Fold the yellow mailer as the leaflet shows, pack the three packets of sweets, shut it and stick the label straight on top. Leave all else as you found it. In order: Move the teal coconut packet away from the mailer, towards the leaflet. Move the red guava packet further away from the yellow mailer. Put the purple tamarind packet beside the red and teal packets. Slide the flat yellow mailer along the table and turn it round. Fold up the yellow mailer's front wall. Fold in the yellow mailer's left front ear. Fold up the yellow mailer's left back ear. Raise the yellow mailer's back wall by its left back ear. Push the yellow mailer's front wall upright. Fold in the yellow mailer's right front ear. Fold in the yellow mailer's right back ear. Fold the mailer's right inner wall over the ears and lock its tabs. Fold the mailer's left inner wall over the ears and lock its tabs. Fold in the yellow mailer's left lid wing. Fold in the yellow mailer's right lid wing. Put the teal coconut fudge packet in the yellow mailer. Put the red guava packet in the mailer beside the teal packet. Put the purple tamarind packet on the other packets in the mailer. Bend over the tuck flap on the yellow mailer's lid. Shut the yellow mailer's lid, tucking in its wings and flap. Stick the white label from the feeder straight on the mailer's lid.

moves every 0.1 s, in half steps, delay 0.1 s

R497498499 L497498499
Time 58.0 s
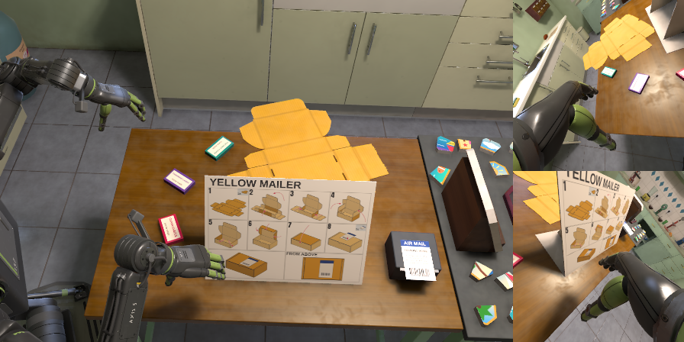C552 R471756371500600500592500538096t515488623i521606624m504606625r487607622l472604602e430747298 L411749483501600500408501461096t515512623i521394624m504394625r487393622l472396602e333736514

R497494499 L497494499
R497484499e500486500 L497484499e500486500
R498468501e500470500 L499470498e500470500
R498456501e500460500 L499456498e500460500
R497448499e502456504 L497448499e504458498
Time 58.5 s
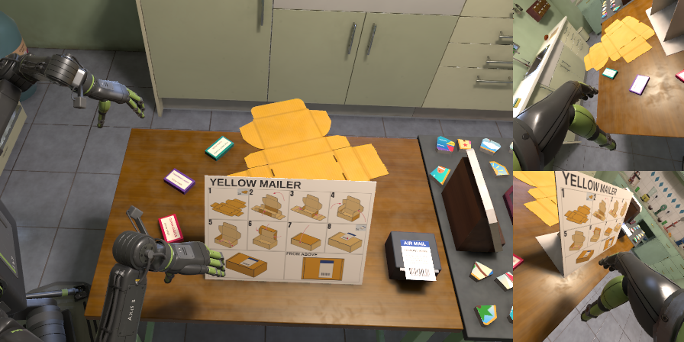C552 R471751371500600500592500538096t515488623i521606624m504606625r487607622l472604602e430744298 L411744483501600500408501461096t515512623i521394624m504394625r487393622l472396602e333733514

R499452498e501458502 L497450499e502458499
R499458498e500462500 L497458499e500460500
R497460499e500462500 L498462501e498462501
R497460499e500462500 L498460501e500462500
R497462499e500464500 L497462499e500464500
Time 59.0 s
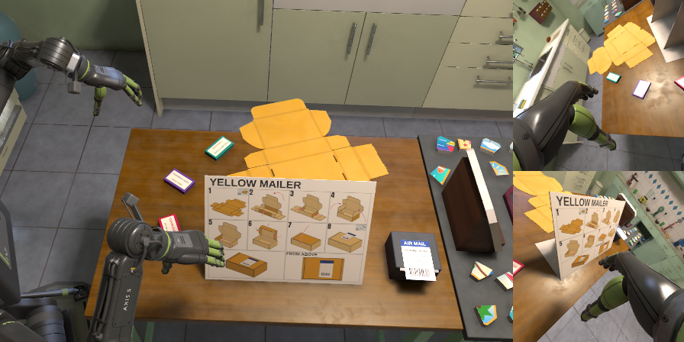C552 R471738371500600500592500538096t515488623i521606624m504606625r487607622l472604602e430730298 L411731483501600500408500461096t515512623i521394624m504394625r487393622l472396602e334719513

R497462499e500464500 L497462499e500464500
R497462499e500464500 L497462499e500464500
R497462499e500464500 L497462499e500464500
R497464499e500464500 L497462499e500464500
R499464498e500464500 L498464501e500464500
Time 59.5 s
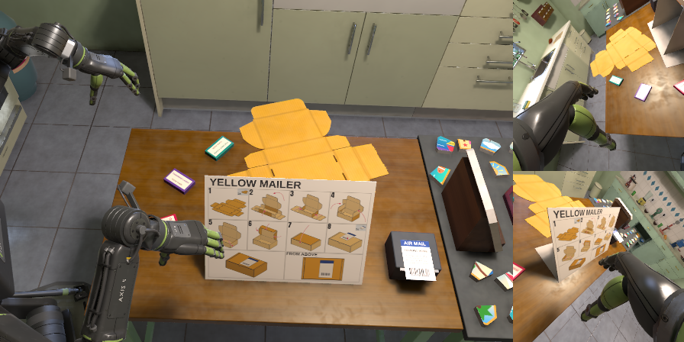C552 R471729371500600500592500538096t515488623i521606624m504606625r487607622l472604602e430722298 L411722483501600500408501461096t515512623i521394624m504394625r487393622l472396602e334711513

R500464500e500464500 L498466501e498466501
R498472501e499470498 L497474499e498470501
R497484499e498482496 L497484499e499480503
hold
hold
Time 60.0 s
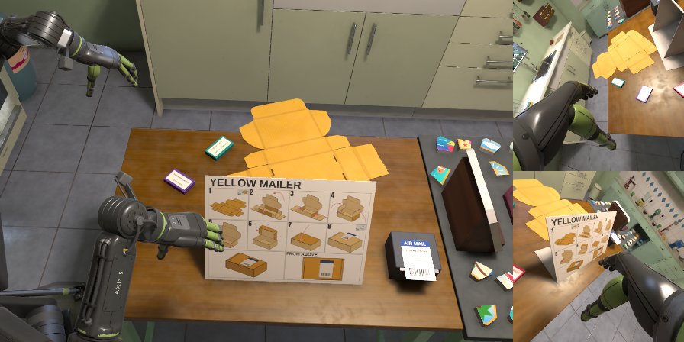C552 R471722371500600500592500538096t515488623i521606624m504606625r487607622l472604602e430714298 L411715483501600500408500461096t515512623i521394624m504394625r487393622l472396602e333703514

hold
hold
hold
B501503495
B502510485
B505518473
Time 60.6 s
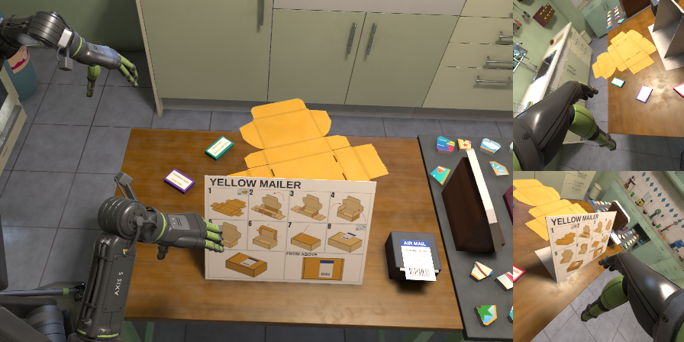C552 R471723370500600500593500537096t515488623i521606624m504606625r487607622l472604602e428714297 L412716483501600500408501462096t515512623i521394624m504394625r487393622l472396602e335703516

B507526461
B509533450
B511539441
B513544434
B515547429
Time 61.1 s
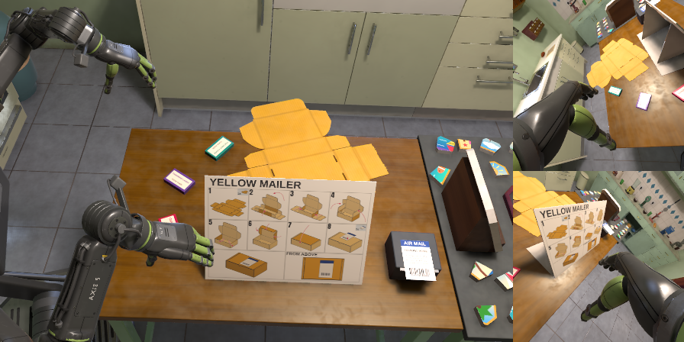C552 R466723364500600500597500523096t515488623i521606624m504606625r487607622l472604602e414714299 L424716485501600500403501476096t515512623i521394624m504394625r487393622l472396602e353703528

B516549425
B516549423
B515549424
B515548427
B514545432
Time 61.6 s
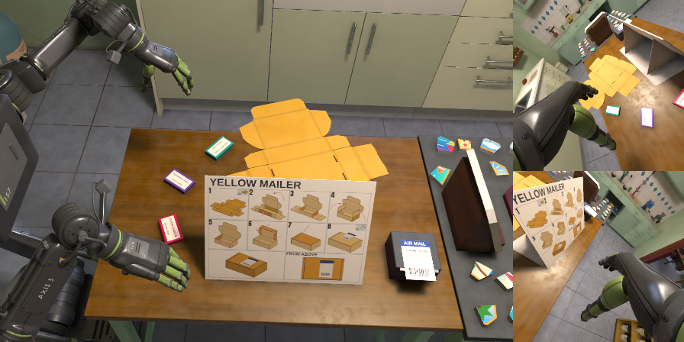C552 R455723354500600500600500495096t515488623i521606624m504606625r487607622l472604602e386714306 L449716482500600500400500504096t515512623i521394624m504394625r487393622l472396602e392703543

B512540439
B510534447
B508528456
B506521467
B503513480
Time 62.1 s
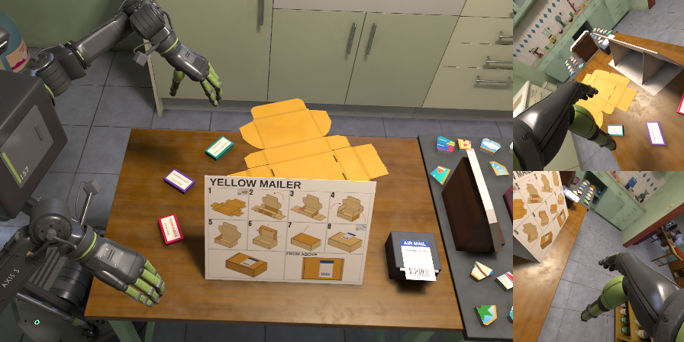C552 R444722350500600499596500473096t515488623i521606624m504606625r487607622l472604602e366714317 L467716476500600500404500526096t515512623i521394624m504394625r487393622l472396602e425703547

hold
hold
hold
hold
hold
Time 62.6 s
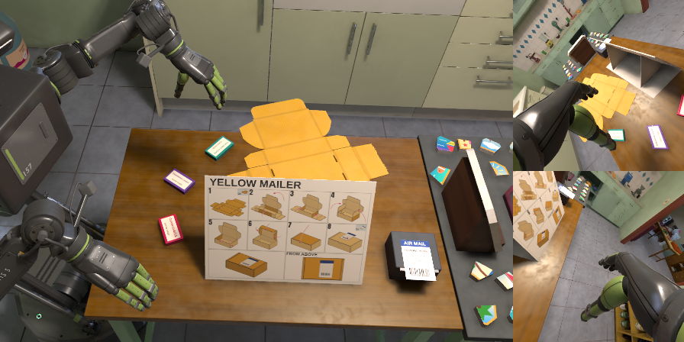C552 R442723348500600500595500469096t515488623i521606624m504606625r487607622l472604602e363714319 L468715473501600500405501530096t515512623i521394624m504394625r487393622l472396602e430703547

hold
R499498503
hold
hold
hold
R500516526500494500500t500505501i500495501m500494500r500494500l500496502 L501518508500504500500t500495501i500505501m500506500r500506500l500504502
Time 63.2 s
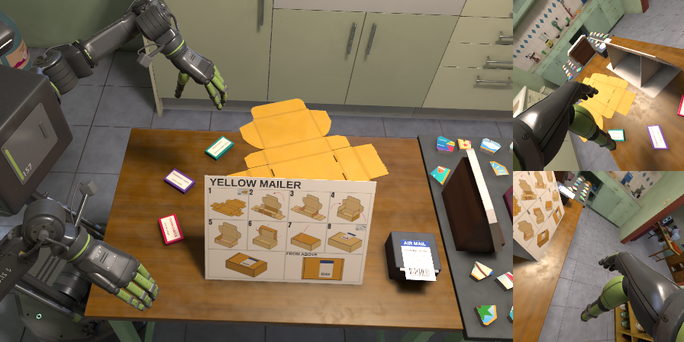C552 R442723349500600500595500470096t515488623i521606624m504606625r487607622l472604602e364714320 L469716474500600500404501530096t515512623i521394624m504394625r487393622l472396602e429703547

R501536551500488500500t500512501i500488501m500488500r500488500l500491505 L503540518500508500500t500489501i500512501m500512500r500512500l500509505
R503552570500482500500t500508501i500488501m500488500r500488500 L507558527500510500500t500492501i500512501m500512500r500512500
R503558581500480500500t500505500i500496500m500495500r500495500l501494503 L508566531500512500500t500494500i500504500m500505500r500505500l501506503
R502564590500476500500r500497500 L509572533500514500500r500504500
R502568596502476499500t500513501i500495500m500498500 L510578535500514500500t500488501i500505500m500503500r500502500
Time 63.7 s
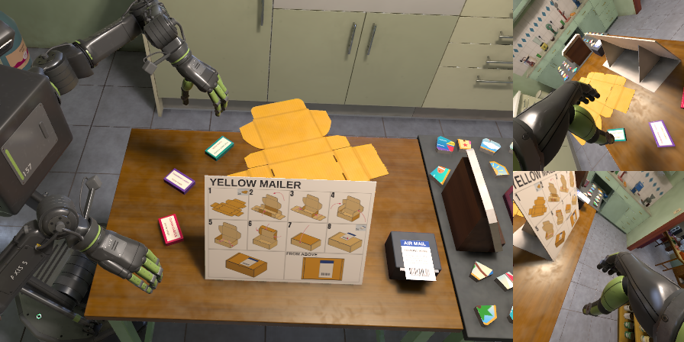C552 R443733363500600499598500481081t515498624i521593626m504594625r488594622l472595607e367719321 L471727478500600500407500537081t515502624i521407626m504406625r488405622l472405607e425710554

R505574602502474499500t500503500i500497500 L508582536500514500500t500497500i500503500m500503500
R504578604500472500500t500515501i500493501m500495500e546534529 L509586537500516500500t500486501i500507501m500505500
R504578604501472502500t500496499i500501500m500499500e548536532 L511586537498516501500t500503500i500499500m500501500
R504578604503474501500e547542537 L510586535498514501500m500499500
R505576602502474499500 L510582535500514500500t500507499
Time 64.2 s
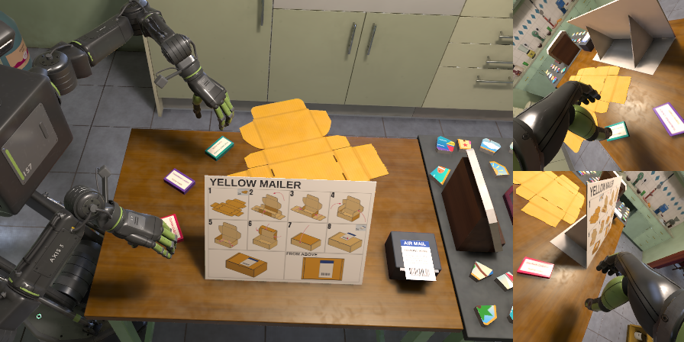C552 R445754390500600499600500506065t515509625i521589626m504591625r488593622l473594607e379728328 L474751488500600500413500550066t515491625i521411626m504410625r488407622l473406607e414719564

R504572595501474497500t500497500 L509580533499514498500
R503566587502476499500 L508574531499514498500
R503560581502480499500 L507566527500512500500
R503552570500482500500 L505556524500510500500
R501542556500486500500 L506546519500508500500
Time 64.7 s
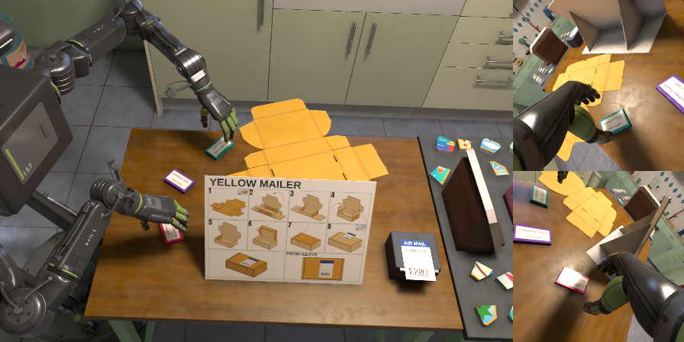C552 R447776419500600500595500530075t515502625i521592626m504592625r488593622l473594607e392742343 L478774498500600500421500561075t515498624i521408626m504408625r488407622l473406607e407722568

R499522530502492499500 L502524510
L498506501
hold
hold
hold
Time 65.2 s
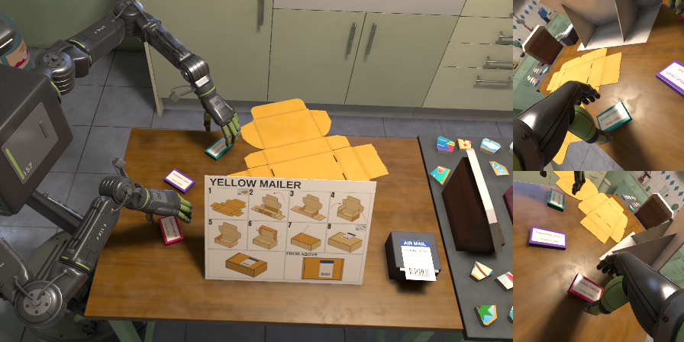C552 R448780424500600500594500535075t515502625i521592626m504592625r488593622l473594607e393744345 L478779500500600500423500563075t515498624i521408626m504408625r488407622l473406607e406722568

R498498501
L497494499
R496496500
hold
hold
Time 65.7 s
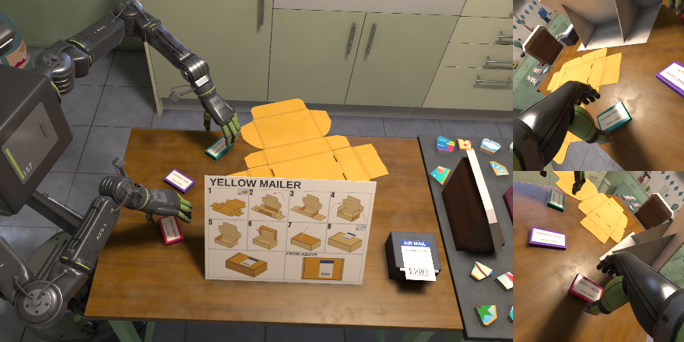C552 R448780424500600500594500535075t515502625i521592626m504592625r488593622l473594607e393744345 L478779500500600500423500563075t515498624i521408626m504408625r488407622l473406607e406722568

hold
R498516501t500504500i500496500m500495500r500495500l500496502 L493516492t500495500i500504500m500505500r500505500l500504502
R499536503e496512502 L487534488
R496546502t500504500i500496500m500495500r500495500 L490544491500502500500t500495500i500504500m500505500r500505500
R497544499t500504500i500496500m500495500r500495500l500494501 L494544496t500495500i500504500m500505500r500505500l500506501
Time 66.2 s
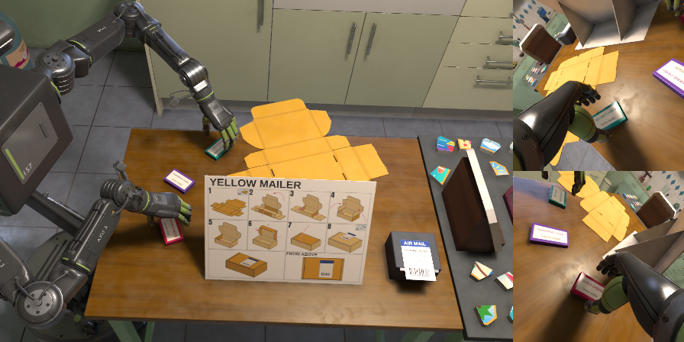C552 R448785425500600500593500535068t515505625i521588626m504588625r488588622l473590609e393745345 L477784499500600500423500564067t515494624i521412626m504412625r488412622l473410609e407723568

R497538499t500504500i500496500m500495500r500495500 L497538499i500504500m500505500r500505500
R497528499t500504500i500496500m500495500r500495500l500495500 L497528499t500496500i500504500m500505500r500505500l500505500
R497516499t500504500i500496500m500495500r500495500l500497500 L497514499t500496500i500504500m500505500r500505500l500503500
R497508499t500504500i500496500m500495500r500495500l500497500 L497506499t500496500i500504500m500505500r500505500l500503500
Rt500504500i500495500m500495500r500495500l500496500 Lt500496500i500505500m500505500r500505500l500504500
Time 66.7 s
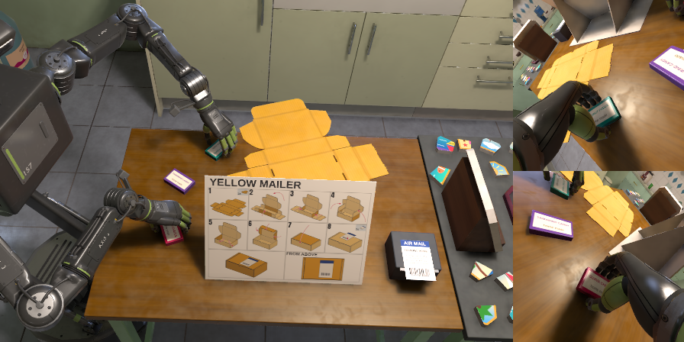C552 R448793425500600500594500535055t515510625i521582626m504580625r488581622l473583610e391750346 L477792499500600500423500564054t515488624i521418626m504420625r488419622l473417610e408725567

Rt500504500i500495500m500495500r500495500 Lt500496500i500505500m500505500r500505500
Rt500504500i500495500m500499500r500495500l500497500 Lt500501500i500505500m499500500r500505500l500503500
Rt500499500i500494500r500495500l500497500 Li500506500m500499500r500505500l500503500
Rt500501500i500499500m500499500r500499500l500494500 Lt500495500i500502500m500502500r500501500l500505500
Rt500508499i500497499m500497499r500499500 Lt500487499i500503499m500504499
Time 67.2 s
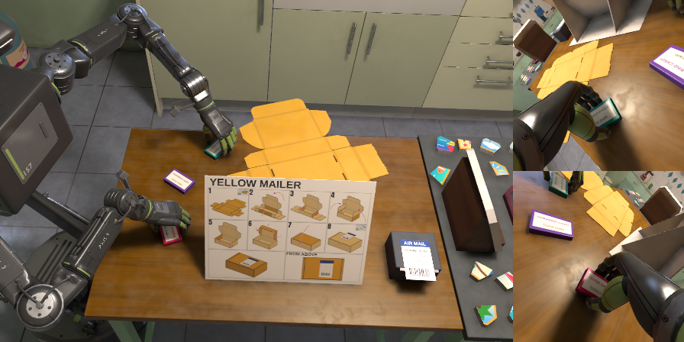C552 R448793425500600500594500535050t515511625i521575626m504577625r488575622l473577610e391750346 L477792499500600500423500564050t515489624i521425626m504422626r488426622l473423610e408725567

Rt500516498i500496499m500496499r500499500 Lt501480498i500505499m500505499r500501500
Rt500519498i500493499m500496499r500498499 Li500507499
Rt500517498i500492499r500497499 Lt500483497i500510499m500506499r500503499l500502500
Rt500517498i500490499m500494499l500498500
Rr500498500
Lr500502500
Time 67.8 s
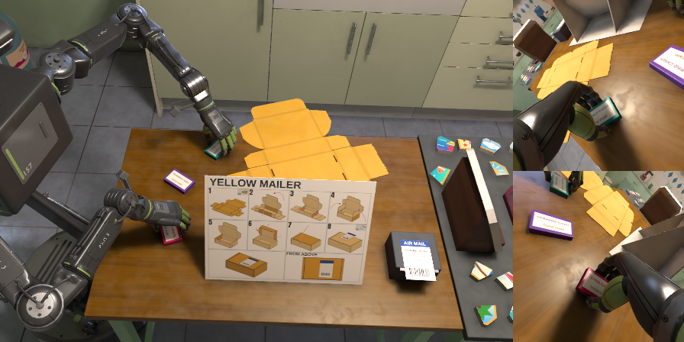C552 R448793425500600500594500535047t516514625i521576626m504576625r487575622l473572610e391750346 L477792499500600500423500564046t516485624i521424626m504424625r487425621l473427609e408725567

hold
R497498497
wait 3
R499492498 L497492499
R499484498 L497484499
R497468499 L499468498
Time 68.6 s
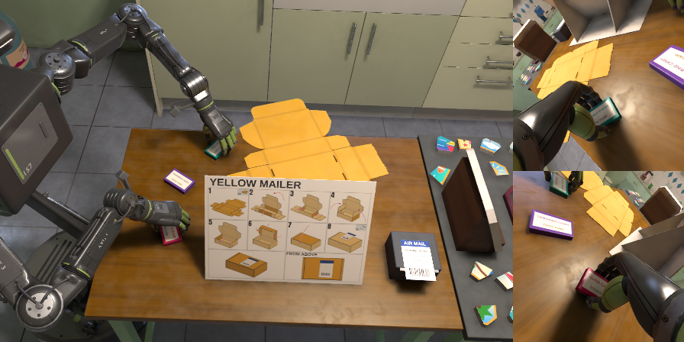C552 R448793425500600500594500535047t516514625i521576626m504576625r487576622l473571610e391750346 L477792499500600500423500564046t516485624i521424626m504424626r487425622l473427609e408725567

R495460498 L497458493
R488470486500496500500 L489466468502496499500
R479486474500494500500 L481484438502490499500e530500483
R470496465500492500500 L476490415500488500500t499483497
R466498460500490500500 L471492402500486500500
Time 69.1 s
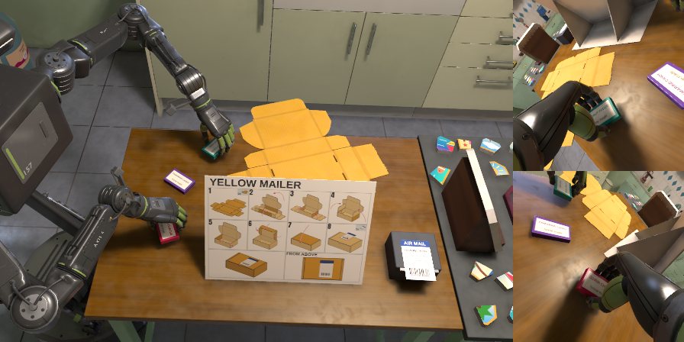C552 R445786422500600500593500538047t516514625i521576626m504576625r487576622l473571610e389747342 L475786492500600500421500561046t516485624i521424626m504424626r487425622l473427609e410724566

R464498454500488500500 L464494390500484500500
R461496451500486500500t499517497r501497499 L461494382500484500500
R457496448500486500500e443478450 L458496377500482500500
R455496447500488500500e439476451 L458498370500482500500
R457496446500488500500e434478455 L458498370500482500500e578530373
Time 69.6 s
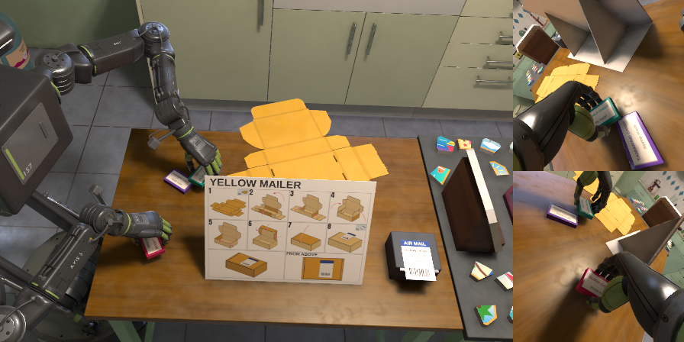C552 R436787409500600500588500548047t515513624i521576626m504576625r488575622l473571610e376744330 L466785462500600500413500549046t515485624i521424626m504424626r487425622l473427609e429731549

R457498446500486500500e431478459 L456498371500480500500e568526360
R457496448500486500500 L458498375501480497500e553524353
R459496452500488500500 L460498380501482497500e535522354
R462496455500488500500 L463498388500484500500e518520365
R466498460500490500500 L467500399500486500500e505514375
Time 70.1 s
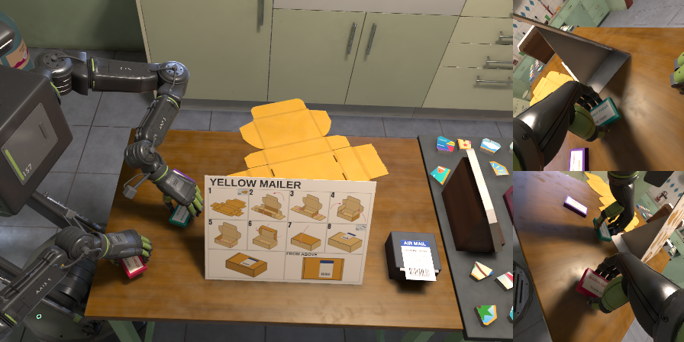C552 R424786395501600500581500558047t515513624i521575626m504576625r488575621l473571610e358737320 L455785428500600500405500533046t515485624i521424626m504424626r487425622l473427609e445738512

R471496466500492500500 L472498414500488500500e497506391
R476500473501492502500 L477500432499490498500
R486516486 L487516462497494499500
R495530498 L495532489
R500530504 L499530503
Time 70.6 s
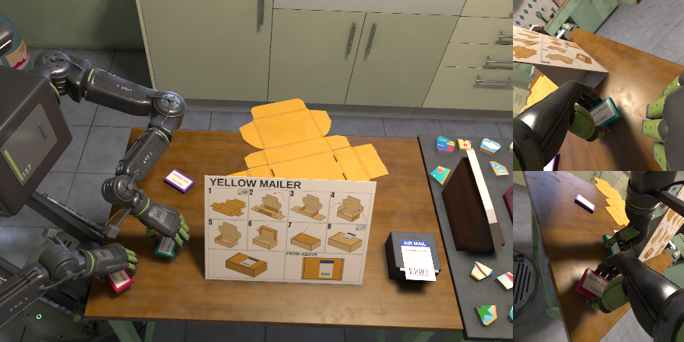C552 R417788386500600500576500564047t515513624i521575626m504576625r488575621l473571610e346733316 L448787406500600500403500523046t515485624i521424626m504424626r487425622l473427609e444742486

R502520504 L500520504
R499510503 L499508503
hold
hold
L499498503
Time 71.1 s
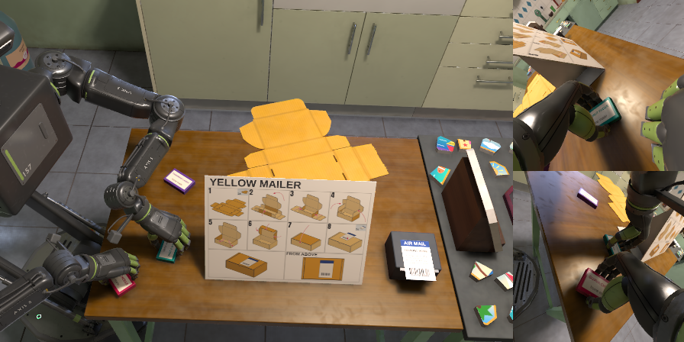C552 R418793386500600500576500564047t515513624i521575626m504576625r488575621l473571610e346735317 L448792406500600500403500522046t515485624i521424626m504424626r487425622l473427609e443745487

hold
hold
L500498504
R500496504
L500500504
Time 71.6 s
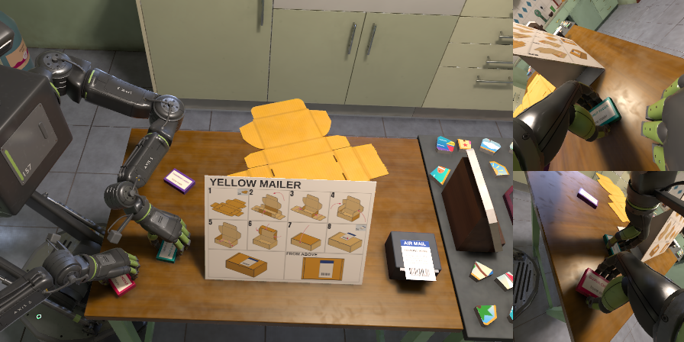C552 R418793386500600500576500564047t515513624i521575626m504576625r488575621l473571610e346735317 L449792406500600500403500522046t515485624i521424626m504424626r487425622l473427609e443745487

hold
R501498502 L499498503
hold
R499500503t500509499i500496499m500497499r500499500 Lt500492499i500505499m500503499r500501500
R499502503t500501500i500499500m500499500r500499500 Lt501500500i500501500m500501500r500501500
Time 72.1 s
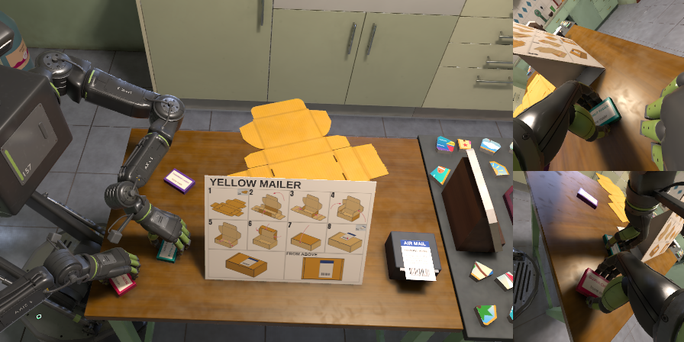C552 R418793386500600500576500564047t515513624i521575626m504576625r488575621l473571610e346736317 L449792407500600500403500523047t515485624i521424626m504424626r487425622l473427609e443745487

Rt500498500i500502500m500502500r500502500l500502500 Lt500502500i500498500m500498500r500498500l500498500
Rt500496500i500504500m500505500r500505500l500505500 L499496503t500503500i500495500m500495500r500495500l500495500
R497484503t500491500i500513500m500512500r500512500l500515500 L499484503t499509500i500488500m500488500r500488500l500486500
R497462503t500488500i500516500m500515500r500515500l500520498 L499468503t500520499i500479499m500479499r500480500l500480497
R503458514t500493500i500511500m500511500 L506464519500498500500t500523498i500479499m500475499r500477500l500479494
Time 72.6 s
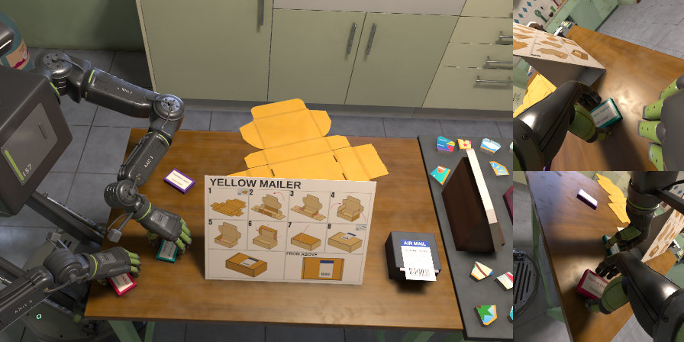C552 R418792387500600500576500564064t515506624i521585626m504584626r488584622l472583610e347735317 L449790407500600500403500522063t515493625i521414626m503415626r487416622l472417610e443744487

R512468536500496500500t500498500 L519476551500496500500t500516498l500485494e510480541
R521478556500494500500m500501500 L534488577500492500500t500507499i500493499r500491499
R526482569500494500500 L548492591501490502500i500497499m501498500r500496499
R530484579499494498500 L563490595501488502500r500497500
R532484584499492498500e592514540 L575490595500488500500l500499500e494482591
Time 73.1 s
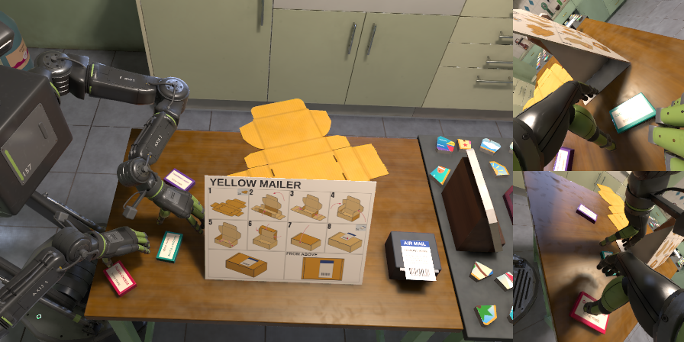C552 R423784399500600500574500567075t515501624i521592626m504592626r488592622l472593608e358737320 L457786423500600500401500516096t515513623i521395625m504393625r487394621l472398603e445741501

R532486590500492500500e597510551 L588492594500486500500e492478585
R534490594500492500500 L602494590500484500500l500498499e488480572
R535494596500490500500 L612496584500482500500e488482557
R537494597499490498500 L619494579499482498500
R538494599499492498500 L623494573499482498500
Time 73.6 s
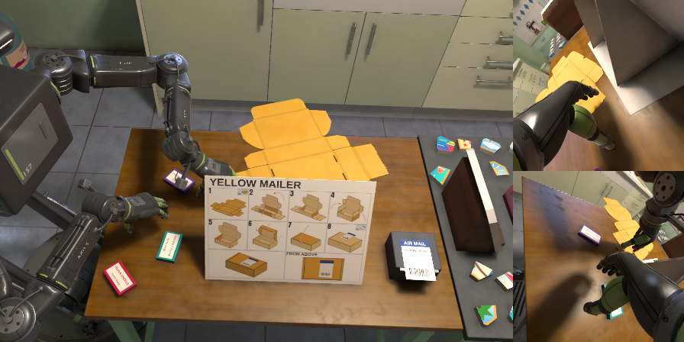C552 R433782425500600500568500573075t515501624i521592626m504592626r488592622l472593608e384741334 L485784448499600500400499502096t515513623i521397625m504393625r487393622l472396603e443736522

R536496598500492500500 L625496568501480497500
R534496594502492499500 L622496561501480497500
R534496590502492499500 L618496556501482497500
R532494584501492497500 L610496552501484497500
R530492579501492497500e537490576 L603496547499484498500e519488445
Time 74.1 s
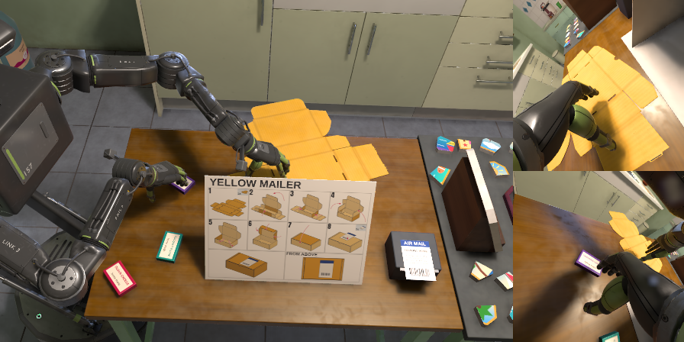C552 R444781453500600499562501579075t515501624i521592626m504592626r488592622l472593608e405742362 L521784467499600500401499483096t515513623i521397625m504393625r487393622l472396603e444733519

R526490569501494497500e530490568 L592496540499484498500
R522488560502496499500e523492562 L582492536501486497500
R515492543502496499500e516492545 L555494525501490497500
R506494519e506496521 L521496509501494497500
hold
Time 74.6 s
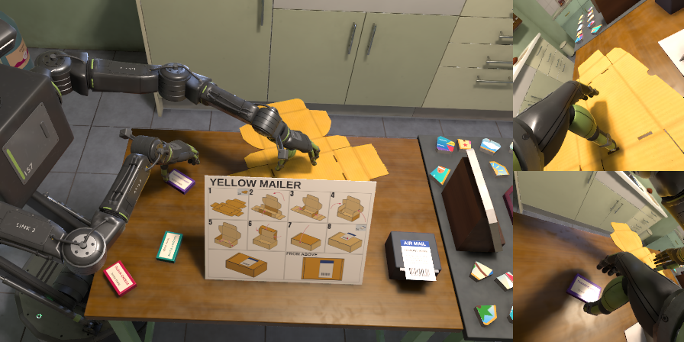C552 R450780467500600500558500581075t515501624i521592626m504592626r488592622l472593608e410740375 L540783476499600499404499473096t515513623i521397625m504393625r487393622l472396603e447731505

L496496495
hold
hold
hold
hold
R498498494 L493496494
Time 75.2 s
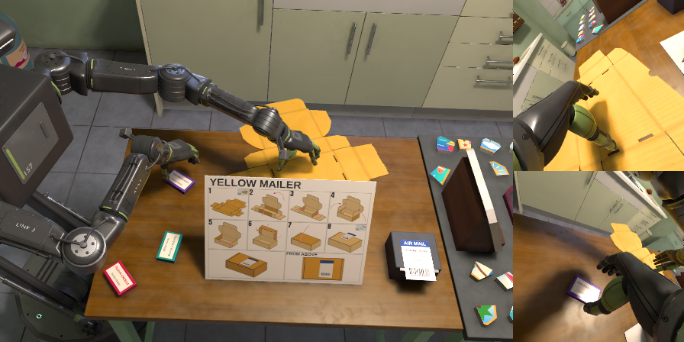C552 R450780467500600500558500581075t515501624i521592626m504592626r488592622l472593608e410740375 L540783476500600500404500472096t515513623i521397625m504393625r487393622l472396603e447730504

L493494494
R497498497
hold
hold
R495516498t500505500i500497500m500495500r500495500l500492502
R492536497l500491502
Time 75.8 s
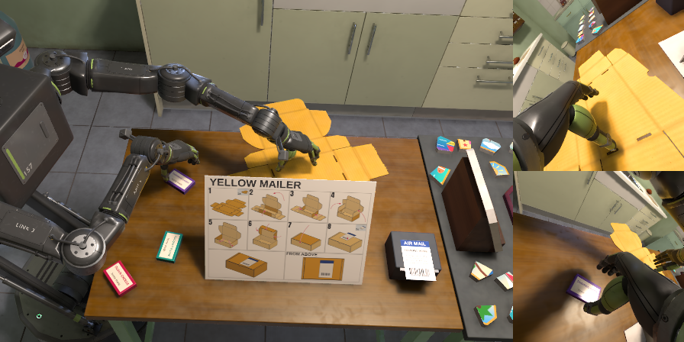C552 R450780467500600500558500581075t515501624i521592626m504592626r488592622l472593608e410740374 L539783475500600500404500472096t515513623i521397625m504393625r487393622l472396603e447730505

R494546496m500495500r500495500l500492501
R497544497t500504500i500497500m500495500r500495500l500496500
R497536499t500504500m500495500r500495500l500496500
R496528500t500504500i500497500m500495500r500495500l500496500
R497516499t500504500i500497500m500495500r500495500l500496500
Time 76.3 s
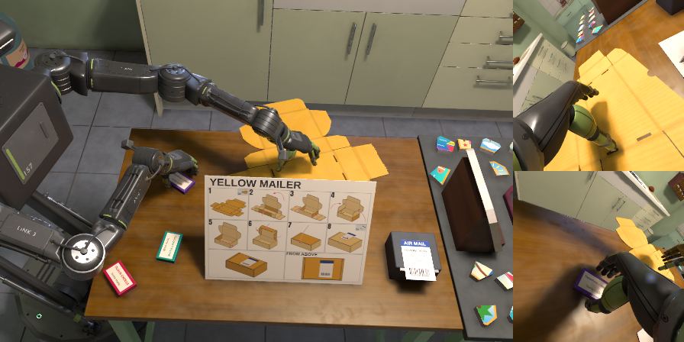C552 R449791466500600500558500581062t515508624i521588626m504584626r488584622l473582609e408746374 L539783475500600500404500472096t515513623i521397625m504393625r487393622l472396603e447730505

R497506499t500504500m500495500r500495500l500496500
Rt500504500i500497500m500495500r499495500l500496500
Rt500504500i500497500m500494500r499495500l500496500
R497498499t500499500i500496500m500499500r500495500l500496500
Ri500496500r501500500l500496500
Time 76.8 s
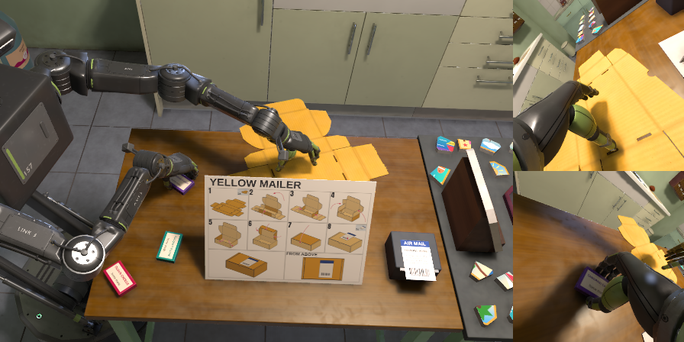C552 R449793466500600500558500581052t515512625i521583626m504577626r487576622l472575609e407747374 L539783475500600500404500472096t515513623i521397625m504393625r487393622l472396603e447730505

Ri500496500r500501500l500496500
Rt500501500i500495500l500495500
Ri500494500l500495500
Ri500494500l500495500
Rt500506499i500498499m500498499r500499500l500505500
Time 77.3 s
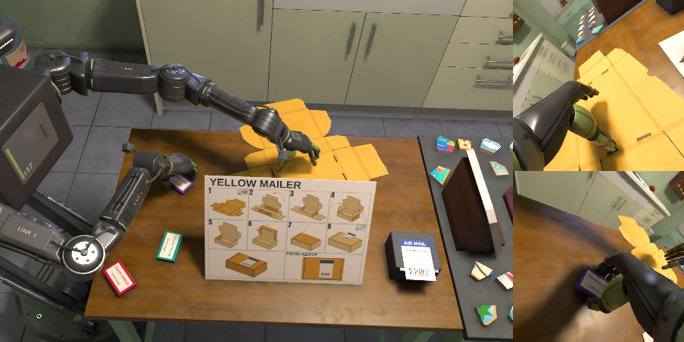C552 R449793466500600500558500581051t515511625i521577626m504577626r487577622l472568609e407747374 L539783475500600500404500472096t515513623i521397625m504393625r487393622l472396603e447730504

Rt500513499i500496499m500496499
Rt501519498i500493499m500495499r500498500
Rt501517498i499491498r500498500
Rt501517498i499489498m500494499r500497499l500499500
Rm500493499
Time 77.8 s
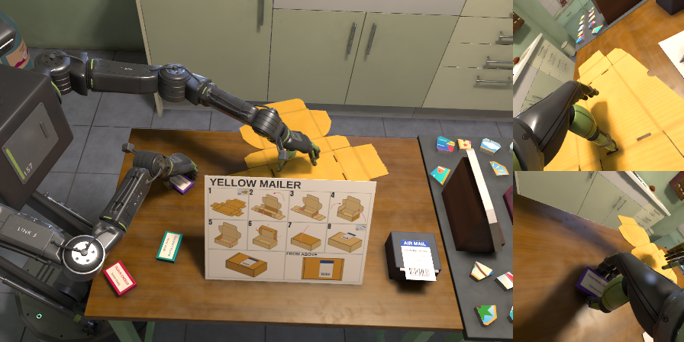C552 R449794466500600500558500581047t515514624i521577625m504577625r487576622l472573609e407748374 L539783475500600500404500472096t515513623i521397625m504393625r487393622l472396603e447730504

hold
Rm501494499
hold
hold
R498492501
R498484501
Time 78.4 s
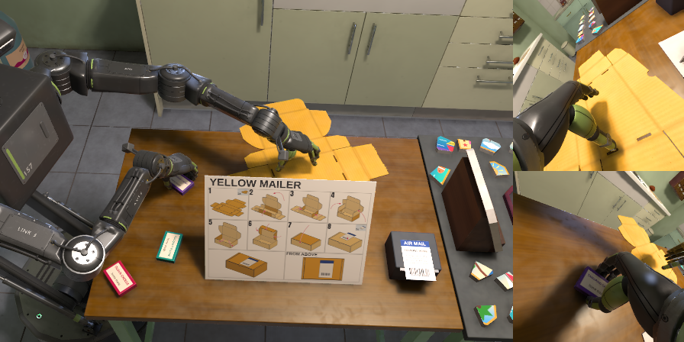C552 R449793466500600500558500581047t516513624i521576625m504576625r487575621l472572610e407747374 L539783475500600500404500472096t515513623i521397625m504393625r487393622l472396603e447730505

R497468499
R497460493500502500500
R499470466500510500500
R497486434500518500500e486492445
R498494404500524500500t499517498i500490499e474494424
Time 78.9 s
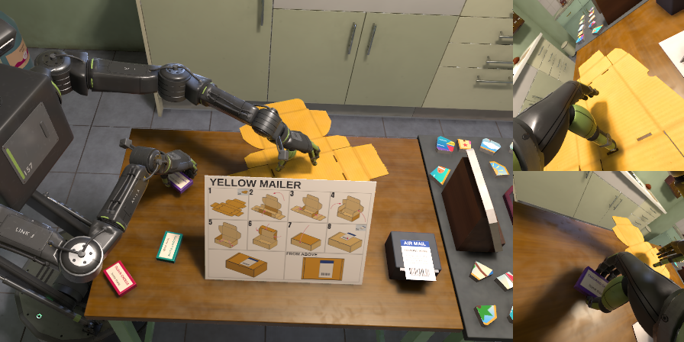C552 R449787462500600500562500578047t516513624i521576625m504576625r487575621l472572610e408745372 L539783475500600500404500472096t515513623i521397625m504393625r487393622l472396603e447730505

R497494387500528500500
R498494373500534500500
R499496364498536501500
R499496356498538501500 L496498500
R501496353498538501500e426488414
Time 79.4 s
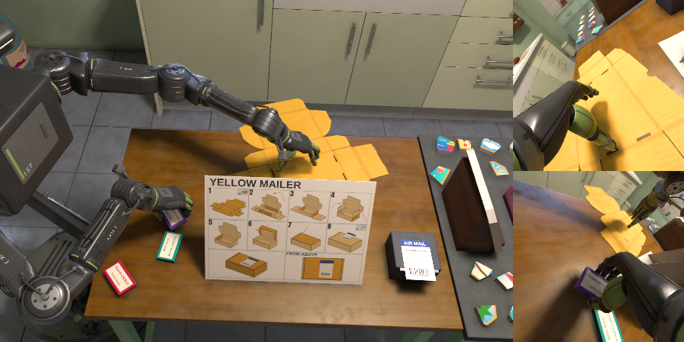C552 R449786428500600500583499556047t515513625i521576626m504576625r487575621l472572610e395744348 L539783475500600500404500472096t515513623i521397625m504393625r487393622l472396603e447730505

R499498354498538501500e423484421
R499498360500536500500e423482434
R497500372500534500500
R497498382498530501500 L498500501
R499498401498524501500 L499510503501500502500
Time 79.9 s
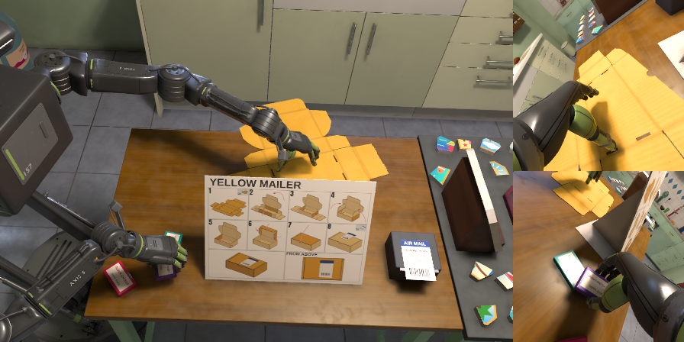C552 R449786390500600500597499525047t515513625i521576626m504576625r487575621l472572610e374741328 L539783475500600500404500472096t515513623i521397625m504393625r487393622l472396603e447730505

R499502423500518500500 L498522505
R498518458500510500500t501518497r501499500 L497530503
R499532487 L499532503498500501500
R499530503 L498526501
R497520503 L496522502
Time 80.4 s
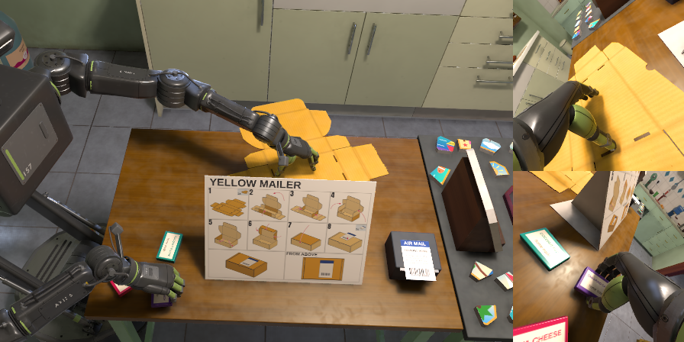C552 R449791376500600500599500514047t515513624i521576626m504576626r488576621l472572610e364740323 L539790475499600499404499472096t515513623i521397625m504393625r487393622l472396603e447733502

R498508501 L496518502
L496512502
L496510502
L496510502m500500501
hold
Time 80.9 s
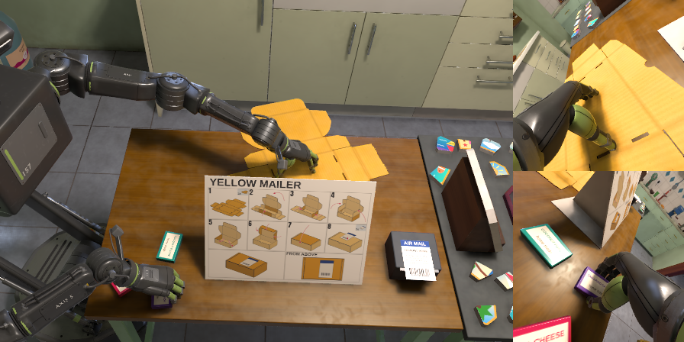C552 R448793376500600500599500514047t515513624i521576626m504576626r488576621l472572610e364742323 L540793475500600500404500472096t515513623i521397625m504394625r487393622l472396603e446735501

hold
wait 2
R502496504
R502496506
Lm501499501
hold
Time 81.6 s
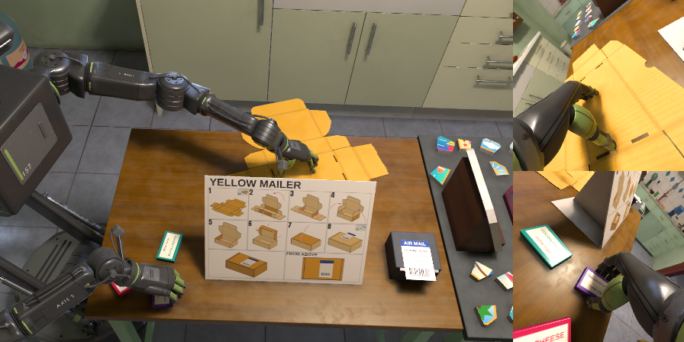C552 R449793377500600500599500514047t515513624i521576626m504576626r488576621l472572610e365742324 L540793475501600500404501472096t515513623i521397625m504394625r487393622l472396603e446735501

R499498503
Lm501498501
R499500503t501509499i500495499m500497499r500499500 L490510506500504504500
R501502502t500501500i500499500m500499500r500499500 L477512514499508507500
R501502502t500498500i500502500m500502500r500502500l500502500 L467514520497510508500
R499498503t500496500i500504500m500505500r500505500l500505500 L459514527497512510500
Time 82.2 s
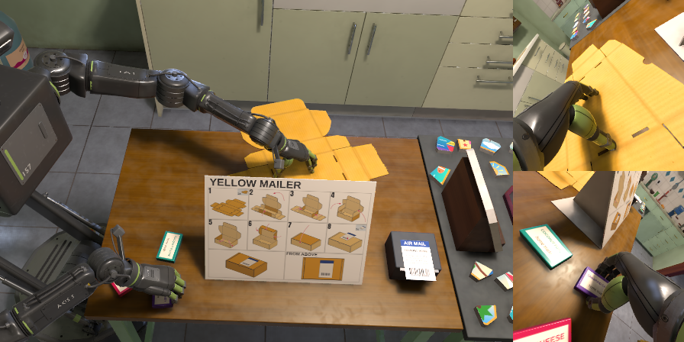C552 R449794377500600500599500514050t515511624i521577626m504576626r488576621l472572610e365742324 L537793476500600500403500477096t515513623i521397625m506386624r487393622l472396603e446736508

R497486503t500491500i500512500m500512500r500512500l500515500 L453516532499514509500m498508502
R499464503t500484500i500519500m500519500r500518500l499523497 L446518533498514512500i500497499m497511503
R492452501500492500500t500489500i500514500m500515500r500515500l500518496e498472490 L441518535498516512500i500497499m497513503
R478456500501478497500i500507499m500508499 L437518536500518511500i500497499m497516504e475500571
R464456502502462495500 L431518537500520511500m497518504e469496573
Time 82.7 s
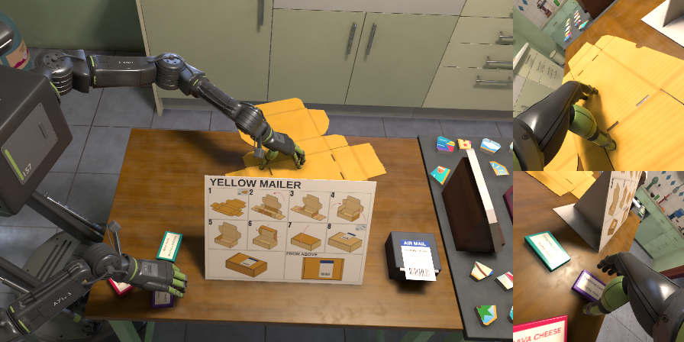C552 R448786377501600500598499519083t515497625i521596626m504596626r488595622l472595607e365739323 L526794483499600500400499491096t515512623i521393624m505383623r487393622l472396603e441737525

R451444501504446494500t500501500 L427518538500520511500m498521504e466496570
R444436501504436494500 L425518539500522511500i500501500m498522504e461496568
R442434502504434494500 L423520538500522511500m499523504e457494565
R449442501504440494500 L422520536500522511500i500501500m499522503
R459452500504452494500 L422520536501522513500m500521503
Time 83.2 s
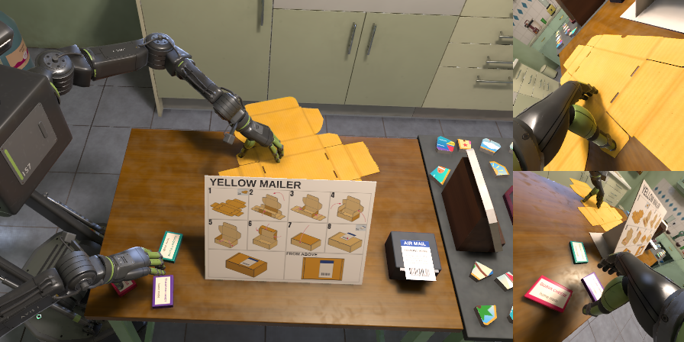C552 R433770377506600505571493570083t515498624i521596625m504596625r488596622l472595607e351729317 L508793492500600500401500514096t515512623i521394624m503391624r487393622l472396603e428735548

R472470501503468497500 L424520535501522513500
R488486503 L425522533503522512500
R499496503501496502500 L429522531503520512500m501515502
L431522528501520513500
R500500500 L437522526501518513500m502514502
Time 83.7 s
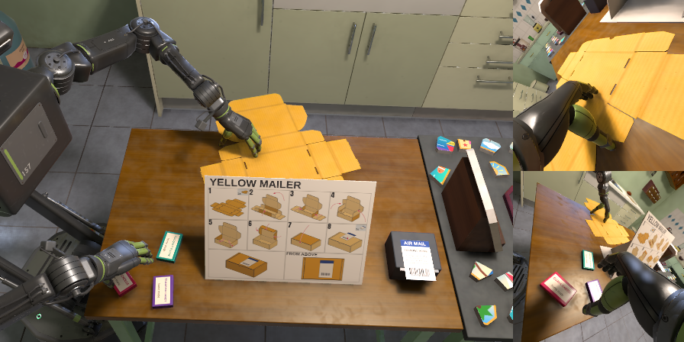C552 R429766377506600507560491579083t515498624i521596625m504596625r488596622l472595607e349728316 L493793499500600501405500531096t515512623i521394624m502396625r487393622l472396603e418731559

L443522523503516512500m502513503
L447522519503514512500
L453522517503512512500m502513503
L464522512503510512500
hold
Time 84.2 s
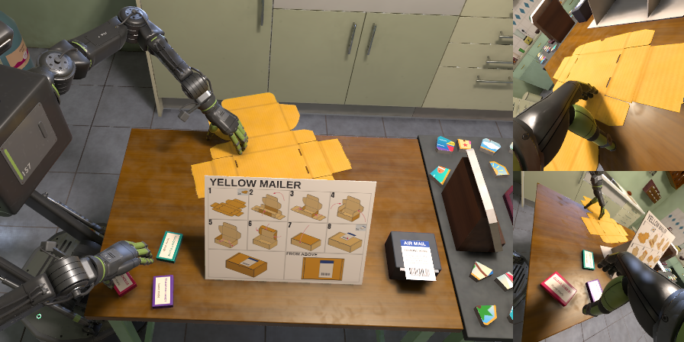C552 R429766377506600507560491579083t515498624i521596625m504596625r488596622l472595607e349728316 L482793503501600501410500544096t515513623i521394624m503394625r487393622l472396603e409727566

L484522504m502515502
hold
Lm502513502
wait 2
R500500500
hold
R500500500
Lm503513502
hold
L488520503
L488504503m502512502
L488488503
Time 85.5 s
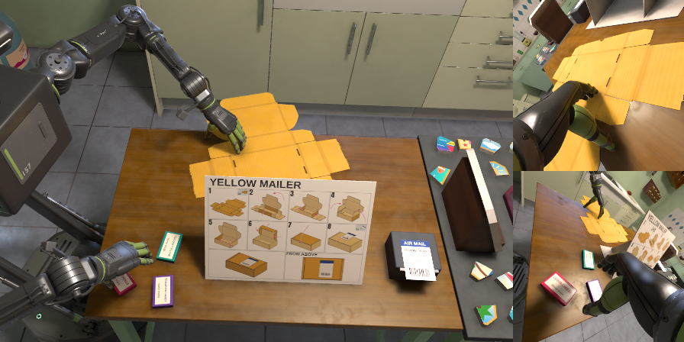C552 R429766377506600507560491579083t515498624i521596625m504596625r488596622l472595607e349728316 L481793504500600501411500545096t515513623i521394624m504394625r487393622l472396603e408727567

L492472501
L501462497502498504500m500500501
L522472485503486501500m499491498
L547488468502472499500m498489498
L577498451501456497500e576526443
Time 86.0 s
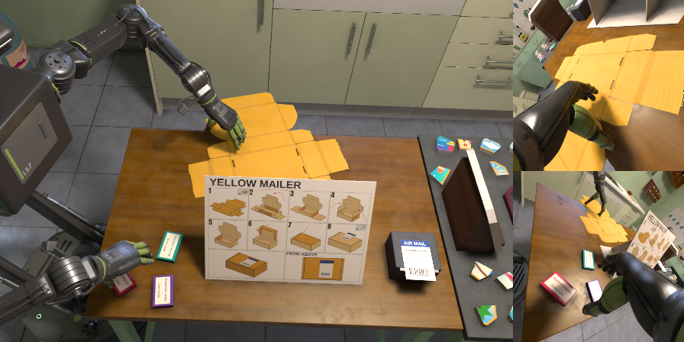C552 R429766377506600507560491579083t515498624i521596625m504596625r488596622l472595607e349728316 L482787503496600502409495541096t515513623i521394624m506402627r487393622l472396603e410726566

L599500440503446497500e595530416
L607498433504440494500e601528394
L603498434504440494500e592524382
L584496446503450492500
L561494460502464495500
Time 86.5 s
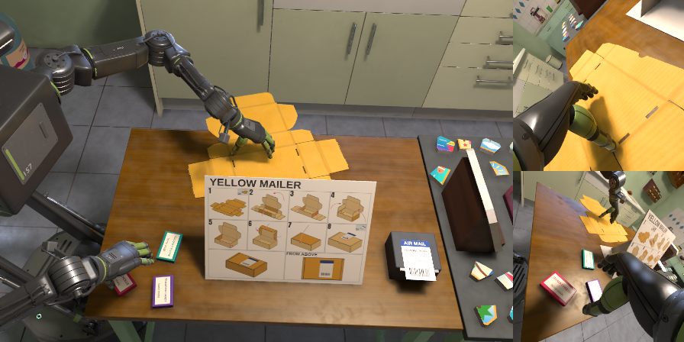C552 R430767377506600507560491579083t515498624i521596625m504596625r488596622l472595607e349728316 L507787487497600502400497493096t515513623i521394624m504394625r487393622l472396603e433733543

L533496480501480497500
hold
hold
hold
hold
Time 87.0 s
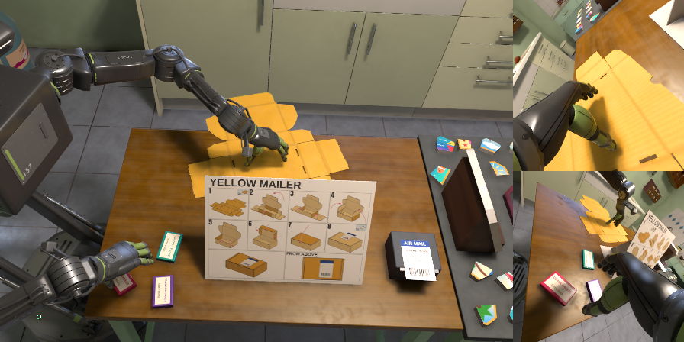C552 R429766377506600507560491579083t515498624i521596625m504596625r488596622l472595607e348728316 L516787482499600503403499476096t515513623i521394624m504394625r487393622l472396603e439735531

hold
L501500502
L502500504
hold
hold
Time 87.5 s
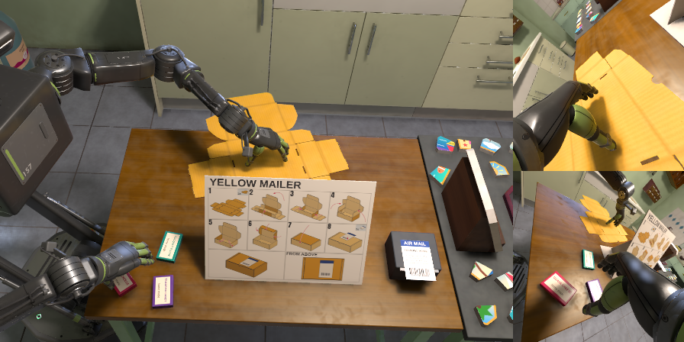C552 R430767377506600507560491579083t515498624i521596625m504596625r488596622l472595607e348728316 L516787482499600503403500476096t515513623i521394624m504394625r487393622l472396603e439735531

hold
Lt500502499i500497499m500498499
Lt500510496i500489495m500492496r500496498l499498499
Lt500518489i500484490m500488492r501492495l499493495
Lt500520486i500478484m500481486r500483488l498485488
Lt500514488i500486488m500487490r500482486l498483485
Lt499506493m500489491
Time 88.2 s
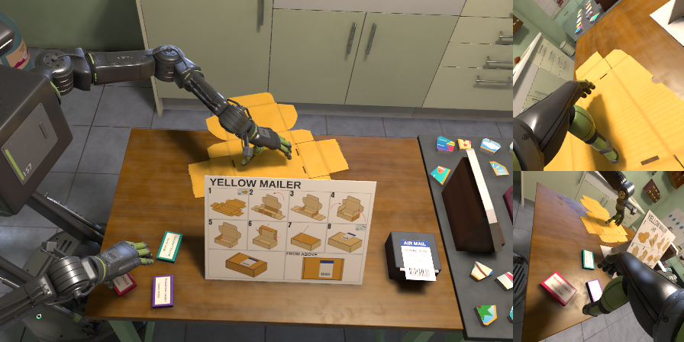C552 R430767377506600507560491579083t515498624i521596625m504596625r488596622l472595607e348728316 L516787482499600503403500476096t515530613i521377614m504381617r488384616l472390599e439735531

Lr500492494
Ll499496495
L498500501t500501499
L494512502m500499500
L493528503
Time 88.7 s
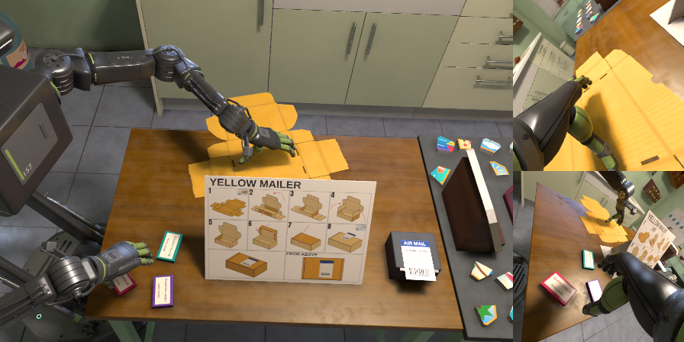C552 R430767377506600507560491579083t515498624i521596625m504596625r488596622l472595607e348728316 L516787482499600503403500476096t515536606i521370607m504370608r487369605l469376585e439735531

L493536503
L496534502
L498530501
L497526499
L498518501
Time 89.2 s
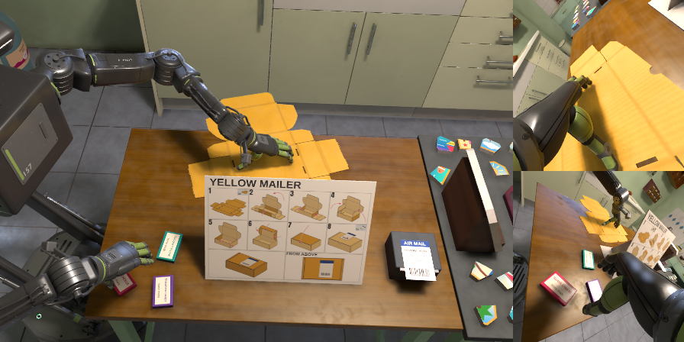C552 R430767377506600507560491579083t515498624i521596625m504596625r488596622l472595607e348728316 L515797483499600503403499476096t515537606i521370607m504369608r487369605l469376585e438740531

L496516502
L487516505500504500500m501501501
L478514509499510503500
L465512514500514504500t500499501m501504502
L455512516500518504500m501506503
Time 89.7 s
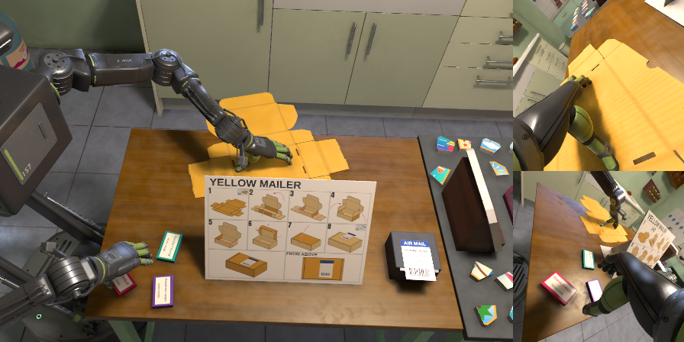C552 R429767377506600507560491579083t515498624i521596625m504596625r488596622l472595607e349728316 L514798483501600503402501479096t516537605i521369606m504366606r487369605l469376585e437740533

L446512520501520502500i499502501m500507504
L439512520501522502500t498499501e468488554
L436512522500526504500i500502502m499508505
L433512525500528504500
L429512527501528502500i500502501m500509505
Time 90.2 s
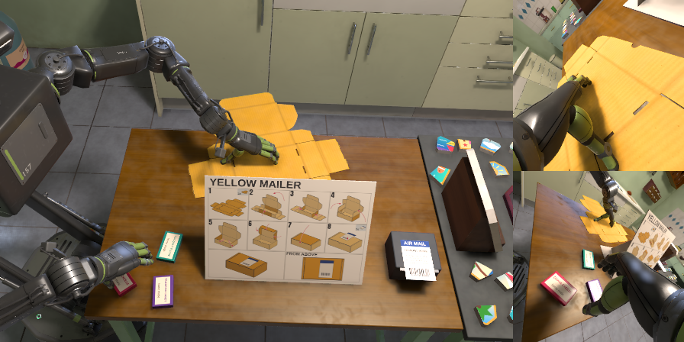C552 R429767377506600507560491579083t515498624i521596625m504596625r488596622l472595607e349728316 L500798488501600502400501501096t515537606i521369607m504366606r487369605l469376585e427737549

L426514526502528504500t499499501m500509505
L428512525500528504500i500502501m500509505
L428514525500528504500m500509505
L431512522500528504500m501510506
L435510520500526506500m501511506
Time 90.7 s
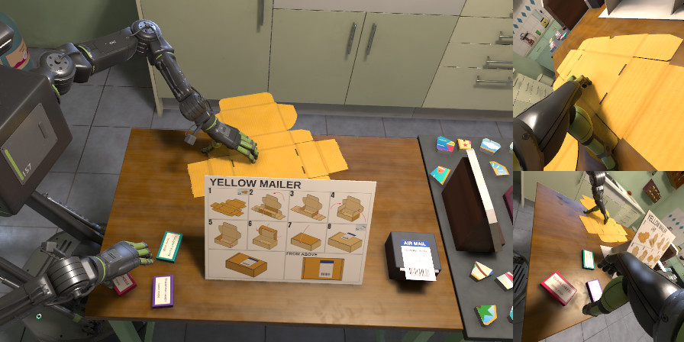C552 R429767377506600507560491579083t515498624i521596625m504596625r488596622l472595607e349728316 L485798493503600502403503524096t515536606i521371607m503367607r487369605l469376585e417733560

L440510518500524506500
L446512516502522506500m502511506
L453512513502518506500t501500500
L461510511501514508500i501500500m502512505
L473510509501510508500
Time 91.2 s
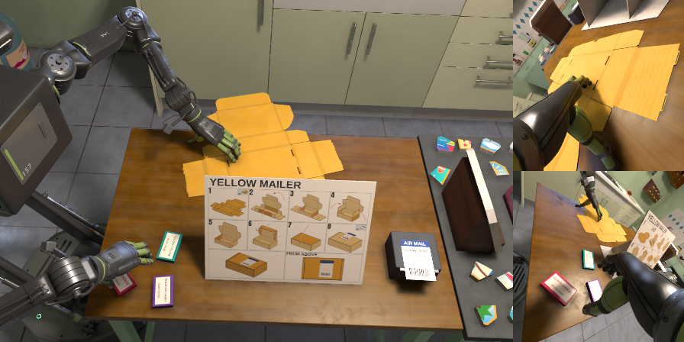C552 R429766377506600507560491579083t515498624i521596625m504596625r488596622l472595607e349728316 L472798497505600502410503543096t514536606i521371607m503368608r487369605l469376585e407728568

Lm502512505
Li500499500
Lm502510506
hold
L492508501
L493494503m502509505
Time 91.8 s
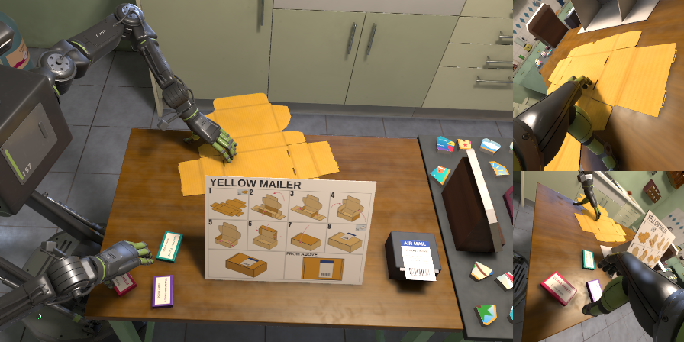C552 R429766377506600507560491579083t515498624i521596625m504596625r488596622l472595607e349728316 L469798498504600501412503547096t515536606i522370607m504370608r487369605l469376585e405726569

L494478502
L496466502
L501462497m500497499
L510476494501494502500m499492496
L523486488500486500500m499492496
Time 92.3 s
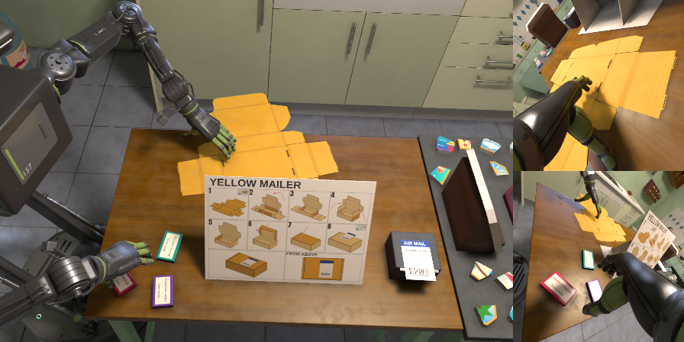C552 R430766377506600507560491579083t515498624i521596625m504596625r488596622l472595607e349728316 L469792498501600502412500547096t515536606i522370607m505376612r487369605l469376585e405725569

L532492483500482500500m499495497
L536492481500482500500
L537488480500480500500e538510476
L541486479500478500500
L543488478499476498500
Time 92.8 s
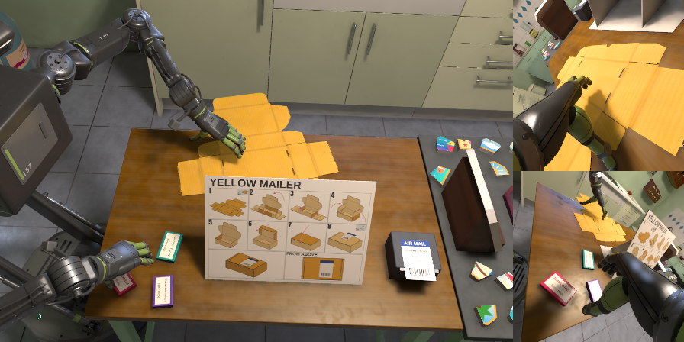C552 R430767377506600507560491579083t515498624i521596625m504596625r488596622l472595607e349728316 L478789493500600502405500530096t515536606i522370607m504370608r487369605l469376585e415729563

L546490479499476498500
L546490479500476500500
L547492479500476500500
L548494480499476498500
L548496480499476498500
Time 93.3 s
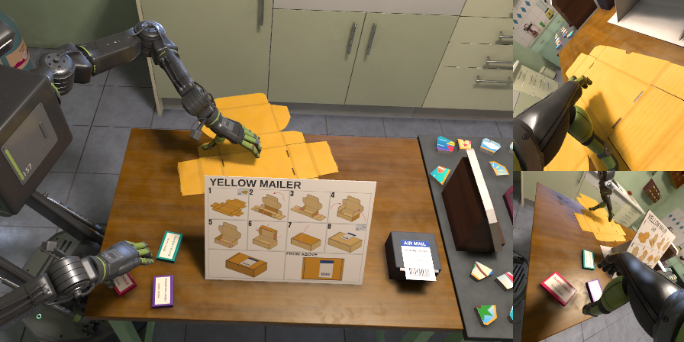C552 R430767377506600507560491579083t515498624i521596625m504596625r488596622l472595607e349728316 L490788488500600501401500510096t515536606i522370607m504370608r487369605l469376585e424732554

L545500484500476500500
L543504485500478500500
L540506486499480498500e529502460
L537506489501482497500e525504462
L533506491502484499500e522508463
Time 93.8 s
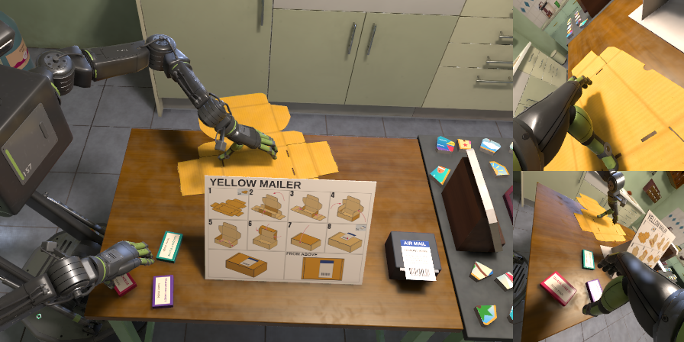C552 R430766377506600507560491579083t515498624i521596625m504596625r488596622l472595607e349728316 L504789483500600500401500487096t515536606i522370607m504370608r487369605l469376585e434735541

L526510494500488500500
hold
L502500499499498498500
hold
hold
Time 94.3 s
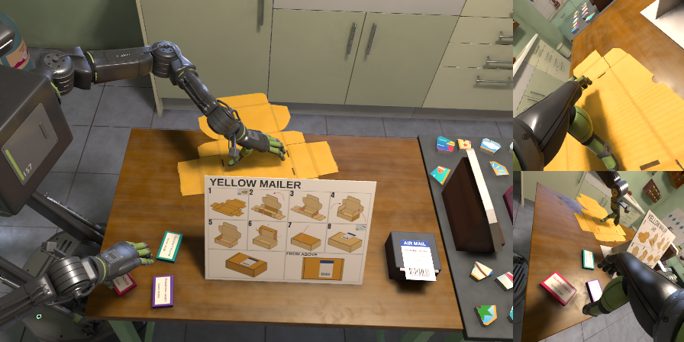C552 R430767377506600507560491579083t515498624i521596625m504596625r488596622l472595607e349728316 L509790482500600500402500480096t515536606i522370607m504370608r487369605l469376585e436736537

Li503502503m500502503r497502503
L498498501
Lm500502503
Li500502502m500502503r500502503
Li500502502m500502503
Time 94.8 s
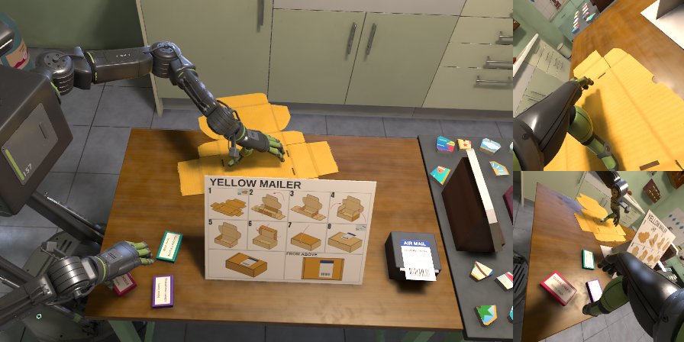C552 R430767377506600507560491579083t515498624i521596625m504596625r488596622l472595607e349728316 L509790482500600500402500480096t515536606i524372610m504372611r484371608l469376585e436737537

Li500502502m500502503r500502502
Li500502502m500502503r500502502
Li499502502m500502503r500502502
Lm500502503r500502502
Lm500502503
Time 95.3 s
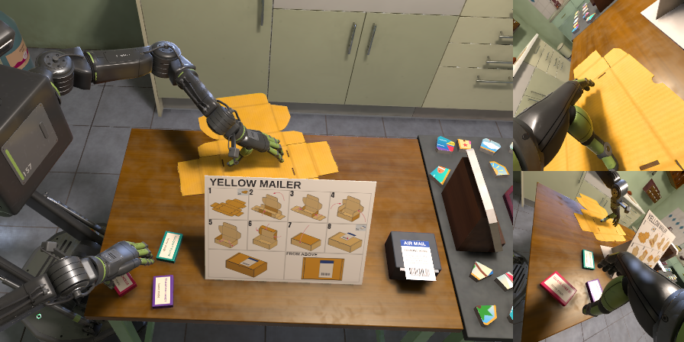C552 R430767377506600507560491579083t515498624i521596625m504596625r488596622l472595607e349728316 L509790482500600500402500480096t515536606i524375613m504375616r485374612l469376585e436737537

Li500499500m500502503r500500501
hold
Li501498499m500499501r500499500
Li501497498m500498500r500498499
L498496501m500497500r500498499
Lm500497499r500498499
Lm500497499r500498499
Lm500497499r500498499
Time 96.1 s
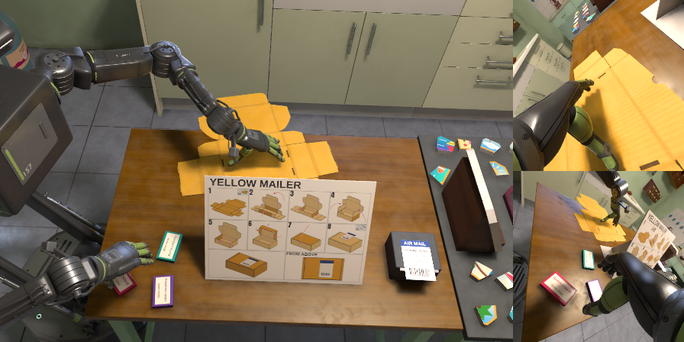C552 R430767377506600507560491579083t515498624i521596625m504596625r488596622l472595607e349728316 L508790482500600500402500480096t515536606i524371612m504372619r485371611l469376585e436736537

hold
Lm500498500
L494504502501500497500m500498500
L491516504501502493500m500498499
L490524502501502491500m500497499
L494526502501500493500m500497499
L496524500502500495500
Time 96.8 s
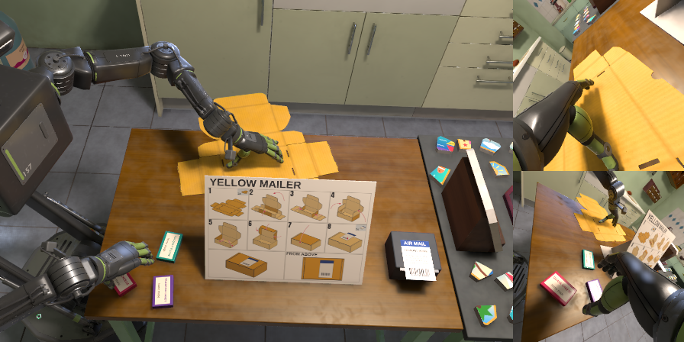C552 R430767377506600507560491579083t515498624i521596625m504596625r488596622l472595607e349728316 L508793482504600501402504480096t515536606i524371612m504368618r485370611l469376585e435738538

L497520499
L498514501
hold
hold
Lm500501500
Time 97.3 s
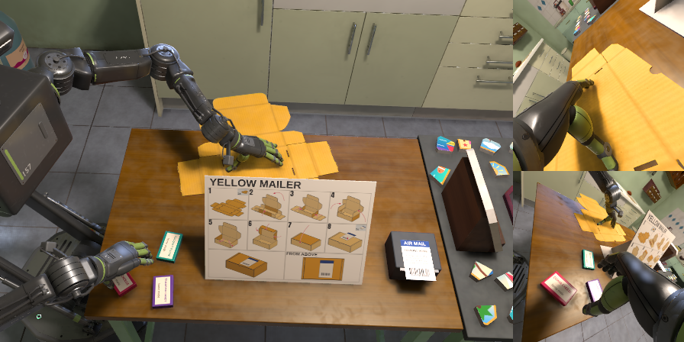C552 R429766377506600507560491579083t515498624i521596625m504596625r488596622l472595607e349728316 L507797482507600502402507480096t515537606i524371612m504365617r485370611l469376585e434740538

hold
L497510503500500500500m500502501
L496512502499500503500
L493514503500502504500
L483514507499506503500m500502502
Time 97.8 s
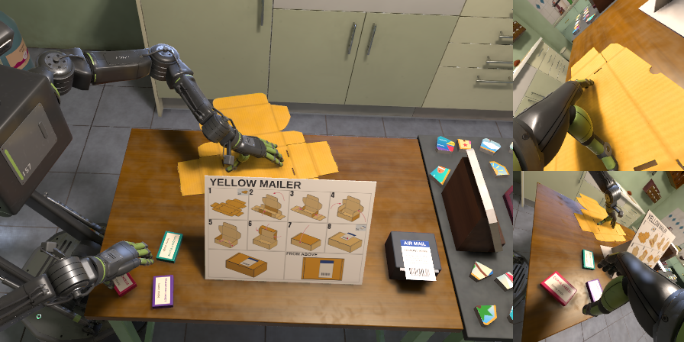C552 R429767377506600507560491579083t515498624i521596625m504596625r488596622l472595607e349728316 L507797482505600501402505481096t515537606i524371612m504363615r485370611l469376585e434740538

L470514512499512503500
L461514516501516502500m501503503
L454512519501518502500m502505504
L448512521501522502500m501507505
L444512523501524502500m500507505e467484546
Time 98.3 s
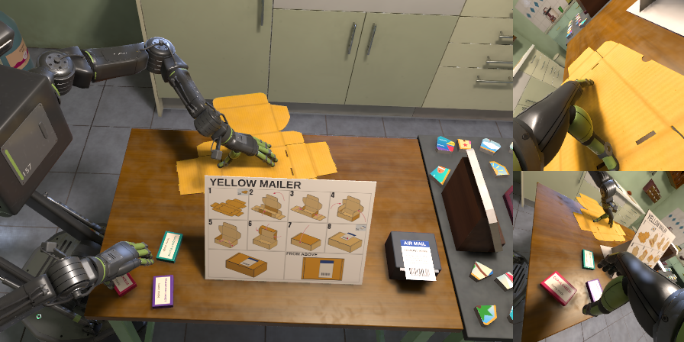C552 R429767377506600507560491579083t515498624i521596625m504596625r488596622l472595607e349728316 L500798485505600500400505493096t516537605i524371611m505360613r485370611l469376585e430739545

L441512524501526502500
L439512525501528502500
L439512525501528502500
L439512525501526502500
L440512522499526503500
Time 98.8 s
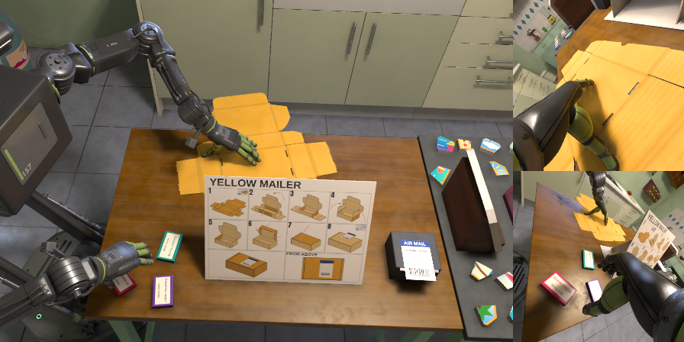C552 R429767377506600507560491579083t515498624i521596625m504596625r488596622l472595607e349728316 L484798491505600500402505519096t516537605i524371611m505360614r485370611l469376585e418733559

L444512521499524503500
L448512521501522502500
L455508516501520502500m500506504
L462508513500516504500i499501500
L473508509500510504500i499500500
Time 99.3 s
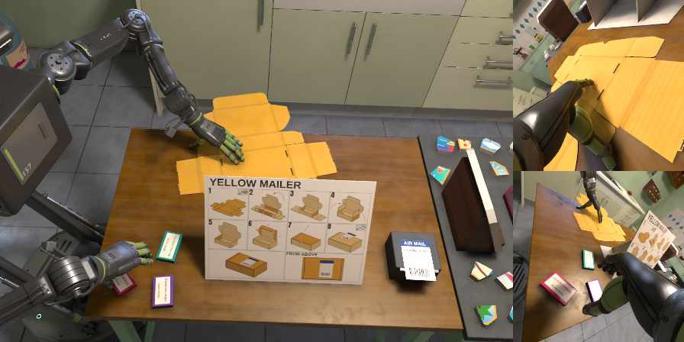C552 R429766377506600507560491579083t515498624i521596625m504596625r488596622l472595607e349728316 L474798494506600498407506536096t516537606i524371611m504359613r485370611l469376585e410729566

Li499500500
Li500501501
L500498500500500500500
Li501502501
Li501500500m500504502
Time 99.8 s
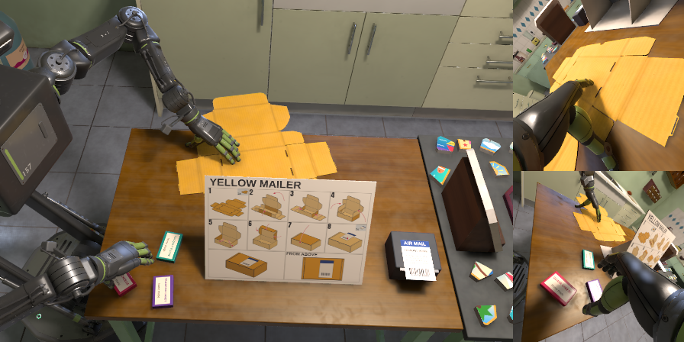C552 R430767377506600507560491579083t515498624i521596625m504596625r488596622l472595607e349728316 L472798495506600498408506539096t515537606i524371612m504361614r485370611l469376585e407728567

Lm500503502
hold
Lm500504503
L496506502501500502500
L493514503502500504500
R500500500 L493516503502500506500
R500500500 Lm500506504
Lm501506504
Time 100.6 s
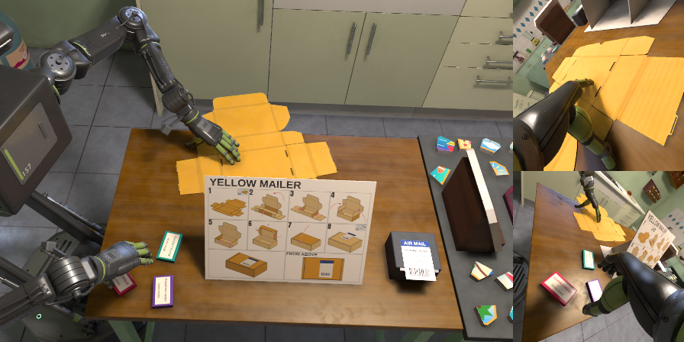C552 R429766377506600507560491579083t515498624i521596625m504596625r488596622l472595607e349728316 L471798495505600498408506539096t515537606i524370611m503360613r485370611l469376585e408728567

Li499501501
Lt500497503i498511507m501515508r502511506l501503503
L494502502t500490509i497530515m501544513r503530511l503511511
L494488502t500488510i497530513m501542512l502511511
L493480505t500489508m501532508l501512510
L493474505t500492505i500511503m500517504r500509501l500511508
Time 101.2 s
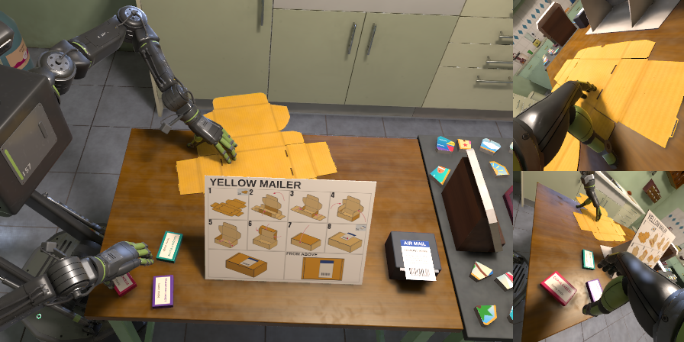C552 R429767377506600507560491579083t515498624i521596625m504596625r488596622l472595607e349728316 L472795494507600498408507539096t515529613i521391623m504383622r487394620l472387596e407727568

L497468503t500495503i500510501m500509502r500513500l500514509
L498466501t500495502i500514500m500513500r500513500
L503476492502498499500t500490505i500512500r500512500
L512486482502492495500t500488506i500512500m500512500r500512500l501507503
L519492473505488491500t500488504i500512500m500512500r500512500l501507503
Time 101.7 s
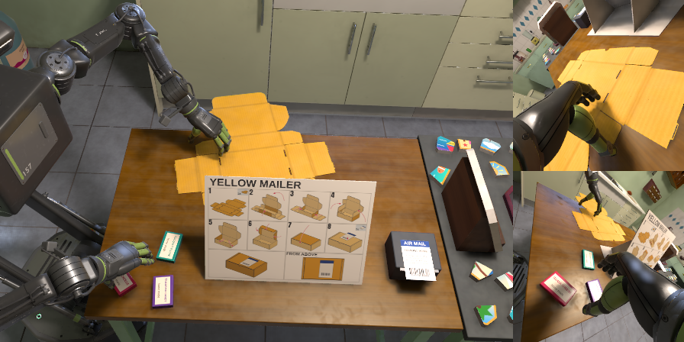C552 R430767377506600507560491579083t515498624i521596625m504596625r488596622l472595607e349728316 L471789495504600499408504539091t515518620i521414625m504410625r487413621l472403606e407726568

L523494467508486488500t500489502i500511500m500512500r500507500l500508502
L528494463509482485500t500489501i500505500m500511500r500505500l500511501
L529494460508478484500t500488500i500503500m500505500r500503500l500512500
L531492455510478483500t500490500m500504500l500511500
L532494452510478483500t500490500l500505500
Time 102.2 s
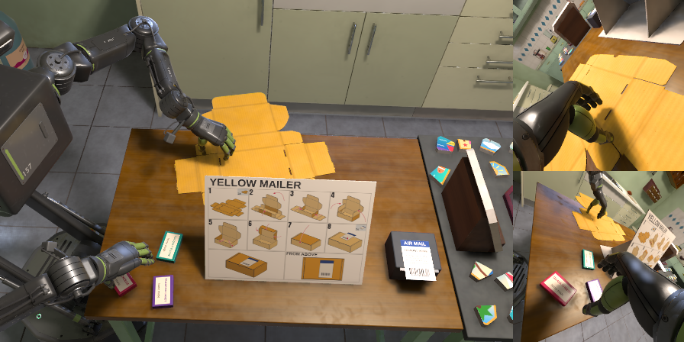C552 R430767377506600507560491579083t515498624i521596625m504596625r488596622l472595607e349728316 L479787486515599507404513525057t515498625i521426625m504426625r487426621l473419609e418733559

L533496454510478483500t500489500m500501500l500503500e556530432
L529498456510478483500t500489500e552526427
L526498457510478483500t500499500i500501500e546524427
L525498460508482484500t500496499i500503500m500502500
L521498466507486486500i500501500m500501500
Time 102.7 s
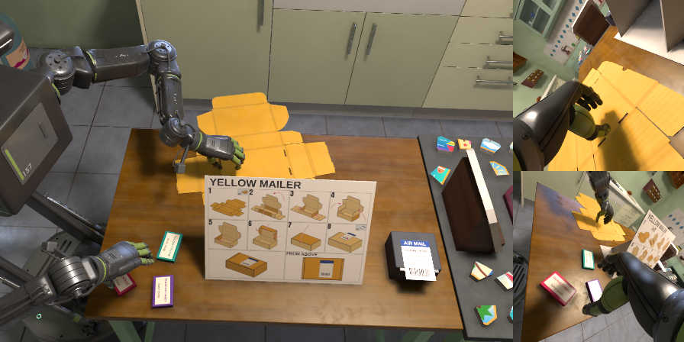C552 R430767377506600507560491579083t515498624i521596625m504596625r488596622l472595607e349728316 L488787474527594520404526506041t515484625i521428625m504427625r487427621l472425609e432741541

L515500472505488491500t500490499i500502500m500501500
L508500482504492494500t500499500i500499500m500499500
Lt500499500i500498500
hold
L499498503
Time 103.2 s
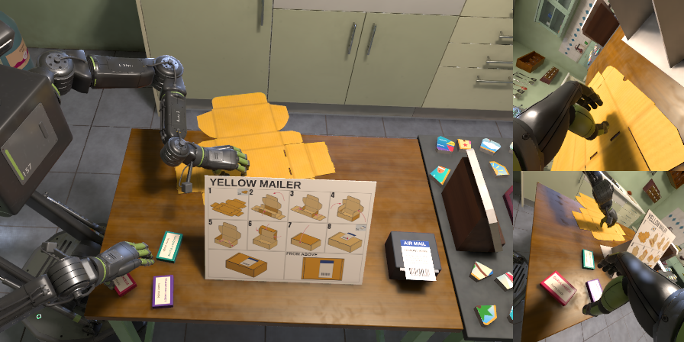C552 R430767377506600507560491579083t515498624i521596625m504596625r488596622l472595607e349728316 L492787468532591527406534498036t515479624i521429625m504428625r487427621l472425609e437744530

hold
hold
L494510502498500501500
L489520505497500503500
L491522504
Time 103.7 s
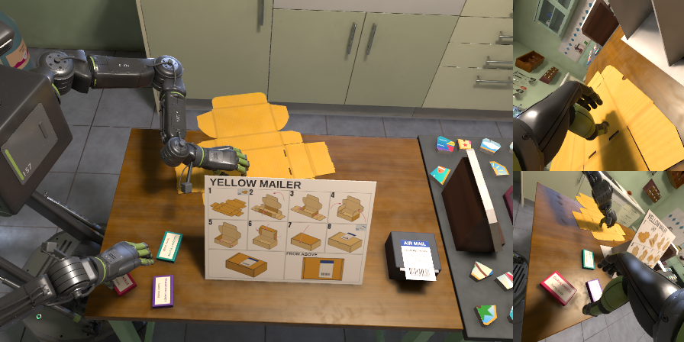C552 R430767377506600507560491579083t515498624i521596625m504596625r488596622l472595607e349728316 L491788468531591527406533498037t515479624i521427625m504428625r487427621l472425609e437745530

L496518502
L498514501
L496510502
L493510505t501501501
L488510507500502500500
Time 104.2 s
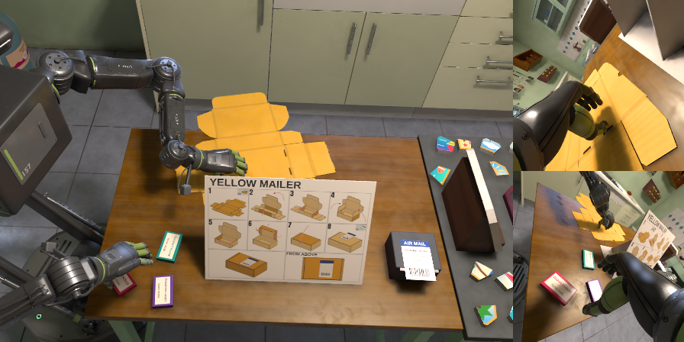C552 R429767377506600507560491579083t515498624i521596625m504596625r488596622l472595607e349728316 L490791468531592526405532498034t513476623i521427625m504428625r487427621l472425609e436746530

L480508510500506500500t502504502
L475508512501506502500t502507502
L466506516501508502500t501511502
L458506519501510502500t501513502e487492531
L448508521502512504500t501514502
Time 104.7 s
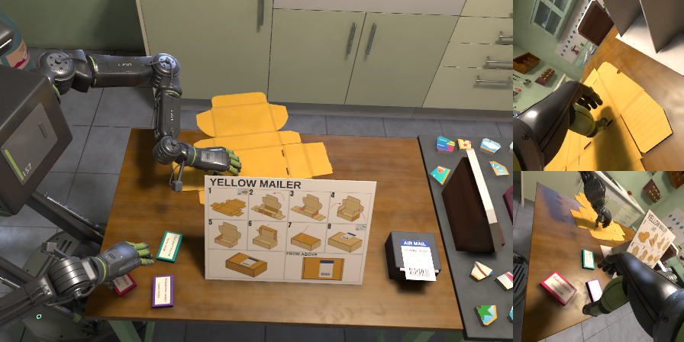C552 R430767377506600507560491579083t515498624i521596625m504596625r488596622l472595607e349728316 L484792471532592524405532504031t516473624i521427625m504428625r487427621l472425609e433746536

L442506522500514504500t500513501
L436506524500516504500t500512501
L434506525502516504500t500512501
L436506524502516504500t501511501
L440508522502514504500
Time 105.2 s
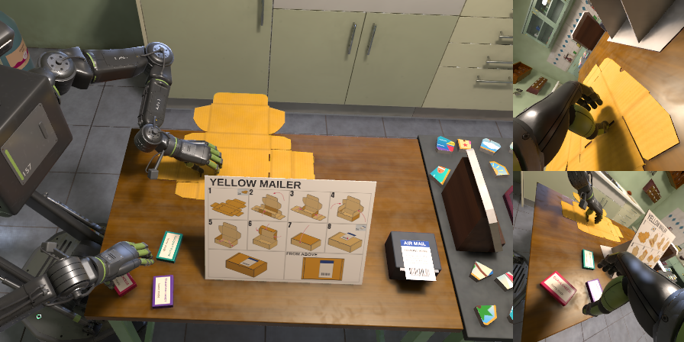C552 R430767377506600507560491579083t515498624i521596625m504596625r488596622l472595607e349728316 L468792476533592519406530517036t515478624i521427625m504428625r487427621l472425609e426744547

L448508521502512504500e478486531
L457506517502510504500
L474506511
hold
hold
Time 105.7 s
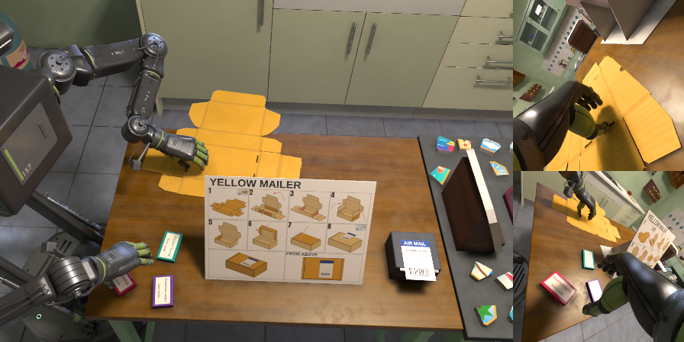C552 R430767377506600507560491579083t515498624i521596625m504596625r488596622l472595607e349728316 L460792479533593518407528524037t514479624i521427625m504428625r487427621l472425609e423741552

hold
R498498501
R499498498 L497506499500502500500 B499501501
R500498494500502500500 L498506496 B498502502
R499498492 L501506493t502508501 B497502503
R498498490 L502506488500502500500 B496503504
R501498487500502500500 L505508485t503508501 B496504505
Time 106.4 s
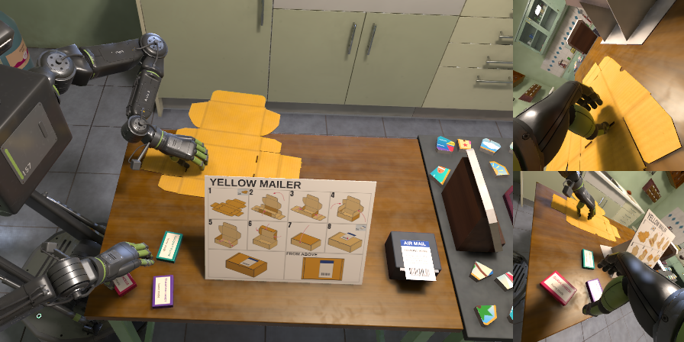C552 R430767377506600507561491579083t515498624i521596625m504596625r488596622l472595607e348728317 L460792479532593518407528524037t514480624i521427625m504428625r487427621l472425609e423742552

R502496484 L506506483500502500500 B495504505
R502498480498502501500 L509508479500502500500t503508501 B494505506
R501498476498504501500 L511508474500504500500 B493506507
R501498476500504500500 L512508471500504500500t504507501 B492507508
R502498473500504500500 L513508469500504500500 B491507509
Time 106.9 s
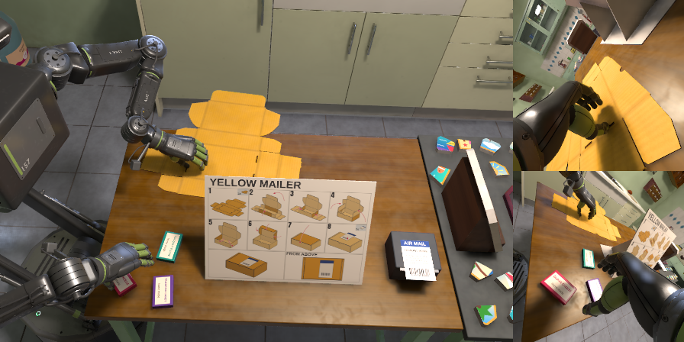C552 R430767376505600507561492579083t515498624i521596625m504596625r488596622l472595607e347728320 L460792479533593518407528525037t514480625i521427625m504428625r487427621l472425609e422744553

R501498471500504500500 L514508466500504500500 B491507510
R502496469499504498500 L515508464500504500500t504506501 B490508511
R503498464499504498500 L516508461500504500500 B489509511
R503498464500504500500 L516508459498506501500t505506500 B489509511
R503498464500506500500 L518508458497506499500e522504463 B489509512
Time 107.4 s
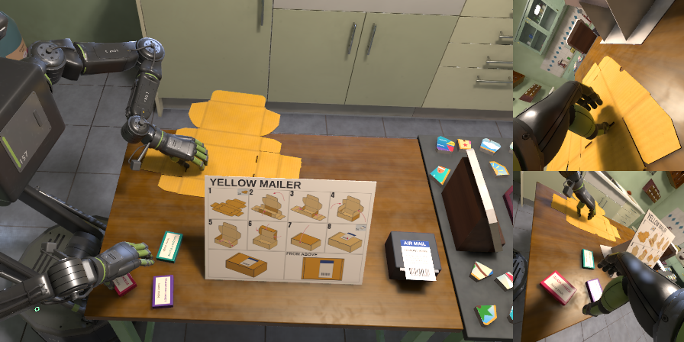C552 R429767376506600507560491579083t515498624i521596625m504596625r488596622l472595607e344727325 L460792479532593519407527524037t514480625i521427625m504428625r487427621l472425609e420746553

R504498462500506500500 L519508456499506498500 B488510513
R503498460498506501500 L520506453500506500500t505506501 B488510513
R503498460498506501500 L520508453500506500500 B487510513
R502498458500504500500 L521506450 B487510513
R502498456500504500500 L521508450500506500500t505505501 B487511513
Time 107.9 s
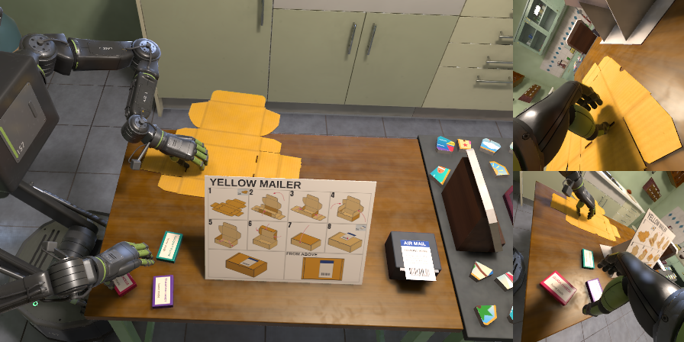C552 R430767377505600507561491579083t515498624i521596625m504596625r488596622l472595607e342727332 L460792479532593518407527525037t515480624i521427625m504428625r487427621l472425609e416747553

R504496457499506498500 L521508450 B487511514
R505496459499506498500 L521508450498506501500 B487511514
R502498458500506500500 L521508450499506498500e517502456 B487511514
R502498458498506501500 L521508450499506498500t505505501 B487511513
R502498458498506501500 L520508453499506498500t505504501 B487510513
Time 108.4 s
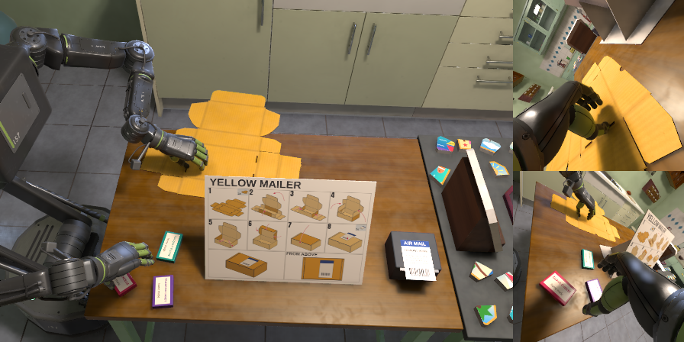C552 R429767377506600507561491579083t515498624i521596625m504596625r488596622l472595607e341726339 L460792479532593518407527525037t515480624i521427625m504428625r487427621l472425609e411748553

R503498460500506500500 L520508453498506501500 B487510513
R503498460500504500500 L520508453500506500500 B488510513
R504496462500504500500 L518508454499506498500 B488510513
R505496464500506500500 L519508456 B489509512
R503498464 L518508458500504500500e510498461 B489509512
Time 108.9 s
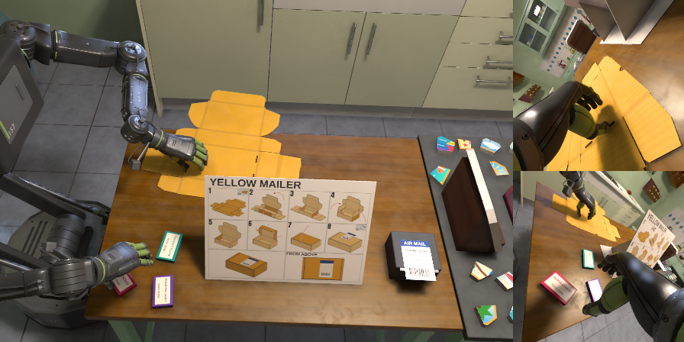C552 R429767377505600507561491579083t515498624i521596625m504596625r488596622l472595607e340726347 L460792479532593518407528525037t515479624i521427625m504428625r487427621l472425609e403749551

R501498465497504499500 L516508461500506500500e509496464 B489509511
R502498467497504499500 L517508463e507500465 B490508511
R501496471500504500500 L514508466497504499500t504504501e505502465 B491507510
R504498472500504500500 L512508467 B491507509
R503498475500504500500 L512508471500504500500 B492507508
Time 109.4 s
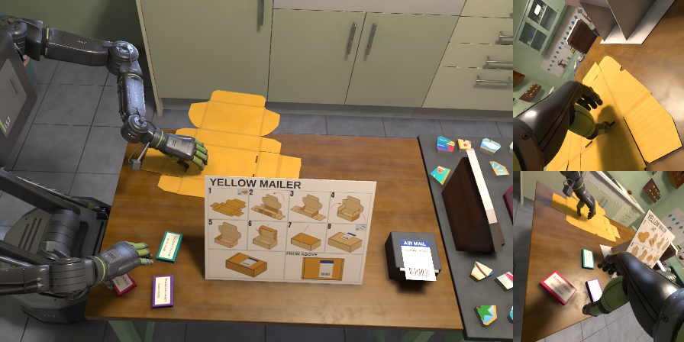C552 R429767377505600507560491579083t515498624i521596625m504596625r488596622l472595607e340725353 L460792479532593518407527524037t516479625i521427625m504428625r487427621l472425609e398748550

R500498478500504500500 L509508475500504500500 B493506507
R501498480 L510508477 B494505507
R501498482500502500500 L509508479499502498500 B494505506
R500498485 L507508484 B495504505
R500496489 L504508490500502500500 B496503504
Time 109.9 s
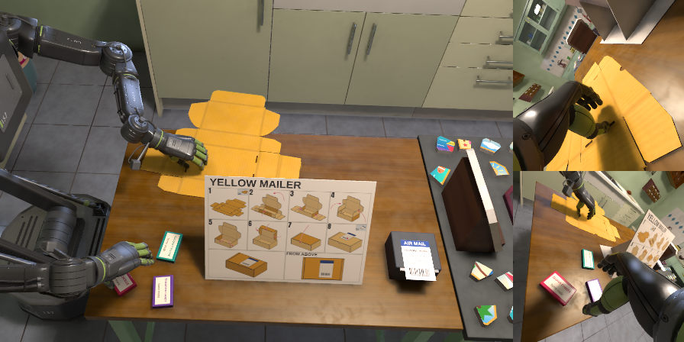C552 R429767377505600507561491579083t515498624i521596625m504596625r488596622l472595607e340726356 L460792479532593518407527524036t515479625i521427625m504428625r487427621l472425609e395747549

R501498493498502501500 L503508490500502500500 B498502503
R501498497 Lt503505500 B498502502
R500498500 L499508498t503505500
L498508501
Lt502506501
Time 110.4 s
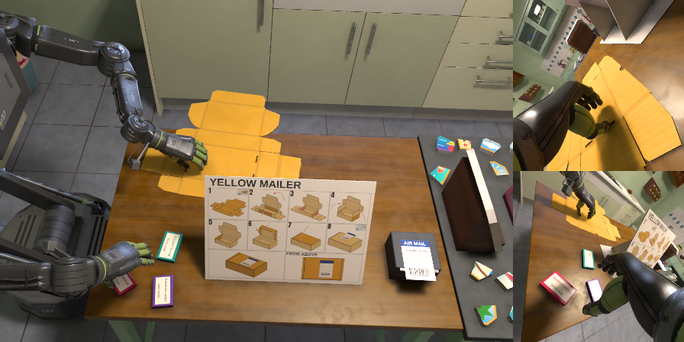C552 R429767377505600507561492579083t515498624i521596625m504596625r488596622l472595607e340726358 L459792479532593518407527524036t516478624i521427625m504428625r487427621l472425609e393747549

hold
hold
hold
L490498506500504500500
L479500511498510501500
L468502517497514499500
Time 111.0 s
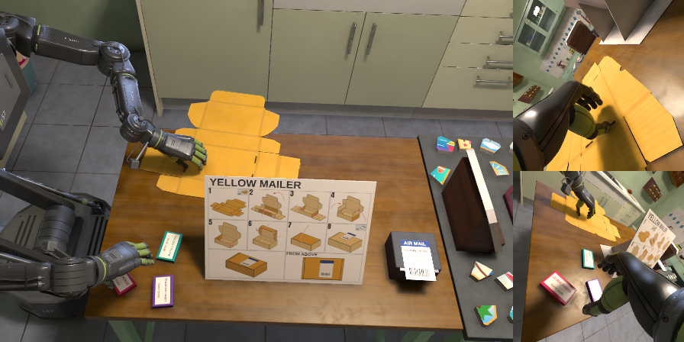C552 R429767377505600507561492579083t515498624i521596625m504596625r488596622l472595607e340726358 L458791479532593517407527527038t517480625i521427625m504428625r487427621l472425609e393747549

L461502520498516501500t500504500
L456502520499520503500
L454502521497522503500t499504500
L451502524496522502500
L448502526497524503500t499502500e483494559
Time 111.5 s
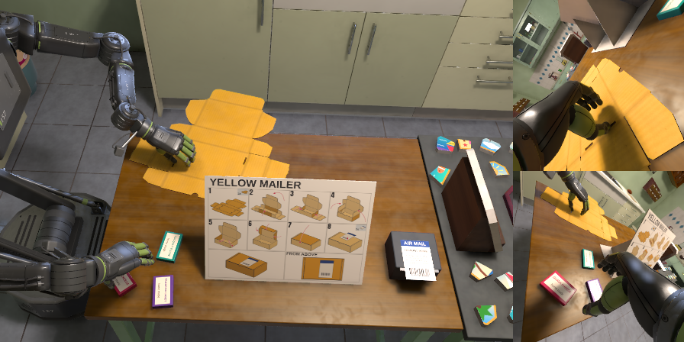C552 R429767377505600507561492579083t515498624i521596625m504596625r488596622l472595607e340725358 L447792484534594509414527543038t516481624i521427625m504428625r487427621l472425609e389748566

L444502527499526503500e481490560
L444502527497528503500t500502501e477490561
L444502527497530503500e475488560
L445500529499532503500
L446500531499532503500
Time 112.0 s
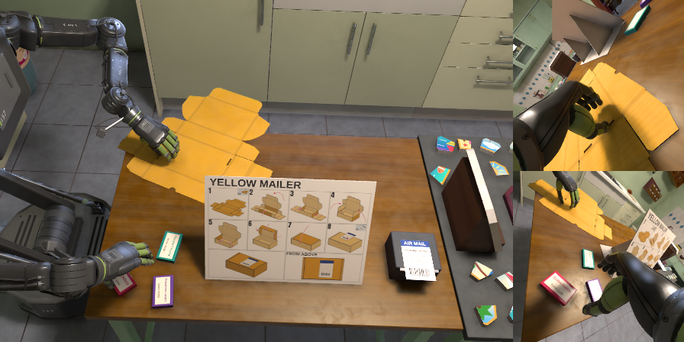C552 R429767377505600507561492579083t515498624i521596625m504596625r488596622l472595607e340725358 L433792491533594499428526564036t515479625i521427625m504428625r487427621l472425609e383745582

L447502530500530504500
L450502527500530504500
L454500525499528503500
L458502524499526503500
L462502522499524503500
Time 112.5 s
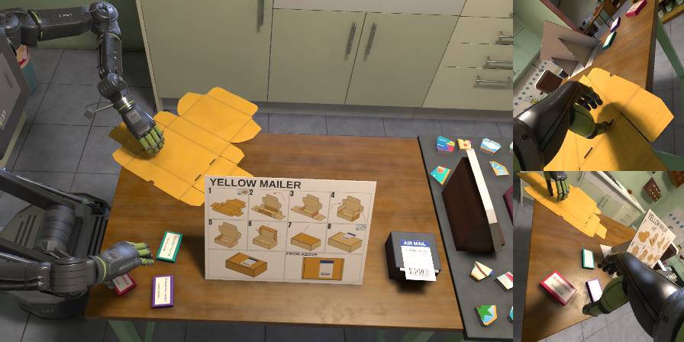C552 R429767377505600507561492579083t515498624i521596625m504596625r488596622l472595607e340725358 L421792496529595491445525580036t514479625i521427625m504428625r487427621l472425609e377740593

L467502520499520503500t502504500
L472502516499514503500
L485502510499508503500
L493502505
Lt502504500
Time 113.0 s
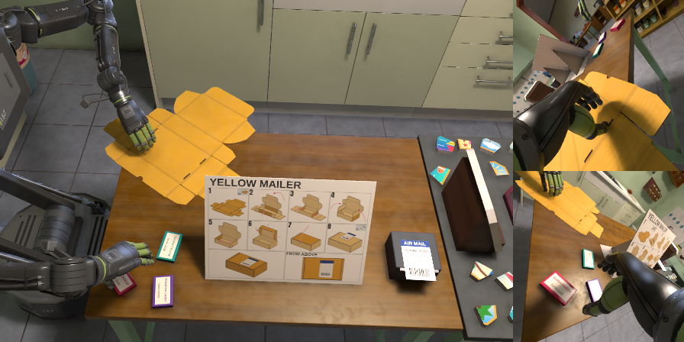C552 R429767377505600507561492579083t515498624i521596625m504596625r488596622l472595607e340726358 L415792500526596487456524586036t514479624i521427625m504428625r487427621l472425609e373736599

L497500503500500500500
hold
Lt502504501
Lt502503501
Rt500497500i500504499m500501500
Rt500486497i500516494m500510497r500506499l500504498
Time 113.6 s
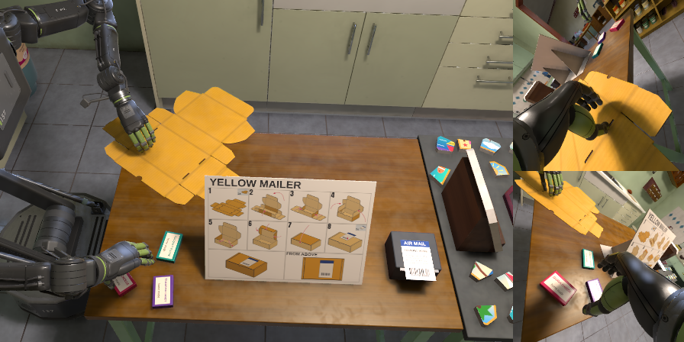C552 R429767377505600507561492579083t515498624i521596625m504596625r488596622l472595607e340726358 L415792500526596487456524586037t515480624i521427625m504428625r487427621l472425609e373735599

Rt498476491i500525489m500520493r500514496l499510495
Rt500472485i500524487m500527487r500525489l498518489 Lt502502500
Rt499480485i500518487r500526486l497524481
Rt500490491m500513491r500518489l499517485
Rt500496495m500507495r500510493 Lt502501501
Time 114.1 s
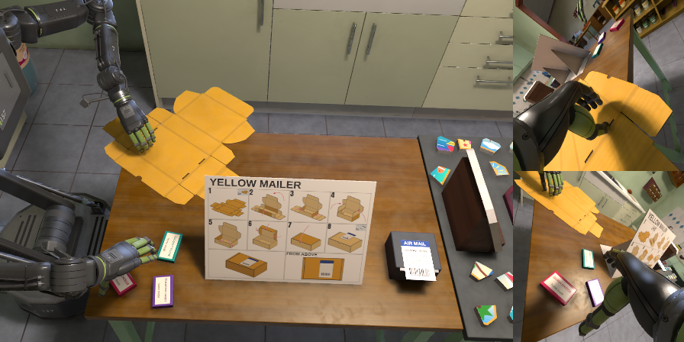C552 R429767377505600507561492579096t515469612i521625611m504623613r488621612l471613596e340726358 L415792500526596487456524586037t515480624i521427625m504428625r487427621l472425609e373735599

Rt501498498l500504495
R498498505l499504495 L500502500500498500500
R497504529497496499500r500501499 L501502502500486500500
R498510559496490500500 L503498503500472500500
R497516583496486500500l499504496 L504488505498466501500t501500500
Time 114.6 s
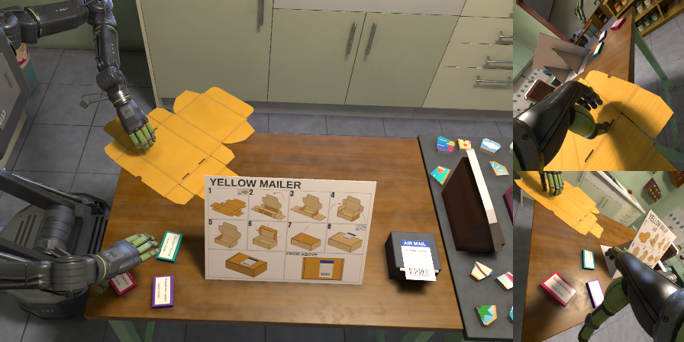C552 R429767379505600506560492580096t515463606i521630607m504630609r488631605l471621588e340726358 L415792500527596488452524585037t516480625i521427625m504428625r487427621l472425609e373737599

R496518597495484498500 L505476507496466502500e505512491
R495520606493484499500 L505466507497470503500t499499499
R497520614493482499500 L505464507497474508500
R495524621492480497500 L507478527497480508500t499499500
R495526625492480497500e551514525 L508496557498484505500t499500500
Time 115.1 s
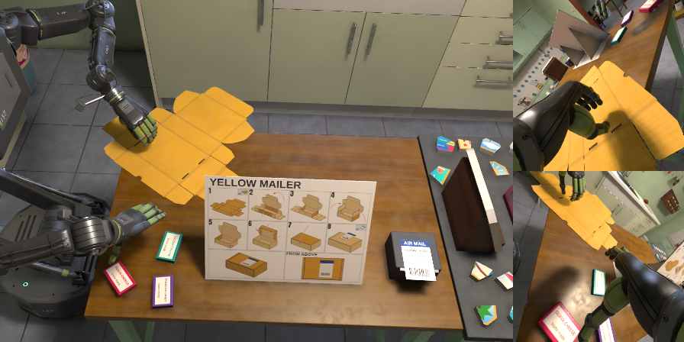C552 R429774409506600500545497589096t515463606i521630607m504630609r488631604l469625584e349731361 L417785502525597494428523565037t516479624i521427625m504428625r488427621l472425609e373739598

R496524627492480497500 L512506588497484503500
R496522629492478497500 L514510609498482505500
R496526627493480499500 L516512625499478507500
R495526625493480499500 L518512635497476508500e417464555
R497524620492480497500 L520512639497474508500e420458548
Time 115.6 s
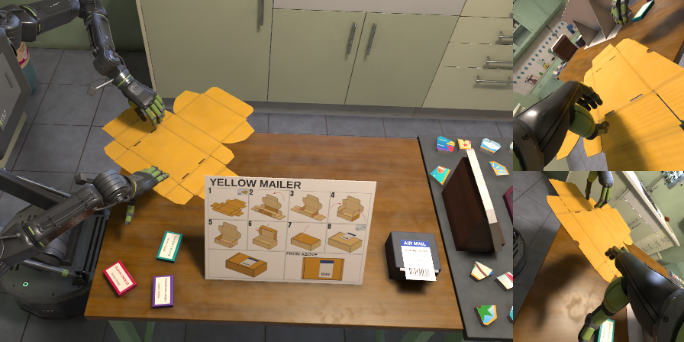C552 R429781443508599493528504596096t515463606i521630607m504630609r488631604l469625584e367736373 L421788530520598496416520551037t515479624i521427625m504428625r487427621l472425609e354732613

R497524616492480497500 L520512639496474506500
R497522605492482497500 L519512631496476506500
R496520597495484498500 L516510619499478507500
R498516585495486498500e544506566 L513506596498482505500
R497514572497488497500e538502560 L510504573499486503500
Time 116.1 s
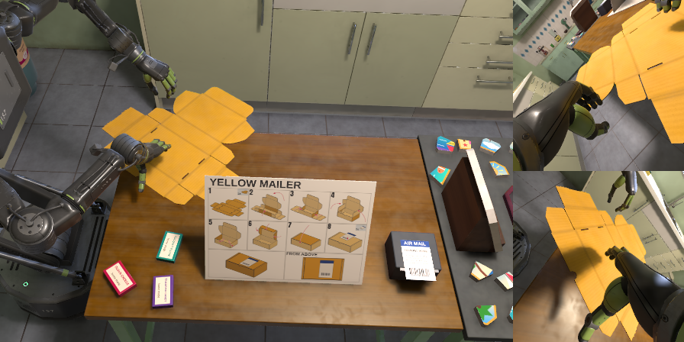C552 R429787470511599488512510599096t515463606i521630607m504630609r488631604l469625584e380740389 L426791562515599496406516532037t515479624i521427625m504428625r487427621l472425609e340726619

R498508542499492498500 L506502541501492502500
R496502512
hold
hold
R499498498
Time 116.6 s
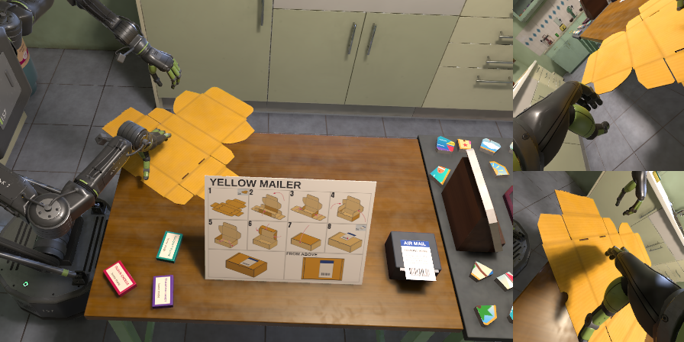C552 R429790481513598487506512599096t515463606i521630607m504630609r488631604l469625584e385740397 L427792573514599496404514525037t515479624i521427625m504428625r487427621l472425609e337725620

hold
R497504497500500496500 L497504499
R493516492498500486500 L497514497
R491524489498498484500 L499524492
R493526492 L504528490500498500500
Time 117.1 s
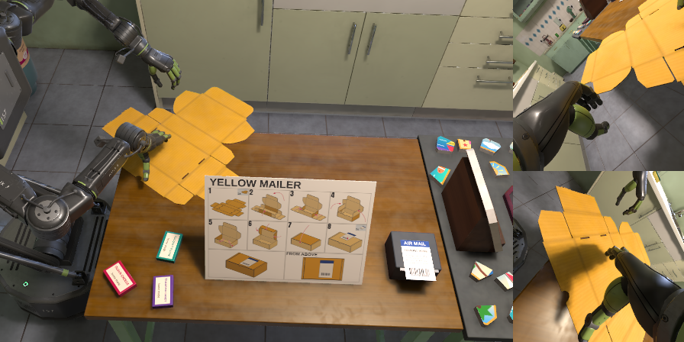C552 R428792480519597486507513599096t515463606i521630607m504630609r488631604l469625584e384742395 L427794572514599496404514525037t515479624i521427625m504428625r487427621l472425609e338726620

R497524497501500497500 L510522487500496500500
R500518500 L512512487
R499512498 L516502487
R497510497 L525498488
Ri500499501 L533498486
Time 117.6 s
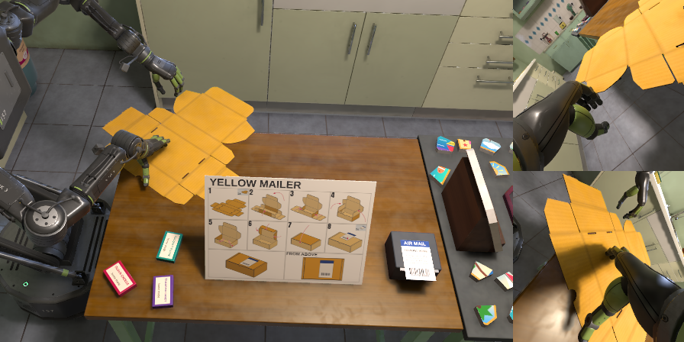C552 R428796480522597488507511599096t515463606i521630606m504631608r488631604l469625584e382744395 L430799570514599497404514524037t515479624i521427625m504428625r487427621l472425609e342729619

L540498488
Ri501498502 L542498485
L544498482499498498500
L547498479e547508477
Ri501497503m502499502 L551498477i501498500e547502477
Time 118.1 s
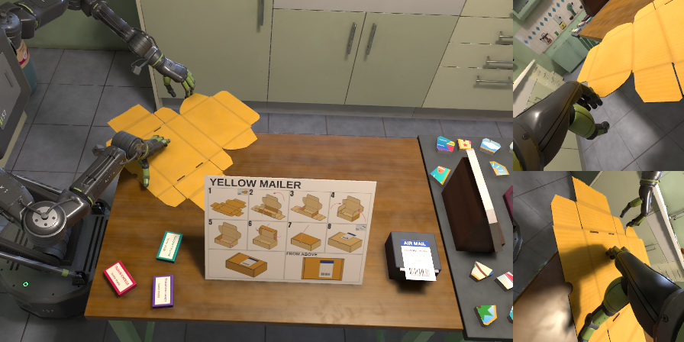C552 R428797480522597489507510599096t515463606i520631606m503631607r488631604l469625584e382744394 L443799566514599496404515523036t515479624i521429625m504428625r487427621l472425609e354732613

L552496474501500497500
Ri502497503m502498502 L550498469500500496500
Ri502496503 L551498466500498496500i500497501
Rm502498501 L548500465500498496500
L544498465
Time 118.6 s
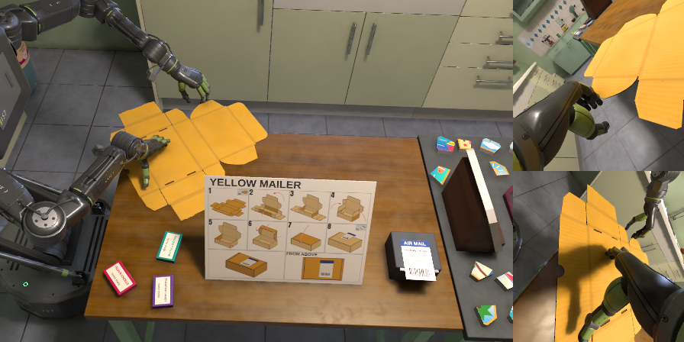C552 R428796480522597489507510599096t515463606i521631607m504630608r488631604l469625584e382745394 L457799558516599496404517522036t515479624i521428625m504428625r487427621l472425609e366735605

L539498463498500496500
Rm502499501 L537498463
Ri502496502 L531500466500498496500
L527498470500498494500
Rm501500501 L520498475
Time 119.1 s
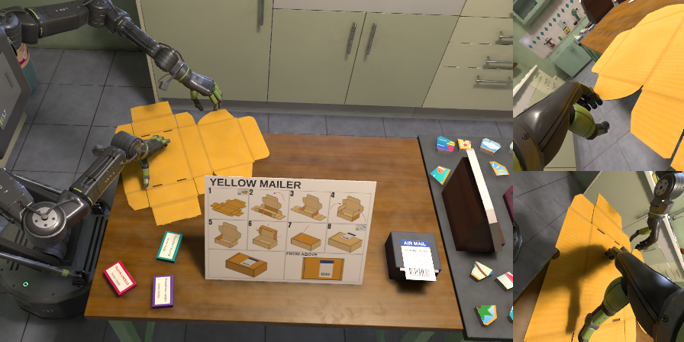C552 R428796480522597489507510599096t515463606i521630607m504629608r488631604l469625584e382745394 L467799550519598496404519521037t515479624i521427626m504428625r487427621l472425609e373737598

L514498481
Rm501501500 L506498489i501499500
Ri501497502
Rm500501500 Li501499499
hold
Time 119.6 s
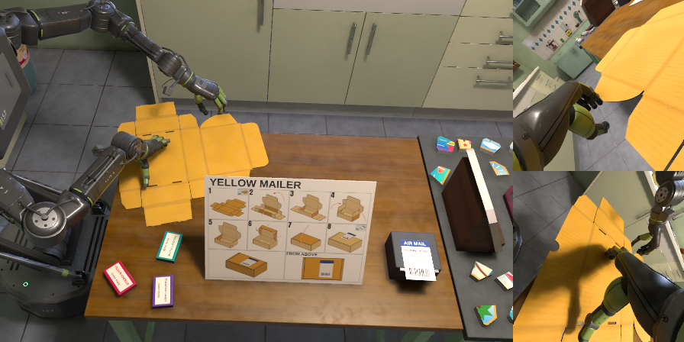C552 R428796480522597489507510599096t515463606i522630607m505630608r488631604l469625584e382745394 L470799546521598495404521520037t515479624i521427626m504428625r487427621l472425609e376739595

L503498497
L510498492501500497500i500499500
L517498484500500496500
Ri501496503 L522500474500500496500i500499501
L521500468498500496500
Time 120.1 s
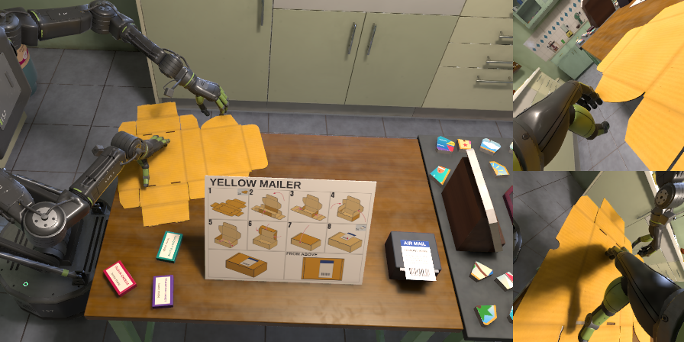C552 R428796480522597489507510599096t515463606i521630606m504630608r488631604l469625584e382745394 L473799544523597495405523520037t515479624i521427625m504428625r487427621l472425609e378740592

L520500464498500494500
L517498467500498494500
L514500471500498496500
L509500479e512500482
L503498490499500498500
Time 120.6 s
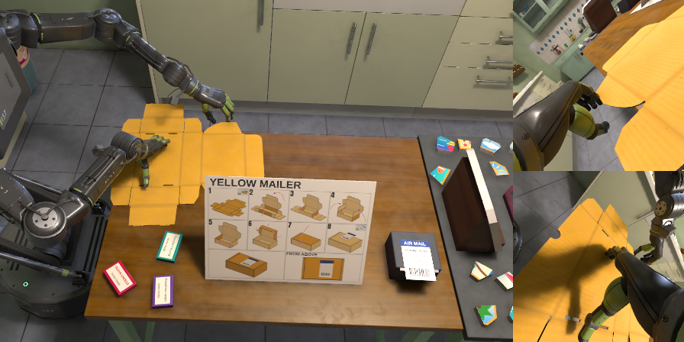C552 R428796480522597489507510599096t515463606i521630606m504631608r488631604l469625584e382745394 L478800535526596494406527519037t515479624i521427626m504428625r487427621l472425609e382743585

R497500497m500500501 L500494500i499500500
R495486498i501496504 L498486512501502502500
R499480498497498503500 L499470518502500504500
R507482501504496509500i500498502 L499450518502500506500i501501500
R512492502509496516500i499502498m500500499 L486450508502504504500
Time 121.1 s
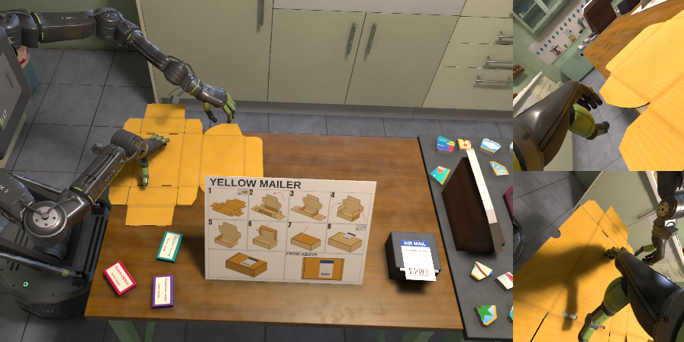C552 R429794479520597489506511599096t515463606i522626610m504631609r488631604l469625584e383743395 L479796537525597495405526520037t515479624i520427626m504428625r487427621l472425609e382738588

R514500498509496518500i499503497 L461466490500510500500
R514502498511496517500 L436484476499516498500
R513500499511496517500 L417490467497520499500e466496540
R511504500510498513500i500501499 L404490461497524497500e463496541
R506514500 L395492459497526497500e460498540
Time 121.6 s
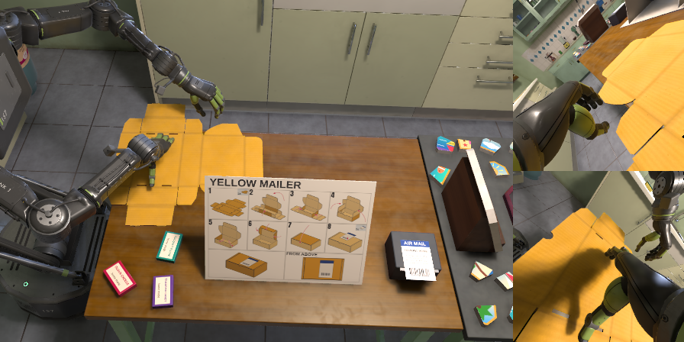C552 R432794480504600499501501600096t515463606i521629607m504631608r488631604l469625584e384746398 L464789532525596491409526532036t515479624i521428626m504428625r487427621l472425609e374736598

R499522498 L385494456497528497500e458500539
R497522499 L380494454497532497500
R497520499 L377498453497532497500
R497520499t499501500 L377498453497532497500
R497522499 L380500454497532497500
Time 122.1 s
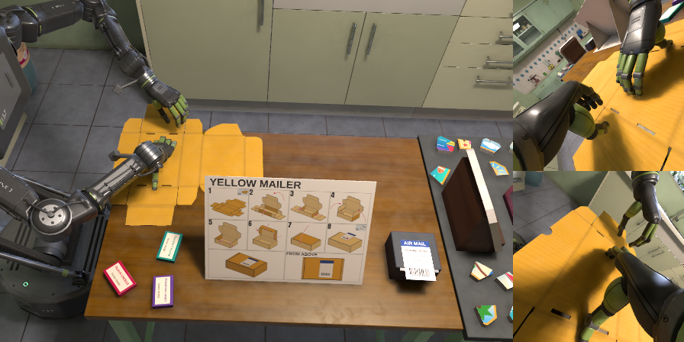C552 R432799480503600500501500600096t516463606i521630607m504631607r488631604l469625584e383748399 L436788521525595483420530552036t515479624i521428626m504428625r487427621l472425609e364736606

R497522499m499499502 L388500457497532497500
Rm499498503 L393498459497530497500
Rt499502502m499497503 L401498463497528497500e480498510
Ri500499501m499497504 L410498465497524499500
Rt499502503 L426496472497520499500
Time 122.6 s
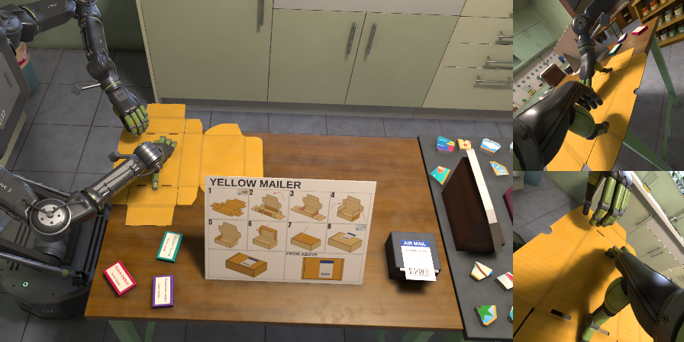C552 R432799480504600501501499600096t515463605i521630606m504632606r488631604l469625584e383748399 L405788510522594473440535572036t515479624i521428626m504428625r487427621l472425609e356738611

Rm499496504 L445496481497516499500
Rt499503503 L475498491
Rt499503503m499495504
hold
L502498499
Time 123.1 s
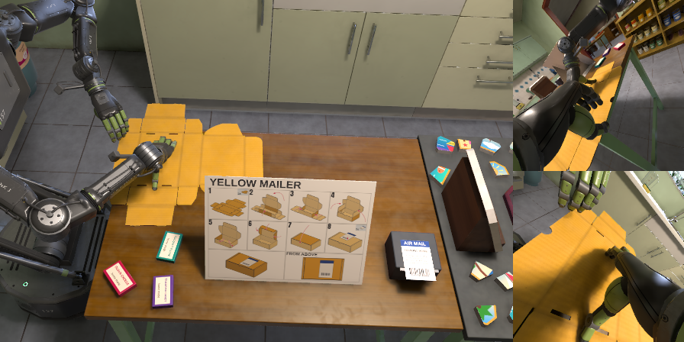C552 R432799480504600501501499600096t515463605i521630607m505632607r488631604l469625584e383748399 L393787505520593470448536577036t515479624i521428626m504428625r487427621l472425609e354739612

Rm498494504 L500508500499492498500
L499526503496472495500
Rt499504504 L500538504491458493500
Rm498493504 L504534505483466485500
Rt498504504 L509528507478482477500
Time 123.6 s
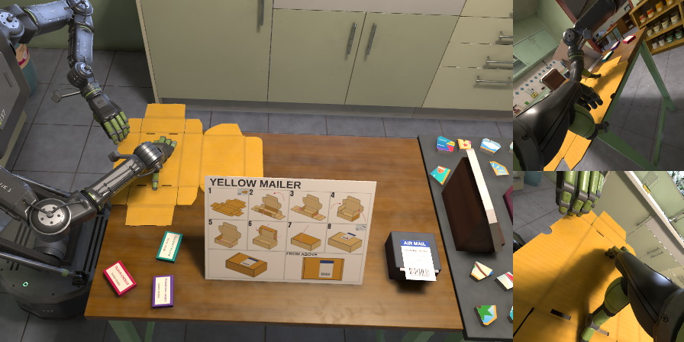C552 R432799480504600501501499600096t515463605i521630607m504632607r488631604l469625584e383748399 L393792506528591471437541566036t515479624i521428626m504428625r487427621l472425609e349749610

R498522496m499493505 L522520506484494483500
Rm499492505 L536508503
L538482498501496502500e531490496
L529460497505492507500e542478496
L523452499507490508500e542476496
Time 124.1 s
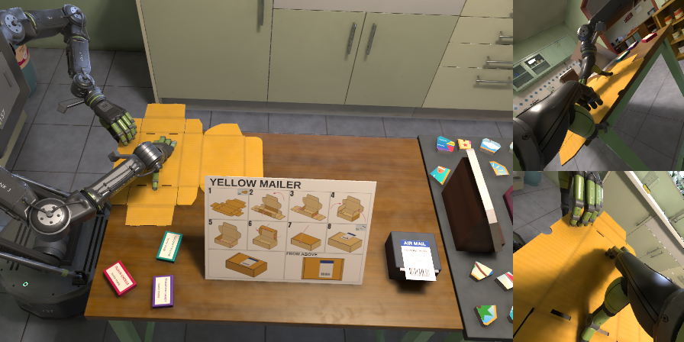C552 R432799480504600501501499600096t515463605i521630607m504632607r488631604l469625584e383748399 L400795506540584464436554555037t515480624i521428626m504428625r487427621l472425609e344755609

Rm499491505 L523454499509490507500t499496500
Rt498505504m501491506 L527458498510490509500t499493499
Ri501500500m501490506 L533462497508490510500t499491499
R496522495497498503500m502490506 L540468499508490510500t498489499
L545476499508488510500t498488499
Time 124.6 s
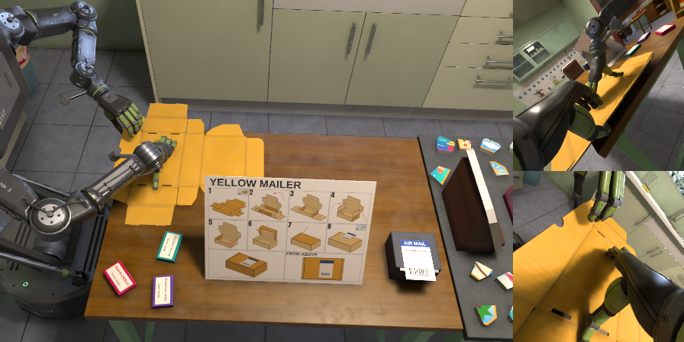C552 R432799481504600501501499600096t515463605i521630607m502632607r488631604l469625584e383748400 L407783507535590475426543551042t516485625i521428626m504428625r487427621l472425609e357749606

Ri499500500m503489506 L549482499507484508500t498488499
Ri499500500 L552490500506482509500t498489498
Rm504489506 L552498500506482509500t498489498
L550506501506482509500t498490498e537498470
Rm505488506 L548516500506482509500
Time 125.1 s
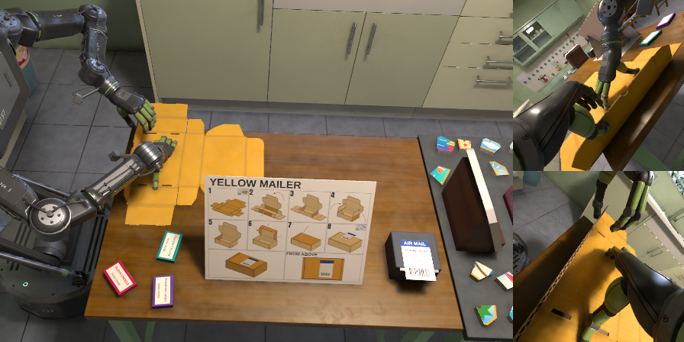C552 R433799481504600501502499600096t515463605i521630607m502632607r488631604l469625584e384748400 L417781507530594484416534542036t515479624i521428626m504428625r487427621l472425609e365749600

L544522502506482509500
L531516502505488507500
Rm505487506 Lt499494499
L504502500
Lt498495499
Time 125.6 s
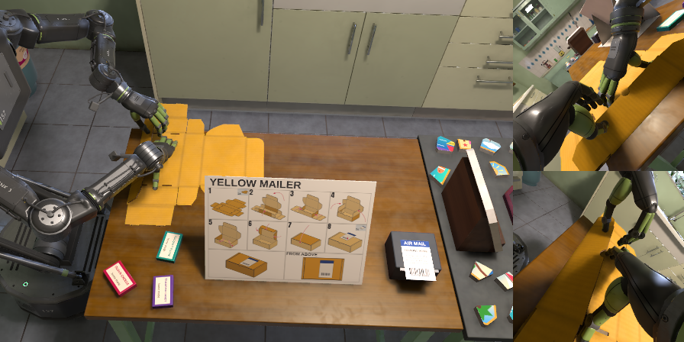C552 R433799481504600501502499600096t515463605i521630607m503632607r488631604l469625584e384748400 L425784508525596490409527533034t515477624i521428626m504428625r487427621l472425609e371749595

hold
Rm504488507 L492500507499506498500t499496500
Rt498505505 L478496515498514496500
L465494531497522493500
Rm502488506 L459494547497530493500t498500500
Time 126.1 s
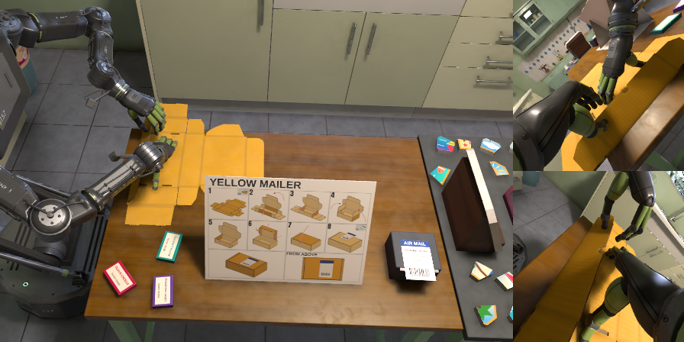C552 R433799480504600502502498600096t515463605i521630607m505630608r488631604l469625584e383748399 L422783509526596488412529538031t515474624i521428626m504428625r487427621l472425609e369748598

L460498560497534493500t498501500
L464504566495536493500t499502500
Rm501490505 L478506563496538495500t499502500
Rt498505504 L498502555499540498500t499503500e459430532
Rm500491505 L522492528500536500500t500502500e506436509
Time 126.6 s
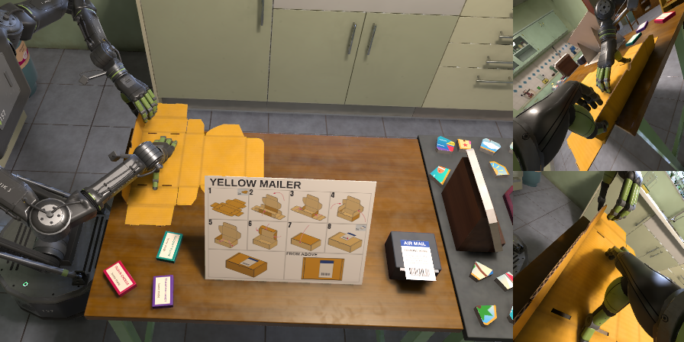C552 R433799481504600502502498600096t515463606i521630607m506628609r488631604l469625584e383748399 L414784525526594476431535564034t514476624i521428626m504428625r487427621l472425609e348736615

L537486500502530504500t500502500e539452490
Rm500492505 L537488479504528505500e554468480
L531488470505528502500e555478476
Rm500493505 L522488463505530502500t500499500e553488472
L515488457506530504500
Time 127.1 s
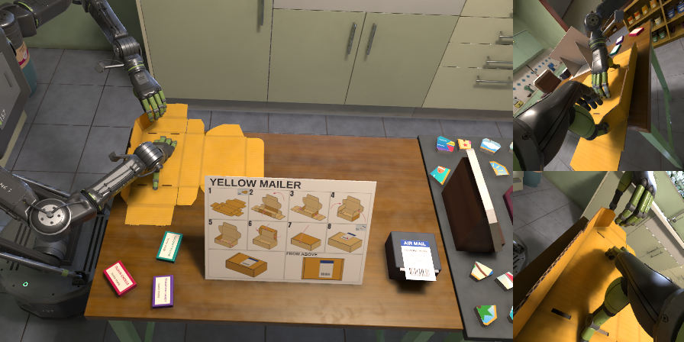C552 R433799481504600502501498600096t515463606i521630607m505628609r488631604l469625584e383748399 L421781522517595473451532581038t514481624i521428626m504428625r487427621l472425609e357724613

L507492454506528504500t501498500
Rm499494505 L497494451504528505500t501497500
L489496451500528506500
L480500452499526507500t501497500
Rm499495504 L474506457499526507500t501497500
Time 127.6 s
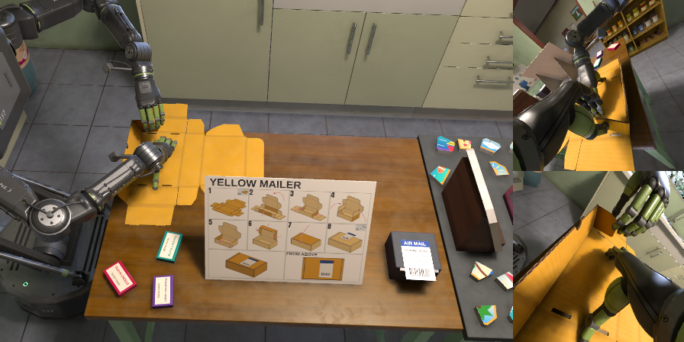C552 R432799480504600502501498600096t515463606i521630607m505629609r488631604l469625584e383748399 L421779510505596473474527593037t514480625i521428626m504428625r487427621l472425609e369726604

L465512462499526507500
L459516469497526508500
Rm499496504 L456520477497524510500
L471514486499516507500e510510487
Rm498496503 L489506494
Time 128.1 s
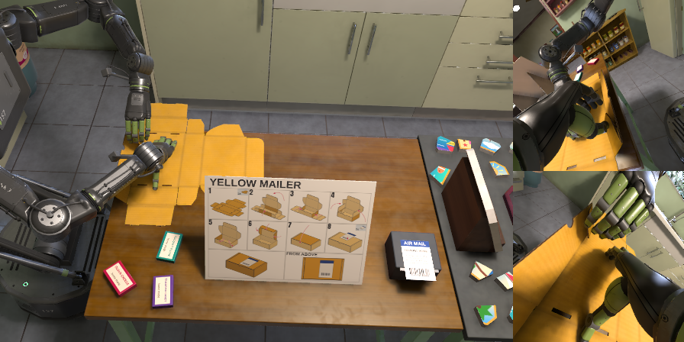C552 R432799480504600502501498600096t515463606i521630607m505629609r488631604l469625584e383748399 L410783501491596472494527596035t514478625i521428626m504428625r487427621l472425609e374732599

Rm498497503 L498502501500502500500t502500500
hold
L500500500
L503498501500498500500
Rm498498503 L510484513501494491500t502501500
L518468529501486480500
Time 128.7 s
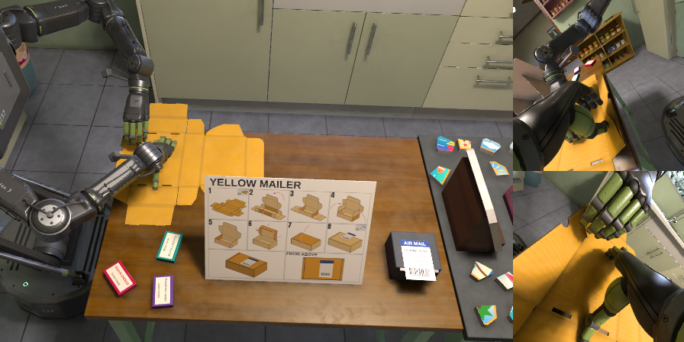C552 R432799480503600502501498600096t515463606i521630607m504629609r488631604l469625584e383748399 L410783501491596473495527596035t515477624i521428626m504428625r487427621l472425609e374731599

L523466545500476483500t501502500
Rt498505504m498498502 L523474557499468492500t500501500
L512486566499466498500t499501500
Rm498499502 L502496568500470500500t499500500e443476540
Rt499505504 L515500552500482500500t499500500e466488522
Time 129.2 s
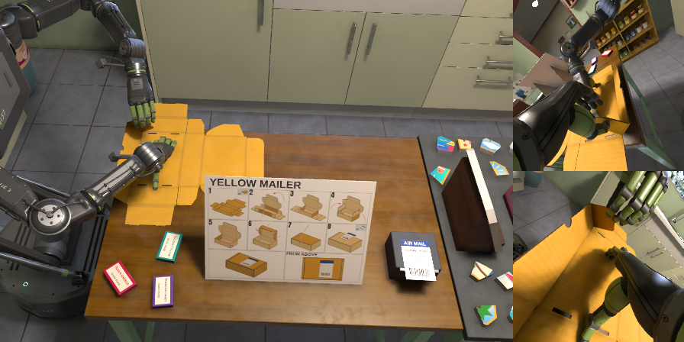C552 R432799480503600502501498600096t515463606i521630607m504629608r488631604l469625584e383748399 L415777514507596473476528593036t516479624i521428626m504428625r487427621l472425609e364726608

L543498530498494501500
Rm499499502 L572502523496500500500
L596506528492500497500
L608520538487500495500
Rm499499502 L613532545483500494500
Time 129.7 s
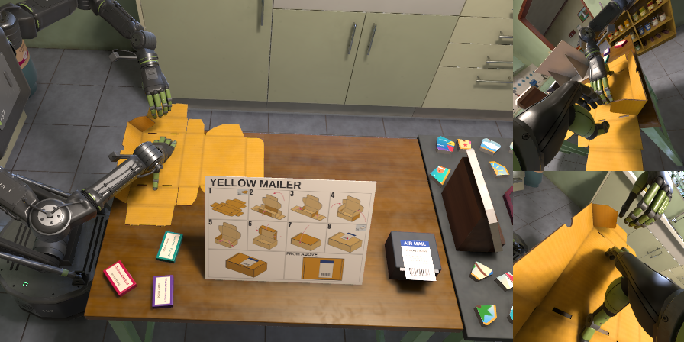C552 R432799480503600501501499600096t515463606i521630607m503630608r488631604l469625584e383748399 L429777524510595470469532590036t515479624i521428626m504428625r487427621l472425609e363728609

L605546546478500494500e541560451
L593556542477500490500e539566443
Rm500498503 L572558533480498489500e530572440
Rt499506504 L548552522484498493500e522568442
L525538507490498496500e512550456
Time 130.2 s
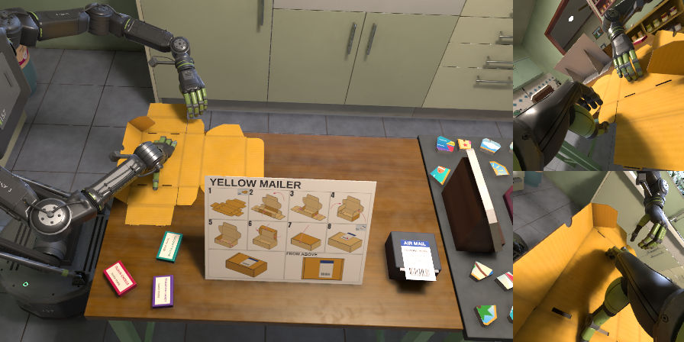C552 R432799480503600501501499600096t515463605i521630607m504631608r488631604l469625584e383748399 L455789534516586452472551582036t515479624i521428626m504428625r487427621l472425609e373746595

L509530490495498498500e504534472
L500516474e503520486
Rt499505504m499497503 L498504462
L500476463504502500500
Rt499504504m499496503 L501450471512506502500
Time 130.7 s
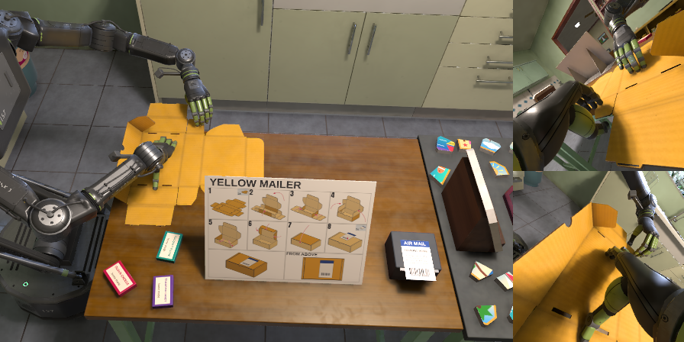C552 R433799480503600501501499600096t515464605i521630607m504632608r488631604l469625584e383748399 L458796530518583447473556578036t515479624i521428626m504428625r487427621l472425609e375754587

L500440474515506505500
L500446468515506505500
L500456459515506505500
Rm499496504 L499466451515508505500
L499478444514508503500t500498500e528468478
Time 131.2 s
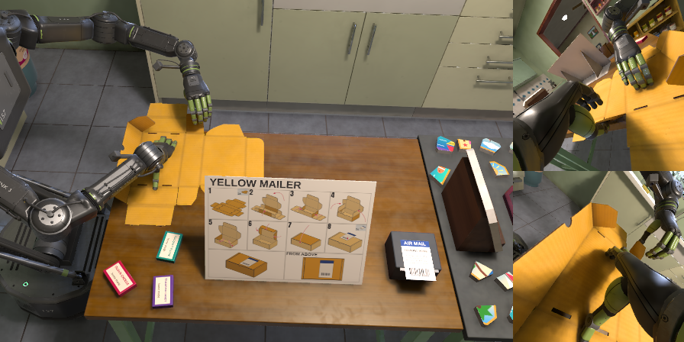C552 R433799480503600501501499600096t515463605i521630607m504631608r488631604l469625584e383748400 L458782521512590458476543587037t515480625i521428626m504428625r487427621l472425609e381744586

L499488444514506503500
L500500446512506504500
L498510447510506503500t500497500
L498520453510506503500t500497499
Rm499495504 L499528460512506502500
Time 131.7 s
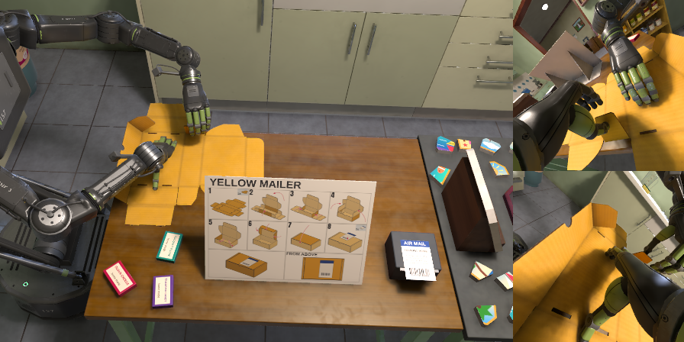C552 R433799480503600501501499600096t515463605i521630607m504631608r488631604l469625584e383748400 L457782508507594468480533592037t515480625i521428626m504428625r487427621l472425609e386740579

L497534467512506502500
L498540473509506501500
L498528486506504500500
Lt501500500
Rt498505504 L500504500
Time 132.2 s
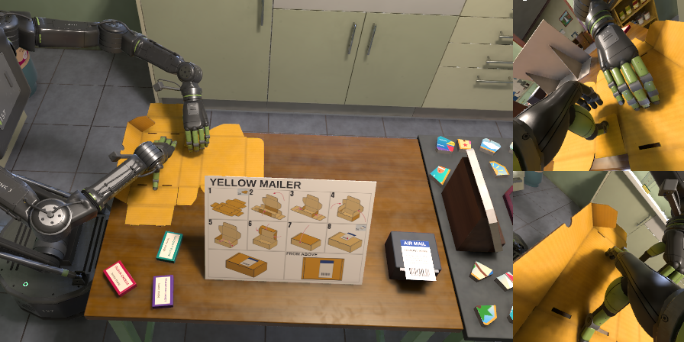C552 R433799480503600501501499600096t515463605i521630607m504631608r488631604l469625584e384748400 L457790500504597476484524596035t515477624i521428626m504428625r487427621l472425609e390741571

L500504500t501501501
hold
Rm500494504 L499490509496500500500
L503474523493500499500t500501501
L504462542493500499500e493482531
L503460555t500501500
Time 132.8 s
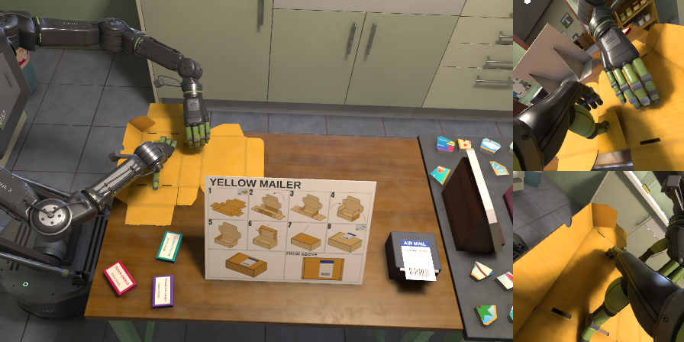C552 R433799480503600501501499600096t515463605i521630607m504631608r488631604l469625584e383748400 L458785504505596473485527595036t515479625i521428626m504428625r487427621l472425609e389740574

L500474565
L499488567
L498492548507508501500
L499486518516516502500
L497476497524524501500
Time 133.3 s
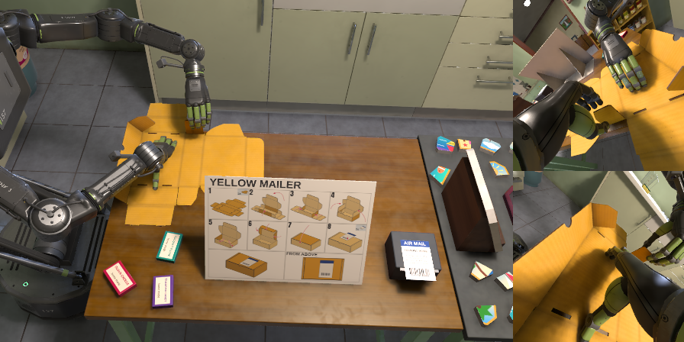C552 R433799480503600501501499600096t515463605i521630607m504631608r488631604l469625584e383748399 L458781518503597476488524596036t515479625i521428626m504428625r487427621l472425609e387737580

L494472491530530501500
L493472494530528501500
Rm500494504 L494478496524522501500
L497486499513514501500
Rm500493504
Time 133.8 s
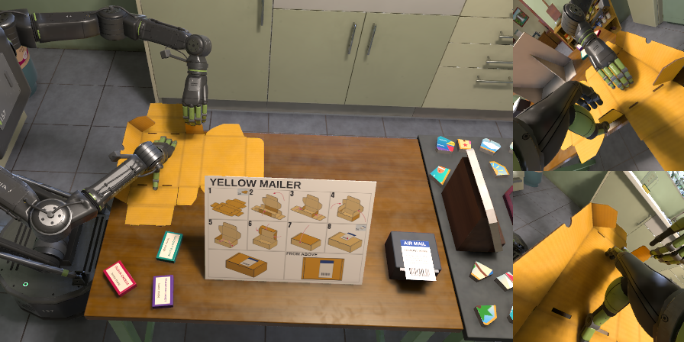C552 R433799480503600501501499600096t515463605i521630607m504631608r488631604l469625584e384748400 L456775517500600499511501599036t515479625i521428626m504428625r487427621l472425609e393728569

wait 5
Rm499493505 L499500498
hold
hold
L500500500
hold
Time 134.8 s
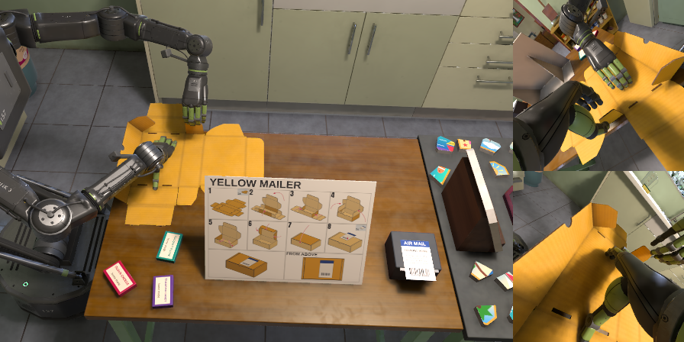C552 R432799480503600501501499600096t515463605i521630607m504631608r488631604l469625584e383748400 L456775517500600500512500599036t515479625i521428626m504428625r487427621l472425609e394727568

L500502500t500494500i500506500m500505500r500505500l500505500
Rt499505505 L500506500
L498514501t500494500i500506500m500505500r500505500l500505500
Rm500492506 L497524499t500495500i500506500m500505500r500505500l500505500
L497530499t500495500i500506500m500505500r500505500l500505500
L499532498t499495500i500506500m500505500r500505500l500505500
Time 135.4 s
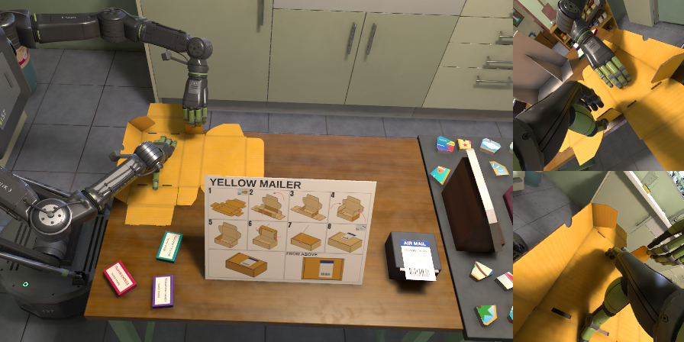C552 R433799480503600501501499600096t515463606i521630607m504631608r488631604l469625584e384748400 L456779517500600500512500599023t515472625i521435626m504434625r488433621l472431609e394729567

Rm500492505 L500528500t499495500i500506500m500505500r500505500l500505500
L500522500t500495500i500506500m500505500r500505500l500505500e497504499
Rt498506504 L498514501t500495500i500506500m500505500r500505500l500505500
Lt500494500i500507500m500505500r500505500l500505500
Lt500494500m500505500r500505500l500505500
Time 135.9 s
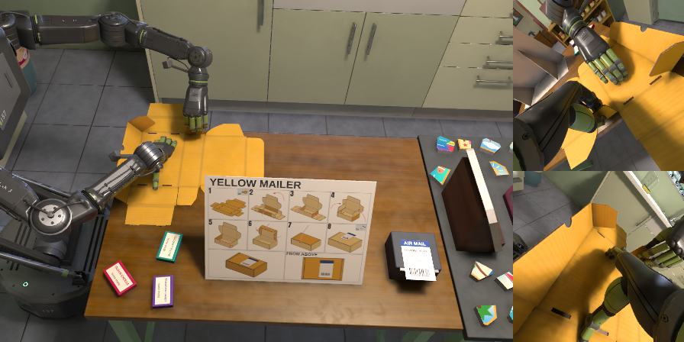C552 R433799480503600501501499600096t515463606i521630607m504631608r488631604l469625584e384748399 L456786517500600500512500599006t515464625i521445626m504442625r487441622l472440609e394732567

Lt500499499i499502499m500505500r500505500l500505500
Rm500492504 Lt500495498i499505498m500500499r500509500l500508500
Lt501488496i499508497m500501499
L500500500t502481493i499511496m500502498l501504500
Lt502479492i499513495r501503498
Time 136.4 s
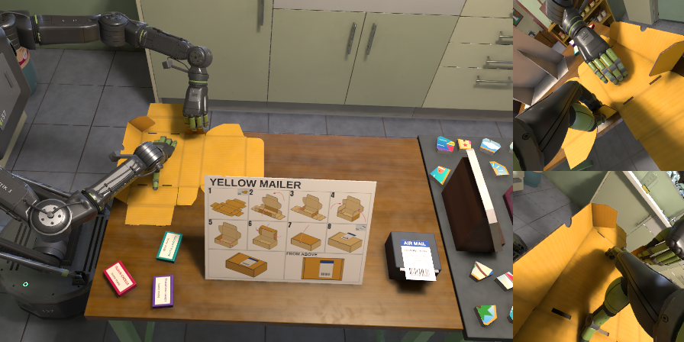C552 R433799481503600502501498600096t515463605i521630607m504631608r488631604l469625584e383748399 L456786517500600500512500599000t515462625i521447626m504447625r487451622l472449609e394732567

Lr501504498
hold
hold
L489496500500502483500
Rt499506505 L477492503499504466500
Rm500491505 L469492504496504458500t501481493
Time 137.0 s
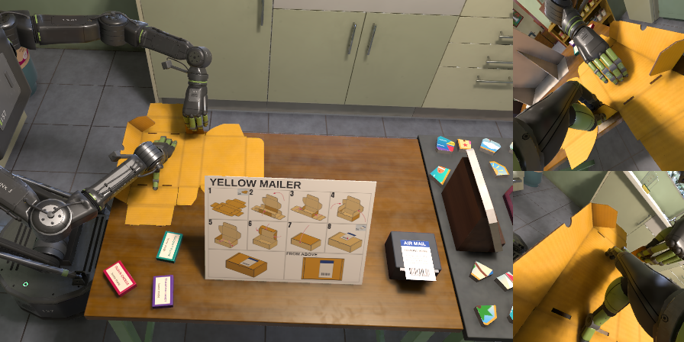C552 R433799480503600501501499600096t515463605i521630607m504631608r488631604l469625584e384748400 L456786517505600500513500599000t515461624i522448626m504448624r487451622l473451609e393732570

L466494501495504457500
L463498500495506457500
Rm497491506 L465502499495506461500
L465508499496506463500e455506553
L465512499495504465500
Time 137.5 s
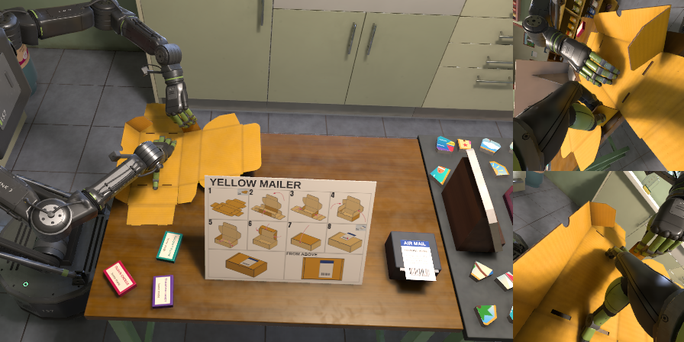C552 R432799481503600501500499600096t514463605i521630607m507631608r488631604l469625584e384748400 L450784518543590495516498599000t514461625i522447626m504448624r487452622l473451609e380734592

Rt500506505m495491506 L465516499496504474500
Rm494491505 L469520498498504484500t504481493
L471520497498502490500
Rm494491505 L473522498500502494500
L477518496t505483494i499506498r501505497l500501499
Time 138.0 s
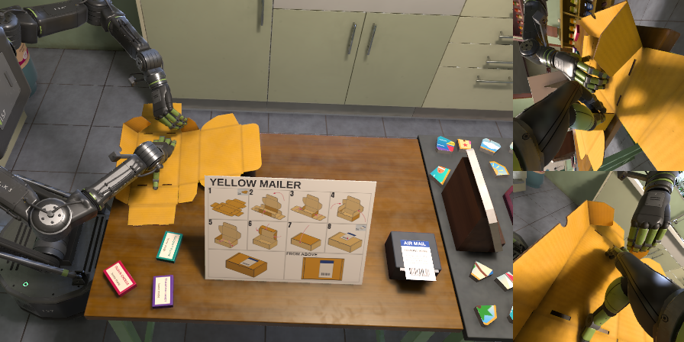C552 R432799481503600502499498600096t514463605i521630607m505630608r488631604l469625584e384748400 L443787518562578492517497598000t513460624i521454624m504447624r487450623l472450610e372736600

Rt501506505m495491505 L480518498t504486494i498507497r500498500l500497499
L482520499500500504500t504486494m500502499l500497500
L485520500
L492516501502500504500m500503499
hold
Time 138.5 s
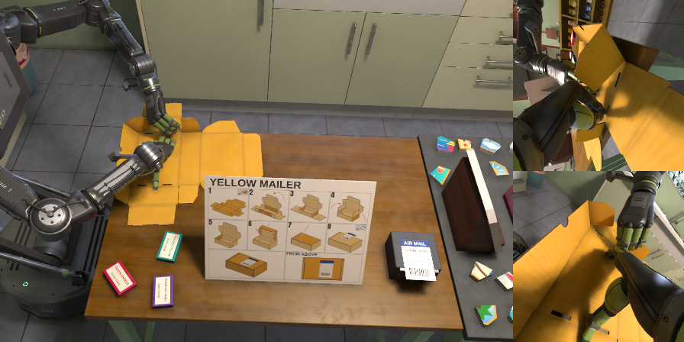C552 R432799481503600502499498600096t514463605i521630607m504630608r488631604l469625584e384748400 L438792517562578491518497598000t512456623i520451625m504447624r488452621l472448609e369738602

Rt502506505 Lt505487495i500507497
Lt504496498i501502499m501500500r500498500
Lt503500500i501500500m500499501l500499500
L496498502t503503500i501496501m500496501r500495501l499496500
L496486502t502512501i501485502m500490501r500491501l499488501
R500528494494504502500t502506505 L502462499499500509500t502519501i502477502m500486500r500481501l500481500
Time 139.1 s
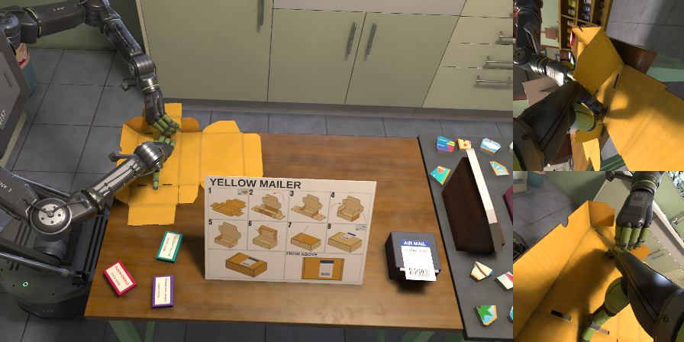C552 R432799481503600502499498600096t514463605i521630607m504630608r488631604l469625584e384748400 L437792517561579491518497598000t513459623i521449625m504445625r488448622l472445609e369738602

R500534494493504503500 L506446500499500520500t501519501i500480500m500486500r500485500
R500536494t503506505 L513450501499498524500m500490500r500491499l501490499
L520466502501496523500t500505500i499496499m500494500r500493499l500495500
R500536494493504503500 L528476504502494527500t500501500r500495500l500497500e533478474
L533476506504494535500i499501500
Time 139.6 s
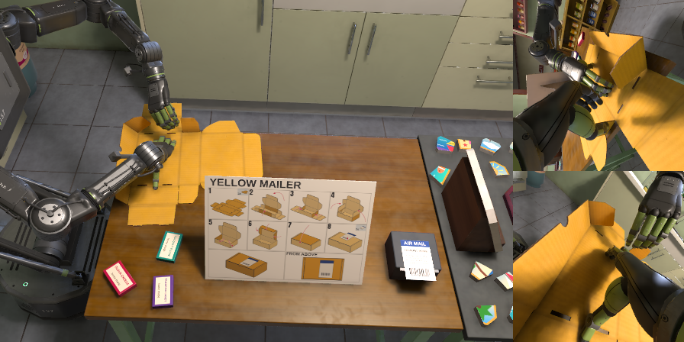C552 R432799481504600501499499600096t515463605i521630607m504630607r488631604l469625584e384748400 L439781518546588492516500599037t515480624i522427626m504428625r488429621l472426609e373733600

L535478505504492542500
L536482505505490543500
Rm495491507 L540486503505490543500
L546488501504492542500
L547490498505494533500
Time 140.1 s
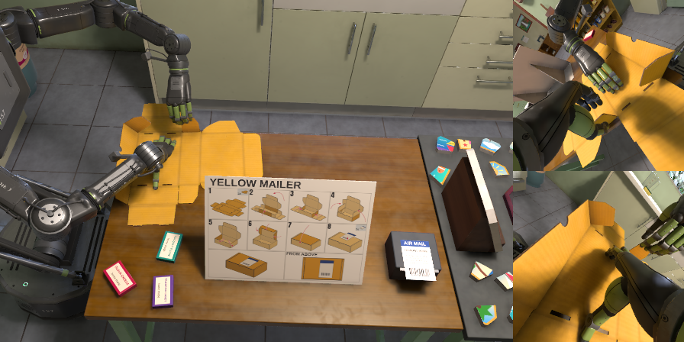C552 R432799481504600501499499600096t515463605i521630607m505630607r488631604l469625584e384748400 L447777519509600498508501600037t515480624i521428626m504427625r488427622l472425609e385729586

L544490497503494524500
L530492501502496514500
Rm494491507
Rt501507506
hold
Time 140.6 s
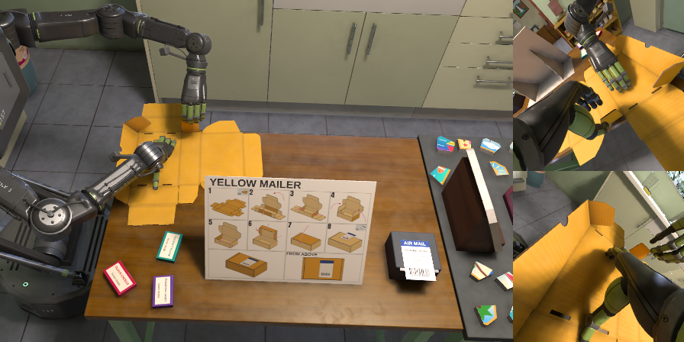C552 R432799481504600502499498600096t515463605i521630607m505630608r488631604l469625584e384748400 L454775519493600499505501600037t515480624i521428626m504427625r488427622l472425609e393727569

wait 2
L503502501
Rm493491507 L503502503
hold
L503502501
Rm493491506
hold
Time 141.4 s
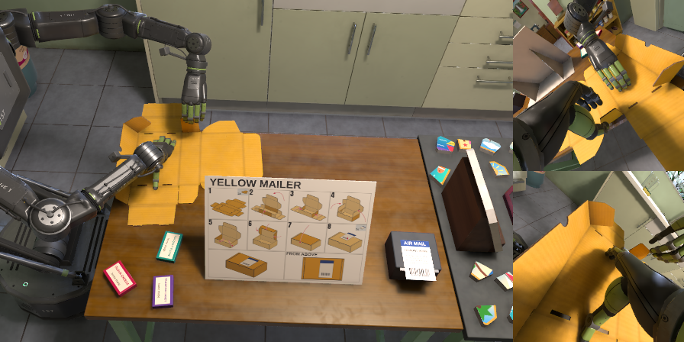C552 R432799481504600502499498600096t515463605i521630607m504630608r488631604l469625584e384748400 L454775519494600499505501600037t515480624i521428626m504427625r488427622l472425609e393727570

L503502501501500502500t500494500i500507500m500505500r500505500l500505500
L503508501
L503518501i500507499m500505500r500505500l500505500
L501528502501498502500t500495500i500507499m500505500r500505500l500505500
L501534502500498504500m500505500r500505500l500505500
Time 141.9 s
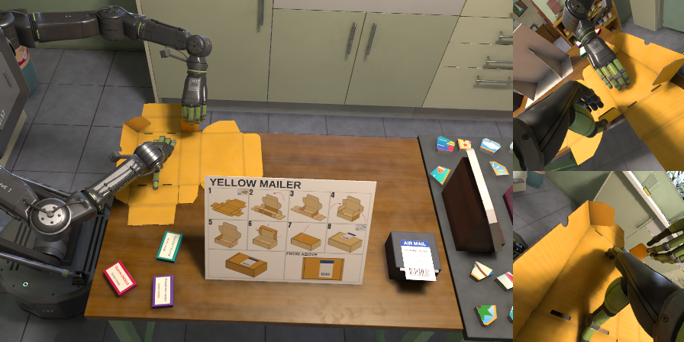C552 R432799481504600502499498600096t515463605i521630607m504630608r488631604l469625584e384748400 L454778519493600500505500600025t515474624i521436625m504433625r488432622l472430609e394728569

L501536502t500496500i500504500m500505500r500505500l500505500
L500534500499500503500t500496500i500504500m500505500r500505500l501506500
Rm493492505 L502526499501500502500t500495500i500504500m500505500r500505500l501506500
L502518499501500502500t500495500i500504500m500505500r500505500l500505500
Lt500495500i500504500m500505500r500505500l500505500
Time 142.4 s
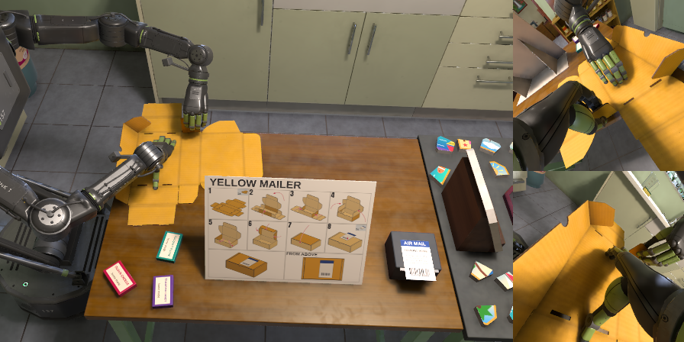C552 R432799481504600502499498600096t515463605i521630607m504630608r488631604l469625584e384748400 L454786519490600500504500600010t515467625i521443625m504441625r488441622l473440609e394732566

Lt500495500i500504500m500505500r500505500l500505500
Lt500495500i500505500m500505500r500505500l500505500
Lt500495500m500505500r500505500l500504500
Lt501489496i500505498m500502499r500505500l500504500
Lt503473487i499513493m501505496
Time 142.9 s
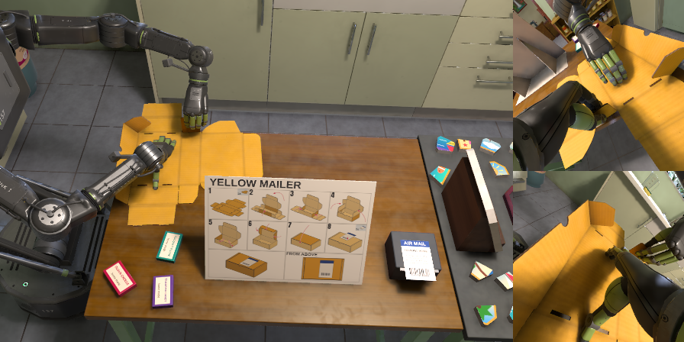C552 R432799481504600502499498600096t515463605i521630607m504630608r488631604l469625584e384748400 L454786519490599500504501600000t515462625i521447626m504448626r488448622l472447609e394732566

Lt506461477i498521489m501509494
Lt506462477i498522488m501510494r501508496
Lt505463478i498524488m500511494l500501500
L501500502r502509496
Rm492492506
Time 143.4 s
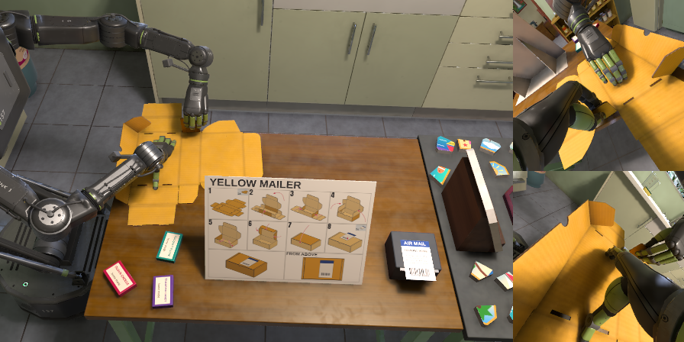C552 R432799481504600502499498600096t515463605i521630607m504630608r488631604l469625584e384748400 L454786519490599500505501600000t516459624i521447625m504448624r487449622l472449609e394733566

hold
L496498502500500489500e490492534
Rm494491506 L487494501500502474500
L477490503500504463500
Rm497490506 L473490502500504457500
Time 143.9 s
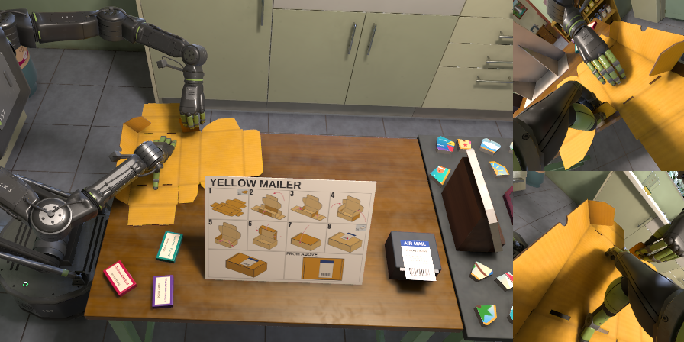C552 R433799481504600501499499600096t516463605i521630607m501632607r487631604l469625584e384748400 L452786519503600500506500600000t515459624i521447625m503448624r488450622l472450609e391731573

L468492500498504453500
Rt500507506m498489507 L465494499498504453500
Rm499488507 L462498498497506456500e452500563
L462504498496506458500e452500556
Rt499508506m500488507 L464508497496504465500
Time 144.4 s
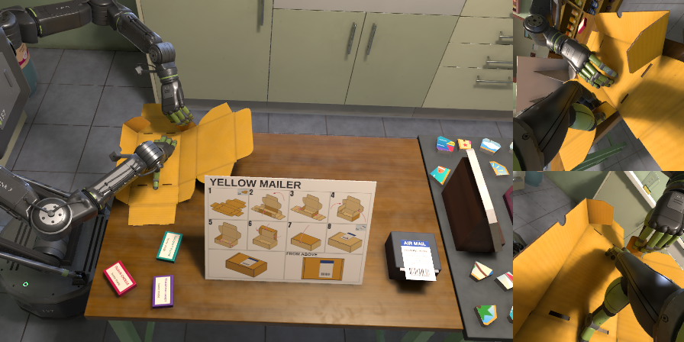C552 R433799481504600501500499600096t516463605i521630607m500632607r487631604l469625584e384748400 L446784519547588498510497599000t515459624i521447625m503449624r488451622l472450609e377731597

Ri501500500m500487507 L466512496498504473500
Rm501487507 L474512495498504486500i498524487m502509496
Rm501487507 L483510496500502496500
Rm502487507
Rm502486508
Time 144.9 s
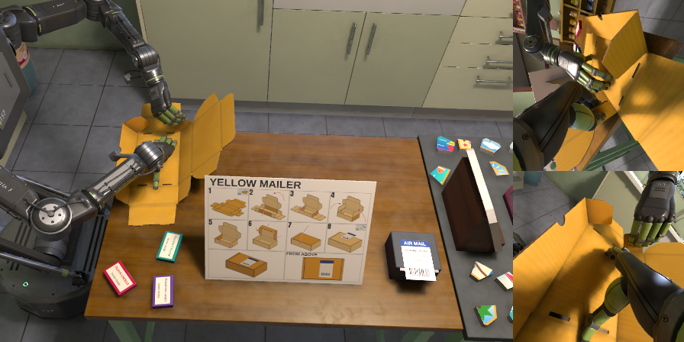C552 R433799481504600501501499600096t515463605i522630607m501632607r488631604l469625584e384748400 L443784519560580496511496599000t515459624i521447625m504449624r488451622l472450609e372732601

Ri499500500m502486508 L493508499500500504500
Rm502485508 L487512499499500503500
Rm502485508 L477516501499500498500
Rm502485508 L470522501500500496500
Rm502484508 L470528501499500498500
L471534499
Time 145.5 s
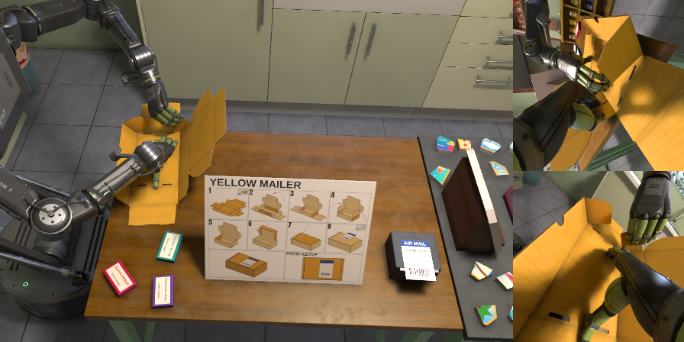C552 R433799481504600501501499600096t515463605i521630607m503632607r488631604l469625584e384748400 L440785519564577495511497599000t514459624i521447625m504449625r488451622l472450609e369733603

L474538500502500504500
Rm503483509 L480538499502500506500
L486538502501498508500
Rt500508507 L492530501
Rm503482509
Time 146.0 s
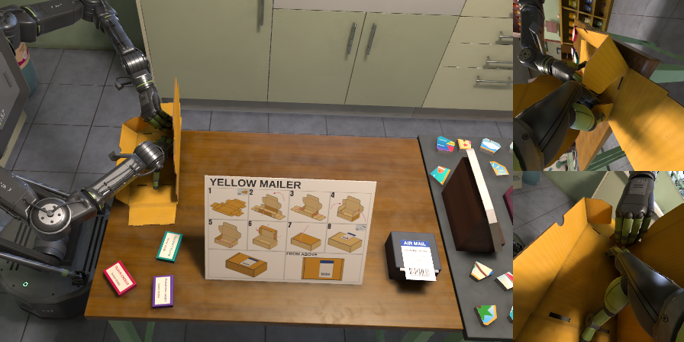C552 R433799481504600501502499600096t514463605i521630607m503632607r488631604l469625584e384748400 L435790518564577495511497599000t514459624i521447625m504448625r488450622l472450609e367735604

L499520503500500506500
Rm504481509
hold
R494534491t500509507i500497502m503482509r500497502l500499502
R494522491t501512510i500488510m501482512r500488510l502491510
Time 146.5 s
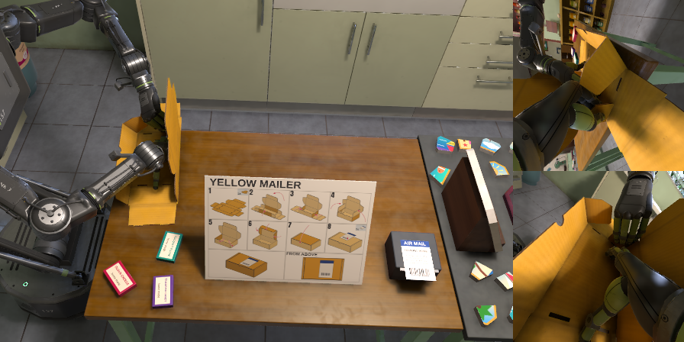C552 R433799481504600501502499600096t515463605i521630607m503632607r488631604l469625584e384748400 L435790518563577495512497599000t514459624i521447625m504448625r488450622l472450609e367735604

R493502492t501513511m501485511
R483488494494502502500t501512510i500487510m501485511r500488509l502489510e499486487
R469480498496508502500t501509507i501485510m501483510r500488508l501488509e495482476
R458468502498514501500t501506504i501486508m501485508r500488507l500489508 L497520503t508463479i498525487m501508496r501508495
R451456507502520499500t500505502i500485506m501486506r500488505l500487508
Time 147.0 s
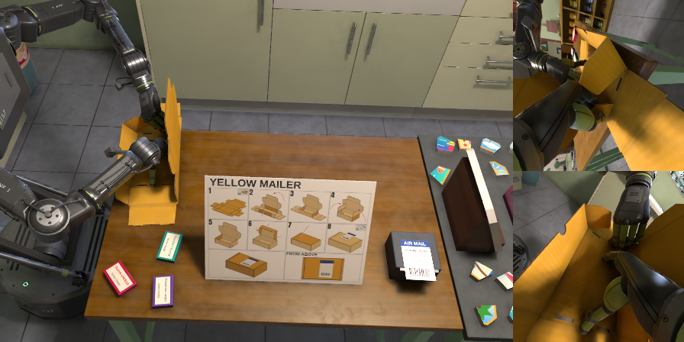C552 R429796481503600500504500600096t515475616i521616619m503618619r488615617l472609599e383746397 L435790518563578495512497599000t514459624i521447625m504448625r488450622l472450609e367735604

R445448509504526498500t500504502i500486503m501488503r500488502l500490505
R441444509506532498500t500506503m500489502r500488501l500491504
R444446510505538496500t500507505i500493501m500488501r500488500
R448452510507544495500t500507504i500494500m500488501r500495500
R461466510509548496500t500511503i500495500m500495500r500496500
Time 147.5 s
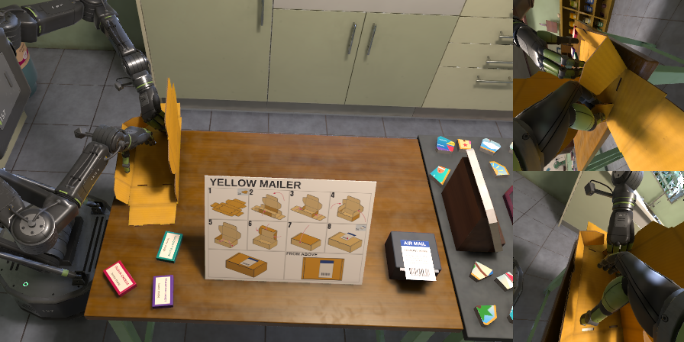C552 R414781483508600503535495594095t515485622i521595626m504596625r488593622l473590609e378741387 L435790518563578495512497599000t514459624i521447625m504448625r487450621l472450609e367735604

R473480509509550496500t500512502i500496500m500496500r500497500
R486494512509550496500t500512501i500498500
R493506516509548496500t500504501i500497500
R500516517509546496500t500501500i500499500
R504522520509546494500t500503500i500499500m500499500
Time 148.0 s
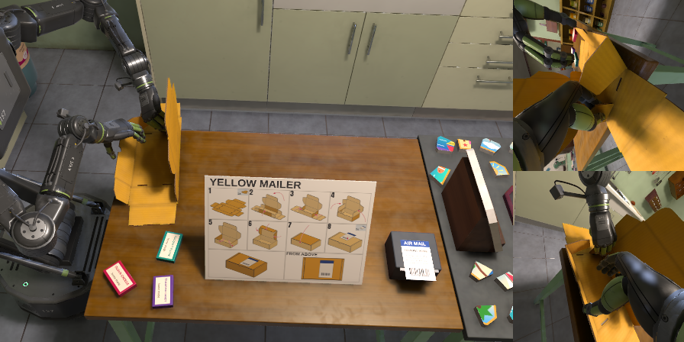C552 R409778486514599507569485571075t515499625i521589625m504590625r488590622l473590609e378747390 L435790518563578495512497599000t514459624i521447625m504448625r487450621l472450609e367735604

R503528524507544495500t500510500i500496500m500498499
R501530530507540495500t500501500i500501500m500499500
R499530530505534496500t500501500m500501500e506540558
R497526529505530496500i500502500e504532557
R498516520503520497500t500501500
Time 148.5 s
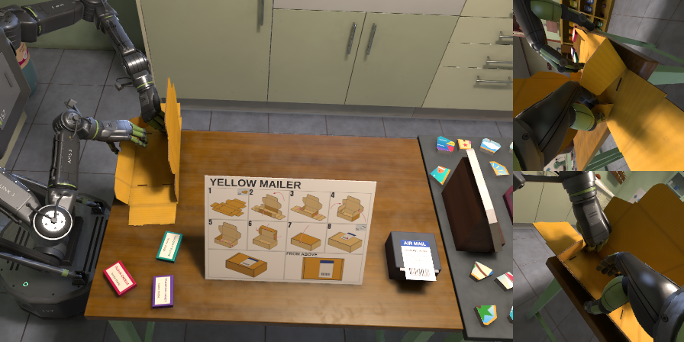C552 R409786494522597507591477535071t515503625i521589625m504589625r488590622l473590609e379762407 L435790518563578495512497599000t514459624i521447625m504448625r487450621l472450609e367735604

R497506510
hold
hold
R520482501
R539466501 Lt509463479i498525486
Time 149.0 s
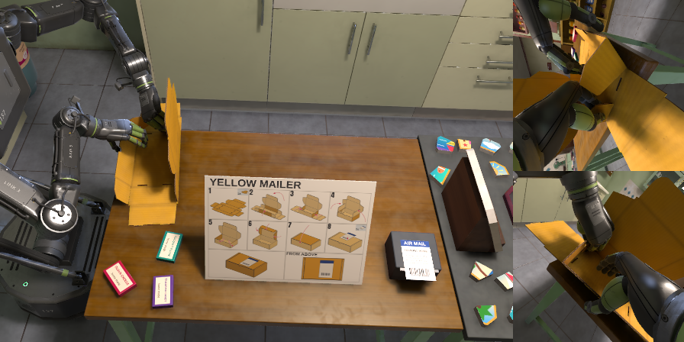C552 R409787496523597507592476529070t515504625i521589625m504590625r488590622l473590609e379763409 L435790518563578495512497599000t514459624i521447625m504448625r487450621l472450609e367735604

R539470501
R530480501
R529488501
R529490501t499502500
R517494500
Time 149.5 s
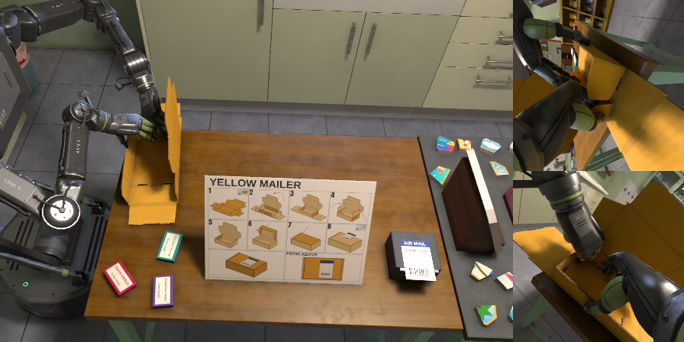C552 R418781497523597507592476530072t516502625i521589625m504590625r488590622l473590609e382759410 L435790519563578495512497599000t515459624i521447625m504449625r487451621l472450609e367735604

R506496500
Rt499504500
hold
Rt499505499
L496522502501500497500
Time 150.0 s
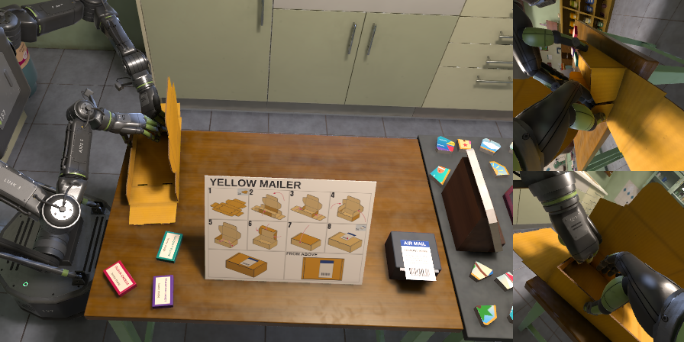C552 R420780497523597507592476530072t515502624i521589625m504590625r488590622l473590609e383758410 L435790518563578495511498599000t515459624i521447625m504449625r487451621l472450609e367735604

Rt499505500 L494526502502500488500
L493530503500500483500t506461477i498522489m501509495r502505498
Rt500504500 L492532501500500483500
L490534502500502483500
Rt500505501 L491534499499502481500
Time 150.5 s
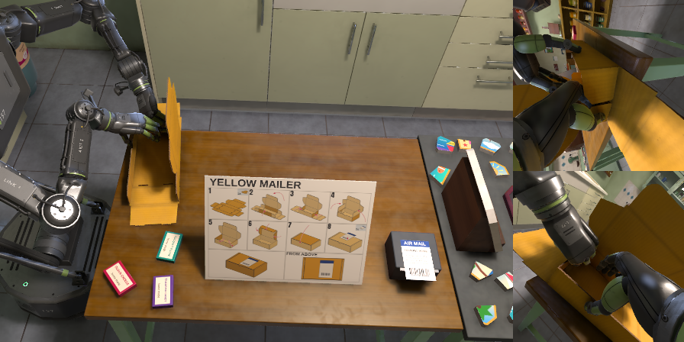C552 R420780497523597507592476530070t515504624i521589625m504590625r488590622l473590609e383758410 L435791518573568494511497599000t514459624i521447625m506448625r488450622l472450609e364739605

L491532499501500487500
hold
hold
R499500498t500504500i500499500m500499500r500499500l500499500
R491498489500496500500t500501500i500488500m500488500r500488500l500488500
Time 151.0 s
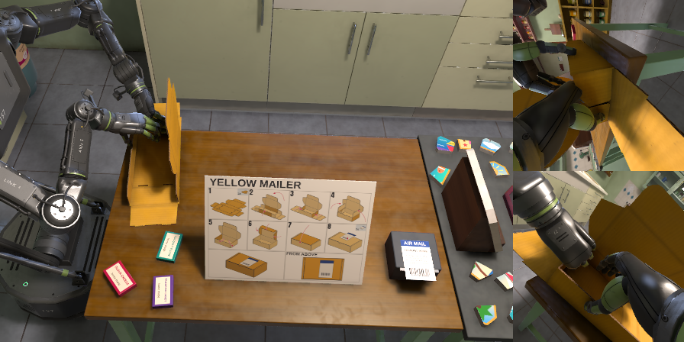C552 R420780497523597507592476530070t515504624i521589625m504590625r488590622l473591609e383758410 L434791518578562493511497599000t513459624i521447626m506448625r488450622l472450609e361743606

R484494476500490500500l500489500
R478494457502484499500t500499500i500489500m500488500r500488500l500492499e481486438
R478494440502482499500t500504500i500501500m500501500r500496500e470480415
R481496421502480499500t500511500i500499500m500501500r500497500l500499500e451474395
R486498408502478499500t500510500i500496500m500495500r500497500l500497500e433464383
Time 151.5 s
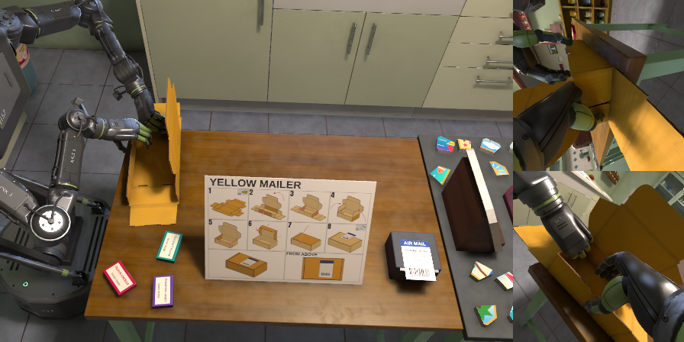C552 R416779488523597509589475539056t515505624i521577626m504577625r488576622l473578609e379756398 L434791518578562493511497599000t513459624i521447626m506448625r488450622l472450609e361743606

R492502400502476499500t500512500m500495500
R497504398502476499500t500505500i500496500m500495500
R502508400502474499500t500505500
R506510409502474499500t500504500i500497500m500498500
R509508432502474499500t501510498i500494499m500497499
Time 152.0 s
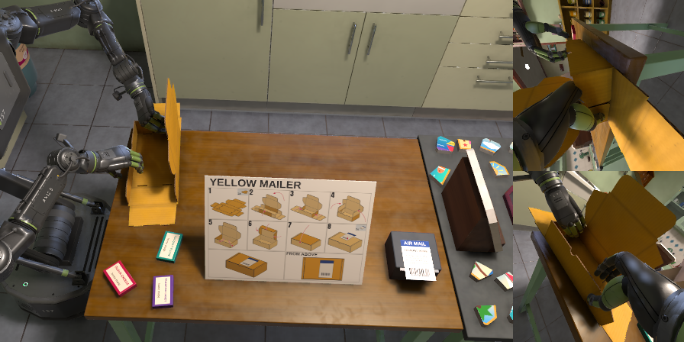C552 R414780461521597515577474558038t515519625i521573626m504573625r488573622l473575609e356743368 L434791518578562493511497599000t513459624i521447626m506448625r488450622l472450609e361743606

R507506458502476499500t500501500i500501500m499500500
R505504487502482499500m500501500
R506504504502486499500
R528502510500482500500i500501500
R550500512500478500500
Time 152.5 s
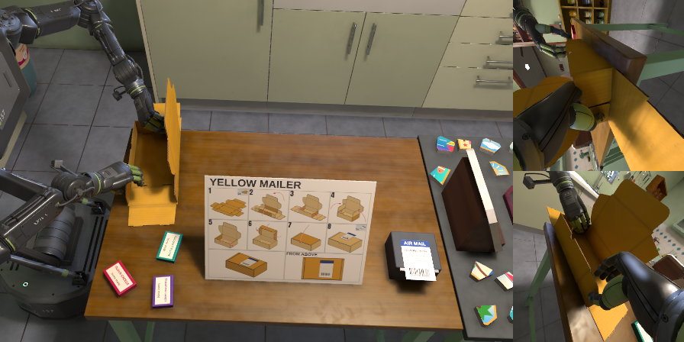C552 R415783452518596521563472573035t515522624i521573626m504572625r488573622l473575609e350735362 L434791518578562493511497599000t513459624i521447626m506448625r488450622l472450609e361743606

R554500517500474500500
R544500523500472500500
R534500531499472498500e546506529
R528498538499472498500
R519498542500472500500t499501499
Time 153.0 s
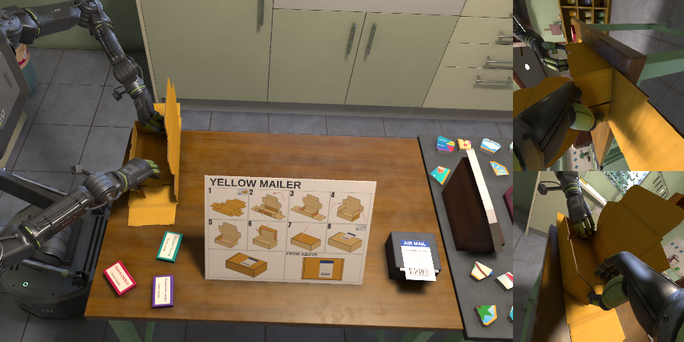C552 R427783458512596524543473586037t516520625i521572625m504573625r488573622l473575609e363736370 L434791518578562493511497599000t513459624i521447626m506448625r488450622l472450609e361743606

R510498546500472500500
R502500547501474502500t499502499
R495500547500476506500t499503500
R488500544499476509500
R482500540500474511500t500503500
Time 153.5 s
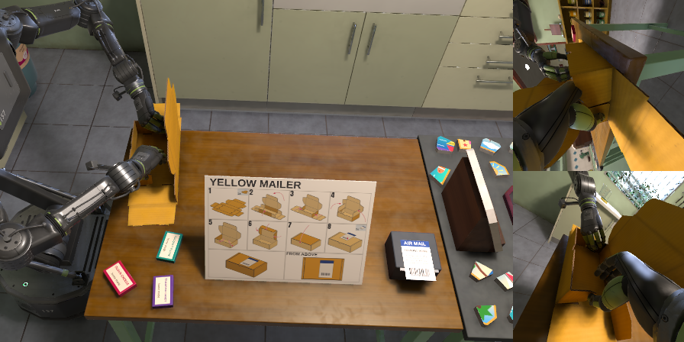C552 R428782469504596527523473594037t514520624i521572625m504573625r488573622l473575609e371740378 L434791518578562493511497599000t513459624i521447626m506448625r488450622l472450609e361743606

R473500535502474510500t501503500
R466500529502474510500e518504523
R463500520501476508500
R463498515503478507500
R475498508502486506500
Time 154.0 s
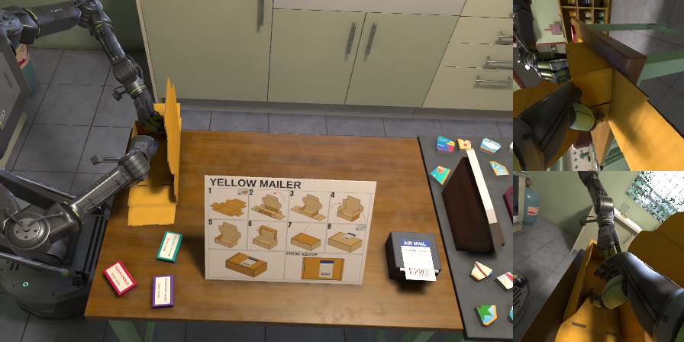C552 R420783478489596526502474596035t514522624i521572625m504573625r488573622l473575609e377742386 L434791518578562493511497599000t513459624i521447626m506448625r488450622l472450609e361743606

Rt502500500
hold
hold
R517502484500512485500
R533504469499526472500t502499500
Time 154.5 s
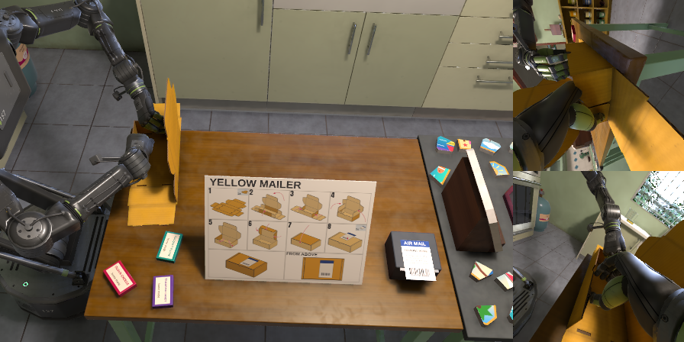C552 R418783478490596527499473596035t515522624i521573625m504573625r488573622l473575609e376742385 L434791518578562493511497599000t513459624i521447626m506448625r488450622l472450609e361743606

R537500453500534478500
R533496443500536494500
R519492436500532500500t500499500
R505488433500528500500t499500500e452474451
R502478436501526497500
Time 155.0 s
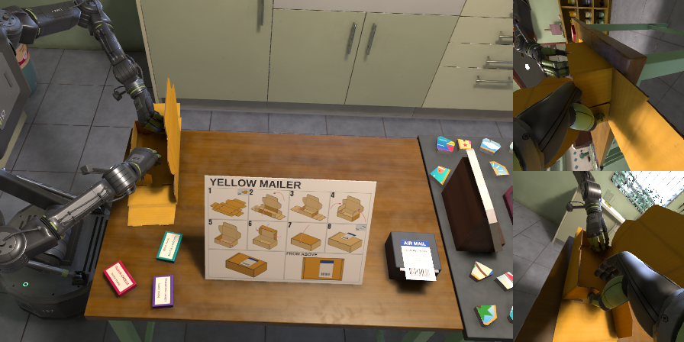C552 R425782464506596527523472593036t516521624i521573625m504573625r488573622l473575609e368740375 L434791518578562493511497599000t513459624i521447626m506448625r488450622l472450609e361743606

R509466442503524497500t499500500
R517456437505528496500
R525452429507534495500
R535456432509540494500
R543468441509544494500
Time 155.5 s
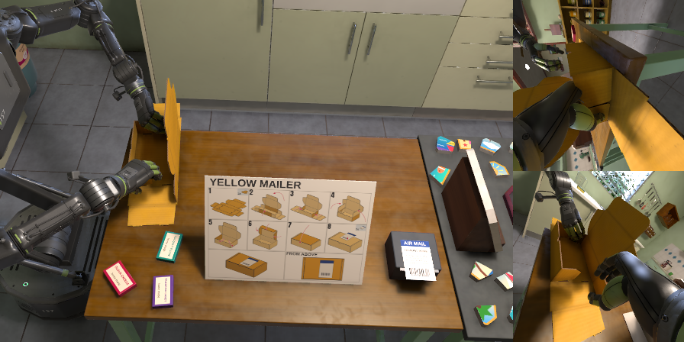C552 R431770443520594528550466579036t515521624i521573625m504573625r488573622l473575609e352731363 L434791518578562493511497599000t513459624i521447626m506448625r488450622l472450609e361743606

R550488463507542495500
R553508481507540495500
R551530499507536495500
R546546512506534493500
R535562522504528494500
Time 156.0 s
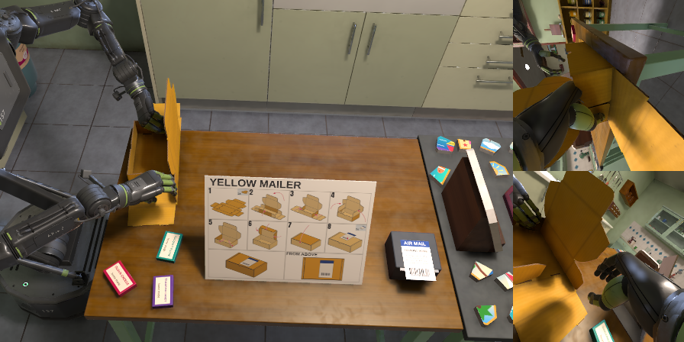C552 R443773438533591525571459557036t515521624i521573625m504573625r488573622l473575609e352731363 L434791518578562493511497599000t513459624i521447626m506448625r488450622l472450609e361743606

R525568524505522496500
R513564521504516498500
R503554514501512497500
R499530507
R499510503
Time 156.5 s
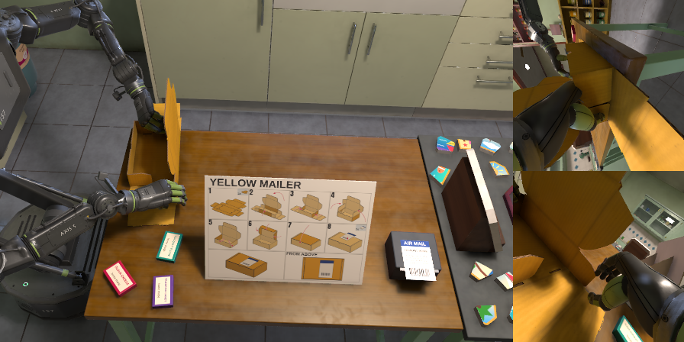C552 R448789442540589522578455543036t515521624i521572625m504573625r488573622l473575609e354747369 L434791518578562493511497599000t513459624i521447626m506448625r488450622l472450609e361743606

R501500502500500500500
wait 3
R503498501
R503498503
hold
hold
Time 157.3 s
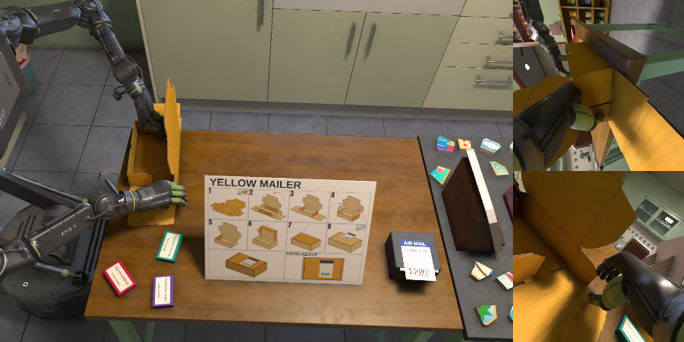C552 R448789443540589522578454543036t515521624i521573625m504573625r488573622l473575609e354748370 L434791518578562493511497599000t513459624i521447626m506448625r488450622l472450609e361743606

hold
R472502511500502500500
R446502522500506500500
R440502527498508501500e472522496
R448500532498506501500
R456500540500504500500
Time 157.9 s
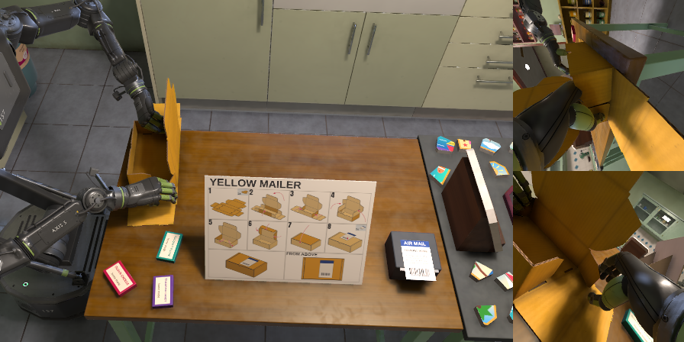C552 R439789446541589520580455540036t515521624i521573625m504573625r488573622l473575609e350752369 L434791518578562493511497599000t513459624i521447626m506448625r488450622l472450609e361743606

R462502546500506500500i500499500
R474502552500512500500
R484500556500516500500
R494500561498522501500
R505500565498526501500i501500500e541558580
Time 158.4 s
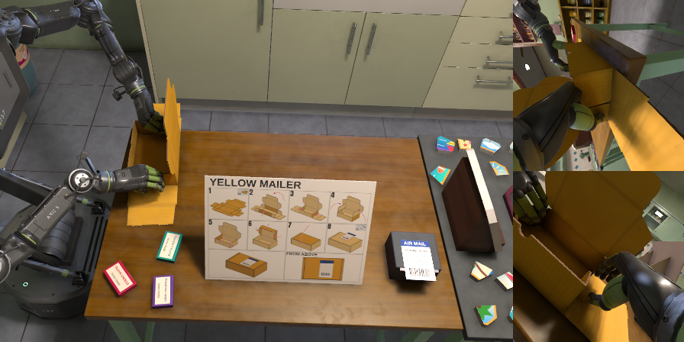C552 R430789459543589515584454529036t515521624i520572625m504573625r488573622l473575609e352766380 L434791518578562493511497599000t513459624i521447626m506448625r488450622l472450609e361743606

R516500560500528500500i501500500
R527500556500530500500i501501500
R539500547498532501500 Lm499510494l501502499
R544500538498530501500t501500500i500501500
R529500523498518501500
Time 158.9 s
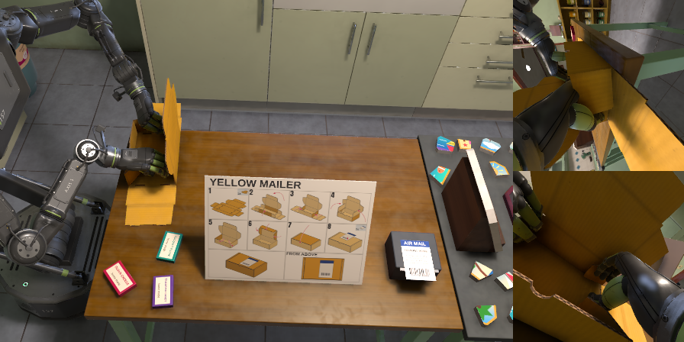C552 R435789472545589504589454507035t515521624i522572625m504571625r488573622l473575609e360776399 L434792518579561493512496599000t513459623i521447626m506448625r488450622l472450609e360744606

Rm500504501
hold
Rm500505501
Rm500506502
Le490522497
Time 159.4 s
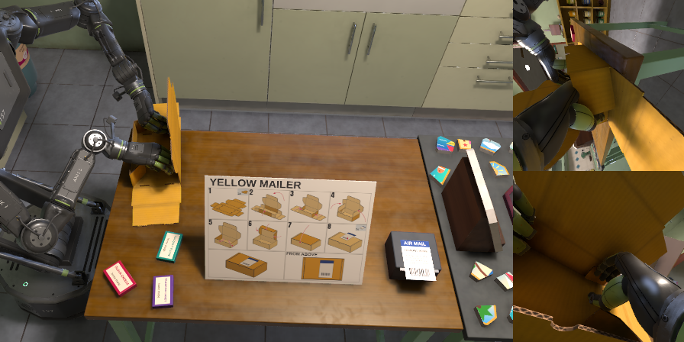C552 R438789475545589500589455500034t515521624i521572625m504569624r488573622l473575609e363778406 L434792518579561493511496599000t513459623i521447626m505448625r488450622l472451609e360744606

Rm501507502 Le481540495
Le475550493
Rt500499501m501507501 Le475550491
Le473552487
Le472552485
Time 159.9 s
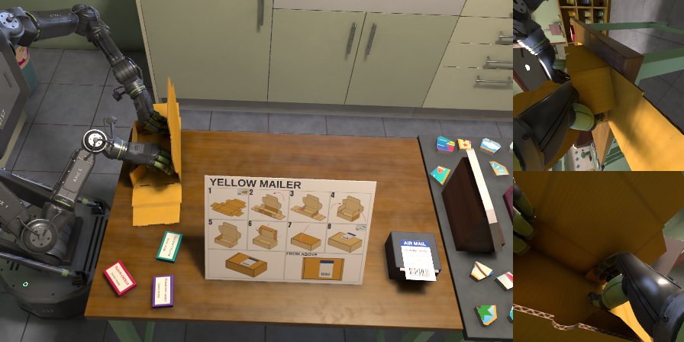C552 R438789475545589500589455500036t515521625i521572625m504571626r488573622l473575609e363778406 L434792518579561493511496599000t513459623i521447626m505448625r488450622l472451609e357751605

L496528500e472554483
Le470556480
Rt500500499 Le469556476
Rm500506500 Le467556472
Le473546476
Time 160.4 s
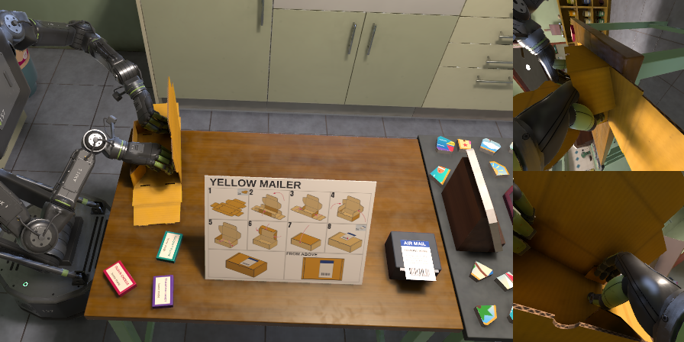C552 R438789475545589500589455500036t515521625i521572625m504572626r488573622l473575609e363778406 L434792518579561494511496599000t513459623i521447626m505448625r488450622l472451609e351764600

hold
Rt499499500
hold
hold
R484502472500472500500m500506501e479474427
R465502441500448500500e453444359
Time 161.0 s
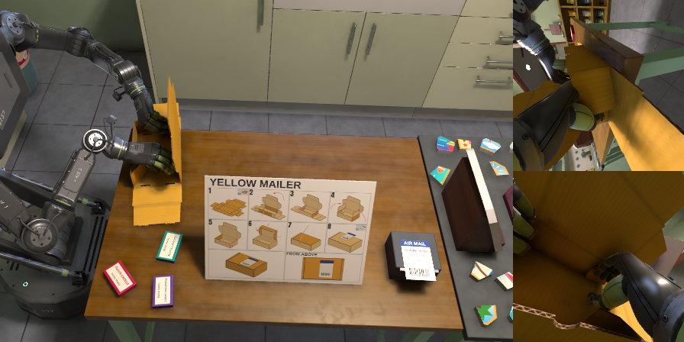C552 R438789475545589500589455500036t515521624i521572625m504572625r488573622l473575609e363778406 L434792518579561494511496599000t513459623i521447626m505448625r488450622l472451609e349769597

R469504407500440500500m500503501 L496528502502502499500
R481502391500444500500t500504500i500498500m500499500
R488498391502466499500t501511498i500494499m500495499 L496528502
R493494403502486504500t502517496i499491498m500493498
R500496431501492519500t500496500i500502500m500497499
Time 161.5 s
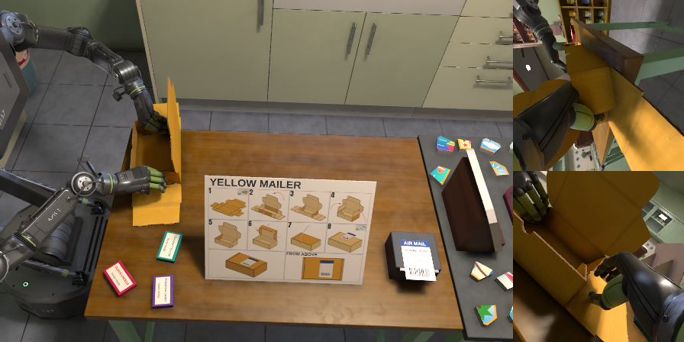C552 R432789452542589519581454537032t515525624i521570625m504576626r488573622l473575609e348757371 L434792518579561493511496599000t513459623i521447626m505448625r488450622l472451609e348768598

R506492452502492536500t499490502m500499500
R506492461502488542500e524420479 L496528502498502501500
R504494457506486536500e516432485 L496528502494502500500
R503496454511488532500e502458488 L495528504490502497500
R501496454513488531500e498488496 L495528504488502498500
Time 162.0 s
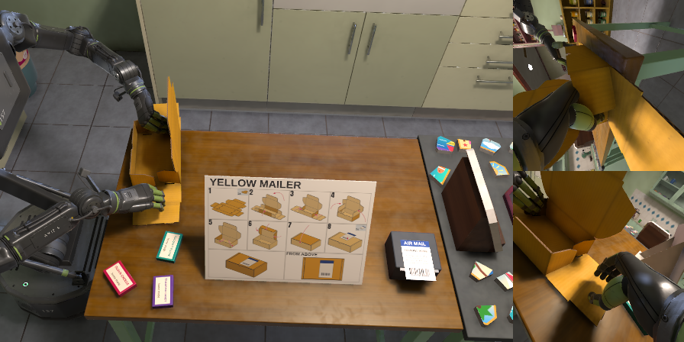C552 R431788438514596524586476545035t515522624i521572625m504572625r488573622l473575609e348738363 L434792518579561491511499599000t513459623i521447626m505448625r488450622l472451609e348768598

R499498449519486527500e488510498 L496528502487502499500
R495504435531486518500e472526496 L496528502487502499500
R492506428541490509500e465530495 L495528504486502497500
R495506435543498500500 L496528502486502497500
R499504451536504494500 L496528502490500497500
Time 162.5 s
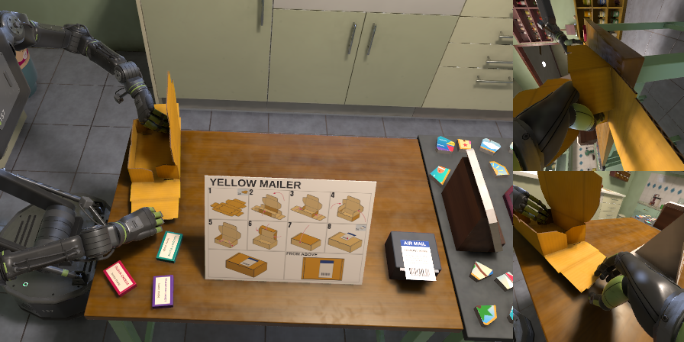C552 R428789420491586550584480550035t515522624i521572625m504572625r488573622l473575609e341741361 L434792519580558483512513599000t513459623i521447626m505448625r488450622l472450609e345767601

R501502476522502495500
hold
L497528499499502498500
hold
hold
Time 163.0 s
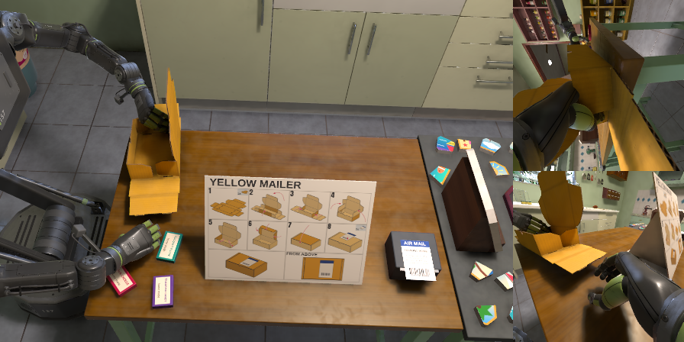C552 R428789416494579561584471546035t515522624i521572625m504572625r488573622l473575609e340744361 L434792519580557481511516598000t513459623i521447626m505448625r488450622l472450609e344767601

R500498522t500495500i500505500m500505500r500504500l500504500
R497496540t500488500i500512500m500512500r500511500l500511500 L497530497
R494492548
R494488543498496496500 L497530497504502498500
R500482543486468477500l500502500 L496530495510502498500
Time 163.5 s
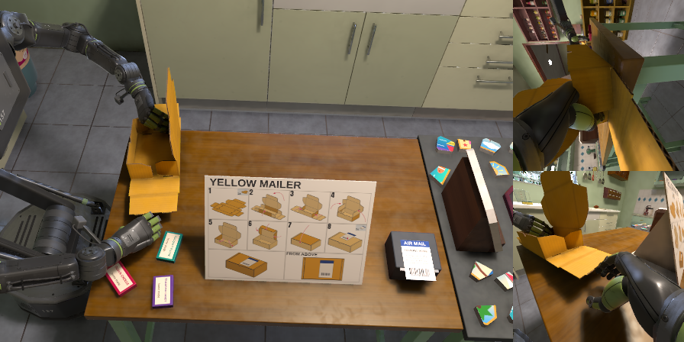C552 R427787423495579561584471545055t515511625i520581625m504583625r488583622l473585609e340743361 L434792519580557482511516598000t513459623i521447626m505448625r488450622l472450609e345767601

R505474554474436459500i502505501 L497530493515502500500
R510460563469422455500i502504501e577510536 L497530497520502501500
R516442556467424457500i501503500e588494540 L497530497522500500500
R516446554471430466500e587488544 L497530497517500500500
R513458553477440475500i500499500e582486549 L497530497513500501500
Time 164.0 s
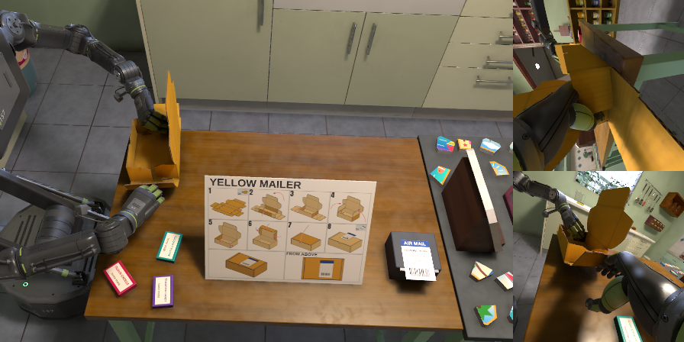C552 R429779434496591540538464585060t515509624i521585626m504584625r488584622l473587609e354745368 L434792518579560489512502599000t513459623i521446626m505448624r488451621l473451609e347768599

R513468557484450481500m500500501
R510478561492460486500
R503498566505472491500
R499516565516486498500m501502500
R497532557522496502500m501503500 L496528500504500500500
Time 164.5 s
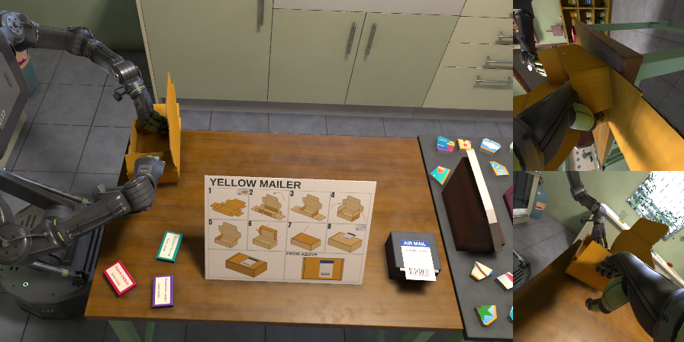C552 R431772451497595530492470595058t515509624i521585626m504582626r488584622l473587609e372746382 L434792518579560492512498599000t513459623i521446626m505449624r488452621l473451609e348768598

R495544547520500502500
R496542543504500500500m500505500
R497530540487500499500i500509500m500505501
R499516524i500507500m500504501
Ri500502500m500503501
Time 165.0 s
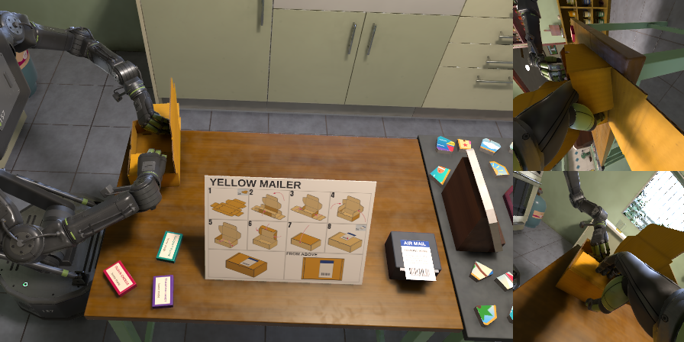C552 R431780461497593536490464593059t515509624i521584626m504584625r488584622l473587609e373751386 L434792518579561493511496599000t513459623i521446626m505448624r488451622l473451609e349768597

Ri500499500
Ri500498500m499501500
R500504500i500498500
R496506506494502500500t500505500i500495500m500496500r500495500l500495500
R485512517485502500500m500495500
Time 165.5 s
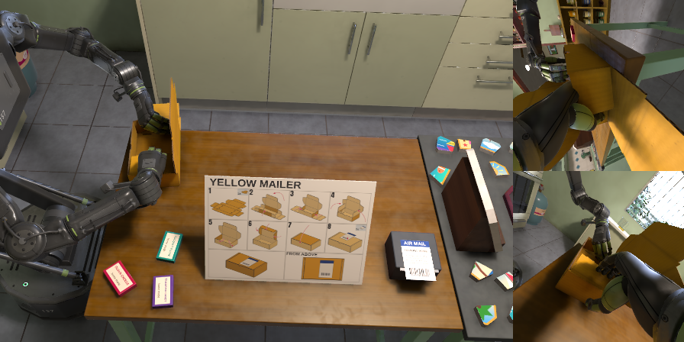C552 R430780462497594535490465593061t515509624i521585626m504586625r488584622l473587609e373751387 L434792518579561493511496599000t513459623i521446626m505448624r488450622l472451609e349768597

R477516524476502499500i500495500m500495500r500495500l500496500e507484497
R485520521471502499500t500504500i500495500m500495500r500495500l500496500e517478506
R499520513470502499500t500504500i500495500m500495501r500495500l500496500
R506520509471500499500t500504500i500501500m500501501r500495500l500496500
R506520504477500496500t500504499i500498499m501500500r500498500l500497500
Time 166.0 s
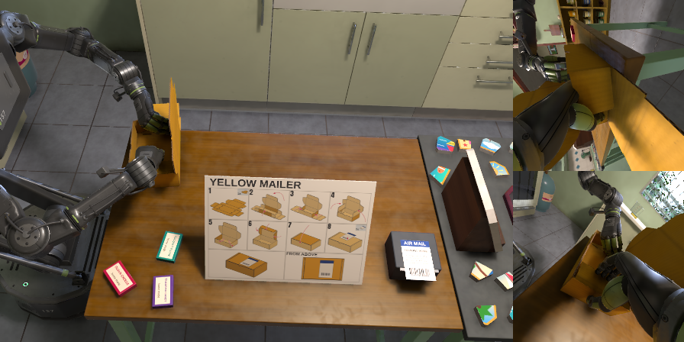C552 R428784466499599515491485598048t515515625i521577626m504579625r488576622l473579609e376747388 L434792518579561493511496599000t513459623i521446626m505448624r488450622l472451609e349768597

R504516500482500499500t500506499i500496499m500499499
R506514498487500499500t500506499i500494499m500497499r500499500l500498500
R507512495t500505500i500495500r500498499l500498500
R507510495496500500500t500504500m500498500l500498500
R507510495496500500500t500504500i500496500m500498500l500498500
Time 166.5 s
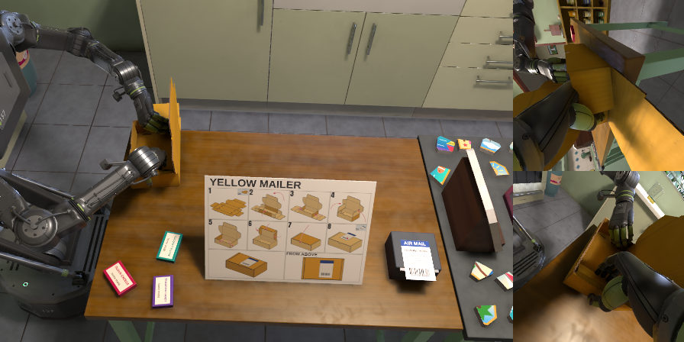C552 R429788465500600500491500600041t515520624i521575625m504578625r488574622l473575609e380745391 L434792518579561493511496599000t513459623i521446626m505448624r488450622l472451609e349769597

R505508496493500499500t500504500i500495500m500497501l500497500
R503508497491500499500t500504499m500497500
R503506497489500500500t500504499i500495500m500497500l500497500
R501504497489500500500t500504500m500497500l500497500
R501502497491500499500t500503500i500496500
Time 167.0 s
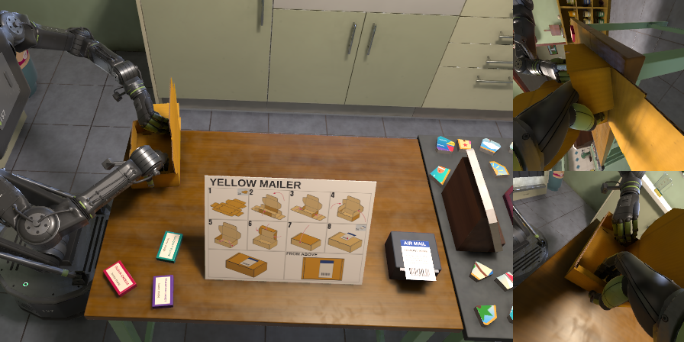C552 R430791464500600492491508599030t515526623i521571625m504573625r488572621l472571609e381744393 L434792518579561493511496599000t513459623i521446626m505448624r488450622l472451609e349769597

R501502497493500499500t500503500i499496499m500498500l500498500
R500502496t500503499i499495499m500498499l500497500
R500500496m500498500
R502500495m500498500
Rt500501500
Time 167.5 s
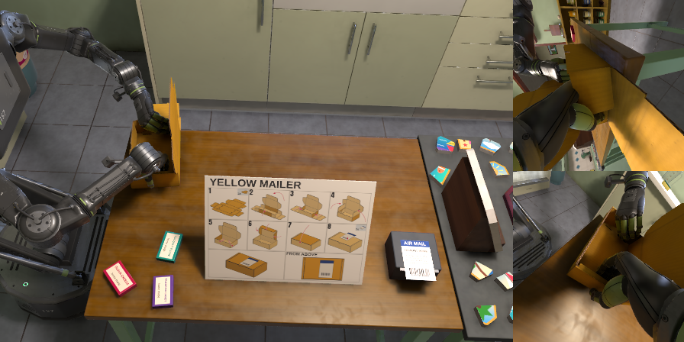C552 R430791463501599488491512599023t515530623i521568625m504570625r488572621l472567609e381744393 L434792518579561493511496599000t513459623i521446626m505448624r488450622l472451609e349769597

Rt500502500i500496500m500499500l500499500
R500498500t500503500i500495500m500499500
Rt500504500i500494499m500498500l500499500
Rt500505499i500493498m500497499l500498500
Rt501507498i500492498m500496499l500498500 L500500500500500500500
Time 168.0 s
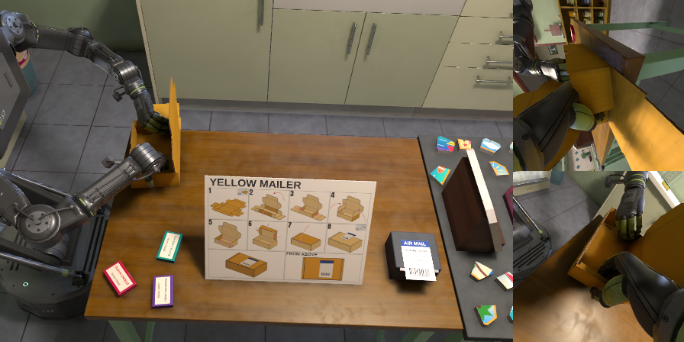C552 R430791462501599488491512599019t516533623i521566625m504568625r488572621l472566609e381743392 L434792518579561493511496599000t513459623i521446626m505448624r488451622l472451609e349769597

Rt501508498l500498500
Rt501508498i500494499m500498500r500499500
Rt501510497i500495499m500498500l500499500
Rt501511497i500494499m500497500l500498500
Rt501512496i499493498r500499500 L496508500
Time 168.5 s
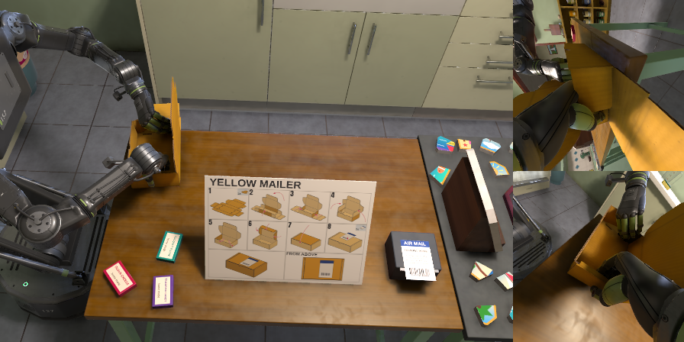C552 R430791462501599488491512599011t516536622i521561624m504563624r488572621l472563609e381743392 L435791518579561493511496599000t514459623i522446626m505448624r488451622l472451609e349768597

R497498503t501513496i499493498m500497500l500498500 L494522500501502497500
R494498502t501515495i499492498m500497500r500499500l500498500 L489532500
Rt501516494m500497499r500499500 L489532500502502499500
R498498505t502517493i500492497m500497499r500499500l500498500
Rt502518493i500490497m500497499r500498500l500498500
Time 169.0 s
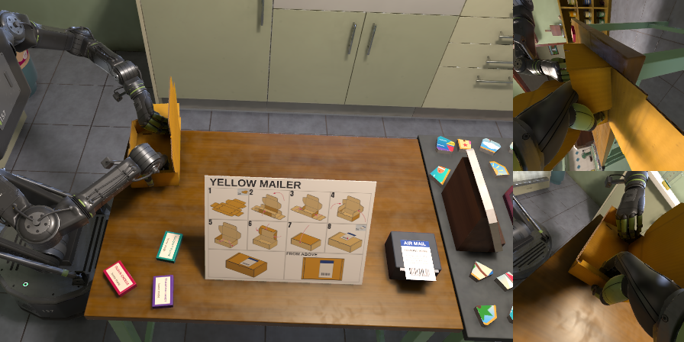C552 R430791462501599488491512599005t515539622i520558625m504560624r488570621l472560609e381743392 L434792518579561493512497599000t514459623i522446626m505448624r488451621l472451609e349768598

Rt502519492
Rt502520491i500489496m500497499r500498500
Rt502522491i500488496m500496499r500498500l500499500
Rt503523490
Rt503524489i499487495m500495498r500498500l500499500
Rt503525488i499486495r500498500
Rt503526487i499486494r500498500
Rt503527487i499485494m501495498r500498500
R501498502t503528486m501494498r500498500
Rt503529485i498484493r500497500
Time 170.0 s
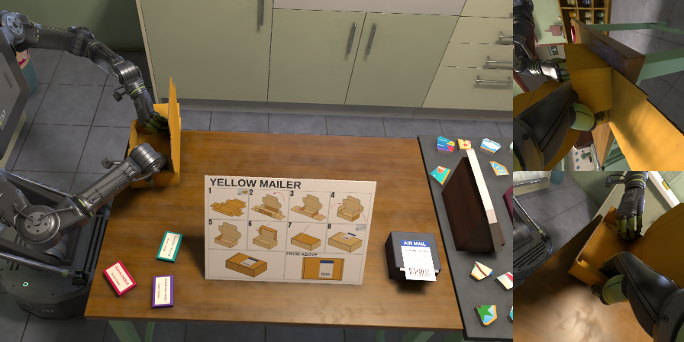C552 R430791462501599488491512599004t516539623i522558625m504558624r488564621l472557609e381743392 L434792518579561493512497599000t514459623i521446626m505448624r488451621l472451609e349768598

hold
R499500503t503530484i499483493m500493497r500497499
Rt503524489i500487495m500495498
R500500504t501508497i500495498m500498499r500501500
Rt500499500i499501500m500501500r500503501l500501500
Rt500497500i499503500m500503500r500505501l500504500
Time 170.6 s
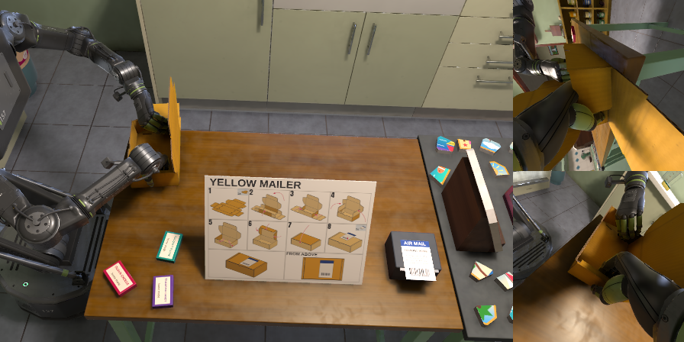C552 R430791462501599488491512599005t516538623i521558625m504559624r488562620l472557609e381743392 L434792518579561493512497599000t514459623i521446626m505448624r488451621l472451609e349768598

Rt500497500i499505500m500505500r500504500l500505500
R499498503r500499500
Ri500502500m500501500
hold
R500500500501500497500t500500499
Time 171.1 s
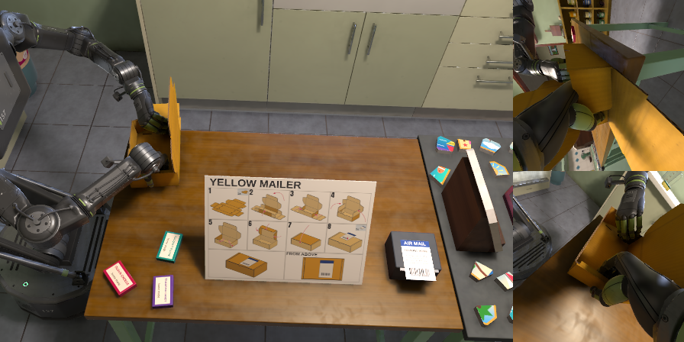C552 R430790462501599488491512599014t516534623i520563625m504563624r488563621l472562609e381743392 L434792518579561493512497599000t514459623i521446626m505448624r488451621l472451609e349768598

R493496499506500483500
R488490496514498466500
R483486496520498444500
R483486496523498430500
R484488498523498430500
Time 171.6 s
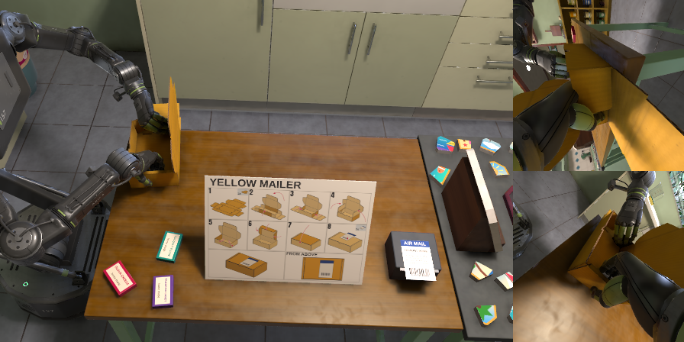C552 R429788462533594499493504600014t516534622i520563625m504562624r488563621l472562609e373745382 L434792518579561493512497599000t514459623i521446626m505448624r488451621l472451609e349768598

R489490500521500440500t500499501i500501500l500503500
R494492502512500465500t500498501m500501500r500501500l500505500
R499496503
hold
Rt499498501i501500500m500501501
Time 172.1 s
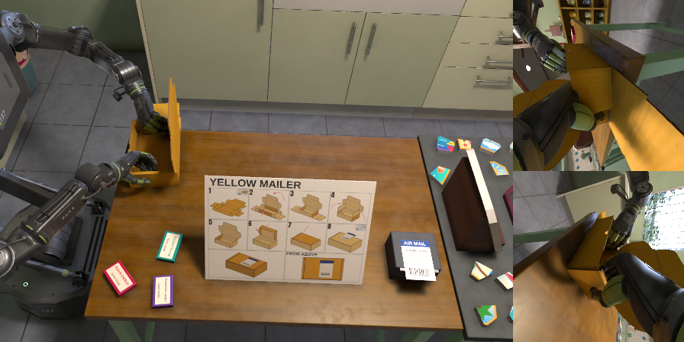C552 R428786462564576509492495600016t516532623i520564625m504563624r488564621l472567610e358749372 L434792518579561493512497599000t514459623i521446626m505448624r488451621l472451609e349768598

Rr500501501 L492530501
Rl500499500 L494522502500502504500
Rt500499500 L499514503500502511500
L499514503501500508500
L498514501
hold
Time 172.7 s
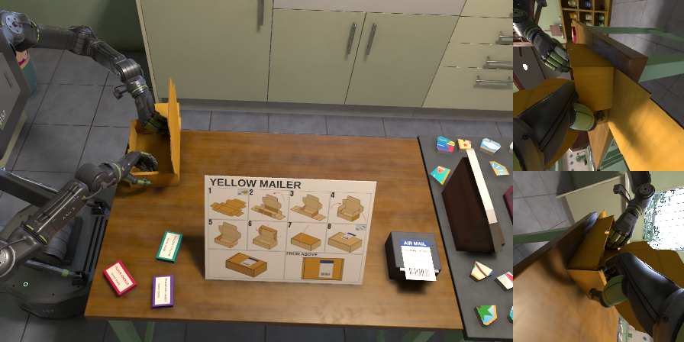C552 R428786462564577509492495600019t515530624i521564625m504564625r488565622l472567610e358749372 L434792518576565493512497599000t513459623i521446626m505448624r488451622l473451609e351767597

hold
R501498497509500496500t500504500i500496500m500495500r499495500l500494500
R500498496517500493500
R500500494518500497500i500495500m500495500r500494500l500494500
R500500494517502500500t500503500i500495500m500495500r500494500l500494500
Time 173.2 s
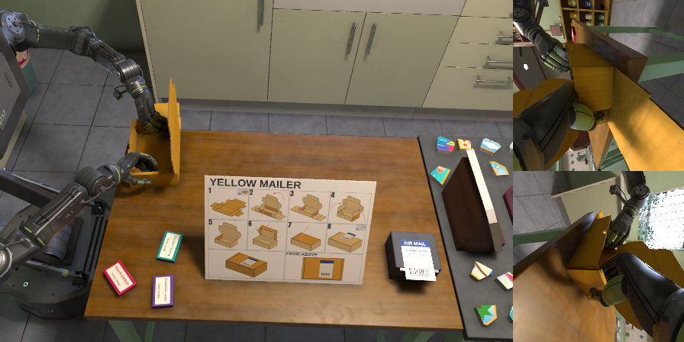C552 R428786462566574514491489599013t515532624i521561625m504561625r487561622l472562610e356749371 L434792518576564493512497599000t514459623i521446626m505448624r488451622l473451609e351767597

R502502495511502500500t501505499i499496499m500498499l500497500
R502504495503500503500t501513496i499493497m500496498r500497499
R500508496500500511500t502519493i499490496m500495497r501494498
R501512497498500520500
R499516498496500528500m500493497r501492497l500498500
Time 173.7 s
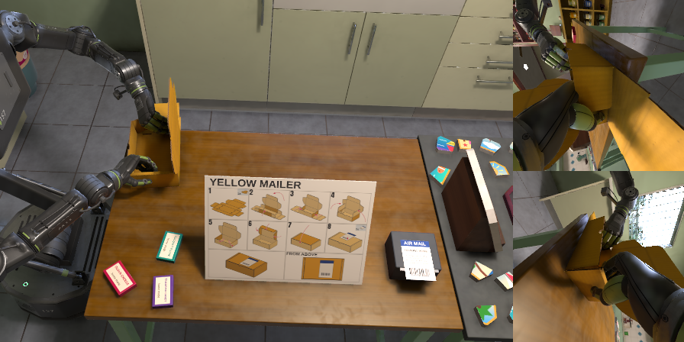C552 R428786461564574520492480598007t514536623i521557625m504559625r487560623l472558610e354749370 L434792518576564493512497599000t513459623i521446626m505448624r488451622l472451609e351767597

R499520498496500532500t505515495m500494498r501491496
R497524499496500532500r501490496
R497526499496502528500t507515495r501491496l501498499 L498514501
R499528498498502520500t506516494i500494497m500496498r501495498
Ri500494498
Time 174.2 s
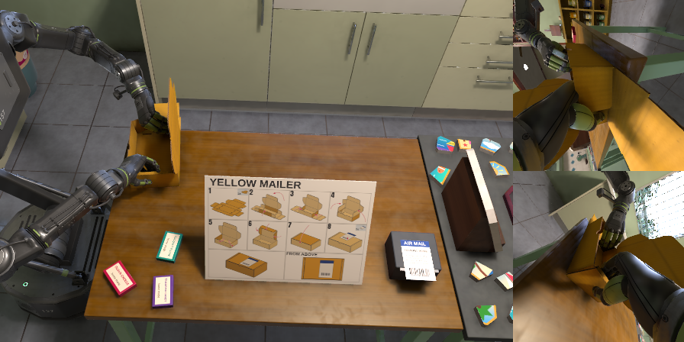C552 R428787462546587519496481598004t511536623i520555624m504557625r487559622l470557610e359748372 L434792518576564493512497599000t513459623i521446626m505448624r488450622l472451609e351767597

Rl503498500
hold
hold
R498528496498502516500r501496498
R498526496498502520500
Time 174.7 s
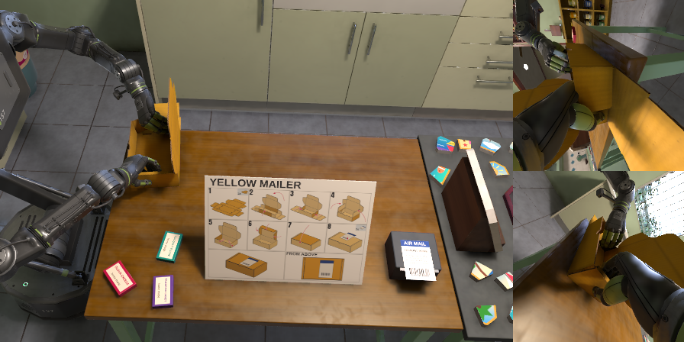C552 R427789462543588519496481598004t511536623i521555624m504557624r487559622l469562611e360748373 L434792518576564493512497599000t513459623i521446626m505448624r488450622l472451609e351767597

R498516496498502516500
R498514496r500497499l501493498
hold
hold
R498516496498502512500
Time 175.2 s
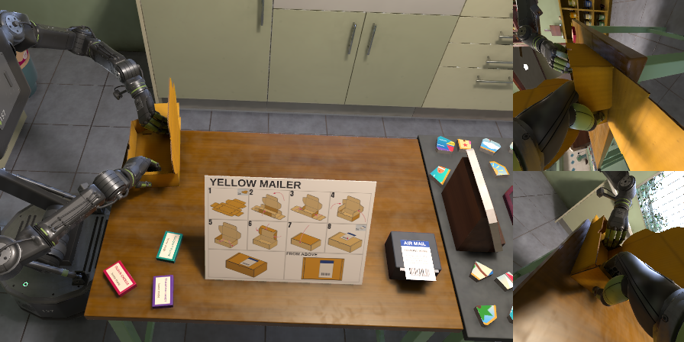C552 R427790462537591518497482598004t511536623i521555624m504557624r487559622l470562610e362748374 L434792518576564493512497599000t513459623i521446626m505448624r488450622l472451609e351767597

R498518496499502518500e512496508
R498516496500502515500
Rl500494499
hold
hold
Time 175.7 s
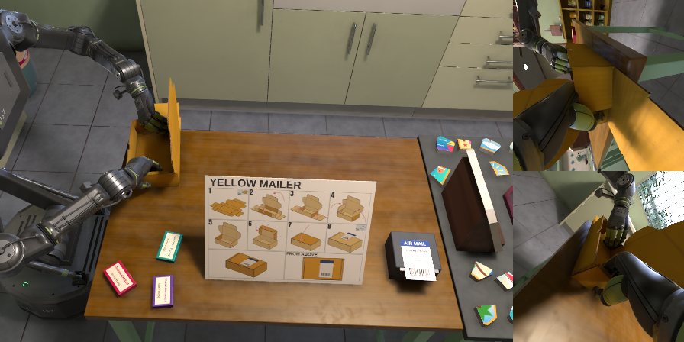C552 R427791462530594517498483598004t511536623i521555624m504557624r487559622l469562610e363747375 L434792518576564493512497599000t513459623i521446626m505448624r488450622l472451609e350767597

Rt508526489i499489495m501493497r501496498l500493499 L498508501t503479491i499512495m500505498r500503499
Rt509536481i499483491m501490495r501494498l500492498 L498502501t500501500i500501500m500501500r500501500l500500501
L496498500500500500500t500502500i500498500m500498500r500498500l499498500
Rt510537480i500483492m501490495 L491496499500500494500t500503500i500496500m500496500r500495500l499496500
L488496498500500489500t501505500i500492499m500493500r500489499l499486501
Rm500490496 L488498498501500487500t501506500i499494499m499494500r500491500l500489500
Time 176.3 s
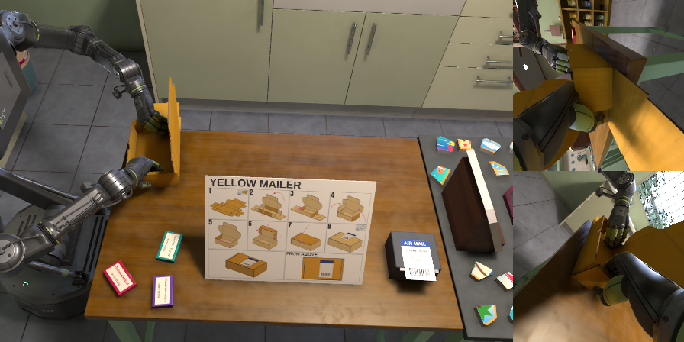C552 R427791462530594517498483598003t510537622i519554623m504556624r488559622l469561610e363747375 L433791518577563493512497599003t513462624i522444626m506446625r488448622l472449609e350767598

Ri503482491 L493508499t502506500i499497499
L497518499500500496500l501498499
L502524499i500501500
Ri498483492m501490495l500493499 L507526501t501501501l500499500
L512526504t501500501
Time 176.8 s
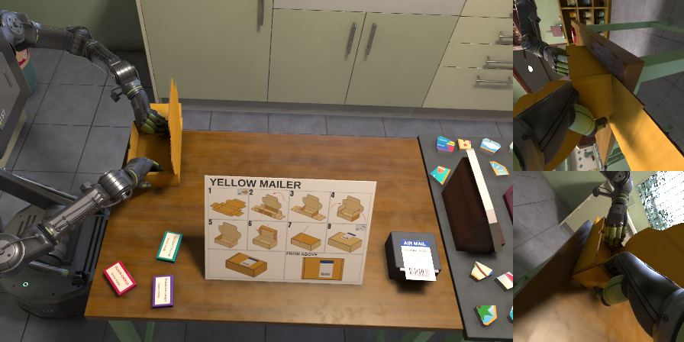C552 R427791461530594517498483598002t510537622i523554624m504556625r488559622l468561610e364747375 L433791517580559493511497599016t515470624i521439625m505440625r488439622l472438609e348768598

L513524505t500499500
Lt500498500
Rt511537480l501494498 L502520504t500497500
Lt500497500
hold
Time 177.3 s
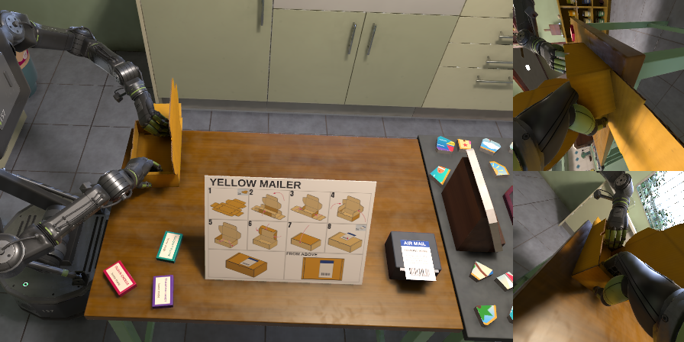C552 R427791461530594517498483598002t510537622i524554624m504556625r488559622l468561611e364747375 L435792518579561494511496599015t516470625i521439625m505440625r488439622l472437609e349768597

Rl501493498 Lt500497499
hold
hold
Rt512537480i495483491l502492498 L502514504501504482500t499500500i500504500m499504500r500505500l500505500
L503508503502504473500t500501500
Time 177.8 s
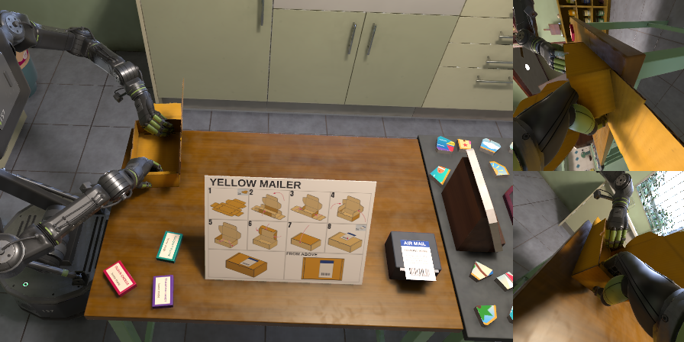C552 R427791461530594517499483598002t510537622i524554624m504556625r488559622l468561610e364747375 L435792518579561494511496599013t515467624i521439625m505440625r488439622l472437609e350768597

L502510504501502476500i500504500m500504500r500506500l500505500
Li500504500m500504500r500506500l500505500
Li500504500m500504500l500505500
L499520503501502493500i500505500m500504500
Rt512537480i495482491 L497524503502502499500t500497500i500501500m501500500r500502500l500503500
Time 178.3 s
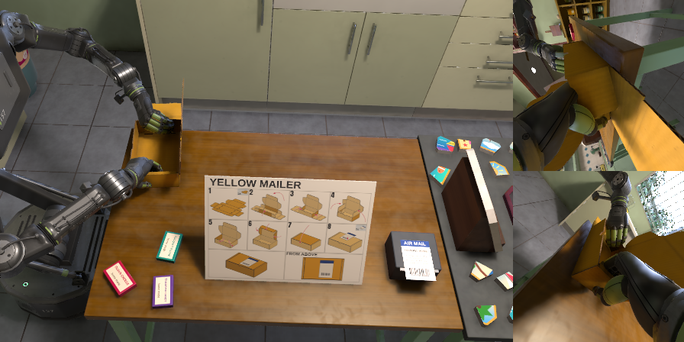C552 R427791461530594517499483598002t511537623i525554624m504556625r488559622l469561610e364747375 L436790518584553494511495599008t515468624i521445625m504446625r488448622l472445609e348769597

L494528502500502506500t500493499i500502499m500500499
L495526504500502504500t500491498i500503498m500501499r500503500l500503500
L497522503i500503499
hold
Lt502493498i500503499m500501500
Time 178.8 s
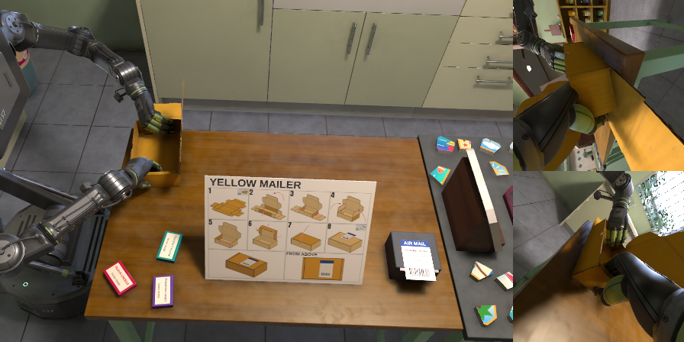C552 R427791461530594517498483598003t510537622i519554624m504556625r488559622l468561610e364747375 L435792518580559494511496599001t514464623i521448625m504448624r487451622l472450609e349768597

Lt502492498i499504499r500502499
Lt502491498m500501500
Lt502490497i499505498
L494524502501502502500t502489496m500502499
L493528503499502509500t502488496i500506497
Lt503487496
L494524502500502500500i500507497r501502499
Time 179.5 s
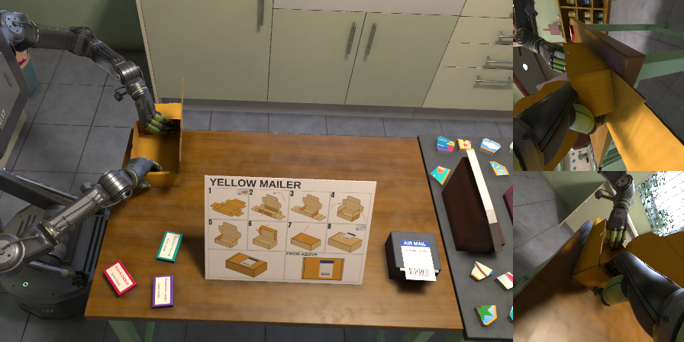C552 R427791461530594517498483598003t510537622i519554624m504556625r488559622l468561610e364747375 L435793518577564493511496599000t513463623i521449625m504449624r487451622l472450609e350767597

Lt504485495m500502499
Li499508497m500503499r501503499
Rt514537479i500482491r500496499 L494520502500502494500t504483494
L498514501501502480500t505482493i499509496r500503498
L503506501502502469500t505481493i500510496m501503498
Rt513537480r501495498 L501508502502502473500t503481492m501504498
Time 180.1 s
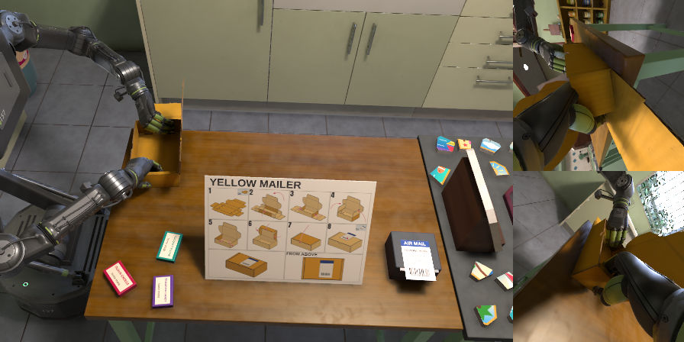C552 R427791461530594517498483598002t511537622i523554624m504556625r487559622l469561610e364747375 L435792518579561494511496599000t514462623i520449625m504449624r487451622l472450609e350768597

Lt501480492i500511495r501503499
Lt500480491i499512494
L497516503t500479491i498513494r501504498
Lt496494499i499502498m500505495r501499498
Lt500479492i500501498r501496499
Li501501499
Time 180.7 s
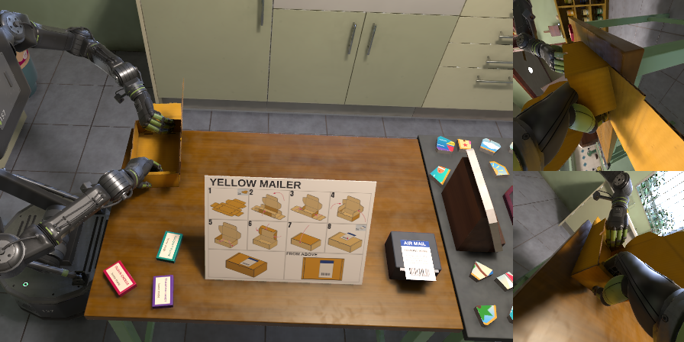C552 R427791461530594517498483598002t512537623i524554624m504556625r488559622l469561610e364747375 L436791518583556494511494599000t518461623i520448625m504449624r487451621l472450609e349768597

Lt500481493r501498500
L494516502499502487500i500503498r501499499
Ri496481490m500489494 Li500503498
Li501502498
hold
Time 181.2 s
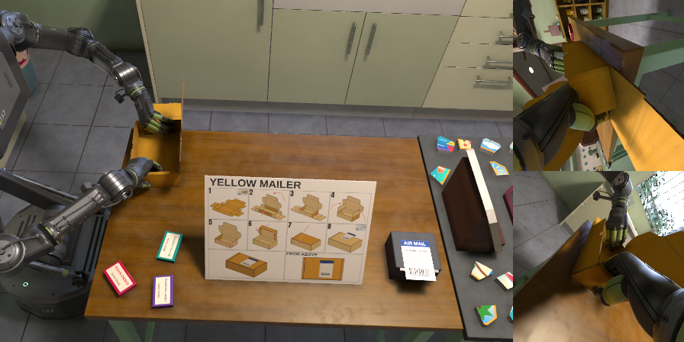C552 R427791461530594517498483598002t512537623i523554624m504556625r488559622l469561610e364747375 L436791518583555494511494599000t518458623i521444625m504447624r489447620l472450609e349768597

hold
Ri499482491
hold
hold
R497506499t507520492i498490495m501494497r500498499l501496499 Lt498491497i498504499m501501500r498500501l500495500
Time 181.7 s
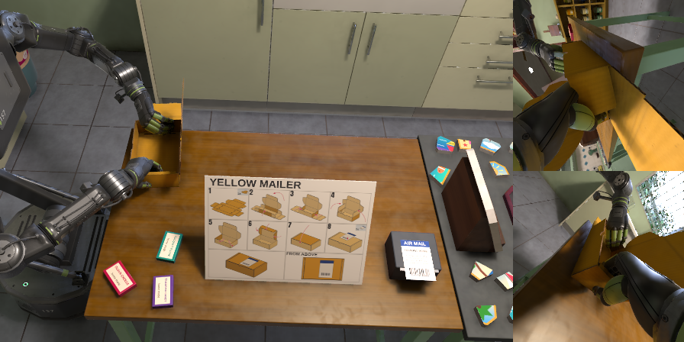C552 R427791461530594517498483598002t512537623i523554624m503556624r488559622l469561610e364747375 L436791518583555494511494599000t518457623i522443624m504446624r489447620l472449609e349768597

R499500498500502500500t499500500i499500500m500499500r499500500l499500500 Lt500476488i498512495m501505498
R506496500498494486500t499498500i499502500m500502500r500502500l499502500 Lt503465479i498519492m501509496
R513494501496484469500t500497500i500503500m500504500r500504500l500503500 Ll501500500
R518492501494478464500i499502500 L494518502i497519491l501502499
R519492503495478461500t500498500l500502500
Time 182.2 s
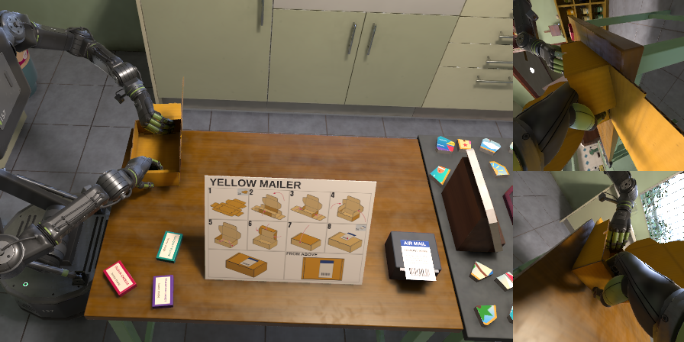C552 R429790461541589518488486598009t511534623i523558625m503560625r488562622l469564610e363748375 L436791518584554494511494599000t519455622i524443625m504446624r487447621l473445609e348769598

R521492504499486461500
R525494503505496464500i499499499
R524498501507500465500
R519500499507502469500i499498499
R511500500503502481500t504498501i499501500m501500500r500496499l503497499
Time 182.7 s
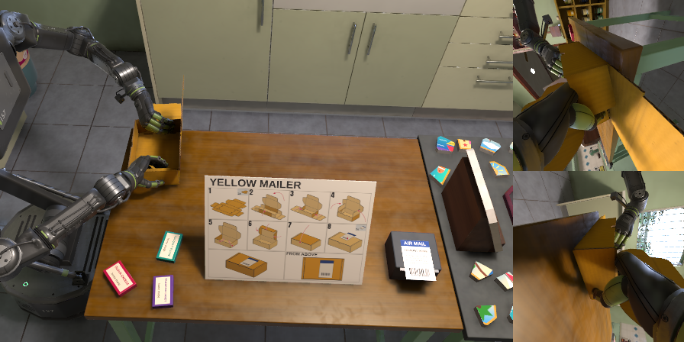C552 R436789462567570523476491597012t511533623i521560625m503561625r488563622l469565610e360751375 L436791518584554493511494599000t518454622i516442624m504445625r487447621l473447608e348768598

Rt504504500i500498500m501499500r500493499l503493499
Rt504510498i500495499m501497499r500494500
Rt502515496i500492498m500496499r500497500
Rt502510497i500494498m500498499r500498499
Rt501508498i500496499m500498500r500497499l500498500
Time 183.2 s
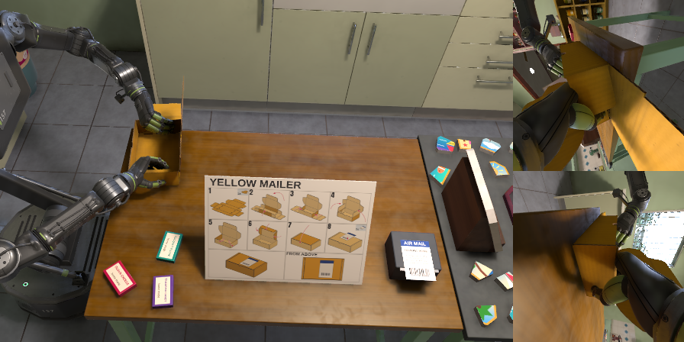C552 R438788462571567523476492597006t515537623i521558624m504558624r487558622l472559610e359752374 L436791518584554494511494599000t518454621i516442624m504445625r487446621l473447608e348768598

Rt501506498r500498499
Rt501510497i499496499m500497499r501497499l501498499
R498500505498500505500t503523490i499489496m500494497r501495498l501497499 L493520503498502496500
R497502508496500510500t505535481i499483492m501491496r501494497 L493524503499502503500
R498502505493500509500i499483492 L493526503500500504500
R500504504494500507500t506536480i499482492m501491496 L491526504500500504500
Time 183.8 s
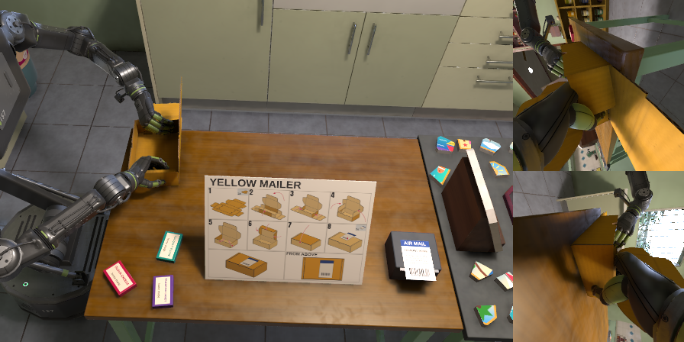C552 R437789462567571520477494597003t515538623i520556624m505556624r488556621l472557609e361751375 L436792518581558494512495599000t517453621i516442624m504445625r487446621l473447608e349768598

Rm500491496r500496499 L493524503499502503500
L493524503
hold
hold
R499504503502500495500t505535480r501495498 L491524504500500500500
R497510503502500488500 L491526504500500504500
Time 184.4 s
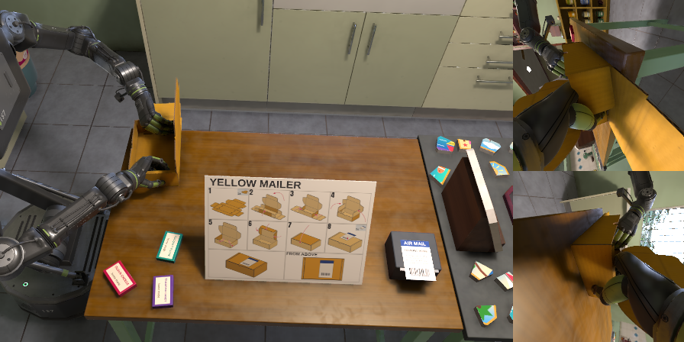C552 R437790462566572519477495597003t515538623i517556624m504556624r487555621l472556609e361751376 L436792518580559493512496599000t517453621i516442624m504445625r487446621l473447608e350767598

R497514503501500487500
R497516503502500488500
R497516503
R497516503
hold
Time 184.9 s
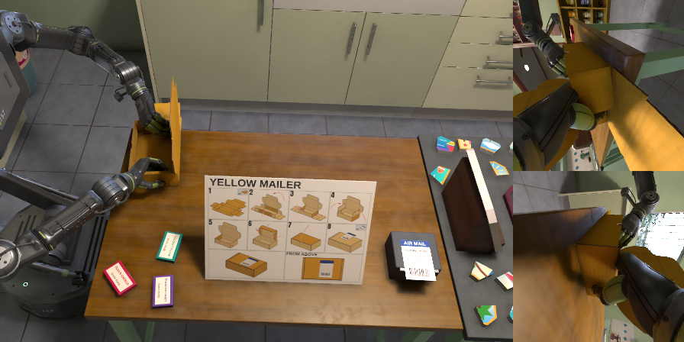C552 R437791462572566520477496597002t514538622i517556624m504556624r488556621l472556609e359752375 L435792518579562493511496599000t517453621i516442624m504445625r487446621l473447608e350767598

Rt506534481i502481492l499498500
hold
R497520503500498494500
R497526503501498491500i503480491
R497532503500500489500t506535480i503481491r501496498l502499499
R497536503500500489500
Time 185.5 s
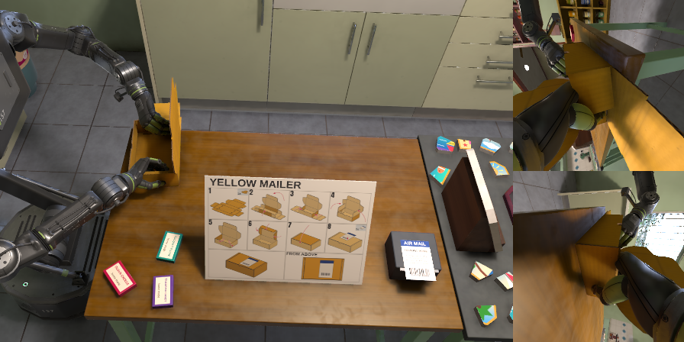C552 R438790462574564520477496597002t515538623i523556625m504556624r488556621l471556609e359753375 L435792518579562493511496599000t517453621i516442624m504445625r487446621l473447608e350767598

R496538502
Ri491483492l501498500
hold
hold
R496542502500496489500i495481491
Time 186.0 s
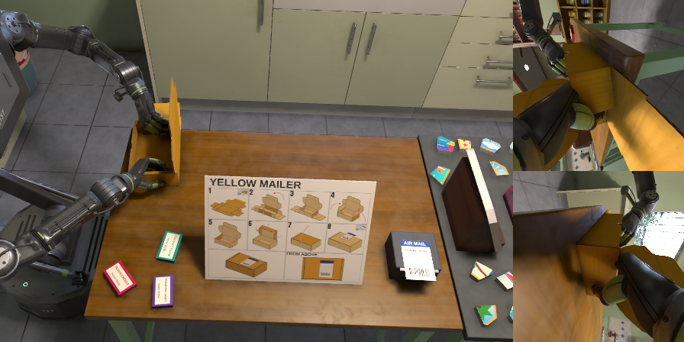C552 R438791462574564520478495597003t515538622i524556625m504556624r488556621l472556609e358753375 L435792518578562494511496599000t517453621i516442624m504445625r487446621l473447608e350767597

R496546502504496488500
Re487514499
R496546502500498489500
hold
hold
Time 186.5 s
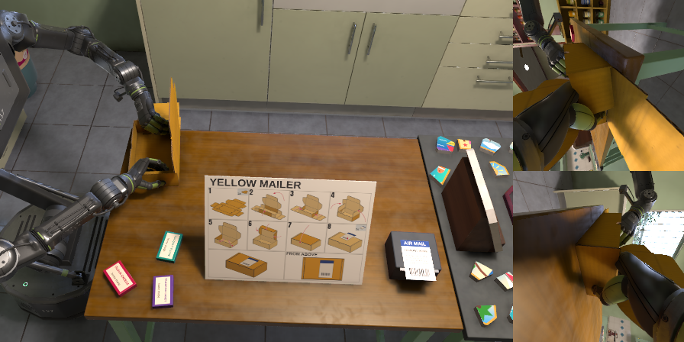C552 R437791463574563521478493597003t514538622i523556625m504556624r488556621l471556610e358753374 L435792518578562494511496599000t517453621i516442624m504445625r487446621l473447608e350767597

hold
R498524501496498502500
R499504503493502516500
R502496504493508520500
R502494504493514520500
R500496504495524515500
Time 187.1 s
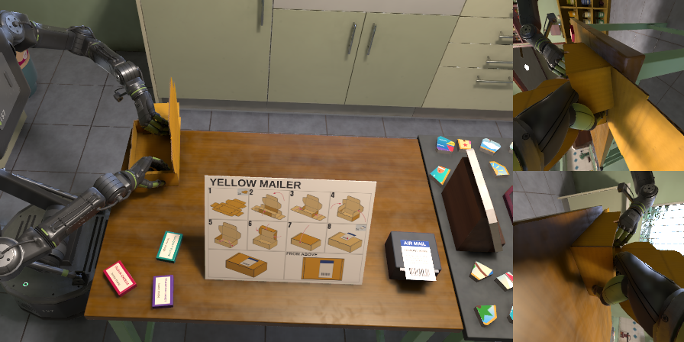C552 R437790462566573516482495598003t513538622i522556625m504556624r488556621l472557610e362751376 L435793518578562493511496599000t517452621i516441624m504445625r487446621l473447608e350767598

R500500504500532504500r500496499l500498499
R499506503502524495500
R500514500502510488500
R499522498501504487500i498484492r500494497l500495499
R499528498502502488500
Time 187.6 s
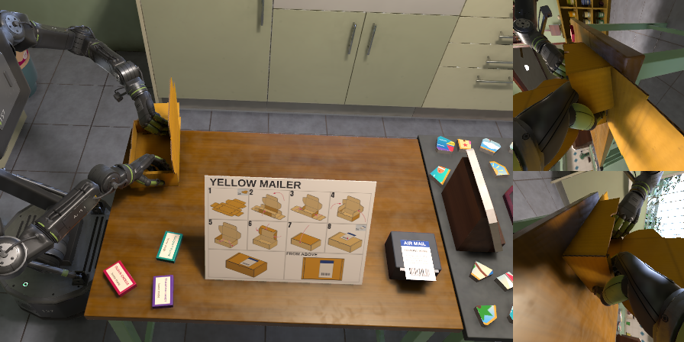C552 R437791463569573503500496600002t512538622i522554624m504556624r488558622l471559610e360754377 L435793518578562493511496599000t517452621i516441624m504444625r487446621l473447608e350767598

R499528498500502496500
hold
hold
R501522497500502496500
R499524498502502488500
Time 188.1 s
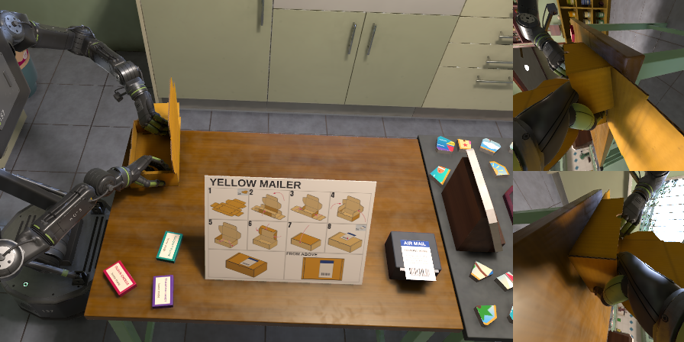C552 R437792463573569503500495600002t510537622i525554624m504556624r487558621l469559610e359756377 L435792518578562493511496599000t517452621i516441625m504444625r487446621l473447608e350767598

R499524498500500485500
R499524498500500485500
hold
hold
hold
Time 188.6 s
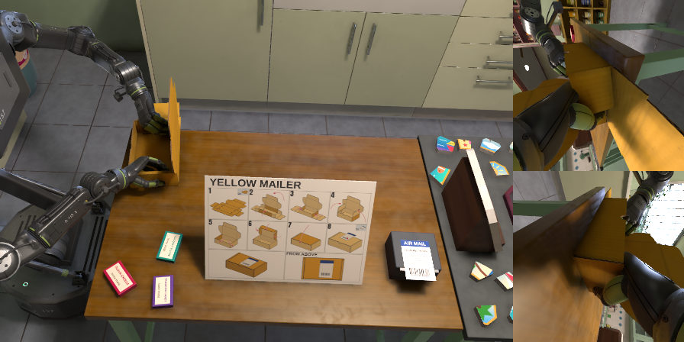C552 R437792463579562503501494600002t510537622i526553624m504556624r487558621l470559610e356759377 L435793518578562493511496599000t517452621i516441625m504444625r487446621l473447608e350767598

R501512497501496502500t509534483i494487494r501495498l502496499
R502502499499492509500t508528487i495490495m500493497r501496499
R504498498499486509500t508524490i496491496m500494497r501497499
R506494498500484506500t508521492i499492497m500495498
R506496500502488504500t507519493i499492497m500496498r500498499l500497499
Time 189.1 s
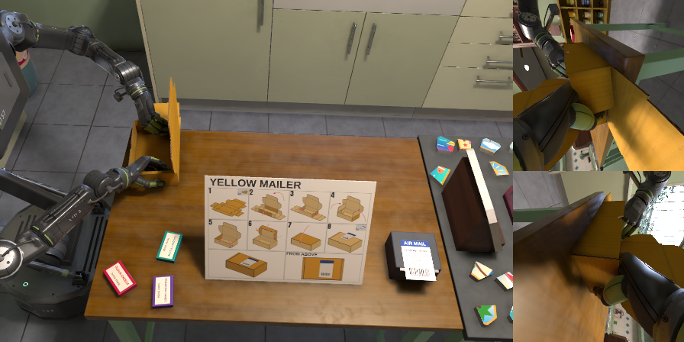C552 R437791463574567506495496600003t510537622i522555624m504556624r488558621l471558610e359754375 L435793518578562493512496599000t517452621i516441624m504444625r487446621l473447608e350767598

R504496500t506517494i499492497r500499500
R503498501502500499500t504516494i499493497l499498499
Rt504516495l499499500
Rt504515495m500497498
Ri500494498m500497499l498498500
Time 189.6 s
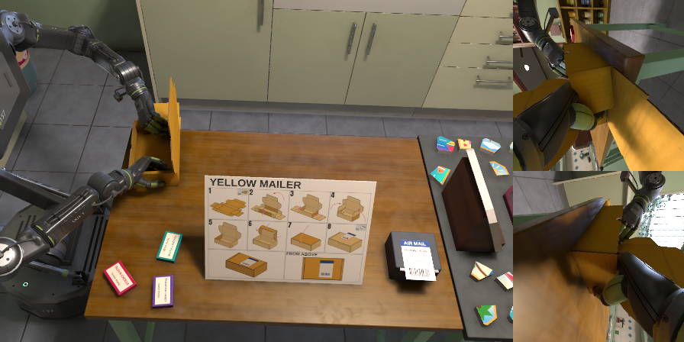C552 R437791463573568511490495599004t511537623i521556624m504557624r488558622l471558610e361750375 L435793518578562493511496599000t517452621i516441624m504444625r487446621l473447608e350767598

R503500501501498497500t503514496 L497518503500502500500
R503504503501496493500 L497514503
R505508502503498490500l499499499 L497514503500502500500
R503514501503500490500t502514495
R500522500501500493500i500495498
R500528500500500494500t501514495l501498500
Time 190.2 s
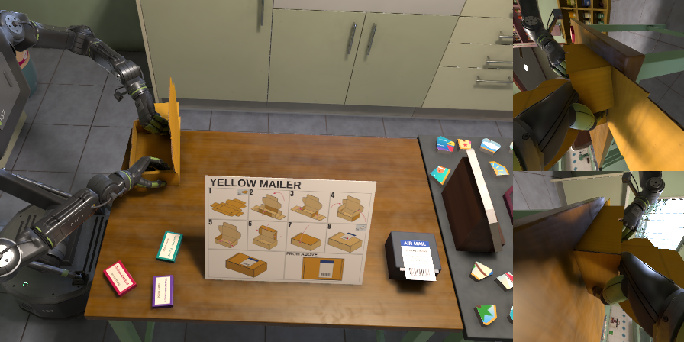C552 R438791463576564513489494599004t512536623i521555624m504556625r488558622l469558610e360751374 L435793518578563493512496599000t518452621i516441625m504444625r487447621l473447608e350767598

R500534500t505514495i499495498r500498499l504497499
R500538500499498492500
hold
R501538497
Rl501499500
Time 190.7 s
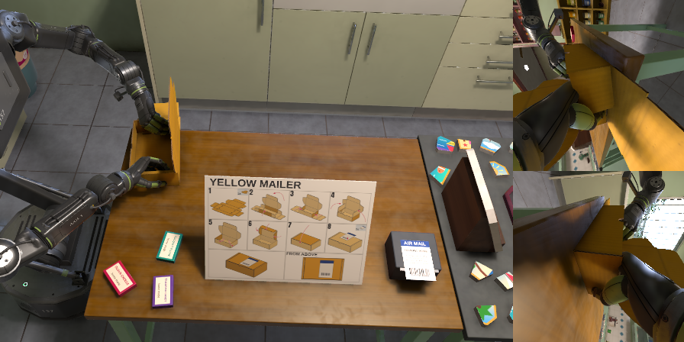C552 R438791463577563513489494599005t512535624i521554624m504556624r488557621l472557609e360752375 L435793518578563493512496599000t518452621i516441625m504444625r487447621l473447608e351767598

hold
R501536497
R501524497498498496500
R502514499498496501500l501498499e507486497 L498514501
R502506499499496503500 L498510501
R502498499500498504500 L498508501501502502500
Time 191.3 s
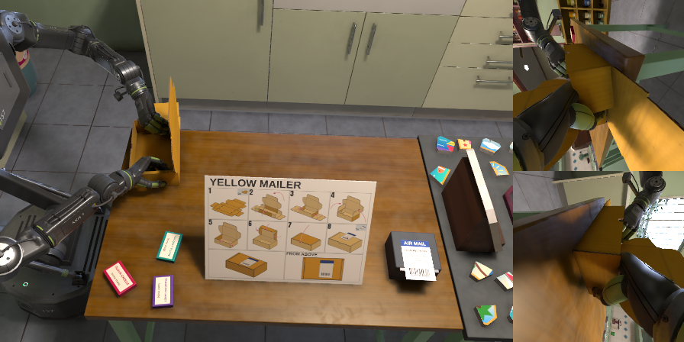C552 R438791463574566512488495599004t512535623i520555624m504556624r488557621l473557609e362749374 L435793518578563493512496599000t518452621i516441625m504445625r487447621l473447608e350767598

Rl500499500
Rl499500500 Lt503471482m501511494
R498500501t503514495
Rl500499500
L496508502
L496506502499500503500
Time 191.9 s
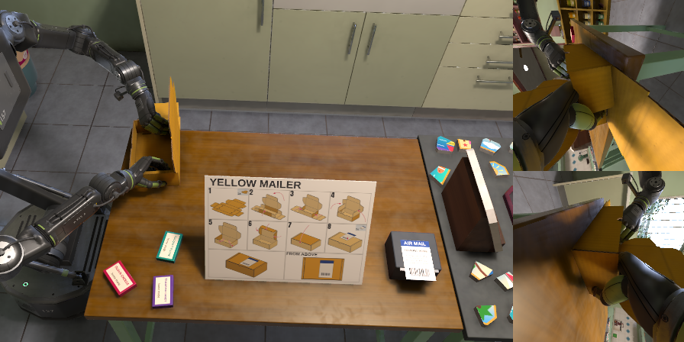C552 R438791463573567513487495599004t513536623i521555624m504556624r487557621l472557609e362748374 L435792518577563493512496599000t518452621i516441625m504444625r487447621l473447608e351767598

L498504501
hold
hold
L496502502499500503500
L498500501500500504500
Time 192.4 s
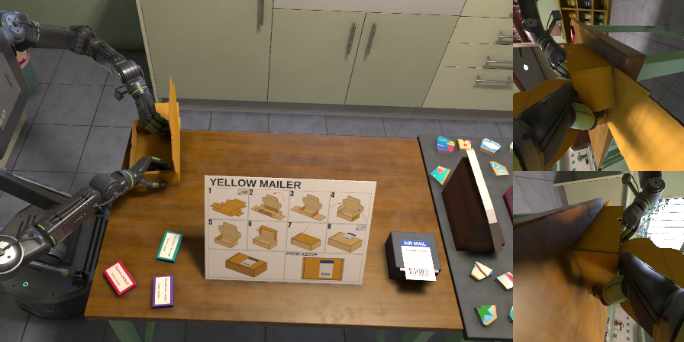C552 R438791463573567513487495599004t513536623i521555624m504556624r487557621l473557610e362748374 L435792518577564493512497599000t518452621i516441625m504444625r487447621l473447608e351767598

L498500501
hold
hold
R499498503t502510497i500496499l499499500
R500496504501498502500t501504499i500499499m500499499r500499500l500499500 L498502501499500503500
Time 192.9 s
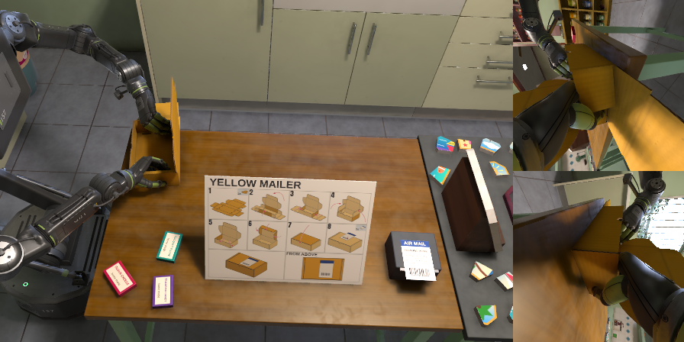C552 R438791463573567513487495599005t513536623i521555624m504556624r487557621l472557610e362748374 L435792518576565493512497599000t518452621i516441625m504444625r487447621l473447608e351766598

Rt500499500i500501500m500501500r500501500l500501500
R500496504500500500500
Ri500501500m500501500
Rr500501500l500501500 L497502499
hold
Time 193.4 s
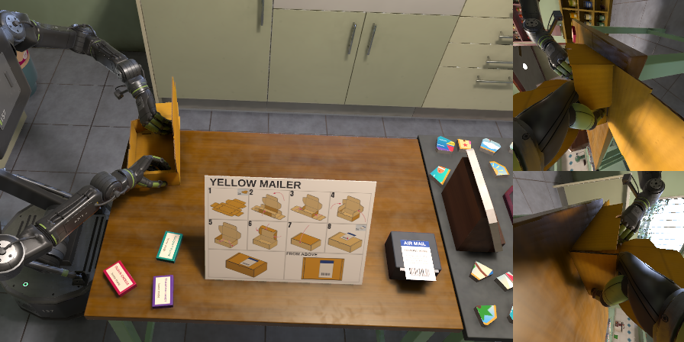C552 R438791464573568513487495599010t512532624i521558624m504558624r487558621l472558610e362748375 L435792518575565492512497599000t518452621i516441625m504444625r487447621l473447608e351766598

Rt500503499
Ri500498500
Rt500504499
R497498499t500505499
Ri500498499
R496496500t500505499 Lt501472482
Ri499498499
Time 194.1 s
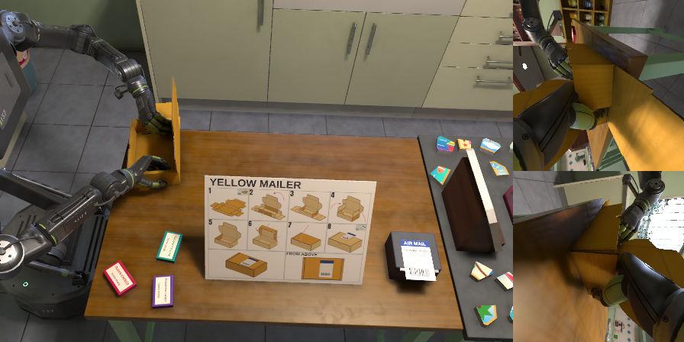C552 R438791464573567513487495599009t512533624i521557625m504558624r487558621l473559610e362748374 L435792518575565492512498599000t518452621i516441625m505444625r487447621l473447608e351766598

R498498501t500505498i499497499
Rt500505498
Rt500505498i500497499
L497506499501500497500
Rt501506499 L497508499498502496500
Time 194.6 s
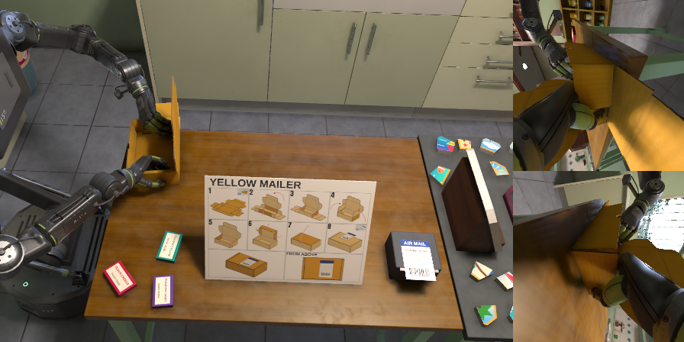C552 R438791464573567513487495599008t512533623i520557624m504558624r487558621l473559610e362748374 L435792518575565492512497599000t518452621i516441625m504444625r487447621l473447608e351766598

L496508502495506498500
L496508502493506499500
Ri501498499 L498508501490506497500
L498508501492506497500
Rt501506498
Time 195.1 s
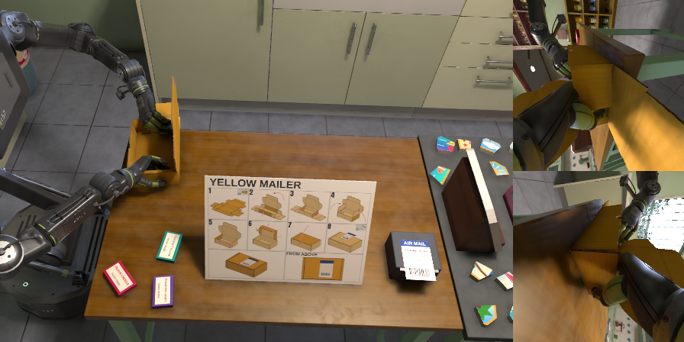C552 R438791464573567513487495599008t512534623i521557624m504558624r487558621l473559610e362748374 L435792518576563486516503599000t518452621i516441625m505444625r487446621l473447608e350765599

L497508499
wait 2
Rt503499501i500504501m500497501r500496501l500494500 L497508499499506498500
R498500501t503498501 L497508499499510498500
Rm500501500r500497500l500498499 L497508499498508496500
R499498498t501508498i500498500m501500499l500502499
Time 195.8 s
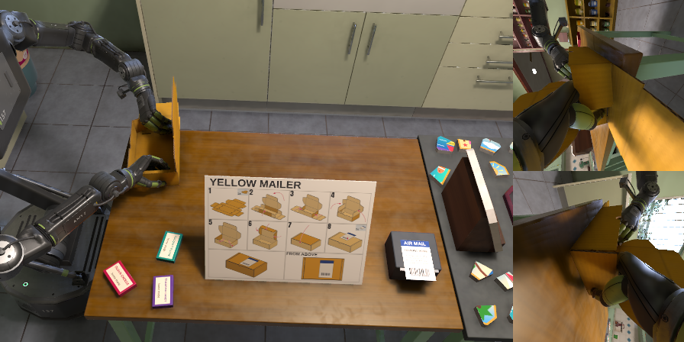C552 R438791464573567513487495599011t514531624i521559625m503557626r487556622l472555610e362748374 L435792518576563484519502598000t518452621i516441625m505444625r487446621l473446608e350764600

Rt501516495i499494498m501498498l500503500
Rt501519494i499492498m501496498r500498499l500501500
Rt501516495i500495498m500496498r501497499
Ri500497499m500497499l500498499
Rt501517494i500496499m500496499r501496498
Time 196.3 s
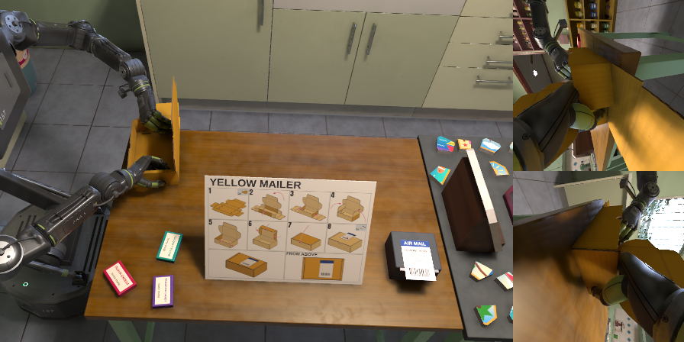C552 R438791463573567513487495599005t514535623i521555624m504556624r488556622l472557609e362747374 L435792518576563483520502598000t518452621i516441625m505444625r487446621l473446608e350764600

R496500500502502499500t502521492i500494498m500495498l501498500
R497502497501502497500t502522491
R497502497502502495500t502523491i500493498m500494498 Li504521490l501501500
R500504500501502493500l501497499 L497508499499502498500r501505498l502501500
R500508500501500493500
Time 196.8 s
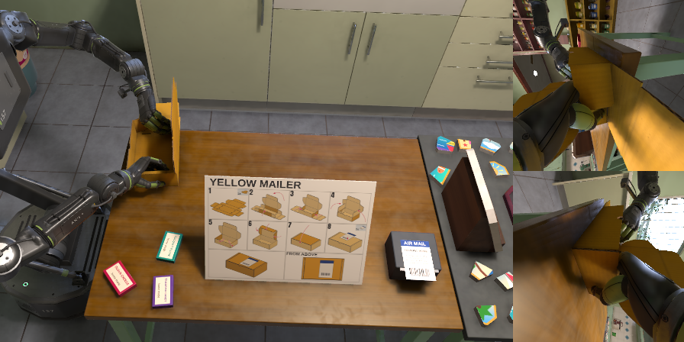C552 R437791463574566512488495599004t514536623i521555624m504556625r488556622l473557610e361748374 L435792518576563483520502598000t518452621i516441624m505444625r487446621l473446609e350764600

R500514500501500493500i499493497
R500522500501500491500
R499528498501500491500
R499528498t504523490i499492496r500497499l500498499
hold
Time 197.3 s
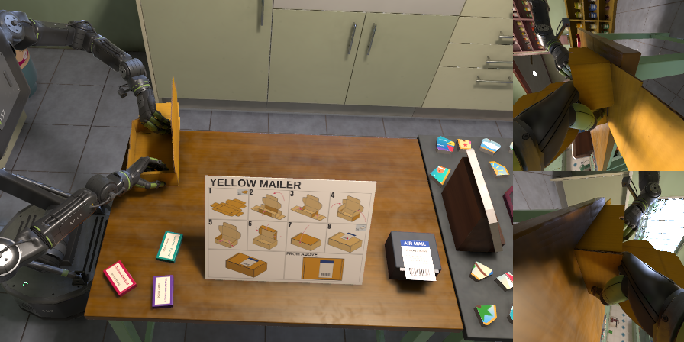C552 R437792463576564512489495599004t513536623i521555624m504555625r488556622l473557609e360750374 L435792518576563483520502598000t518452621i516441624m505444625r487447621l474446609e351764600

hold
L502500499500500500500
hold
hold
Ll499501499
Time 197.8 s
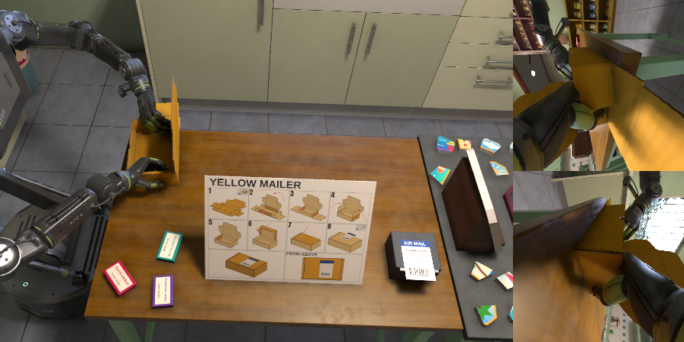C552 R437792463576564512489495599004t513536623i520555623m504555625r487556622l472557609e360750374 L435792518575564484520502598000t518452621i516441624m505444625r487447621l474446609e351764600

L502500499500500500500
hold
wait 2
L502500499500500500500
hold
hold
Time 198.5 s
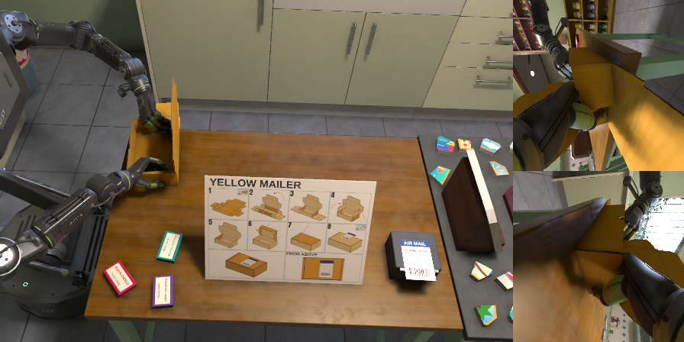C552 R437792463576564512489495599004t513536623i520554623m504555625r487556622l472557609e360750374 L435792518575564484520501598000t518452621i516441624m505444625r487447621l473447608e351764600

hold
R497510497500498500500t504519494i500493498m500496498l500499500 Lt500478487i504518493m500509496r501503499l501500500
R493496499499498507500t501507498i500497499m500498499r500499500 L502500499498500501500t500492495i502506498m500504498r500501500
R492490501499500509500t500499500i500501500m500501500r500501500l500501500 L500504500496500506500t500502500i499499500m500499500r500499500l500499500
R491486504499504513500t500497500i500502500m500503500r500503500l500503500 L498506501494502511500t499503500i497497500m500497500r500497500l499498500
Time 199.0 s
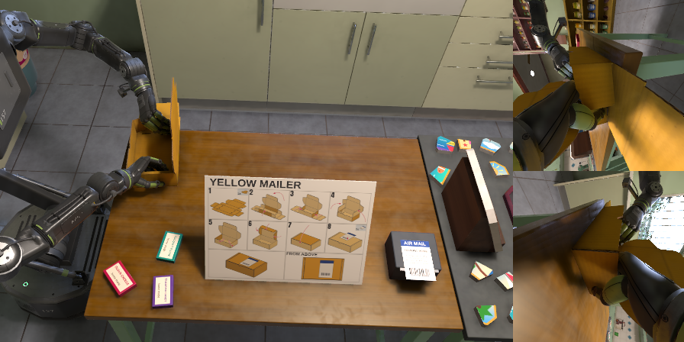C552 R436791463571569511489495599006t513535623i521556624m504556625r487557622l472557609e361748374 L435792518574565484520502598000t518453620i518440625m504443625r487447621l474446608e352764600

R490486506500506522500t500495500i500504500m500505500r500505500l499505500 L500502500495502519500t500505500i498495500m500495500r500495500l499495500
R485488506501504530500t501484500i500518500m500515499r500517500l498516500 L500488500496500528500t498522502i500484500m500486500r500483500l499484501
R483492505501506534500t502476500i500522501m500520500r500522500l499518501 L492460501489490531500t498524503i501488500m500486500
R481492506500508537500t502483500l500515500 L484436504482480529500t498518502i503494500r500487500l500489501
R479494506497510536500t501493500m500510500l501511499 L477422512476472531500t499507501m500497500l500493500
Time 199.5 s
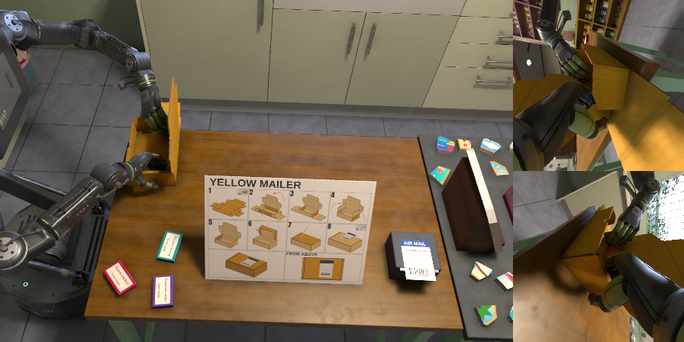C552 R432790464550586508497493600049t514513624i521577625m503576625r487579622l471577610e366745376 L433786518558579481511516598035t516477623i518426625m504428625r487429621l472430609e355760600

R481498506495512535500t501501500l501506499 L472418520471466535500t499502501i503501500l500495500
R485502506492514533500i500501500 L469424534467462541500i502501500
R488504507492514533500 L468436548464460545500
R491508506489514532500 L465456564463456547500
R494512507488514529500 L464476577461454548500
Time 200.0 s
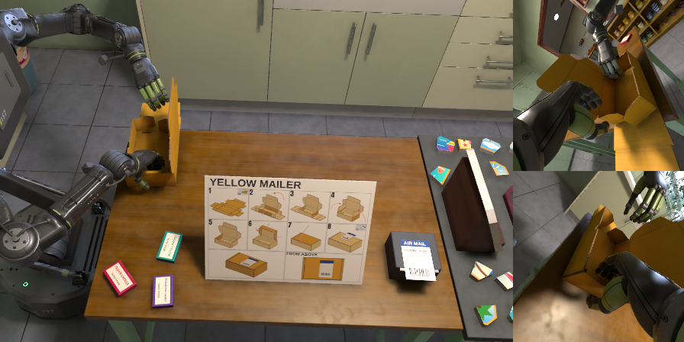C552 R427791466523597498510499600051t515513624i521580625m503581625r487581622l472583609e371743380 L425769527536589472472539588037t515479624i521427625m504427625r487427621l472425609e349753608

R494514507489510522500 L463506590459456549500
R494516507493506514500 L466536598461458548500
R495516504497504508500 L472566596466460544500
R496522500498502505500t500500501 L476586585471464540500e450466514
R497522497498500505500i501504501 L482598568475470534500e468502502
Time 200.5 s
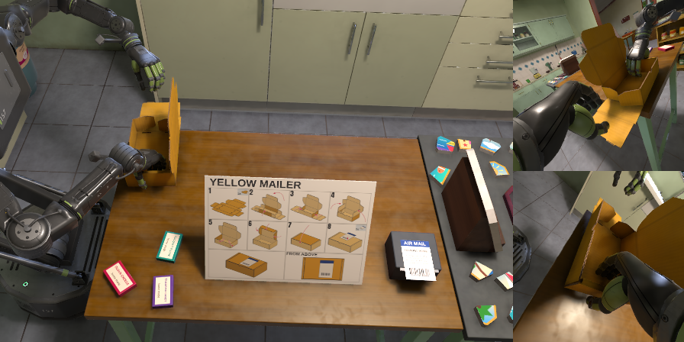C552 R426793468508599492517507598050t515513624i520576624m503581625r487581622l472583609e377743386 L416778551512586450425541552037t515479624i521427625m504427625r487427621l472425609e327738620

Ri502506502 L488598550479476528500e479538491
Ri502507502m501500501 L496590532485482521500
Ri502508502 L499574518491486515500
Ri502510502 L500542504495492509500
L500514500499498503500
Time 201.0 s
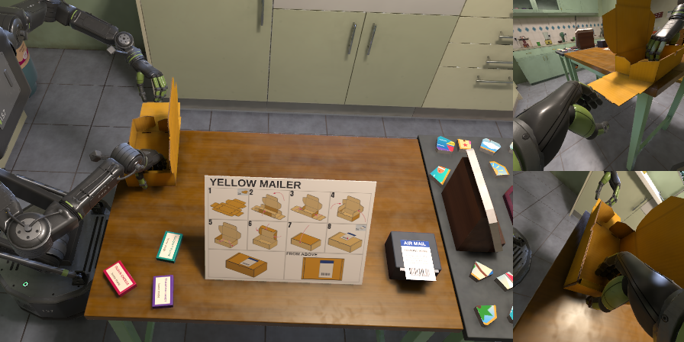C552 R426793468507600493517506598049t515513625i521575625m504581625r487581622l472583609e377744386 L413801561506579438410530530037t515479624i521427625m504427625r487427621l472425609e321747618

Ri502512502
Ri502512501
Ri502513501
Ri502514500
L499496498
Ri502515500 L498494496
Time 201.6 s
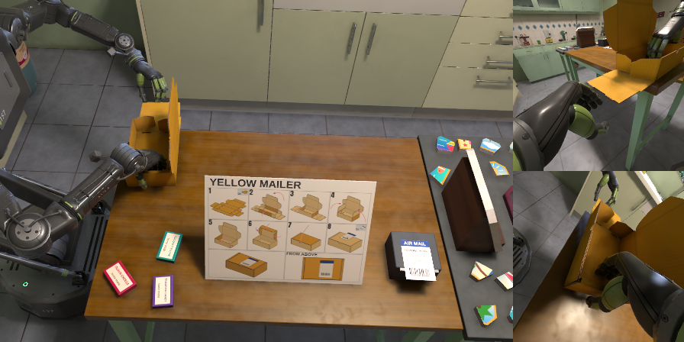C552 R426793467507600493517506598050t515513625i521576626m504580626r487581622l472583609e377743386 L413801561505579438409530530037t515479624i521427625m504427625r487427621l472425609e321748617

Ri502515500 L501496497
Ri502516500
Rm499500499
Ri502516500
Ri502517501 L502502495500502500500t500512500i500489500m500488500r500488500l501491500
Ri502517500 L505506487500506500500
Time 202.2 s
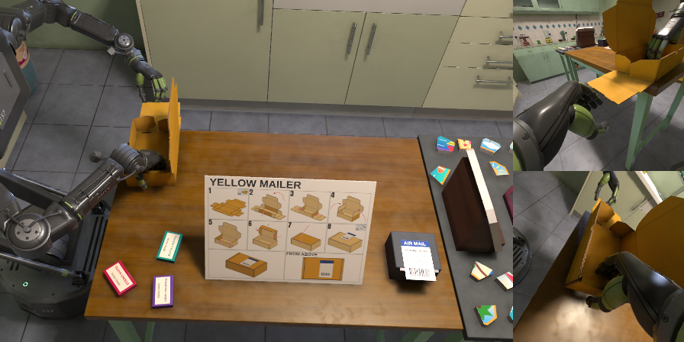C552 R426793467507600493517506598050t515513625i521578625m504580625r487581622l472583609e377744386 L413801561505579438409530530037t515479624i521427625m504427625r487427621l472425609e321747617

Ri502518500 L505508481500508500500r500491500
L501504476l499495500
Ri502518500 L497486476l499497500
Ri502519500 L493458477
L497434467509520490500i502496501
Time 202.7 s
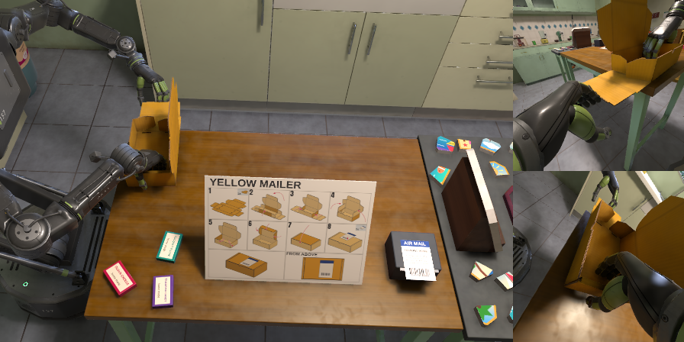C552 R426793467506600492517506598050t515513625i521578625m503580625r487581622l472583609e377743386 L414801557504579438410530533058t515491624i519419625m504416625r487415622l472413609e323749616

Ri502517500 L507414454524550469500i502495501
Rt500502499i501508500r500496500l500497500 L515412446537572457500i503496501e561506490
Rt501511499i499492500m501498500r500500499l501500500 L523420445540578460500i503498500
Rt501523495i499479499m501494499r500501500l500501500 L526432446537572468500
Rt503536490i498471497m501491498r500498500l500498500 L525446445530564473500
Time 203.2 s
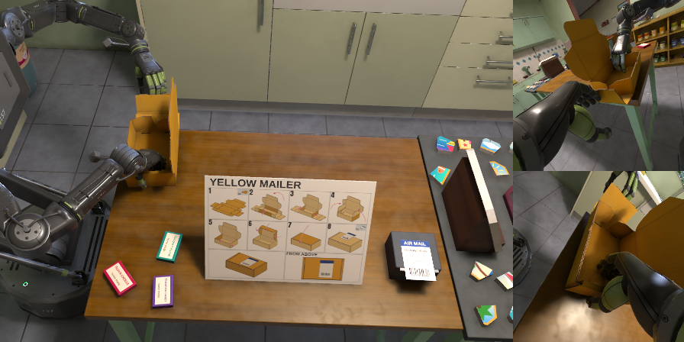C552 R426793468506600494516505599055t515515624i522592625m504579625r487580621l473582609e376744386 L417780546502591460451536579060t515491624i521417626m504416625r487415622l472414609e341749613

L522458442522556480500
Rt502529493i499477499m500497500r500496500l500496500 L519468440516546485500i501496500
Rt501515497i500490500m500502501 L514484438504534490500i500498500
Rt501504499i501499501m500504501 L509504436489520494500i499501500
Rt500498500i501504501m500505501r500499500 L504524440479510496500
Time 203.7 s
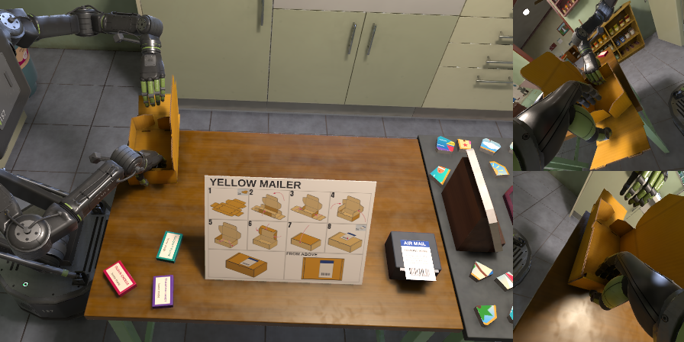C552 R426794467506600493517505598029t515528623i520572623m505572624r487577622l473578609e376744386 L421772532502596473492527596061t515491624i523414626m504416625r487415622l472414609e359753602

Rt500499501i501504502m500501501r500498500l500498500 L501538450475502497500
R495518498t500501501i501502502m499497501r500493500l500493500 L501540461i499501500
Rt500500501i501503502r500493500 L502530467504500500500
Rl500495500 L500516474513500501500
Rr500497500l500497500 L499504487
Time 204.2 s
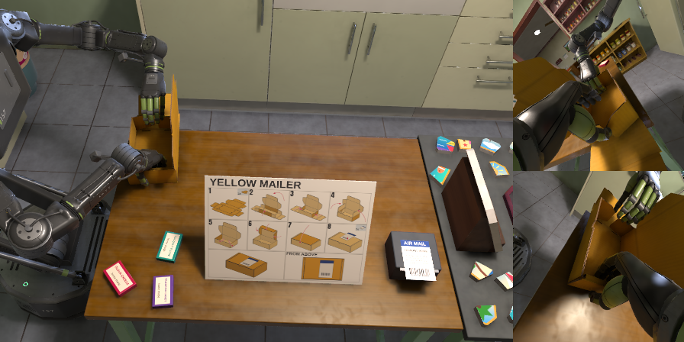C552 R426794468506600492517507598030t515525624i520568623m504572624r487570622l473572609e377744386 L422780519502592462497538592060t515491624i521416626m504416625r487415622l472414609e361761595

Rt500501500m500499501
Rt501500500 L498498501502500499500
Rr500499500
Rl500499500
hold
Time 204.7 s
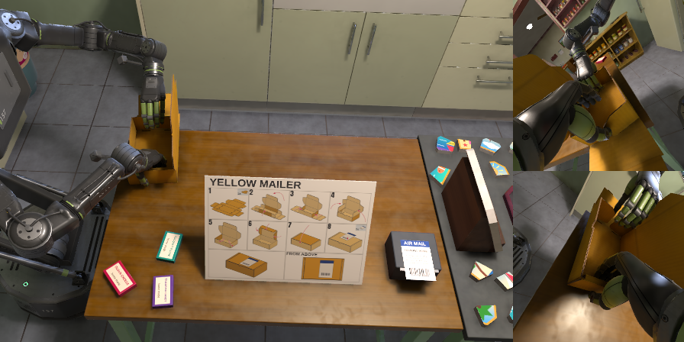C552 R426794468506599492517507598030t515524624i521568623m504571625r487567622l473569609e377744387 L422781517502594466497534594060t515491624i521416626m504416625r487415622l472414609e362761595

hold
L497500497
hold
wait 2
R493522494 L494496490505492502500t500488500i500511500m500512500r500512500l500511500
R493524494 L490494480510484503500
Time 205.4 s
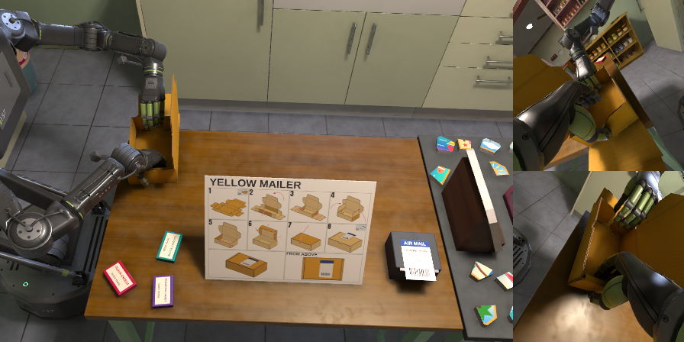C552 R426794468507599492517506598030t515524624i521567623m504571625r487567622l473569609e377744387 L422781517502594467495533594055t515489624i521418626m504418625r487418622l472417610e362761595

L492496469509486501500t500499500i500502500m500503500r500505500l500505499e506492504
L495500461504490500500t501489498i500505499m500502499r500503500l500502500
L494500459500490504500t502474493i500513497m500506498
L488502460499490507500t504459486i500522494m500512497r500505500l500505500
L479504465500492511500
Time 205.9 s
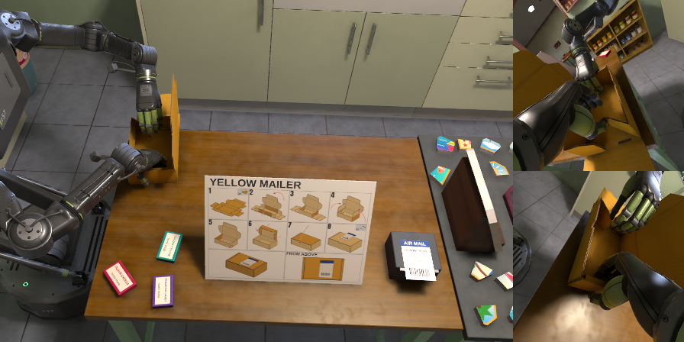C552 R426794468507600493517506598030t515524624i521567623m504571624r487567622l473569609e377744387 L420781508503596471484529594020t516466621i521433624m504429624r487427622l472424609e364760594

L473502470499496513500t498522506i500490503m500496502r500499500l500500499
L469502478498498512500t497530510r500498500l500498500
L471502486499500509500
L480500493500500504500
L493500499
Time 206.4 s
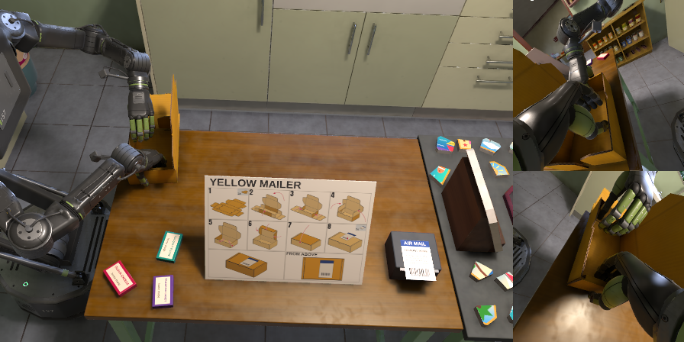C552 R426794468507600493517506598030t515524624i521567623m504571624r487567622l473569609e377744387 L413782502494595470478528594035t515478624i521428626m504428625r487427622l472425609e364762592

L518498512501498493500
L538496530503496486500
L539492547502490484500
L527492562500484485500
L505490571501478491500
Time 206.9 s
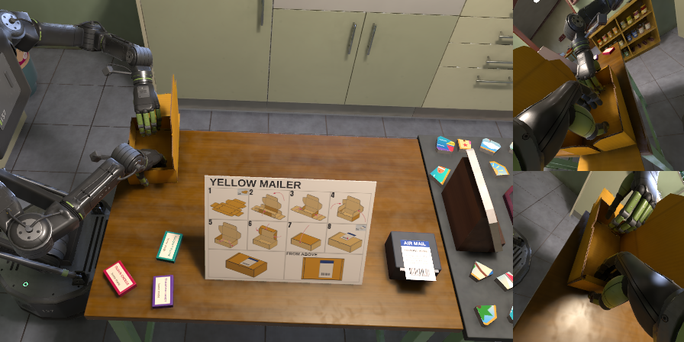C552 R426794468507600493517506598030t515524624i521567623m504571624r487567622l473569609e377744387 L420782510505596471476529593036t515479625i521428626m504427625r487427622l472425609e362761595

L490488571501476497500
L489492543500484500500
L497496514
R494524491
hold
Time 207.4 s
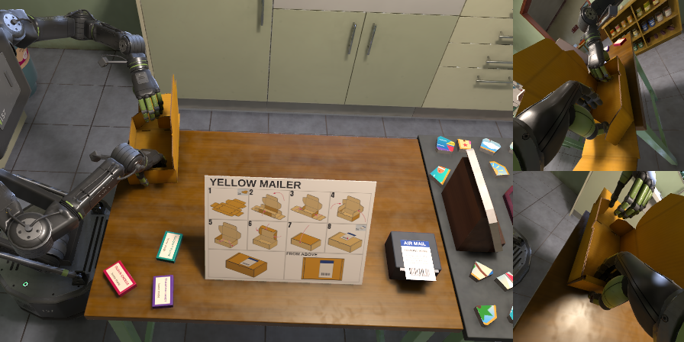C552 R426794468507599493517506598030t515524624i521567623m504571624r487567622l473569609e377744386 L419780522511595472464530588036t515479625i521428626m504427625r487427622l472425609e352757605

L499500498
hold
hold
L500502500
hold
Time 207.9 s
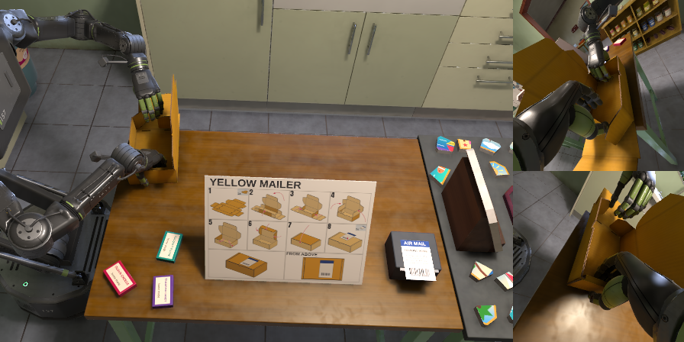C552 R426794468507600493517506598030t515524624i521567623m504571624r487567622l473569609e377744386 L419780522511596473464530589036t515479625i521428626m504427625r487427622l472425609e352757605

hold
Lt501500500
hold
L501488497
L503470497
L496466500503494501500
L481482508505482502500
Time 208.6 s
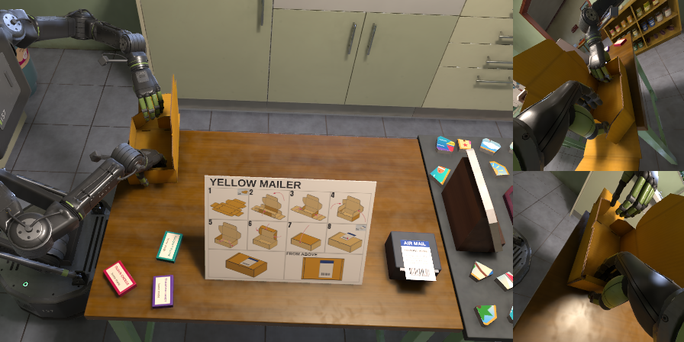C552 R426794468507600493517506598030t515524624i521567623m504571624r487567622l473569609e377744386 L419778522511596473464529589036t515479625i521428626m504427625r487427622l472425609e353756605

L474506511505478502500
L477524507503484501500
L489536500
L501540493
L511532485500506500500
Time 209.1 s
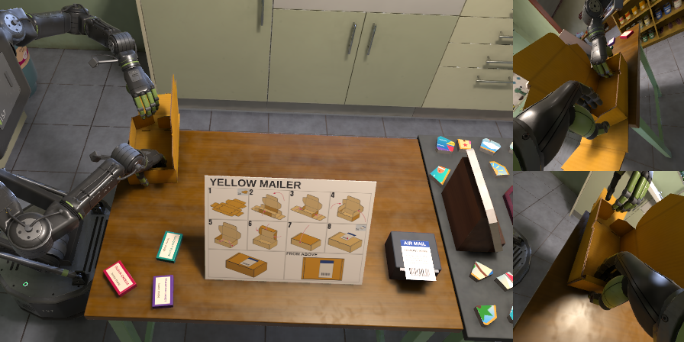C552 R426794468507599493517506598030t515524624i521567623m504571624r487567622l473569609e377744386 L415780524513596477452526584036t515479625i521428626m504427625r487427622l472425609e347754609

L519516477500510500500
L520504470500514500500
L516498465500516500500
L510498461501520502500
L505498459500522506500t499500500
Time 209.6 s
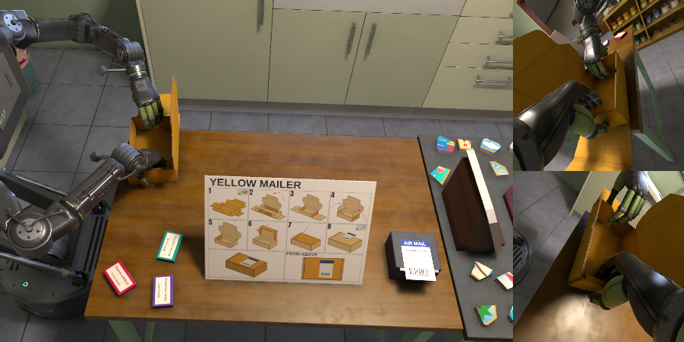C552 R426794468507600493517506598030t515524624i521567623m504571624r487567622l473569609e377744386 L419785518511596476461526588037t516479625i521428626m504427625r487427622l472425609e354759602

L496498458499522509500
L489500461499520509500
L484500466497516510500
L480500472498512512500
L478500477498508512500t501499500
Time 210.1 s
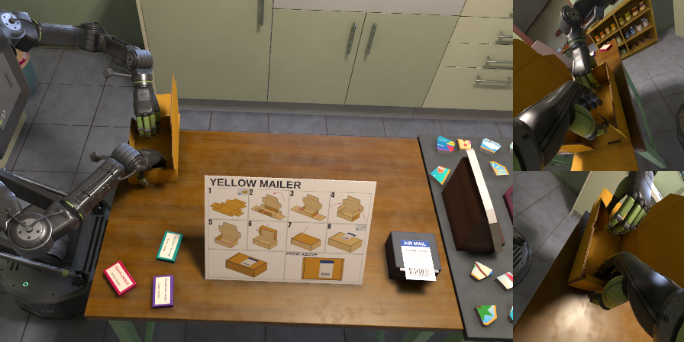C552 R426794468507600493517506598030t515524624i521567623m504571624r487567622l473569609e377744387 L417785508498597474476525594037t514480625i521428626m504427625r487427622l472425609e363762594

L478500483498502512500
L483500490
hold
Lt502498499
Lt503498499
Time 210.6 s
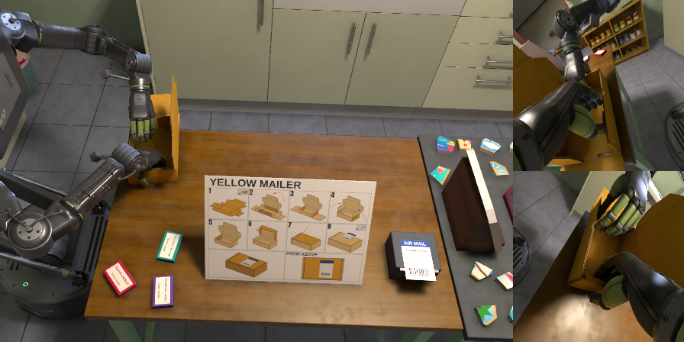C552 R426794468507600493517506598030t515524624i521567623m504571624r487567622l473569609e377744386 L412785504491596473478524594037t513479624i521428626m504427625r487427622l472425609e364762592

hold
L495500498t504499500
L488500496
L488498496501500502500
hold
L509496505500500496500t504500501
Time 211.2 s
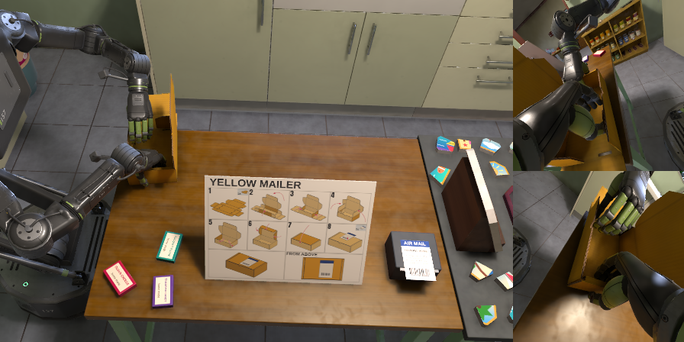C552 R426794468507600493516506598030t515523624i521567623m504571624r487567622l473569609e377744386 L411785504490596474478524595035t514478624i521428626m504427625r487427622l472425609e363763593

L529494518501498487500t505500501
L540490534501490482500
L534486547501482482500t501501500
R495524493 L517482553503478486500t498501500
L504476557503476490500e459470549
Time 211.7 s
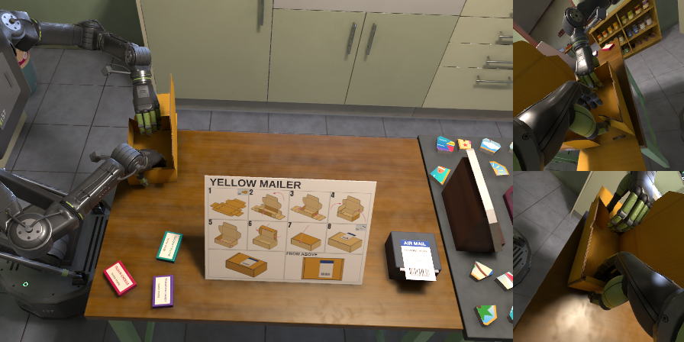C552 R426794468507600493516506598030t515523624i521566623m504571624r487567622l473569609e377744386 L419782514506597475470526592036t518479625i521428626m504427625r487427622l472425609e359760598

Rt500501500 L493470551500476496500t497500500
L484464541500478500500
L484472541499480503500t499500500
Rt500501500 L493486551495484504500
L496500569490486508500
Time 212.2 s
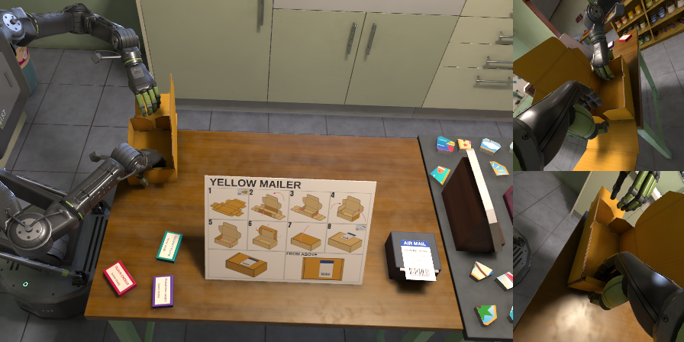C552 R426794468507600493517506598030t515523624i521566623m504570624r487567622l473569609e377744387 L416776525511596476454527585036t515479625i521428626m504427625r487427622l472425609e350753608

L496508592487484512500
L497514609482478514500
L495522621477470518500
L494532613472466522500
L494540587470464523500
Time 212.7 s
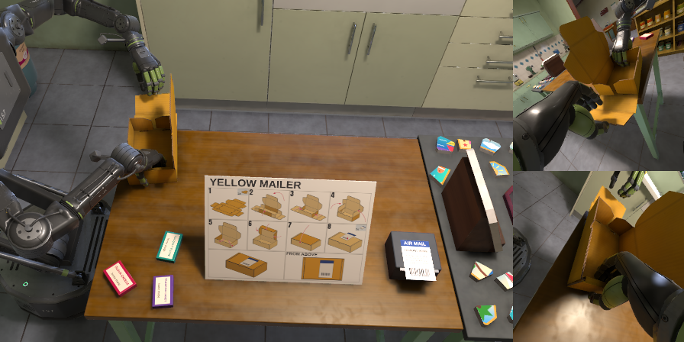C552 R426794468507599492517506598030t515523624i521566623m504570624r487567622l473569609e377744387 L415780556505591459431533565036t515479625i521428626m504427625r487427622l472425609e328738620

L494544554472464522500
L493542525474466521500e482490503
L494536502478472520500
L495532489483476516500
L497522486487484512500
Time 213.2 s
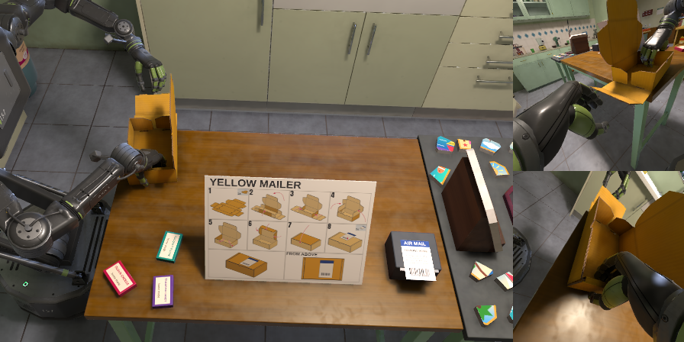C552 R426794468507599492517506598030t515523624i521566623m504570624r487567622l473569609e377744386 L413790562504581441412531536036t515479625i521428626m504427625r487427622l472425609e324735621

hold
L500500496498498501500
hold
hold
L489496468502498499500t500511500i500489500m500489500r500488500l500489500
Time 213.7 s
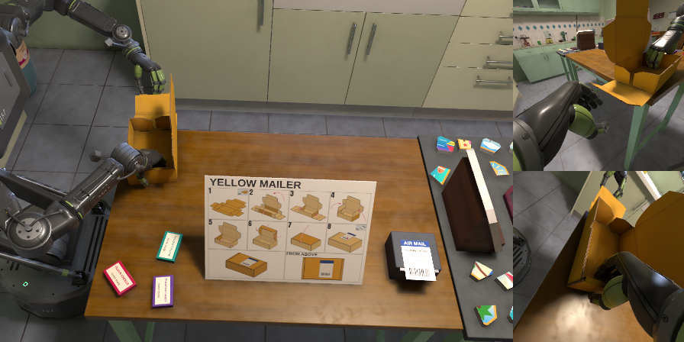C552 R426794468507599492517506598030t515523624i521566623m504570624r487567622l473569609e377744387 L413792561505578438409529530036t515479625i521428626m504427625r487427622l472425609e323737620

L480492441503500497500t500512500i500488500m500488500
L488478438510516487500m500491500
L504460446518534475500l500497500
L513450453524550469500
L519448456528560467500
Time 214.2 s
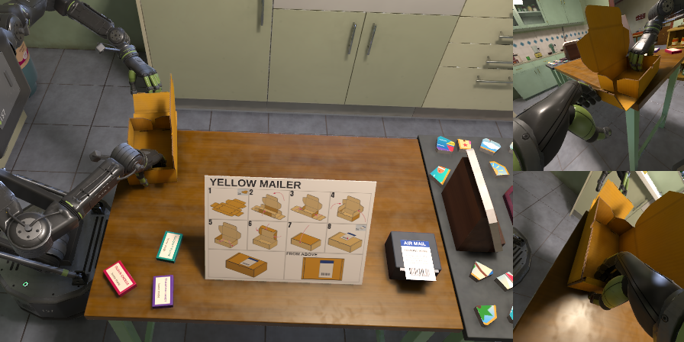C552 R426794468507599492517506598030t515523624i521566623m504570624r487567622l473569609e377744387 L411786548506583445420537547059t515490625i521416626m504416625r487415622l472413609e325737620

L521452457530564468500e567550475
L522460454529564471500i501498500e585546465
L525468449522562474500
L525478445515556479500
L520490442504542483500i501497499
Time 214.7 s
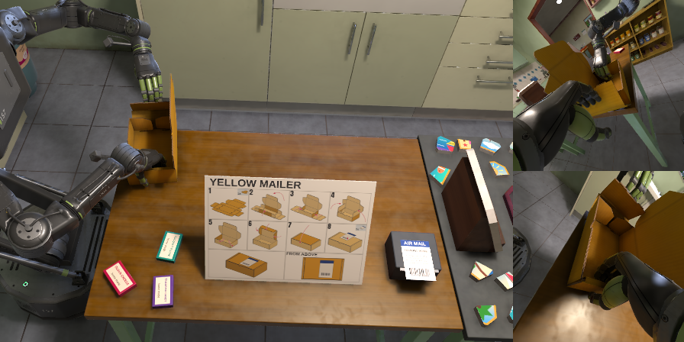C552 R426794468507599492517506598030t515523624i521566623m504570624r487567622l473569609e377744387 L417776537504593464472536589059t515491625i521417626m504416625r487415622l472413609e344750612

L514502440495528489500i501497499
L508516445489514494500i501497500
L506526450490504497500i500497500
L503526460503498501500i499500500
L502520469514498503500i499502500
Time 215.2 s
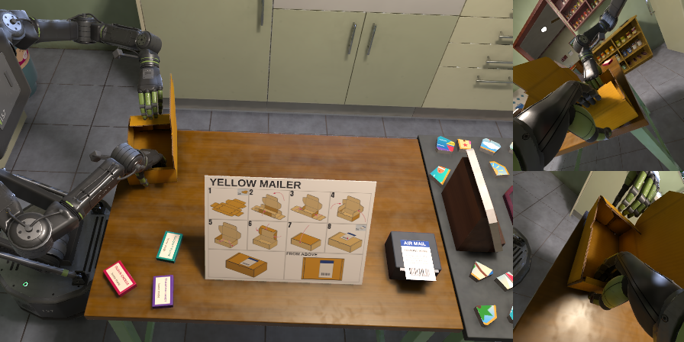C552 R426794468507599493517506598030t515523624i521566623m504570624r487567622l473569609e377744387 L420779522504591459491541591061t515491625i522414625m504415625r487415622l472413609e356758601

L502510480513500501500
hold
hold
hold
L497506488510500498500t500495500i500506500m500505500r500505500l500504500
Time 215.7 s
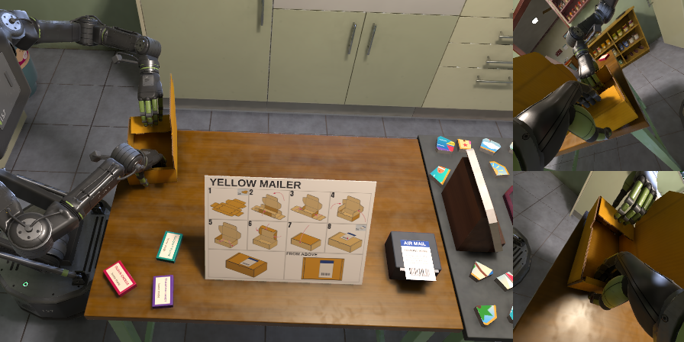C552 R426794468507600493517506598030t515523624i521566623m504570624r487567622l473569609e377744387 L420781520504594466490534593060t515491625i521416625m504416625r487415622l472413609e359759599

L495514478521498498500
L499516477527498493500i500505500m500505500r500505500l500504500
L506516483531498487500t500496500i500505500m500499500r500505500l500504500
L509516490531496481500t500496500i500505500r500505500l500504500
L509516496528496478500t500496500i500499500r500505500l500504500
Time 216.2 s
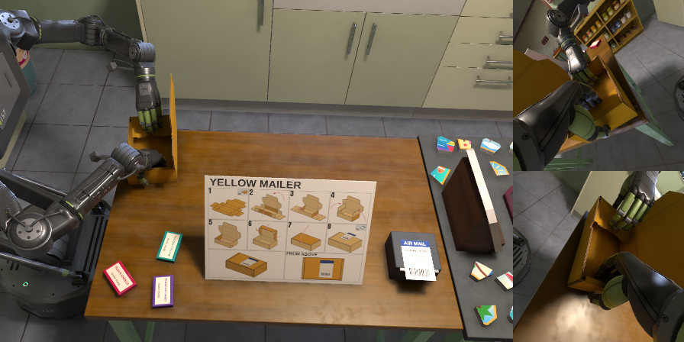C552 R426794468507600493517506598030t515523624i521566623m504570624r487567622l473569609e377744387 L421785516511598487490514599049t515485625i521423625m504420625r487423622l472420610e363757597

L512516502524498473500t500496500r500505500l500504500
L513516505518498469500t500496500r500505500l500504500
L514514507512498467500t500496500r500505500l500504500
L512512508507500465500t500496500i500501500r500505500l500504500
L510512509505500465500t500495500i500501500r500505500l500504500
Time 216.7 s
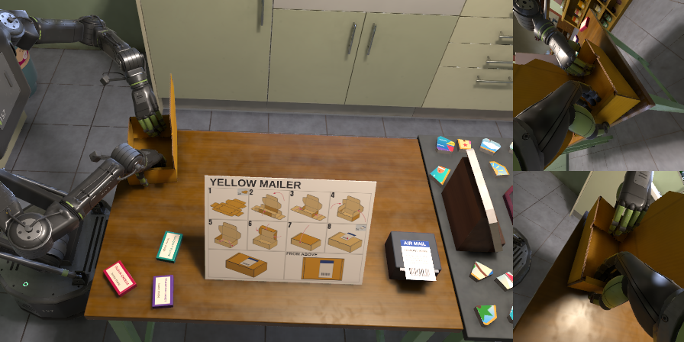C552 R426794468507600493517506598030t515523624i521566623m504570624r487567622l473569609e377744387 L426789518541591504489500599045t515479625i521419625m504419625r487431622l472427610e361757598

L509512507504500468500i500501500r500505500l500505500
L509508507503500471500t500496499i500501500r500506500l500505500
L509506507501500471500t500495499r500500499l500505500
L509504507501500476500t500496500r500499499l500506500
L506504509499500481500l500506500
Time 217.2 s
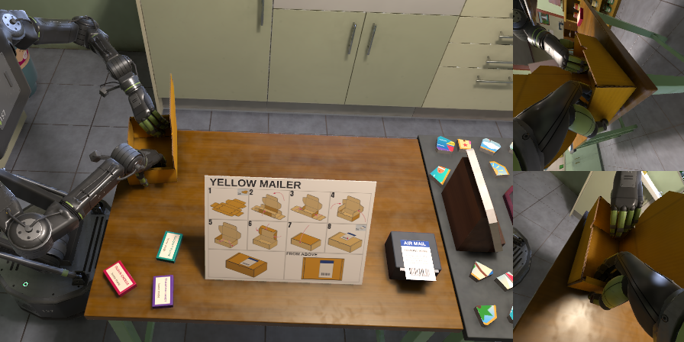C552 R426794468507600493517506598030t515523624i521566623m504570624r487567622l473569609e377744387 L428790519563578506490501599039t515473624i521418625m504419625r487434622l472433610e355760601

L505502507497500486500t500498500i500501500l500506500
L502502506497500493500t500497500i500501500l500506500
L502500506t500497500l500506500
L502500506i500501500r501500500l500506500
L502500506500498500500t499497500i500501500l500505500
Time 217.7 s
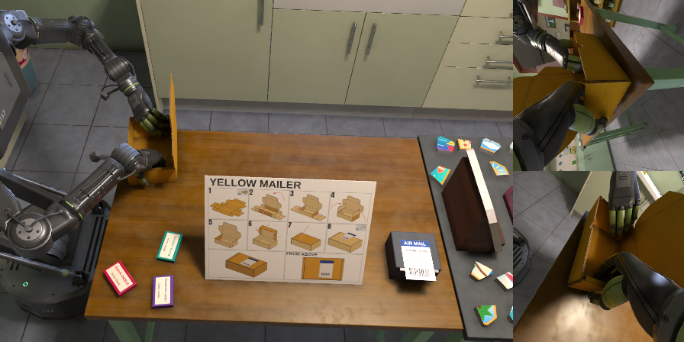C552 R426794468507600493517506598030t515523624i521566623m504570624r487567622l473569609e377744387 L429790521569572504490504599036t516468624i521417625m504419625r487432622l472443610e351760603

Lt499497500l501501499
Lt500497500i500501500
Lt501495498i500505500m500502500r500492500l500487500
Lt502479492i500514499m500506499l500478500
Lt504467483i499523497m500510498
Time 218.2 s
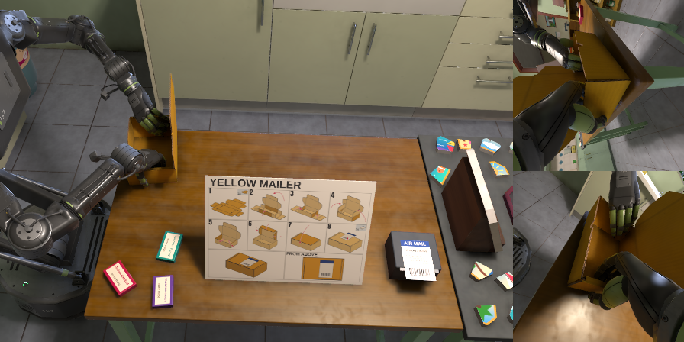C552 R426794468507600493517506598030t515523624i521566623m504570624r487567622l473569609e377744387 L429790521570572505490504599031t515465624i521417625m504420625r488427622l472436610e351760603

L500498496t505466481i499523496m500510498l501489499
Lt504470484m500508499r500506499l501500499
Lt505469483i500520496l501501500
Lt505469482l500502500
Lt505467481i500521495m501507498r500505499l500502500
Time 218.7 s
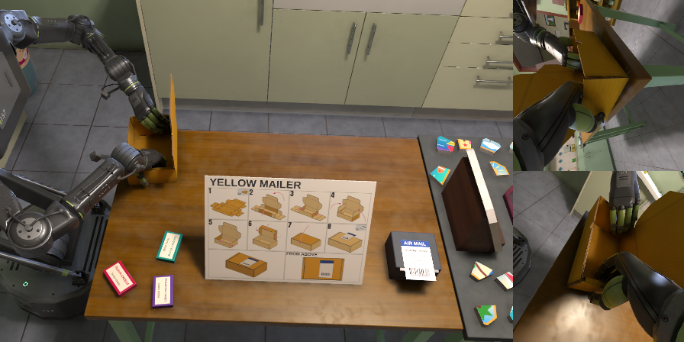C552 R426794468507599492517506598030t515522625i521566623m504570624r487567622l473569609e377744387 L430791522569572505489503599017t516458622i521425625m504427624r488429621l473423609e350760603

Lr500503500
Lr500500501l500502500
Lt504469482r500497501l500502500
Lt504469482m500506498r500503499l500502500
Lt504470483i499516496m500507499r500505499l500502500
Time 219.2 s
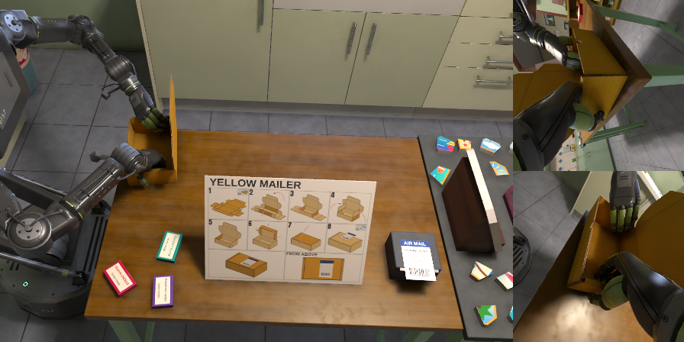C552 R426794468506599492517507598030t515521625i521564623m504568624r487567622l473569609e377744386 L430791523569572506489503599006t516453621i521433624m504432623r488430621l473426609e351760603

Lt504471483m500506499l500502500
Lm500506499l500502500
L497494488497500499500t505470482i499513496m500506498r500504499l500502500
L497494493497496499500l500502500
L496494495496492500500l500502500
L497494499496492500500l500502500
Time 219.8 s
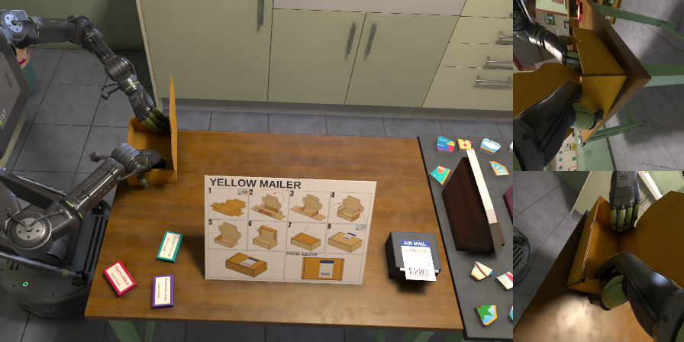C552 R426794468506599492517507598030t515521625i521564622m504568624r487567622l473569609e377744386 L430791523569572506487503599004t515452621i520434624m504433623r487432621l473429609e350761603

L497494499497494499500t505471483m500507498
Li500515495m500508498l500502500
Lm500509497
hold
Lt505470482r501506498l500503500
hold
L500496500
L500494500
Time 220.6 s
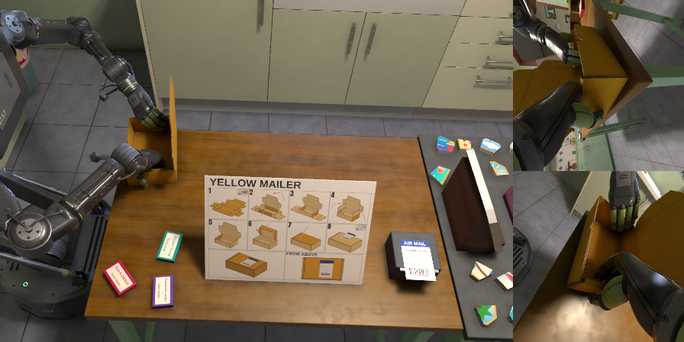C552 R426794468506599492517507598030t515521625i521564623m504568624r487567622l473569609e377744386 L429791523569572508484505599004t515452622i521434624m504432624r488431621l473430610e349762603

L500492500
hold
hold
hold
L500500500499498492500t504475486i499513496r500505499
L500504500499498487500t504478489i499511497m500507498
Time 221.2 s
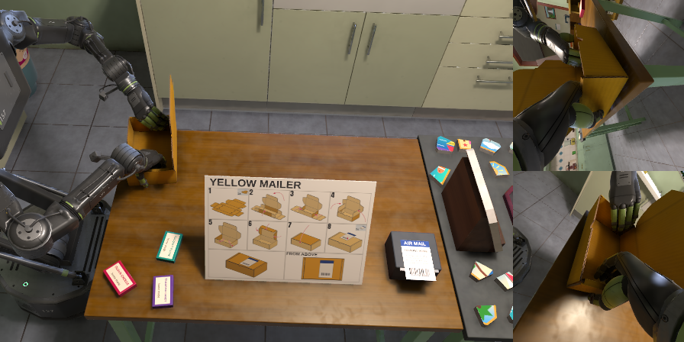C552 R426794468506599492517507598030t515521625i521564623m504568624r487567622l473569609e377744386 L429790523569572508484505599004t515452622i521434624m504432624r488431621l473430610e349761603

L497506499499498487500t503481491i500510497
L497508499499498487500t503482491i500509497m500506498
L498514501500500489500t503483492i500508498
L498520501501500491500i499507498
L498526501501500493500t502483492i499506498m500505498r500504499
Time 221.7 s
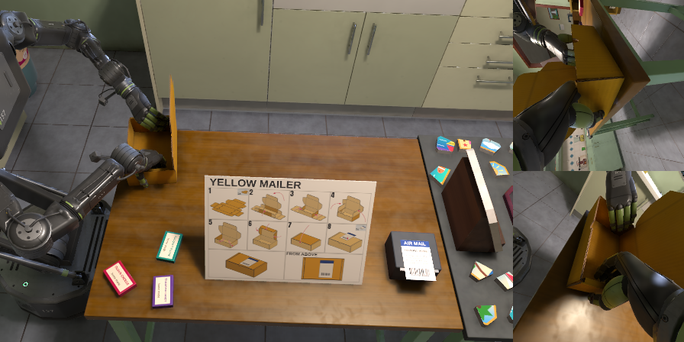C552 R426794468507599492517507598030t515521625i521565623m504569624r487567622l473569609e377744387 L429791523576565509483506598005t516453623i521434624m504432624r488431621l473430610e346764602

L498532501501500493500t503479489i499507498m500503499r500503499
L499532503
hold
Lt504479490
Li500506498
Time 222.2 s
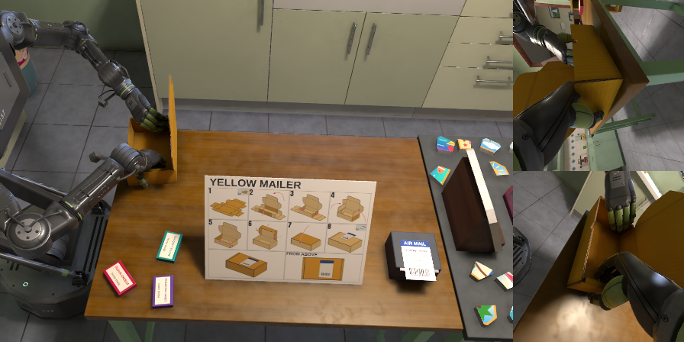C552 R426794468507599492517507598030t515522625i521565623m504569624r487567622l473569609e377744387 L429791523576564509482507598005t514453623i521435624m504433624r488431621l472430610e345765602

L499526503t503484493i500505499m500502500r500502500l500502500
L499516503501502497500t501495498i500502500m500501500r500501500l500501500
L501502502502502504500t500501500i500499500m500499500r500499500l500499500
L503492501500502511500t500503500i500497500m500497500r500497500l500497500
L504484500498502516500t500505500i500495500m500495500r500495500l500495500
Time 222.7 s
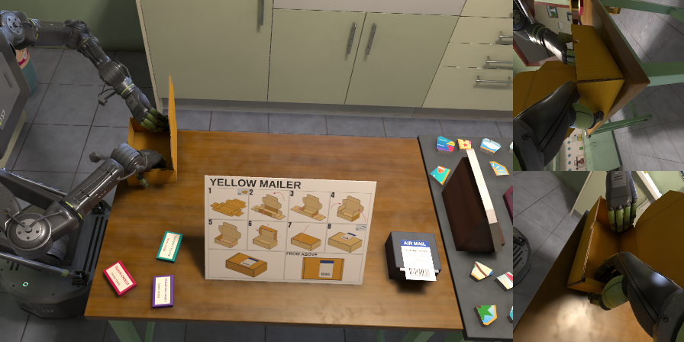C552 R426794468507599492517507598030t515521625i521565623m504569624r487567622l473569609e377744386 L429791523573567509482505598008t514455623i521433624m504431624r488430622l472430610e346764602

L501482497497502525500t501523501i500487501m500489501r500490500l500491500
L495480493496500532500t501521501i500489501m500492501r500495500l500496500e539468499
L497470488493496525500t501516501i500496501m500498501r500501500l500500499
L502460484491490515500i500504500m500505500r500505500
L501454491486484512500i500506500m500506500l500502500
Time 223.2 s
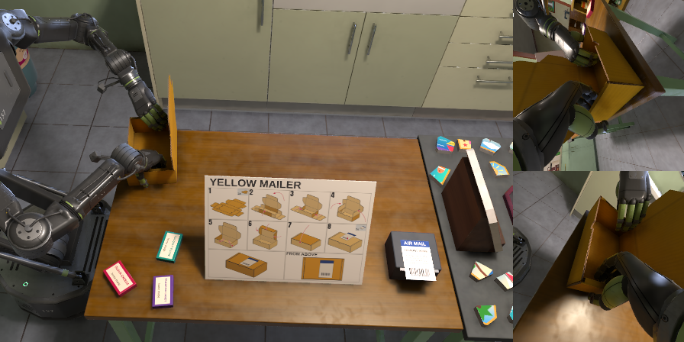C552 R426794468506599492517507598030t515521625i521565623m504569624r487567622l473569609e377744386 L429785521557582507479506598040t515477624i521422626m504423625r488424622l473424609e355758602

L497448503482478514500
L491444530478472520500i500502500
L484438552471464525500
L484442571465456530500
L486452581460452534500
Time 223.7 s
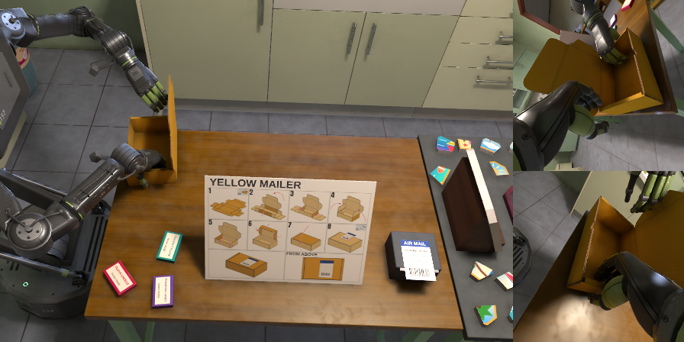C552 R426794468506599492517507598030t515521625i521565623m504569624r487567622l473569609e377744387 L425770528540592500452520585036t515478624i521427625m504428625r488427622l473425609e354754605

L496462580458450534500
L507472571460450534500
L521484552460452536500
L533492532462454533500
L544498512465456530500
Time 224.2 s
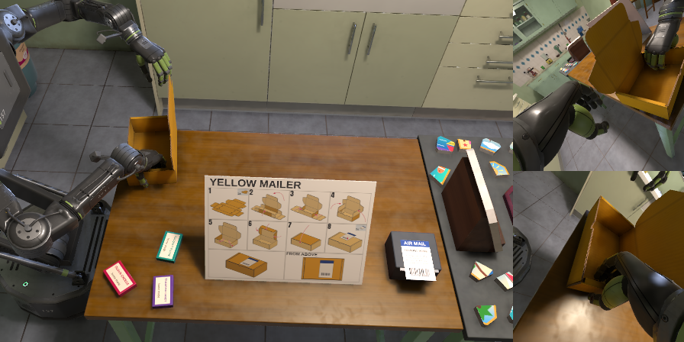C552 R426794468507599492517507598030t515521625i521565623m504568624r487567622l473569609e377744386 L426763545514596475414524544036t515478624i521427625m504428625r488427622l473425609e343744614

L549502499470460527500
L550506486473466524500
L544506482477472518500
L527502487487482510500
L509500494497494503500
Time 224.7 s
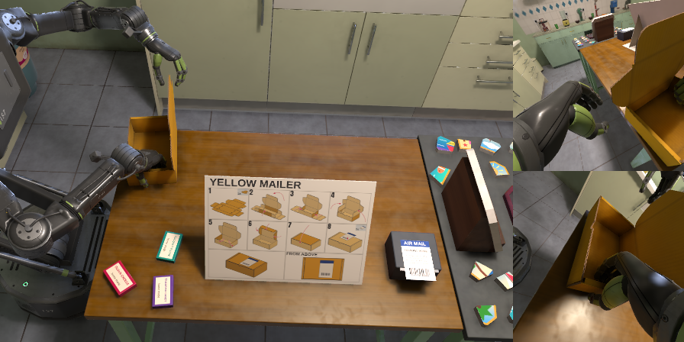C552 R426794468506599492517507598030t515521625i521564623m504568624r487567622l473569609e377744386 L438763543505588453401511509036t515478624i521427625m504428625r488427622l473425609e351751608

hold
hold
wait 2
L502500499
L502502499
hold
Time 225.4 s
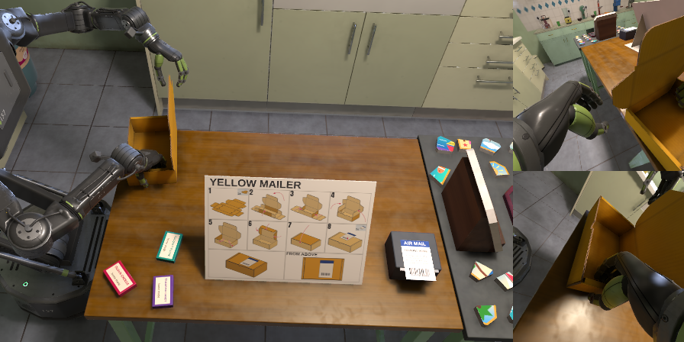C552 R426794468506599492517507598030t515521625i521564623m504568624r487567622l473569609e377744386 L438764543505588453401510508036t515478624i521427625m504428625r488427622l473425609e352752607

L499500498
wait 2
L505496465
L502496436
L474498448
L443502476
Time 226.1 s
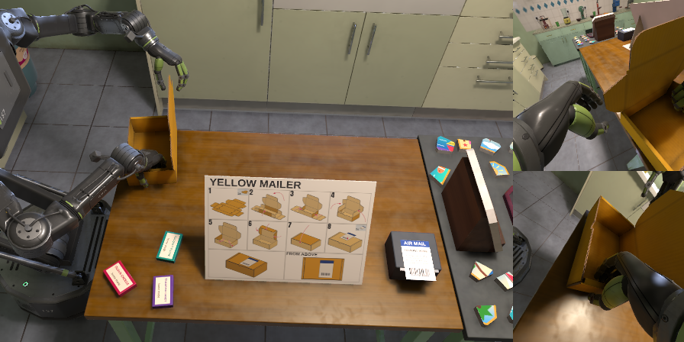C552 R426794468506599492517507598030t515521625i521564623m504568624r487567622l473569609e377744387 L438764535505588453401510509036t515478624i521427625m504428625r488427622l473425609e356754604

L433506489
L440512486500502500500
L458512481499506498500i500503500
L474508474500510496500
L485504467502514495500i500505500
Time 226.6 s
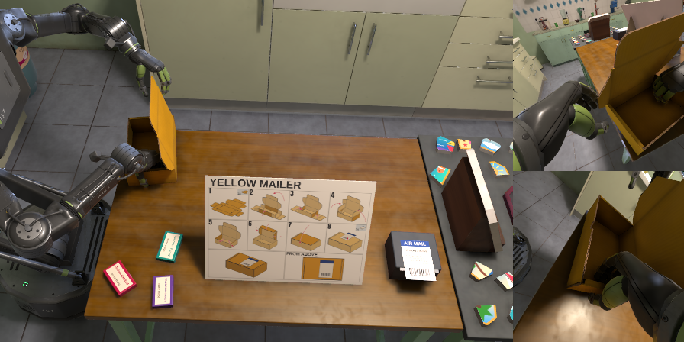C552 R426794468506599492516507598030t514521625i521564623m504568624r487567622l473569609e377744387 L424766531506588453401512510037t515478624i521425626m504428625r488427622l473425609e348754608

L488500466500514496500i501505499
L495500476
Li501504499
L500500496500502500500
hold
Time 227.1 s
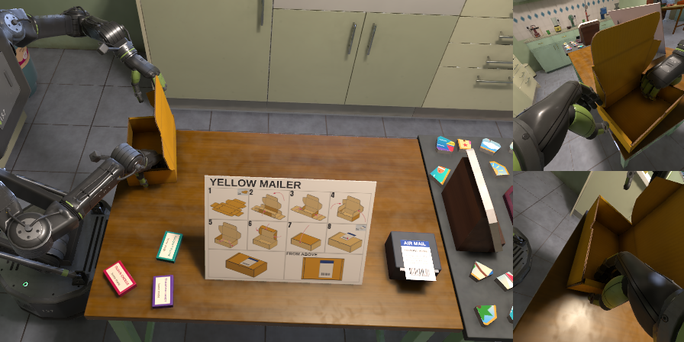C552 R426794468506599492516507598030t514521625i521564623m504568624r487567622l473569609e377744387 L422766526505588453403515517035t515478624i521429625m504428625r488427622l473425609e349755607

Li500501500
L500498496501500497500i501500500
L500496485503500492500
L500494474503502486500i500499500
L506492467504502483500
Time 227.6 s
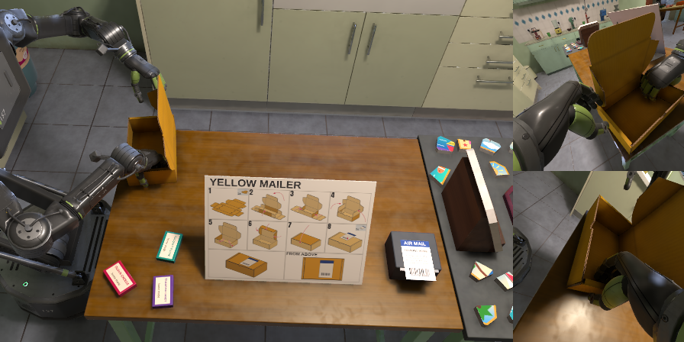C552 R426794468506599492516507598030t514521625i521564623m504568624r487567622l473569609e377744387 L422766524508589454403518518035t515478624i521429625m504428625r488427622l473425609e350757606

L514494464503502481500i500499501
L521494468502498478500i501498501
L525496471500494474500
L529498471497488471500i501497500
L534504473495484467500
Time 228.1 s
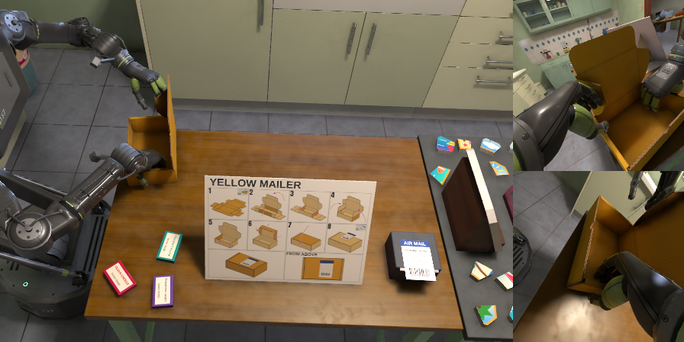C552 R426794468506599492516507598030t514521625i521564623m504569624r487567622l473569609e377744387 L426764517525586456408535517035t515478624i521430625m504428625r488427622l473425609e352763600

L538508478495484465500i500497500m501499500
L526508483496486469500m501498500
L483506496500490483500m501497500e467530488
L440502507
L418500516
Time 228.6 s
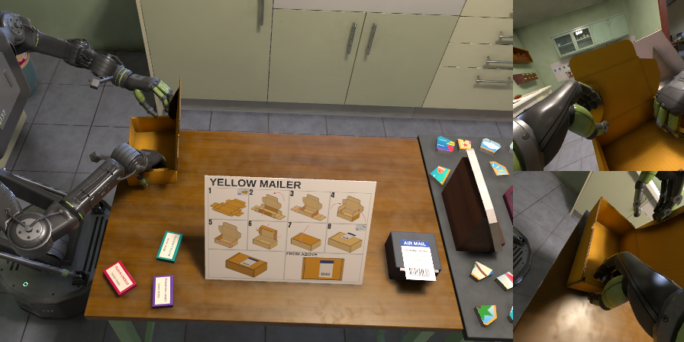C552 R426794468506599492517506598030t515521625i521565623m504568624r487567622l473569609e377744387 L430766512552575458419558504036t515478624i521427625m504427625r488427622l473425609e344776592

L423498518m499500500
L457500511i500500501
Li500501500m500501500
L502500499
hold
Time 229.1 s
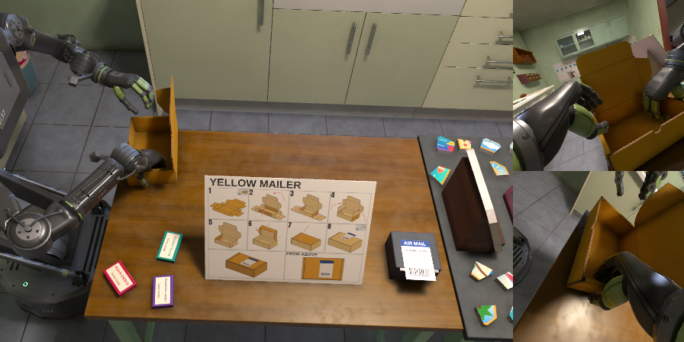C552 R426794468507599492517507598030t515521625i521565623m504569624r487567622l473569609e377744387 L417766515552575458419558504037t515478624i521426626m504427625r488427622l473425609e336775596

hold
hold
R496502495 L494506490512516525500
R496480495t500502500r500501500l500501500 L487512479527532550500
R493452499t500499500m500502501r500504500l500504500 L488512477538538562500
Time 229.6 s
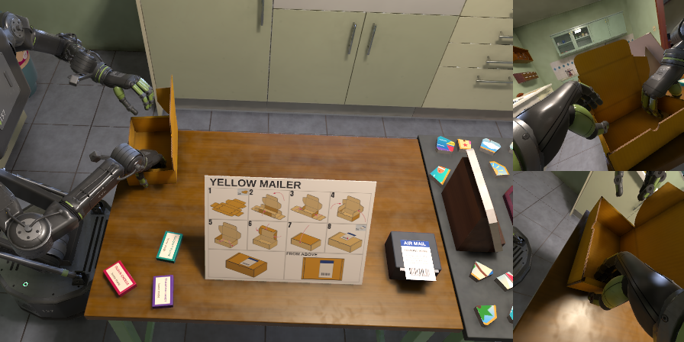C552 R426793467506599491517508598032t515523624i521570624m504570625r487567622l473569609e377743386 L416767514539583460413547514036t515478624i521427625m504428625r488427622l473425609e346768599

R490430496m500502500r500506500l500506500e504464488 L488512475542540565500
R493428488503506501500 L493512473545542562500
R501436476506516504500 L499512472544542555500
R509434464511524506500 L507512474545542547500
R515428451516532508500 L513514473541538537500
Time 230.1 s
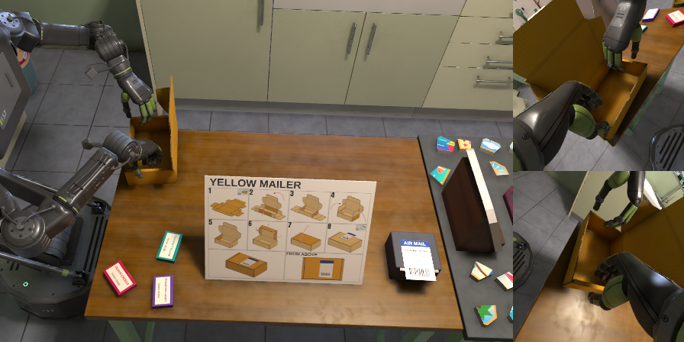C552 R425778465504600492522507597035t515522625i521572625m504572625r487573622l473575609e377736383 L413772509481598491414489550036t515478624i521427625m504428625r488427622l473425609e373756588

R519430440520542511500 L518516475534536525500
R523440434523550514500 L519518477527534513500e543468441
R528460437526554515500 L520520479517532500500e529468465
R532480441526556517500 L520520479505530491500e516482481
R538496454526556517500 L516520481492530486500
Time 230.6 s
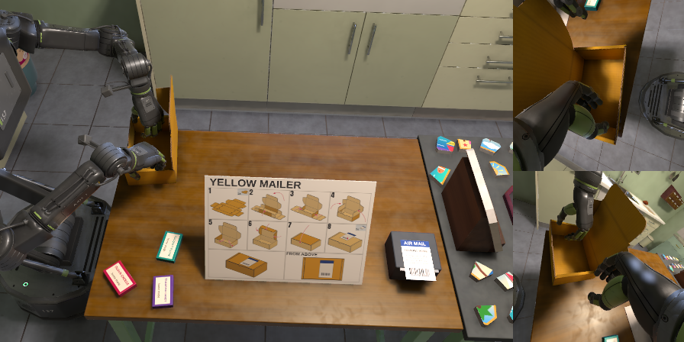C552 R431762449494599513559493580035t515522625i521572625m504572625r487573622l473575609e366732372 L418776503466589529440455567036t515478624i521427625m504428625r488427622l473425609e388746570

R542504470526554515500 L513518479483530479500
R547508487523550514500 L509518479473526476500
R546508501521546513500e506504504 L505520481465524478500e464548528
R543506511517538510500 L500520483461522479500
R536502514514530507500 L498520486464518480500
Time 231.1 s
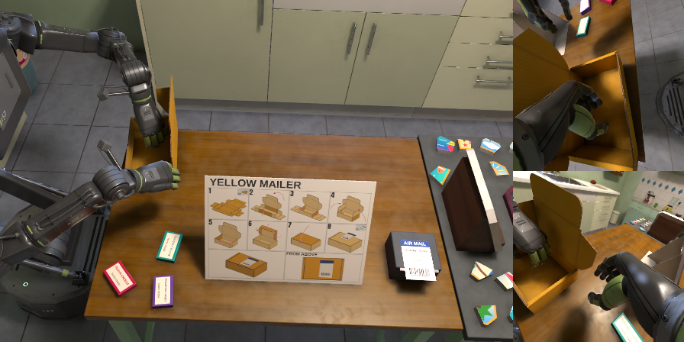C552 R444763443494591542592489537035t515522625i521572625m504572625r487573622l473575609e363733370 L422783496492598515456483588036t515478624i521427625m504428625r488427622l473425609e382755575

R519500510508518503500 L501530493476510488500
R504498505 L506544498
L506544500
L503536501
L501526502
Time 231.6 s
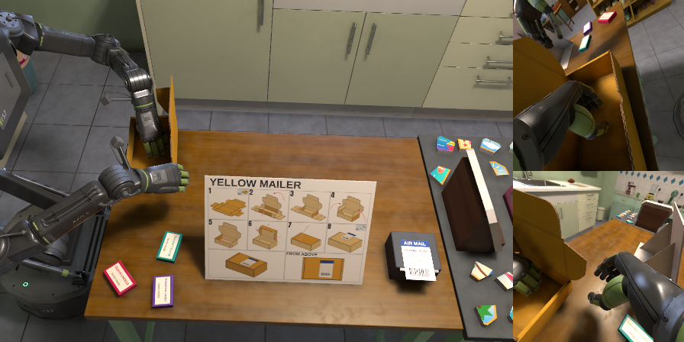C552 R448763445496588547596490526035t515522625i521572625m504572625r487573622l473575609e364734371 L424792494499600501461498592036t515478624i521427625m504428625r488427622l473425609e377761577

L497522503
L497524503
hold
hold
Li499497501m499499501
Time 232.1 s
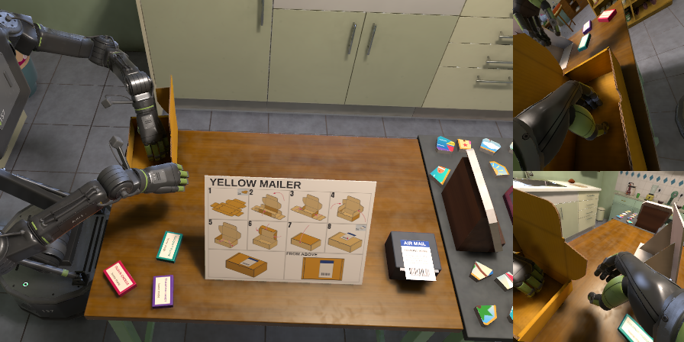C552 R447763445497588547596490526035t515522625i521572625m504572625r487573622l473575609e364734371 L424793493500600501461499592036t515480624i521429625m504428625r488427622l473425609e376762577

Lt501499500
Li499496501m499498501
hold
R503500501 Li500495501m500497501
hold
Lt502498501i500494502
R501498502
Lm500497502
R502500521 Li500493501
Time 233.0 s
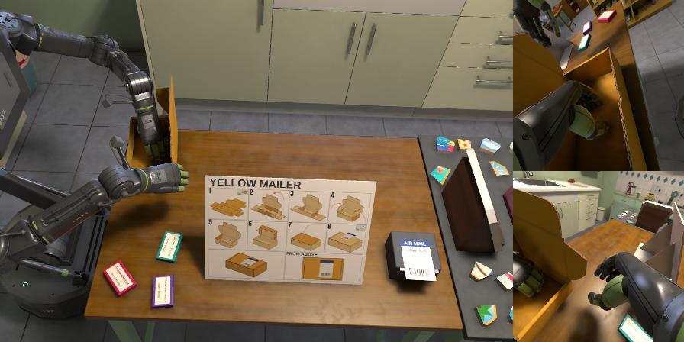C552 R448763445497588547596490526035t515522625i521572625m504572625r487573622l473575609e364734371 L424793493500600500462500592036t515479625i521430626m504427625r488427622l473425609e376762577

R502500553 Lt502498500m500498501
R485500558 Li499492501
R453500528
R432506502
R432512497 Li500493500
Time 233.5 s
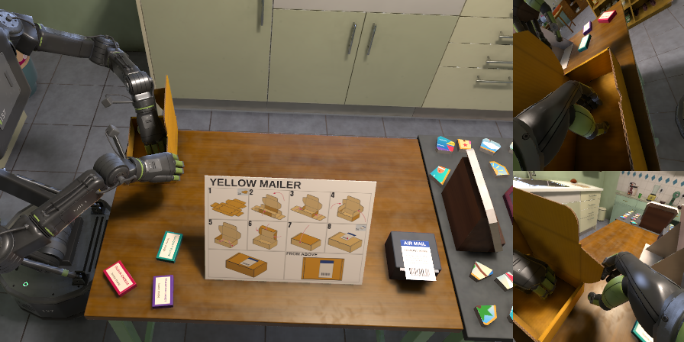C552 R442764454497588547596489526036t515522625i521574625m504572625r487573622l473575609e366735372 L424793494500600500462500592037t515479625i521427626m504427626r488427622l473425609e376762577

R445514507500496500500 Li500495500
R462510518501492497500i499496500 Lt501498499i500496500
R475506523501488497500i499494500 Li500497500
R482502529500486496500i500494500e505498502 Lt501497499
R487500527500490496500i501493500 Li500498500m500499500
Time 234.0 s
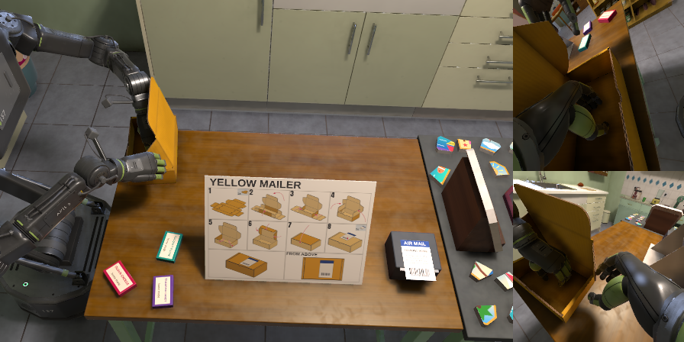C552 R430766456497588547594487531037t515521625i520576626m504572625r487573622l473575609e359736368 L424793493500600500462500592039t515480624i521425625m504427625r488427622l473425609e376762577

R493498516 Lt501490499i500503500m500502500
Ri501496499 Lt501482497i500509499m500505499
R500500504500498500500 Lt502473493i500514497m500507498
Lt502478494i500513498
Ri500501500 Lt499515503i500499501m500496501
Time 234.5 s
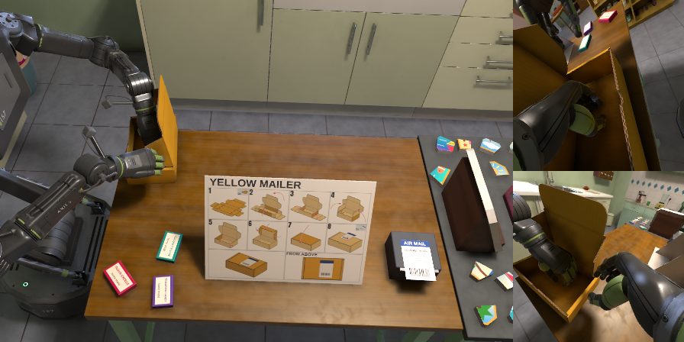C552 R429766459497588547593485535034t515521625i521568625m504572625r487573622l473575609e360735368 L425794493500600499462501592008t517457619i521434623m504434623r488427622l473425609e376763577

R499498503 Li500493503m500493503
Ri500503501 Li500491503m500492503
Lt499514503i501491503m500493503
Ri500503501 Lt499512502i501490502m500493502
Lt499513502m500493502
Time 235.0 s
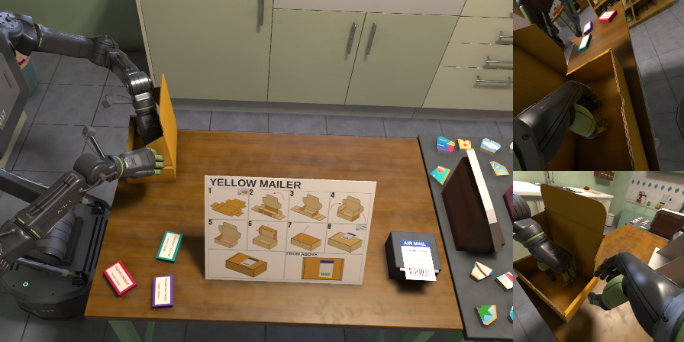C552 R429766459497588547593485535035t515521625i521570625m504572625r487573622l473575609e360735368 L424793493500600499461501592027t516473623i521432625m504430625r488427622l473425609e376762577

R499498509499500498500i501503500 Lt498513502i500489502
R495496524499498492500 Li500489502m499494502
R493496535498496486500 Lt498511501
R499494539500496483500 Li500490501
R510492539501498480500
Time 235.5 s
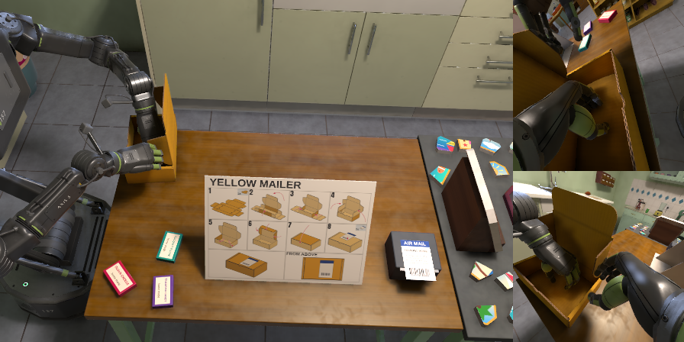C552 R428765465504589546590477536036t515521625i521572625m504572625r487573622l473575609e362737370 L425793493500600500461500592041t515482625i521427626m504426626r488427622l473425609e376762577

R518494538502502478500 Lt499505500
R523496536505506476500 Lt500503500m500497501
R530498535510512472500i500502500 Lt500501500i501497500
R535502533511516468500 Lt500499500i501498500
R541508531511518468500i500502500 Lt500498500i501499500m500498501
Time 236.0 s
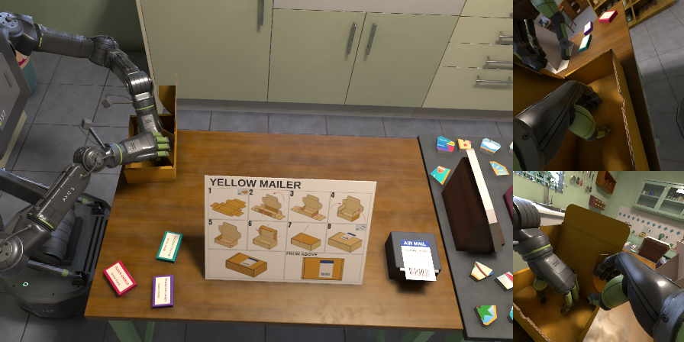C552 R435764473526583549585456529035t515521625i521573625m504571625r487573622l473575609e365745375 L425793493501600500461501592045t515484625i521423626m504426626r488427622l473425609e376762577

R525510520510514472500i500500501 Lt500497500i501500500
R478508500505508485500i500499500m501504501 Lt500496500i501501500
R438502480 Lt500495500i501502500m499499500
R418498464499500498500m501503501 Lt500494500i501503501
R426496466m500501500e444482452 Lt500493500m499500501
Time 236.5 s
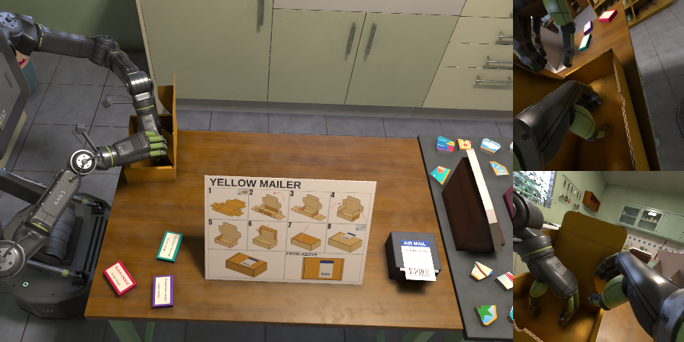C552 R431765474543575551579442519036t515521625i521572625m504573626r487573622l473575609e359758378 L425793493501600500461500592045t515484625i521423626m504426625r488427622l473425609e376762577

R459498480m499499500 Lt500492500i500505500
Li500505499m500502500
Lt500493499i500506499
R501500502 Lt500493499i500506499m501502499
Lt500492499m501503500
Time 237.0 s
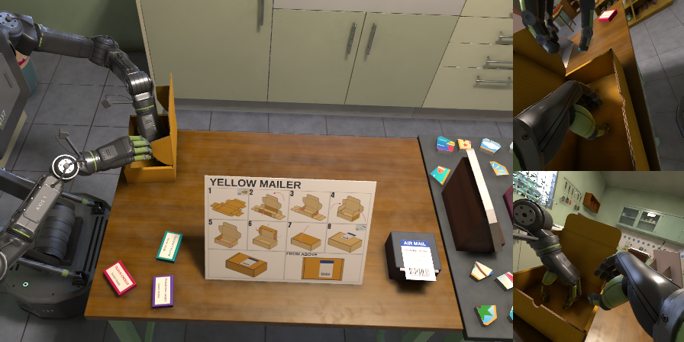C552 R424765470543575551579441519036t515521625i521573625m504573626r487573622l473575609e351756372 L425793493501600500461500592040t515481625i521428625m503425625r488427622l473425609e376762577

R495502489498500505500t500488500i500511500m500512500r500512500l500512500 L494516507m501503500
R489504468494502511500t500480500i500519500m500519500r500519500l500518499 L496498506t500492499m501502500
R486508450490504517500r500516500 L493472505t500494499
R487510441488504522500m500509500r500509500 L488442503t500501500m500501500
R495510435485504526500l500502499 L479432511499496498500t500504500i500498500m499499500
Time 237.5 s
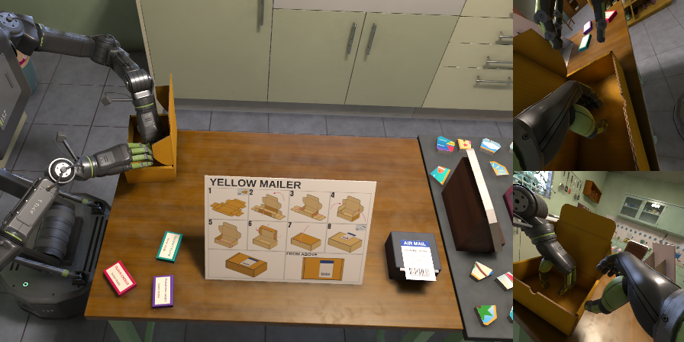C552 R421767462536581546584450521072t515503625i521590625m504590626r487591622l473592608e348750367 L424790494499600501461498592029t515474624i521430625m505428625r488427622l473425609e377761577

R508512430482508531500m500501500 L468444528497486497500t500505500
R526514427480512536500 L461456553496476495500
R543516424478516541500 L456454576493468494500
R555518424477518540500l499503499 L458452597491462493500
R565518426479520534500 L462452615490460491500
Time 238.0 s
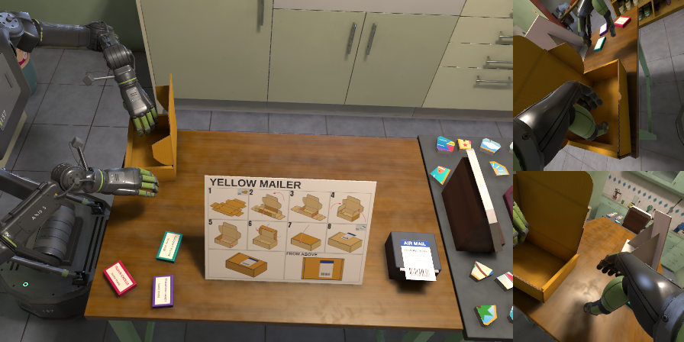C552 R427772441511595528597484516075t515501624i521591625m504592626r487593622l473591609e348737362 L415775507504600497444505582036t515479624i521428625m504427625r488427622l473425609e371757589

R566518430481524527500 L471452624492458490500
R565518432480528521500e547494526 L479454628491460493500
R559520433480528510500 L486458625491462493500
R552518436479526502500 L492462618493466494500
R541518442481522497500 L492464598494470496500
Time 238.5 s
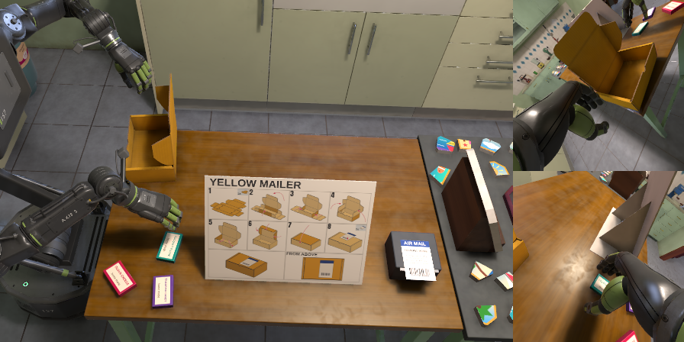C552 R444777421495599511600505494075t515501625i521591625m504592626r487593622l473593608e360736368 L409763540515599491418517555036t515479624i521428625m504427625r488427622l473425609e342741616

R533516450482518492500 L495468578496476495500
R522512463486514493500 L497478551498484496500
R508504484 L498488522
L500496504
R500498500499500498500 L500498500500500500500
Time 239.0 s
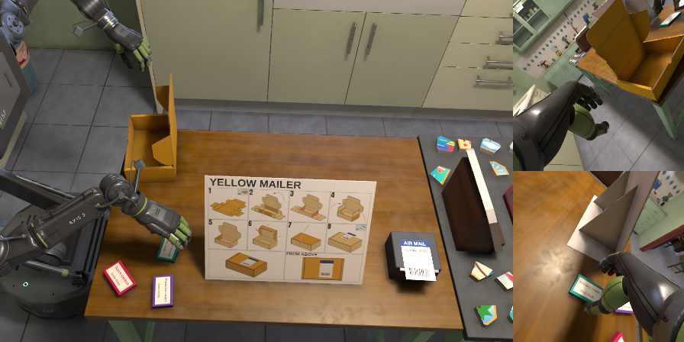C552 R450781411499600500598501481075t515501625i521591625m504592626r487593622l473593608e362737370 L409757554519598491412521542036t515479624i521428625m504427625r488427622l473425609e324717622

hold
L498498501
hold
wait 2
R496498500 L496500500
hold
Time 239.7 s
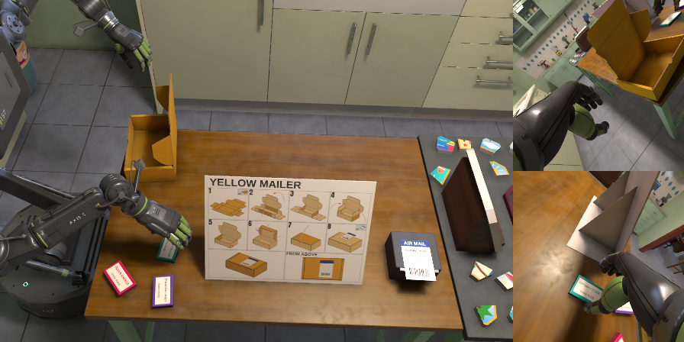C552 R450781411500600500598500481075t515501625i521591625m504592626r487593622l473593608e362737370 L409757555519598491412521542036t515479624i521428625m504427625r488427622l473425609e324717622

hold
hold
R494516496500502500500t500504500i500494500m500495500r500496500l500495501 L498498501
R491534493500504500500
R493546494t500504500i500494500m500495500l500494501
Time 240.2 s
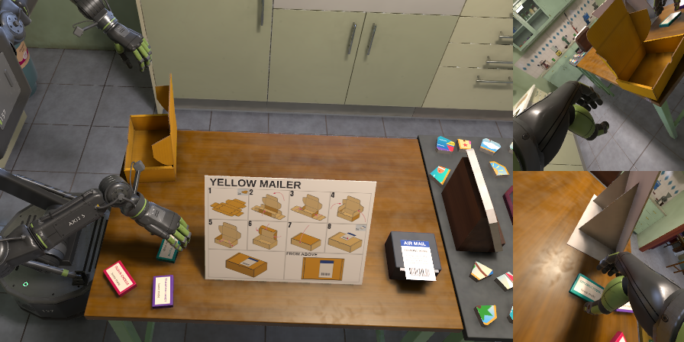C552 R449783410500600500598500480070t515503625i521588625m504589626r487591622l473589609e362737370 L409758555519598491412521542036t515479624i521428625m504427625r488427622l473425609e323716622

R497546497t500504500i500494500m500495500r500496500l499499499
R498538501t500504500i500495500m500495500r500496500l499501499
R498526501t500504500i500495500m500495499r500496500l499503498
R498514501t500504500i500495500m500494499r500495500l499503498
R497508499t500504500i500495500m500495500r500495500l499503498
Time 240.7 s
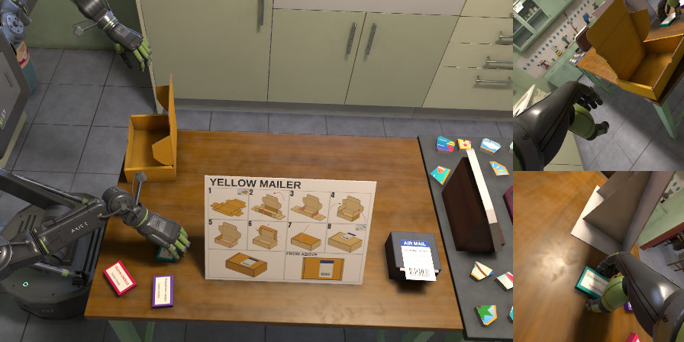C552 R449793410500600500598500479056t515509625i521580625m504581625r487585622l474583611e361741371 L409758555519598491412521542036t515479624i521428625m504427625r488427622l473425609e323716622

Rt500504500i500495500m500495500r500495500l499507498
Rt500504500i500495500m500495500r500495500l499508498
Rt500499500i499500500m500495500r500495500
Rt500503500i500499500m501500500r500492500
Rt501510499i500496499m500500499
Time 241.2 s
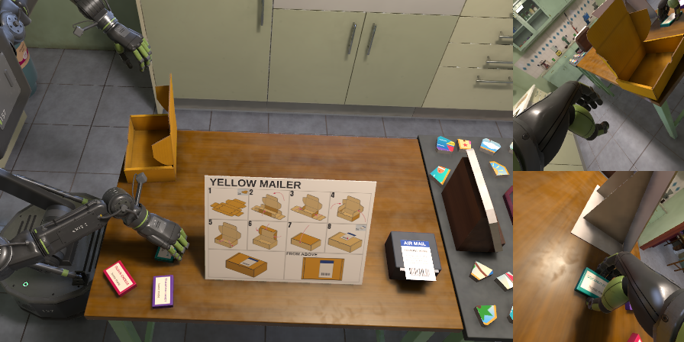C552 R449794410500600500598500479049t515511625i521576625m504576625r487577622l473590609e361742371 L409758555519598491412521542036t515479624i521428625m504427625r488427622l473425609e323716622

Rt501516498i500493499m500498499r500498499
Rt500518498i500492499m500497500r500497499
Ri500491499m500496500
Ri500490499m500495500r500497499
Rm500495499
hold
R500494500
R498486501
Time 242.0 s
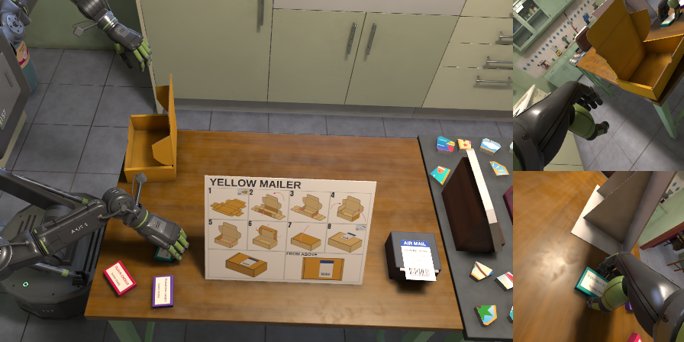C552 R449794410500600500598500479046t516514625i521575626m504575625r487575621l473590609e360742371 L409758555519598491412521542036t515479624i521428625m504427625r488427622l473425609e323716622

R500472500
R496460502
R479458524500498500500e502482495
R463464547e503486497
R451466565500496500500
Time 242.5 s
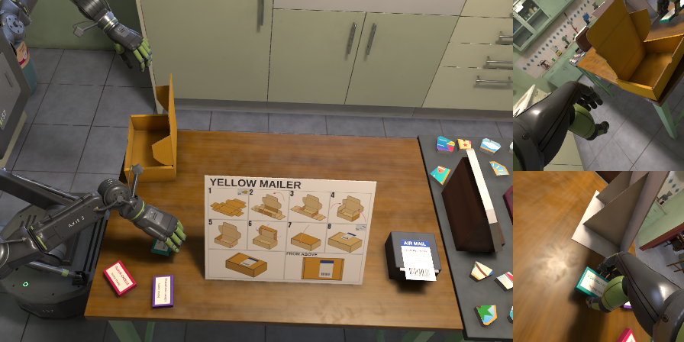C552 R446786414500600500598500480046t516513625i521575626m504575625r487575621l473590609e361739370 L409758555519598491412521542036t515479624i521428625m504427625r488427622l473425609e323716622

R445464576500496500500t499517497r501498500
R440464585500494500500
R436464593500494500500
R435466600501494502500
R436470608499492503500e555506549
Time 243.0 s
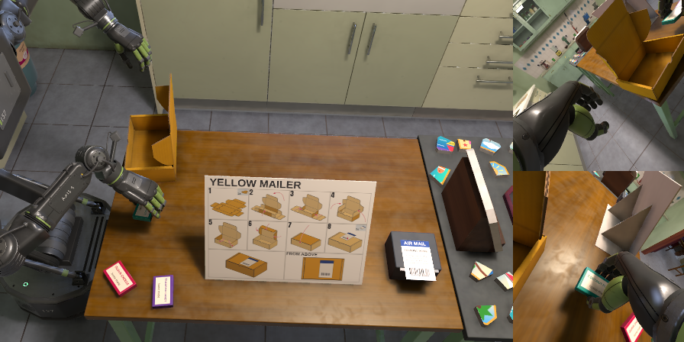C552 R431777436501600500599499484046t515514624i521575626m504575625r488575622l473590609e365739373 L409758555519598491412521542036t515479624i521428625m504427625r488427622l473425609e323716622

R441476615499490503500e565504564
R447482619500488500500
R457488621500488500500
R468492623501488502500
R481498622501486502500e553506610
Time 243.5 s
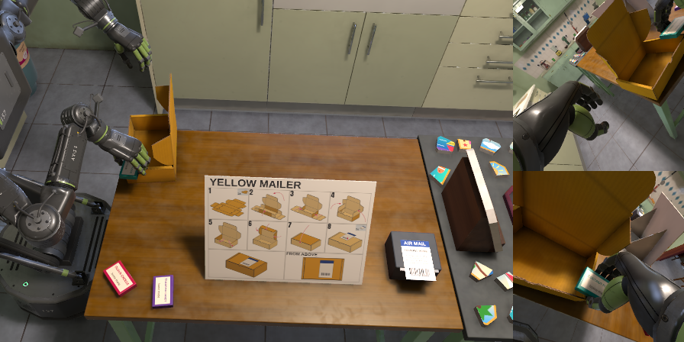C552 R417773469500600500600500494046t515514624i521575626m504575625r488575622l473590609e382742392 L409758555519598491412521542036t515479624i521428625m504427625r488427622l473425609e323716622

R492502618500488500500e543502606
R503504609502488499500e531500597
R510504599502490499500e526486585
R515504585502490499500e522470569
R516502571502492499500e514476561
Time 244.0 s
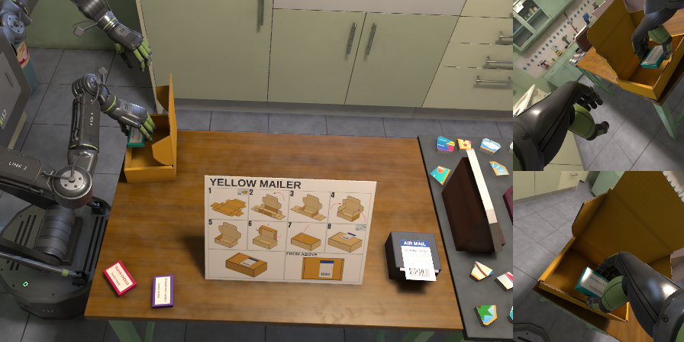C552 R418774500500600500600500505046t515514624i521575626m504575625r488575622l473590609e393742420 L409758555519598491412521542036t515479624i521428625m504427625r488427622l473425609e324717622

R510500539
R502498510
hold
hold
R499498498
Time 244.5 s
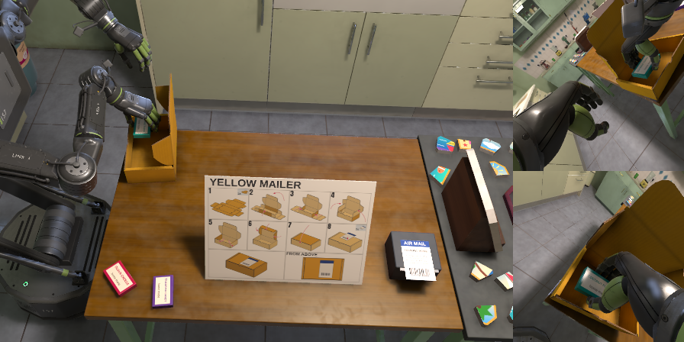C552 R420775507500600500600500508046t515514624i521575626m504575625r488575622l473590609e395739428 L409758555519598491412521542036t515479624i521428625m504427625r488427622l473425609e324716622

hold
R506502500
R522508502
R529522501500498500500
R524540501
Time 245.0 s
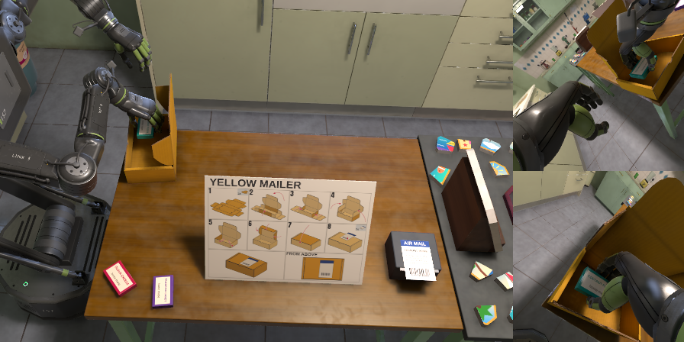C552 R424777508500600500600500508046t515514624i521575626m504575625r488575622l473590609e394740428 L409758555519598491412521542036t515479624i521428625m504427625r488427622l473425609e324716622

R514548498
R504548498
R497542499
R497536499e494516502
R499526498e498506501
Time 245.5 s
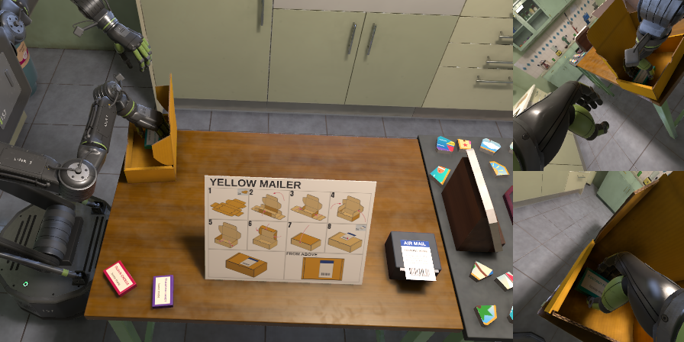C552 R426789508500600500600500509046t515514624i521575626m504575625r488575622l473590609e393746428 L409758555519598491412521542036t515479624i521428625m504427625r488427622l473425609e324716622

R498518496
R497508499
hold
hold
hold
R499500498t500508499i499495499m500497499r500499500
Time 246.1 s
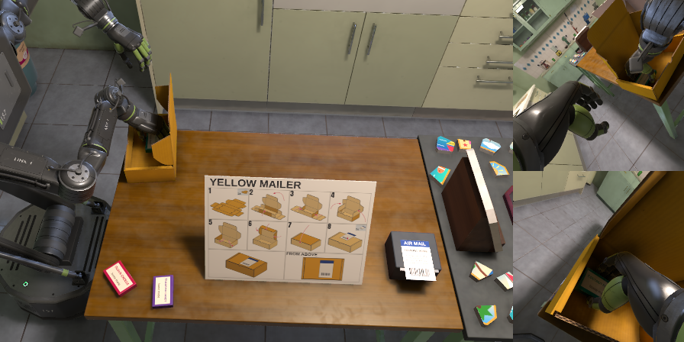C552 R426793508500600500600500508046t515514624i521575626m504575625r488575622l473590609e392747428 L409758555519598491412521542036t515479624i521428625m504427625r488427622l473425609e324716622

Rt499500500i500500501m500499500r500499500
Rt500498500i500502500m500502500r500502500l500502499
R497496499t500497500i500505500m500505500r500505500l500504498
R499478498t501492500i500514499m500513500r500513500l500508497
R499452498t501487500i500519499m500515500r500516500
R495424498t500493500i500512500l499507497
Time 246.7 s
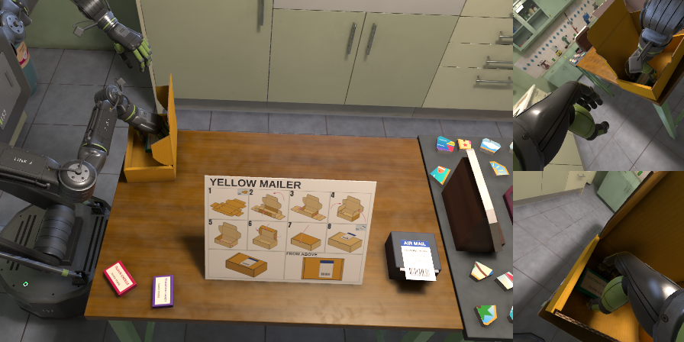C552 R426791508500600500600500508057t515508624i521581626m504581625r488581622l473592608e392746428 L409758555519598491412521542036t515479624i521428625m504427625r488427622l473425609e324717622

R484408498i500504500l499501499
R453420495t500501500r500501500l500498501e510464504
R427444486l500497501e509464494
R447472459500496500500e505464464
R478492431500492500500e495480424
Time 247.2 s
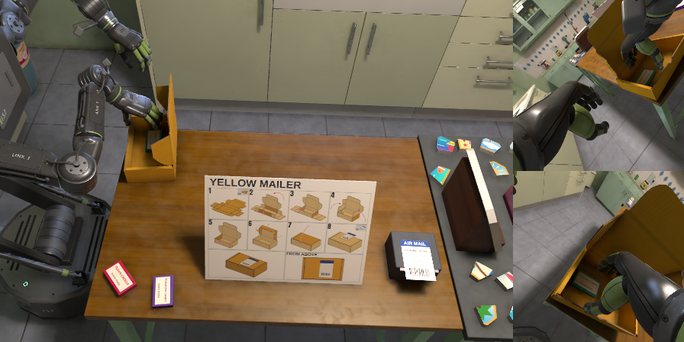C552 R415771506501600501600499509075t515501624i521592625m504592625r488593622l473593608e395735424 L409758555519598491412521542036t515479624i521428625m504427625r488427622l473425609e324716622

R495502409499488503500e482494404
R498500399501486502500l500499501e470496389
R497502393500484500500e456500382
R494502386500484500500l499500500e439508378
R495502381500484500500l500501500
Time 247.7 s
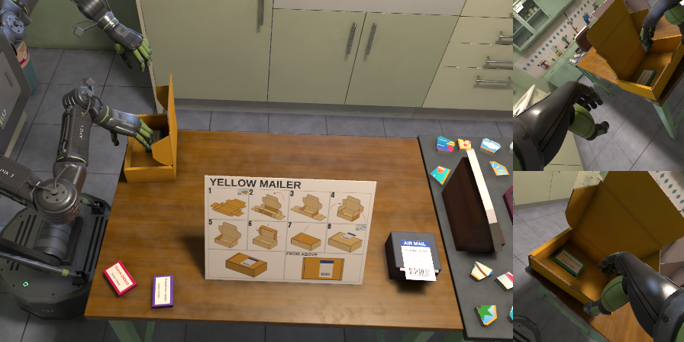C552 R415772480500600500598500521075t515501624i521592625m504592625r488593622l473593608e385735394 L409758555519598491412521542036t515479624i521428625m504427625r488427622l473425609e323716622

R497504376500482500500
R498504373500482500500
R499506371501482502500
R500508368500482500500
R503508369500482500500
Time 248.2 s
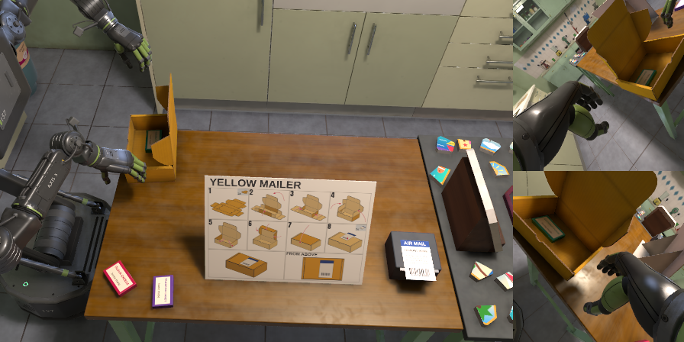C552 R414774449500600500593500536075t515501624i521592625m504592625r488593622l473594608e362732369 L409758555519598491412521542036t515479624i521428625m504427625r488427622l473425609e323716622

R506510370500482500500
R507510374502482499500
R509510378501482497500
R509512384499484498500
R510512392498486501500
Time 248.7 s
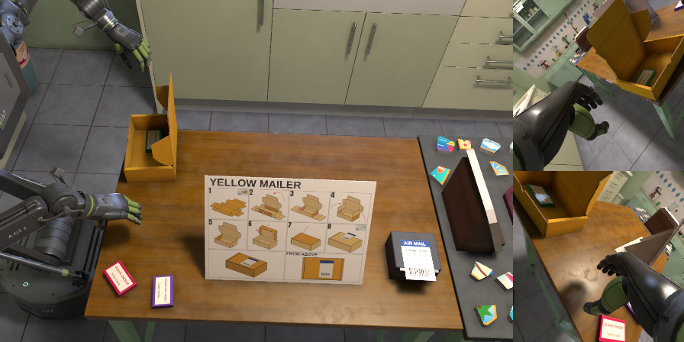C552 R415777414500600501586499551075t515501624i521592625m504592625r488593622l473594608e334724356 L408758555519598491412521542036t515479624i521428625m504427625r488427622l473425609e323716622

R510512403500486500500
R509512412499486498500
R508510425499488498500
R504504457
R501500487
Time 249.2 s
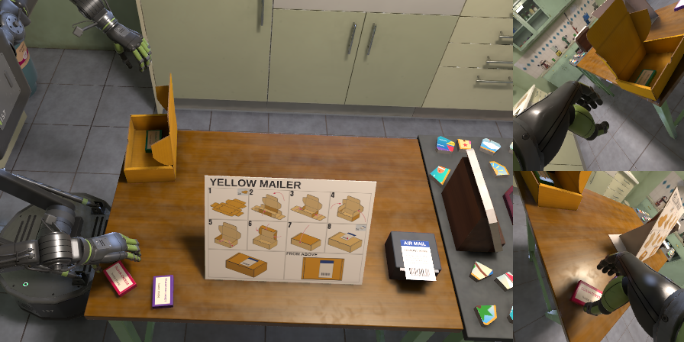C552 R418780388500600501579499562075t515501624i521592625m504592625r488593622l473594608e327722355 L408758555519598491412521542036t515479624i521428625m504427625r488427622l473425609e323716622

R500498500
hold
hold
hold
L500498500
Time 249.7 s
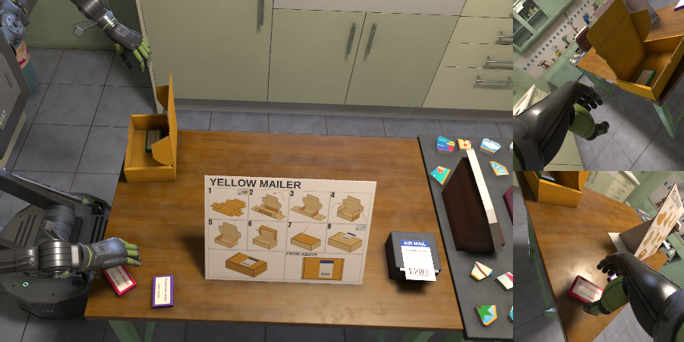C552 R418781387500600501578499562075t515501624i521592625m504592625r488593622l473594608e327722355 L408758555519598491412521542036t515479624i521428625m504427625r488427622l473425609e323716622

R501500502
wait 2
R500498500
hold
R499508498t500505500i500495500m500495500r500496500l500497501
R501524491
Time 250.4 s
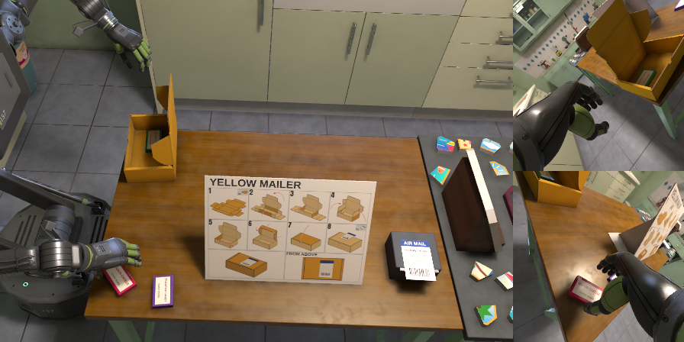C552 R418781387500600501578499562075t515501624i521592625m504592625r488592622l473594608e327722355 L409757555519598491412521542036t515479624i521428625m504427625r488427622l473425609e324717622

R501540491t500505500i500495500m500495500r500496500l500492501
R500546496t500505500i500495500m500495500r500496500l500493501
R499542498t500505500i500495500m500495500r500496500l500494500
R498534501t500505500i500495500m500495500r500496500l500495500
R499520503t500504500i500495500m500495500r500495500l500495500
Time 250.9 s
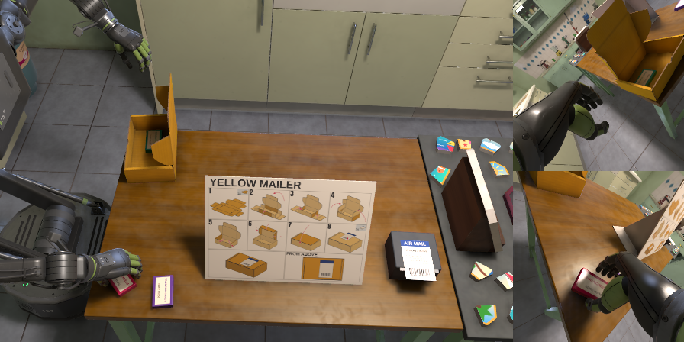C552 R418792385500600501578500562058t515510624i521583625m504583625r488586622l473583609e329724355 L409757555519598491412521542036t515479624i521428625m504427625r488427622l473425609e324717622

R500510500t500504500i500495500m500495500r500495500l500494500
R500504500t500504500i500495500m500495500r500495500l500495500
Rt500504500i500495500m500495500r500495500l500495500
Rt500501500i500499500m500499500r500493500l500498500
Rt500507500i500498500
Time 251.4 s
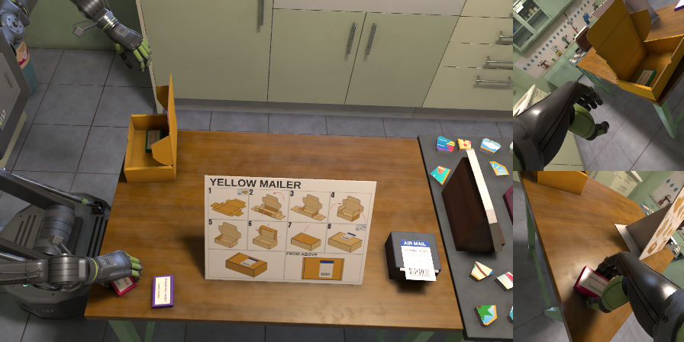C552 R418794385500600501578499562049t515513624i521577625m504577626r488578622l473575609e330725355 L409757555519598491412521542036t515479624i521428625m504427625r488427622l473425609e324717622

Rt500514498i500495499m500498499r500498499
Rt501518498i500493499m500496499r500498499
hold
Rt500517498i500490499m500494499r500498500l500498500
hold
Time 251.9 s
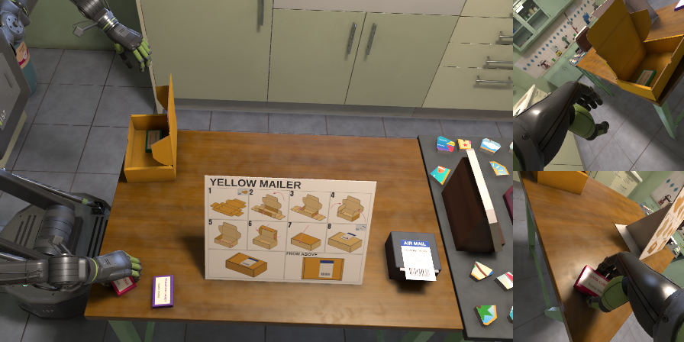C552 R418794385500600501578500562047t516515625i521577625m504577625r488577622l473574609e330725355 L409757555519598491412521542036t515479624i521428625m504427625r488427622l473425609e324717622

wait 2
R500494500
R498486501
R498472501
R498462505
R498466533500502500500
R494476565500506500500
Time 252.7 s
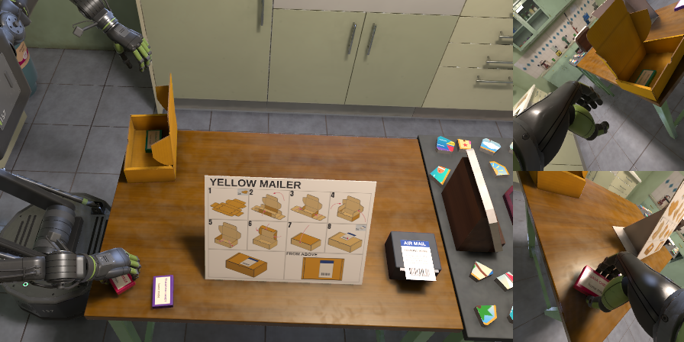C552 R418789386500600501579499562047t516515625i521577626m504577625r488577622l473573609e328724355 L409757554519598491412521542036t515479624i521428625m504427625r488427622l473425609e324717622

R489478591500510500500
R486474603500512500500t499517497r500497499e518498501
R482470615501512502500e531504507
R479468623501516502500e546512512
R478470632501518502500e562518516
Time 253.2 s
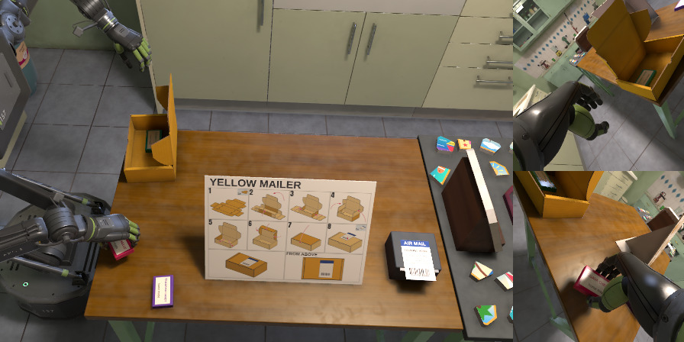C552 R416783410500600500583500555047t515515625i521577626m504577625r487576621l473573609e332724356 L409757555519598491412521542036t515479624i521428625m504427625r488427622l473425609e324717622

R479468634500520500500
R484470636500524500500
R492474635500526500500
R502480633501528502500e641532596
R512484629501528502500e636522617
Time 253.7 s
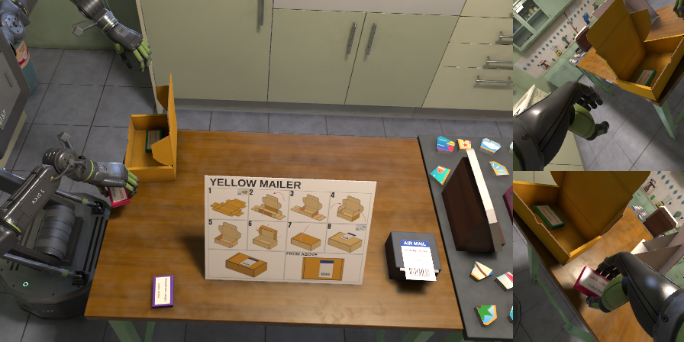C552 R411775446500600500593500537047t515514625i521576626m504577625r487576621l473573609e358732366 L409758555519598491412521542036t515479624i521428625m504427625r488427622l473425609e324717622

R522492618498526501500r501498500e617516623 L500498500
R528500605500526500500
R532506589500524500500
R532506567500518500500
R519502536500510500500
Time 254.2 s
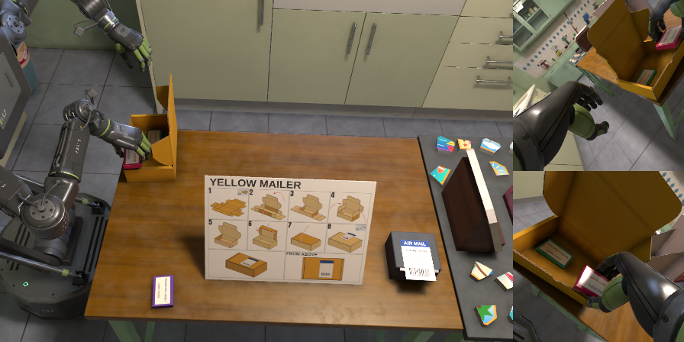C552 R418774478500600500599500513047t515515625i521577626m504577625r488577622l473573609e386737397 L409758555519598491411521542036t515479624i521428625m504427625r488427622l473425609e324717622

R506500509
hold
R497498497
hold
hold
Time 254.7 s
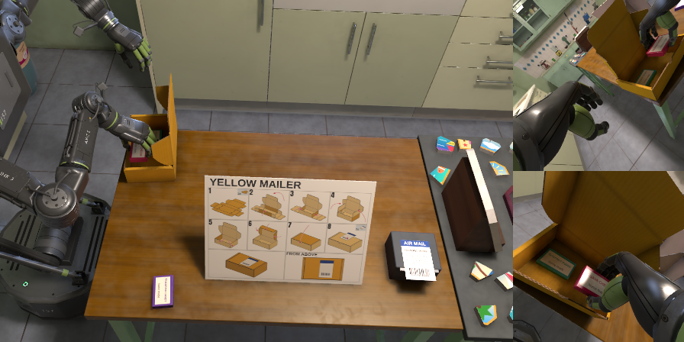C552 R421775482499600500600501508047t515515625i521577626m504577625r488577622l473573609e389738403 L409757555519598491412521542036t515479624i521428625m504427625r488427622l473425609e324717622

hold
R498498496
hold
hold
hold
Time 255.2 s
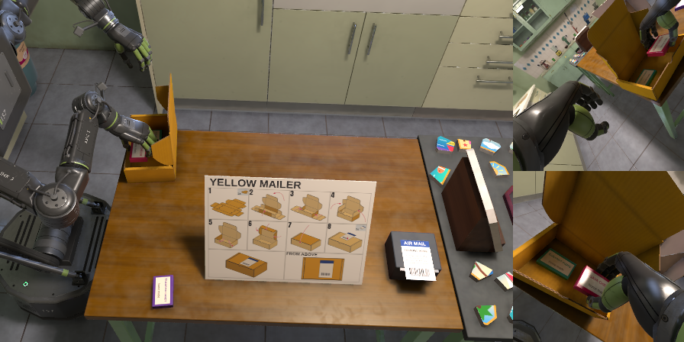C552 R421775482499600500600501508047t515515625i521577626m504577625r488577622l473573609e389738403 L409758555519598491412521542036t515479624i521428625m504427625r488427622l473425609e324717622

R522504500499502498500
R542514502
R538530502
R522544502502500499500
R508550499e494520500
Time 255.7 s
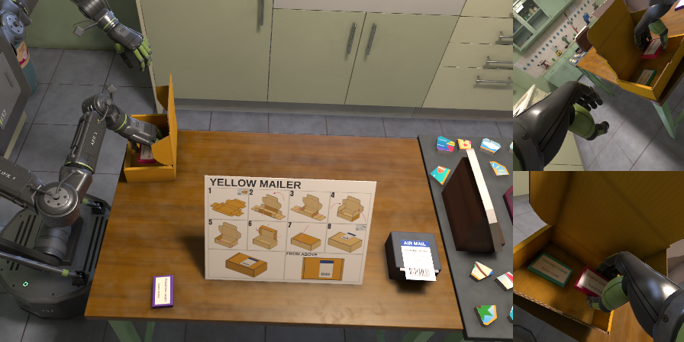C552 R427778483500600500600500508047t515515625i521577626m504577625r488577622l473573609e389739404 L409758555519598491412521542036t515479624i521428625m504427625r488427622l473425609e324717622

R501546497
R498540496
R497532499
R497522499
R497512499
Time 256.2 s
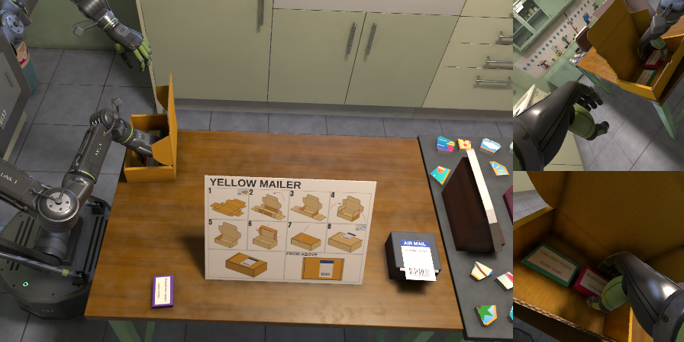C552 R429792483500600500600500508047t515515624i521577626m504577625r488577622l473573609e387745404 L409758555519598491412521542036t515479624i521428625m504427625r488427622l473425609e324717622

R497506499
R499500498
hold
hold
R496500500t500509499i500495499m500498499r500499500
Rt500501500i500500501m500499500r500500501
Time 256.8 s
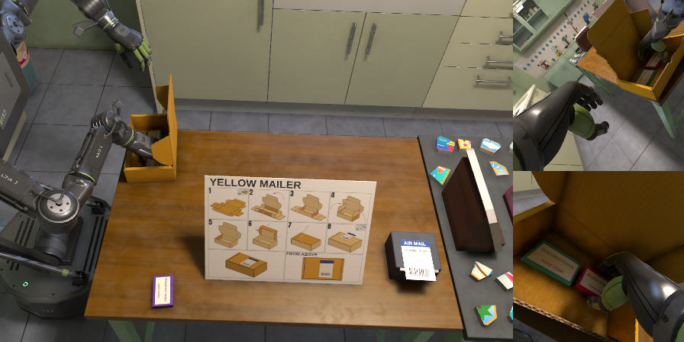C552 R429793483500600500600500508047t515514624i521576626m504577625r488577622l473573609e387746404 L409758555519598491412521542036t515479624i521428625m504427625r488427622l473425609e324717622

R496500500t500498500i500502500m500502500r500502500l500502500
R496494500t500496500i500504500m500504500r500504500l500505500
R497476499t500491500i500511500m500511500r500511499l500514500
R499452498t500488500i500515500m500514500r500514500l500519498
R495426498t500491500i500510500m500510500l500514498e513460499
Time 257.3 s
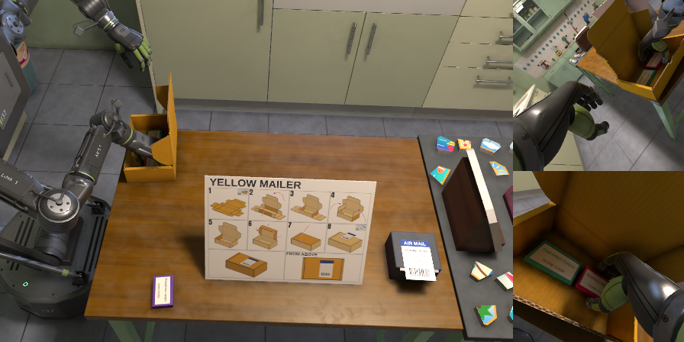C552 R428791483500600500600500508057t515509625i521582626m503582625r488582622l473580609e387745404 L409758555519598491412521542036t515479624i521428625m504427625r488427622l473425609e324717622

R483410496t500496500
R454420493l500501500
R427446486t500501500
R441474461r499500500
R469494435
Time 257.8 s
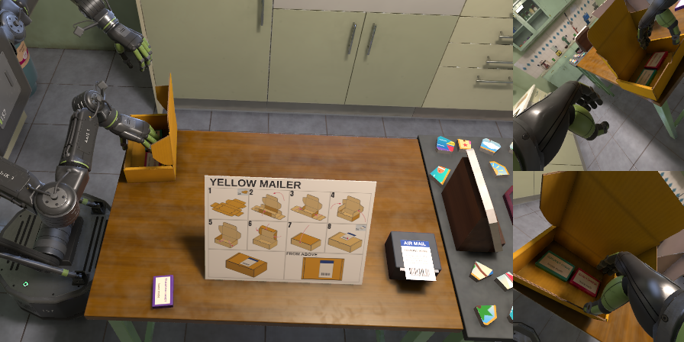C552 R417772481501600501600499508075t515501625i521592626m503592625r488593622l473594608e388737400 L409758555519598491412521542036t515479624i521428625m504427625r488427622l473425609e324716622

R488506412e455492417
R496508400
R507506389
R518506385
R529506380500498500500
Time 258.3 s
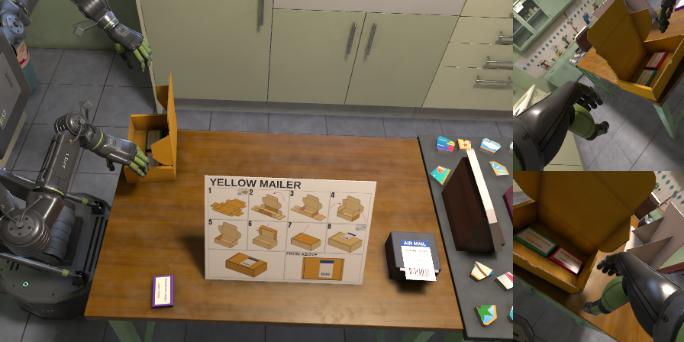C552 R416773458500600500600500507075t515502625i521592626m503592625r487593622l473594608e375735381 L409758555519598491412521542036t515479624i521428625m504427625r488427622l473425609e324717622

R539508378
R551508376e420474442
R556508378e436476459
R559508379500498500500e449482471
R558510383
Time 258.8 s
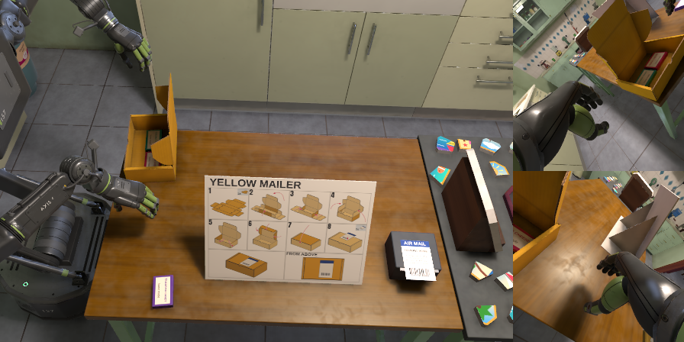C552 R428776425500600500600500509075t515502625i521592626m503592625r487593622l473594608e353730363 L409757555519598491412521542036t515479624i521428625m504427625r488427622l473425609e324717622

R557508386499500498500
R555508391
R549508398499500498500
R541508405499498498500
R534508415
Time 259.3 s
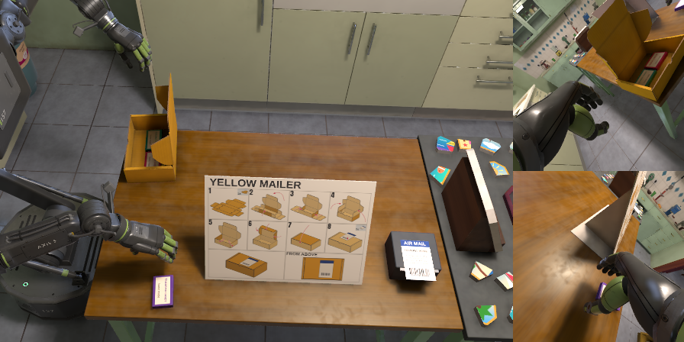C552 R443779394499600501600501510075t515502625i521592626m503592625r487593622l473594608e348728361 L409757555519598491412521542036t515479624i521428625m504427625r488427622l473425609e324717622

R528506430
R514502460499500498500
R504500488
hold
hold
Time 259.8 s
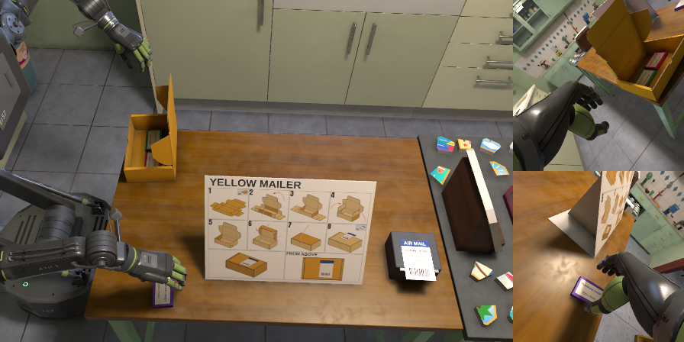C552 R449781379500600501599500511075t515502625i521592626m503592625r487593622l473594608e350729361 L409757555519598491412521542036t515479624i521428625m504427625r488427622l473425609e324717622

hold
hold
R498516490500502500500t500504500i500498500m501495500r500496500l500496502
R499534481500504500500
R498544486i500498500m500495500r500496500
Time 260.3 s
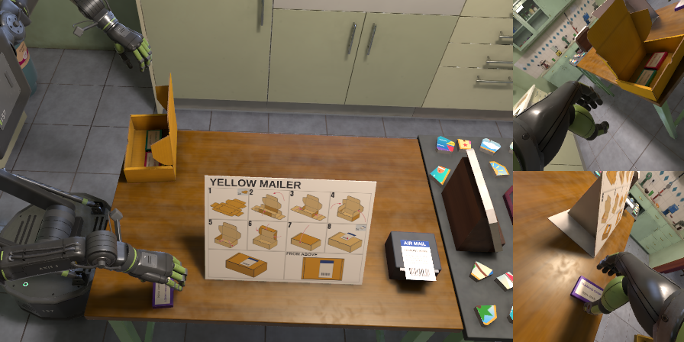C552 R449782379500600500599500510074t515502625i521592626m504591625r487592622l473593608e349730361 L409757555519598491412521542036t515479624i521428625m504427625r488427622l473425609e324717622

R498544494t500504500i500497500m500495500r500496500l500494500e501506502
R497538499m500495500r500496500
R500524500t500504500i500497500m500495500r500496500l500495500
R498516501t500504500i500497500m500495500r500495500l500495500
R498508501m500495500r500495500l500494500
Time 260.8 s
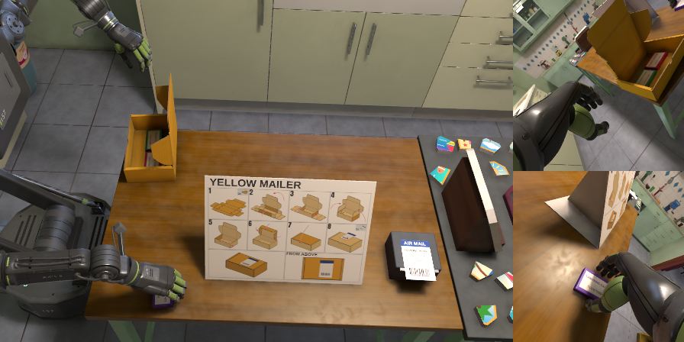C552 R449793377500600500600500509062t515508625i521588626m504582625r487585622l473584609e350732362 L409757555519598491412521542036t515479624i521428625m504427625r488427622l473425609e324717622

Rt500504500i500497500m500495500r500495500l500495500
Rt500504500i500497500m500495500r500495500l500495500
Rt500504500i500497500m500495500r500495500l500495500
Rt500499500i500496500m500500499r500494500l500495500
Rr500494500l500495500
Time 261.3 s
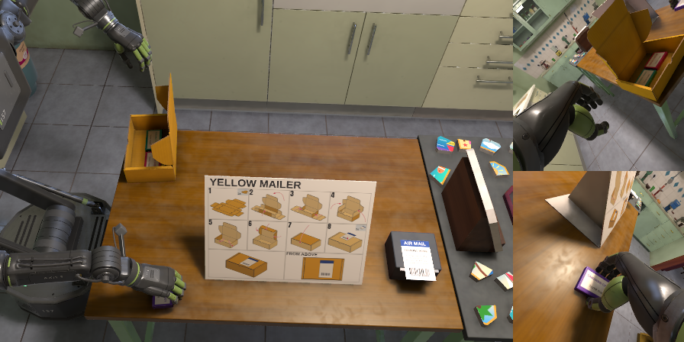C552 R449794377500600500600500509053t515512625i521583626m504577626r487577622l473575609e350733362 L409758555519598491412521542036t515479624i521428625m504427625r488427622l473425609e324717622

Ri500496500m500501500r500500499l500495500
Ri500495500l500495500
Ri500494500l500495500
Ri500494500l500495500
Rt500502500i500498500m500499500l500505500
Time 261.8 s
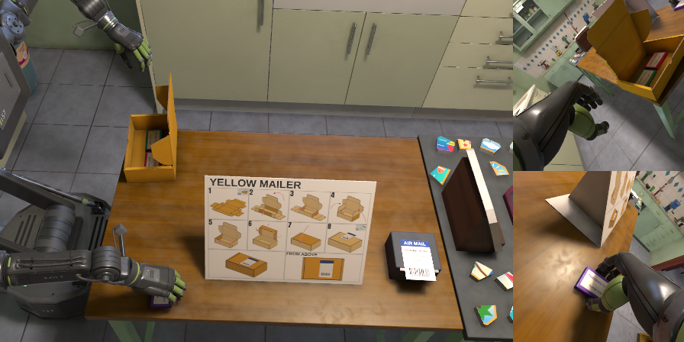C552 R449794377500600500600500509052t515510625i521576626m504578625r487576621l473567609e350733362 L409757555519598491412521542036t515479624i521428625m504427625r488427622l473425609e324717622

Rt500509499i500496499m500498499l500507500
Rt501516498i500493498m500496499r500499500
Rt501518498i500491498m500496499
Rt501516498i500490498
Rt501517498i500488498m500494499r501498500l500498500
hold
Ri499488498r500498500
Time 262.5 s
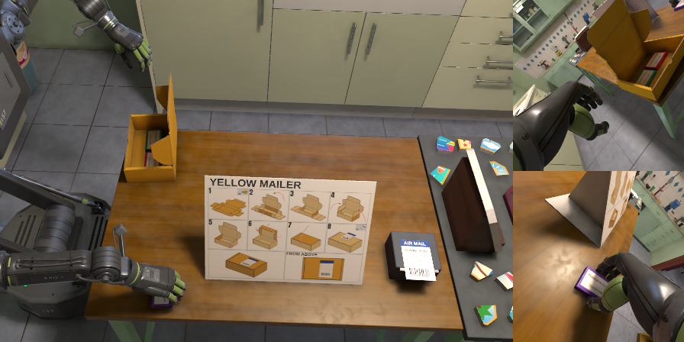C552 R449794377500600500600500509047t515513624i522576625m504576625r488575621l473571609e350733362 L409757555519598491412521542036t515479624i521428625m504427625r488427622l473425609e324717622

hold
hold
R498492501
R498484501
R498470501
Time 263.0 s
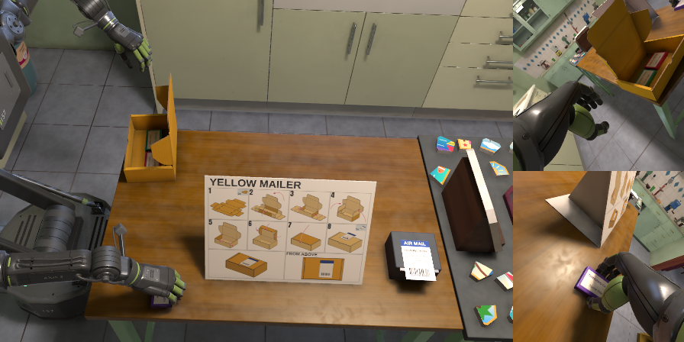C552 R448794377500600500600500509047t515513624i521576625m504575625r487575621l473571609e350733362 L409758555519598491412521542036t515479624i521428625m504427625r488427622l473425609e324717622

R496462506
R488468533
R476478564
R466482585
R459482595
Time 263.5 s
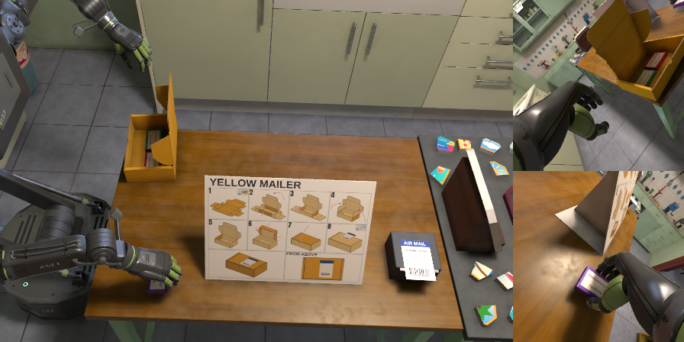C552 R445787386500600500600500509047t515513624i521576625m504575625r487575621l473571609e348730361 L409757555519598491412521542036t515479624i521428625m504427625r488427622l473425609e324717622

R455480601
R452478606501500502500
R448474612e518498508
R445474615e529500514
R445474620e541510522
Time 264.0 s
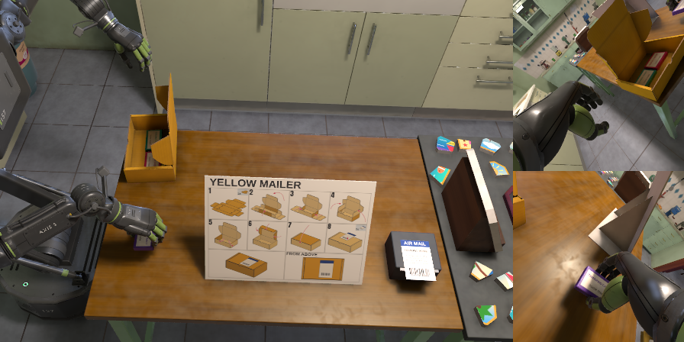C552 R433781414500600500600500508047t515513624i521576625m504575625r487575621l473571609e349730361 L409757555519598491412521542036t515479624i521428625m504427625r488427622l473425609e324717622

R447474623e557516533
R449474624e570514545
R454478625e583514561
R463480625499500503500
R471484624
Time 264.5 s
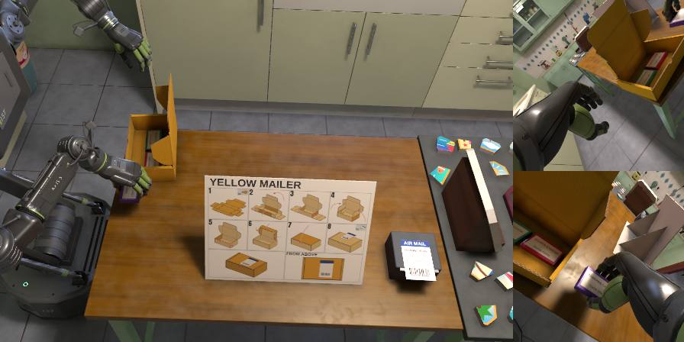C552 R420775449501600500600499508047t515513624i521576625m504575625r487575621l473571609e365734372 L409758555519598491412521542036t515479624i521428625m504427625r488427622l473425609e324717622

R479486623500500500500
R487492617e575510610
R498498611e562504611
R507500601e548504601
R515504589e534502590
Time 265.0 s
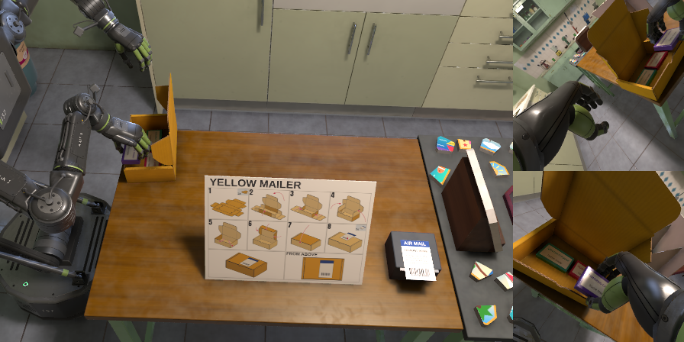C552 R417773482500600500600500508047t515513624i521576625m504575625r487575621l473571609e387737400 L409758555519598491411521542036t515479624i521428625m504427625r488427622l473425609e324717622

R517506573
R511504543
hold
hold
hold
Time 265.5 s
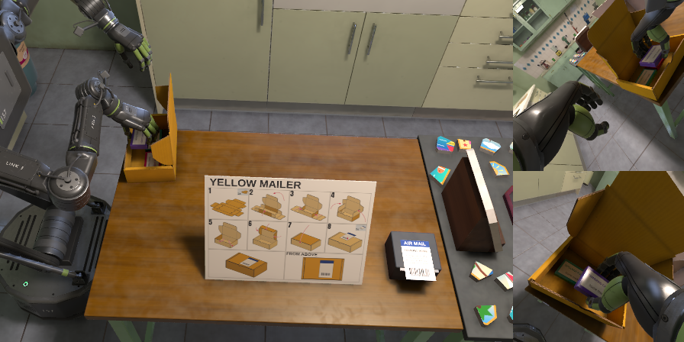C552 R420775495500600500600500508047t515513624i521576625m504575625r487575621l473571609e393738415 L409758555519598491412521542036t515479624i521428625m504427625r488427622l473425609e324717622

hold
hold
R519504499
R539516499500502500500
R534536499
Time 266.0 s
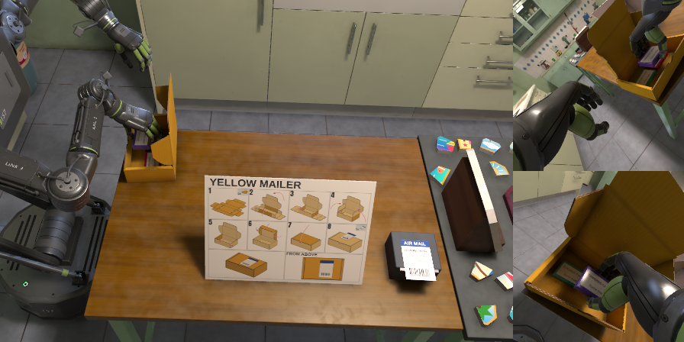C552 R423776495500600500600500508047t515513624i521576625m504575625r487575621l473571609e393738415 L409758555519598491412521542036t515479624i521428625m504427625r488427622l473425609e324717622

R520550501
R508548499
R501534497
R497522497
R497514499
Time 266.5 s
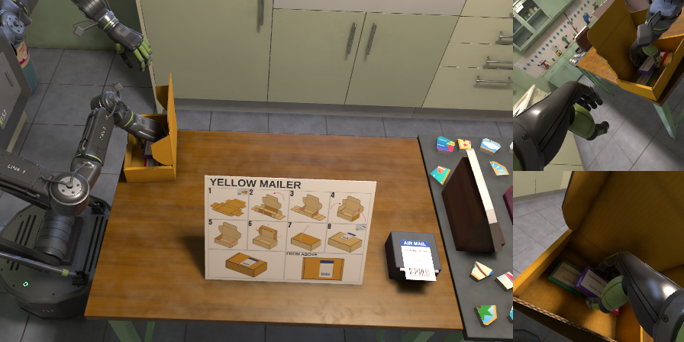C552 R427787495500600500600500507047t515513624i521576625m504575625r487575621l473571609e391744415 L409758555519598491412521542036t515479624i521428625m504427625r488427622l473425609e324717622

hold
hold
hold
hold
hold
R498496496
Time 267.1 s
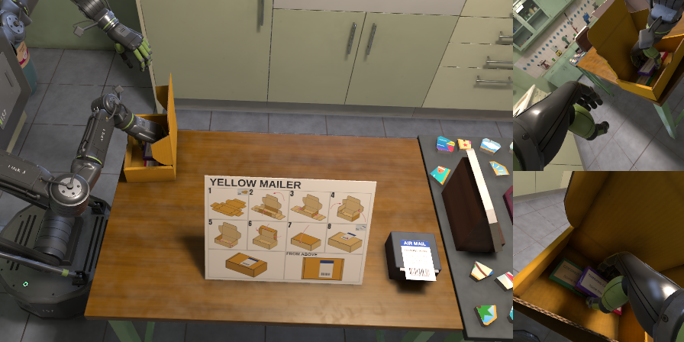C552 R427789495500600500600500507047t515513624i521576625m504575625r487575621l473571609e391745416 L409758555519598491412521542036t515479624i521428625m504427625r488427622l473425609e324717622

hold
hold
hold
R497500499t500509499i500495499m500498499 L509490485499496498500
R497502499t500499500i500499500m500499500r500499500 L519480473496494495500
Rt500498500i500502500m500502500r500502500l500502500 L524476464496494495500
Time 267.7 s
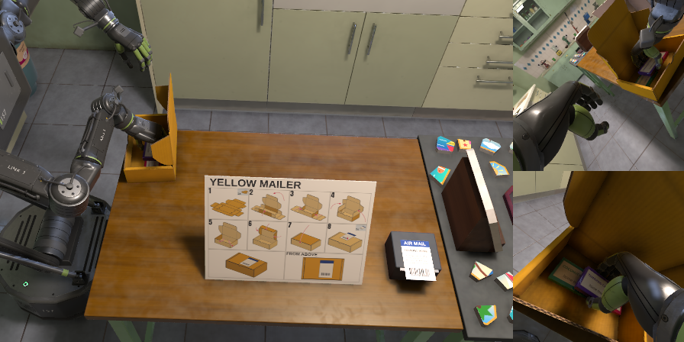C552 R427789495500600500600500507048t515512624i521576625m504576625r487575621l473571609e391745415 L410756553520598491411522540036t515479624i521428625m504427625r488427622l473425609e328724622

R499494498t500496500i500504500m500504500r500505500l500505500 L525474462496492495500
R499474498t500492500i500512500m500513500r500513500l500515500e507482501 L524470458496492495500
R498450501t500488500i500515500m500515500r500516500l500519499e510470504 L524468458497492493500e570548469
R494440500t500493500i500511500e510470504 L524464453497490493500e573538468
R484440498t500498500e509470501 L523464452495488493500
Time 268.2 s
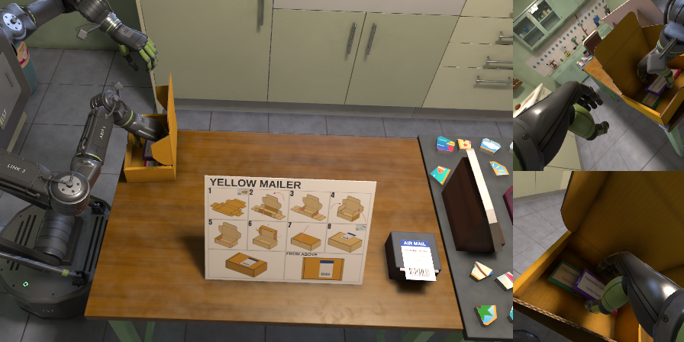C552 R427784495500600500600500507069t515503624i521588626m504587625r487587622l472586609e392742416 L417750544525596488410527533036t515479624i521428625m504427625r488427622l473425609e343739616

R454444493l500502499 L523464450494488491500
R429452490500498500500t500501500l500502499 L523462450494490491500
R447470481498484496500 L520460449494490491500
R479488470495468493500 L521460446494488491500
R497500456494454490500 L523462445493488492500
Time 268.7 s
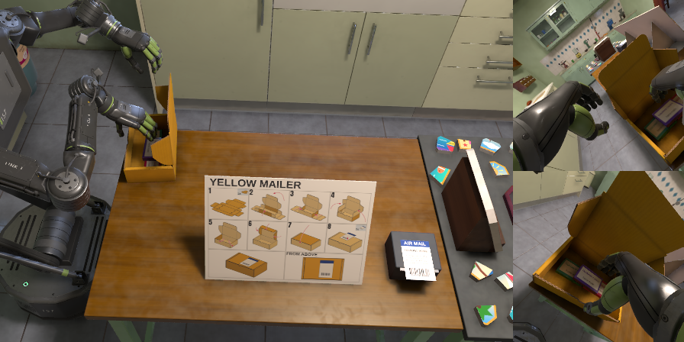C552 R417771493502600500599498512076t515501624i521592626m504592625r487593621l472593607e393737413 L424740531533593486409535522036t515479624i521428625m504427625r488427622l473425609e363744604

R500500448494446485500 L523464445493488492500
R500498442493438483500 L523466445494488491500
R499496440493432483500e442478394 L523468445494488491500
R500496437493430483500e433474398 L524472447495488493500
R500496435492428481500e427470405 L527476450495490493500
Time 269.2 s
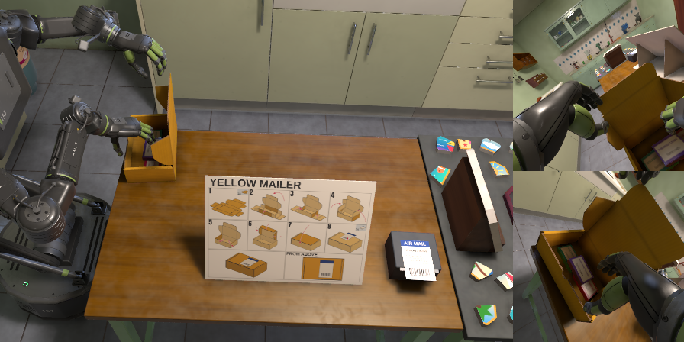C552 R418771479516599497579489561075t515501624i521592626m504592625r487593621l472594607e382733389 L431731516541590484410543509036t515479624i521428625m504427625r488427622l473425609e380743587

R501496435492428481500 L528478452495490493500
R503496438493432483500 L528482456495492493500
R505496444495438483500e450468458 L528484458495492493500
R505496448495444483500 L528488463496492495500
R503496455494452485500 L527490465496494495500
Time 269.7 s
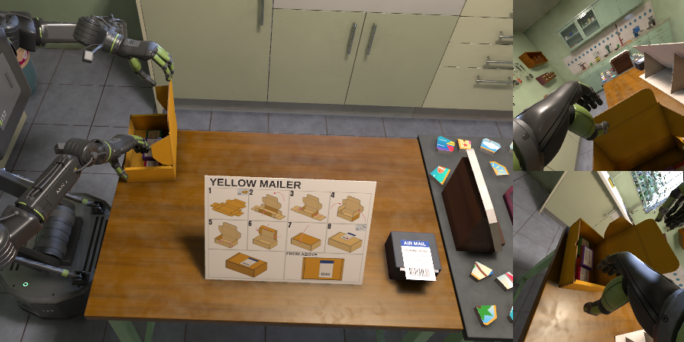C552 R419770461533594506519488597075t515501624i521592626m504592625r487593621l472594607e362724368 L440725502548587484412548498036t515479624i521428625m504427625r488427622l473425609e391740570

R501496465495458489500 L524492469498494494500
R501498480497472493500 L516494481
R500498494
L499498503497500499500
hold
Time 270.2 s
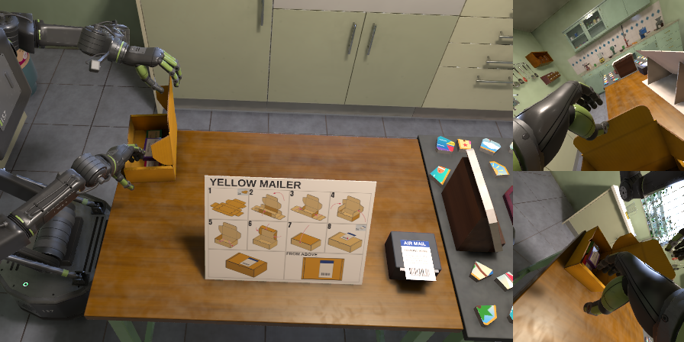C552 R420770454537592512493490599075t515501624i521592626m504592625r487593621l472594607e359725366 L445724496550585485414550494036t515479624i521428625m504427625r488427622l473425609e393739565

L497498503
hold
hold
R497500503 L495496504
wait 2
R499498503
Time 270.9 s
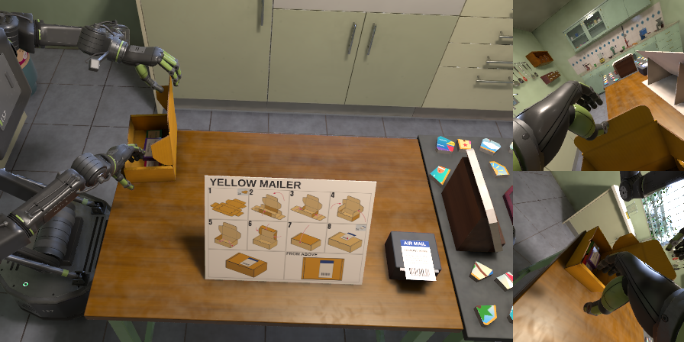C552 R420770454537592512493490599075t515501624i521592626m504592625r487593621l472594607e359725366 L445724497550585484414550494036t515479624i521428625m504427625r488427622l473425609e392740565

hold
R499504503 L499506503t500496500i500504500m500505500r500505500l500504500
R498516501 L501526502
R496524502 L502540504i500504500m500505500r500505500l500504500
R496524502 L501542502t500497500i500504500m500505500r500505500l500505500e488522513
R499520503 L499534503i500504500m500505500r500505500l500505500
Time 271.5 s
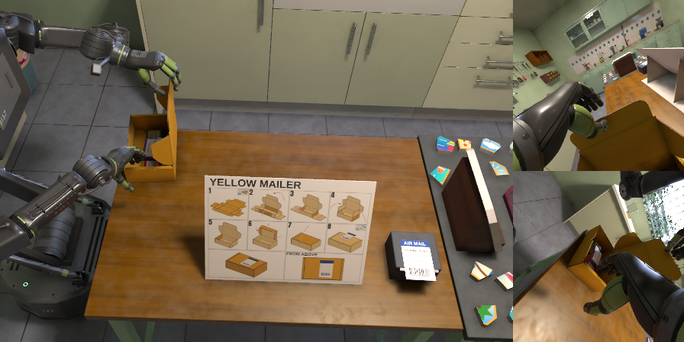C552 R420774454537592512493490599075t515501624i521592626m504592625r487593621l472594607e359726366 L446729497550585484414550494028t515475624i521432625m504432625r488432622l473429609e391743567

R499516503 L497522503t500497500i500504500m500505500r500505500l500505500
R498512501 L496512502t500497500i500504500m500505500r500505500l500505500
R498510501 Lt500497500i500504500m500505500r500505500l500506500
R498512501 Lt500497500i500504500m500505500r500505500l500506500
R497512503 Lt500497500i500504500m500505500r500505500l500506500
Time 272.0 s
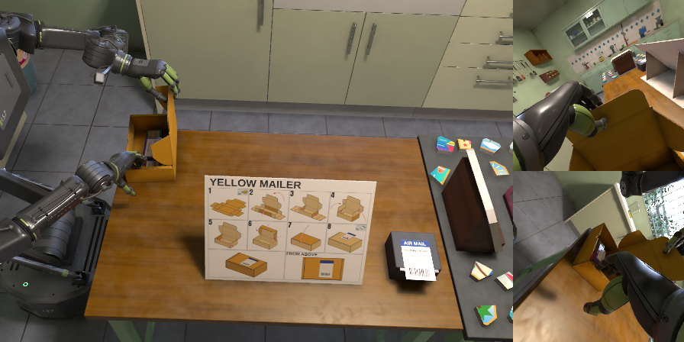C552 R420778454537592512493490599076t515501624i521592625m504592625r487593621l472594607e359728366 L446735497550585484414550494017t515471624i521438625m504440625r488440622l473437610e389746568

R498514501i501499500 Lt500496500i500504500m500505500r500505500l500506500
R498516501 Lt500496500i500504500m500505500r500505500l500506500
R498518501 Lt500496500i500505500m500505500r500505500
Lt500498500i500505500
R498516501494500502500i503498501 Lt500501500i500505500l500501499
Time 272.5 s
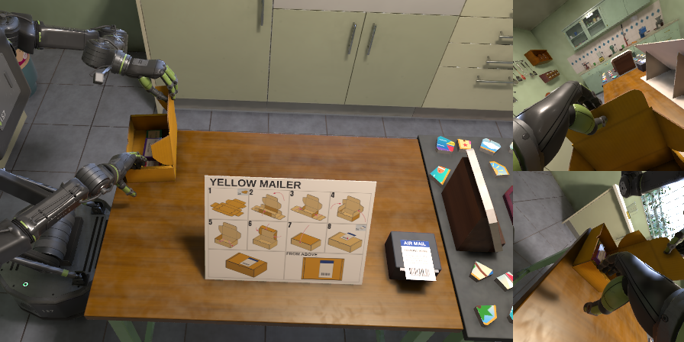C552 R420779455538592514493488599076t515501624i519593625m504592625r487593621l472594607e359729366 L445735497551585484414550494006t515467624i521444625m504448626r488448622l472446610e389746568

Lt501492498i499503499m500502499r500504500l500502499
Ri504498501 Lt502481493i499507496m501504497
Ri504498501 Lt503471488i499512493m501506496
Li499511495m501506497r501505498l501502500
hold
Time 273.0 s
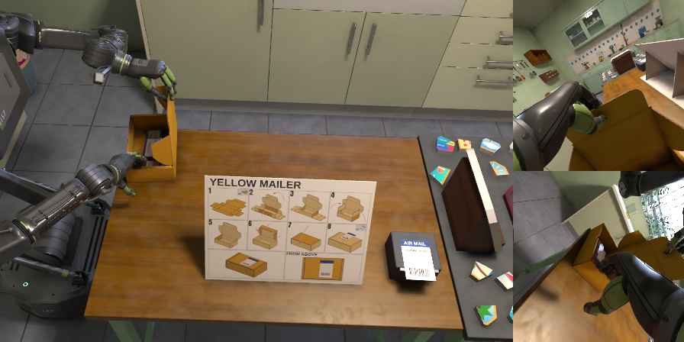C552 R420779455538592514493487599076t515501624i520593625m504592625r487593621l472594607e359729366 L445735496550585484414550494000t515464623i521449624m504451624r487451623l472447609e389746568

Ri504498501 Lt502476490m500507497l502503499
L502496504m500507496
hold
Ri504497501 L502496504
hold
hold
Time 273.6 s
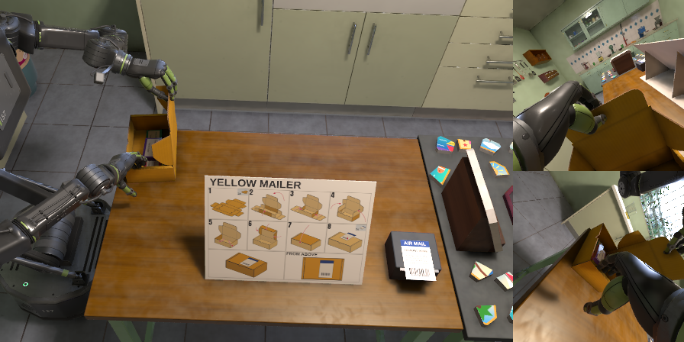C552 R420779455538592515493487599076t515501624i521592625m504592625r487593621l472594607e359729366 L446735497550585484413550494000t515464623i520449624m504451625r487452622l472447609e389746568

L477500503501498476500
L457506500504498451500
Ri503497502 L459512500504498442500
L472520501503498443500e464542528
L481530501503498443500e461542527
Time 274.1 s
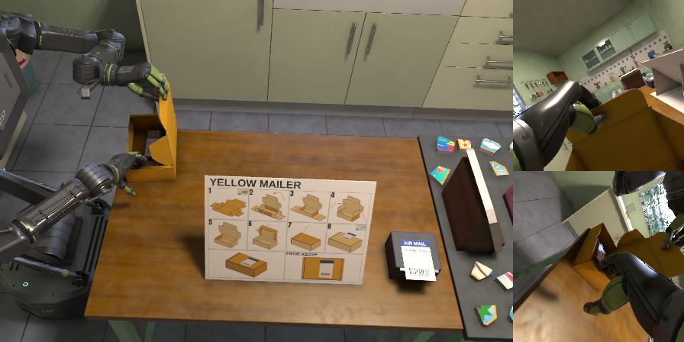C552 R420779455538591515493487599076t515501624i521592626m504592625r487593621l472594607e359729366 L440736496575564486435576495000t515464623i520449624m504451625r487452622l472447609e385752572

L487538501504498446500e462544522
L492546501503498454500e465542514
Ri504497500 L496550502502498458500r501507496l500503499e470536510
L501552502502500462500t501480492m500509495r502508495
L507552501502500469500
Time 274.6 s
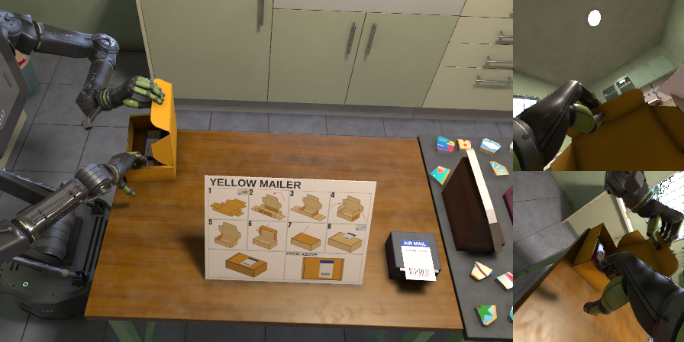C552 R420779455538591514493487599076t515501624i521592626m504592625r487593621l472594607e359729366 L436742496596524488476597498000t515461622i520448625m504449625r486449623l472447609e376762578

R498518501i504496500 L510546503501498476500m501510495r503511495
L510540503500500483500
L506528504499500492500t502478491i500508496r502510495
hold
hold
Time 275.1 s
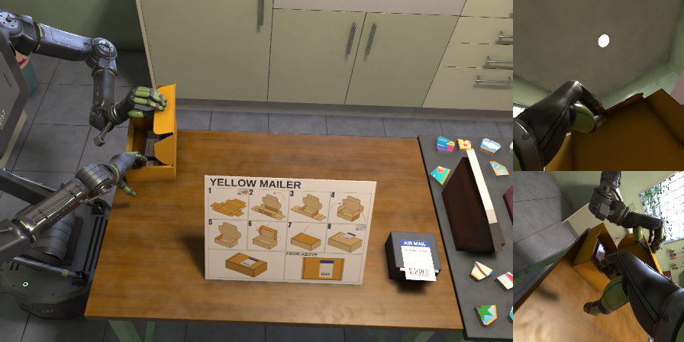C552 R420779455538591514493487599076t515501624i521592625m504592625r487593621l472594607e359729366 L437747496599504488496600500000t515463624i520450624m504449625r487449623l472449609e373766577

L496508502498500512500t501483493i500506498m500508496r502508496
L489500500498500516500t500494498i500502499m500503499r501503499
R497514499 L487496501498500516500t500501500i500499500m500499500r500499500l500499500
R497510499 L486494502497500514500t500503500i500497500m500497500r500497500l500496500
R497500499i503496501 L478490500497500514500t500505500i500495500m500495500r500495500l499494500
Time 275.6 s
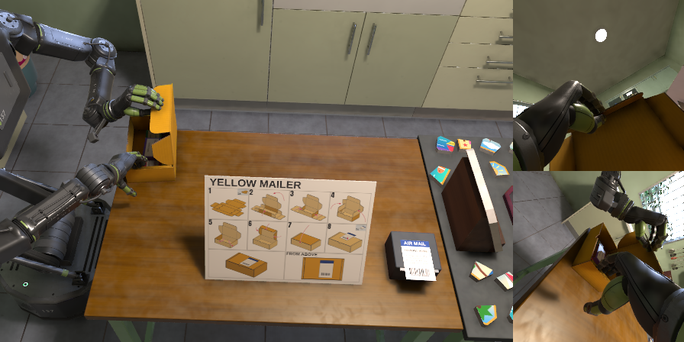C552 R420779455537592514493488599076t515501624i522593625m504592625r487593621l472594607e359729366 L434746496598513488487599499003t515464624i521447624m504446626r487446623l473448609e372766578

R496486500 L467486498498500516500t500516500i500481500m500484499r499476500l499483501e501500497
R496470500 L456476498498500522500t500526501i500471500m500470499r499463496l500475502e504500494
R497458499 L453464495497500525500t500529501i499463499m501468499r501465497l500470500e509500485
R496458495502500506500i498501500 L465458484499502520500t500519500i500477500m500480500r501482498l498476498e520496475
R497464488508502514500i497503500 L483456474502506514500i500491500m500490500r501496500l501487498
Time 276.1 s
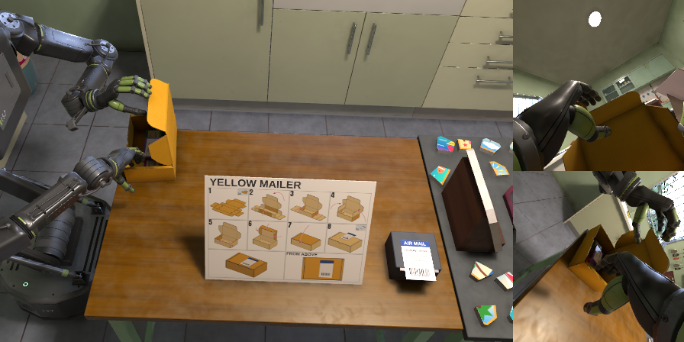C552 R420773454536592512493490599074t515501624i524589626m504592625r487593621l472594607e359726366 L425740495595530488470595498066t515493625i521411625m504414625r487408621l472416610e373766576

R500468483510504520500 L499458477503510514500l501495498
R501466482512504519500 L504460483504512516500i500501501l502498499
R503464486512504519500 L507462491502514516500t500501500
R505462487513504521500 L514464498503516518500
R508460488513504521500 L523468510506518521500
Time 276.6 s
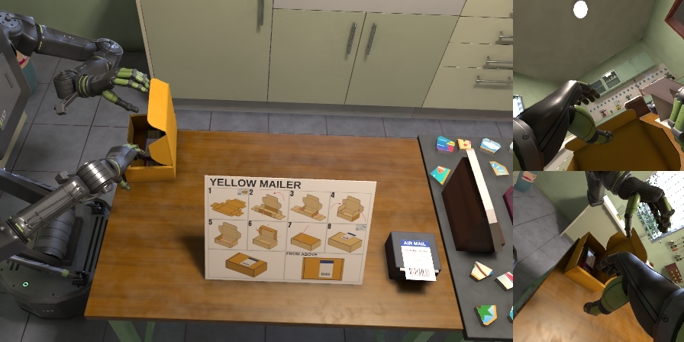C552 R420763450518596523500477597075t515501624i521592626m504592625r487593621l472594607e358725365 L426730489586546478454589506076t515498624i521408626m504408625r488407621l473407608e381759572

R513460488513502521500e511490506 L529472518508520525500e510440550
R518460491513502521500 L537476532509526529500e495428573
R519460494513504521500 L543480543509532533500
R522464500513504521500 L543490554510536535500
R524466501512504519500 L544496560512538534500
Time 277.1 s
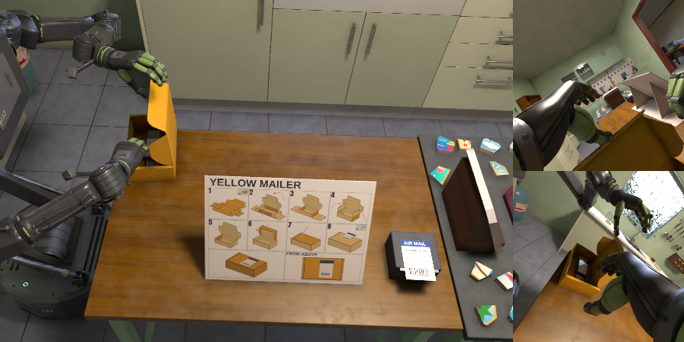C552 R423753448502594534508466594075t515501624i521592626m504592625r487593621l472594607e361724367 L435725496566567466438574525076t515499624i521408626m504408625r488407621l473407608e380744586

R525470503509504518500 L538502562510538530500
R524472505509504516500 L533504560507536527500
R525474509509502516500 L529510560506534526500e475474529
R529476512510502515500 L524516559503536524500e487500512
R532480515510504515500 L516524556503538523500
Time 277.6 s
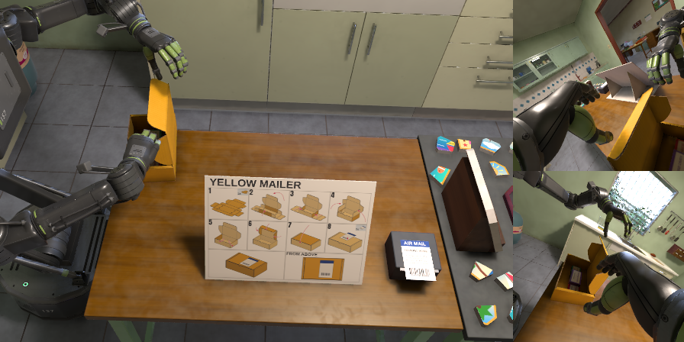C552 R430746449488590543516459590075t515501624i521592626m504592625r487593621l472594607e368724372 L444727511532584456434553553076t515499624i521408626m504408625r488407621l473407608e371729602

R531482518508504514500 L508524551499538520500
R528484521508502514500 L497524545496538517500
R527488524507502512500 L491526541495536515500
R526492526506502510500e530512535 L486526536493532514500
R524492527506502509500e528516536 L480526530490528513500
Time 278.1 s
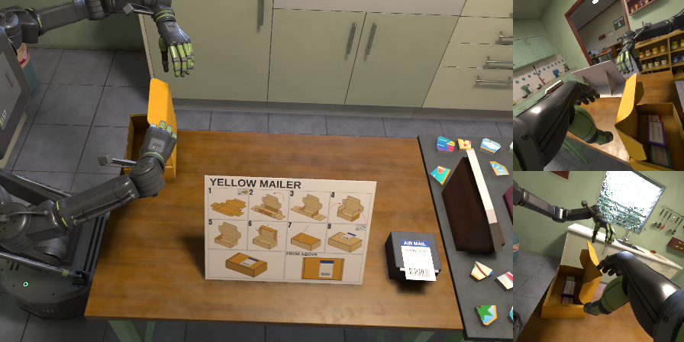C552 R438742455477583550524455586075t515501624i521592626m504592625r487593621l472594607e377724380 L444735524501586448448544573076t515499624i521408626m504408625r488407621l473407608e372733601

R522496528506502509500e526520537 L476526527487526512500
R519498527505502507500e522516534 L476524521487522510500
R515500520504502505500 L480520515490516508500
R506496510 L488508507
hold
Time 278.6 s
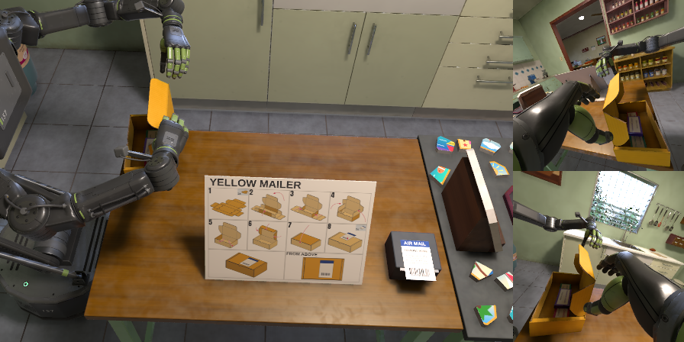C552 R444741462473579554529453583075t515501624i521592626m504592625r487593621l472594607e383728389 L438741530483579441458548577076t515499624i521408626m504408625r488407621l473407608e372739599

R497498497500500500500
hold
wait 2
R498498501
L497498497
L496500495
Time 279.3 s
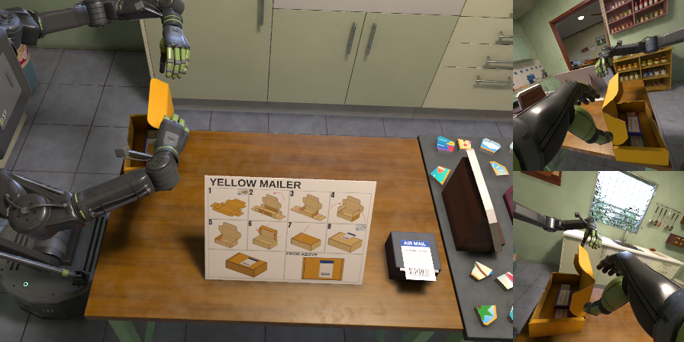C552 R444741462473579554529453583075t515501624i521592626m504592625r487593621l472594607e383728389 L438741530483579442458548577076t515499624i521408626m504408625r488407621l473407608e371739599

hold
hold
hold
R497502519 L500502483501502502500
R497508536501500502500 L501506465
R498516544 L502514456499500503500
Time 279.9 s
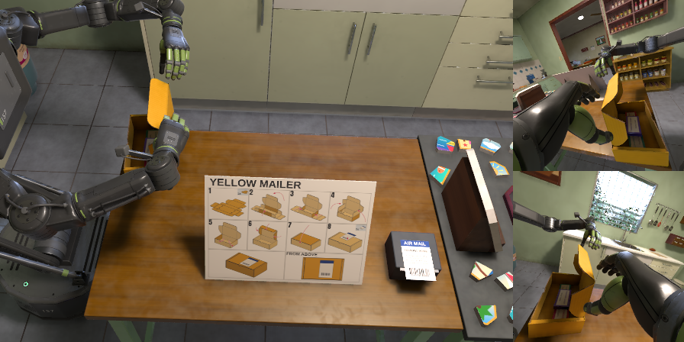C552 R444742465472579555529453583075t515501624i521592626m504592625r487593621l472594607e384729391 L438742527481579442458547578076t515499624i521408626m504408625r488407621l473407608e373740598

R496522543 L500522457
R475526538501500491500 L483528459500500489500
R455526533501500480500 L464526460502500478500e476516516
R451518522503502475500 L457518470503500475500
R455510516503502475500 L459510478503500475500
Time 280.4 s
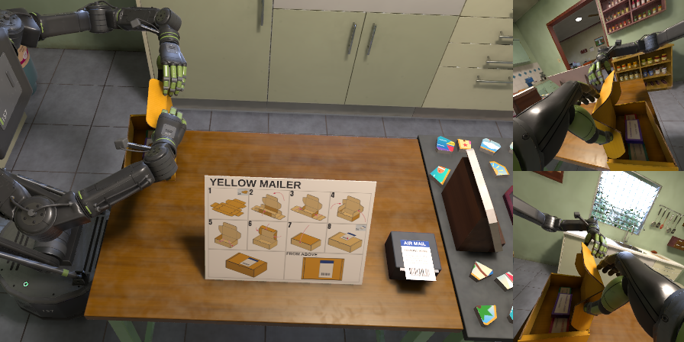C552 R440748475477581555526451583075t515501624i521592626m504592625r487593621l472594607e383733390 L436748517487581442462550578076t515499624i521407626m504408625r488407621l473407608e371743598

R459512506503500471500t500501500e471512466 L460512486501500471500
R459514500504500466500e465512462 L459516491502500467500i501502500
R455518497503500464500 L457518494503500464500t501498500
R458518498504500466500t501502500i500500499 L459518495504500466500
R475512497502500480500 L475512497502500478500
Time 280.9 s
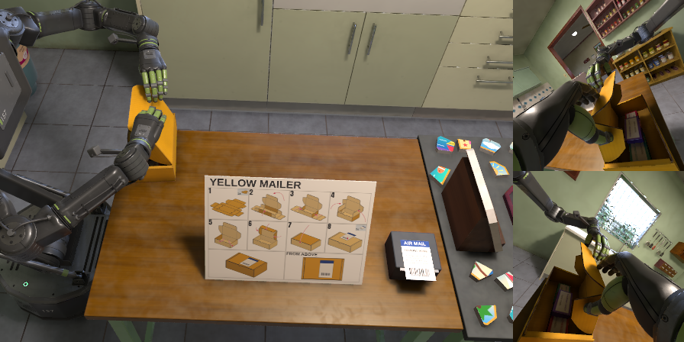C552 R429752477502582557510443582076t515501624i521592626m504592625r487593621l472594607e373737379 L426752514511582444477557579077t515500624i521407625m504408625r488407621l473407608e361746605

R491504499501500493500 L491504499i500502500
Li500503500
Lt501498501
hold
R489502500501500491500 L490506497501500493500
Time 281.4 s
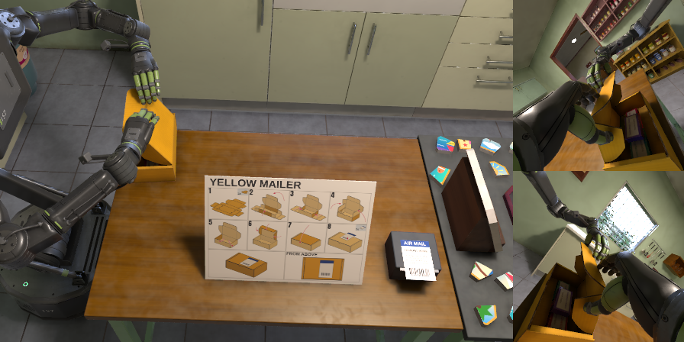C552 R427754476510581558505442581075t515502624i521593625m504592625r487593621l472594607e370739377 L423754513519581444482559579076t515499624i521407625m504408625r488407621l473407608e357747607

R478512498501500480500i499499501 L478514498502500480500
R471520497501500471500t500501501 L470522499503500471500i500504501
R469524498502500469500i500498501 L470524499504500468500
R471526497502500469500t499501500 L471526499502500469500t500499500
R473528498503500471500 L474528500502500469500m500501500r500505500l500504501
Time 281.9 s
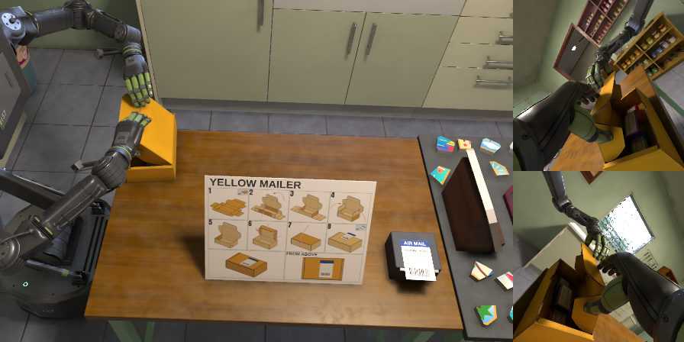C552 R421758476527576559492441580075t515501625i521592626m504592625r487593621l472594607e361744372 L418758513536576446495559580075t515498625i521407625m504408625r488407621l473407608e348750610

R482520499502500478500t500506500i500497500m500498500r500495500l500496502e476512488 L481522501504500477500t500494500i500504500m500502500r500506500l500505502
R491508499 L491510499
Rt501507500i500496500m500497500r500494500l500495502 Li500505500m500502500
Ri500496500m500497500r500496500l500496501 Lt500495500i500506500m500503500r500503500l500503500
Rt500505500i500495500m500496500r500497500l500497500
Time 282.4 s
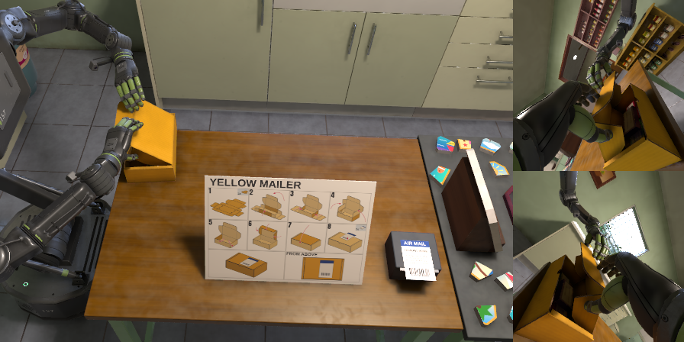C552 R419762475537571560484442580069t515506625i521591625m504590625r487587621l472589609e358746371 L415762513546571447503558581071t515495625i521408625m504410625r488413621l473411609e344751611

Rt500504500i500494500m500496500r500497500l500497500 Li500507501m500503500r500503500l500502500
Rt500503500i500495500r500497500l500498500 Lt500498500i500505501m500501500
Rm500498500r500497500l500497500 Lt500499500
Rt500502500 Lt499500500i500504500
Rt500501500i500498500r500499500l500500499 L500496504499500498500t499500500i500502500
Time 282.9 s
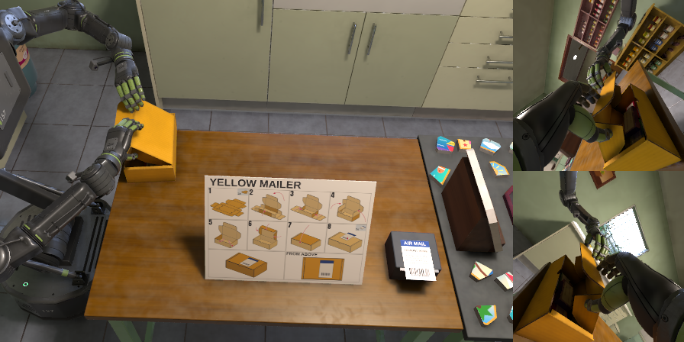C552 R419762476536572560485441580064t516507624i521589625m504585625r487583621l473584610e358746371 L415762513546571447503558581067t516494625i521409626m504413625r488416621l473414610e344751611

Rt499500500i500501500m500501500r500501500l500502500 L497488514500500496500t500499500i499500500
Rt500498500i500502500m500503500r500504500l500504500 L501476519502494499500t500502500i500497500m500498500r500497500l500497500e493468516
Rt500495500i500504500m500505500r500506500 L512464513504482509500t500504500i500494500m500495500r500495500l500498500e508450519
Rt500492500i500507500m500509500r500512500l500506499 L517460506504472516500t500506500i500496500m500493500r500489500l500493498
Rt500492500l500506499 L517460500506468519500t500505500l500493497
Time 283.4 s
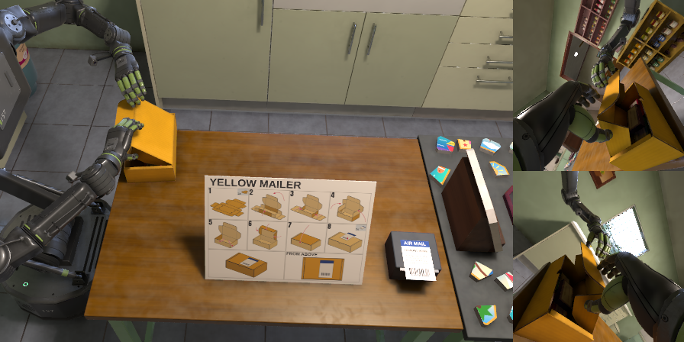C552 R419762476536572560485441580070t516505624i521592625m504588625r487585621l473587609e358746371 L416757516548573451497557582072t515496625i521407625m504411625r488414621l473412609e344745614

Ri501503500l500505498 L517460493506468519500e532480493
Rt500499500l500504498 L517460489505466522500l499497499e542502481
Rr500499500l500503499 L516462481504460526500
Rt500508501i500495501m500498500r500495500l499500500 L515464472505452528500
Rt500508501i500494501m500497500 L509472459508446531500
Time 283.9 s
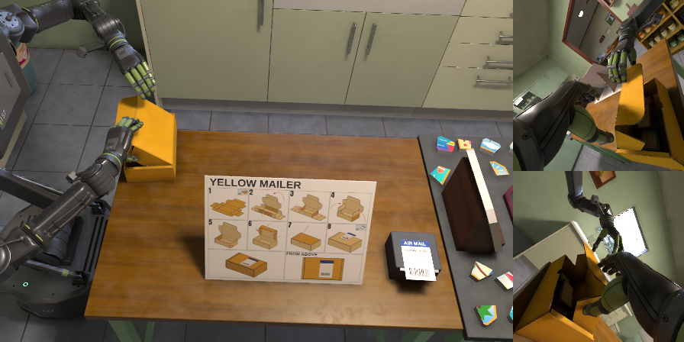C552 R419762476536572560485442580084t515497624i521599625m504595625r487594621l473593608e358745371 L421747514543586472456547576080t515501625i521405625m504406625r488405621l472405607e359741608

Ri500493501 L503484449508440536500
Rm500498500r500498500 L494502444508440536500
Rt500503500r500498500l500499500 L486520443509444533500
R497494493500500496500i500494501m500499500 L481530449508452529500
R496484484500500494500t500501500 L480534461507464523500
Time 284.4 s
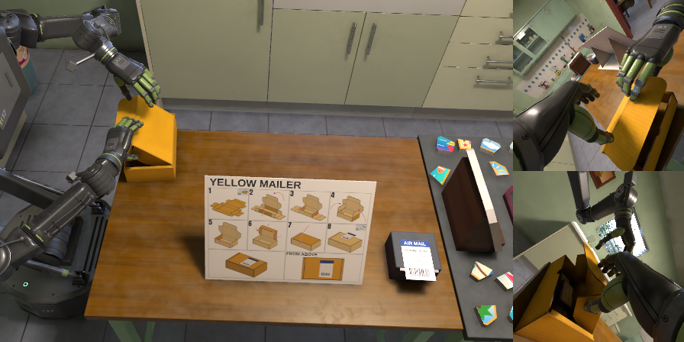C552 R419762475536572560485441580075t515503625i521597625m504591625r487589621l472591608e358745371 L421747502525597494415525546080t515501625i521405625m504406625r488405621l472404607e383741585

R502474480496500500500t500501500m500499500r500498500l500499501 L486534477505478517500
R516464481491498506500t500499500i500498500 L495530493501490513500
R531464485487496512500t500494499i500502499m500504500r500507500l500506498 L501520502
R543468493484496515500 L500510504
R555480502483498516500 L499502503500502500500
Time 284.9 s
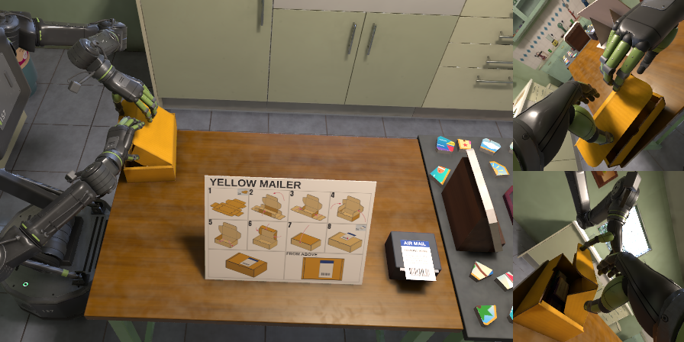C552 R423755470532577555485446583076t515502625i521593625m504593625r487591622l472593608e363739371 L418755497511599500405510530080t515501625i521405625m504406625r488405621l472404607e388743573

R567494510483498516500i500501500 Lt500501499
R579514528481496516500e580478569
R586538547479496517500
R579560561481496516500
R567578568483498516500
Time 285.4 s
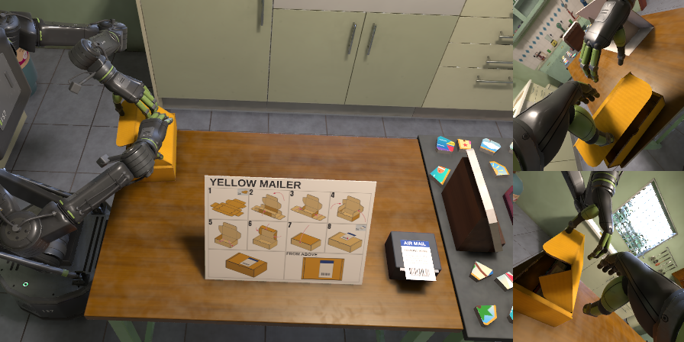C552 R441758475518588543490458590080t515499624i521594625m504595625r487595621l472596607e379735386 L418755497511599501405510530081t515502624i521405625m504406625r488405621l472404607e388743573

R544586566486498512500
R525588561489498509500 Lt499499501
R508578551491500506500e518520566
R496564538493500505500
R494538522496500502500
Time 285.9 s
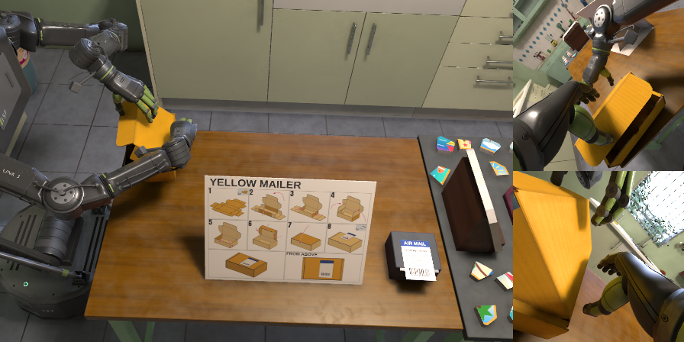C552 R451782492506595531492469595080t515499624i521594625m504595625r487595621l472596607e392741413 L418755497511599500405510530081t515501625i521405625m504406625r488405621l472404607e388743573

R495516509
hold
hold
hold
hold
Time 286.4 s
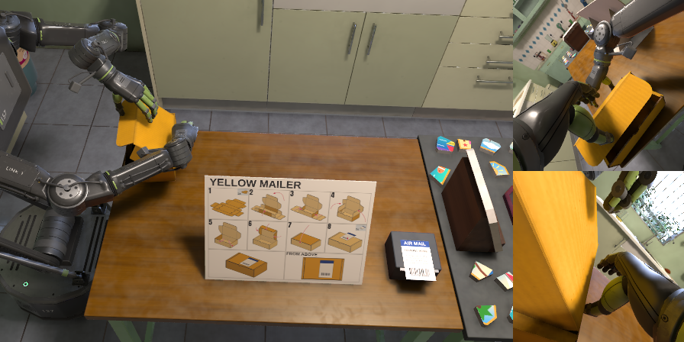C552 R451786494505595530492470595080t515499624i521594625m504595625r487595621l472596607e391742414 L418755497510599500405510530081t515501625i521405625m504406625r488405621l472404607e388743573

hold
R497496499
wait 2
R488496498 L498512501500500496500t500498500i500502500m500502500r500503500l500502501
R482496499 L496522500501500491500t500489500i500512500m500512500r500513500l500511502
R486498497 L494520500501500491500m500512500r500513500
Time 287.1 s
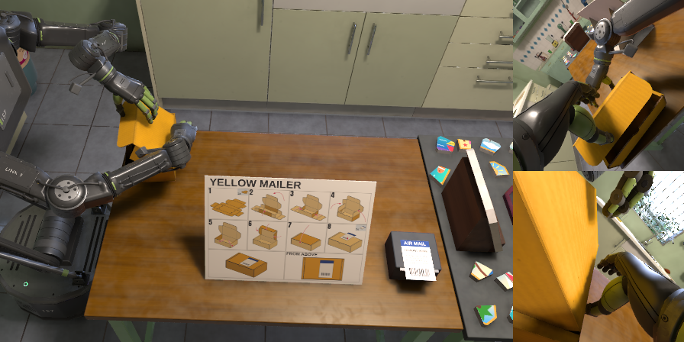C552 R450785493505595530492470595080t515499624i521594625m504595625r487595621l472596607e391742413 L418757497512599501405511530079t515500625i521407625m504407625r488407621l472406607e388744573

R493500499 L494514500501500491500t500489500i500511500m500512500r500513500l500513501
L494512502501500493500t501489500i500511500m500512500r500512500l500512500
L494510502500500494500t501489500i500511500m500511500r500505500l500506500
L496510502500500489500t501495500i500502500m500499500l501500500e494502507
L494512500501500487500t499496500l500497500
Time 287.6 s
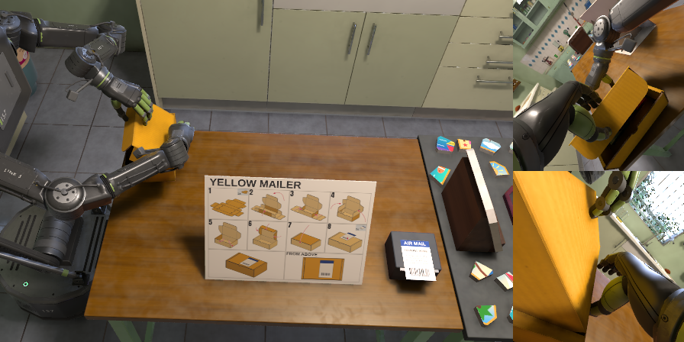C552 R449786493505595530492470595080t515499624i521594625m504595625r487595621l472596607e391742412 L417761497521598501407519530050t515489625i521423626m504426625r488425621l473423609e386747575

L494512502501500487500t499491499i500504499m500500499r500505500l500504500
L497512503501500487500
L499512503501500487500
L499510503501500487500
L499510503502500484500t499494500i500506500m500502501r500502500l500502500
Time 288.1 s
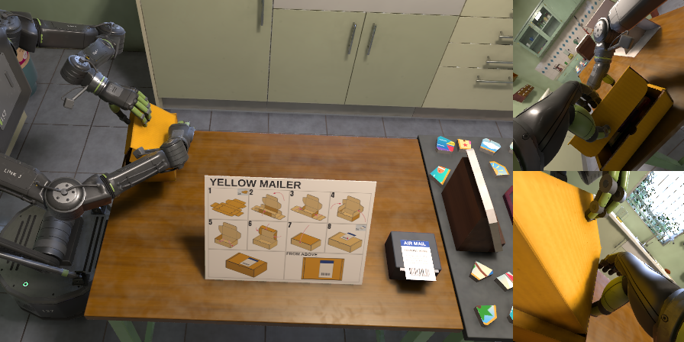C552 R449786493505595530492470595080t515499624i521594625m504595625r487595621l472596607e391742412 L417763498532595502409530530047t515486624i521423625m504426624r488429621l473427609e384749577

L499510503502500484500
L497508503500500485500
L497508503500500485500t500493499i500505499m500501499l500501500
L498510505502500484500
L498510505503500486500
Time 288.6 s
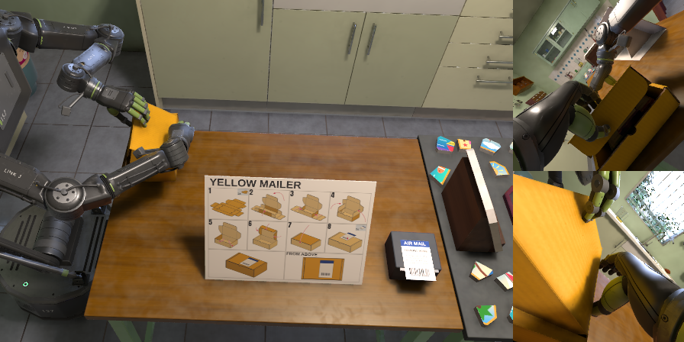C552 R449785493505595530492470595080t515499624i521594625m504595625r487595621l472596607e391742412 L417765499546589503415543531042t515484624i521426625m504428625r488431621l473429609e382752579

L497506503501500491500
L499502503500500496500t498496500
hold
Ri501500501
L500502500
L498512501502504504500
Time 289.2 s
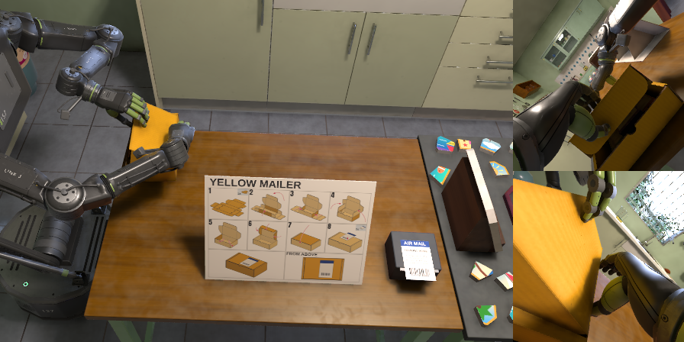C552 R449785493505595530492470595081t515499624i520595626m504595625r487595621l472596607e391742412 L417766499550586503417547531042t516484624i521426625m504428624r488431621l473429609e381753579

L498522501499508509500
L498528501499506513500e492498516
Ri502500500 L498530501500502517500
L498526501501500523500
L496522502499500530500t497493499
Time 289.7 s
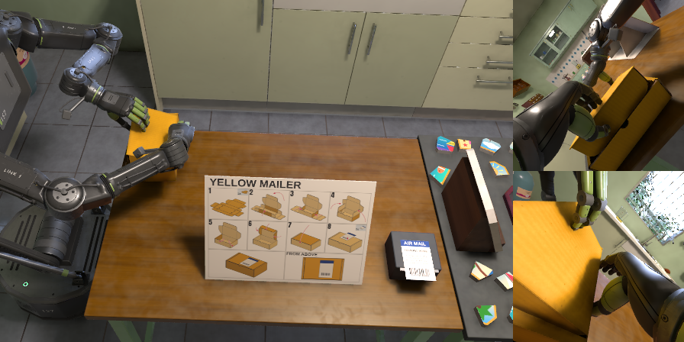C552 R449785493505595530493470595081t515499624i521595626m504595625r487595621l472596607e391742412 L415772499540591501414538534043t515486624i521427625m504428624r488431621l473429609e379753581

L494516500499500535500
L492512501500500532500t501492499i500505500m500502500r500502500l500502500
Ri501499499 L491506499499500520500
Lt502493499i500507499m500503500r500503500l500503500
Lt501492499i500507499m500503500l500503500
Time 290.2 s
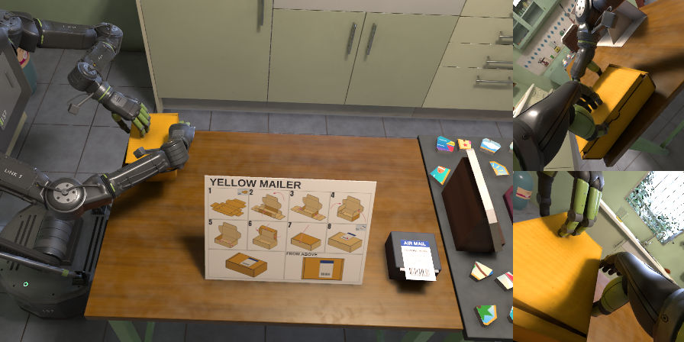C552 R449786493505595530493470595081t515499624i521595626m504595625r487595621l472596607e391742411 L414776499518598500407517533036t515480624i521428625m504430624r488433621l473430609e380752581

Lt500495500i500505500r500502500
L497498499501498502500t500497500
L490500497500488504500t499500500i500499500m500498501r500498501l500498500
L484502493496478506500t499504500i500495500m500493501r500491501l499491500
L483506494497482508500t499508501i500492500m500490501r500488500l500488500
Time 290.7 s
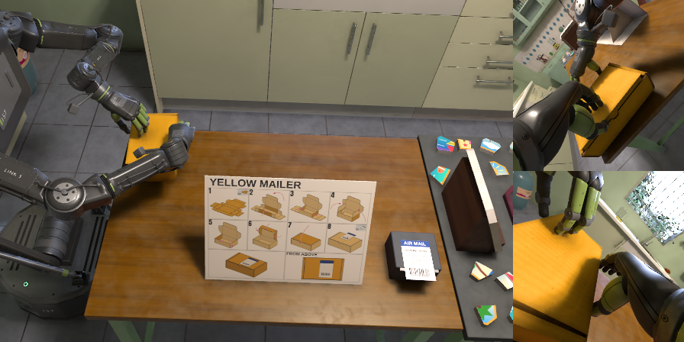C552 R449786493505595530492470595080t515499624i522594625m504595625r487595621l472596607e391742411 L412776499515599501405515527031t515476624i521430625m504431625r488434622l473432609e381754578

Ri500500501 L484508498499492509500i500493500r500490500l500490500
L489512500i500494500
L492514501r500498500e496500506
L494510500
Ri499500500 Li500501500
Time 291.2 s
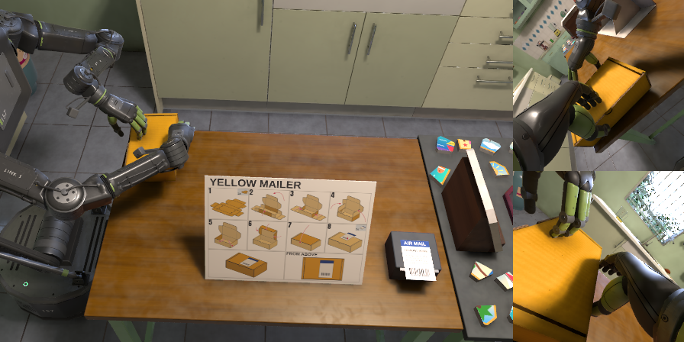C552 R449785493505595530492470595081t515499624i522595626m504595625r487595621l472596607e391742411 L409779498511599500403511521048t515484625i521421625m504421626r488422622l473420609e381755577

hold
hold
R504490500t500513500i500489500m500488500r500488500l500490503 L497490499t500495500i500505500m500505500r500505500l500504500
R511480500500502500500l500489503 L498480501501502502500
R516472496498514494500t500513500i500490500m500488500r500488500l500490502 L499474509501512502500i500505500m500505500l500504500
R516468491495530489500t500504500i500490500m500495500r500495500l500495500 L499478520501522502500t501490498i500505499m500503499
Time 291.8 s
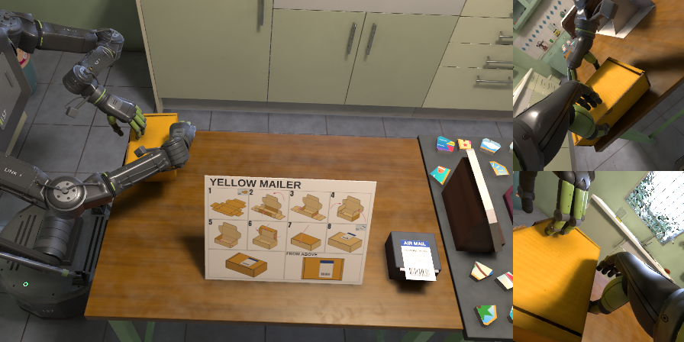C552 R450783493506595530494470595059t515510624i521585626m504584625r487584622l472586609e391740411 L409776498510599500403510523040t515480625i521426625m504425625r488426622l473424609e381753578

R512464487495542487500t500503500i500496500m500495500r500495500l500496500e490464444 L499478529502530504500t500499500i500501500m500501500
R505458487499546487500t500503500i500495500m500495500r500496500l500496500e488450440 L498476531504534505500t500501500
R495460489504542488500t500504500e490440448 L499478529503532503500
R487468490505536491500i500496499m500499500l500498500 L499482524502528504500
R483472490506532493500t501515498i500491498m500496499 L500484522502524504500
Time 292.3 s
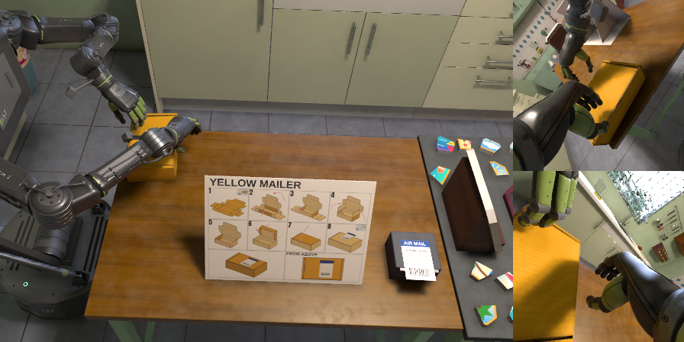C552 R454773490527594522526471592045t515516624i521577626m504576625r487577622l472580610e388727397 L409771506507600501413506549036t515478624i521428625m504427625r488427622l473425609e376746592

R478474489508532493500t500501500i500501500m500500501e485474469 L499486520502522504500
R473472492510530492500m500501500e481508469 L498484520503522501500
R470472491512530493500t499494501e478544472 L498484520503522501500
R472470490511530491500e476564477 L499484520502522504500
R469470487513532488500e472580485 L500484522502524504500
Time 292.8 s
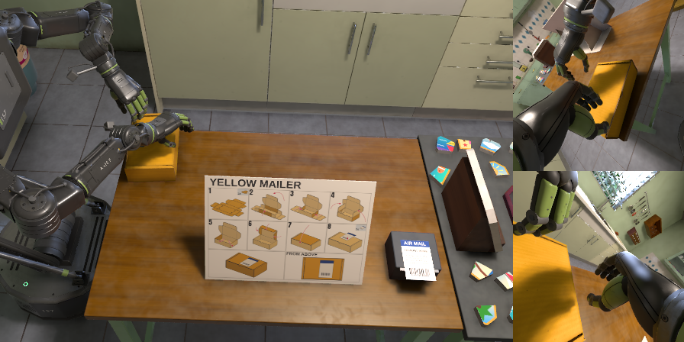C552 R448766487540589521548460578043t515518624i521577625m504577625r487577622l472579609e382731389 L409767511505600501426503567036t515479624i521428625m504427625r488427622l473425609e371741599

R456464481518540482500e462596487 L499480529503532503500
R441462477525548477500 L498476533504538505500
R432458471531552470500 L497472536502542506500
R426460467532554463500 L498470538502544506500
R432468465534552460500 L500474537504542505500
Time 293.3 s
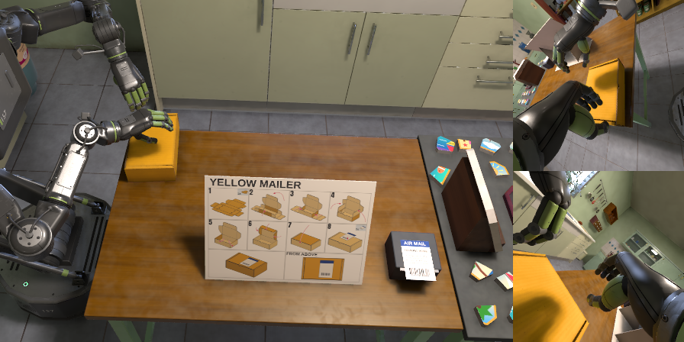C552 R434756481566573518562434542044t515517624i521577626m504577625r487577622l472579609e371757388 L409761520501600503452498588036t515479624i521428625m504427625r488427622l473425609e366735605

R440474464531548459500e457584537 L500476532504540505500
R452484466525542462500e462566535 L499478529504534505500
R462492470518536465500e465552531 L499480524503528503500
R477498481510524477500 L500488515503518501500
R491500493
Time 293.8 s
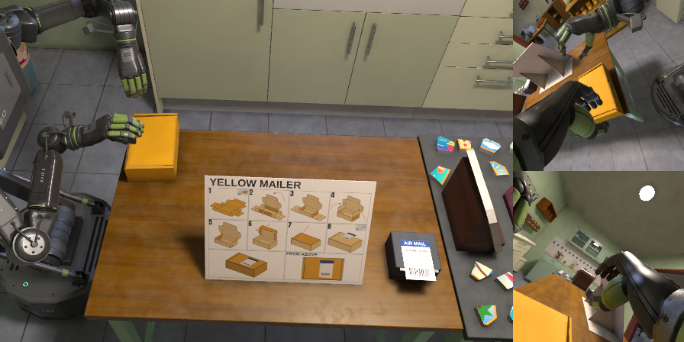C552 R422750472589545503544410502044t515517624i521577626m504577625r487577622l472579609e362773395 L409756528499600506480494598036t515479624i521428625m504427625r488427622l473425609e366733605

L497498499
hold
R498500501 L497498499500500500500
hold
hold
R498500501
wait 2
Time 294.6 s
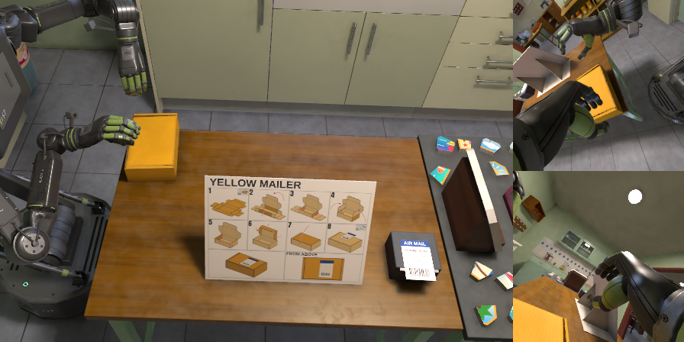C552 R421750471591541500541409500044t515517624i521577626m504577625r487577622l472579609e361774396 L409756529499600506483494598036t515479624i521428625m504427625r488427622l473425609e367733605

hold
B500499500
B499495501
B498488504
B497480506
B496473508
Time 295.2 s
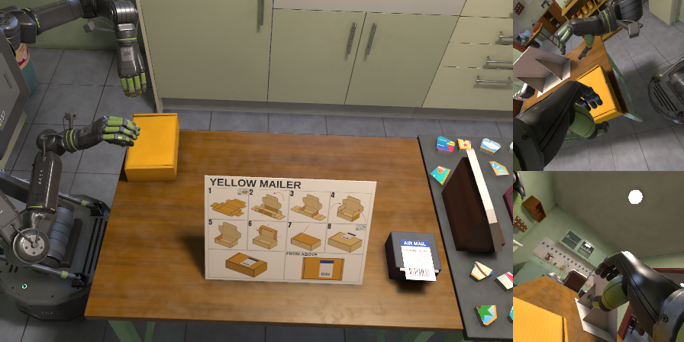C552 R420750468591541500541409500044t515517624i521577626m504577625r487577622l472579609e361774392 L408756526499600506482494598036t515479624i521428625m504427625r488427622l473425609e365733601

B495467509
L498498496 B495461511
B494455513
B493450515
B493445516
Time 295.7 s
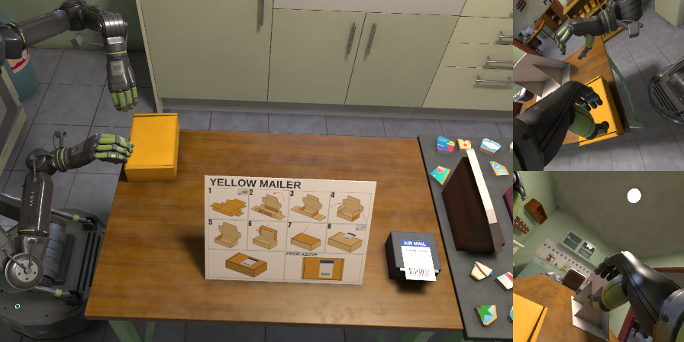C552 R418750453591541504541409502044t515517624i521577626m504577625r487577622l472579609e361774377 L404756510499600506478494597036t515479624i521428625m504427625r488427622l473425609e359733586

B492440517
B492436518
B491434519
B491432519
B491431520
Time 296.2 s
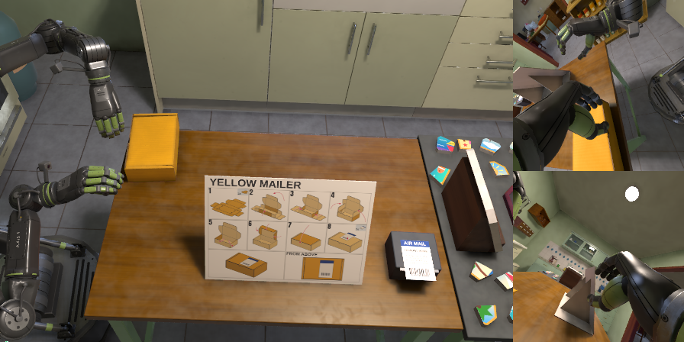C552 R416750426591541510541409505044t515517624i521577626m504577625r487577622l472579609e365774348 L398756482498600506472494596036t515479624i521428625m504427625r488427622l473425609e348733556

B491430520
B491430520
B491431520
B491432520
B491434519
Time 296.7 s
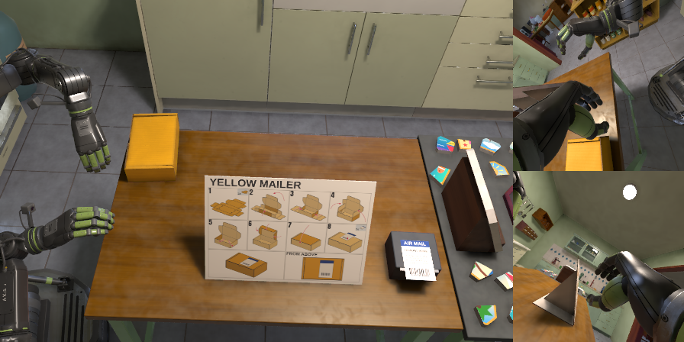C552 R416750393589541518540409508044t515517624i521577626m504577625r487577622l472579609e372774308 L393756447498600506464494593036t515479624i521428625m504427625r488427622l473425609e336733514

B492438518
B493441517
B493445516
B493451514
B494456513
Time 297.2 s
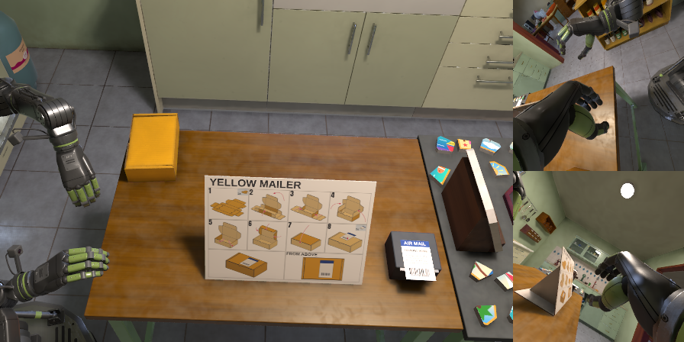C552 R418750371588541523540409510044t515517624i521577626m504577625r487577622l472579609e378774286 L392756423497600506459493591036t515479624i521428625m504427625r488427622l473425609e332733489

R496498502 B495462511
B495468509
B496475507
B497481506
B498488503
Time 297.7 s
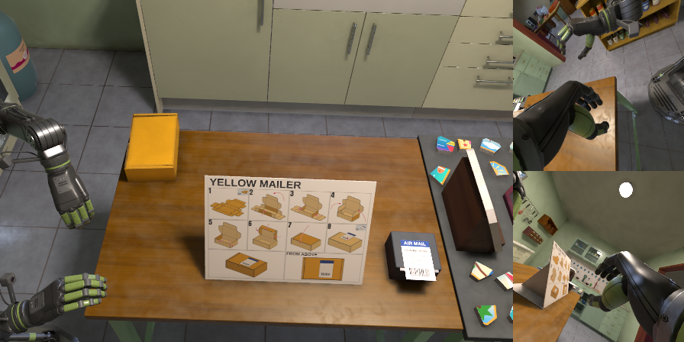C552 R420750356587541526539409512044t515517624i521577626m504577625r487577622l472579609e383774269 L392756408497600506455493589036t515479624i521428625m504427625r488427622l473425609e329733470

B499495501
B501495504
B503488510
B504478518
B506469524
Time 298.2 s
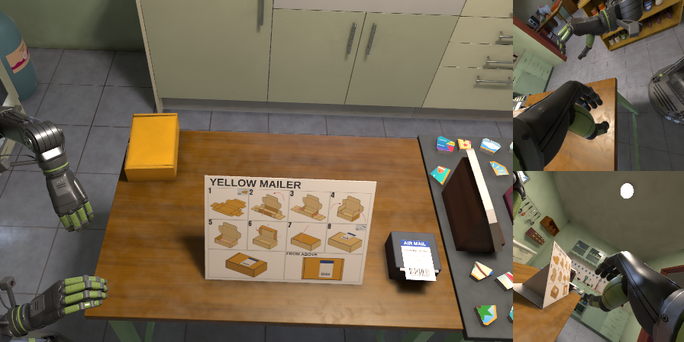C552 R421750355587541529539409513044t515517624i521577626m504577625r487577622l472579609e389774264 L392756406497600505452494588036t515479624i521428625m504427625r488427622l473425609e327733464

B508461531
B509454537
B510449542
B512443546
B513439549
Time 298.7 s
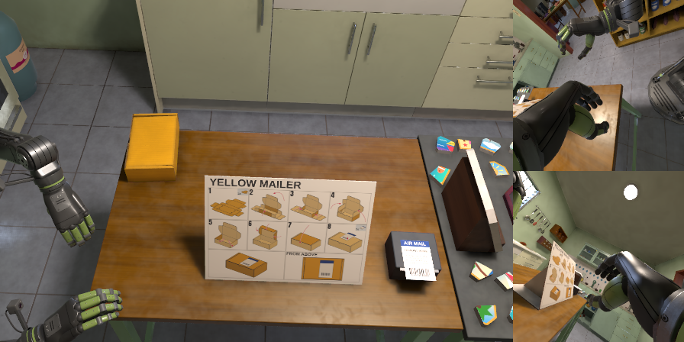C552 R430750348582541540537409518044t515517624i521577626m504577625r487577622l472579609e406774256 L394756395497600505442494581036t515479624i521428625m504427625r488427622l473425609e323733448

B514436552
B515434553
B515433554
B515435553
B514437552
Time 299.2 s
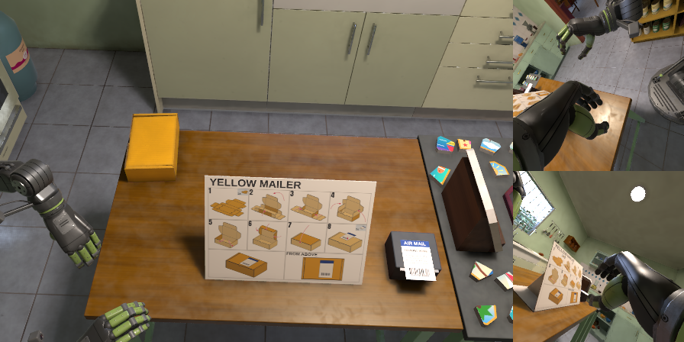C552 R445750342573541555533409525044t515517624i521577626m504577625r487577622l472579609e439774246 L401756380495600505427494568036t515479624i521428625m504427625r488427622l473425609e321733419

B513440549
B512444545
B511449541
B509455536
B507463530
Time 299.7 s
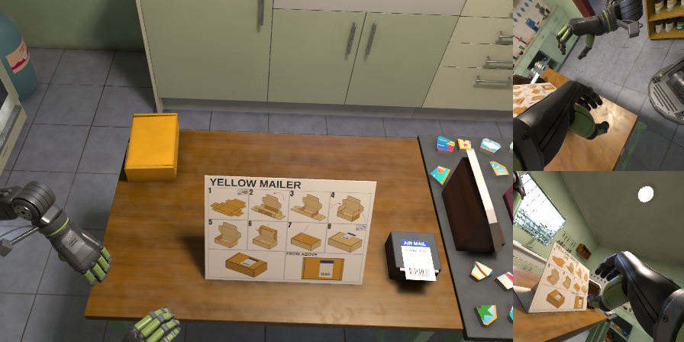C552 R459750339562541567528409530044t515517624i521577626m504577625r487577622l472579609e471774244 L409756369495600504416493554036t515479624i521428625m504427625r488427622l473425609e323733392

B505471523
B504480517
B502488510
B501495504
B503495502
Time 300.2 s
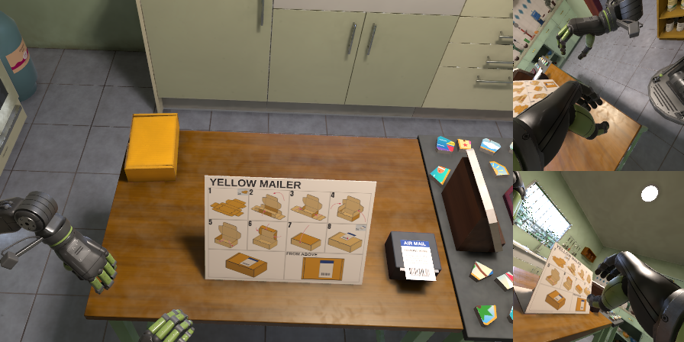C552 R465750338557541571526409532044t515517624i521577626m504577625r487577622l472579609e485774245 L412756365494600503413493548036t515479624i521428625m504427625r488427622l473425609e326733380

B506488505
B510479510
B514471514
B518465517
B521459519
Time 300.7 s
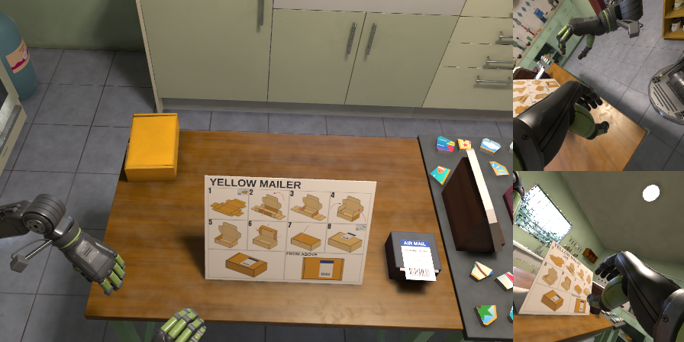C552 R473750338555541573525409533044t515517624i521577626m504577625r487577622l472579609e495774245 L419756363495600503411494545036t515479624i521428625m504427625r488427622l473425609e332733376

B523454522
B526449525
B528445527
B530442528
B531440529
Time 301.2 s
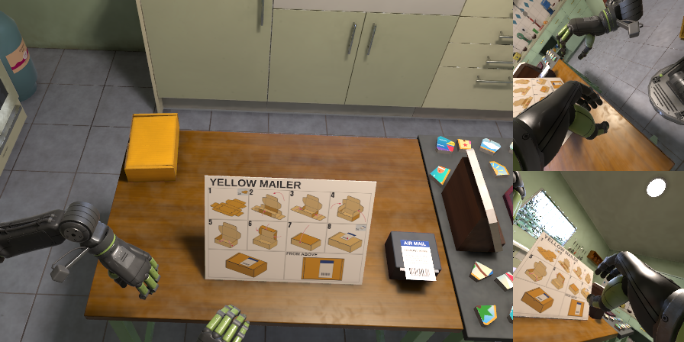C552 R498750341547541578521409535044t515517624i521577626m504577625r487577622l472579609e531774251 L442756361494600503407494536036t515479624i521428625m504427625r488427622l473425609e355733364

B532438530
B532437530
B532438530
B532439530
B530441529
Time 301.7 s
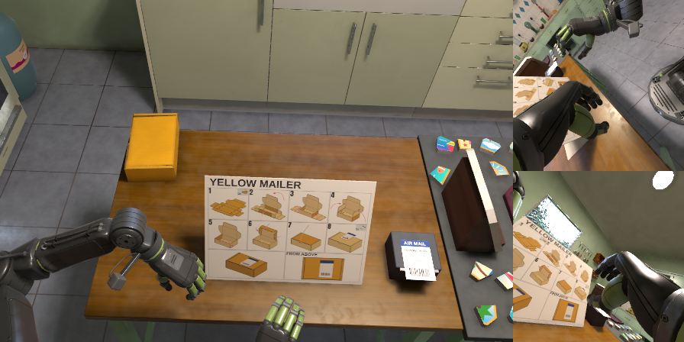C552 R526750348538541583517409537044t515517624i521577626m504577625r487577622l472579609e569774262 L468756360494600502403494525036t515479624i521428625m504427625r488427622l473425609e381733353

B528445527
B526449525
B524453522
B521458519
B518464517
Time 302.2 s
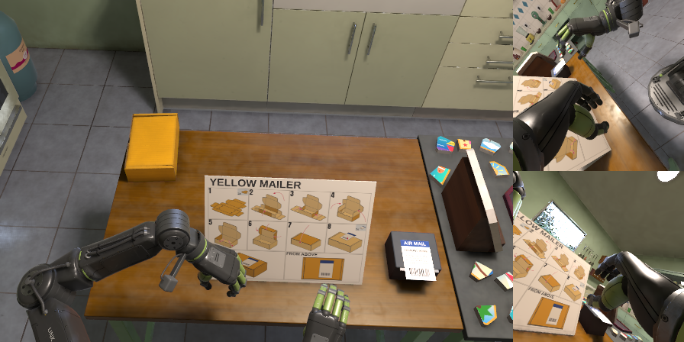C552 R548750355530541586514409539044t515517624i521577626m504577625r487577622l472579609e598774273 L489756362494600501402493516036t515479624i521428625m504427625r488427622l473425609e403733347

B514471514
B511479511
B507486507
B503493503
hold
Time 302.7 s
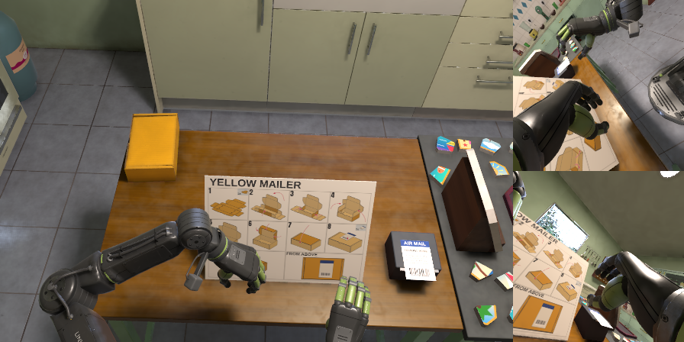C552 R556750358527541587512409539044t515517624i521577626m504577625r487577622l472579609e608774278 L497756364493600501401493513036t515479624i521428625m504427625r488427622l473425609e410733345

hold
hold
hold
hold
hold
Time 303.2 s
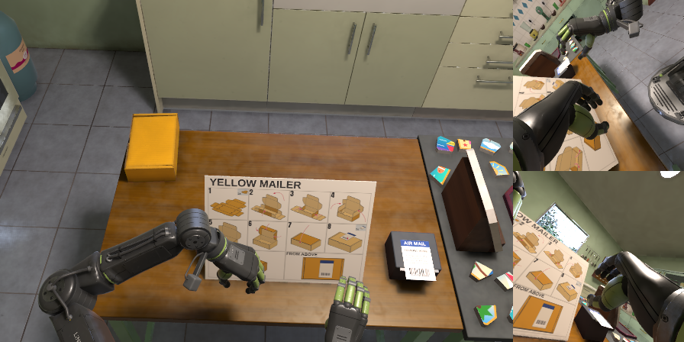C552 R555750358527541587512409539044t515517624i521577626m504577625r487577622l472579609e609774278 L497756364494600501401494513036t515479624i521428625m504427625r488427622l473425609e411733345

hold
hold
R527506502500496500500
R558514509500492500500
R590522515501490502500
R613528519501488502500e591422416
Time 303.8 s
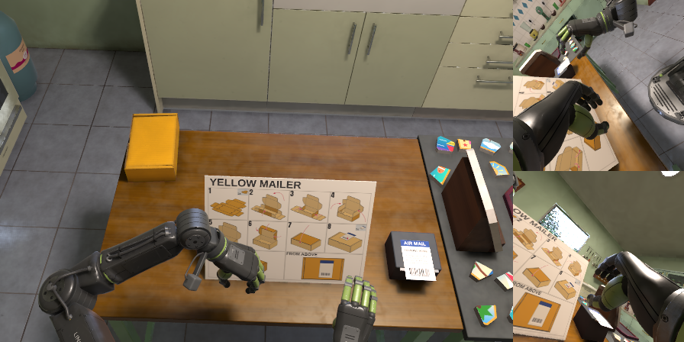C552 R561752359525541588511409540044t515517624i521577626m504577625r487577622l472579609e615771273 L496756364494600501401494513036t515479624i521428625m504427625r488427622l473425609e411733345

R630532523500484500500e585406411
R637532524500484500500e563412416
R633532524501484502500e539430432
R621530522501484502500e524448453
R597526516500488500500
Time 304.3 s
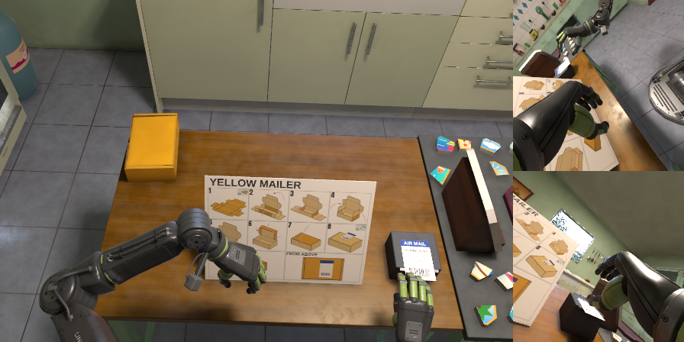C552 R599761367511540591505409540044t515517624i521577626m504577625r487577622l472579609e635747249 L497756363494600501401494513036t515479624i521428625m504427625r488427622l473425609e411733345

R569516511500492500500
R535508505
hold
R497498499
hold
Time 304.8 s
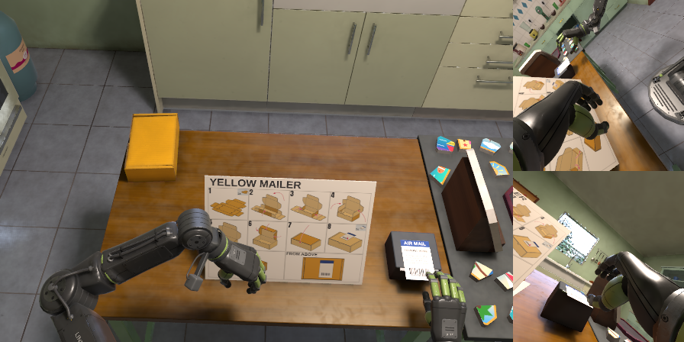C552 R611765369506541591502409541044t515517624i521577626m504577625r487577622l472579609e636745247 L497756363494600501401494513036t515479624i521428625m504427625r488427622l473425609e411733345

R498500501t500506500i500495500m500496500r500495500l500496500
R502516506
R508534510t500505500i500495500m500496500r500495500l500496500
R512542513t500504500i500495500m500496500r500495500l500496500
R510542515501502502500t500504500i500495500m500496500r500495500l500496500
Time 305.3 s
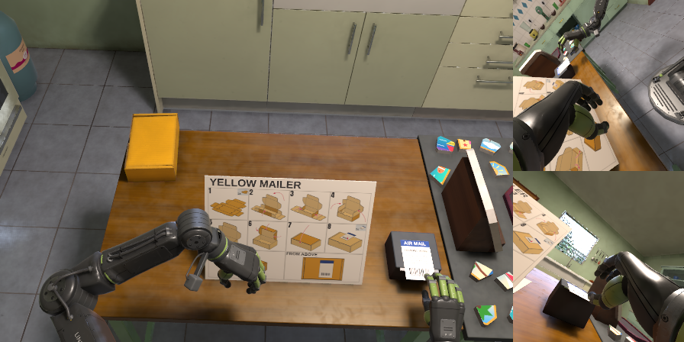C552 R612769370506541591502409541034t515523624i521572626m504573625r487572622l472575609e635747249 L497756363494600501401494513036t515479624i521428625m504427625r488427622l473425609e411733345

R506536519t500504500i500494500m500496500r500495500l500495500
R503526523t500504500i500494500m500496500r500495500l500495500
R501514528t500505500i500494500m500496500r500495500l500495500
R501506528t500505500i500494500m500496500r500495500l500494500
R502500525t500505500i500494500m500496500r500495500l500494500
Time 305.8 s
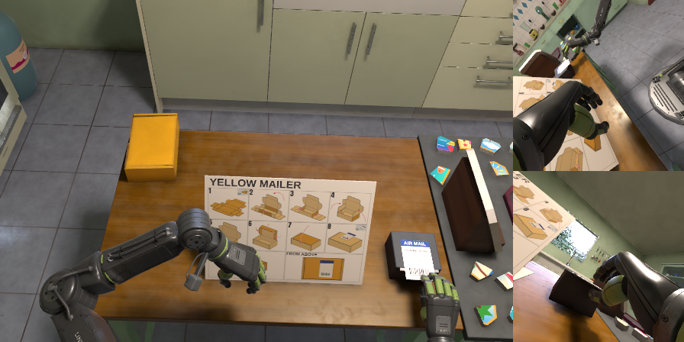C552 R614778376506540591503409540021t515529625i521563626m504567625r487564622l472568610e632754255 L497756363494600501401494513036t515479624i521428625m504427625r488427622l473425609e411733345

R501496519t500505500i500494500m500496501r500495500l500494500
Rt500505500i500494500m500496501r500495500l500494500
R498498501t500505500i500494500m500495500r500495500l500494500
R499498498t500505500i500495500m500494500r500495500l501494500
Rt499505499i500498499m500494499r500495500l501495500
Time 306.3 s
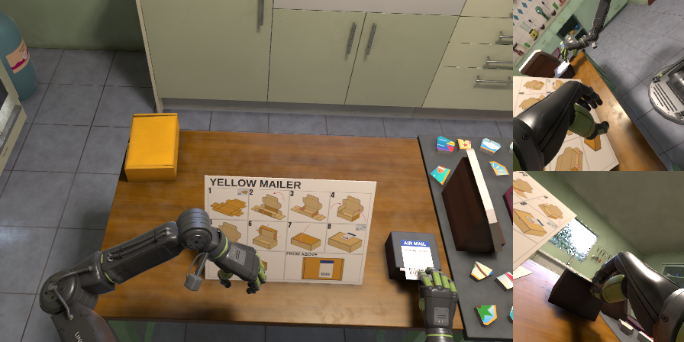C552 R614778381506540591503409540005t516536625i521554626m504560626r487557622l472558610e631755258 L497756363494600501401494513036t515479624i521428625m504427625r488427622l473425609e411733345

Rt499501500m500494500r500496500
Rm500494500
Rt500509497i500493498m500499499r500495500l500495500
Rt501516494i500491497m500499498
Rt502522492i499489496m500498498r501497499
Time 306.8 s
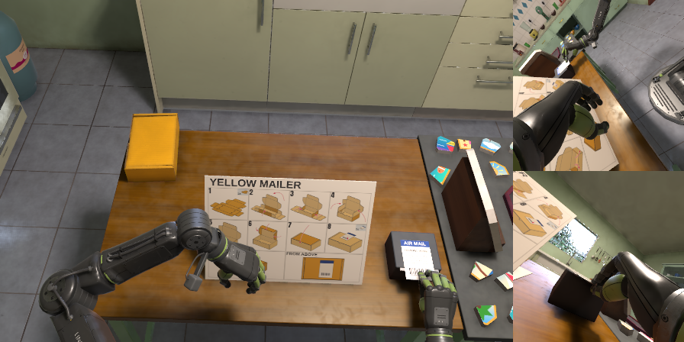C552 R614778381506540591503408540000t515537625i521551626m504553626r487551622l473552610e631755258 L497756363494600501401494513036t515479624i521428625m504427625r488427622l473425609e411733345

Rt502520493i499488496r501495498
Rt502518493
hold
R499500498r501494497
R499494498
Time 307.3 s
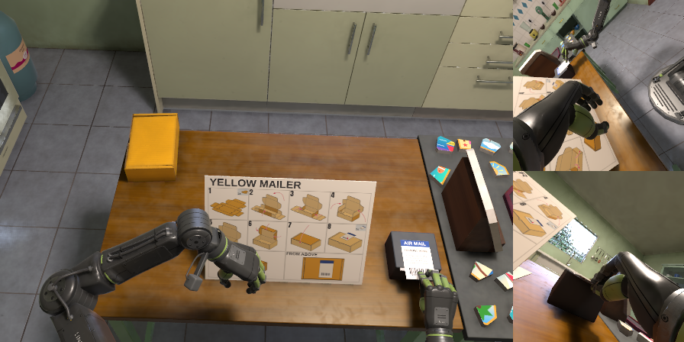C552 R614778381507540591503408540000t516540624i522552626m504553625r487551623l473549610e631755258 L497756363494600501401494513036t515479624i521428625m504427625r488427622l473425609e411733345

R498486496
R498474494e509482496
R498462494
R496450491
R498442490t501511496m501497498r501500500
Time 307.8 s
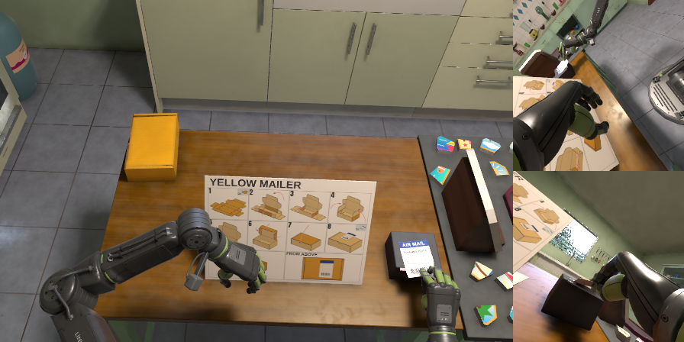C552 R614772380506541591503409540000t516542623i522551626m504554625r488545620l473549610e632752257 L497756363494600501401494513036t515479624i521428625m504427625r488427622l473425609e411733345

R497438488t501508497i498490496r500501501
R498438484
R498442473
R492448464i499491497
R474466467
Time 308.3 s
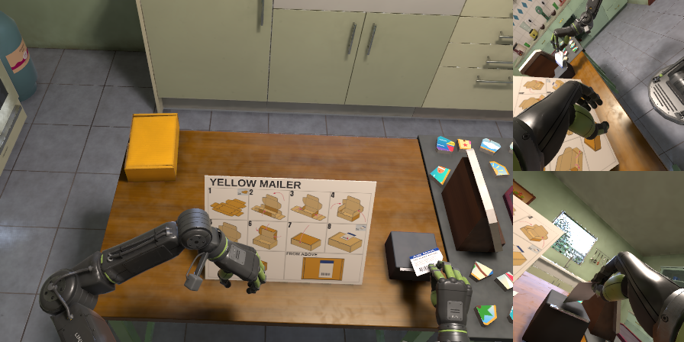C552 R614755374507541591504409540000t515542623i521550626m504554625r488546621l473549610e636743250 L497756363494600501401494513036t515479624i521428625m504427625r488427622l473425609e411733345

R454484478499504498500
R436494481499508498500
R424494479500508500500e495516519
R416492474500508500500e490524528
R411490472502510499500e485536536
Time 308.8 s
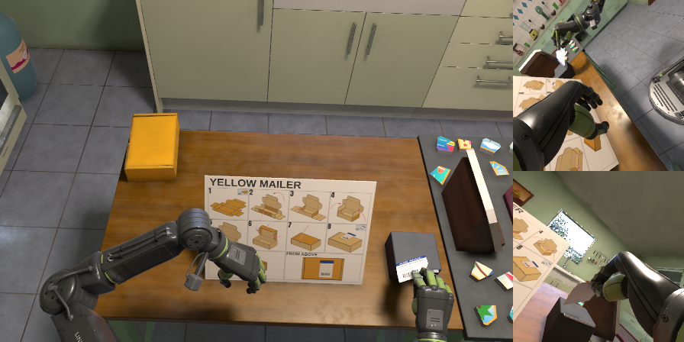C552 R599753369512541591505409541000t515542623i522550626m504554625r488546621l473549610e636744251 L497756364494600501401493513036t515479624i521428625m504427625r488427622l473425609e411733345

R405492469502510499500
R404492472500510500500t503509497
R406492471500510500500
R411492472499510498500
R416490474499510498500e441558561
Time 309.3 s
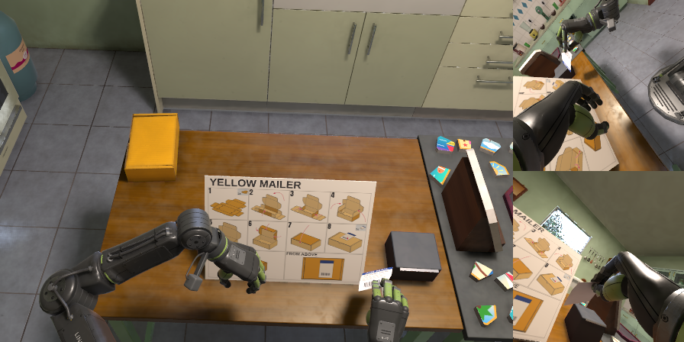C552 R571751360522541589510409540000t515542623i522550626m504554625r488546621l473549610e625762267 L497756364494600501401494513036t515479624i521428625m504427625r488427622l473425609e411733346

R423492475500508500500e437552558
R433492480502508499500e438546549
R448494482502506499500
R472496490
R491500495
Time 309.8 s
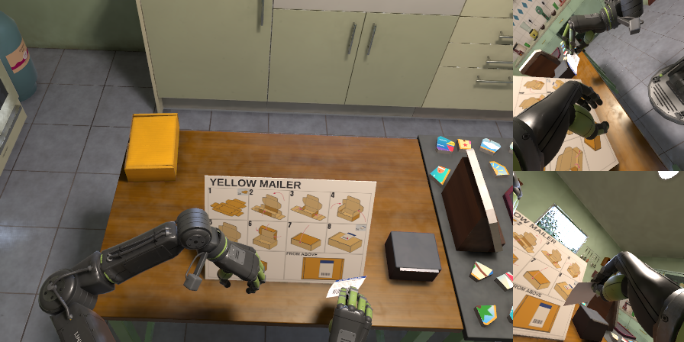C552 R556749356527540587512408539000t515542624i522550626m504554625r488546621l473549610e612772278 L497756364494600501401494513036t515479624i521428625m504427625r488427622l473425609e411733345

hold
hold
hold
hold
hold
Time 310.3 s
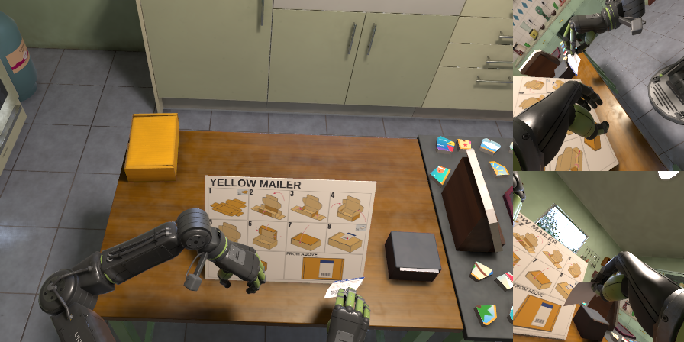C552 R556750356527540587512408539000t515542624i522550626m504554625r488546621l473549610e611773278 L497756364494600501401494513036t515479624i521428625m504427625r488427622l473425609e411733345

R502496499t504509497
hold
hold
hold
B499502499
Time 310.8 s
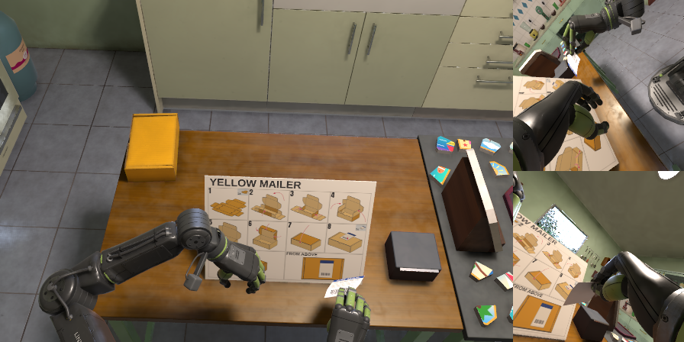C552 R556749356527540587512408539000t516542624i522550626m504553624r488546621l473549610e611773278 L497756364494600501401494513036t515479624i521428625m504427625r488427622l473425609e411733345

B497507497
B494514494
B491521490
B488529487
Ri498490496m500499500 B485536484
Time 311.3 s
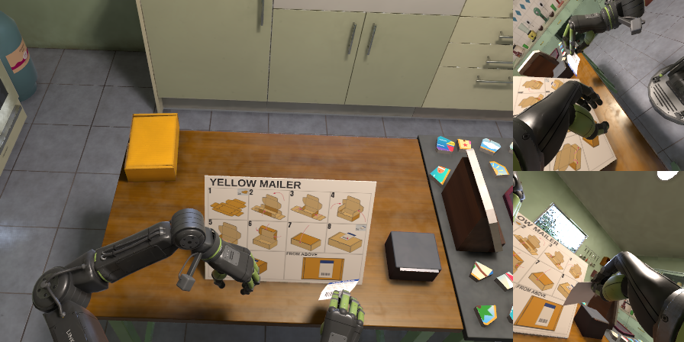C552 R551749354529540587513408538000t516542624i522550626m505552624r488546621l473549610e605773276 L492756363493600501401493515036t515479624i521428625m504427625r488427622l473425609e407733346

B483542481
B481547478
B479551476
B478556474
B476560473
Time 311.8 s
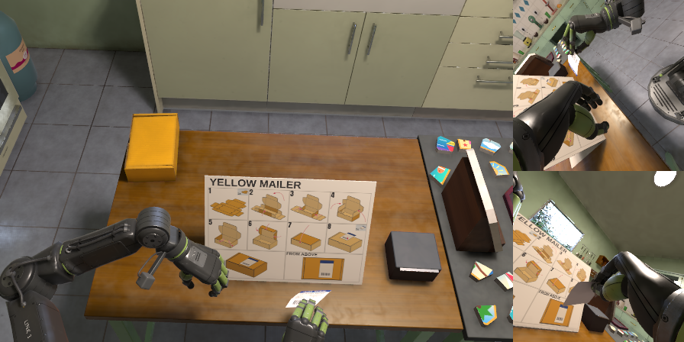C552 R532749348536540584516408537000t516542624i520551626m504552624r488546621l473549610e581773266 L473756362494600502403493523036t515479624i521428625m504427625r488427622l473425609e389733352

B475563471
B474564470
B474565470
B474566470
B475565471
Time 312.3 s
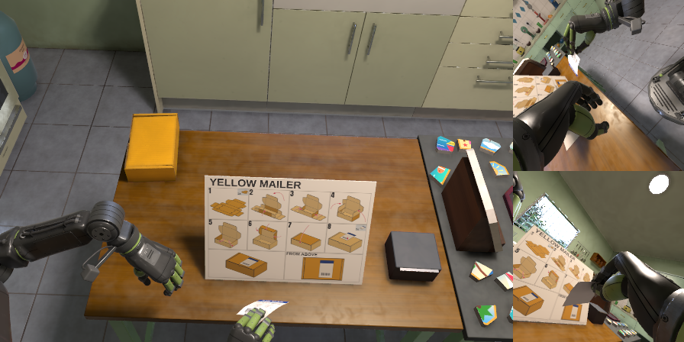C552 R504749343545540580520408535000t516542624i520551626m504552624r488546621l473549610e545773256 L448756363494600502406494534036t515479624i521428625m504427625r488427622l473425609e363733363

B475563471
B476561472
B477558473
B478554475
B480548478
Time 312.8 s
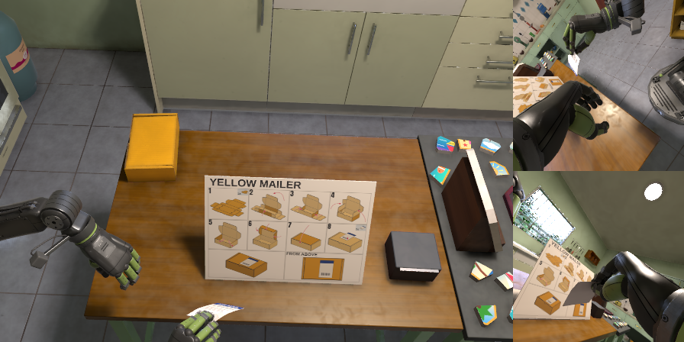C552 R475749342554540574523408533000t516542624i520551626m504552624r488546621l473549610e502773250 L421756368495600503411494544036t515479624i521428625m504427625r488427622l473425609e335733379

B482543480
B485537483
B487531486
B490524489
B493517492
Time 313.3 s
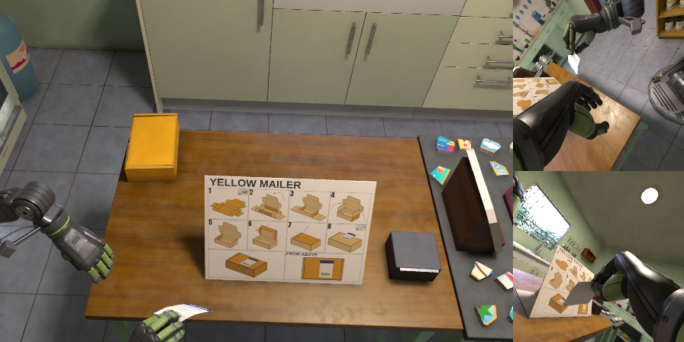C552 R460749342558540571525408531000t516542624i520551626m504552624r488546621l473549610e484773249 L408756371495600503413494549036t515479624i521428625m504427625r488427622l473425609e324733386

B496510495
B498504497
B499506495
B498513489
B497523482
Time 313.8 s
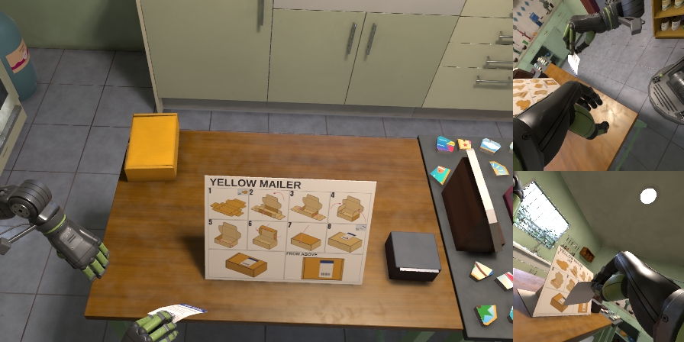C552 R458750341560540569527409530000t516542624i520551626m504552624r488546621l473549610e476773248 L407756372494600504415493552036t515479624i521428625m504427625r488427622l473425609e320733391

B495531475
B494539470
B494545464
B494550460
B493555455
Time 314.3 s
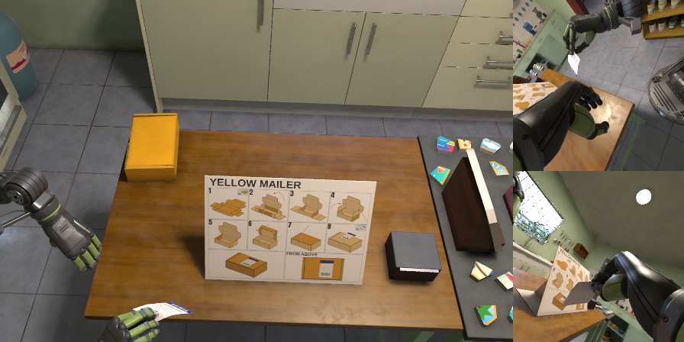C552 R448749343567540563529408527000t516542624i520551626m504552624r488546621l473549610e460773249 L401756379495600504421494560036t515479624i521428625m504427625r488427622l473425609e317733404

B492559452
B492561450
B492563450
B493563449
B493562450
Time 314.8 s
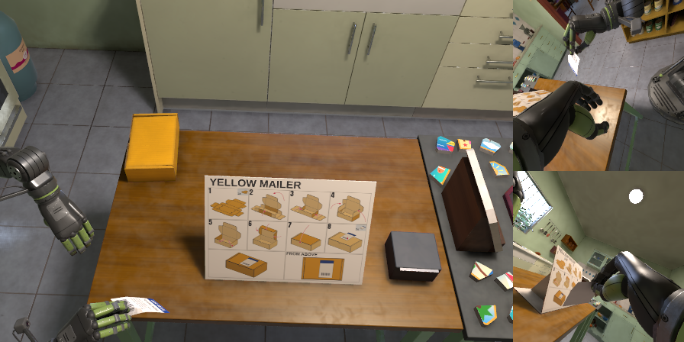C552 R433749347577540549534408522000t516542624i520551626m504552624r488546621l473549610e428773252 L393756392496600505433494574036t515479624i521428625m504427625r488427622l473425609e317733431

B493561451
B493558454
B493553457
B493548461
Rt502509497m499500500 B494542466
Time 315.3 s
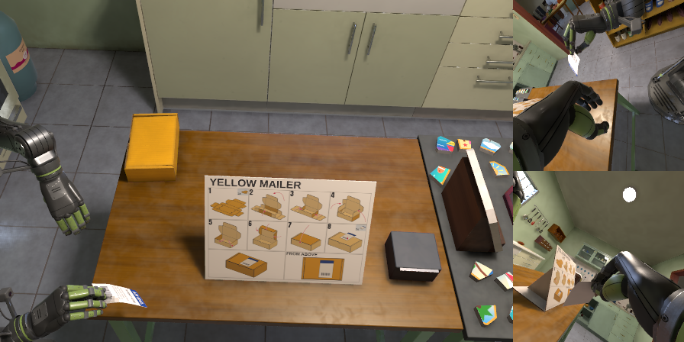C552 R421749355585540535537408515000t516542624i520551626m504552624r488546621l473549610e398773261 L389756405497600505447494585036t515479624i521428625m504427625r488427622l473425609e321733457

B495535471
B496528477
B497520483
B498512490
hold
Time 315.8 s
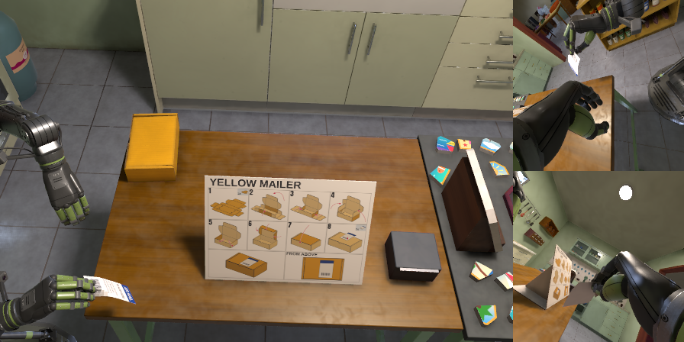C552 R415749359588540527538408512000t515542624i520551626m503552624r488546621l473549610e381773269 L388756412497600506455494589036t515479624i521428625m504427625r488427622l473425609e326733472

B501504499
B502509499
B503517496
B504524495
B505530493
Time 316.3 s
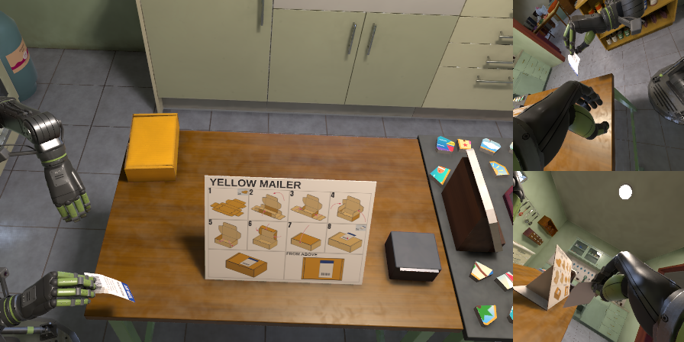C552 R415749362588540526539408511000t515542624i520551626m503552624r488546621l473549610e380773273 L388756415497600506456493590036t515479624i521428625m504427625r488427622l473425609e326733476

B506535492
B507540490
B508544490
B509549489
B510553488
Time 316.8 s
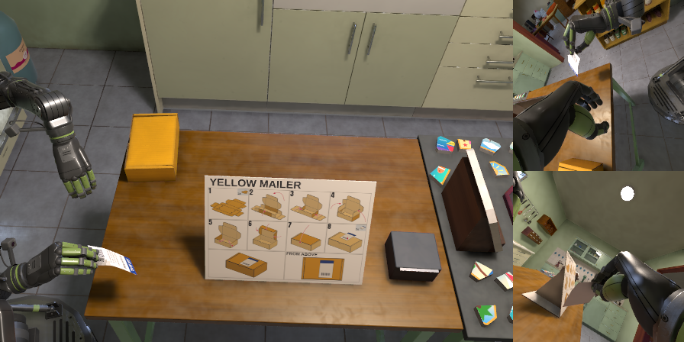C552 R413749382589540523539408510000t515542624i520551626m503552624r488546621l473549610e375773295 L388756437498600506460493591036t515479624i521428625m504427625r488427622l473425609e328733501

B510557486
B511560486
B511562486
B512563485
B512565484
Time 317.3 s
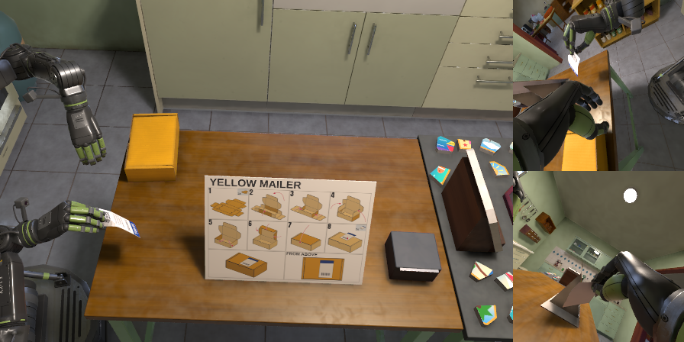C552 R411749410590540518539408508000t515542624i520551626m503552624r488546621l473549610e369773325 L390756466498600506465494593036t515479624i521428625m504427625r488427622l473425609e334733533

B512566485
B512566485
B512564485
B512564485
B511562486
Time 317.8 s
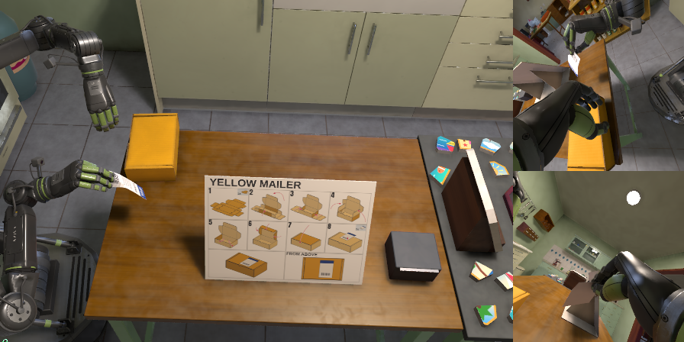C552 R412749440591540512540408506000t515542624i520551626m503552624r488546621l473549610e364773357 L394756497498600506470494595036t515479624i521428625m504427625r488427622l473425609e342733567

B511559486
B510556487
B509552488
B508548489
B508544489
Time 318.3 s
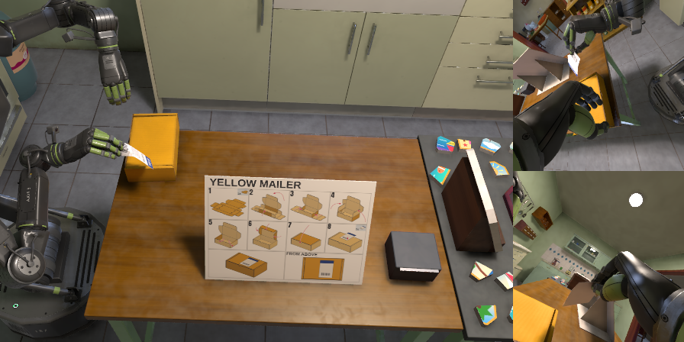C552 R413749463591540508540408504000t515542624i520551626m503552624r488546621l473549610e362773380 L398756521498600506474494596036t515479624i521428625m504427625r488427622l473425609e348733590

B507539490
B506533492
B505528494
B504523495
B503516496
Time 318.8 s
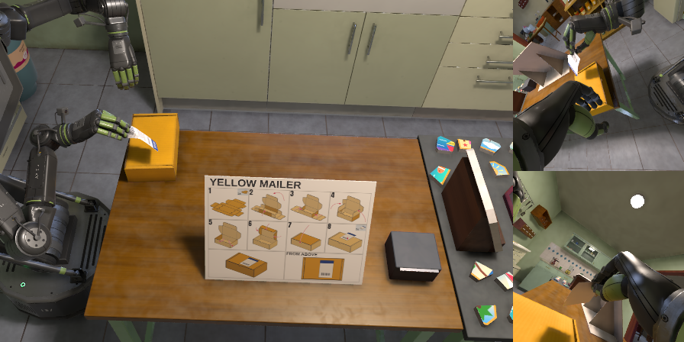C552 R415749478591540505540408503000t515542624i520551626m503552624r488546621l473549610e361773398 L401756537499600506477494597036t515479624i521428625m504427625r488427622l473425609e354733609

B502509498
hold
hold
hold
hold
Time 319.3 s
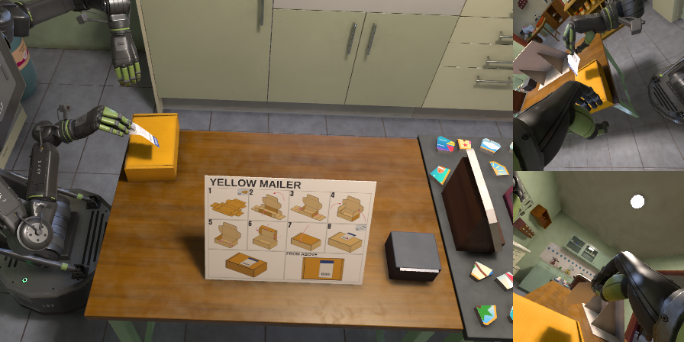C552 R415749481591540505540408502000t515542624i520551626m503552624r488546621l473549610e361773402 L402756539499600506478493597036t515479624i521428625m504427625r488427622l473425609e356733613

hold
R501504508 L516504485502502499500
R502512514 L535508469503506501500
R502516516 L542510461503508501500
R503514514500502500500 L543510463504506500500
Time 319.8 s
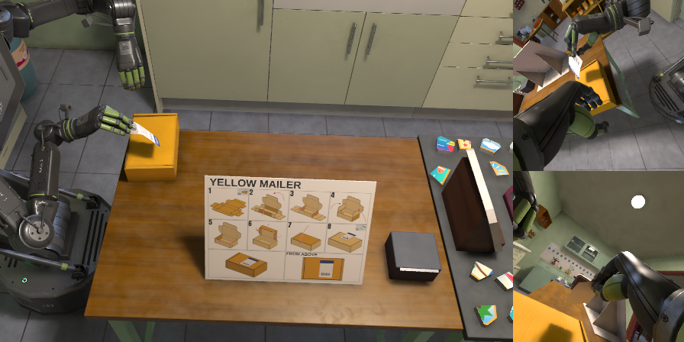C552 R416751483591540505540408502000t515542624i520551626m503552624r488546621l473549610e361774404 L407757535498600507481492598036t515479624i521428625m504427625r488427622l473425609e360734610

R502512516 L541512464504506498500
R500514517 L540510464504506498500
R500514517 L540510464504506498500
R502514516 L540510464502506499500
R506524509 L540510464503506501500
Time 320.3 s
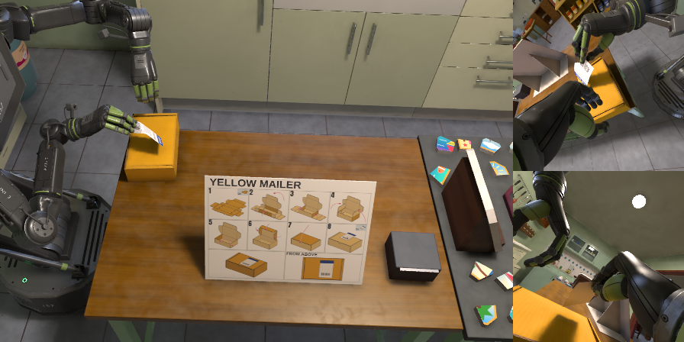C552 R417755488591540504540408502000t515542624i520551626m503552624r488546621l473549610e361776409 L419761526499599511486489598036t515479624i521428625m504427625r488427622l473425609e372735598

R505532502501500502500e497502499 L541510464504506500500
R504534498 L541510464504506498500
R499532498 L538512467502506499500
R493536499 L527514481502504499500
R491536499 L515518494
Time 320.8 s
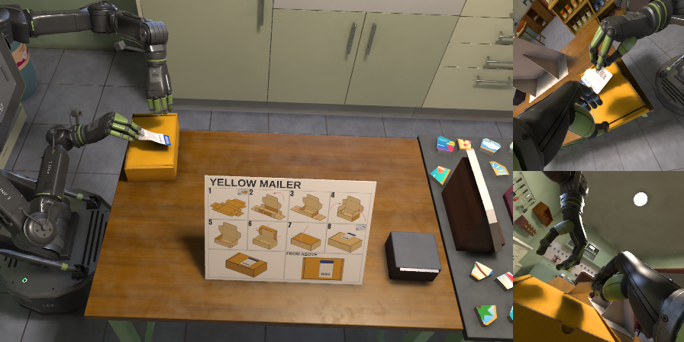C552 R418766489591541504541409502000t515542624i520551626m503552624r488546621l473549610e359779409 L431765516498599514492486599036t515479624i521428625m504427625r488427622l473425609e381735583

R489536500 L509520501
R487534499e488506498 L507520501
R488528498500502500500t502508498i500489496m501500500e493504499 L509522501
R493520499 L508520499
R494510500 L504512500
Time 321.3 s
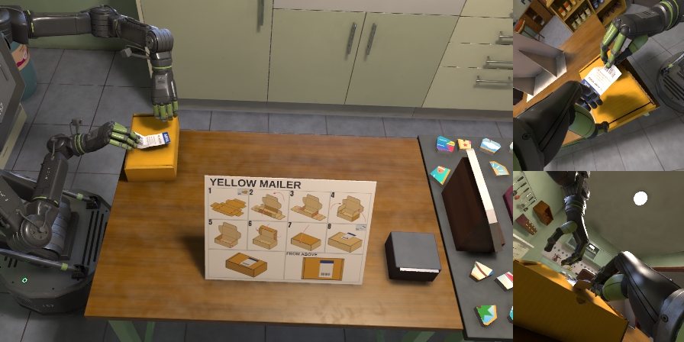C552 R416774489591540504540409502000t515542624i522550626m504553624r488546621l473549610e356780408 L433770517499599514492486599036t515479624i521428625m504427625r488427622l473425609e381737582

L500502500
Rt503509497
hold
Rt505510496i498491496r500499500
hold
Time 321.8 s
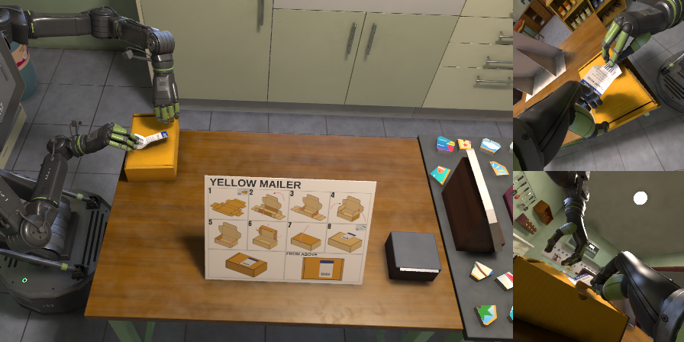C552 R415775489591541504541409502000t514541624i522548625m504553625r488546621l473549610e355781409 L434772517499599514492486599036t515479624i521428625m504427625r488427622l473425609e381737581

Rt505510496i498490496m500498499
L498496501
Rt505510497i497489495
Rt505512496i497489495m500498499 L497496499
Rt506512496
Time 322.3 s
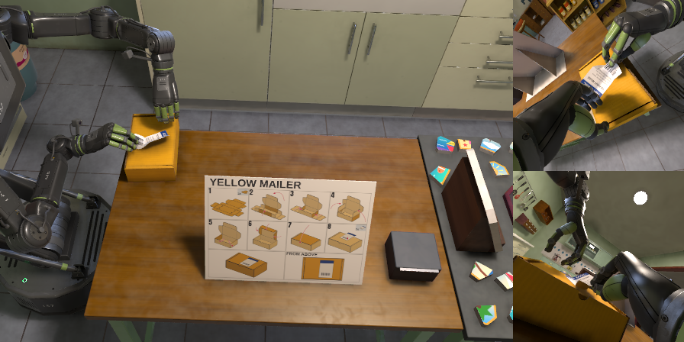C552 R415775489591541504541409502000t514542624i521549625m504553624r488545621l473549610e355781409 L434771517499599514492486599036t515479624i521428625m504427625r488427622l473425609e381737582

Rt507513496
Rm500504500r500504500l500503500
Rm501504500
Rt506511496m501504500
Rm501504500r500504500l500503500
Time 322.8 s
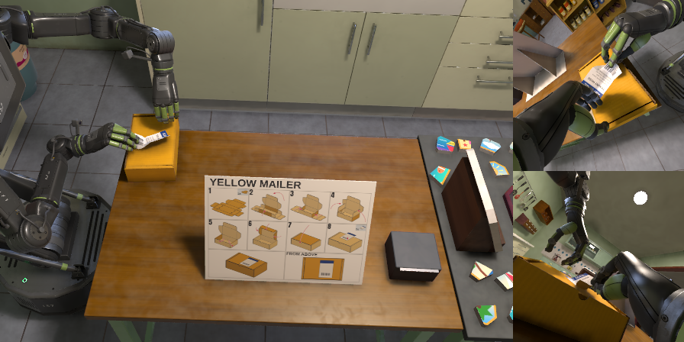C552 R415775489591541504541409502000t514543624i522549625m505556624r488549621l473551610e355781409 L434771517499599514492486599036t515479624i521428625m504427625r488427622l473425609e381737582

Rm500504500l500503500
Rm499504500r501504500l500503500
Rt507511496m499504499r501504500l500503500
hold
hold
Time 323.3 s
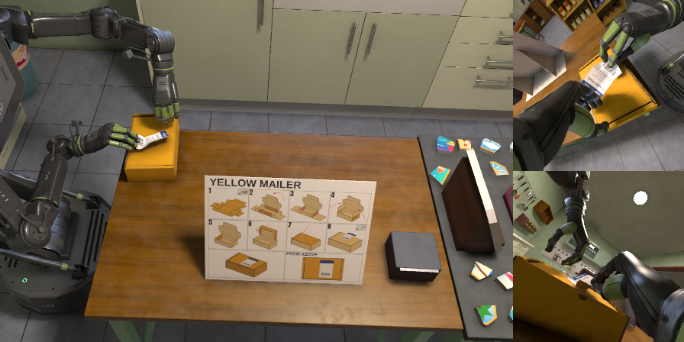C552 R415775489591541504541409502000t514543624i522549625m504562624r489554621l473556610e355781409 L434771517499599514492486599036t515479624i521428625m504427625r488427622l473425609e381737582

hold
R499498498513506501500
R499498498529512501500
R500498500533514502500
R502496499533514502500
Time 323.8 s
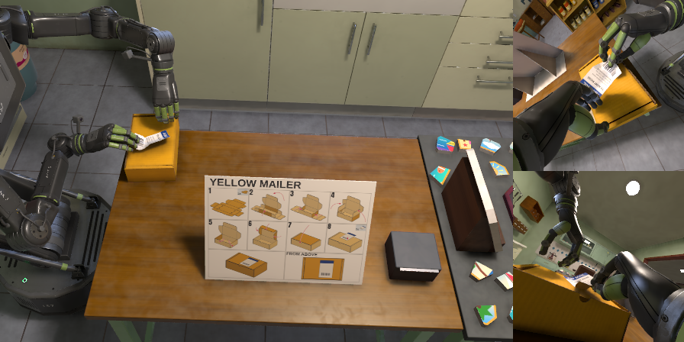C552 R415775488591541504541410487000t514543624i522549625m504563623r489555621l473556610e354783411 L434771517499599514492486599036t515479624i521428625m504427625r488427622l473425609e381737582

R502496499533514502500e493514531
R499496498533514502500
R499496498533514502500
R500496500533514502500
R500496500533514502500
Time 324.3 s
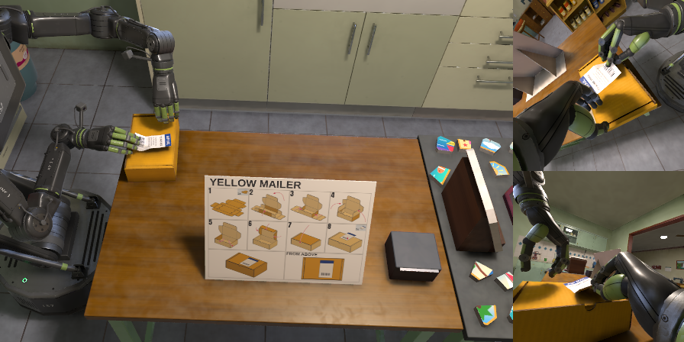C552 R416774488591541506539420455000t514543624i522549625m504563623r489555621l473556610e351787420 L434771517499599514492486599036t515479624i521428625m504427625r488427622l473425609e381737581

R500496500533514502500
R499498498534514504500e469522541
R497498499531512502500
R497500499520508501500
hold
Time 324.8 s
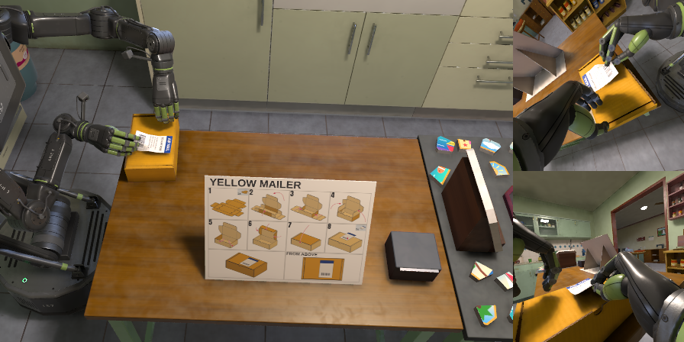C552 R416774488591541507533438429000t514543624i522549625m504563623r489556621l473556610e345792430 L434771517499599514492486599036t515479624i521428625m504427625r488427622l473425609e381737582

hold
R497498499500496500500 L500498463
R497496497500492500500 L501498428500502500500
R497496497500490500500 L502500409e525492438
R497496497500490500500 L501502407e522490437
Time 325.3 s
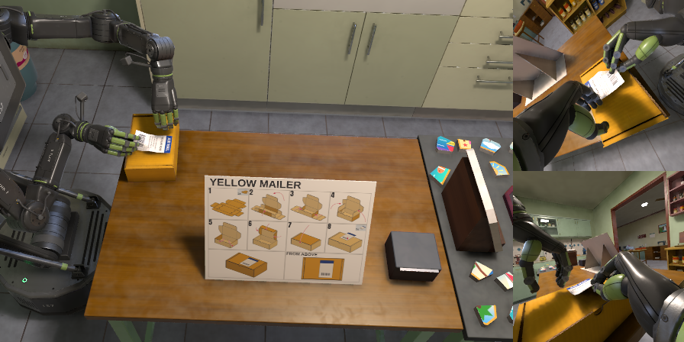C552 R416774488591540511536439430000t514543624i522549625m504563623r489556621l473556610e345792429 L434771504499599514493486599036t515479624i521428625m504427625r488427622l473425609e385736573

R497496497500492500500 L500508426
R497496499500492500500 L499514451
L499520477
R498498501 L498520490
L499518498
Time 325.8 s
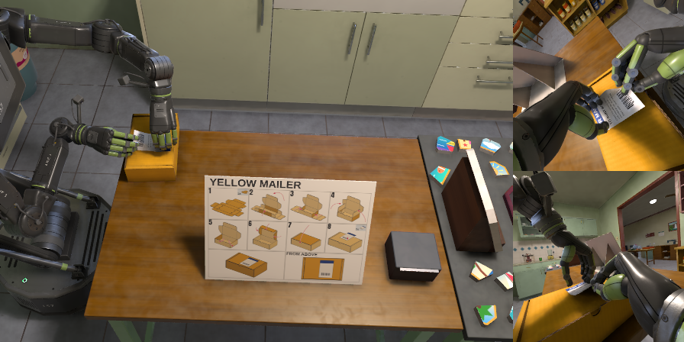C552 R416774488590541516540439432000t514543624i522549625m504563623r489556621l473556610e345792426 L435775492499599514493486599036t515479624i521428625m504427625r488427622l473425609e387737564

L498514501
L499512503
hold
L499510503
Li500498501
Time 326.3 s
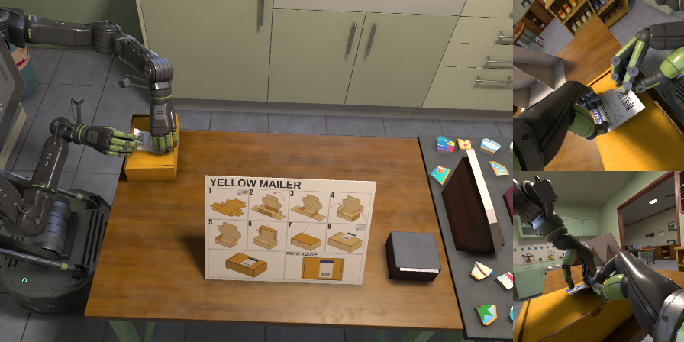C552 R415774488590540516540439432000t514543624i522549625m504563623r489556621l473556610e345791426 L435777492499599513493487599035t515479624i521429625m504429625r488427622l473425609e387738563

Rt505508497i498491496m500501501r500503500l500502500 Li500497501m500497501
R499498503t501502499i500497499r500501500l500501500
R500498504t500498500i501502501m500501500 Li500496501m500496502
R500498504t500495500i501504500m500503499r500502500l500502500
R500496504t501493500i501508501m500505499r500504500l500505500 Li500495501m499495502
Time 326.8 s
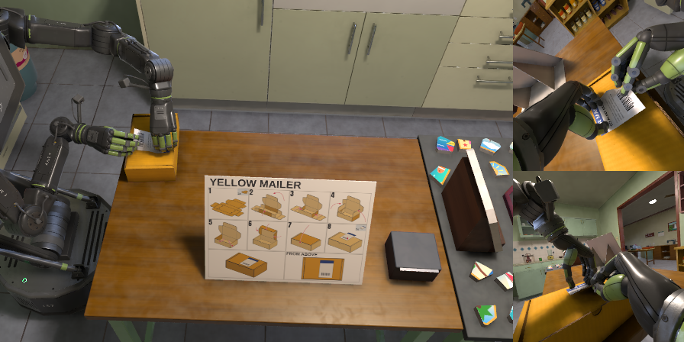C552 R416774489590541516539439431000t513543623i522551626m504564624r489557621l473557610e345792426 L435777492499599513493487599034t515479624i521430625m504429625r488427622l473425609e387738563

R499494503t502481501i501519499m500510501r500510500l500509500
R498492501t503480501i500518501m500506502r499508500 Li500494501
R494492500t503483500i499513499m500501501l500507500 Lm500495502
R489492500t503491500i498503499m500495501 Li500494501m500495502
R480490499t503495500i499499499m500495500
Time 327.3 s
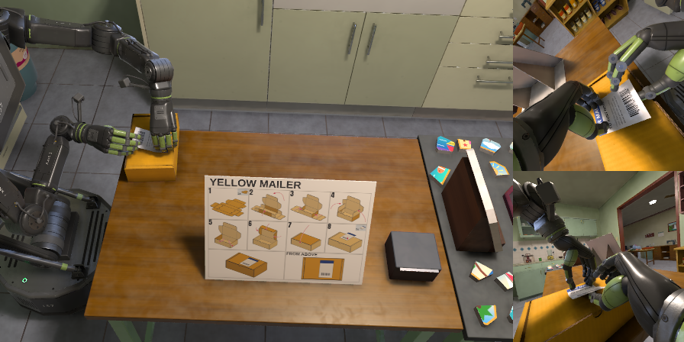C552 R416773489590541515539439432033t514522624i522569626m504572625r488567621l473568610e345792427 L435776492499599513493487599035t515479624i521429625m504429625r488427622l473425609e387738563

R467488498t504497500 Li500494501m500494502
R451488496t503499500
R442488496t503501500
R458490498t503502501
Rt500505501
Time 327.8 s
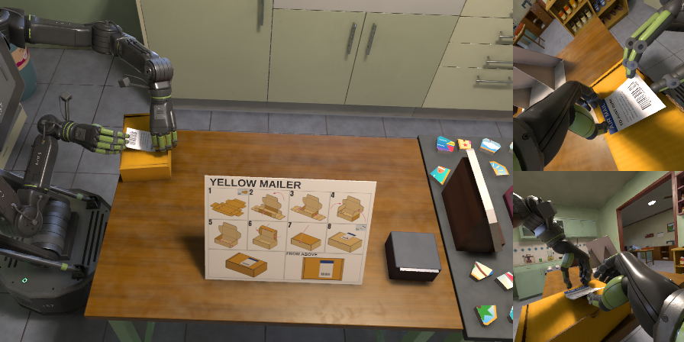C552 R405770488590540516539439432031t517521624i521568626m504568625r488567621l473569610e340793426 L435776492499599513493487599038t515479624i521426626m504426626r488427622l473425609e387738563

Rt498505500
Lm500497501
Li500497500
Lm500498501
Li500498500
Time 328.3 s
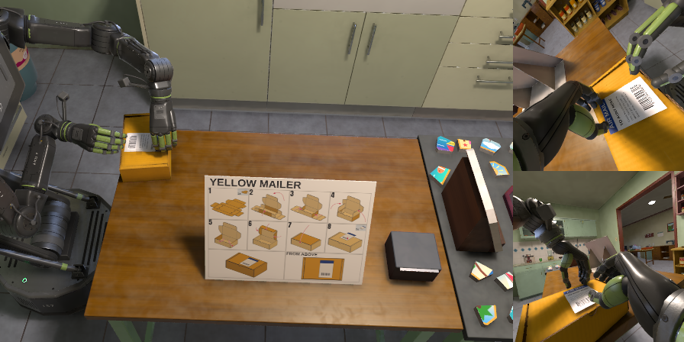C552 R405770488590540516540439432026t515526624i521568626m504568625r488567621l473569610e340793426 L435776492499599512493488599038t515479624i521426625m504426625r488427622l473425609e387738563

hold
Li499498501
Lm499498501
hold
Lm500499501
R497498488e503496486 L500502504503496501500i500498501
R489494468e498494464 L498486505503488501500
R483490453 L482474518502488499500i500499500
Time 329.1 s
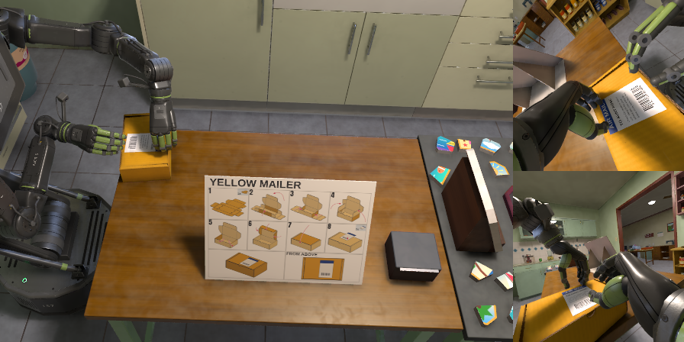C552 R405770486590540516539439432026t515526624i521568626m504568625r488567621l473569610e340793425 L434776492498599513491487599038t515479624i521425626m504426626r488427622l473425609e387738563

R479488448 L450470537502494499500i500502499m500501499
R477486449500500500500e461496453 L425478554m500502499
R478488451e455494453 L416492564
R481490449e466488449 L419506561i500501500
R483490448e480482446 L433516549
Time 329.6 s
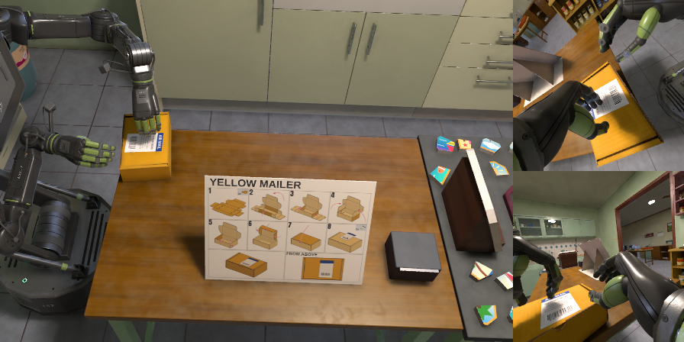C552 R399767471590541516540439432026t515526624i521568626m504568625r488567621l473569610e331790409 L417772506499599514487486598037t515479624i521427625m504427625r488427622l473425609e379740584

R481490447 L455520531
R481490447 L476522514
R486492460 L490518502
R492494481 L498510494
L501502491
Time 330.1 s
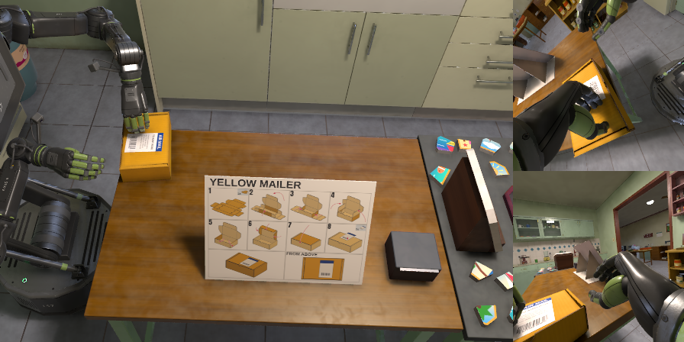C552 R396766460590541516540439432026t515526624i521568626m504568625r488567621l473569610e327785398 L411777510498599514487486598036t515479624i521428626m504427625r488427622l473425609e375743590

L501498491
L500498489
L500498489
L499500492
L498500496i500498500
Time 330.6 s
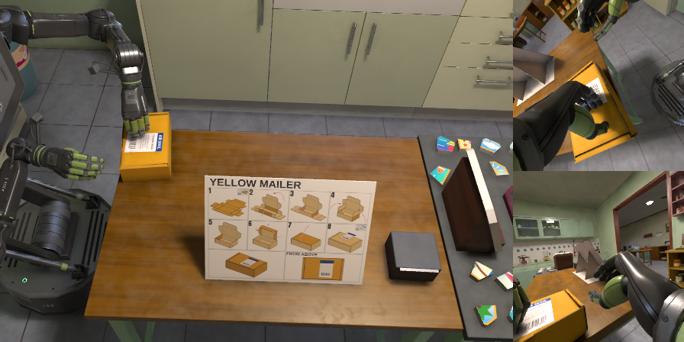C552 R396766460590541516540439432026t515526624i521568626m504568625r488567621l473569610e327785397 L411777507498599514487486598035t515479624i521429625m504428625r488427622l473425609e376743588

hold
Li501497500
hold
L501502497m500498500
L504504494
L504506488m500498501
L504506479i499497501
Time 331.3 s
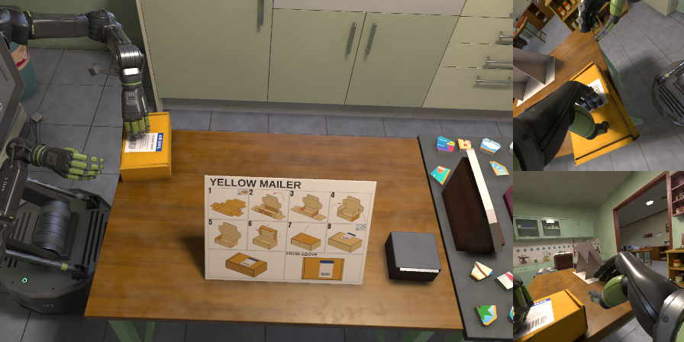C552 R396766460590541516540439432026t515526624i521568626m504568625r488567621l473569610e327785397 L412777506498599513487486598035t515479624i522429625m504429624r488427622l473425609e377743587

L503504471m500497501
L503504464i499495501m500495502
L501504461i500494501
L500504459m500495502
L501506461i501494501m500495502
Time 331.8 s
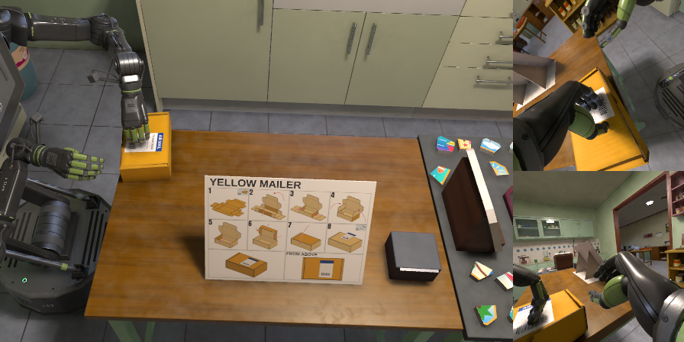C552 R396766460590541516540439432026t515526624i521568626m504568625r488567621l473569610e327785398 L413777497498599513487487598034t515479624i521429625m504429625r488427622l473425609e380743580

L500506463m500494502
L503498475i500494501
L508486493
L521478520m500495501
L537478548i500503500m500501500
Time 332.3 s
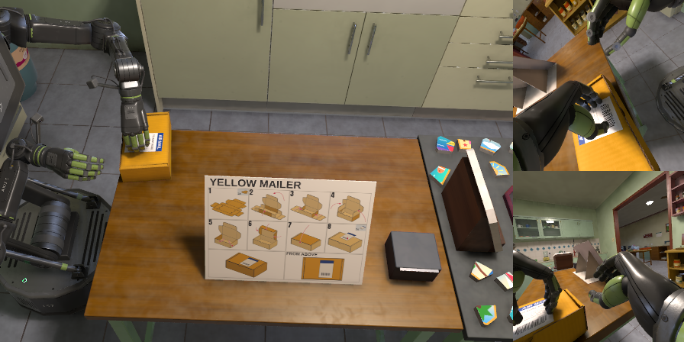C552 R396766459590541516540439432026t515526624i521568626m504568625r488567621l473569610e327785398 L414775491498599514487486598040t515479624i521423626m504424627r488427622l473425609e383743574

L545488564m500503499e493484531
L547502563i500504499m500504499e492490527
L539512547
L519522527
L506520504
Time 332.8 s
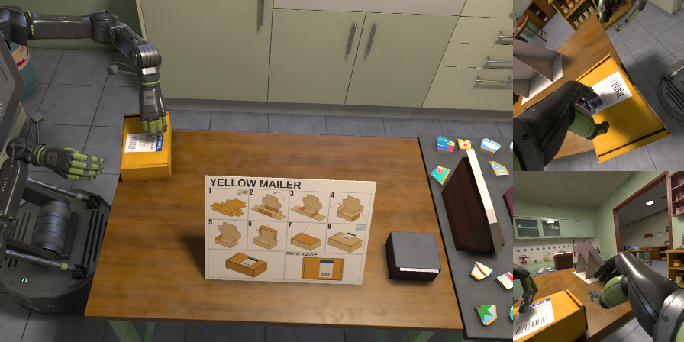C552 R396766460590541516540439432026t515526624i521568626m504568625r488567621l473569610e327785397 L426776505498599513487486598036t515479624i521428625m504427626r488427622l473425609e381740580

L500510489
L500508478
L500506468i500496501m500496501
L499506461m500495502
L500506457i500494502m500494502
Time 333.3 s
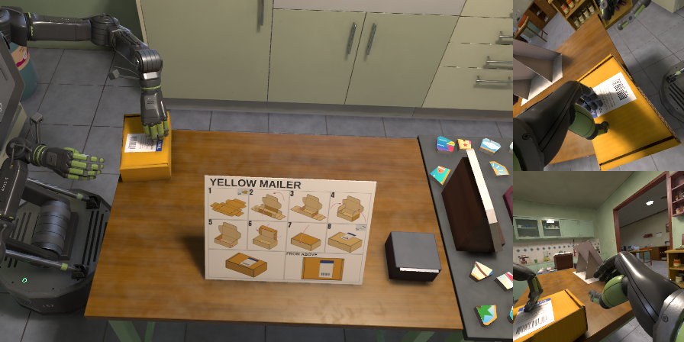C552 R396766460590541516540439432026t515526624i521568626m504568625r488567621l473569610e327785397 L426777501498599513487487598032t515479624i521432624m504431624r488427622l473425609e382741577

L500506457i500493502m500494502
L500506457i501492502m500493502
L499506466i501491502m500493502
Li501491501
Li500491501m500494502
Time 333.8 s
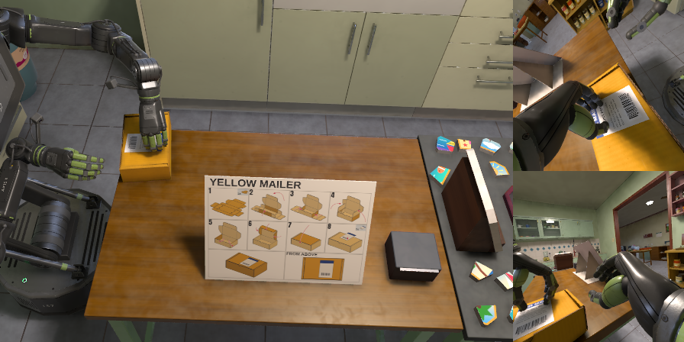C552 R396766460590541516540439432026t515526624i521568626m504568625r488567621l473569610e327785398 L427777491498599513487487598034t515479624i521430625m504428625r488427622l473425609e385741569

L497508499i500491501
Li500491501m499494502
L497500499
L497486497
L489476509500500500500
L478474531495500498500i500504500m500501500
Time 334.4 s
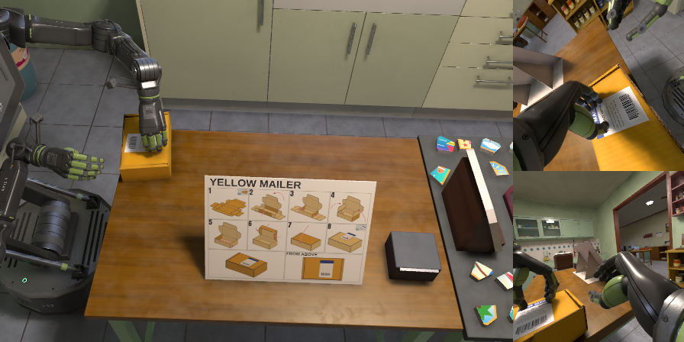C552 R396766459590541516540439432026t515526624i521568626m504568625r488567621l473569610e327785397 L427775491498599513487486598042t515479624i521421626m503423627r488427622l473425609e385740569

L463476558488498498500i500506499m501504499
L447472582482496499500i500506499m501505499e452510604
L439466600480496498500
L432464610480496498500
L432464608478496498500
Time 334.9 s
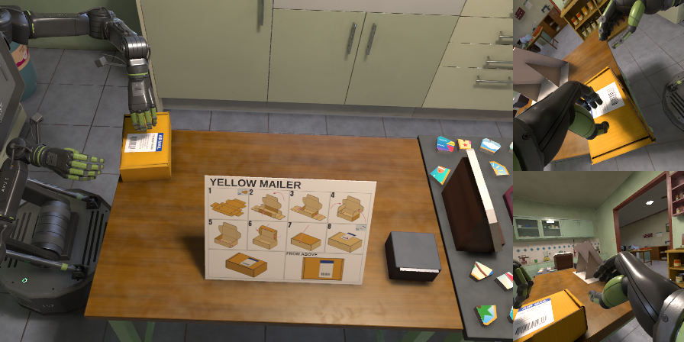C552 R396766460590541516540439432026t515526624i521568626m504568625r488567621l473569610e327785397 L416768508500600502485498599037t515479624i521427625m504427626r488427622l473425609e375742590

L436466602480498498500
L445470587482498499500
L457476565487498499500
L474486541491498499500
L490494517
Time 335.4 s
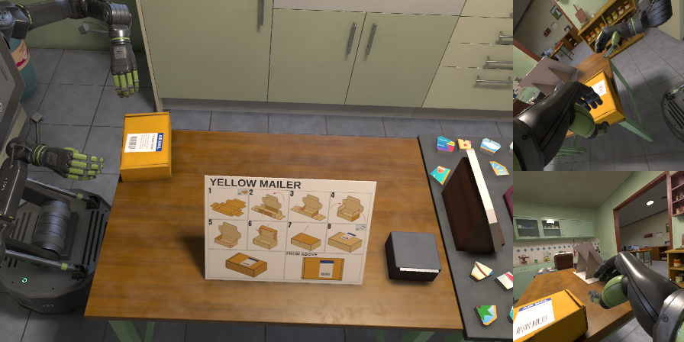C552 R396766460590541516540439432026t515526624i521568626m504568625r488567621l473569610e327785397 L401760532504599484482516597037t515479624i521427625m504427626r488427622l473425609e350741615

hold
hold
hold
hold
hold
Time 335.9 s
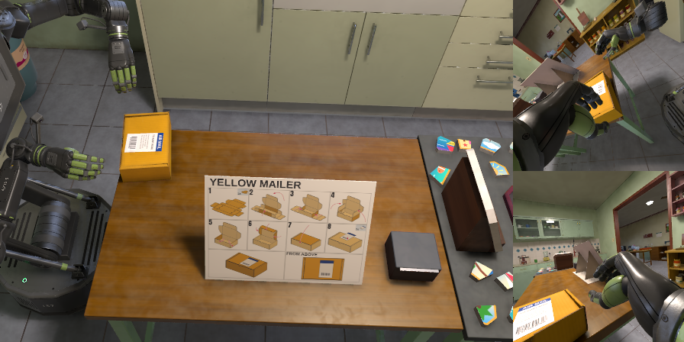C552 R396766460590541516540439432026t515526624i521568626m504568625r488567621l473569610e327785397 L400760534504598483482518597037t515479624i521427625m504427626r488427622l473425609e347740616

hold
L499500498
hold
hold
hold
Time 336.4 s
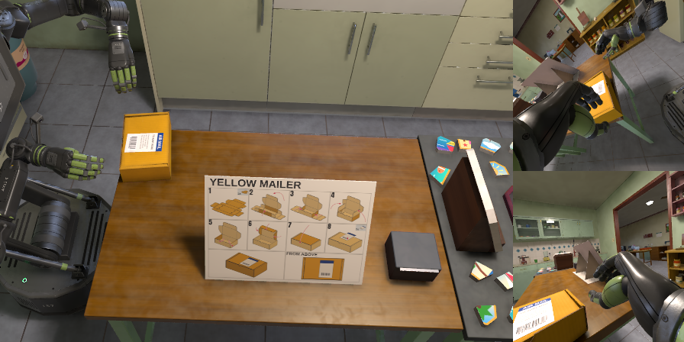C552 R396766460590541516540439432026t515526624i521568626m504568625r488567621l473569610e327785397 L400760534504598483482518597037t515479624i521427625m504427626r488427622l473425609e347740616

hold
hold
hold
hold
hold
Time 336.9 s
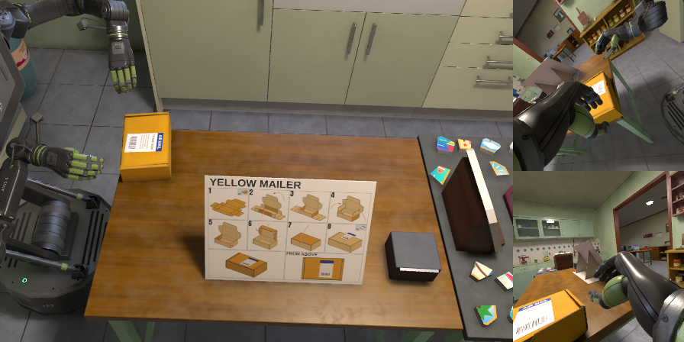C552 R396766460590541516540439432026t515526624i521568626m504568625r488567621l473569610e327785397 L400760534504598483482518597037t515479624i521427625m504427626r488427622l473425609e347740616

done
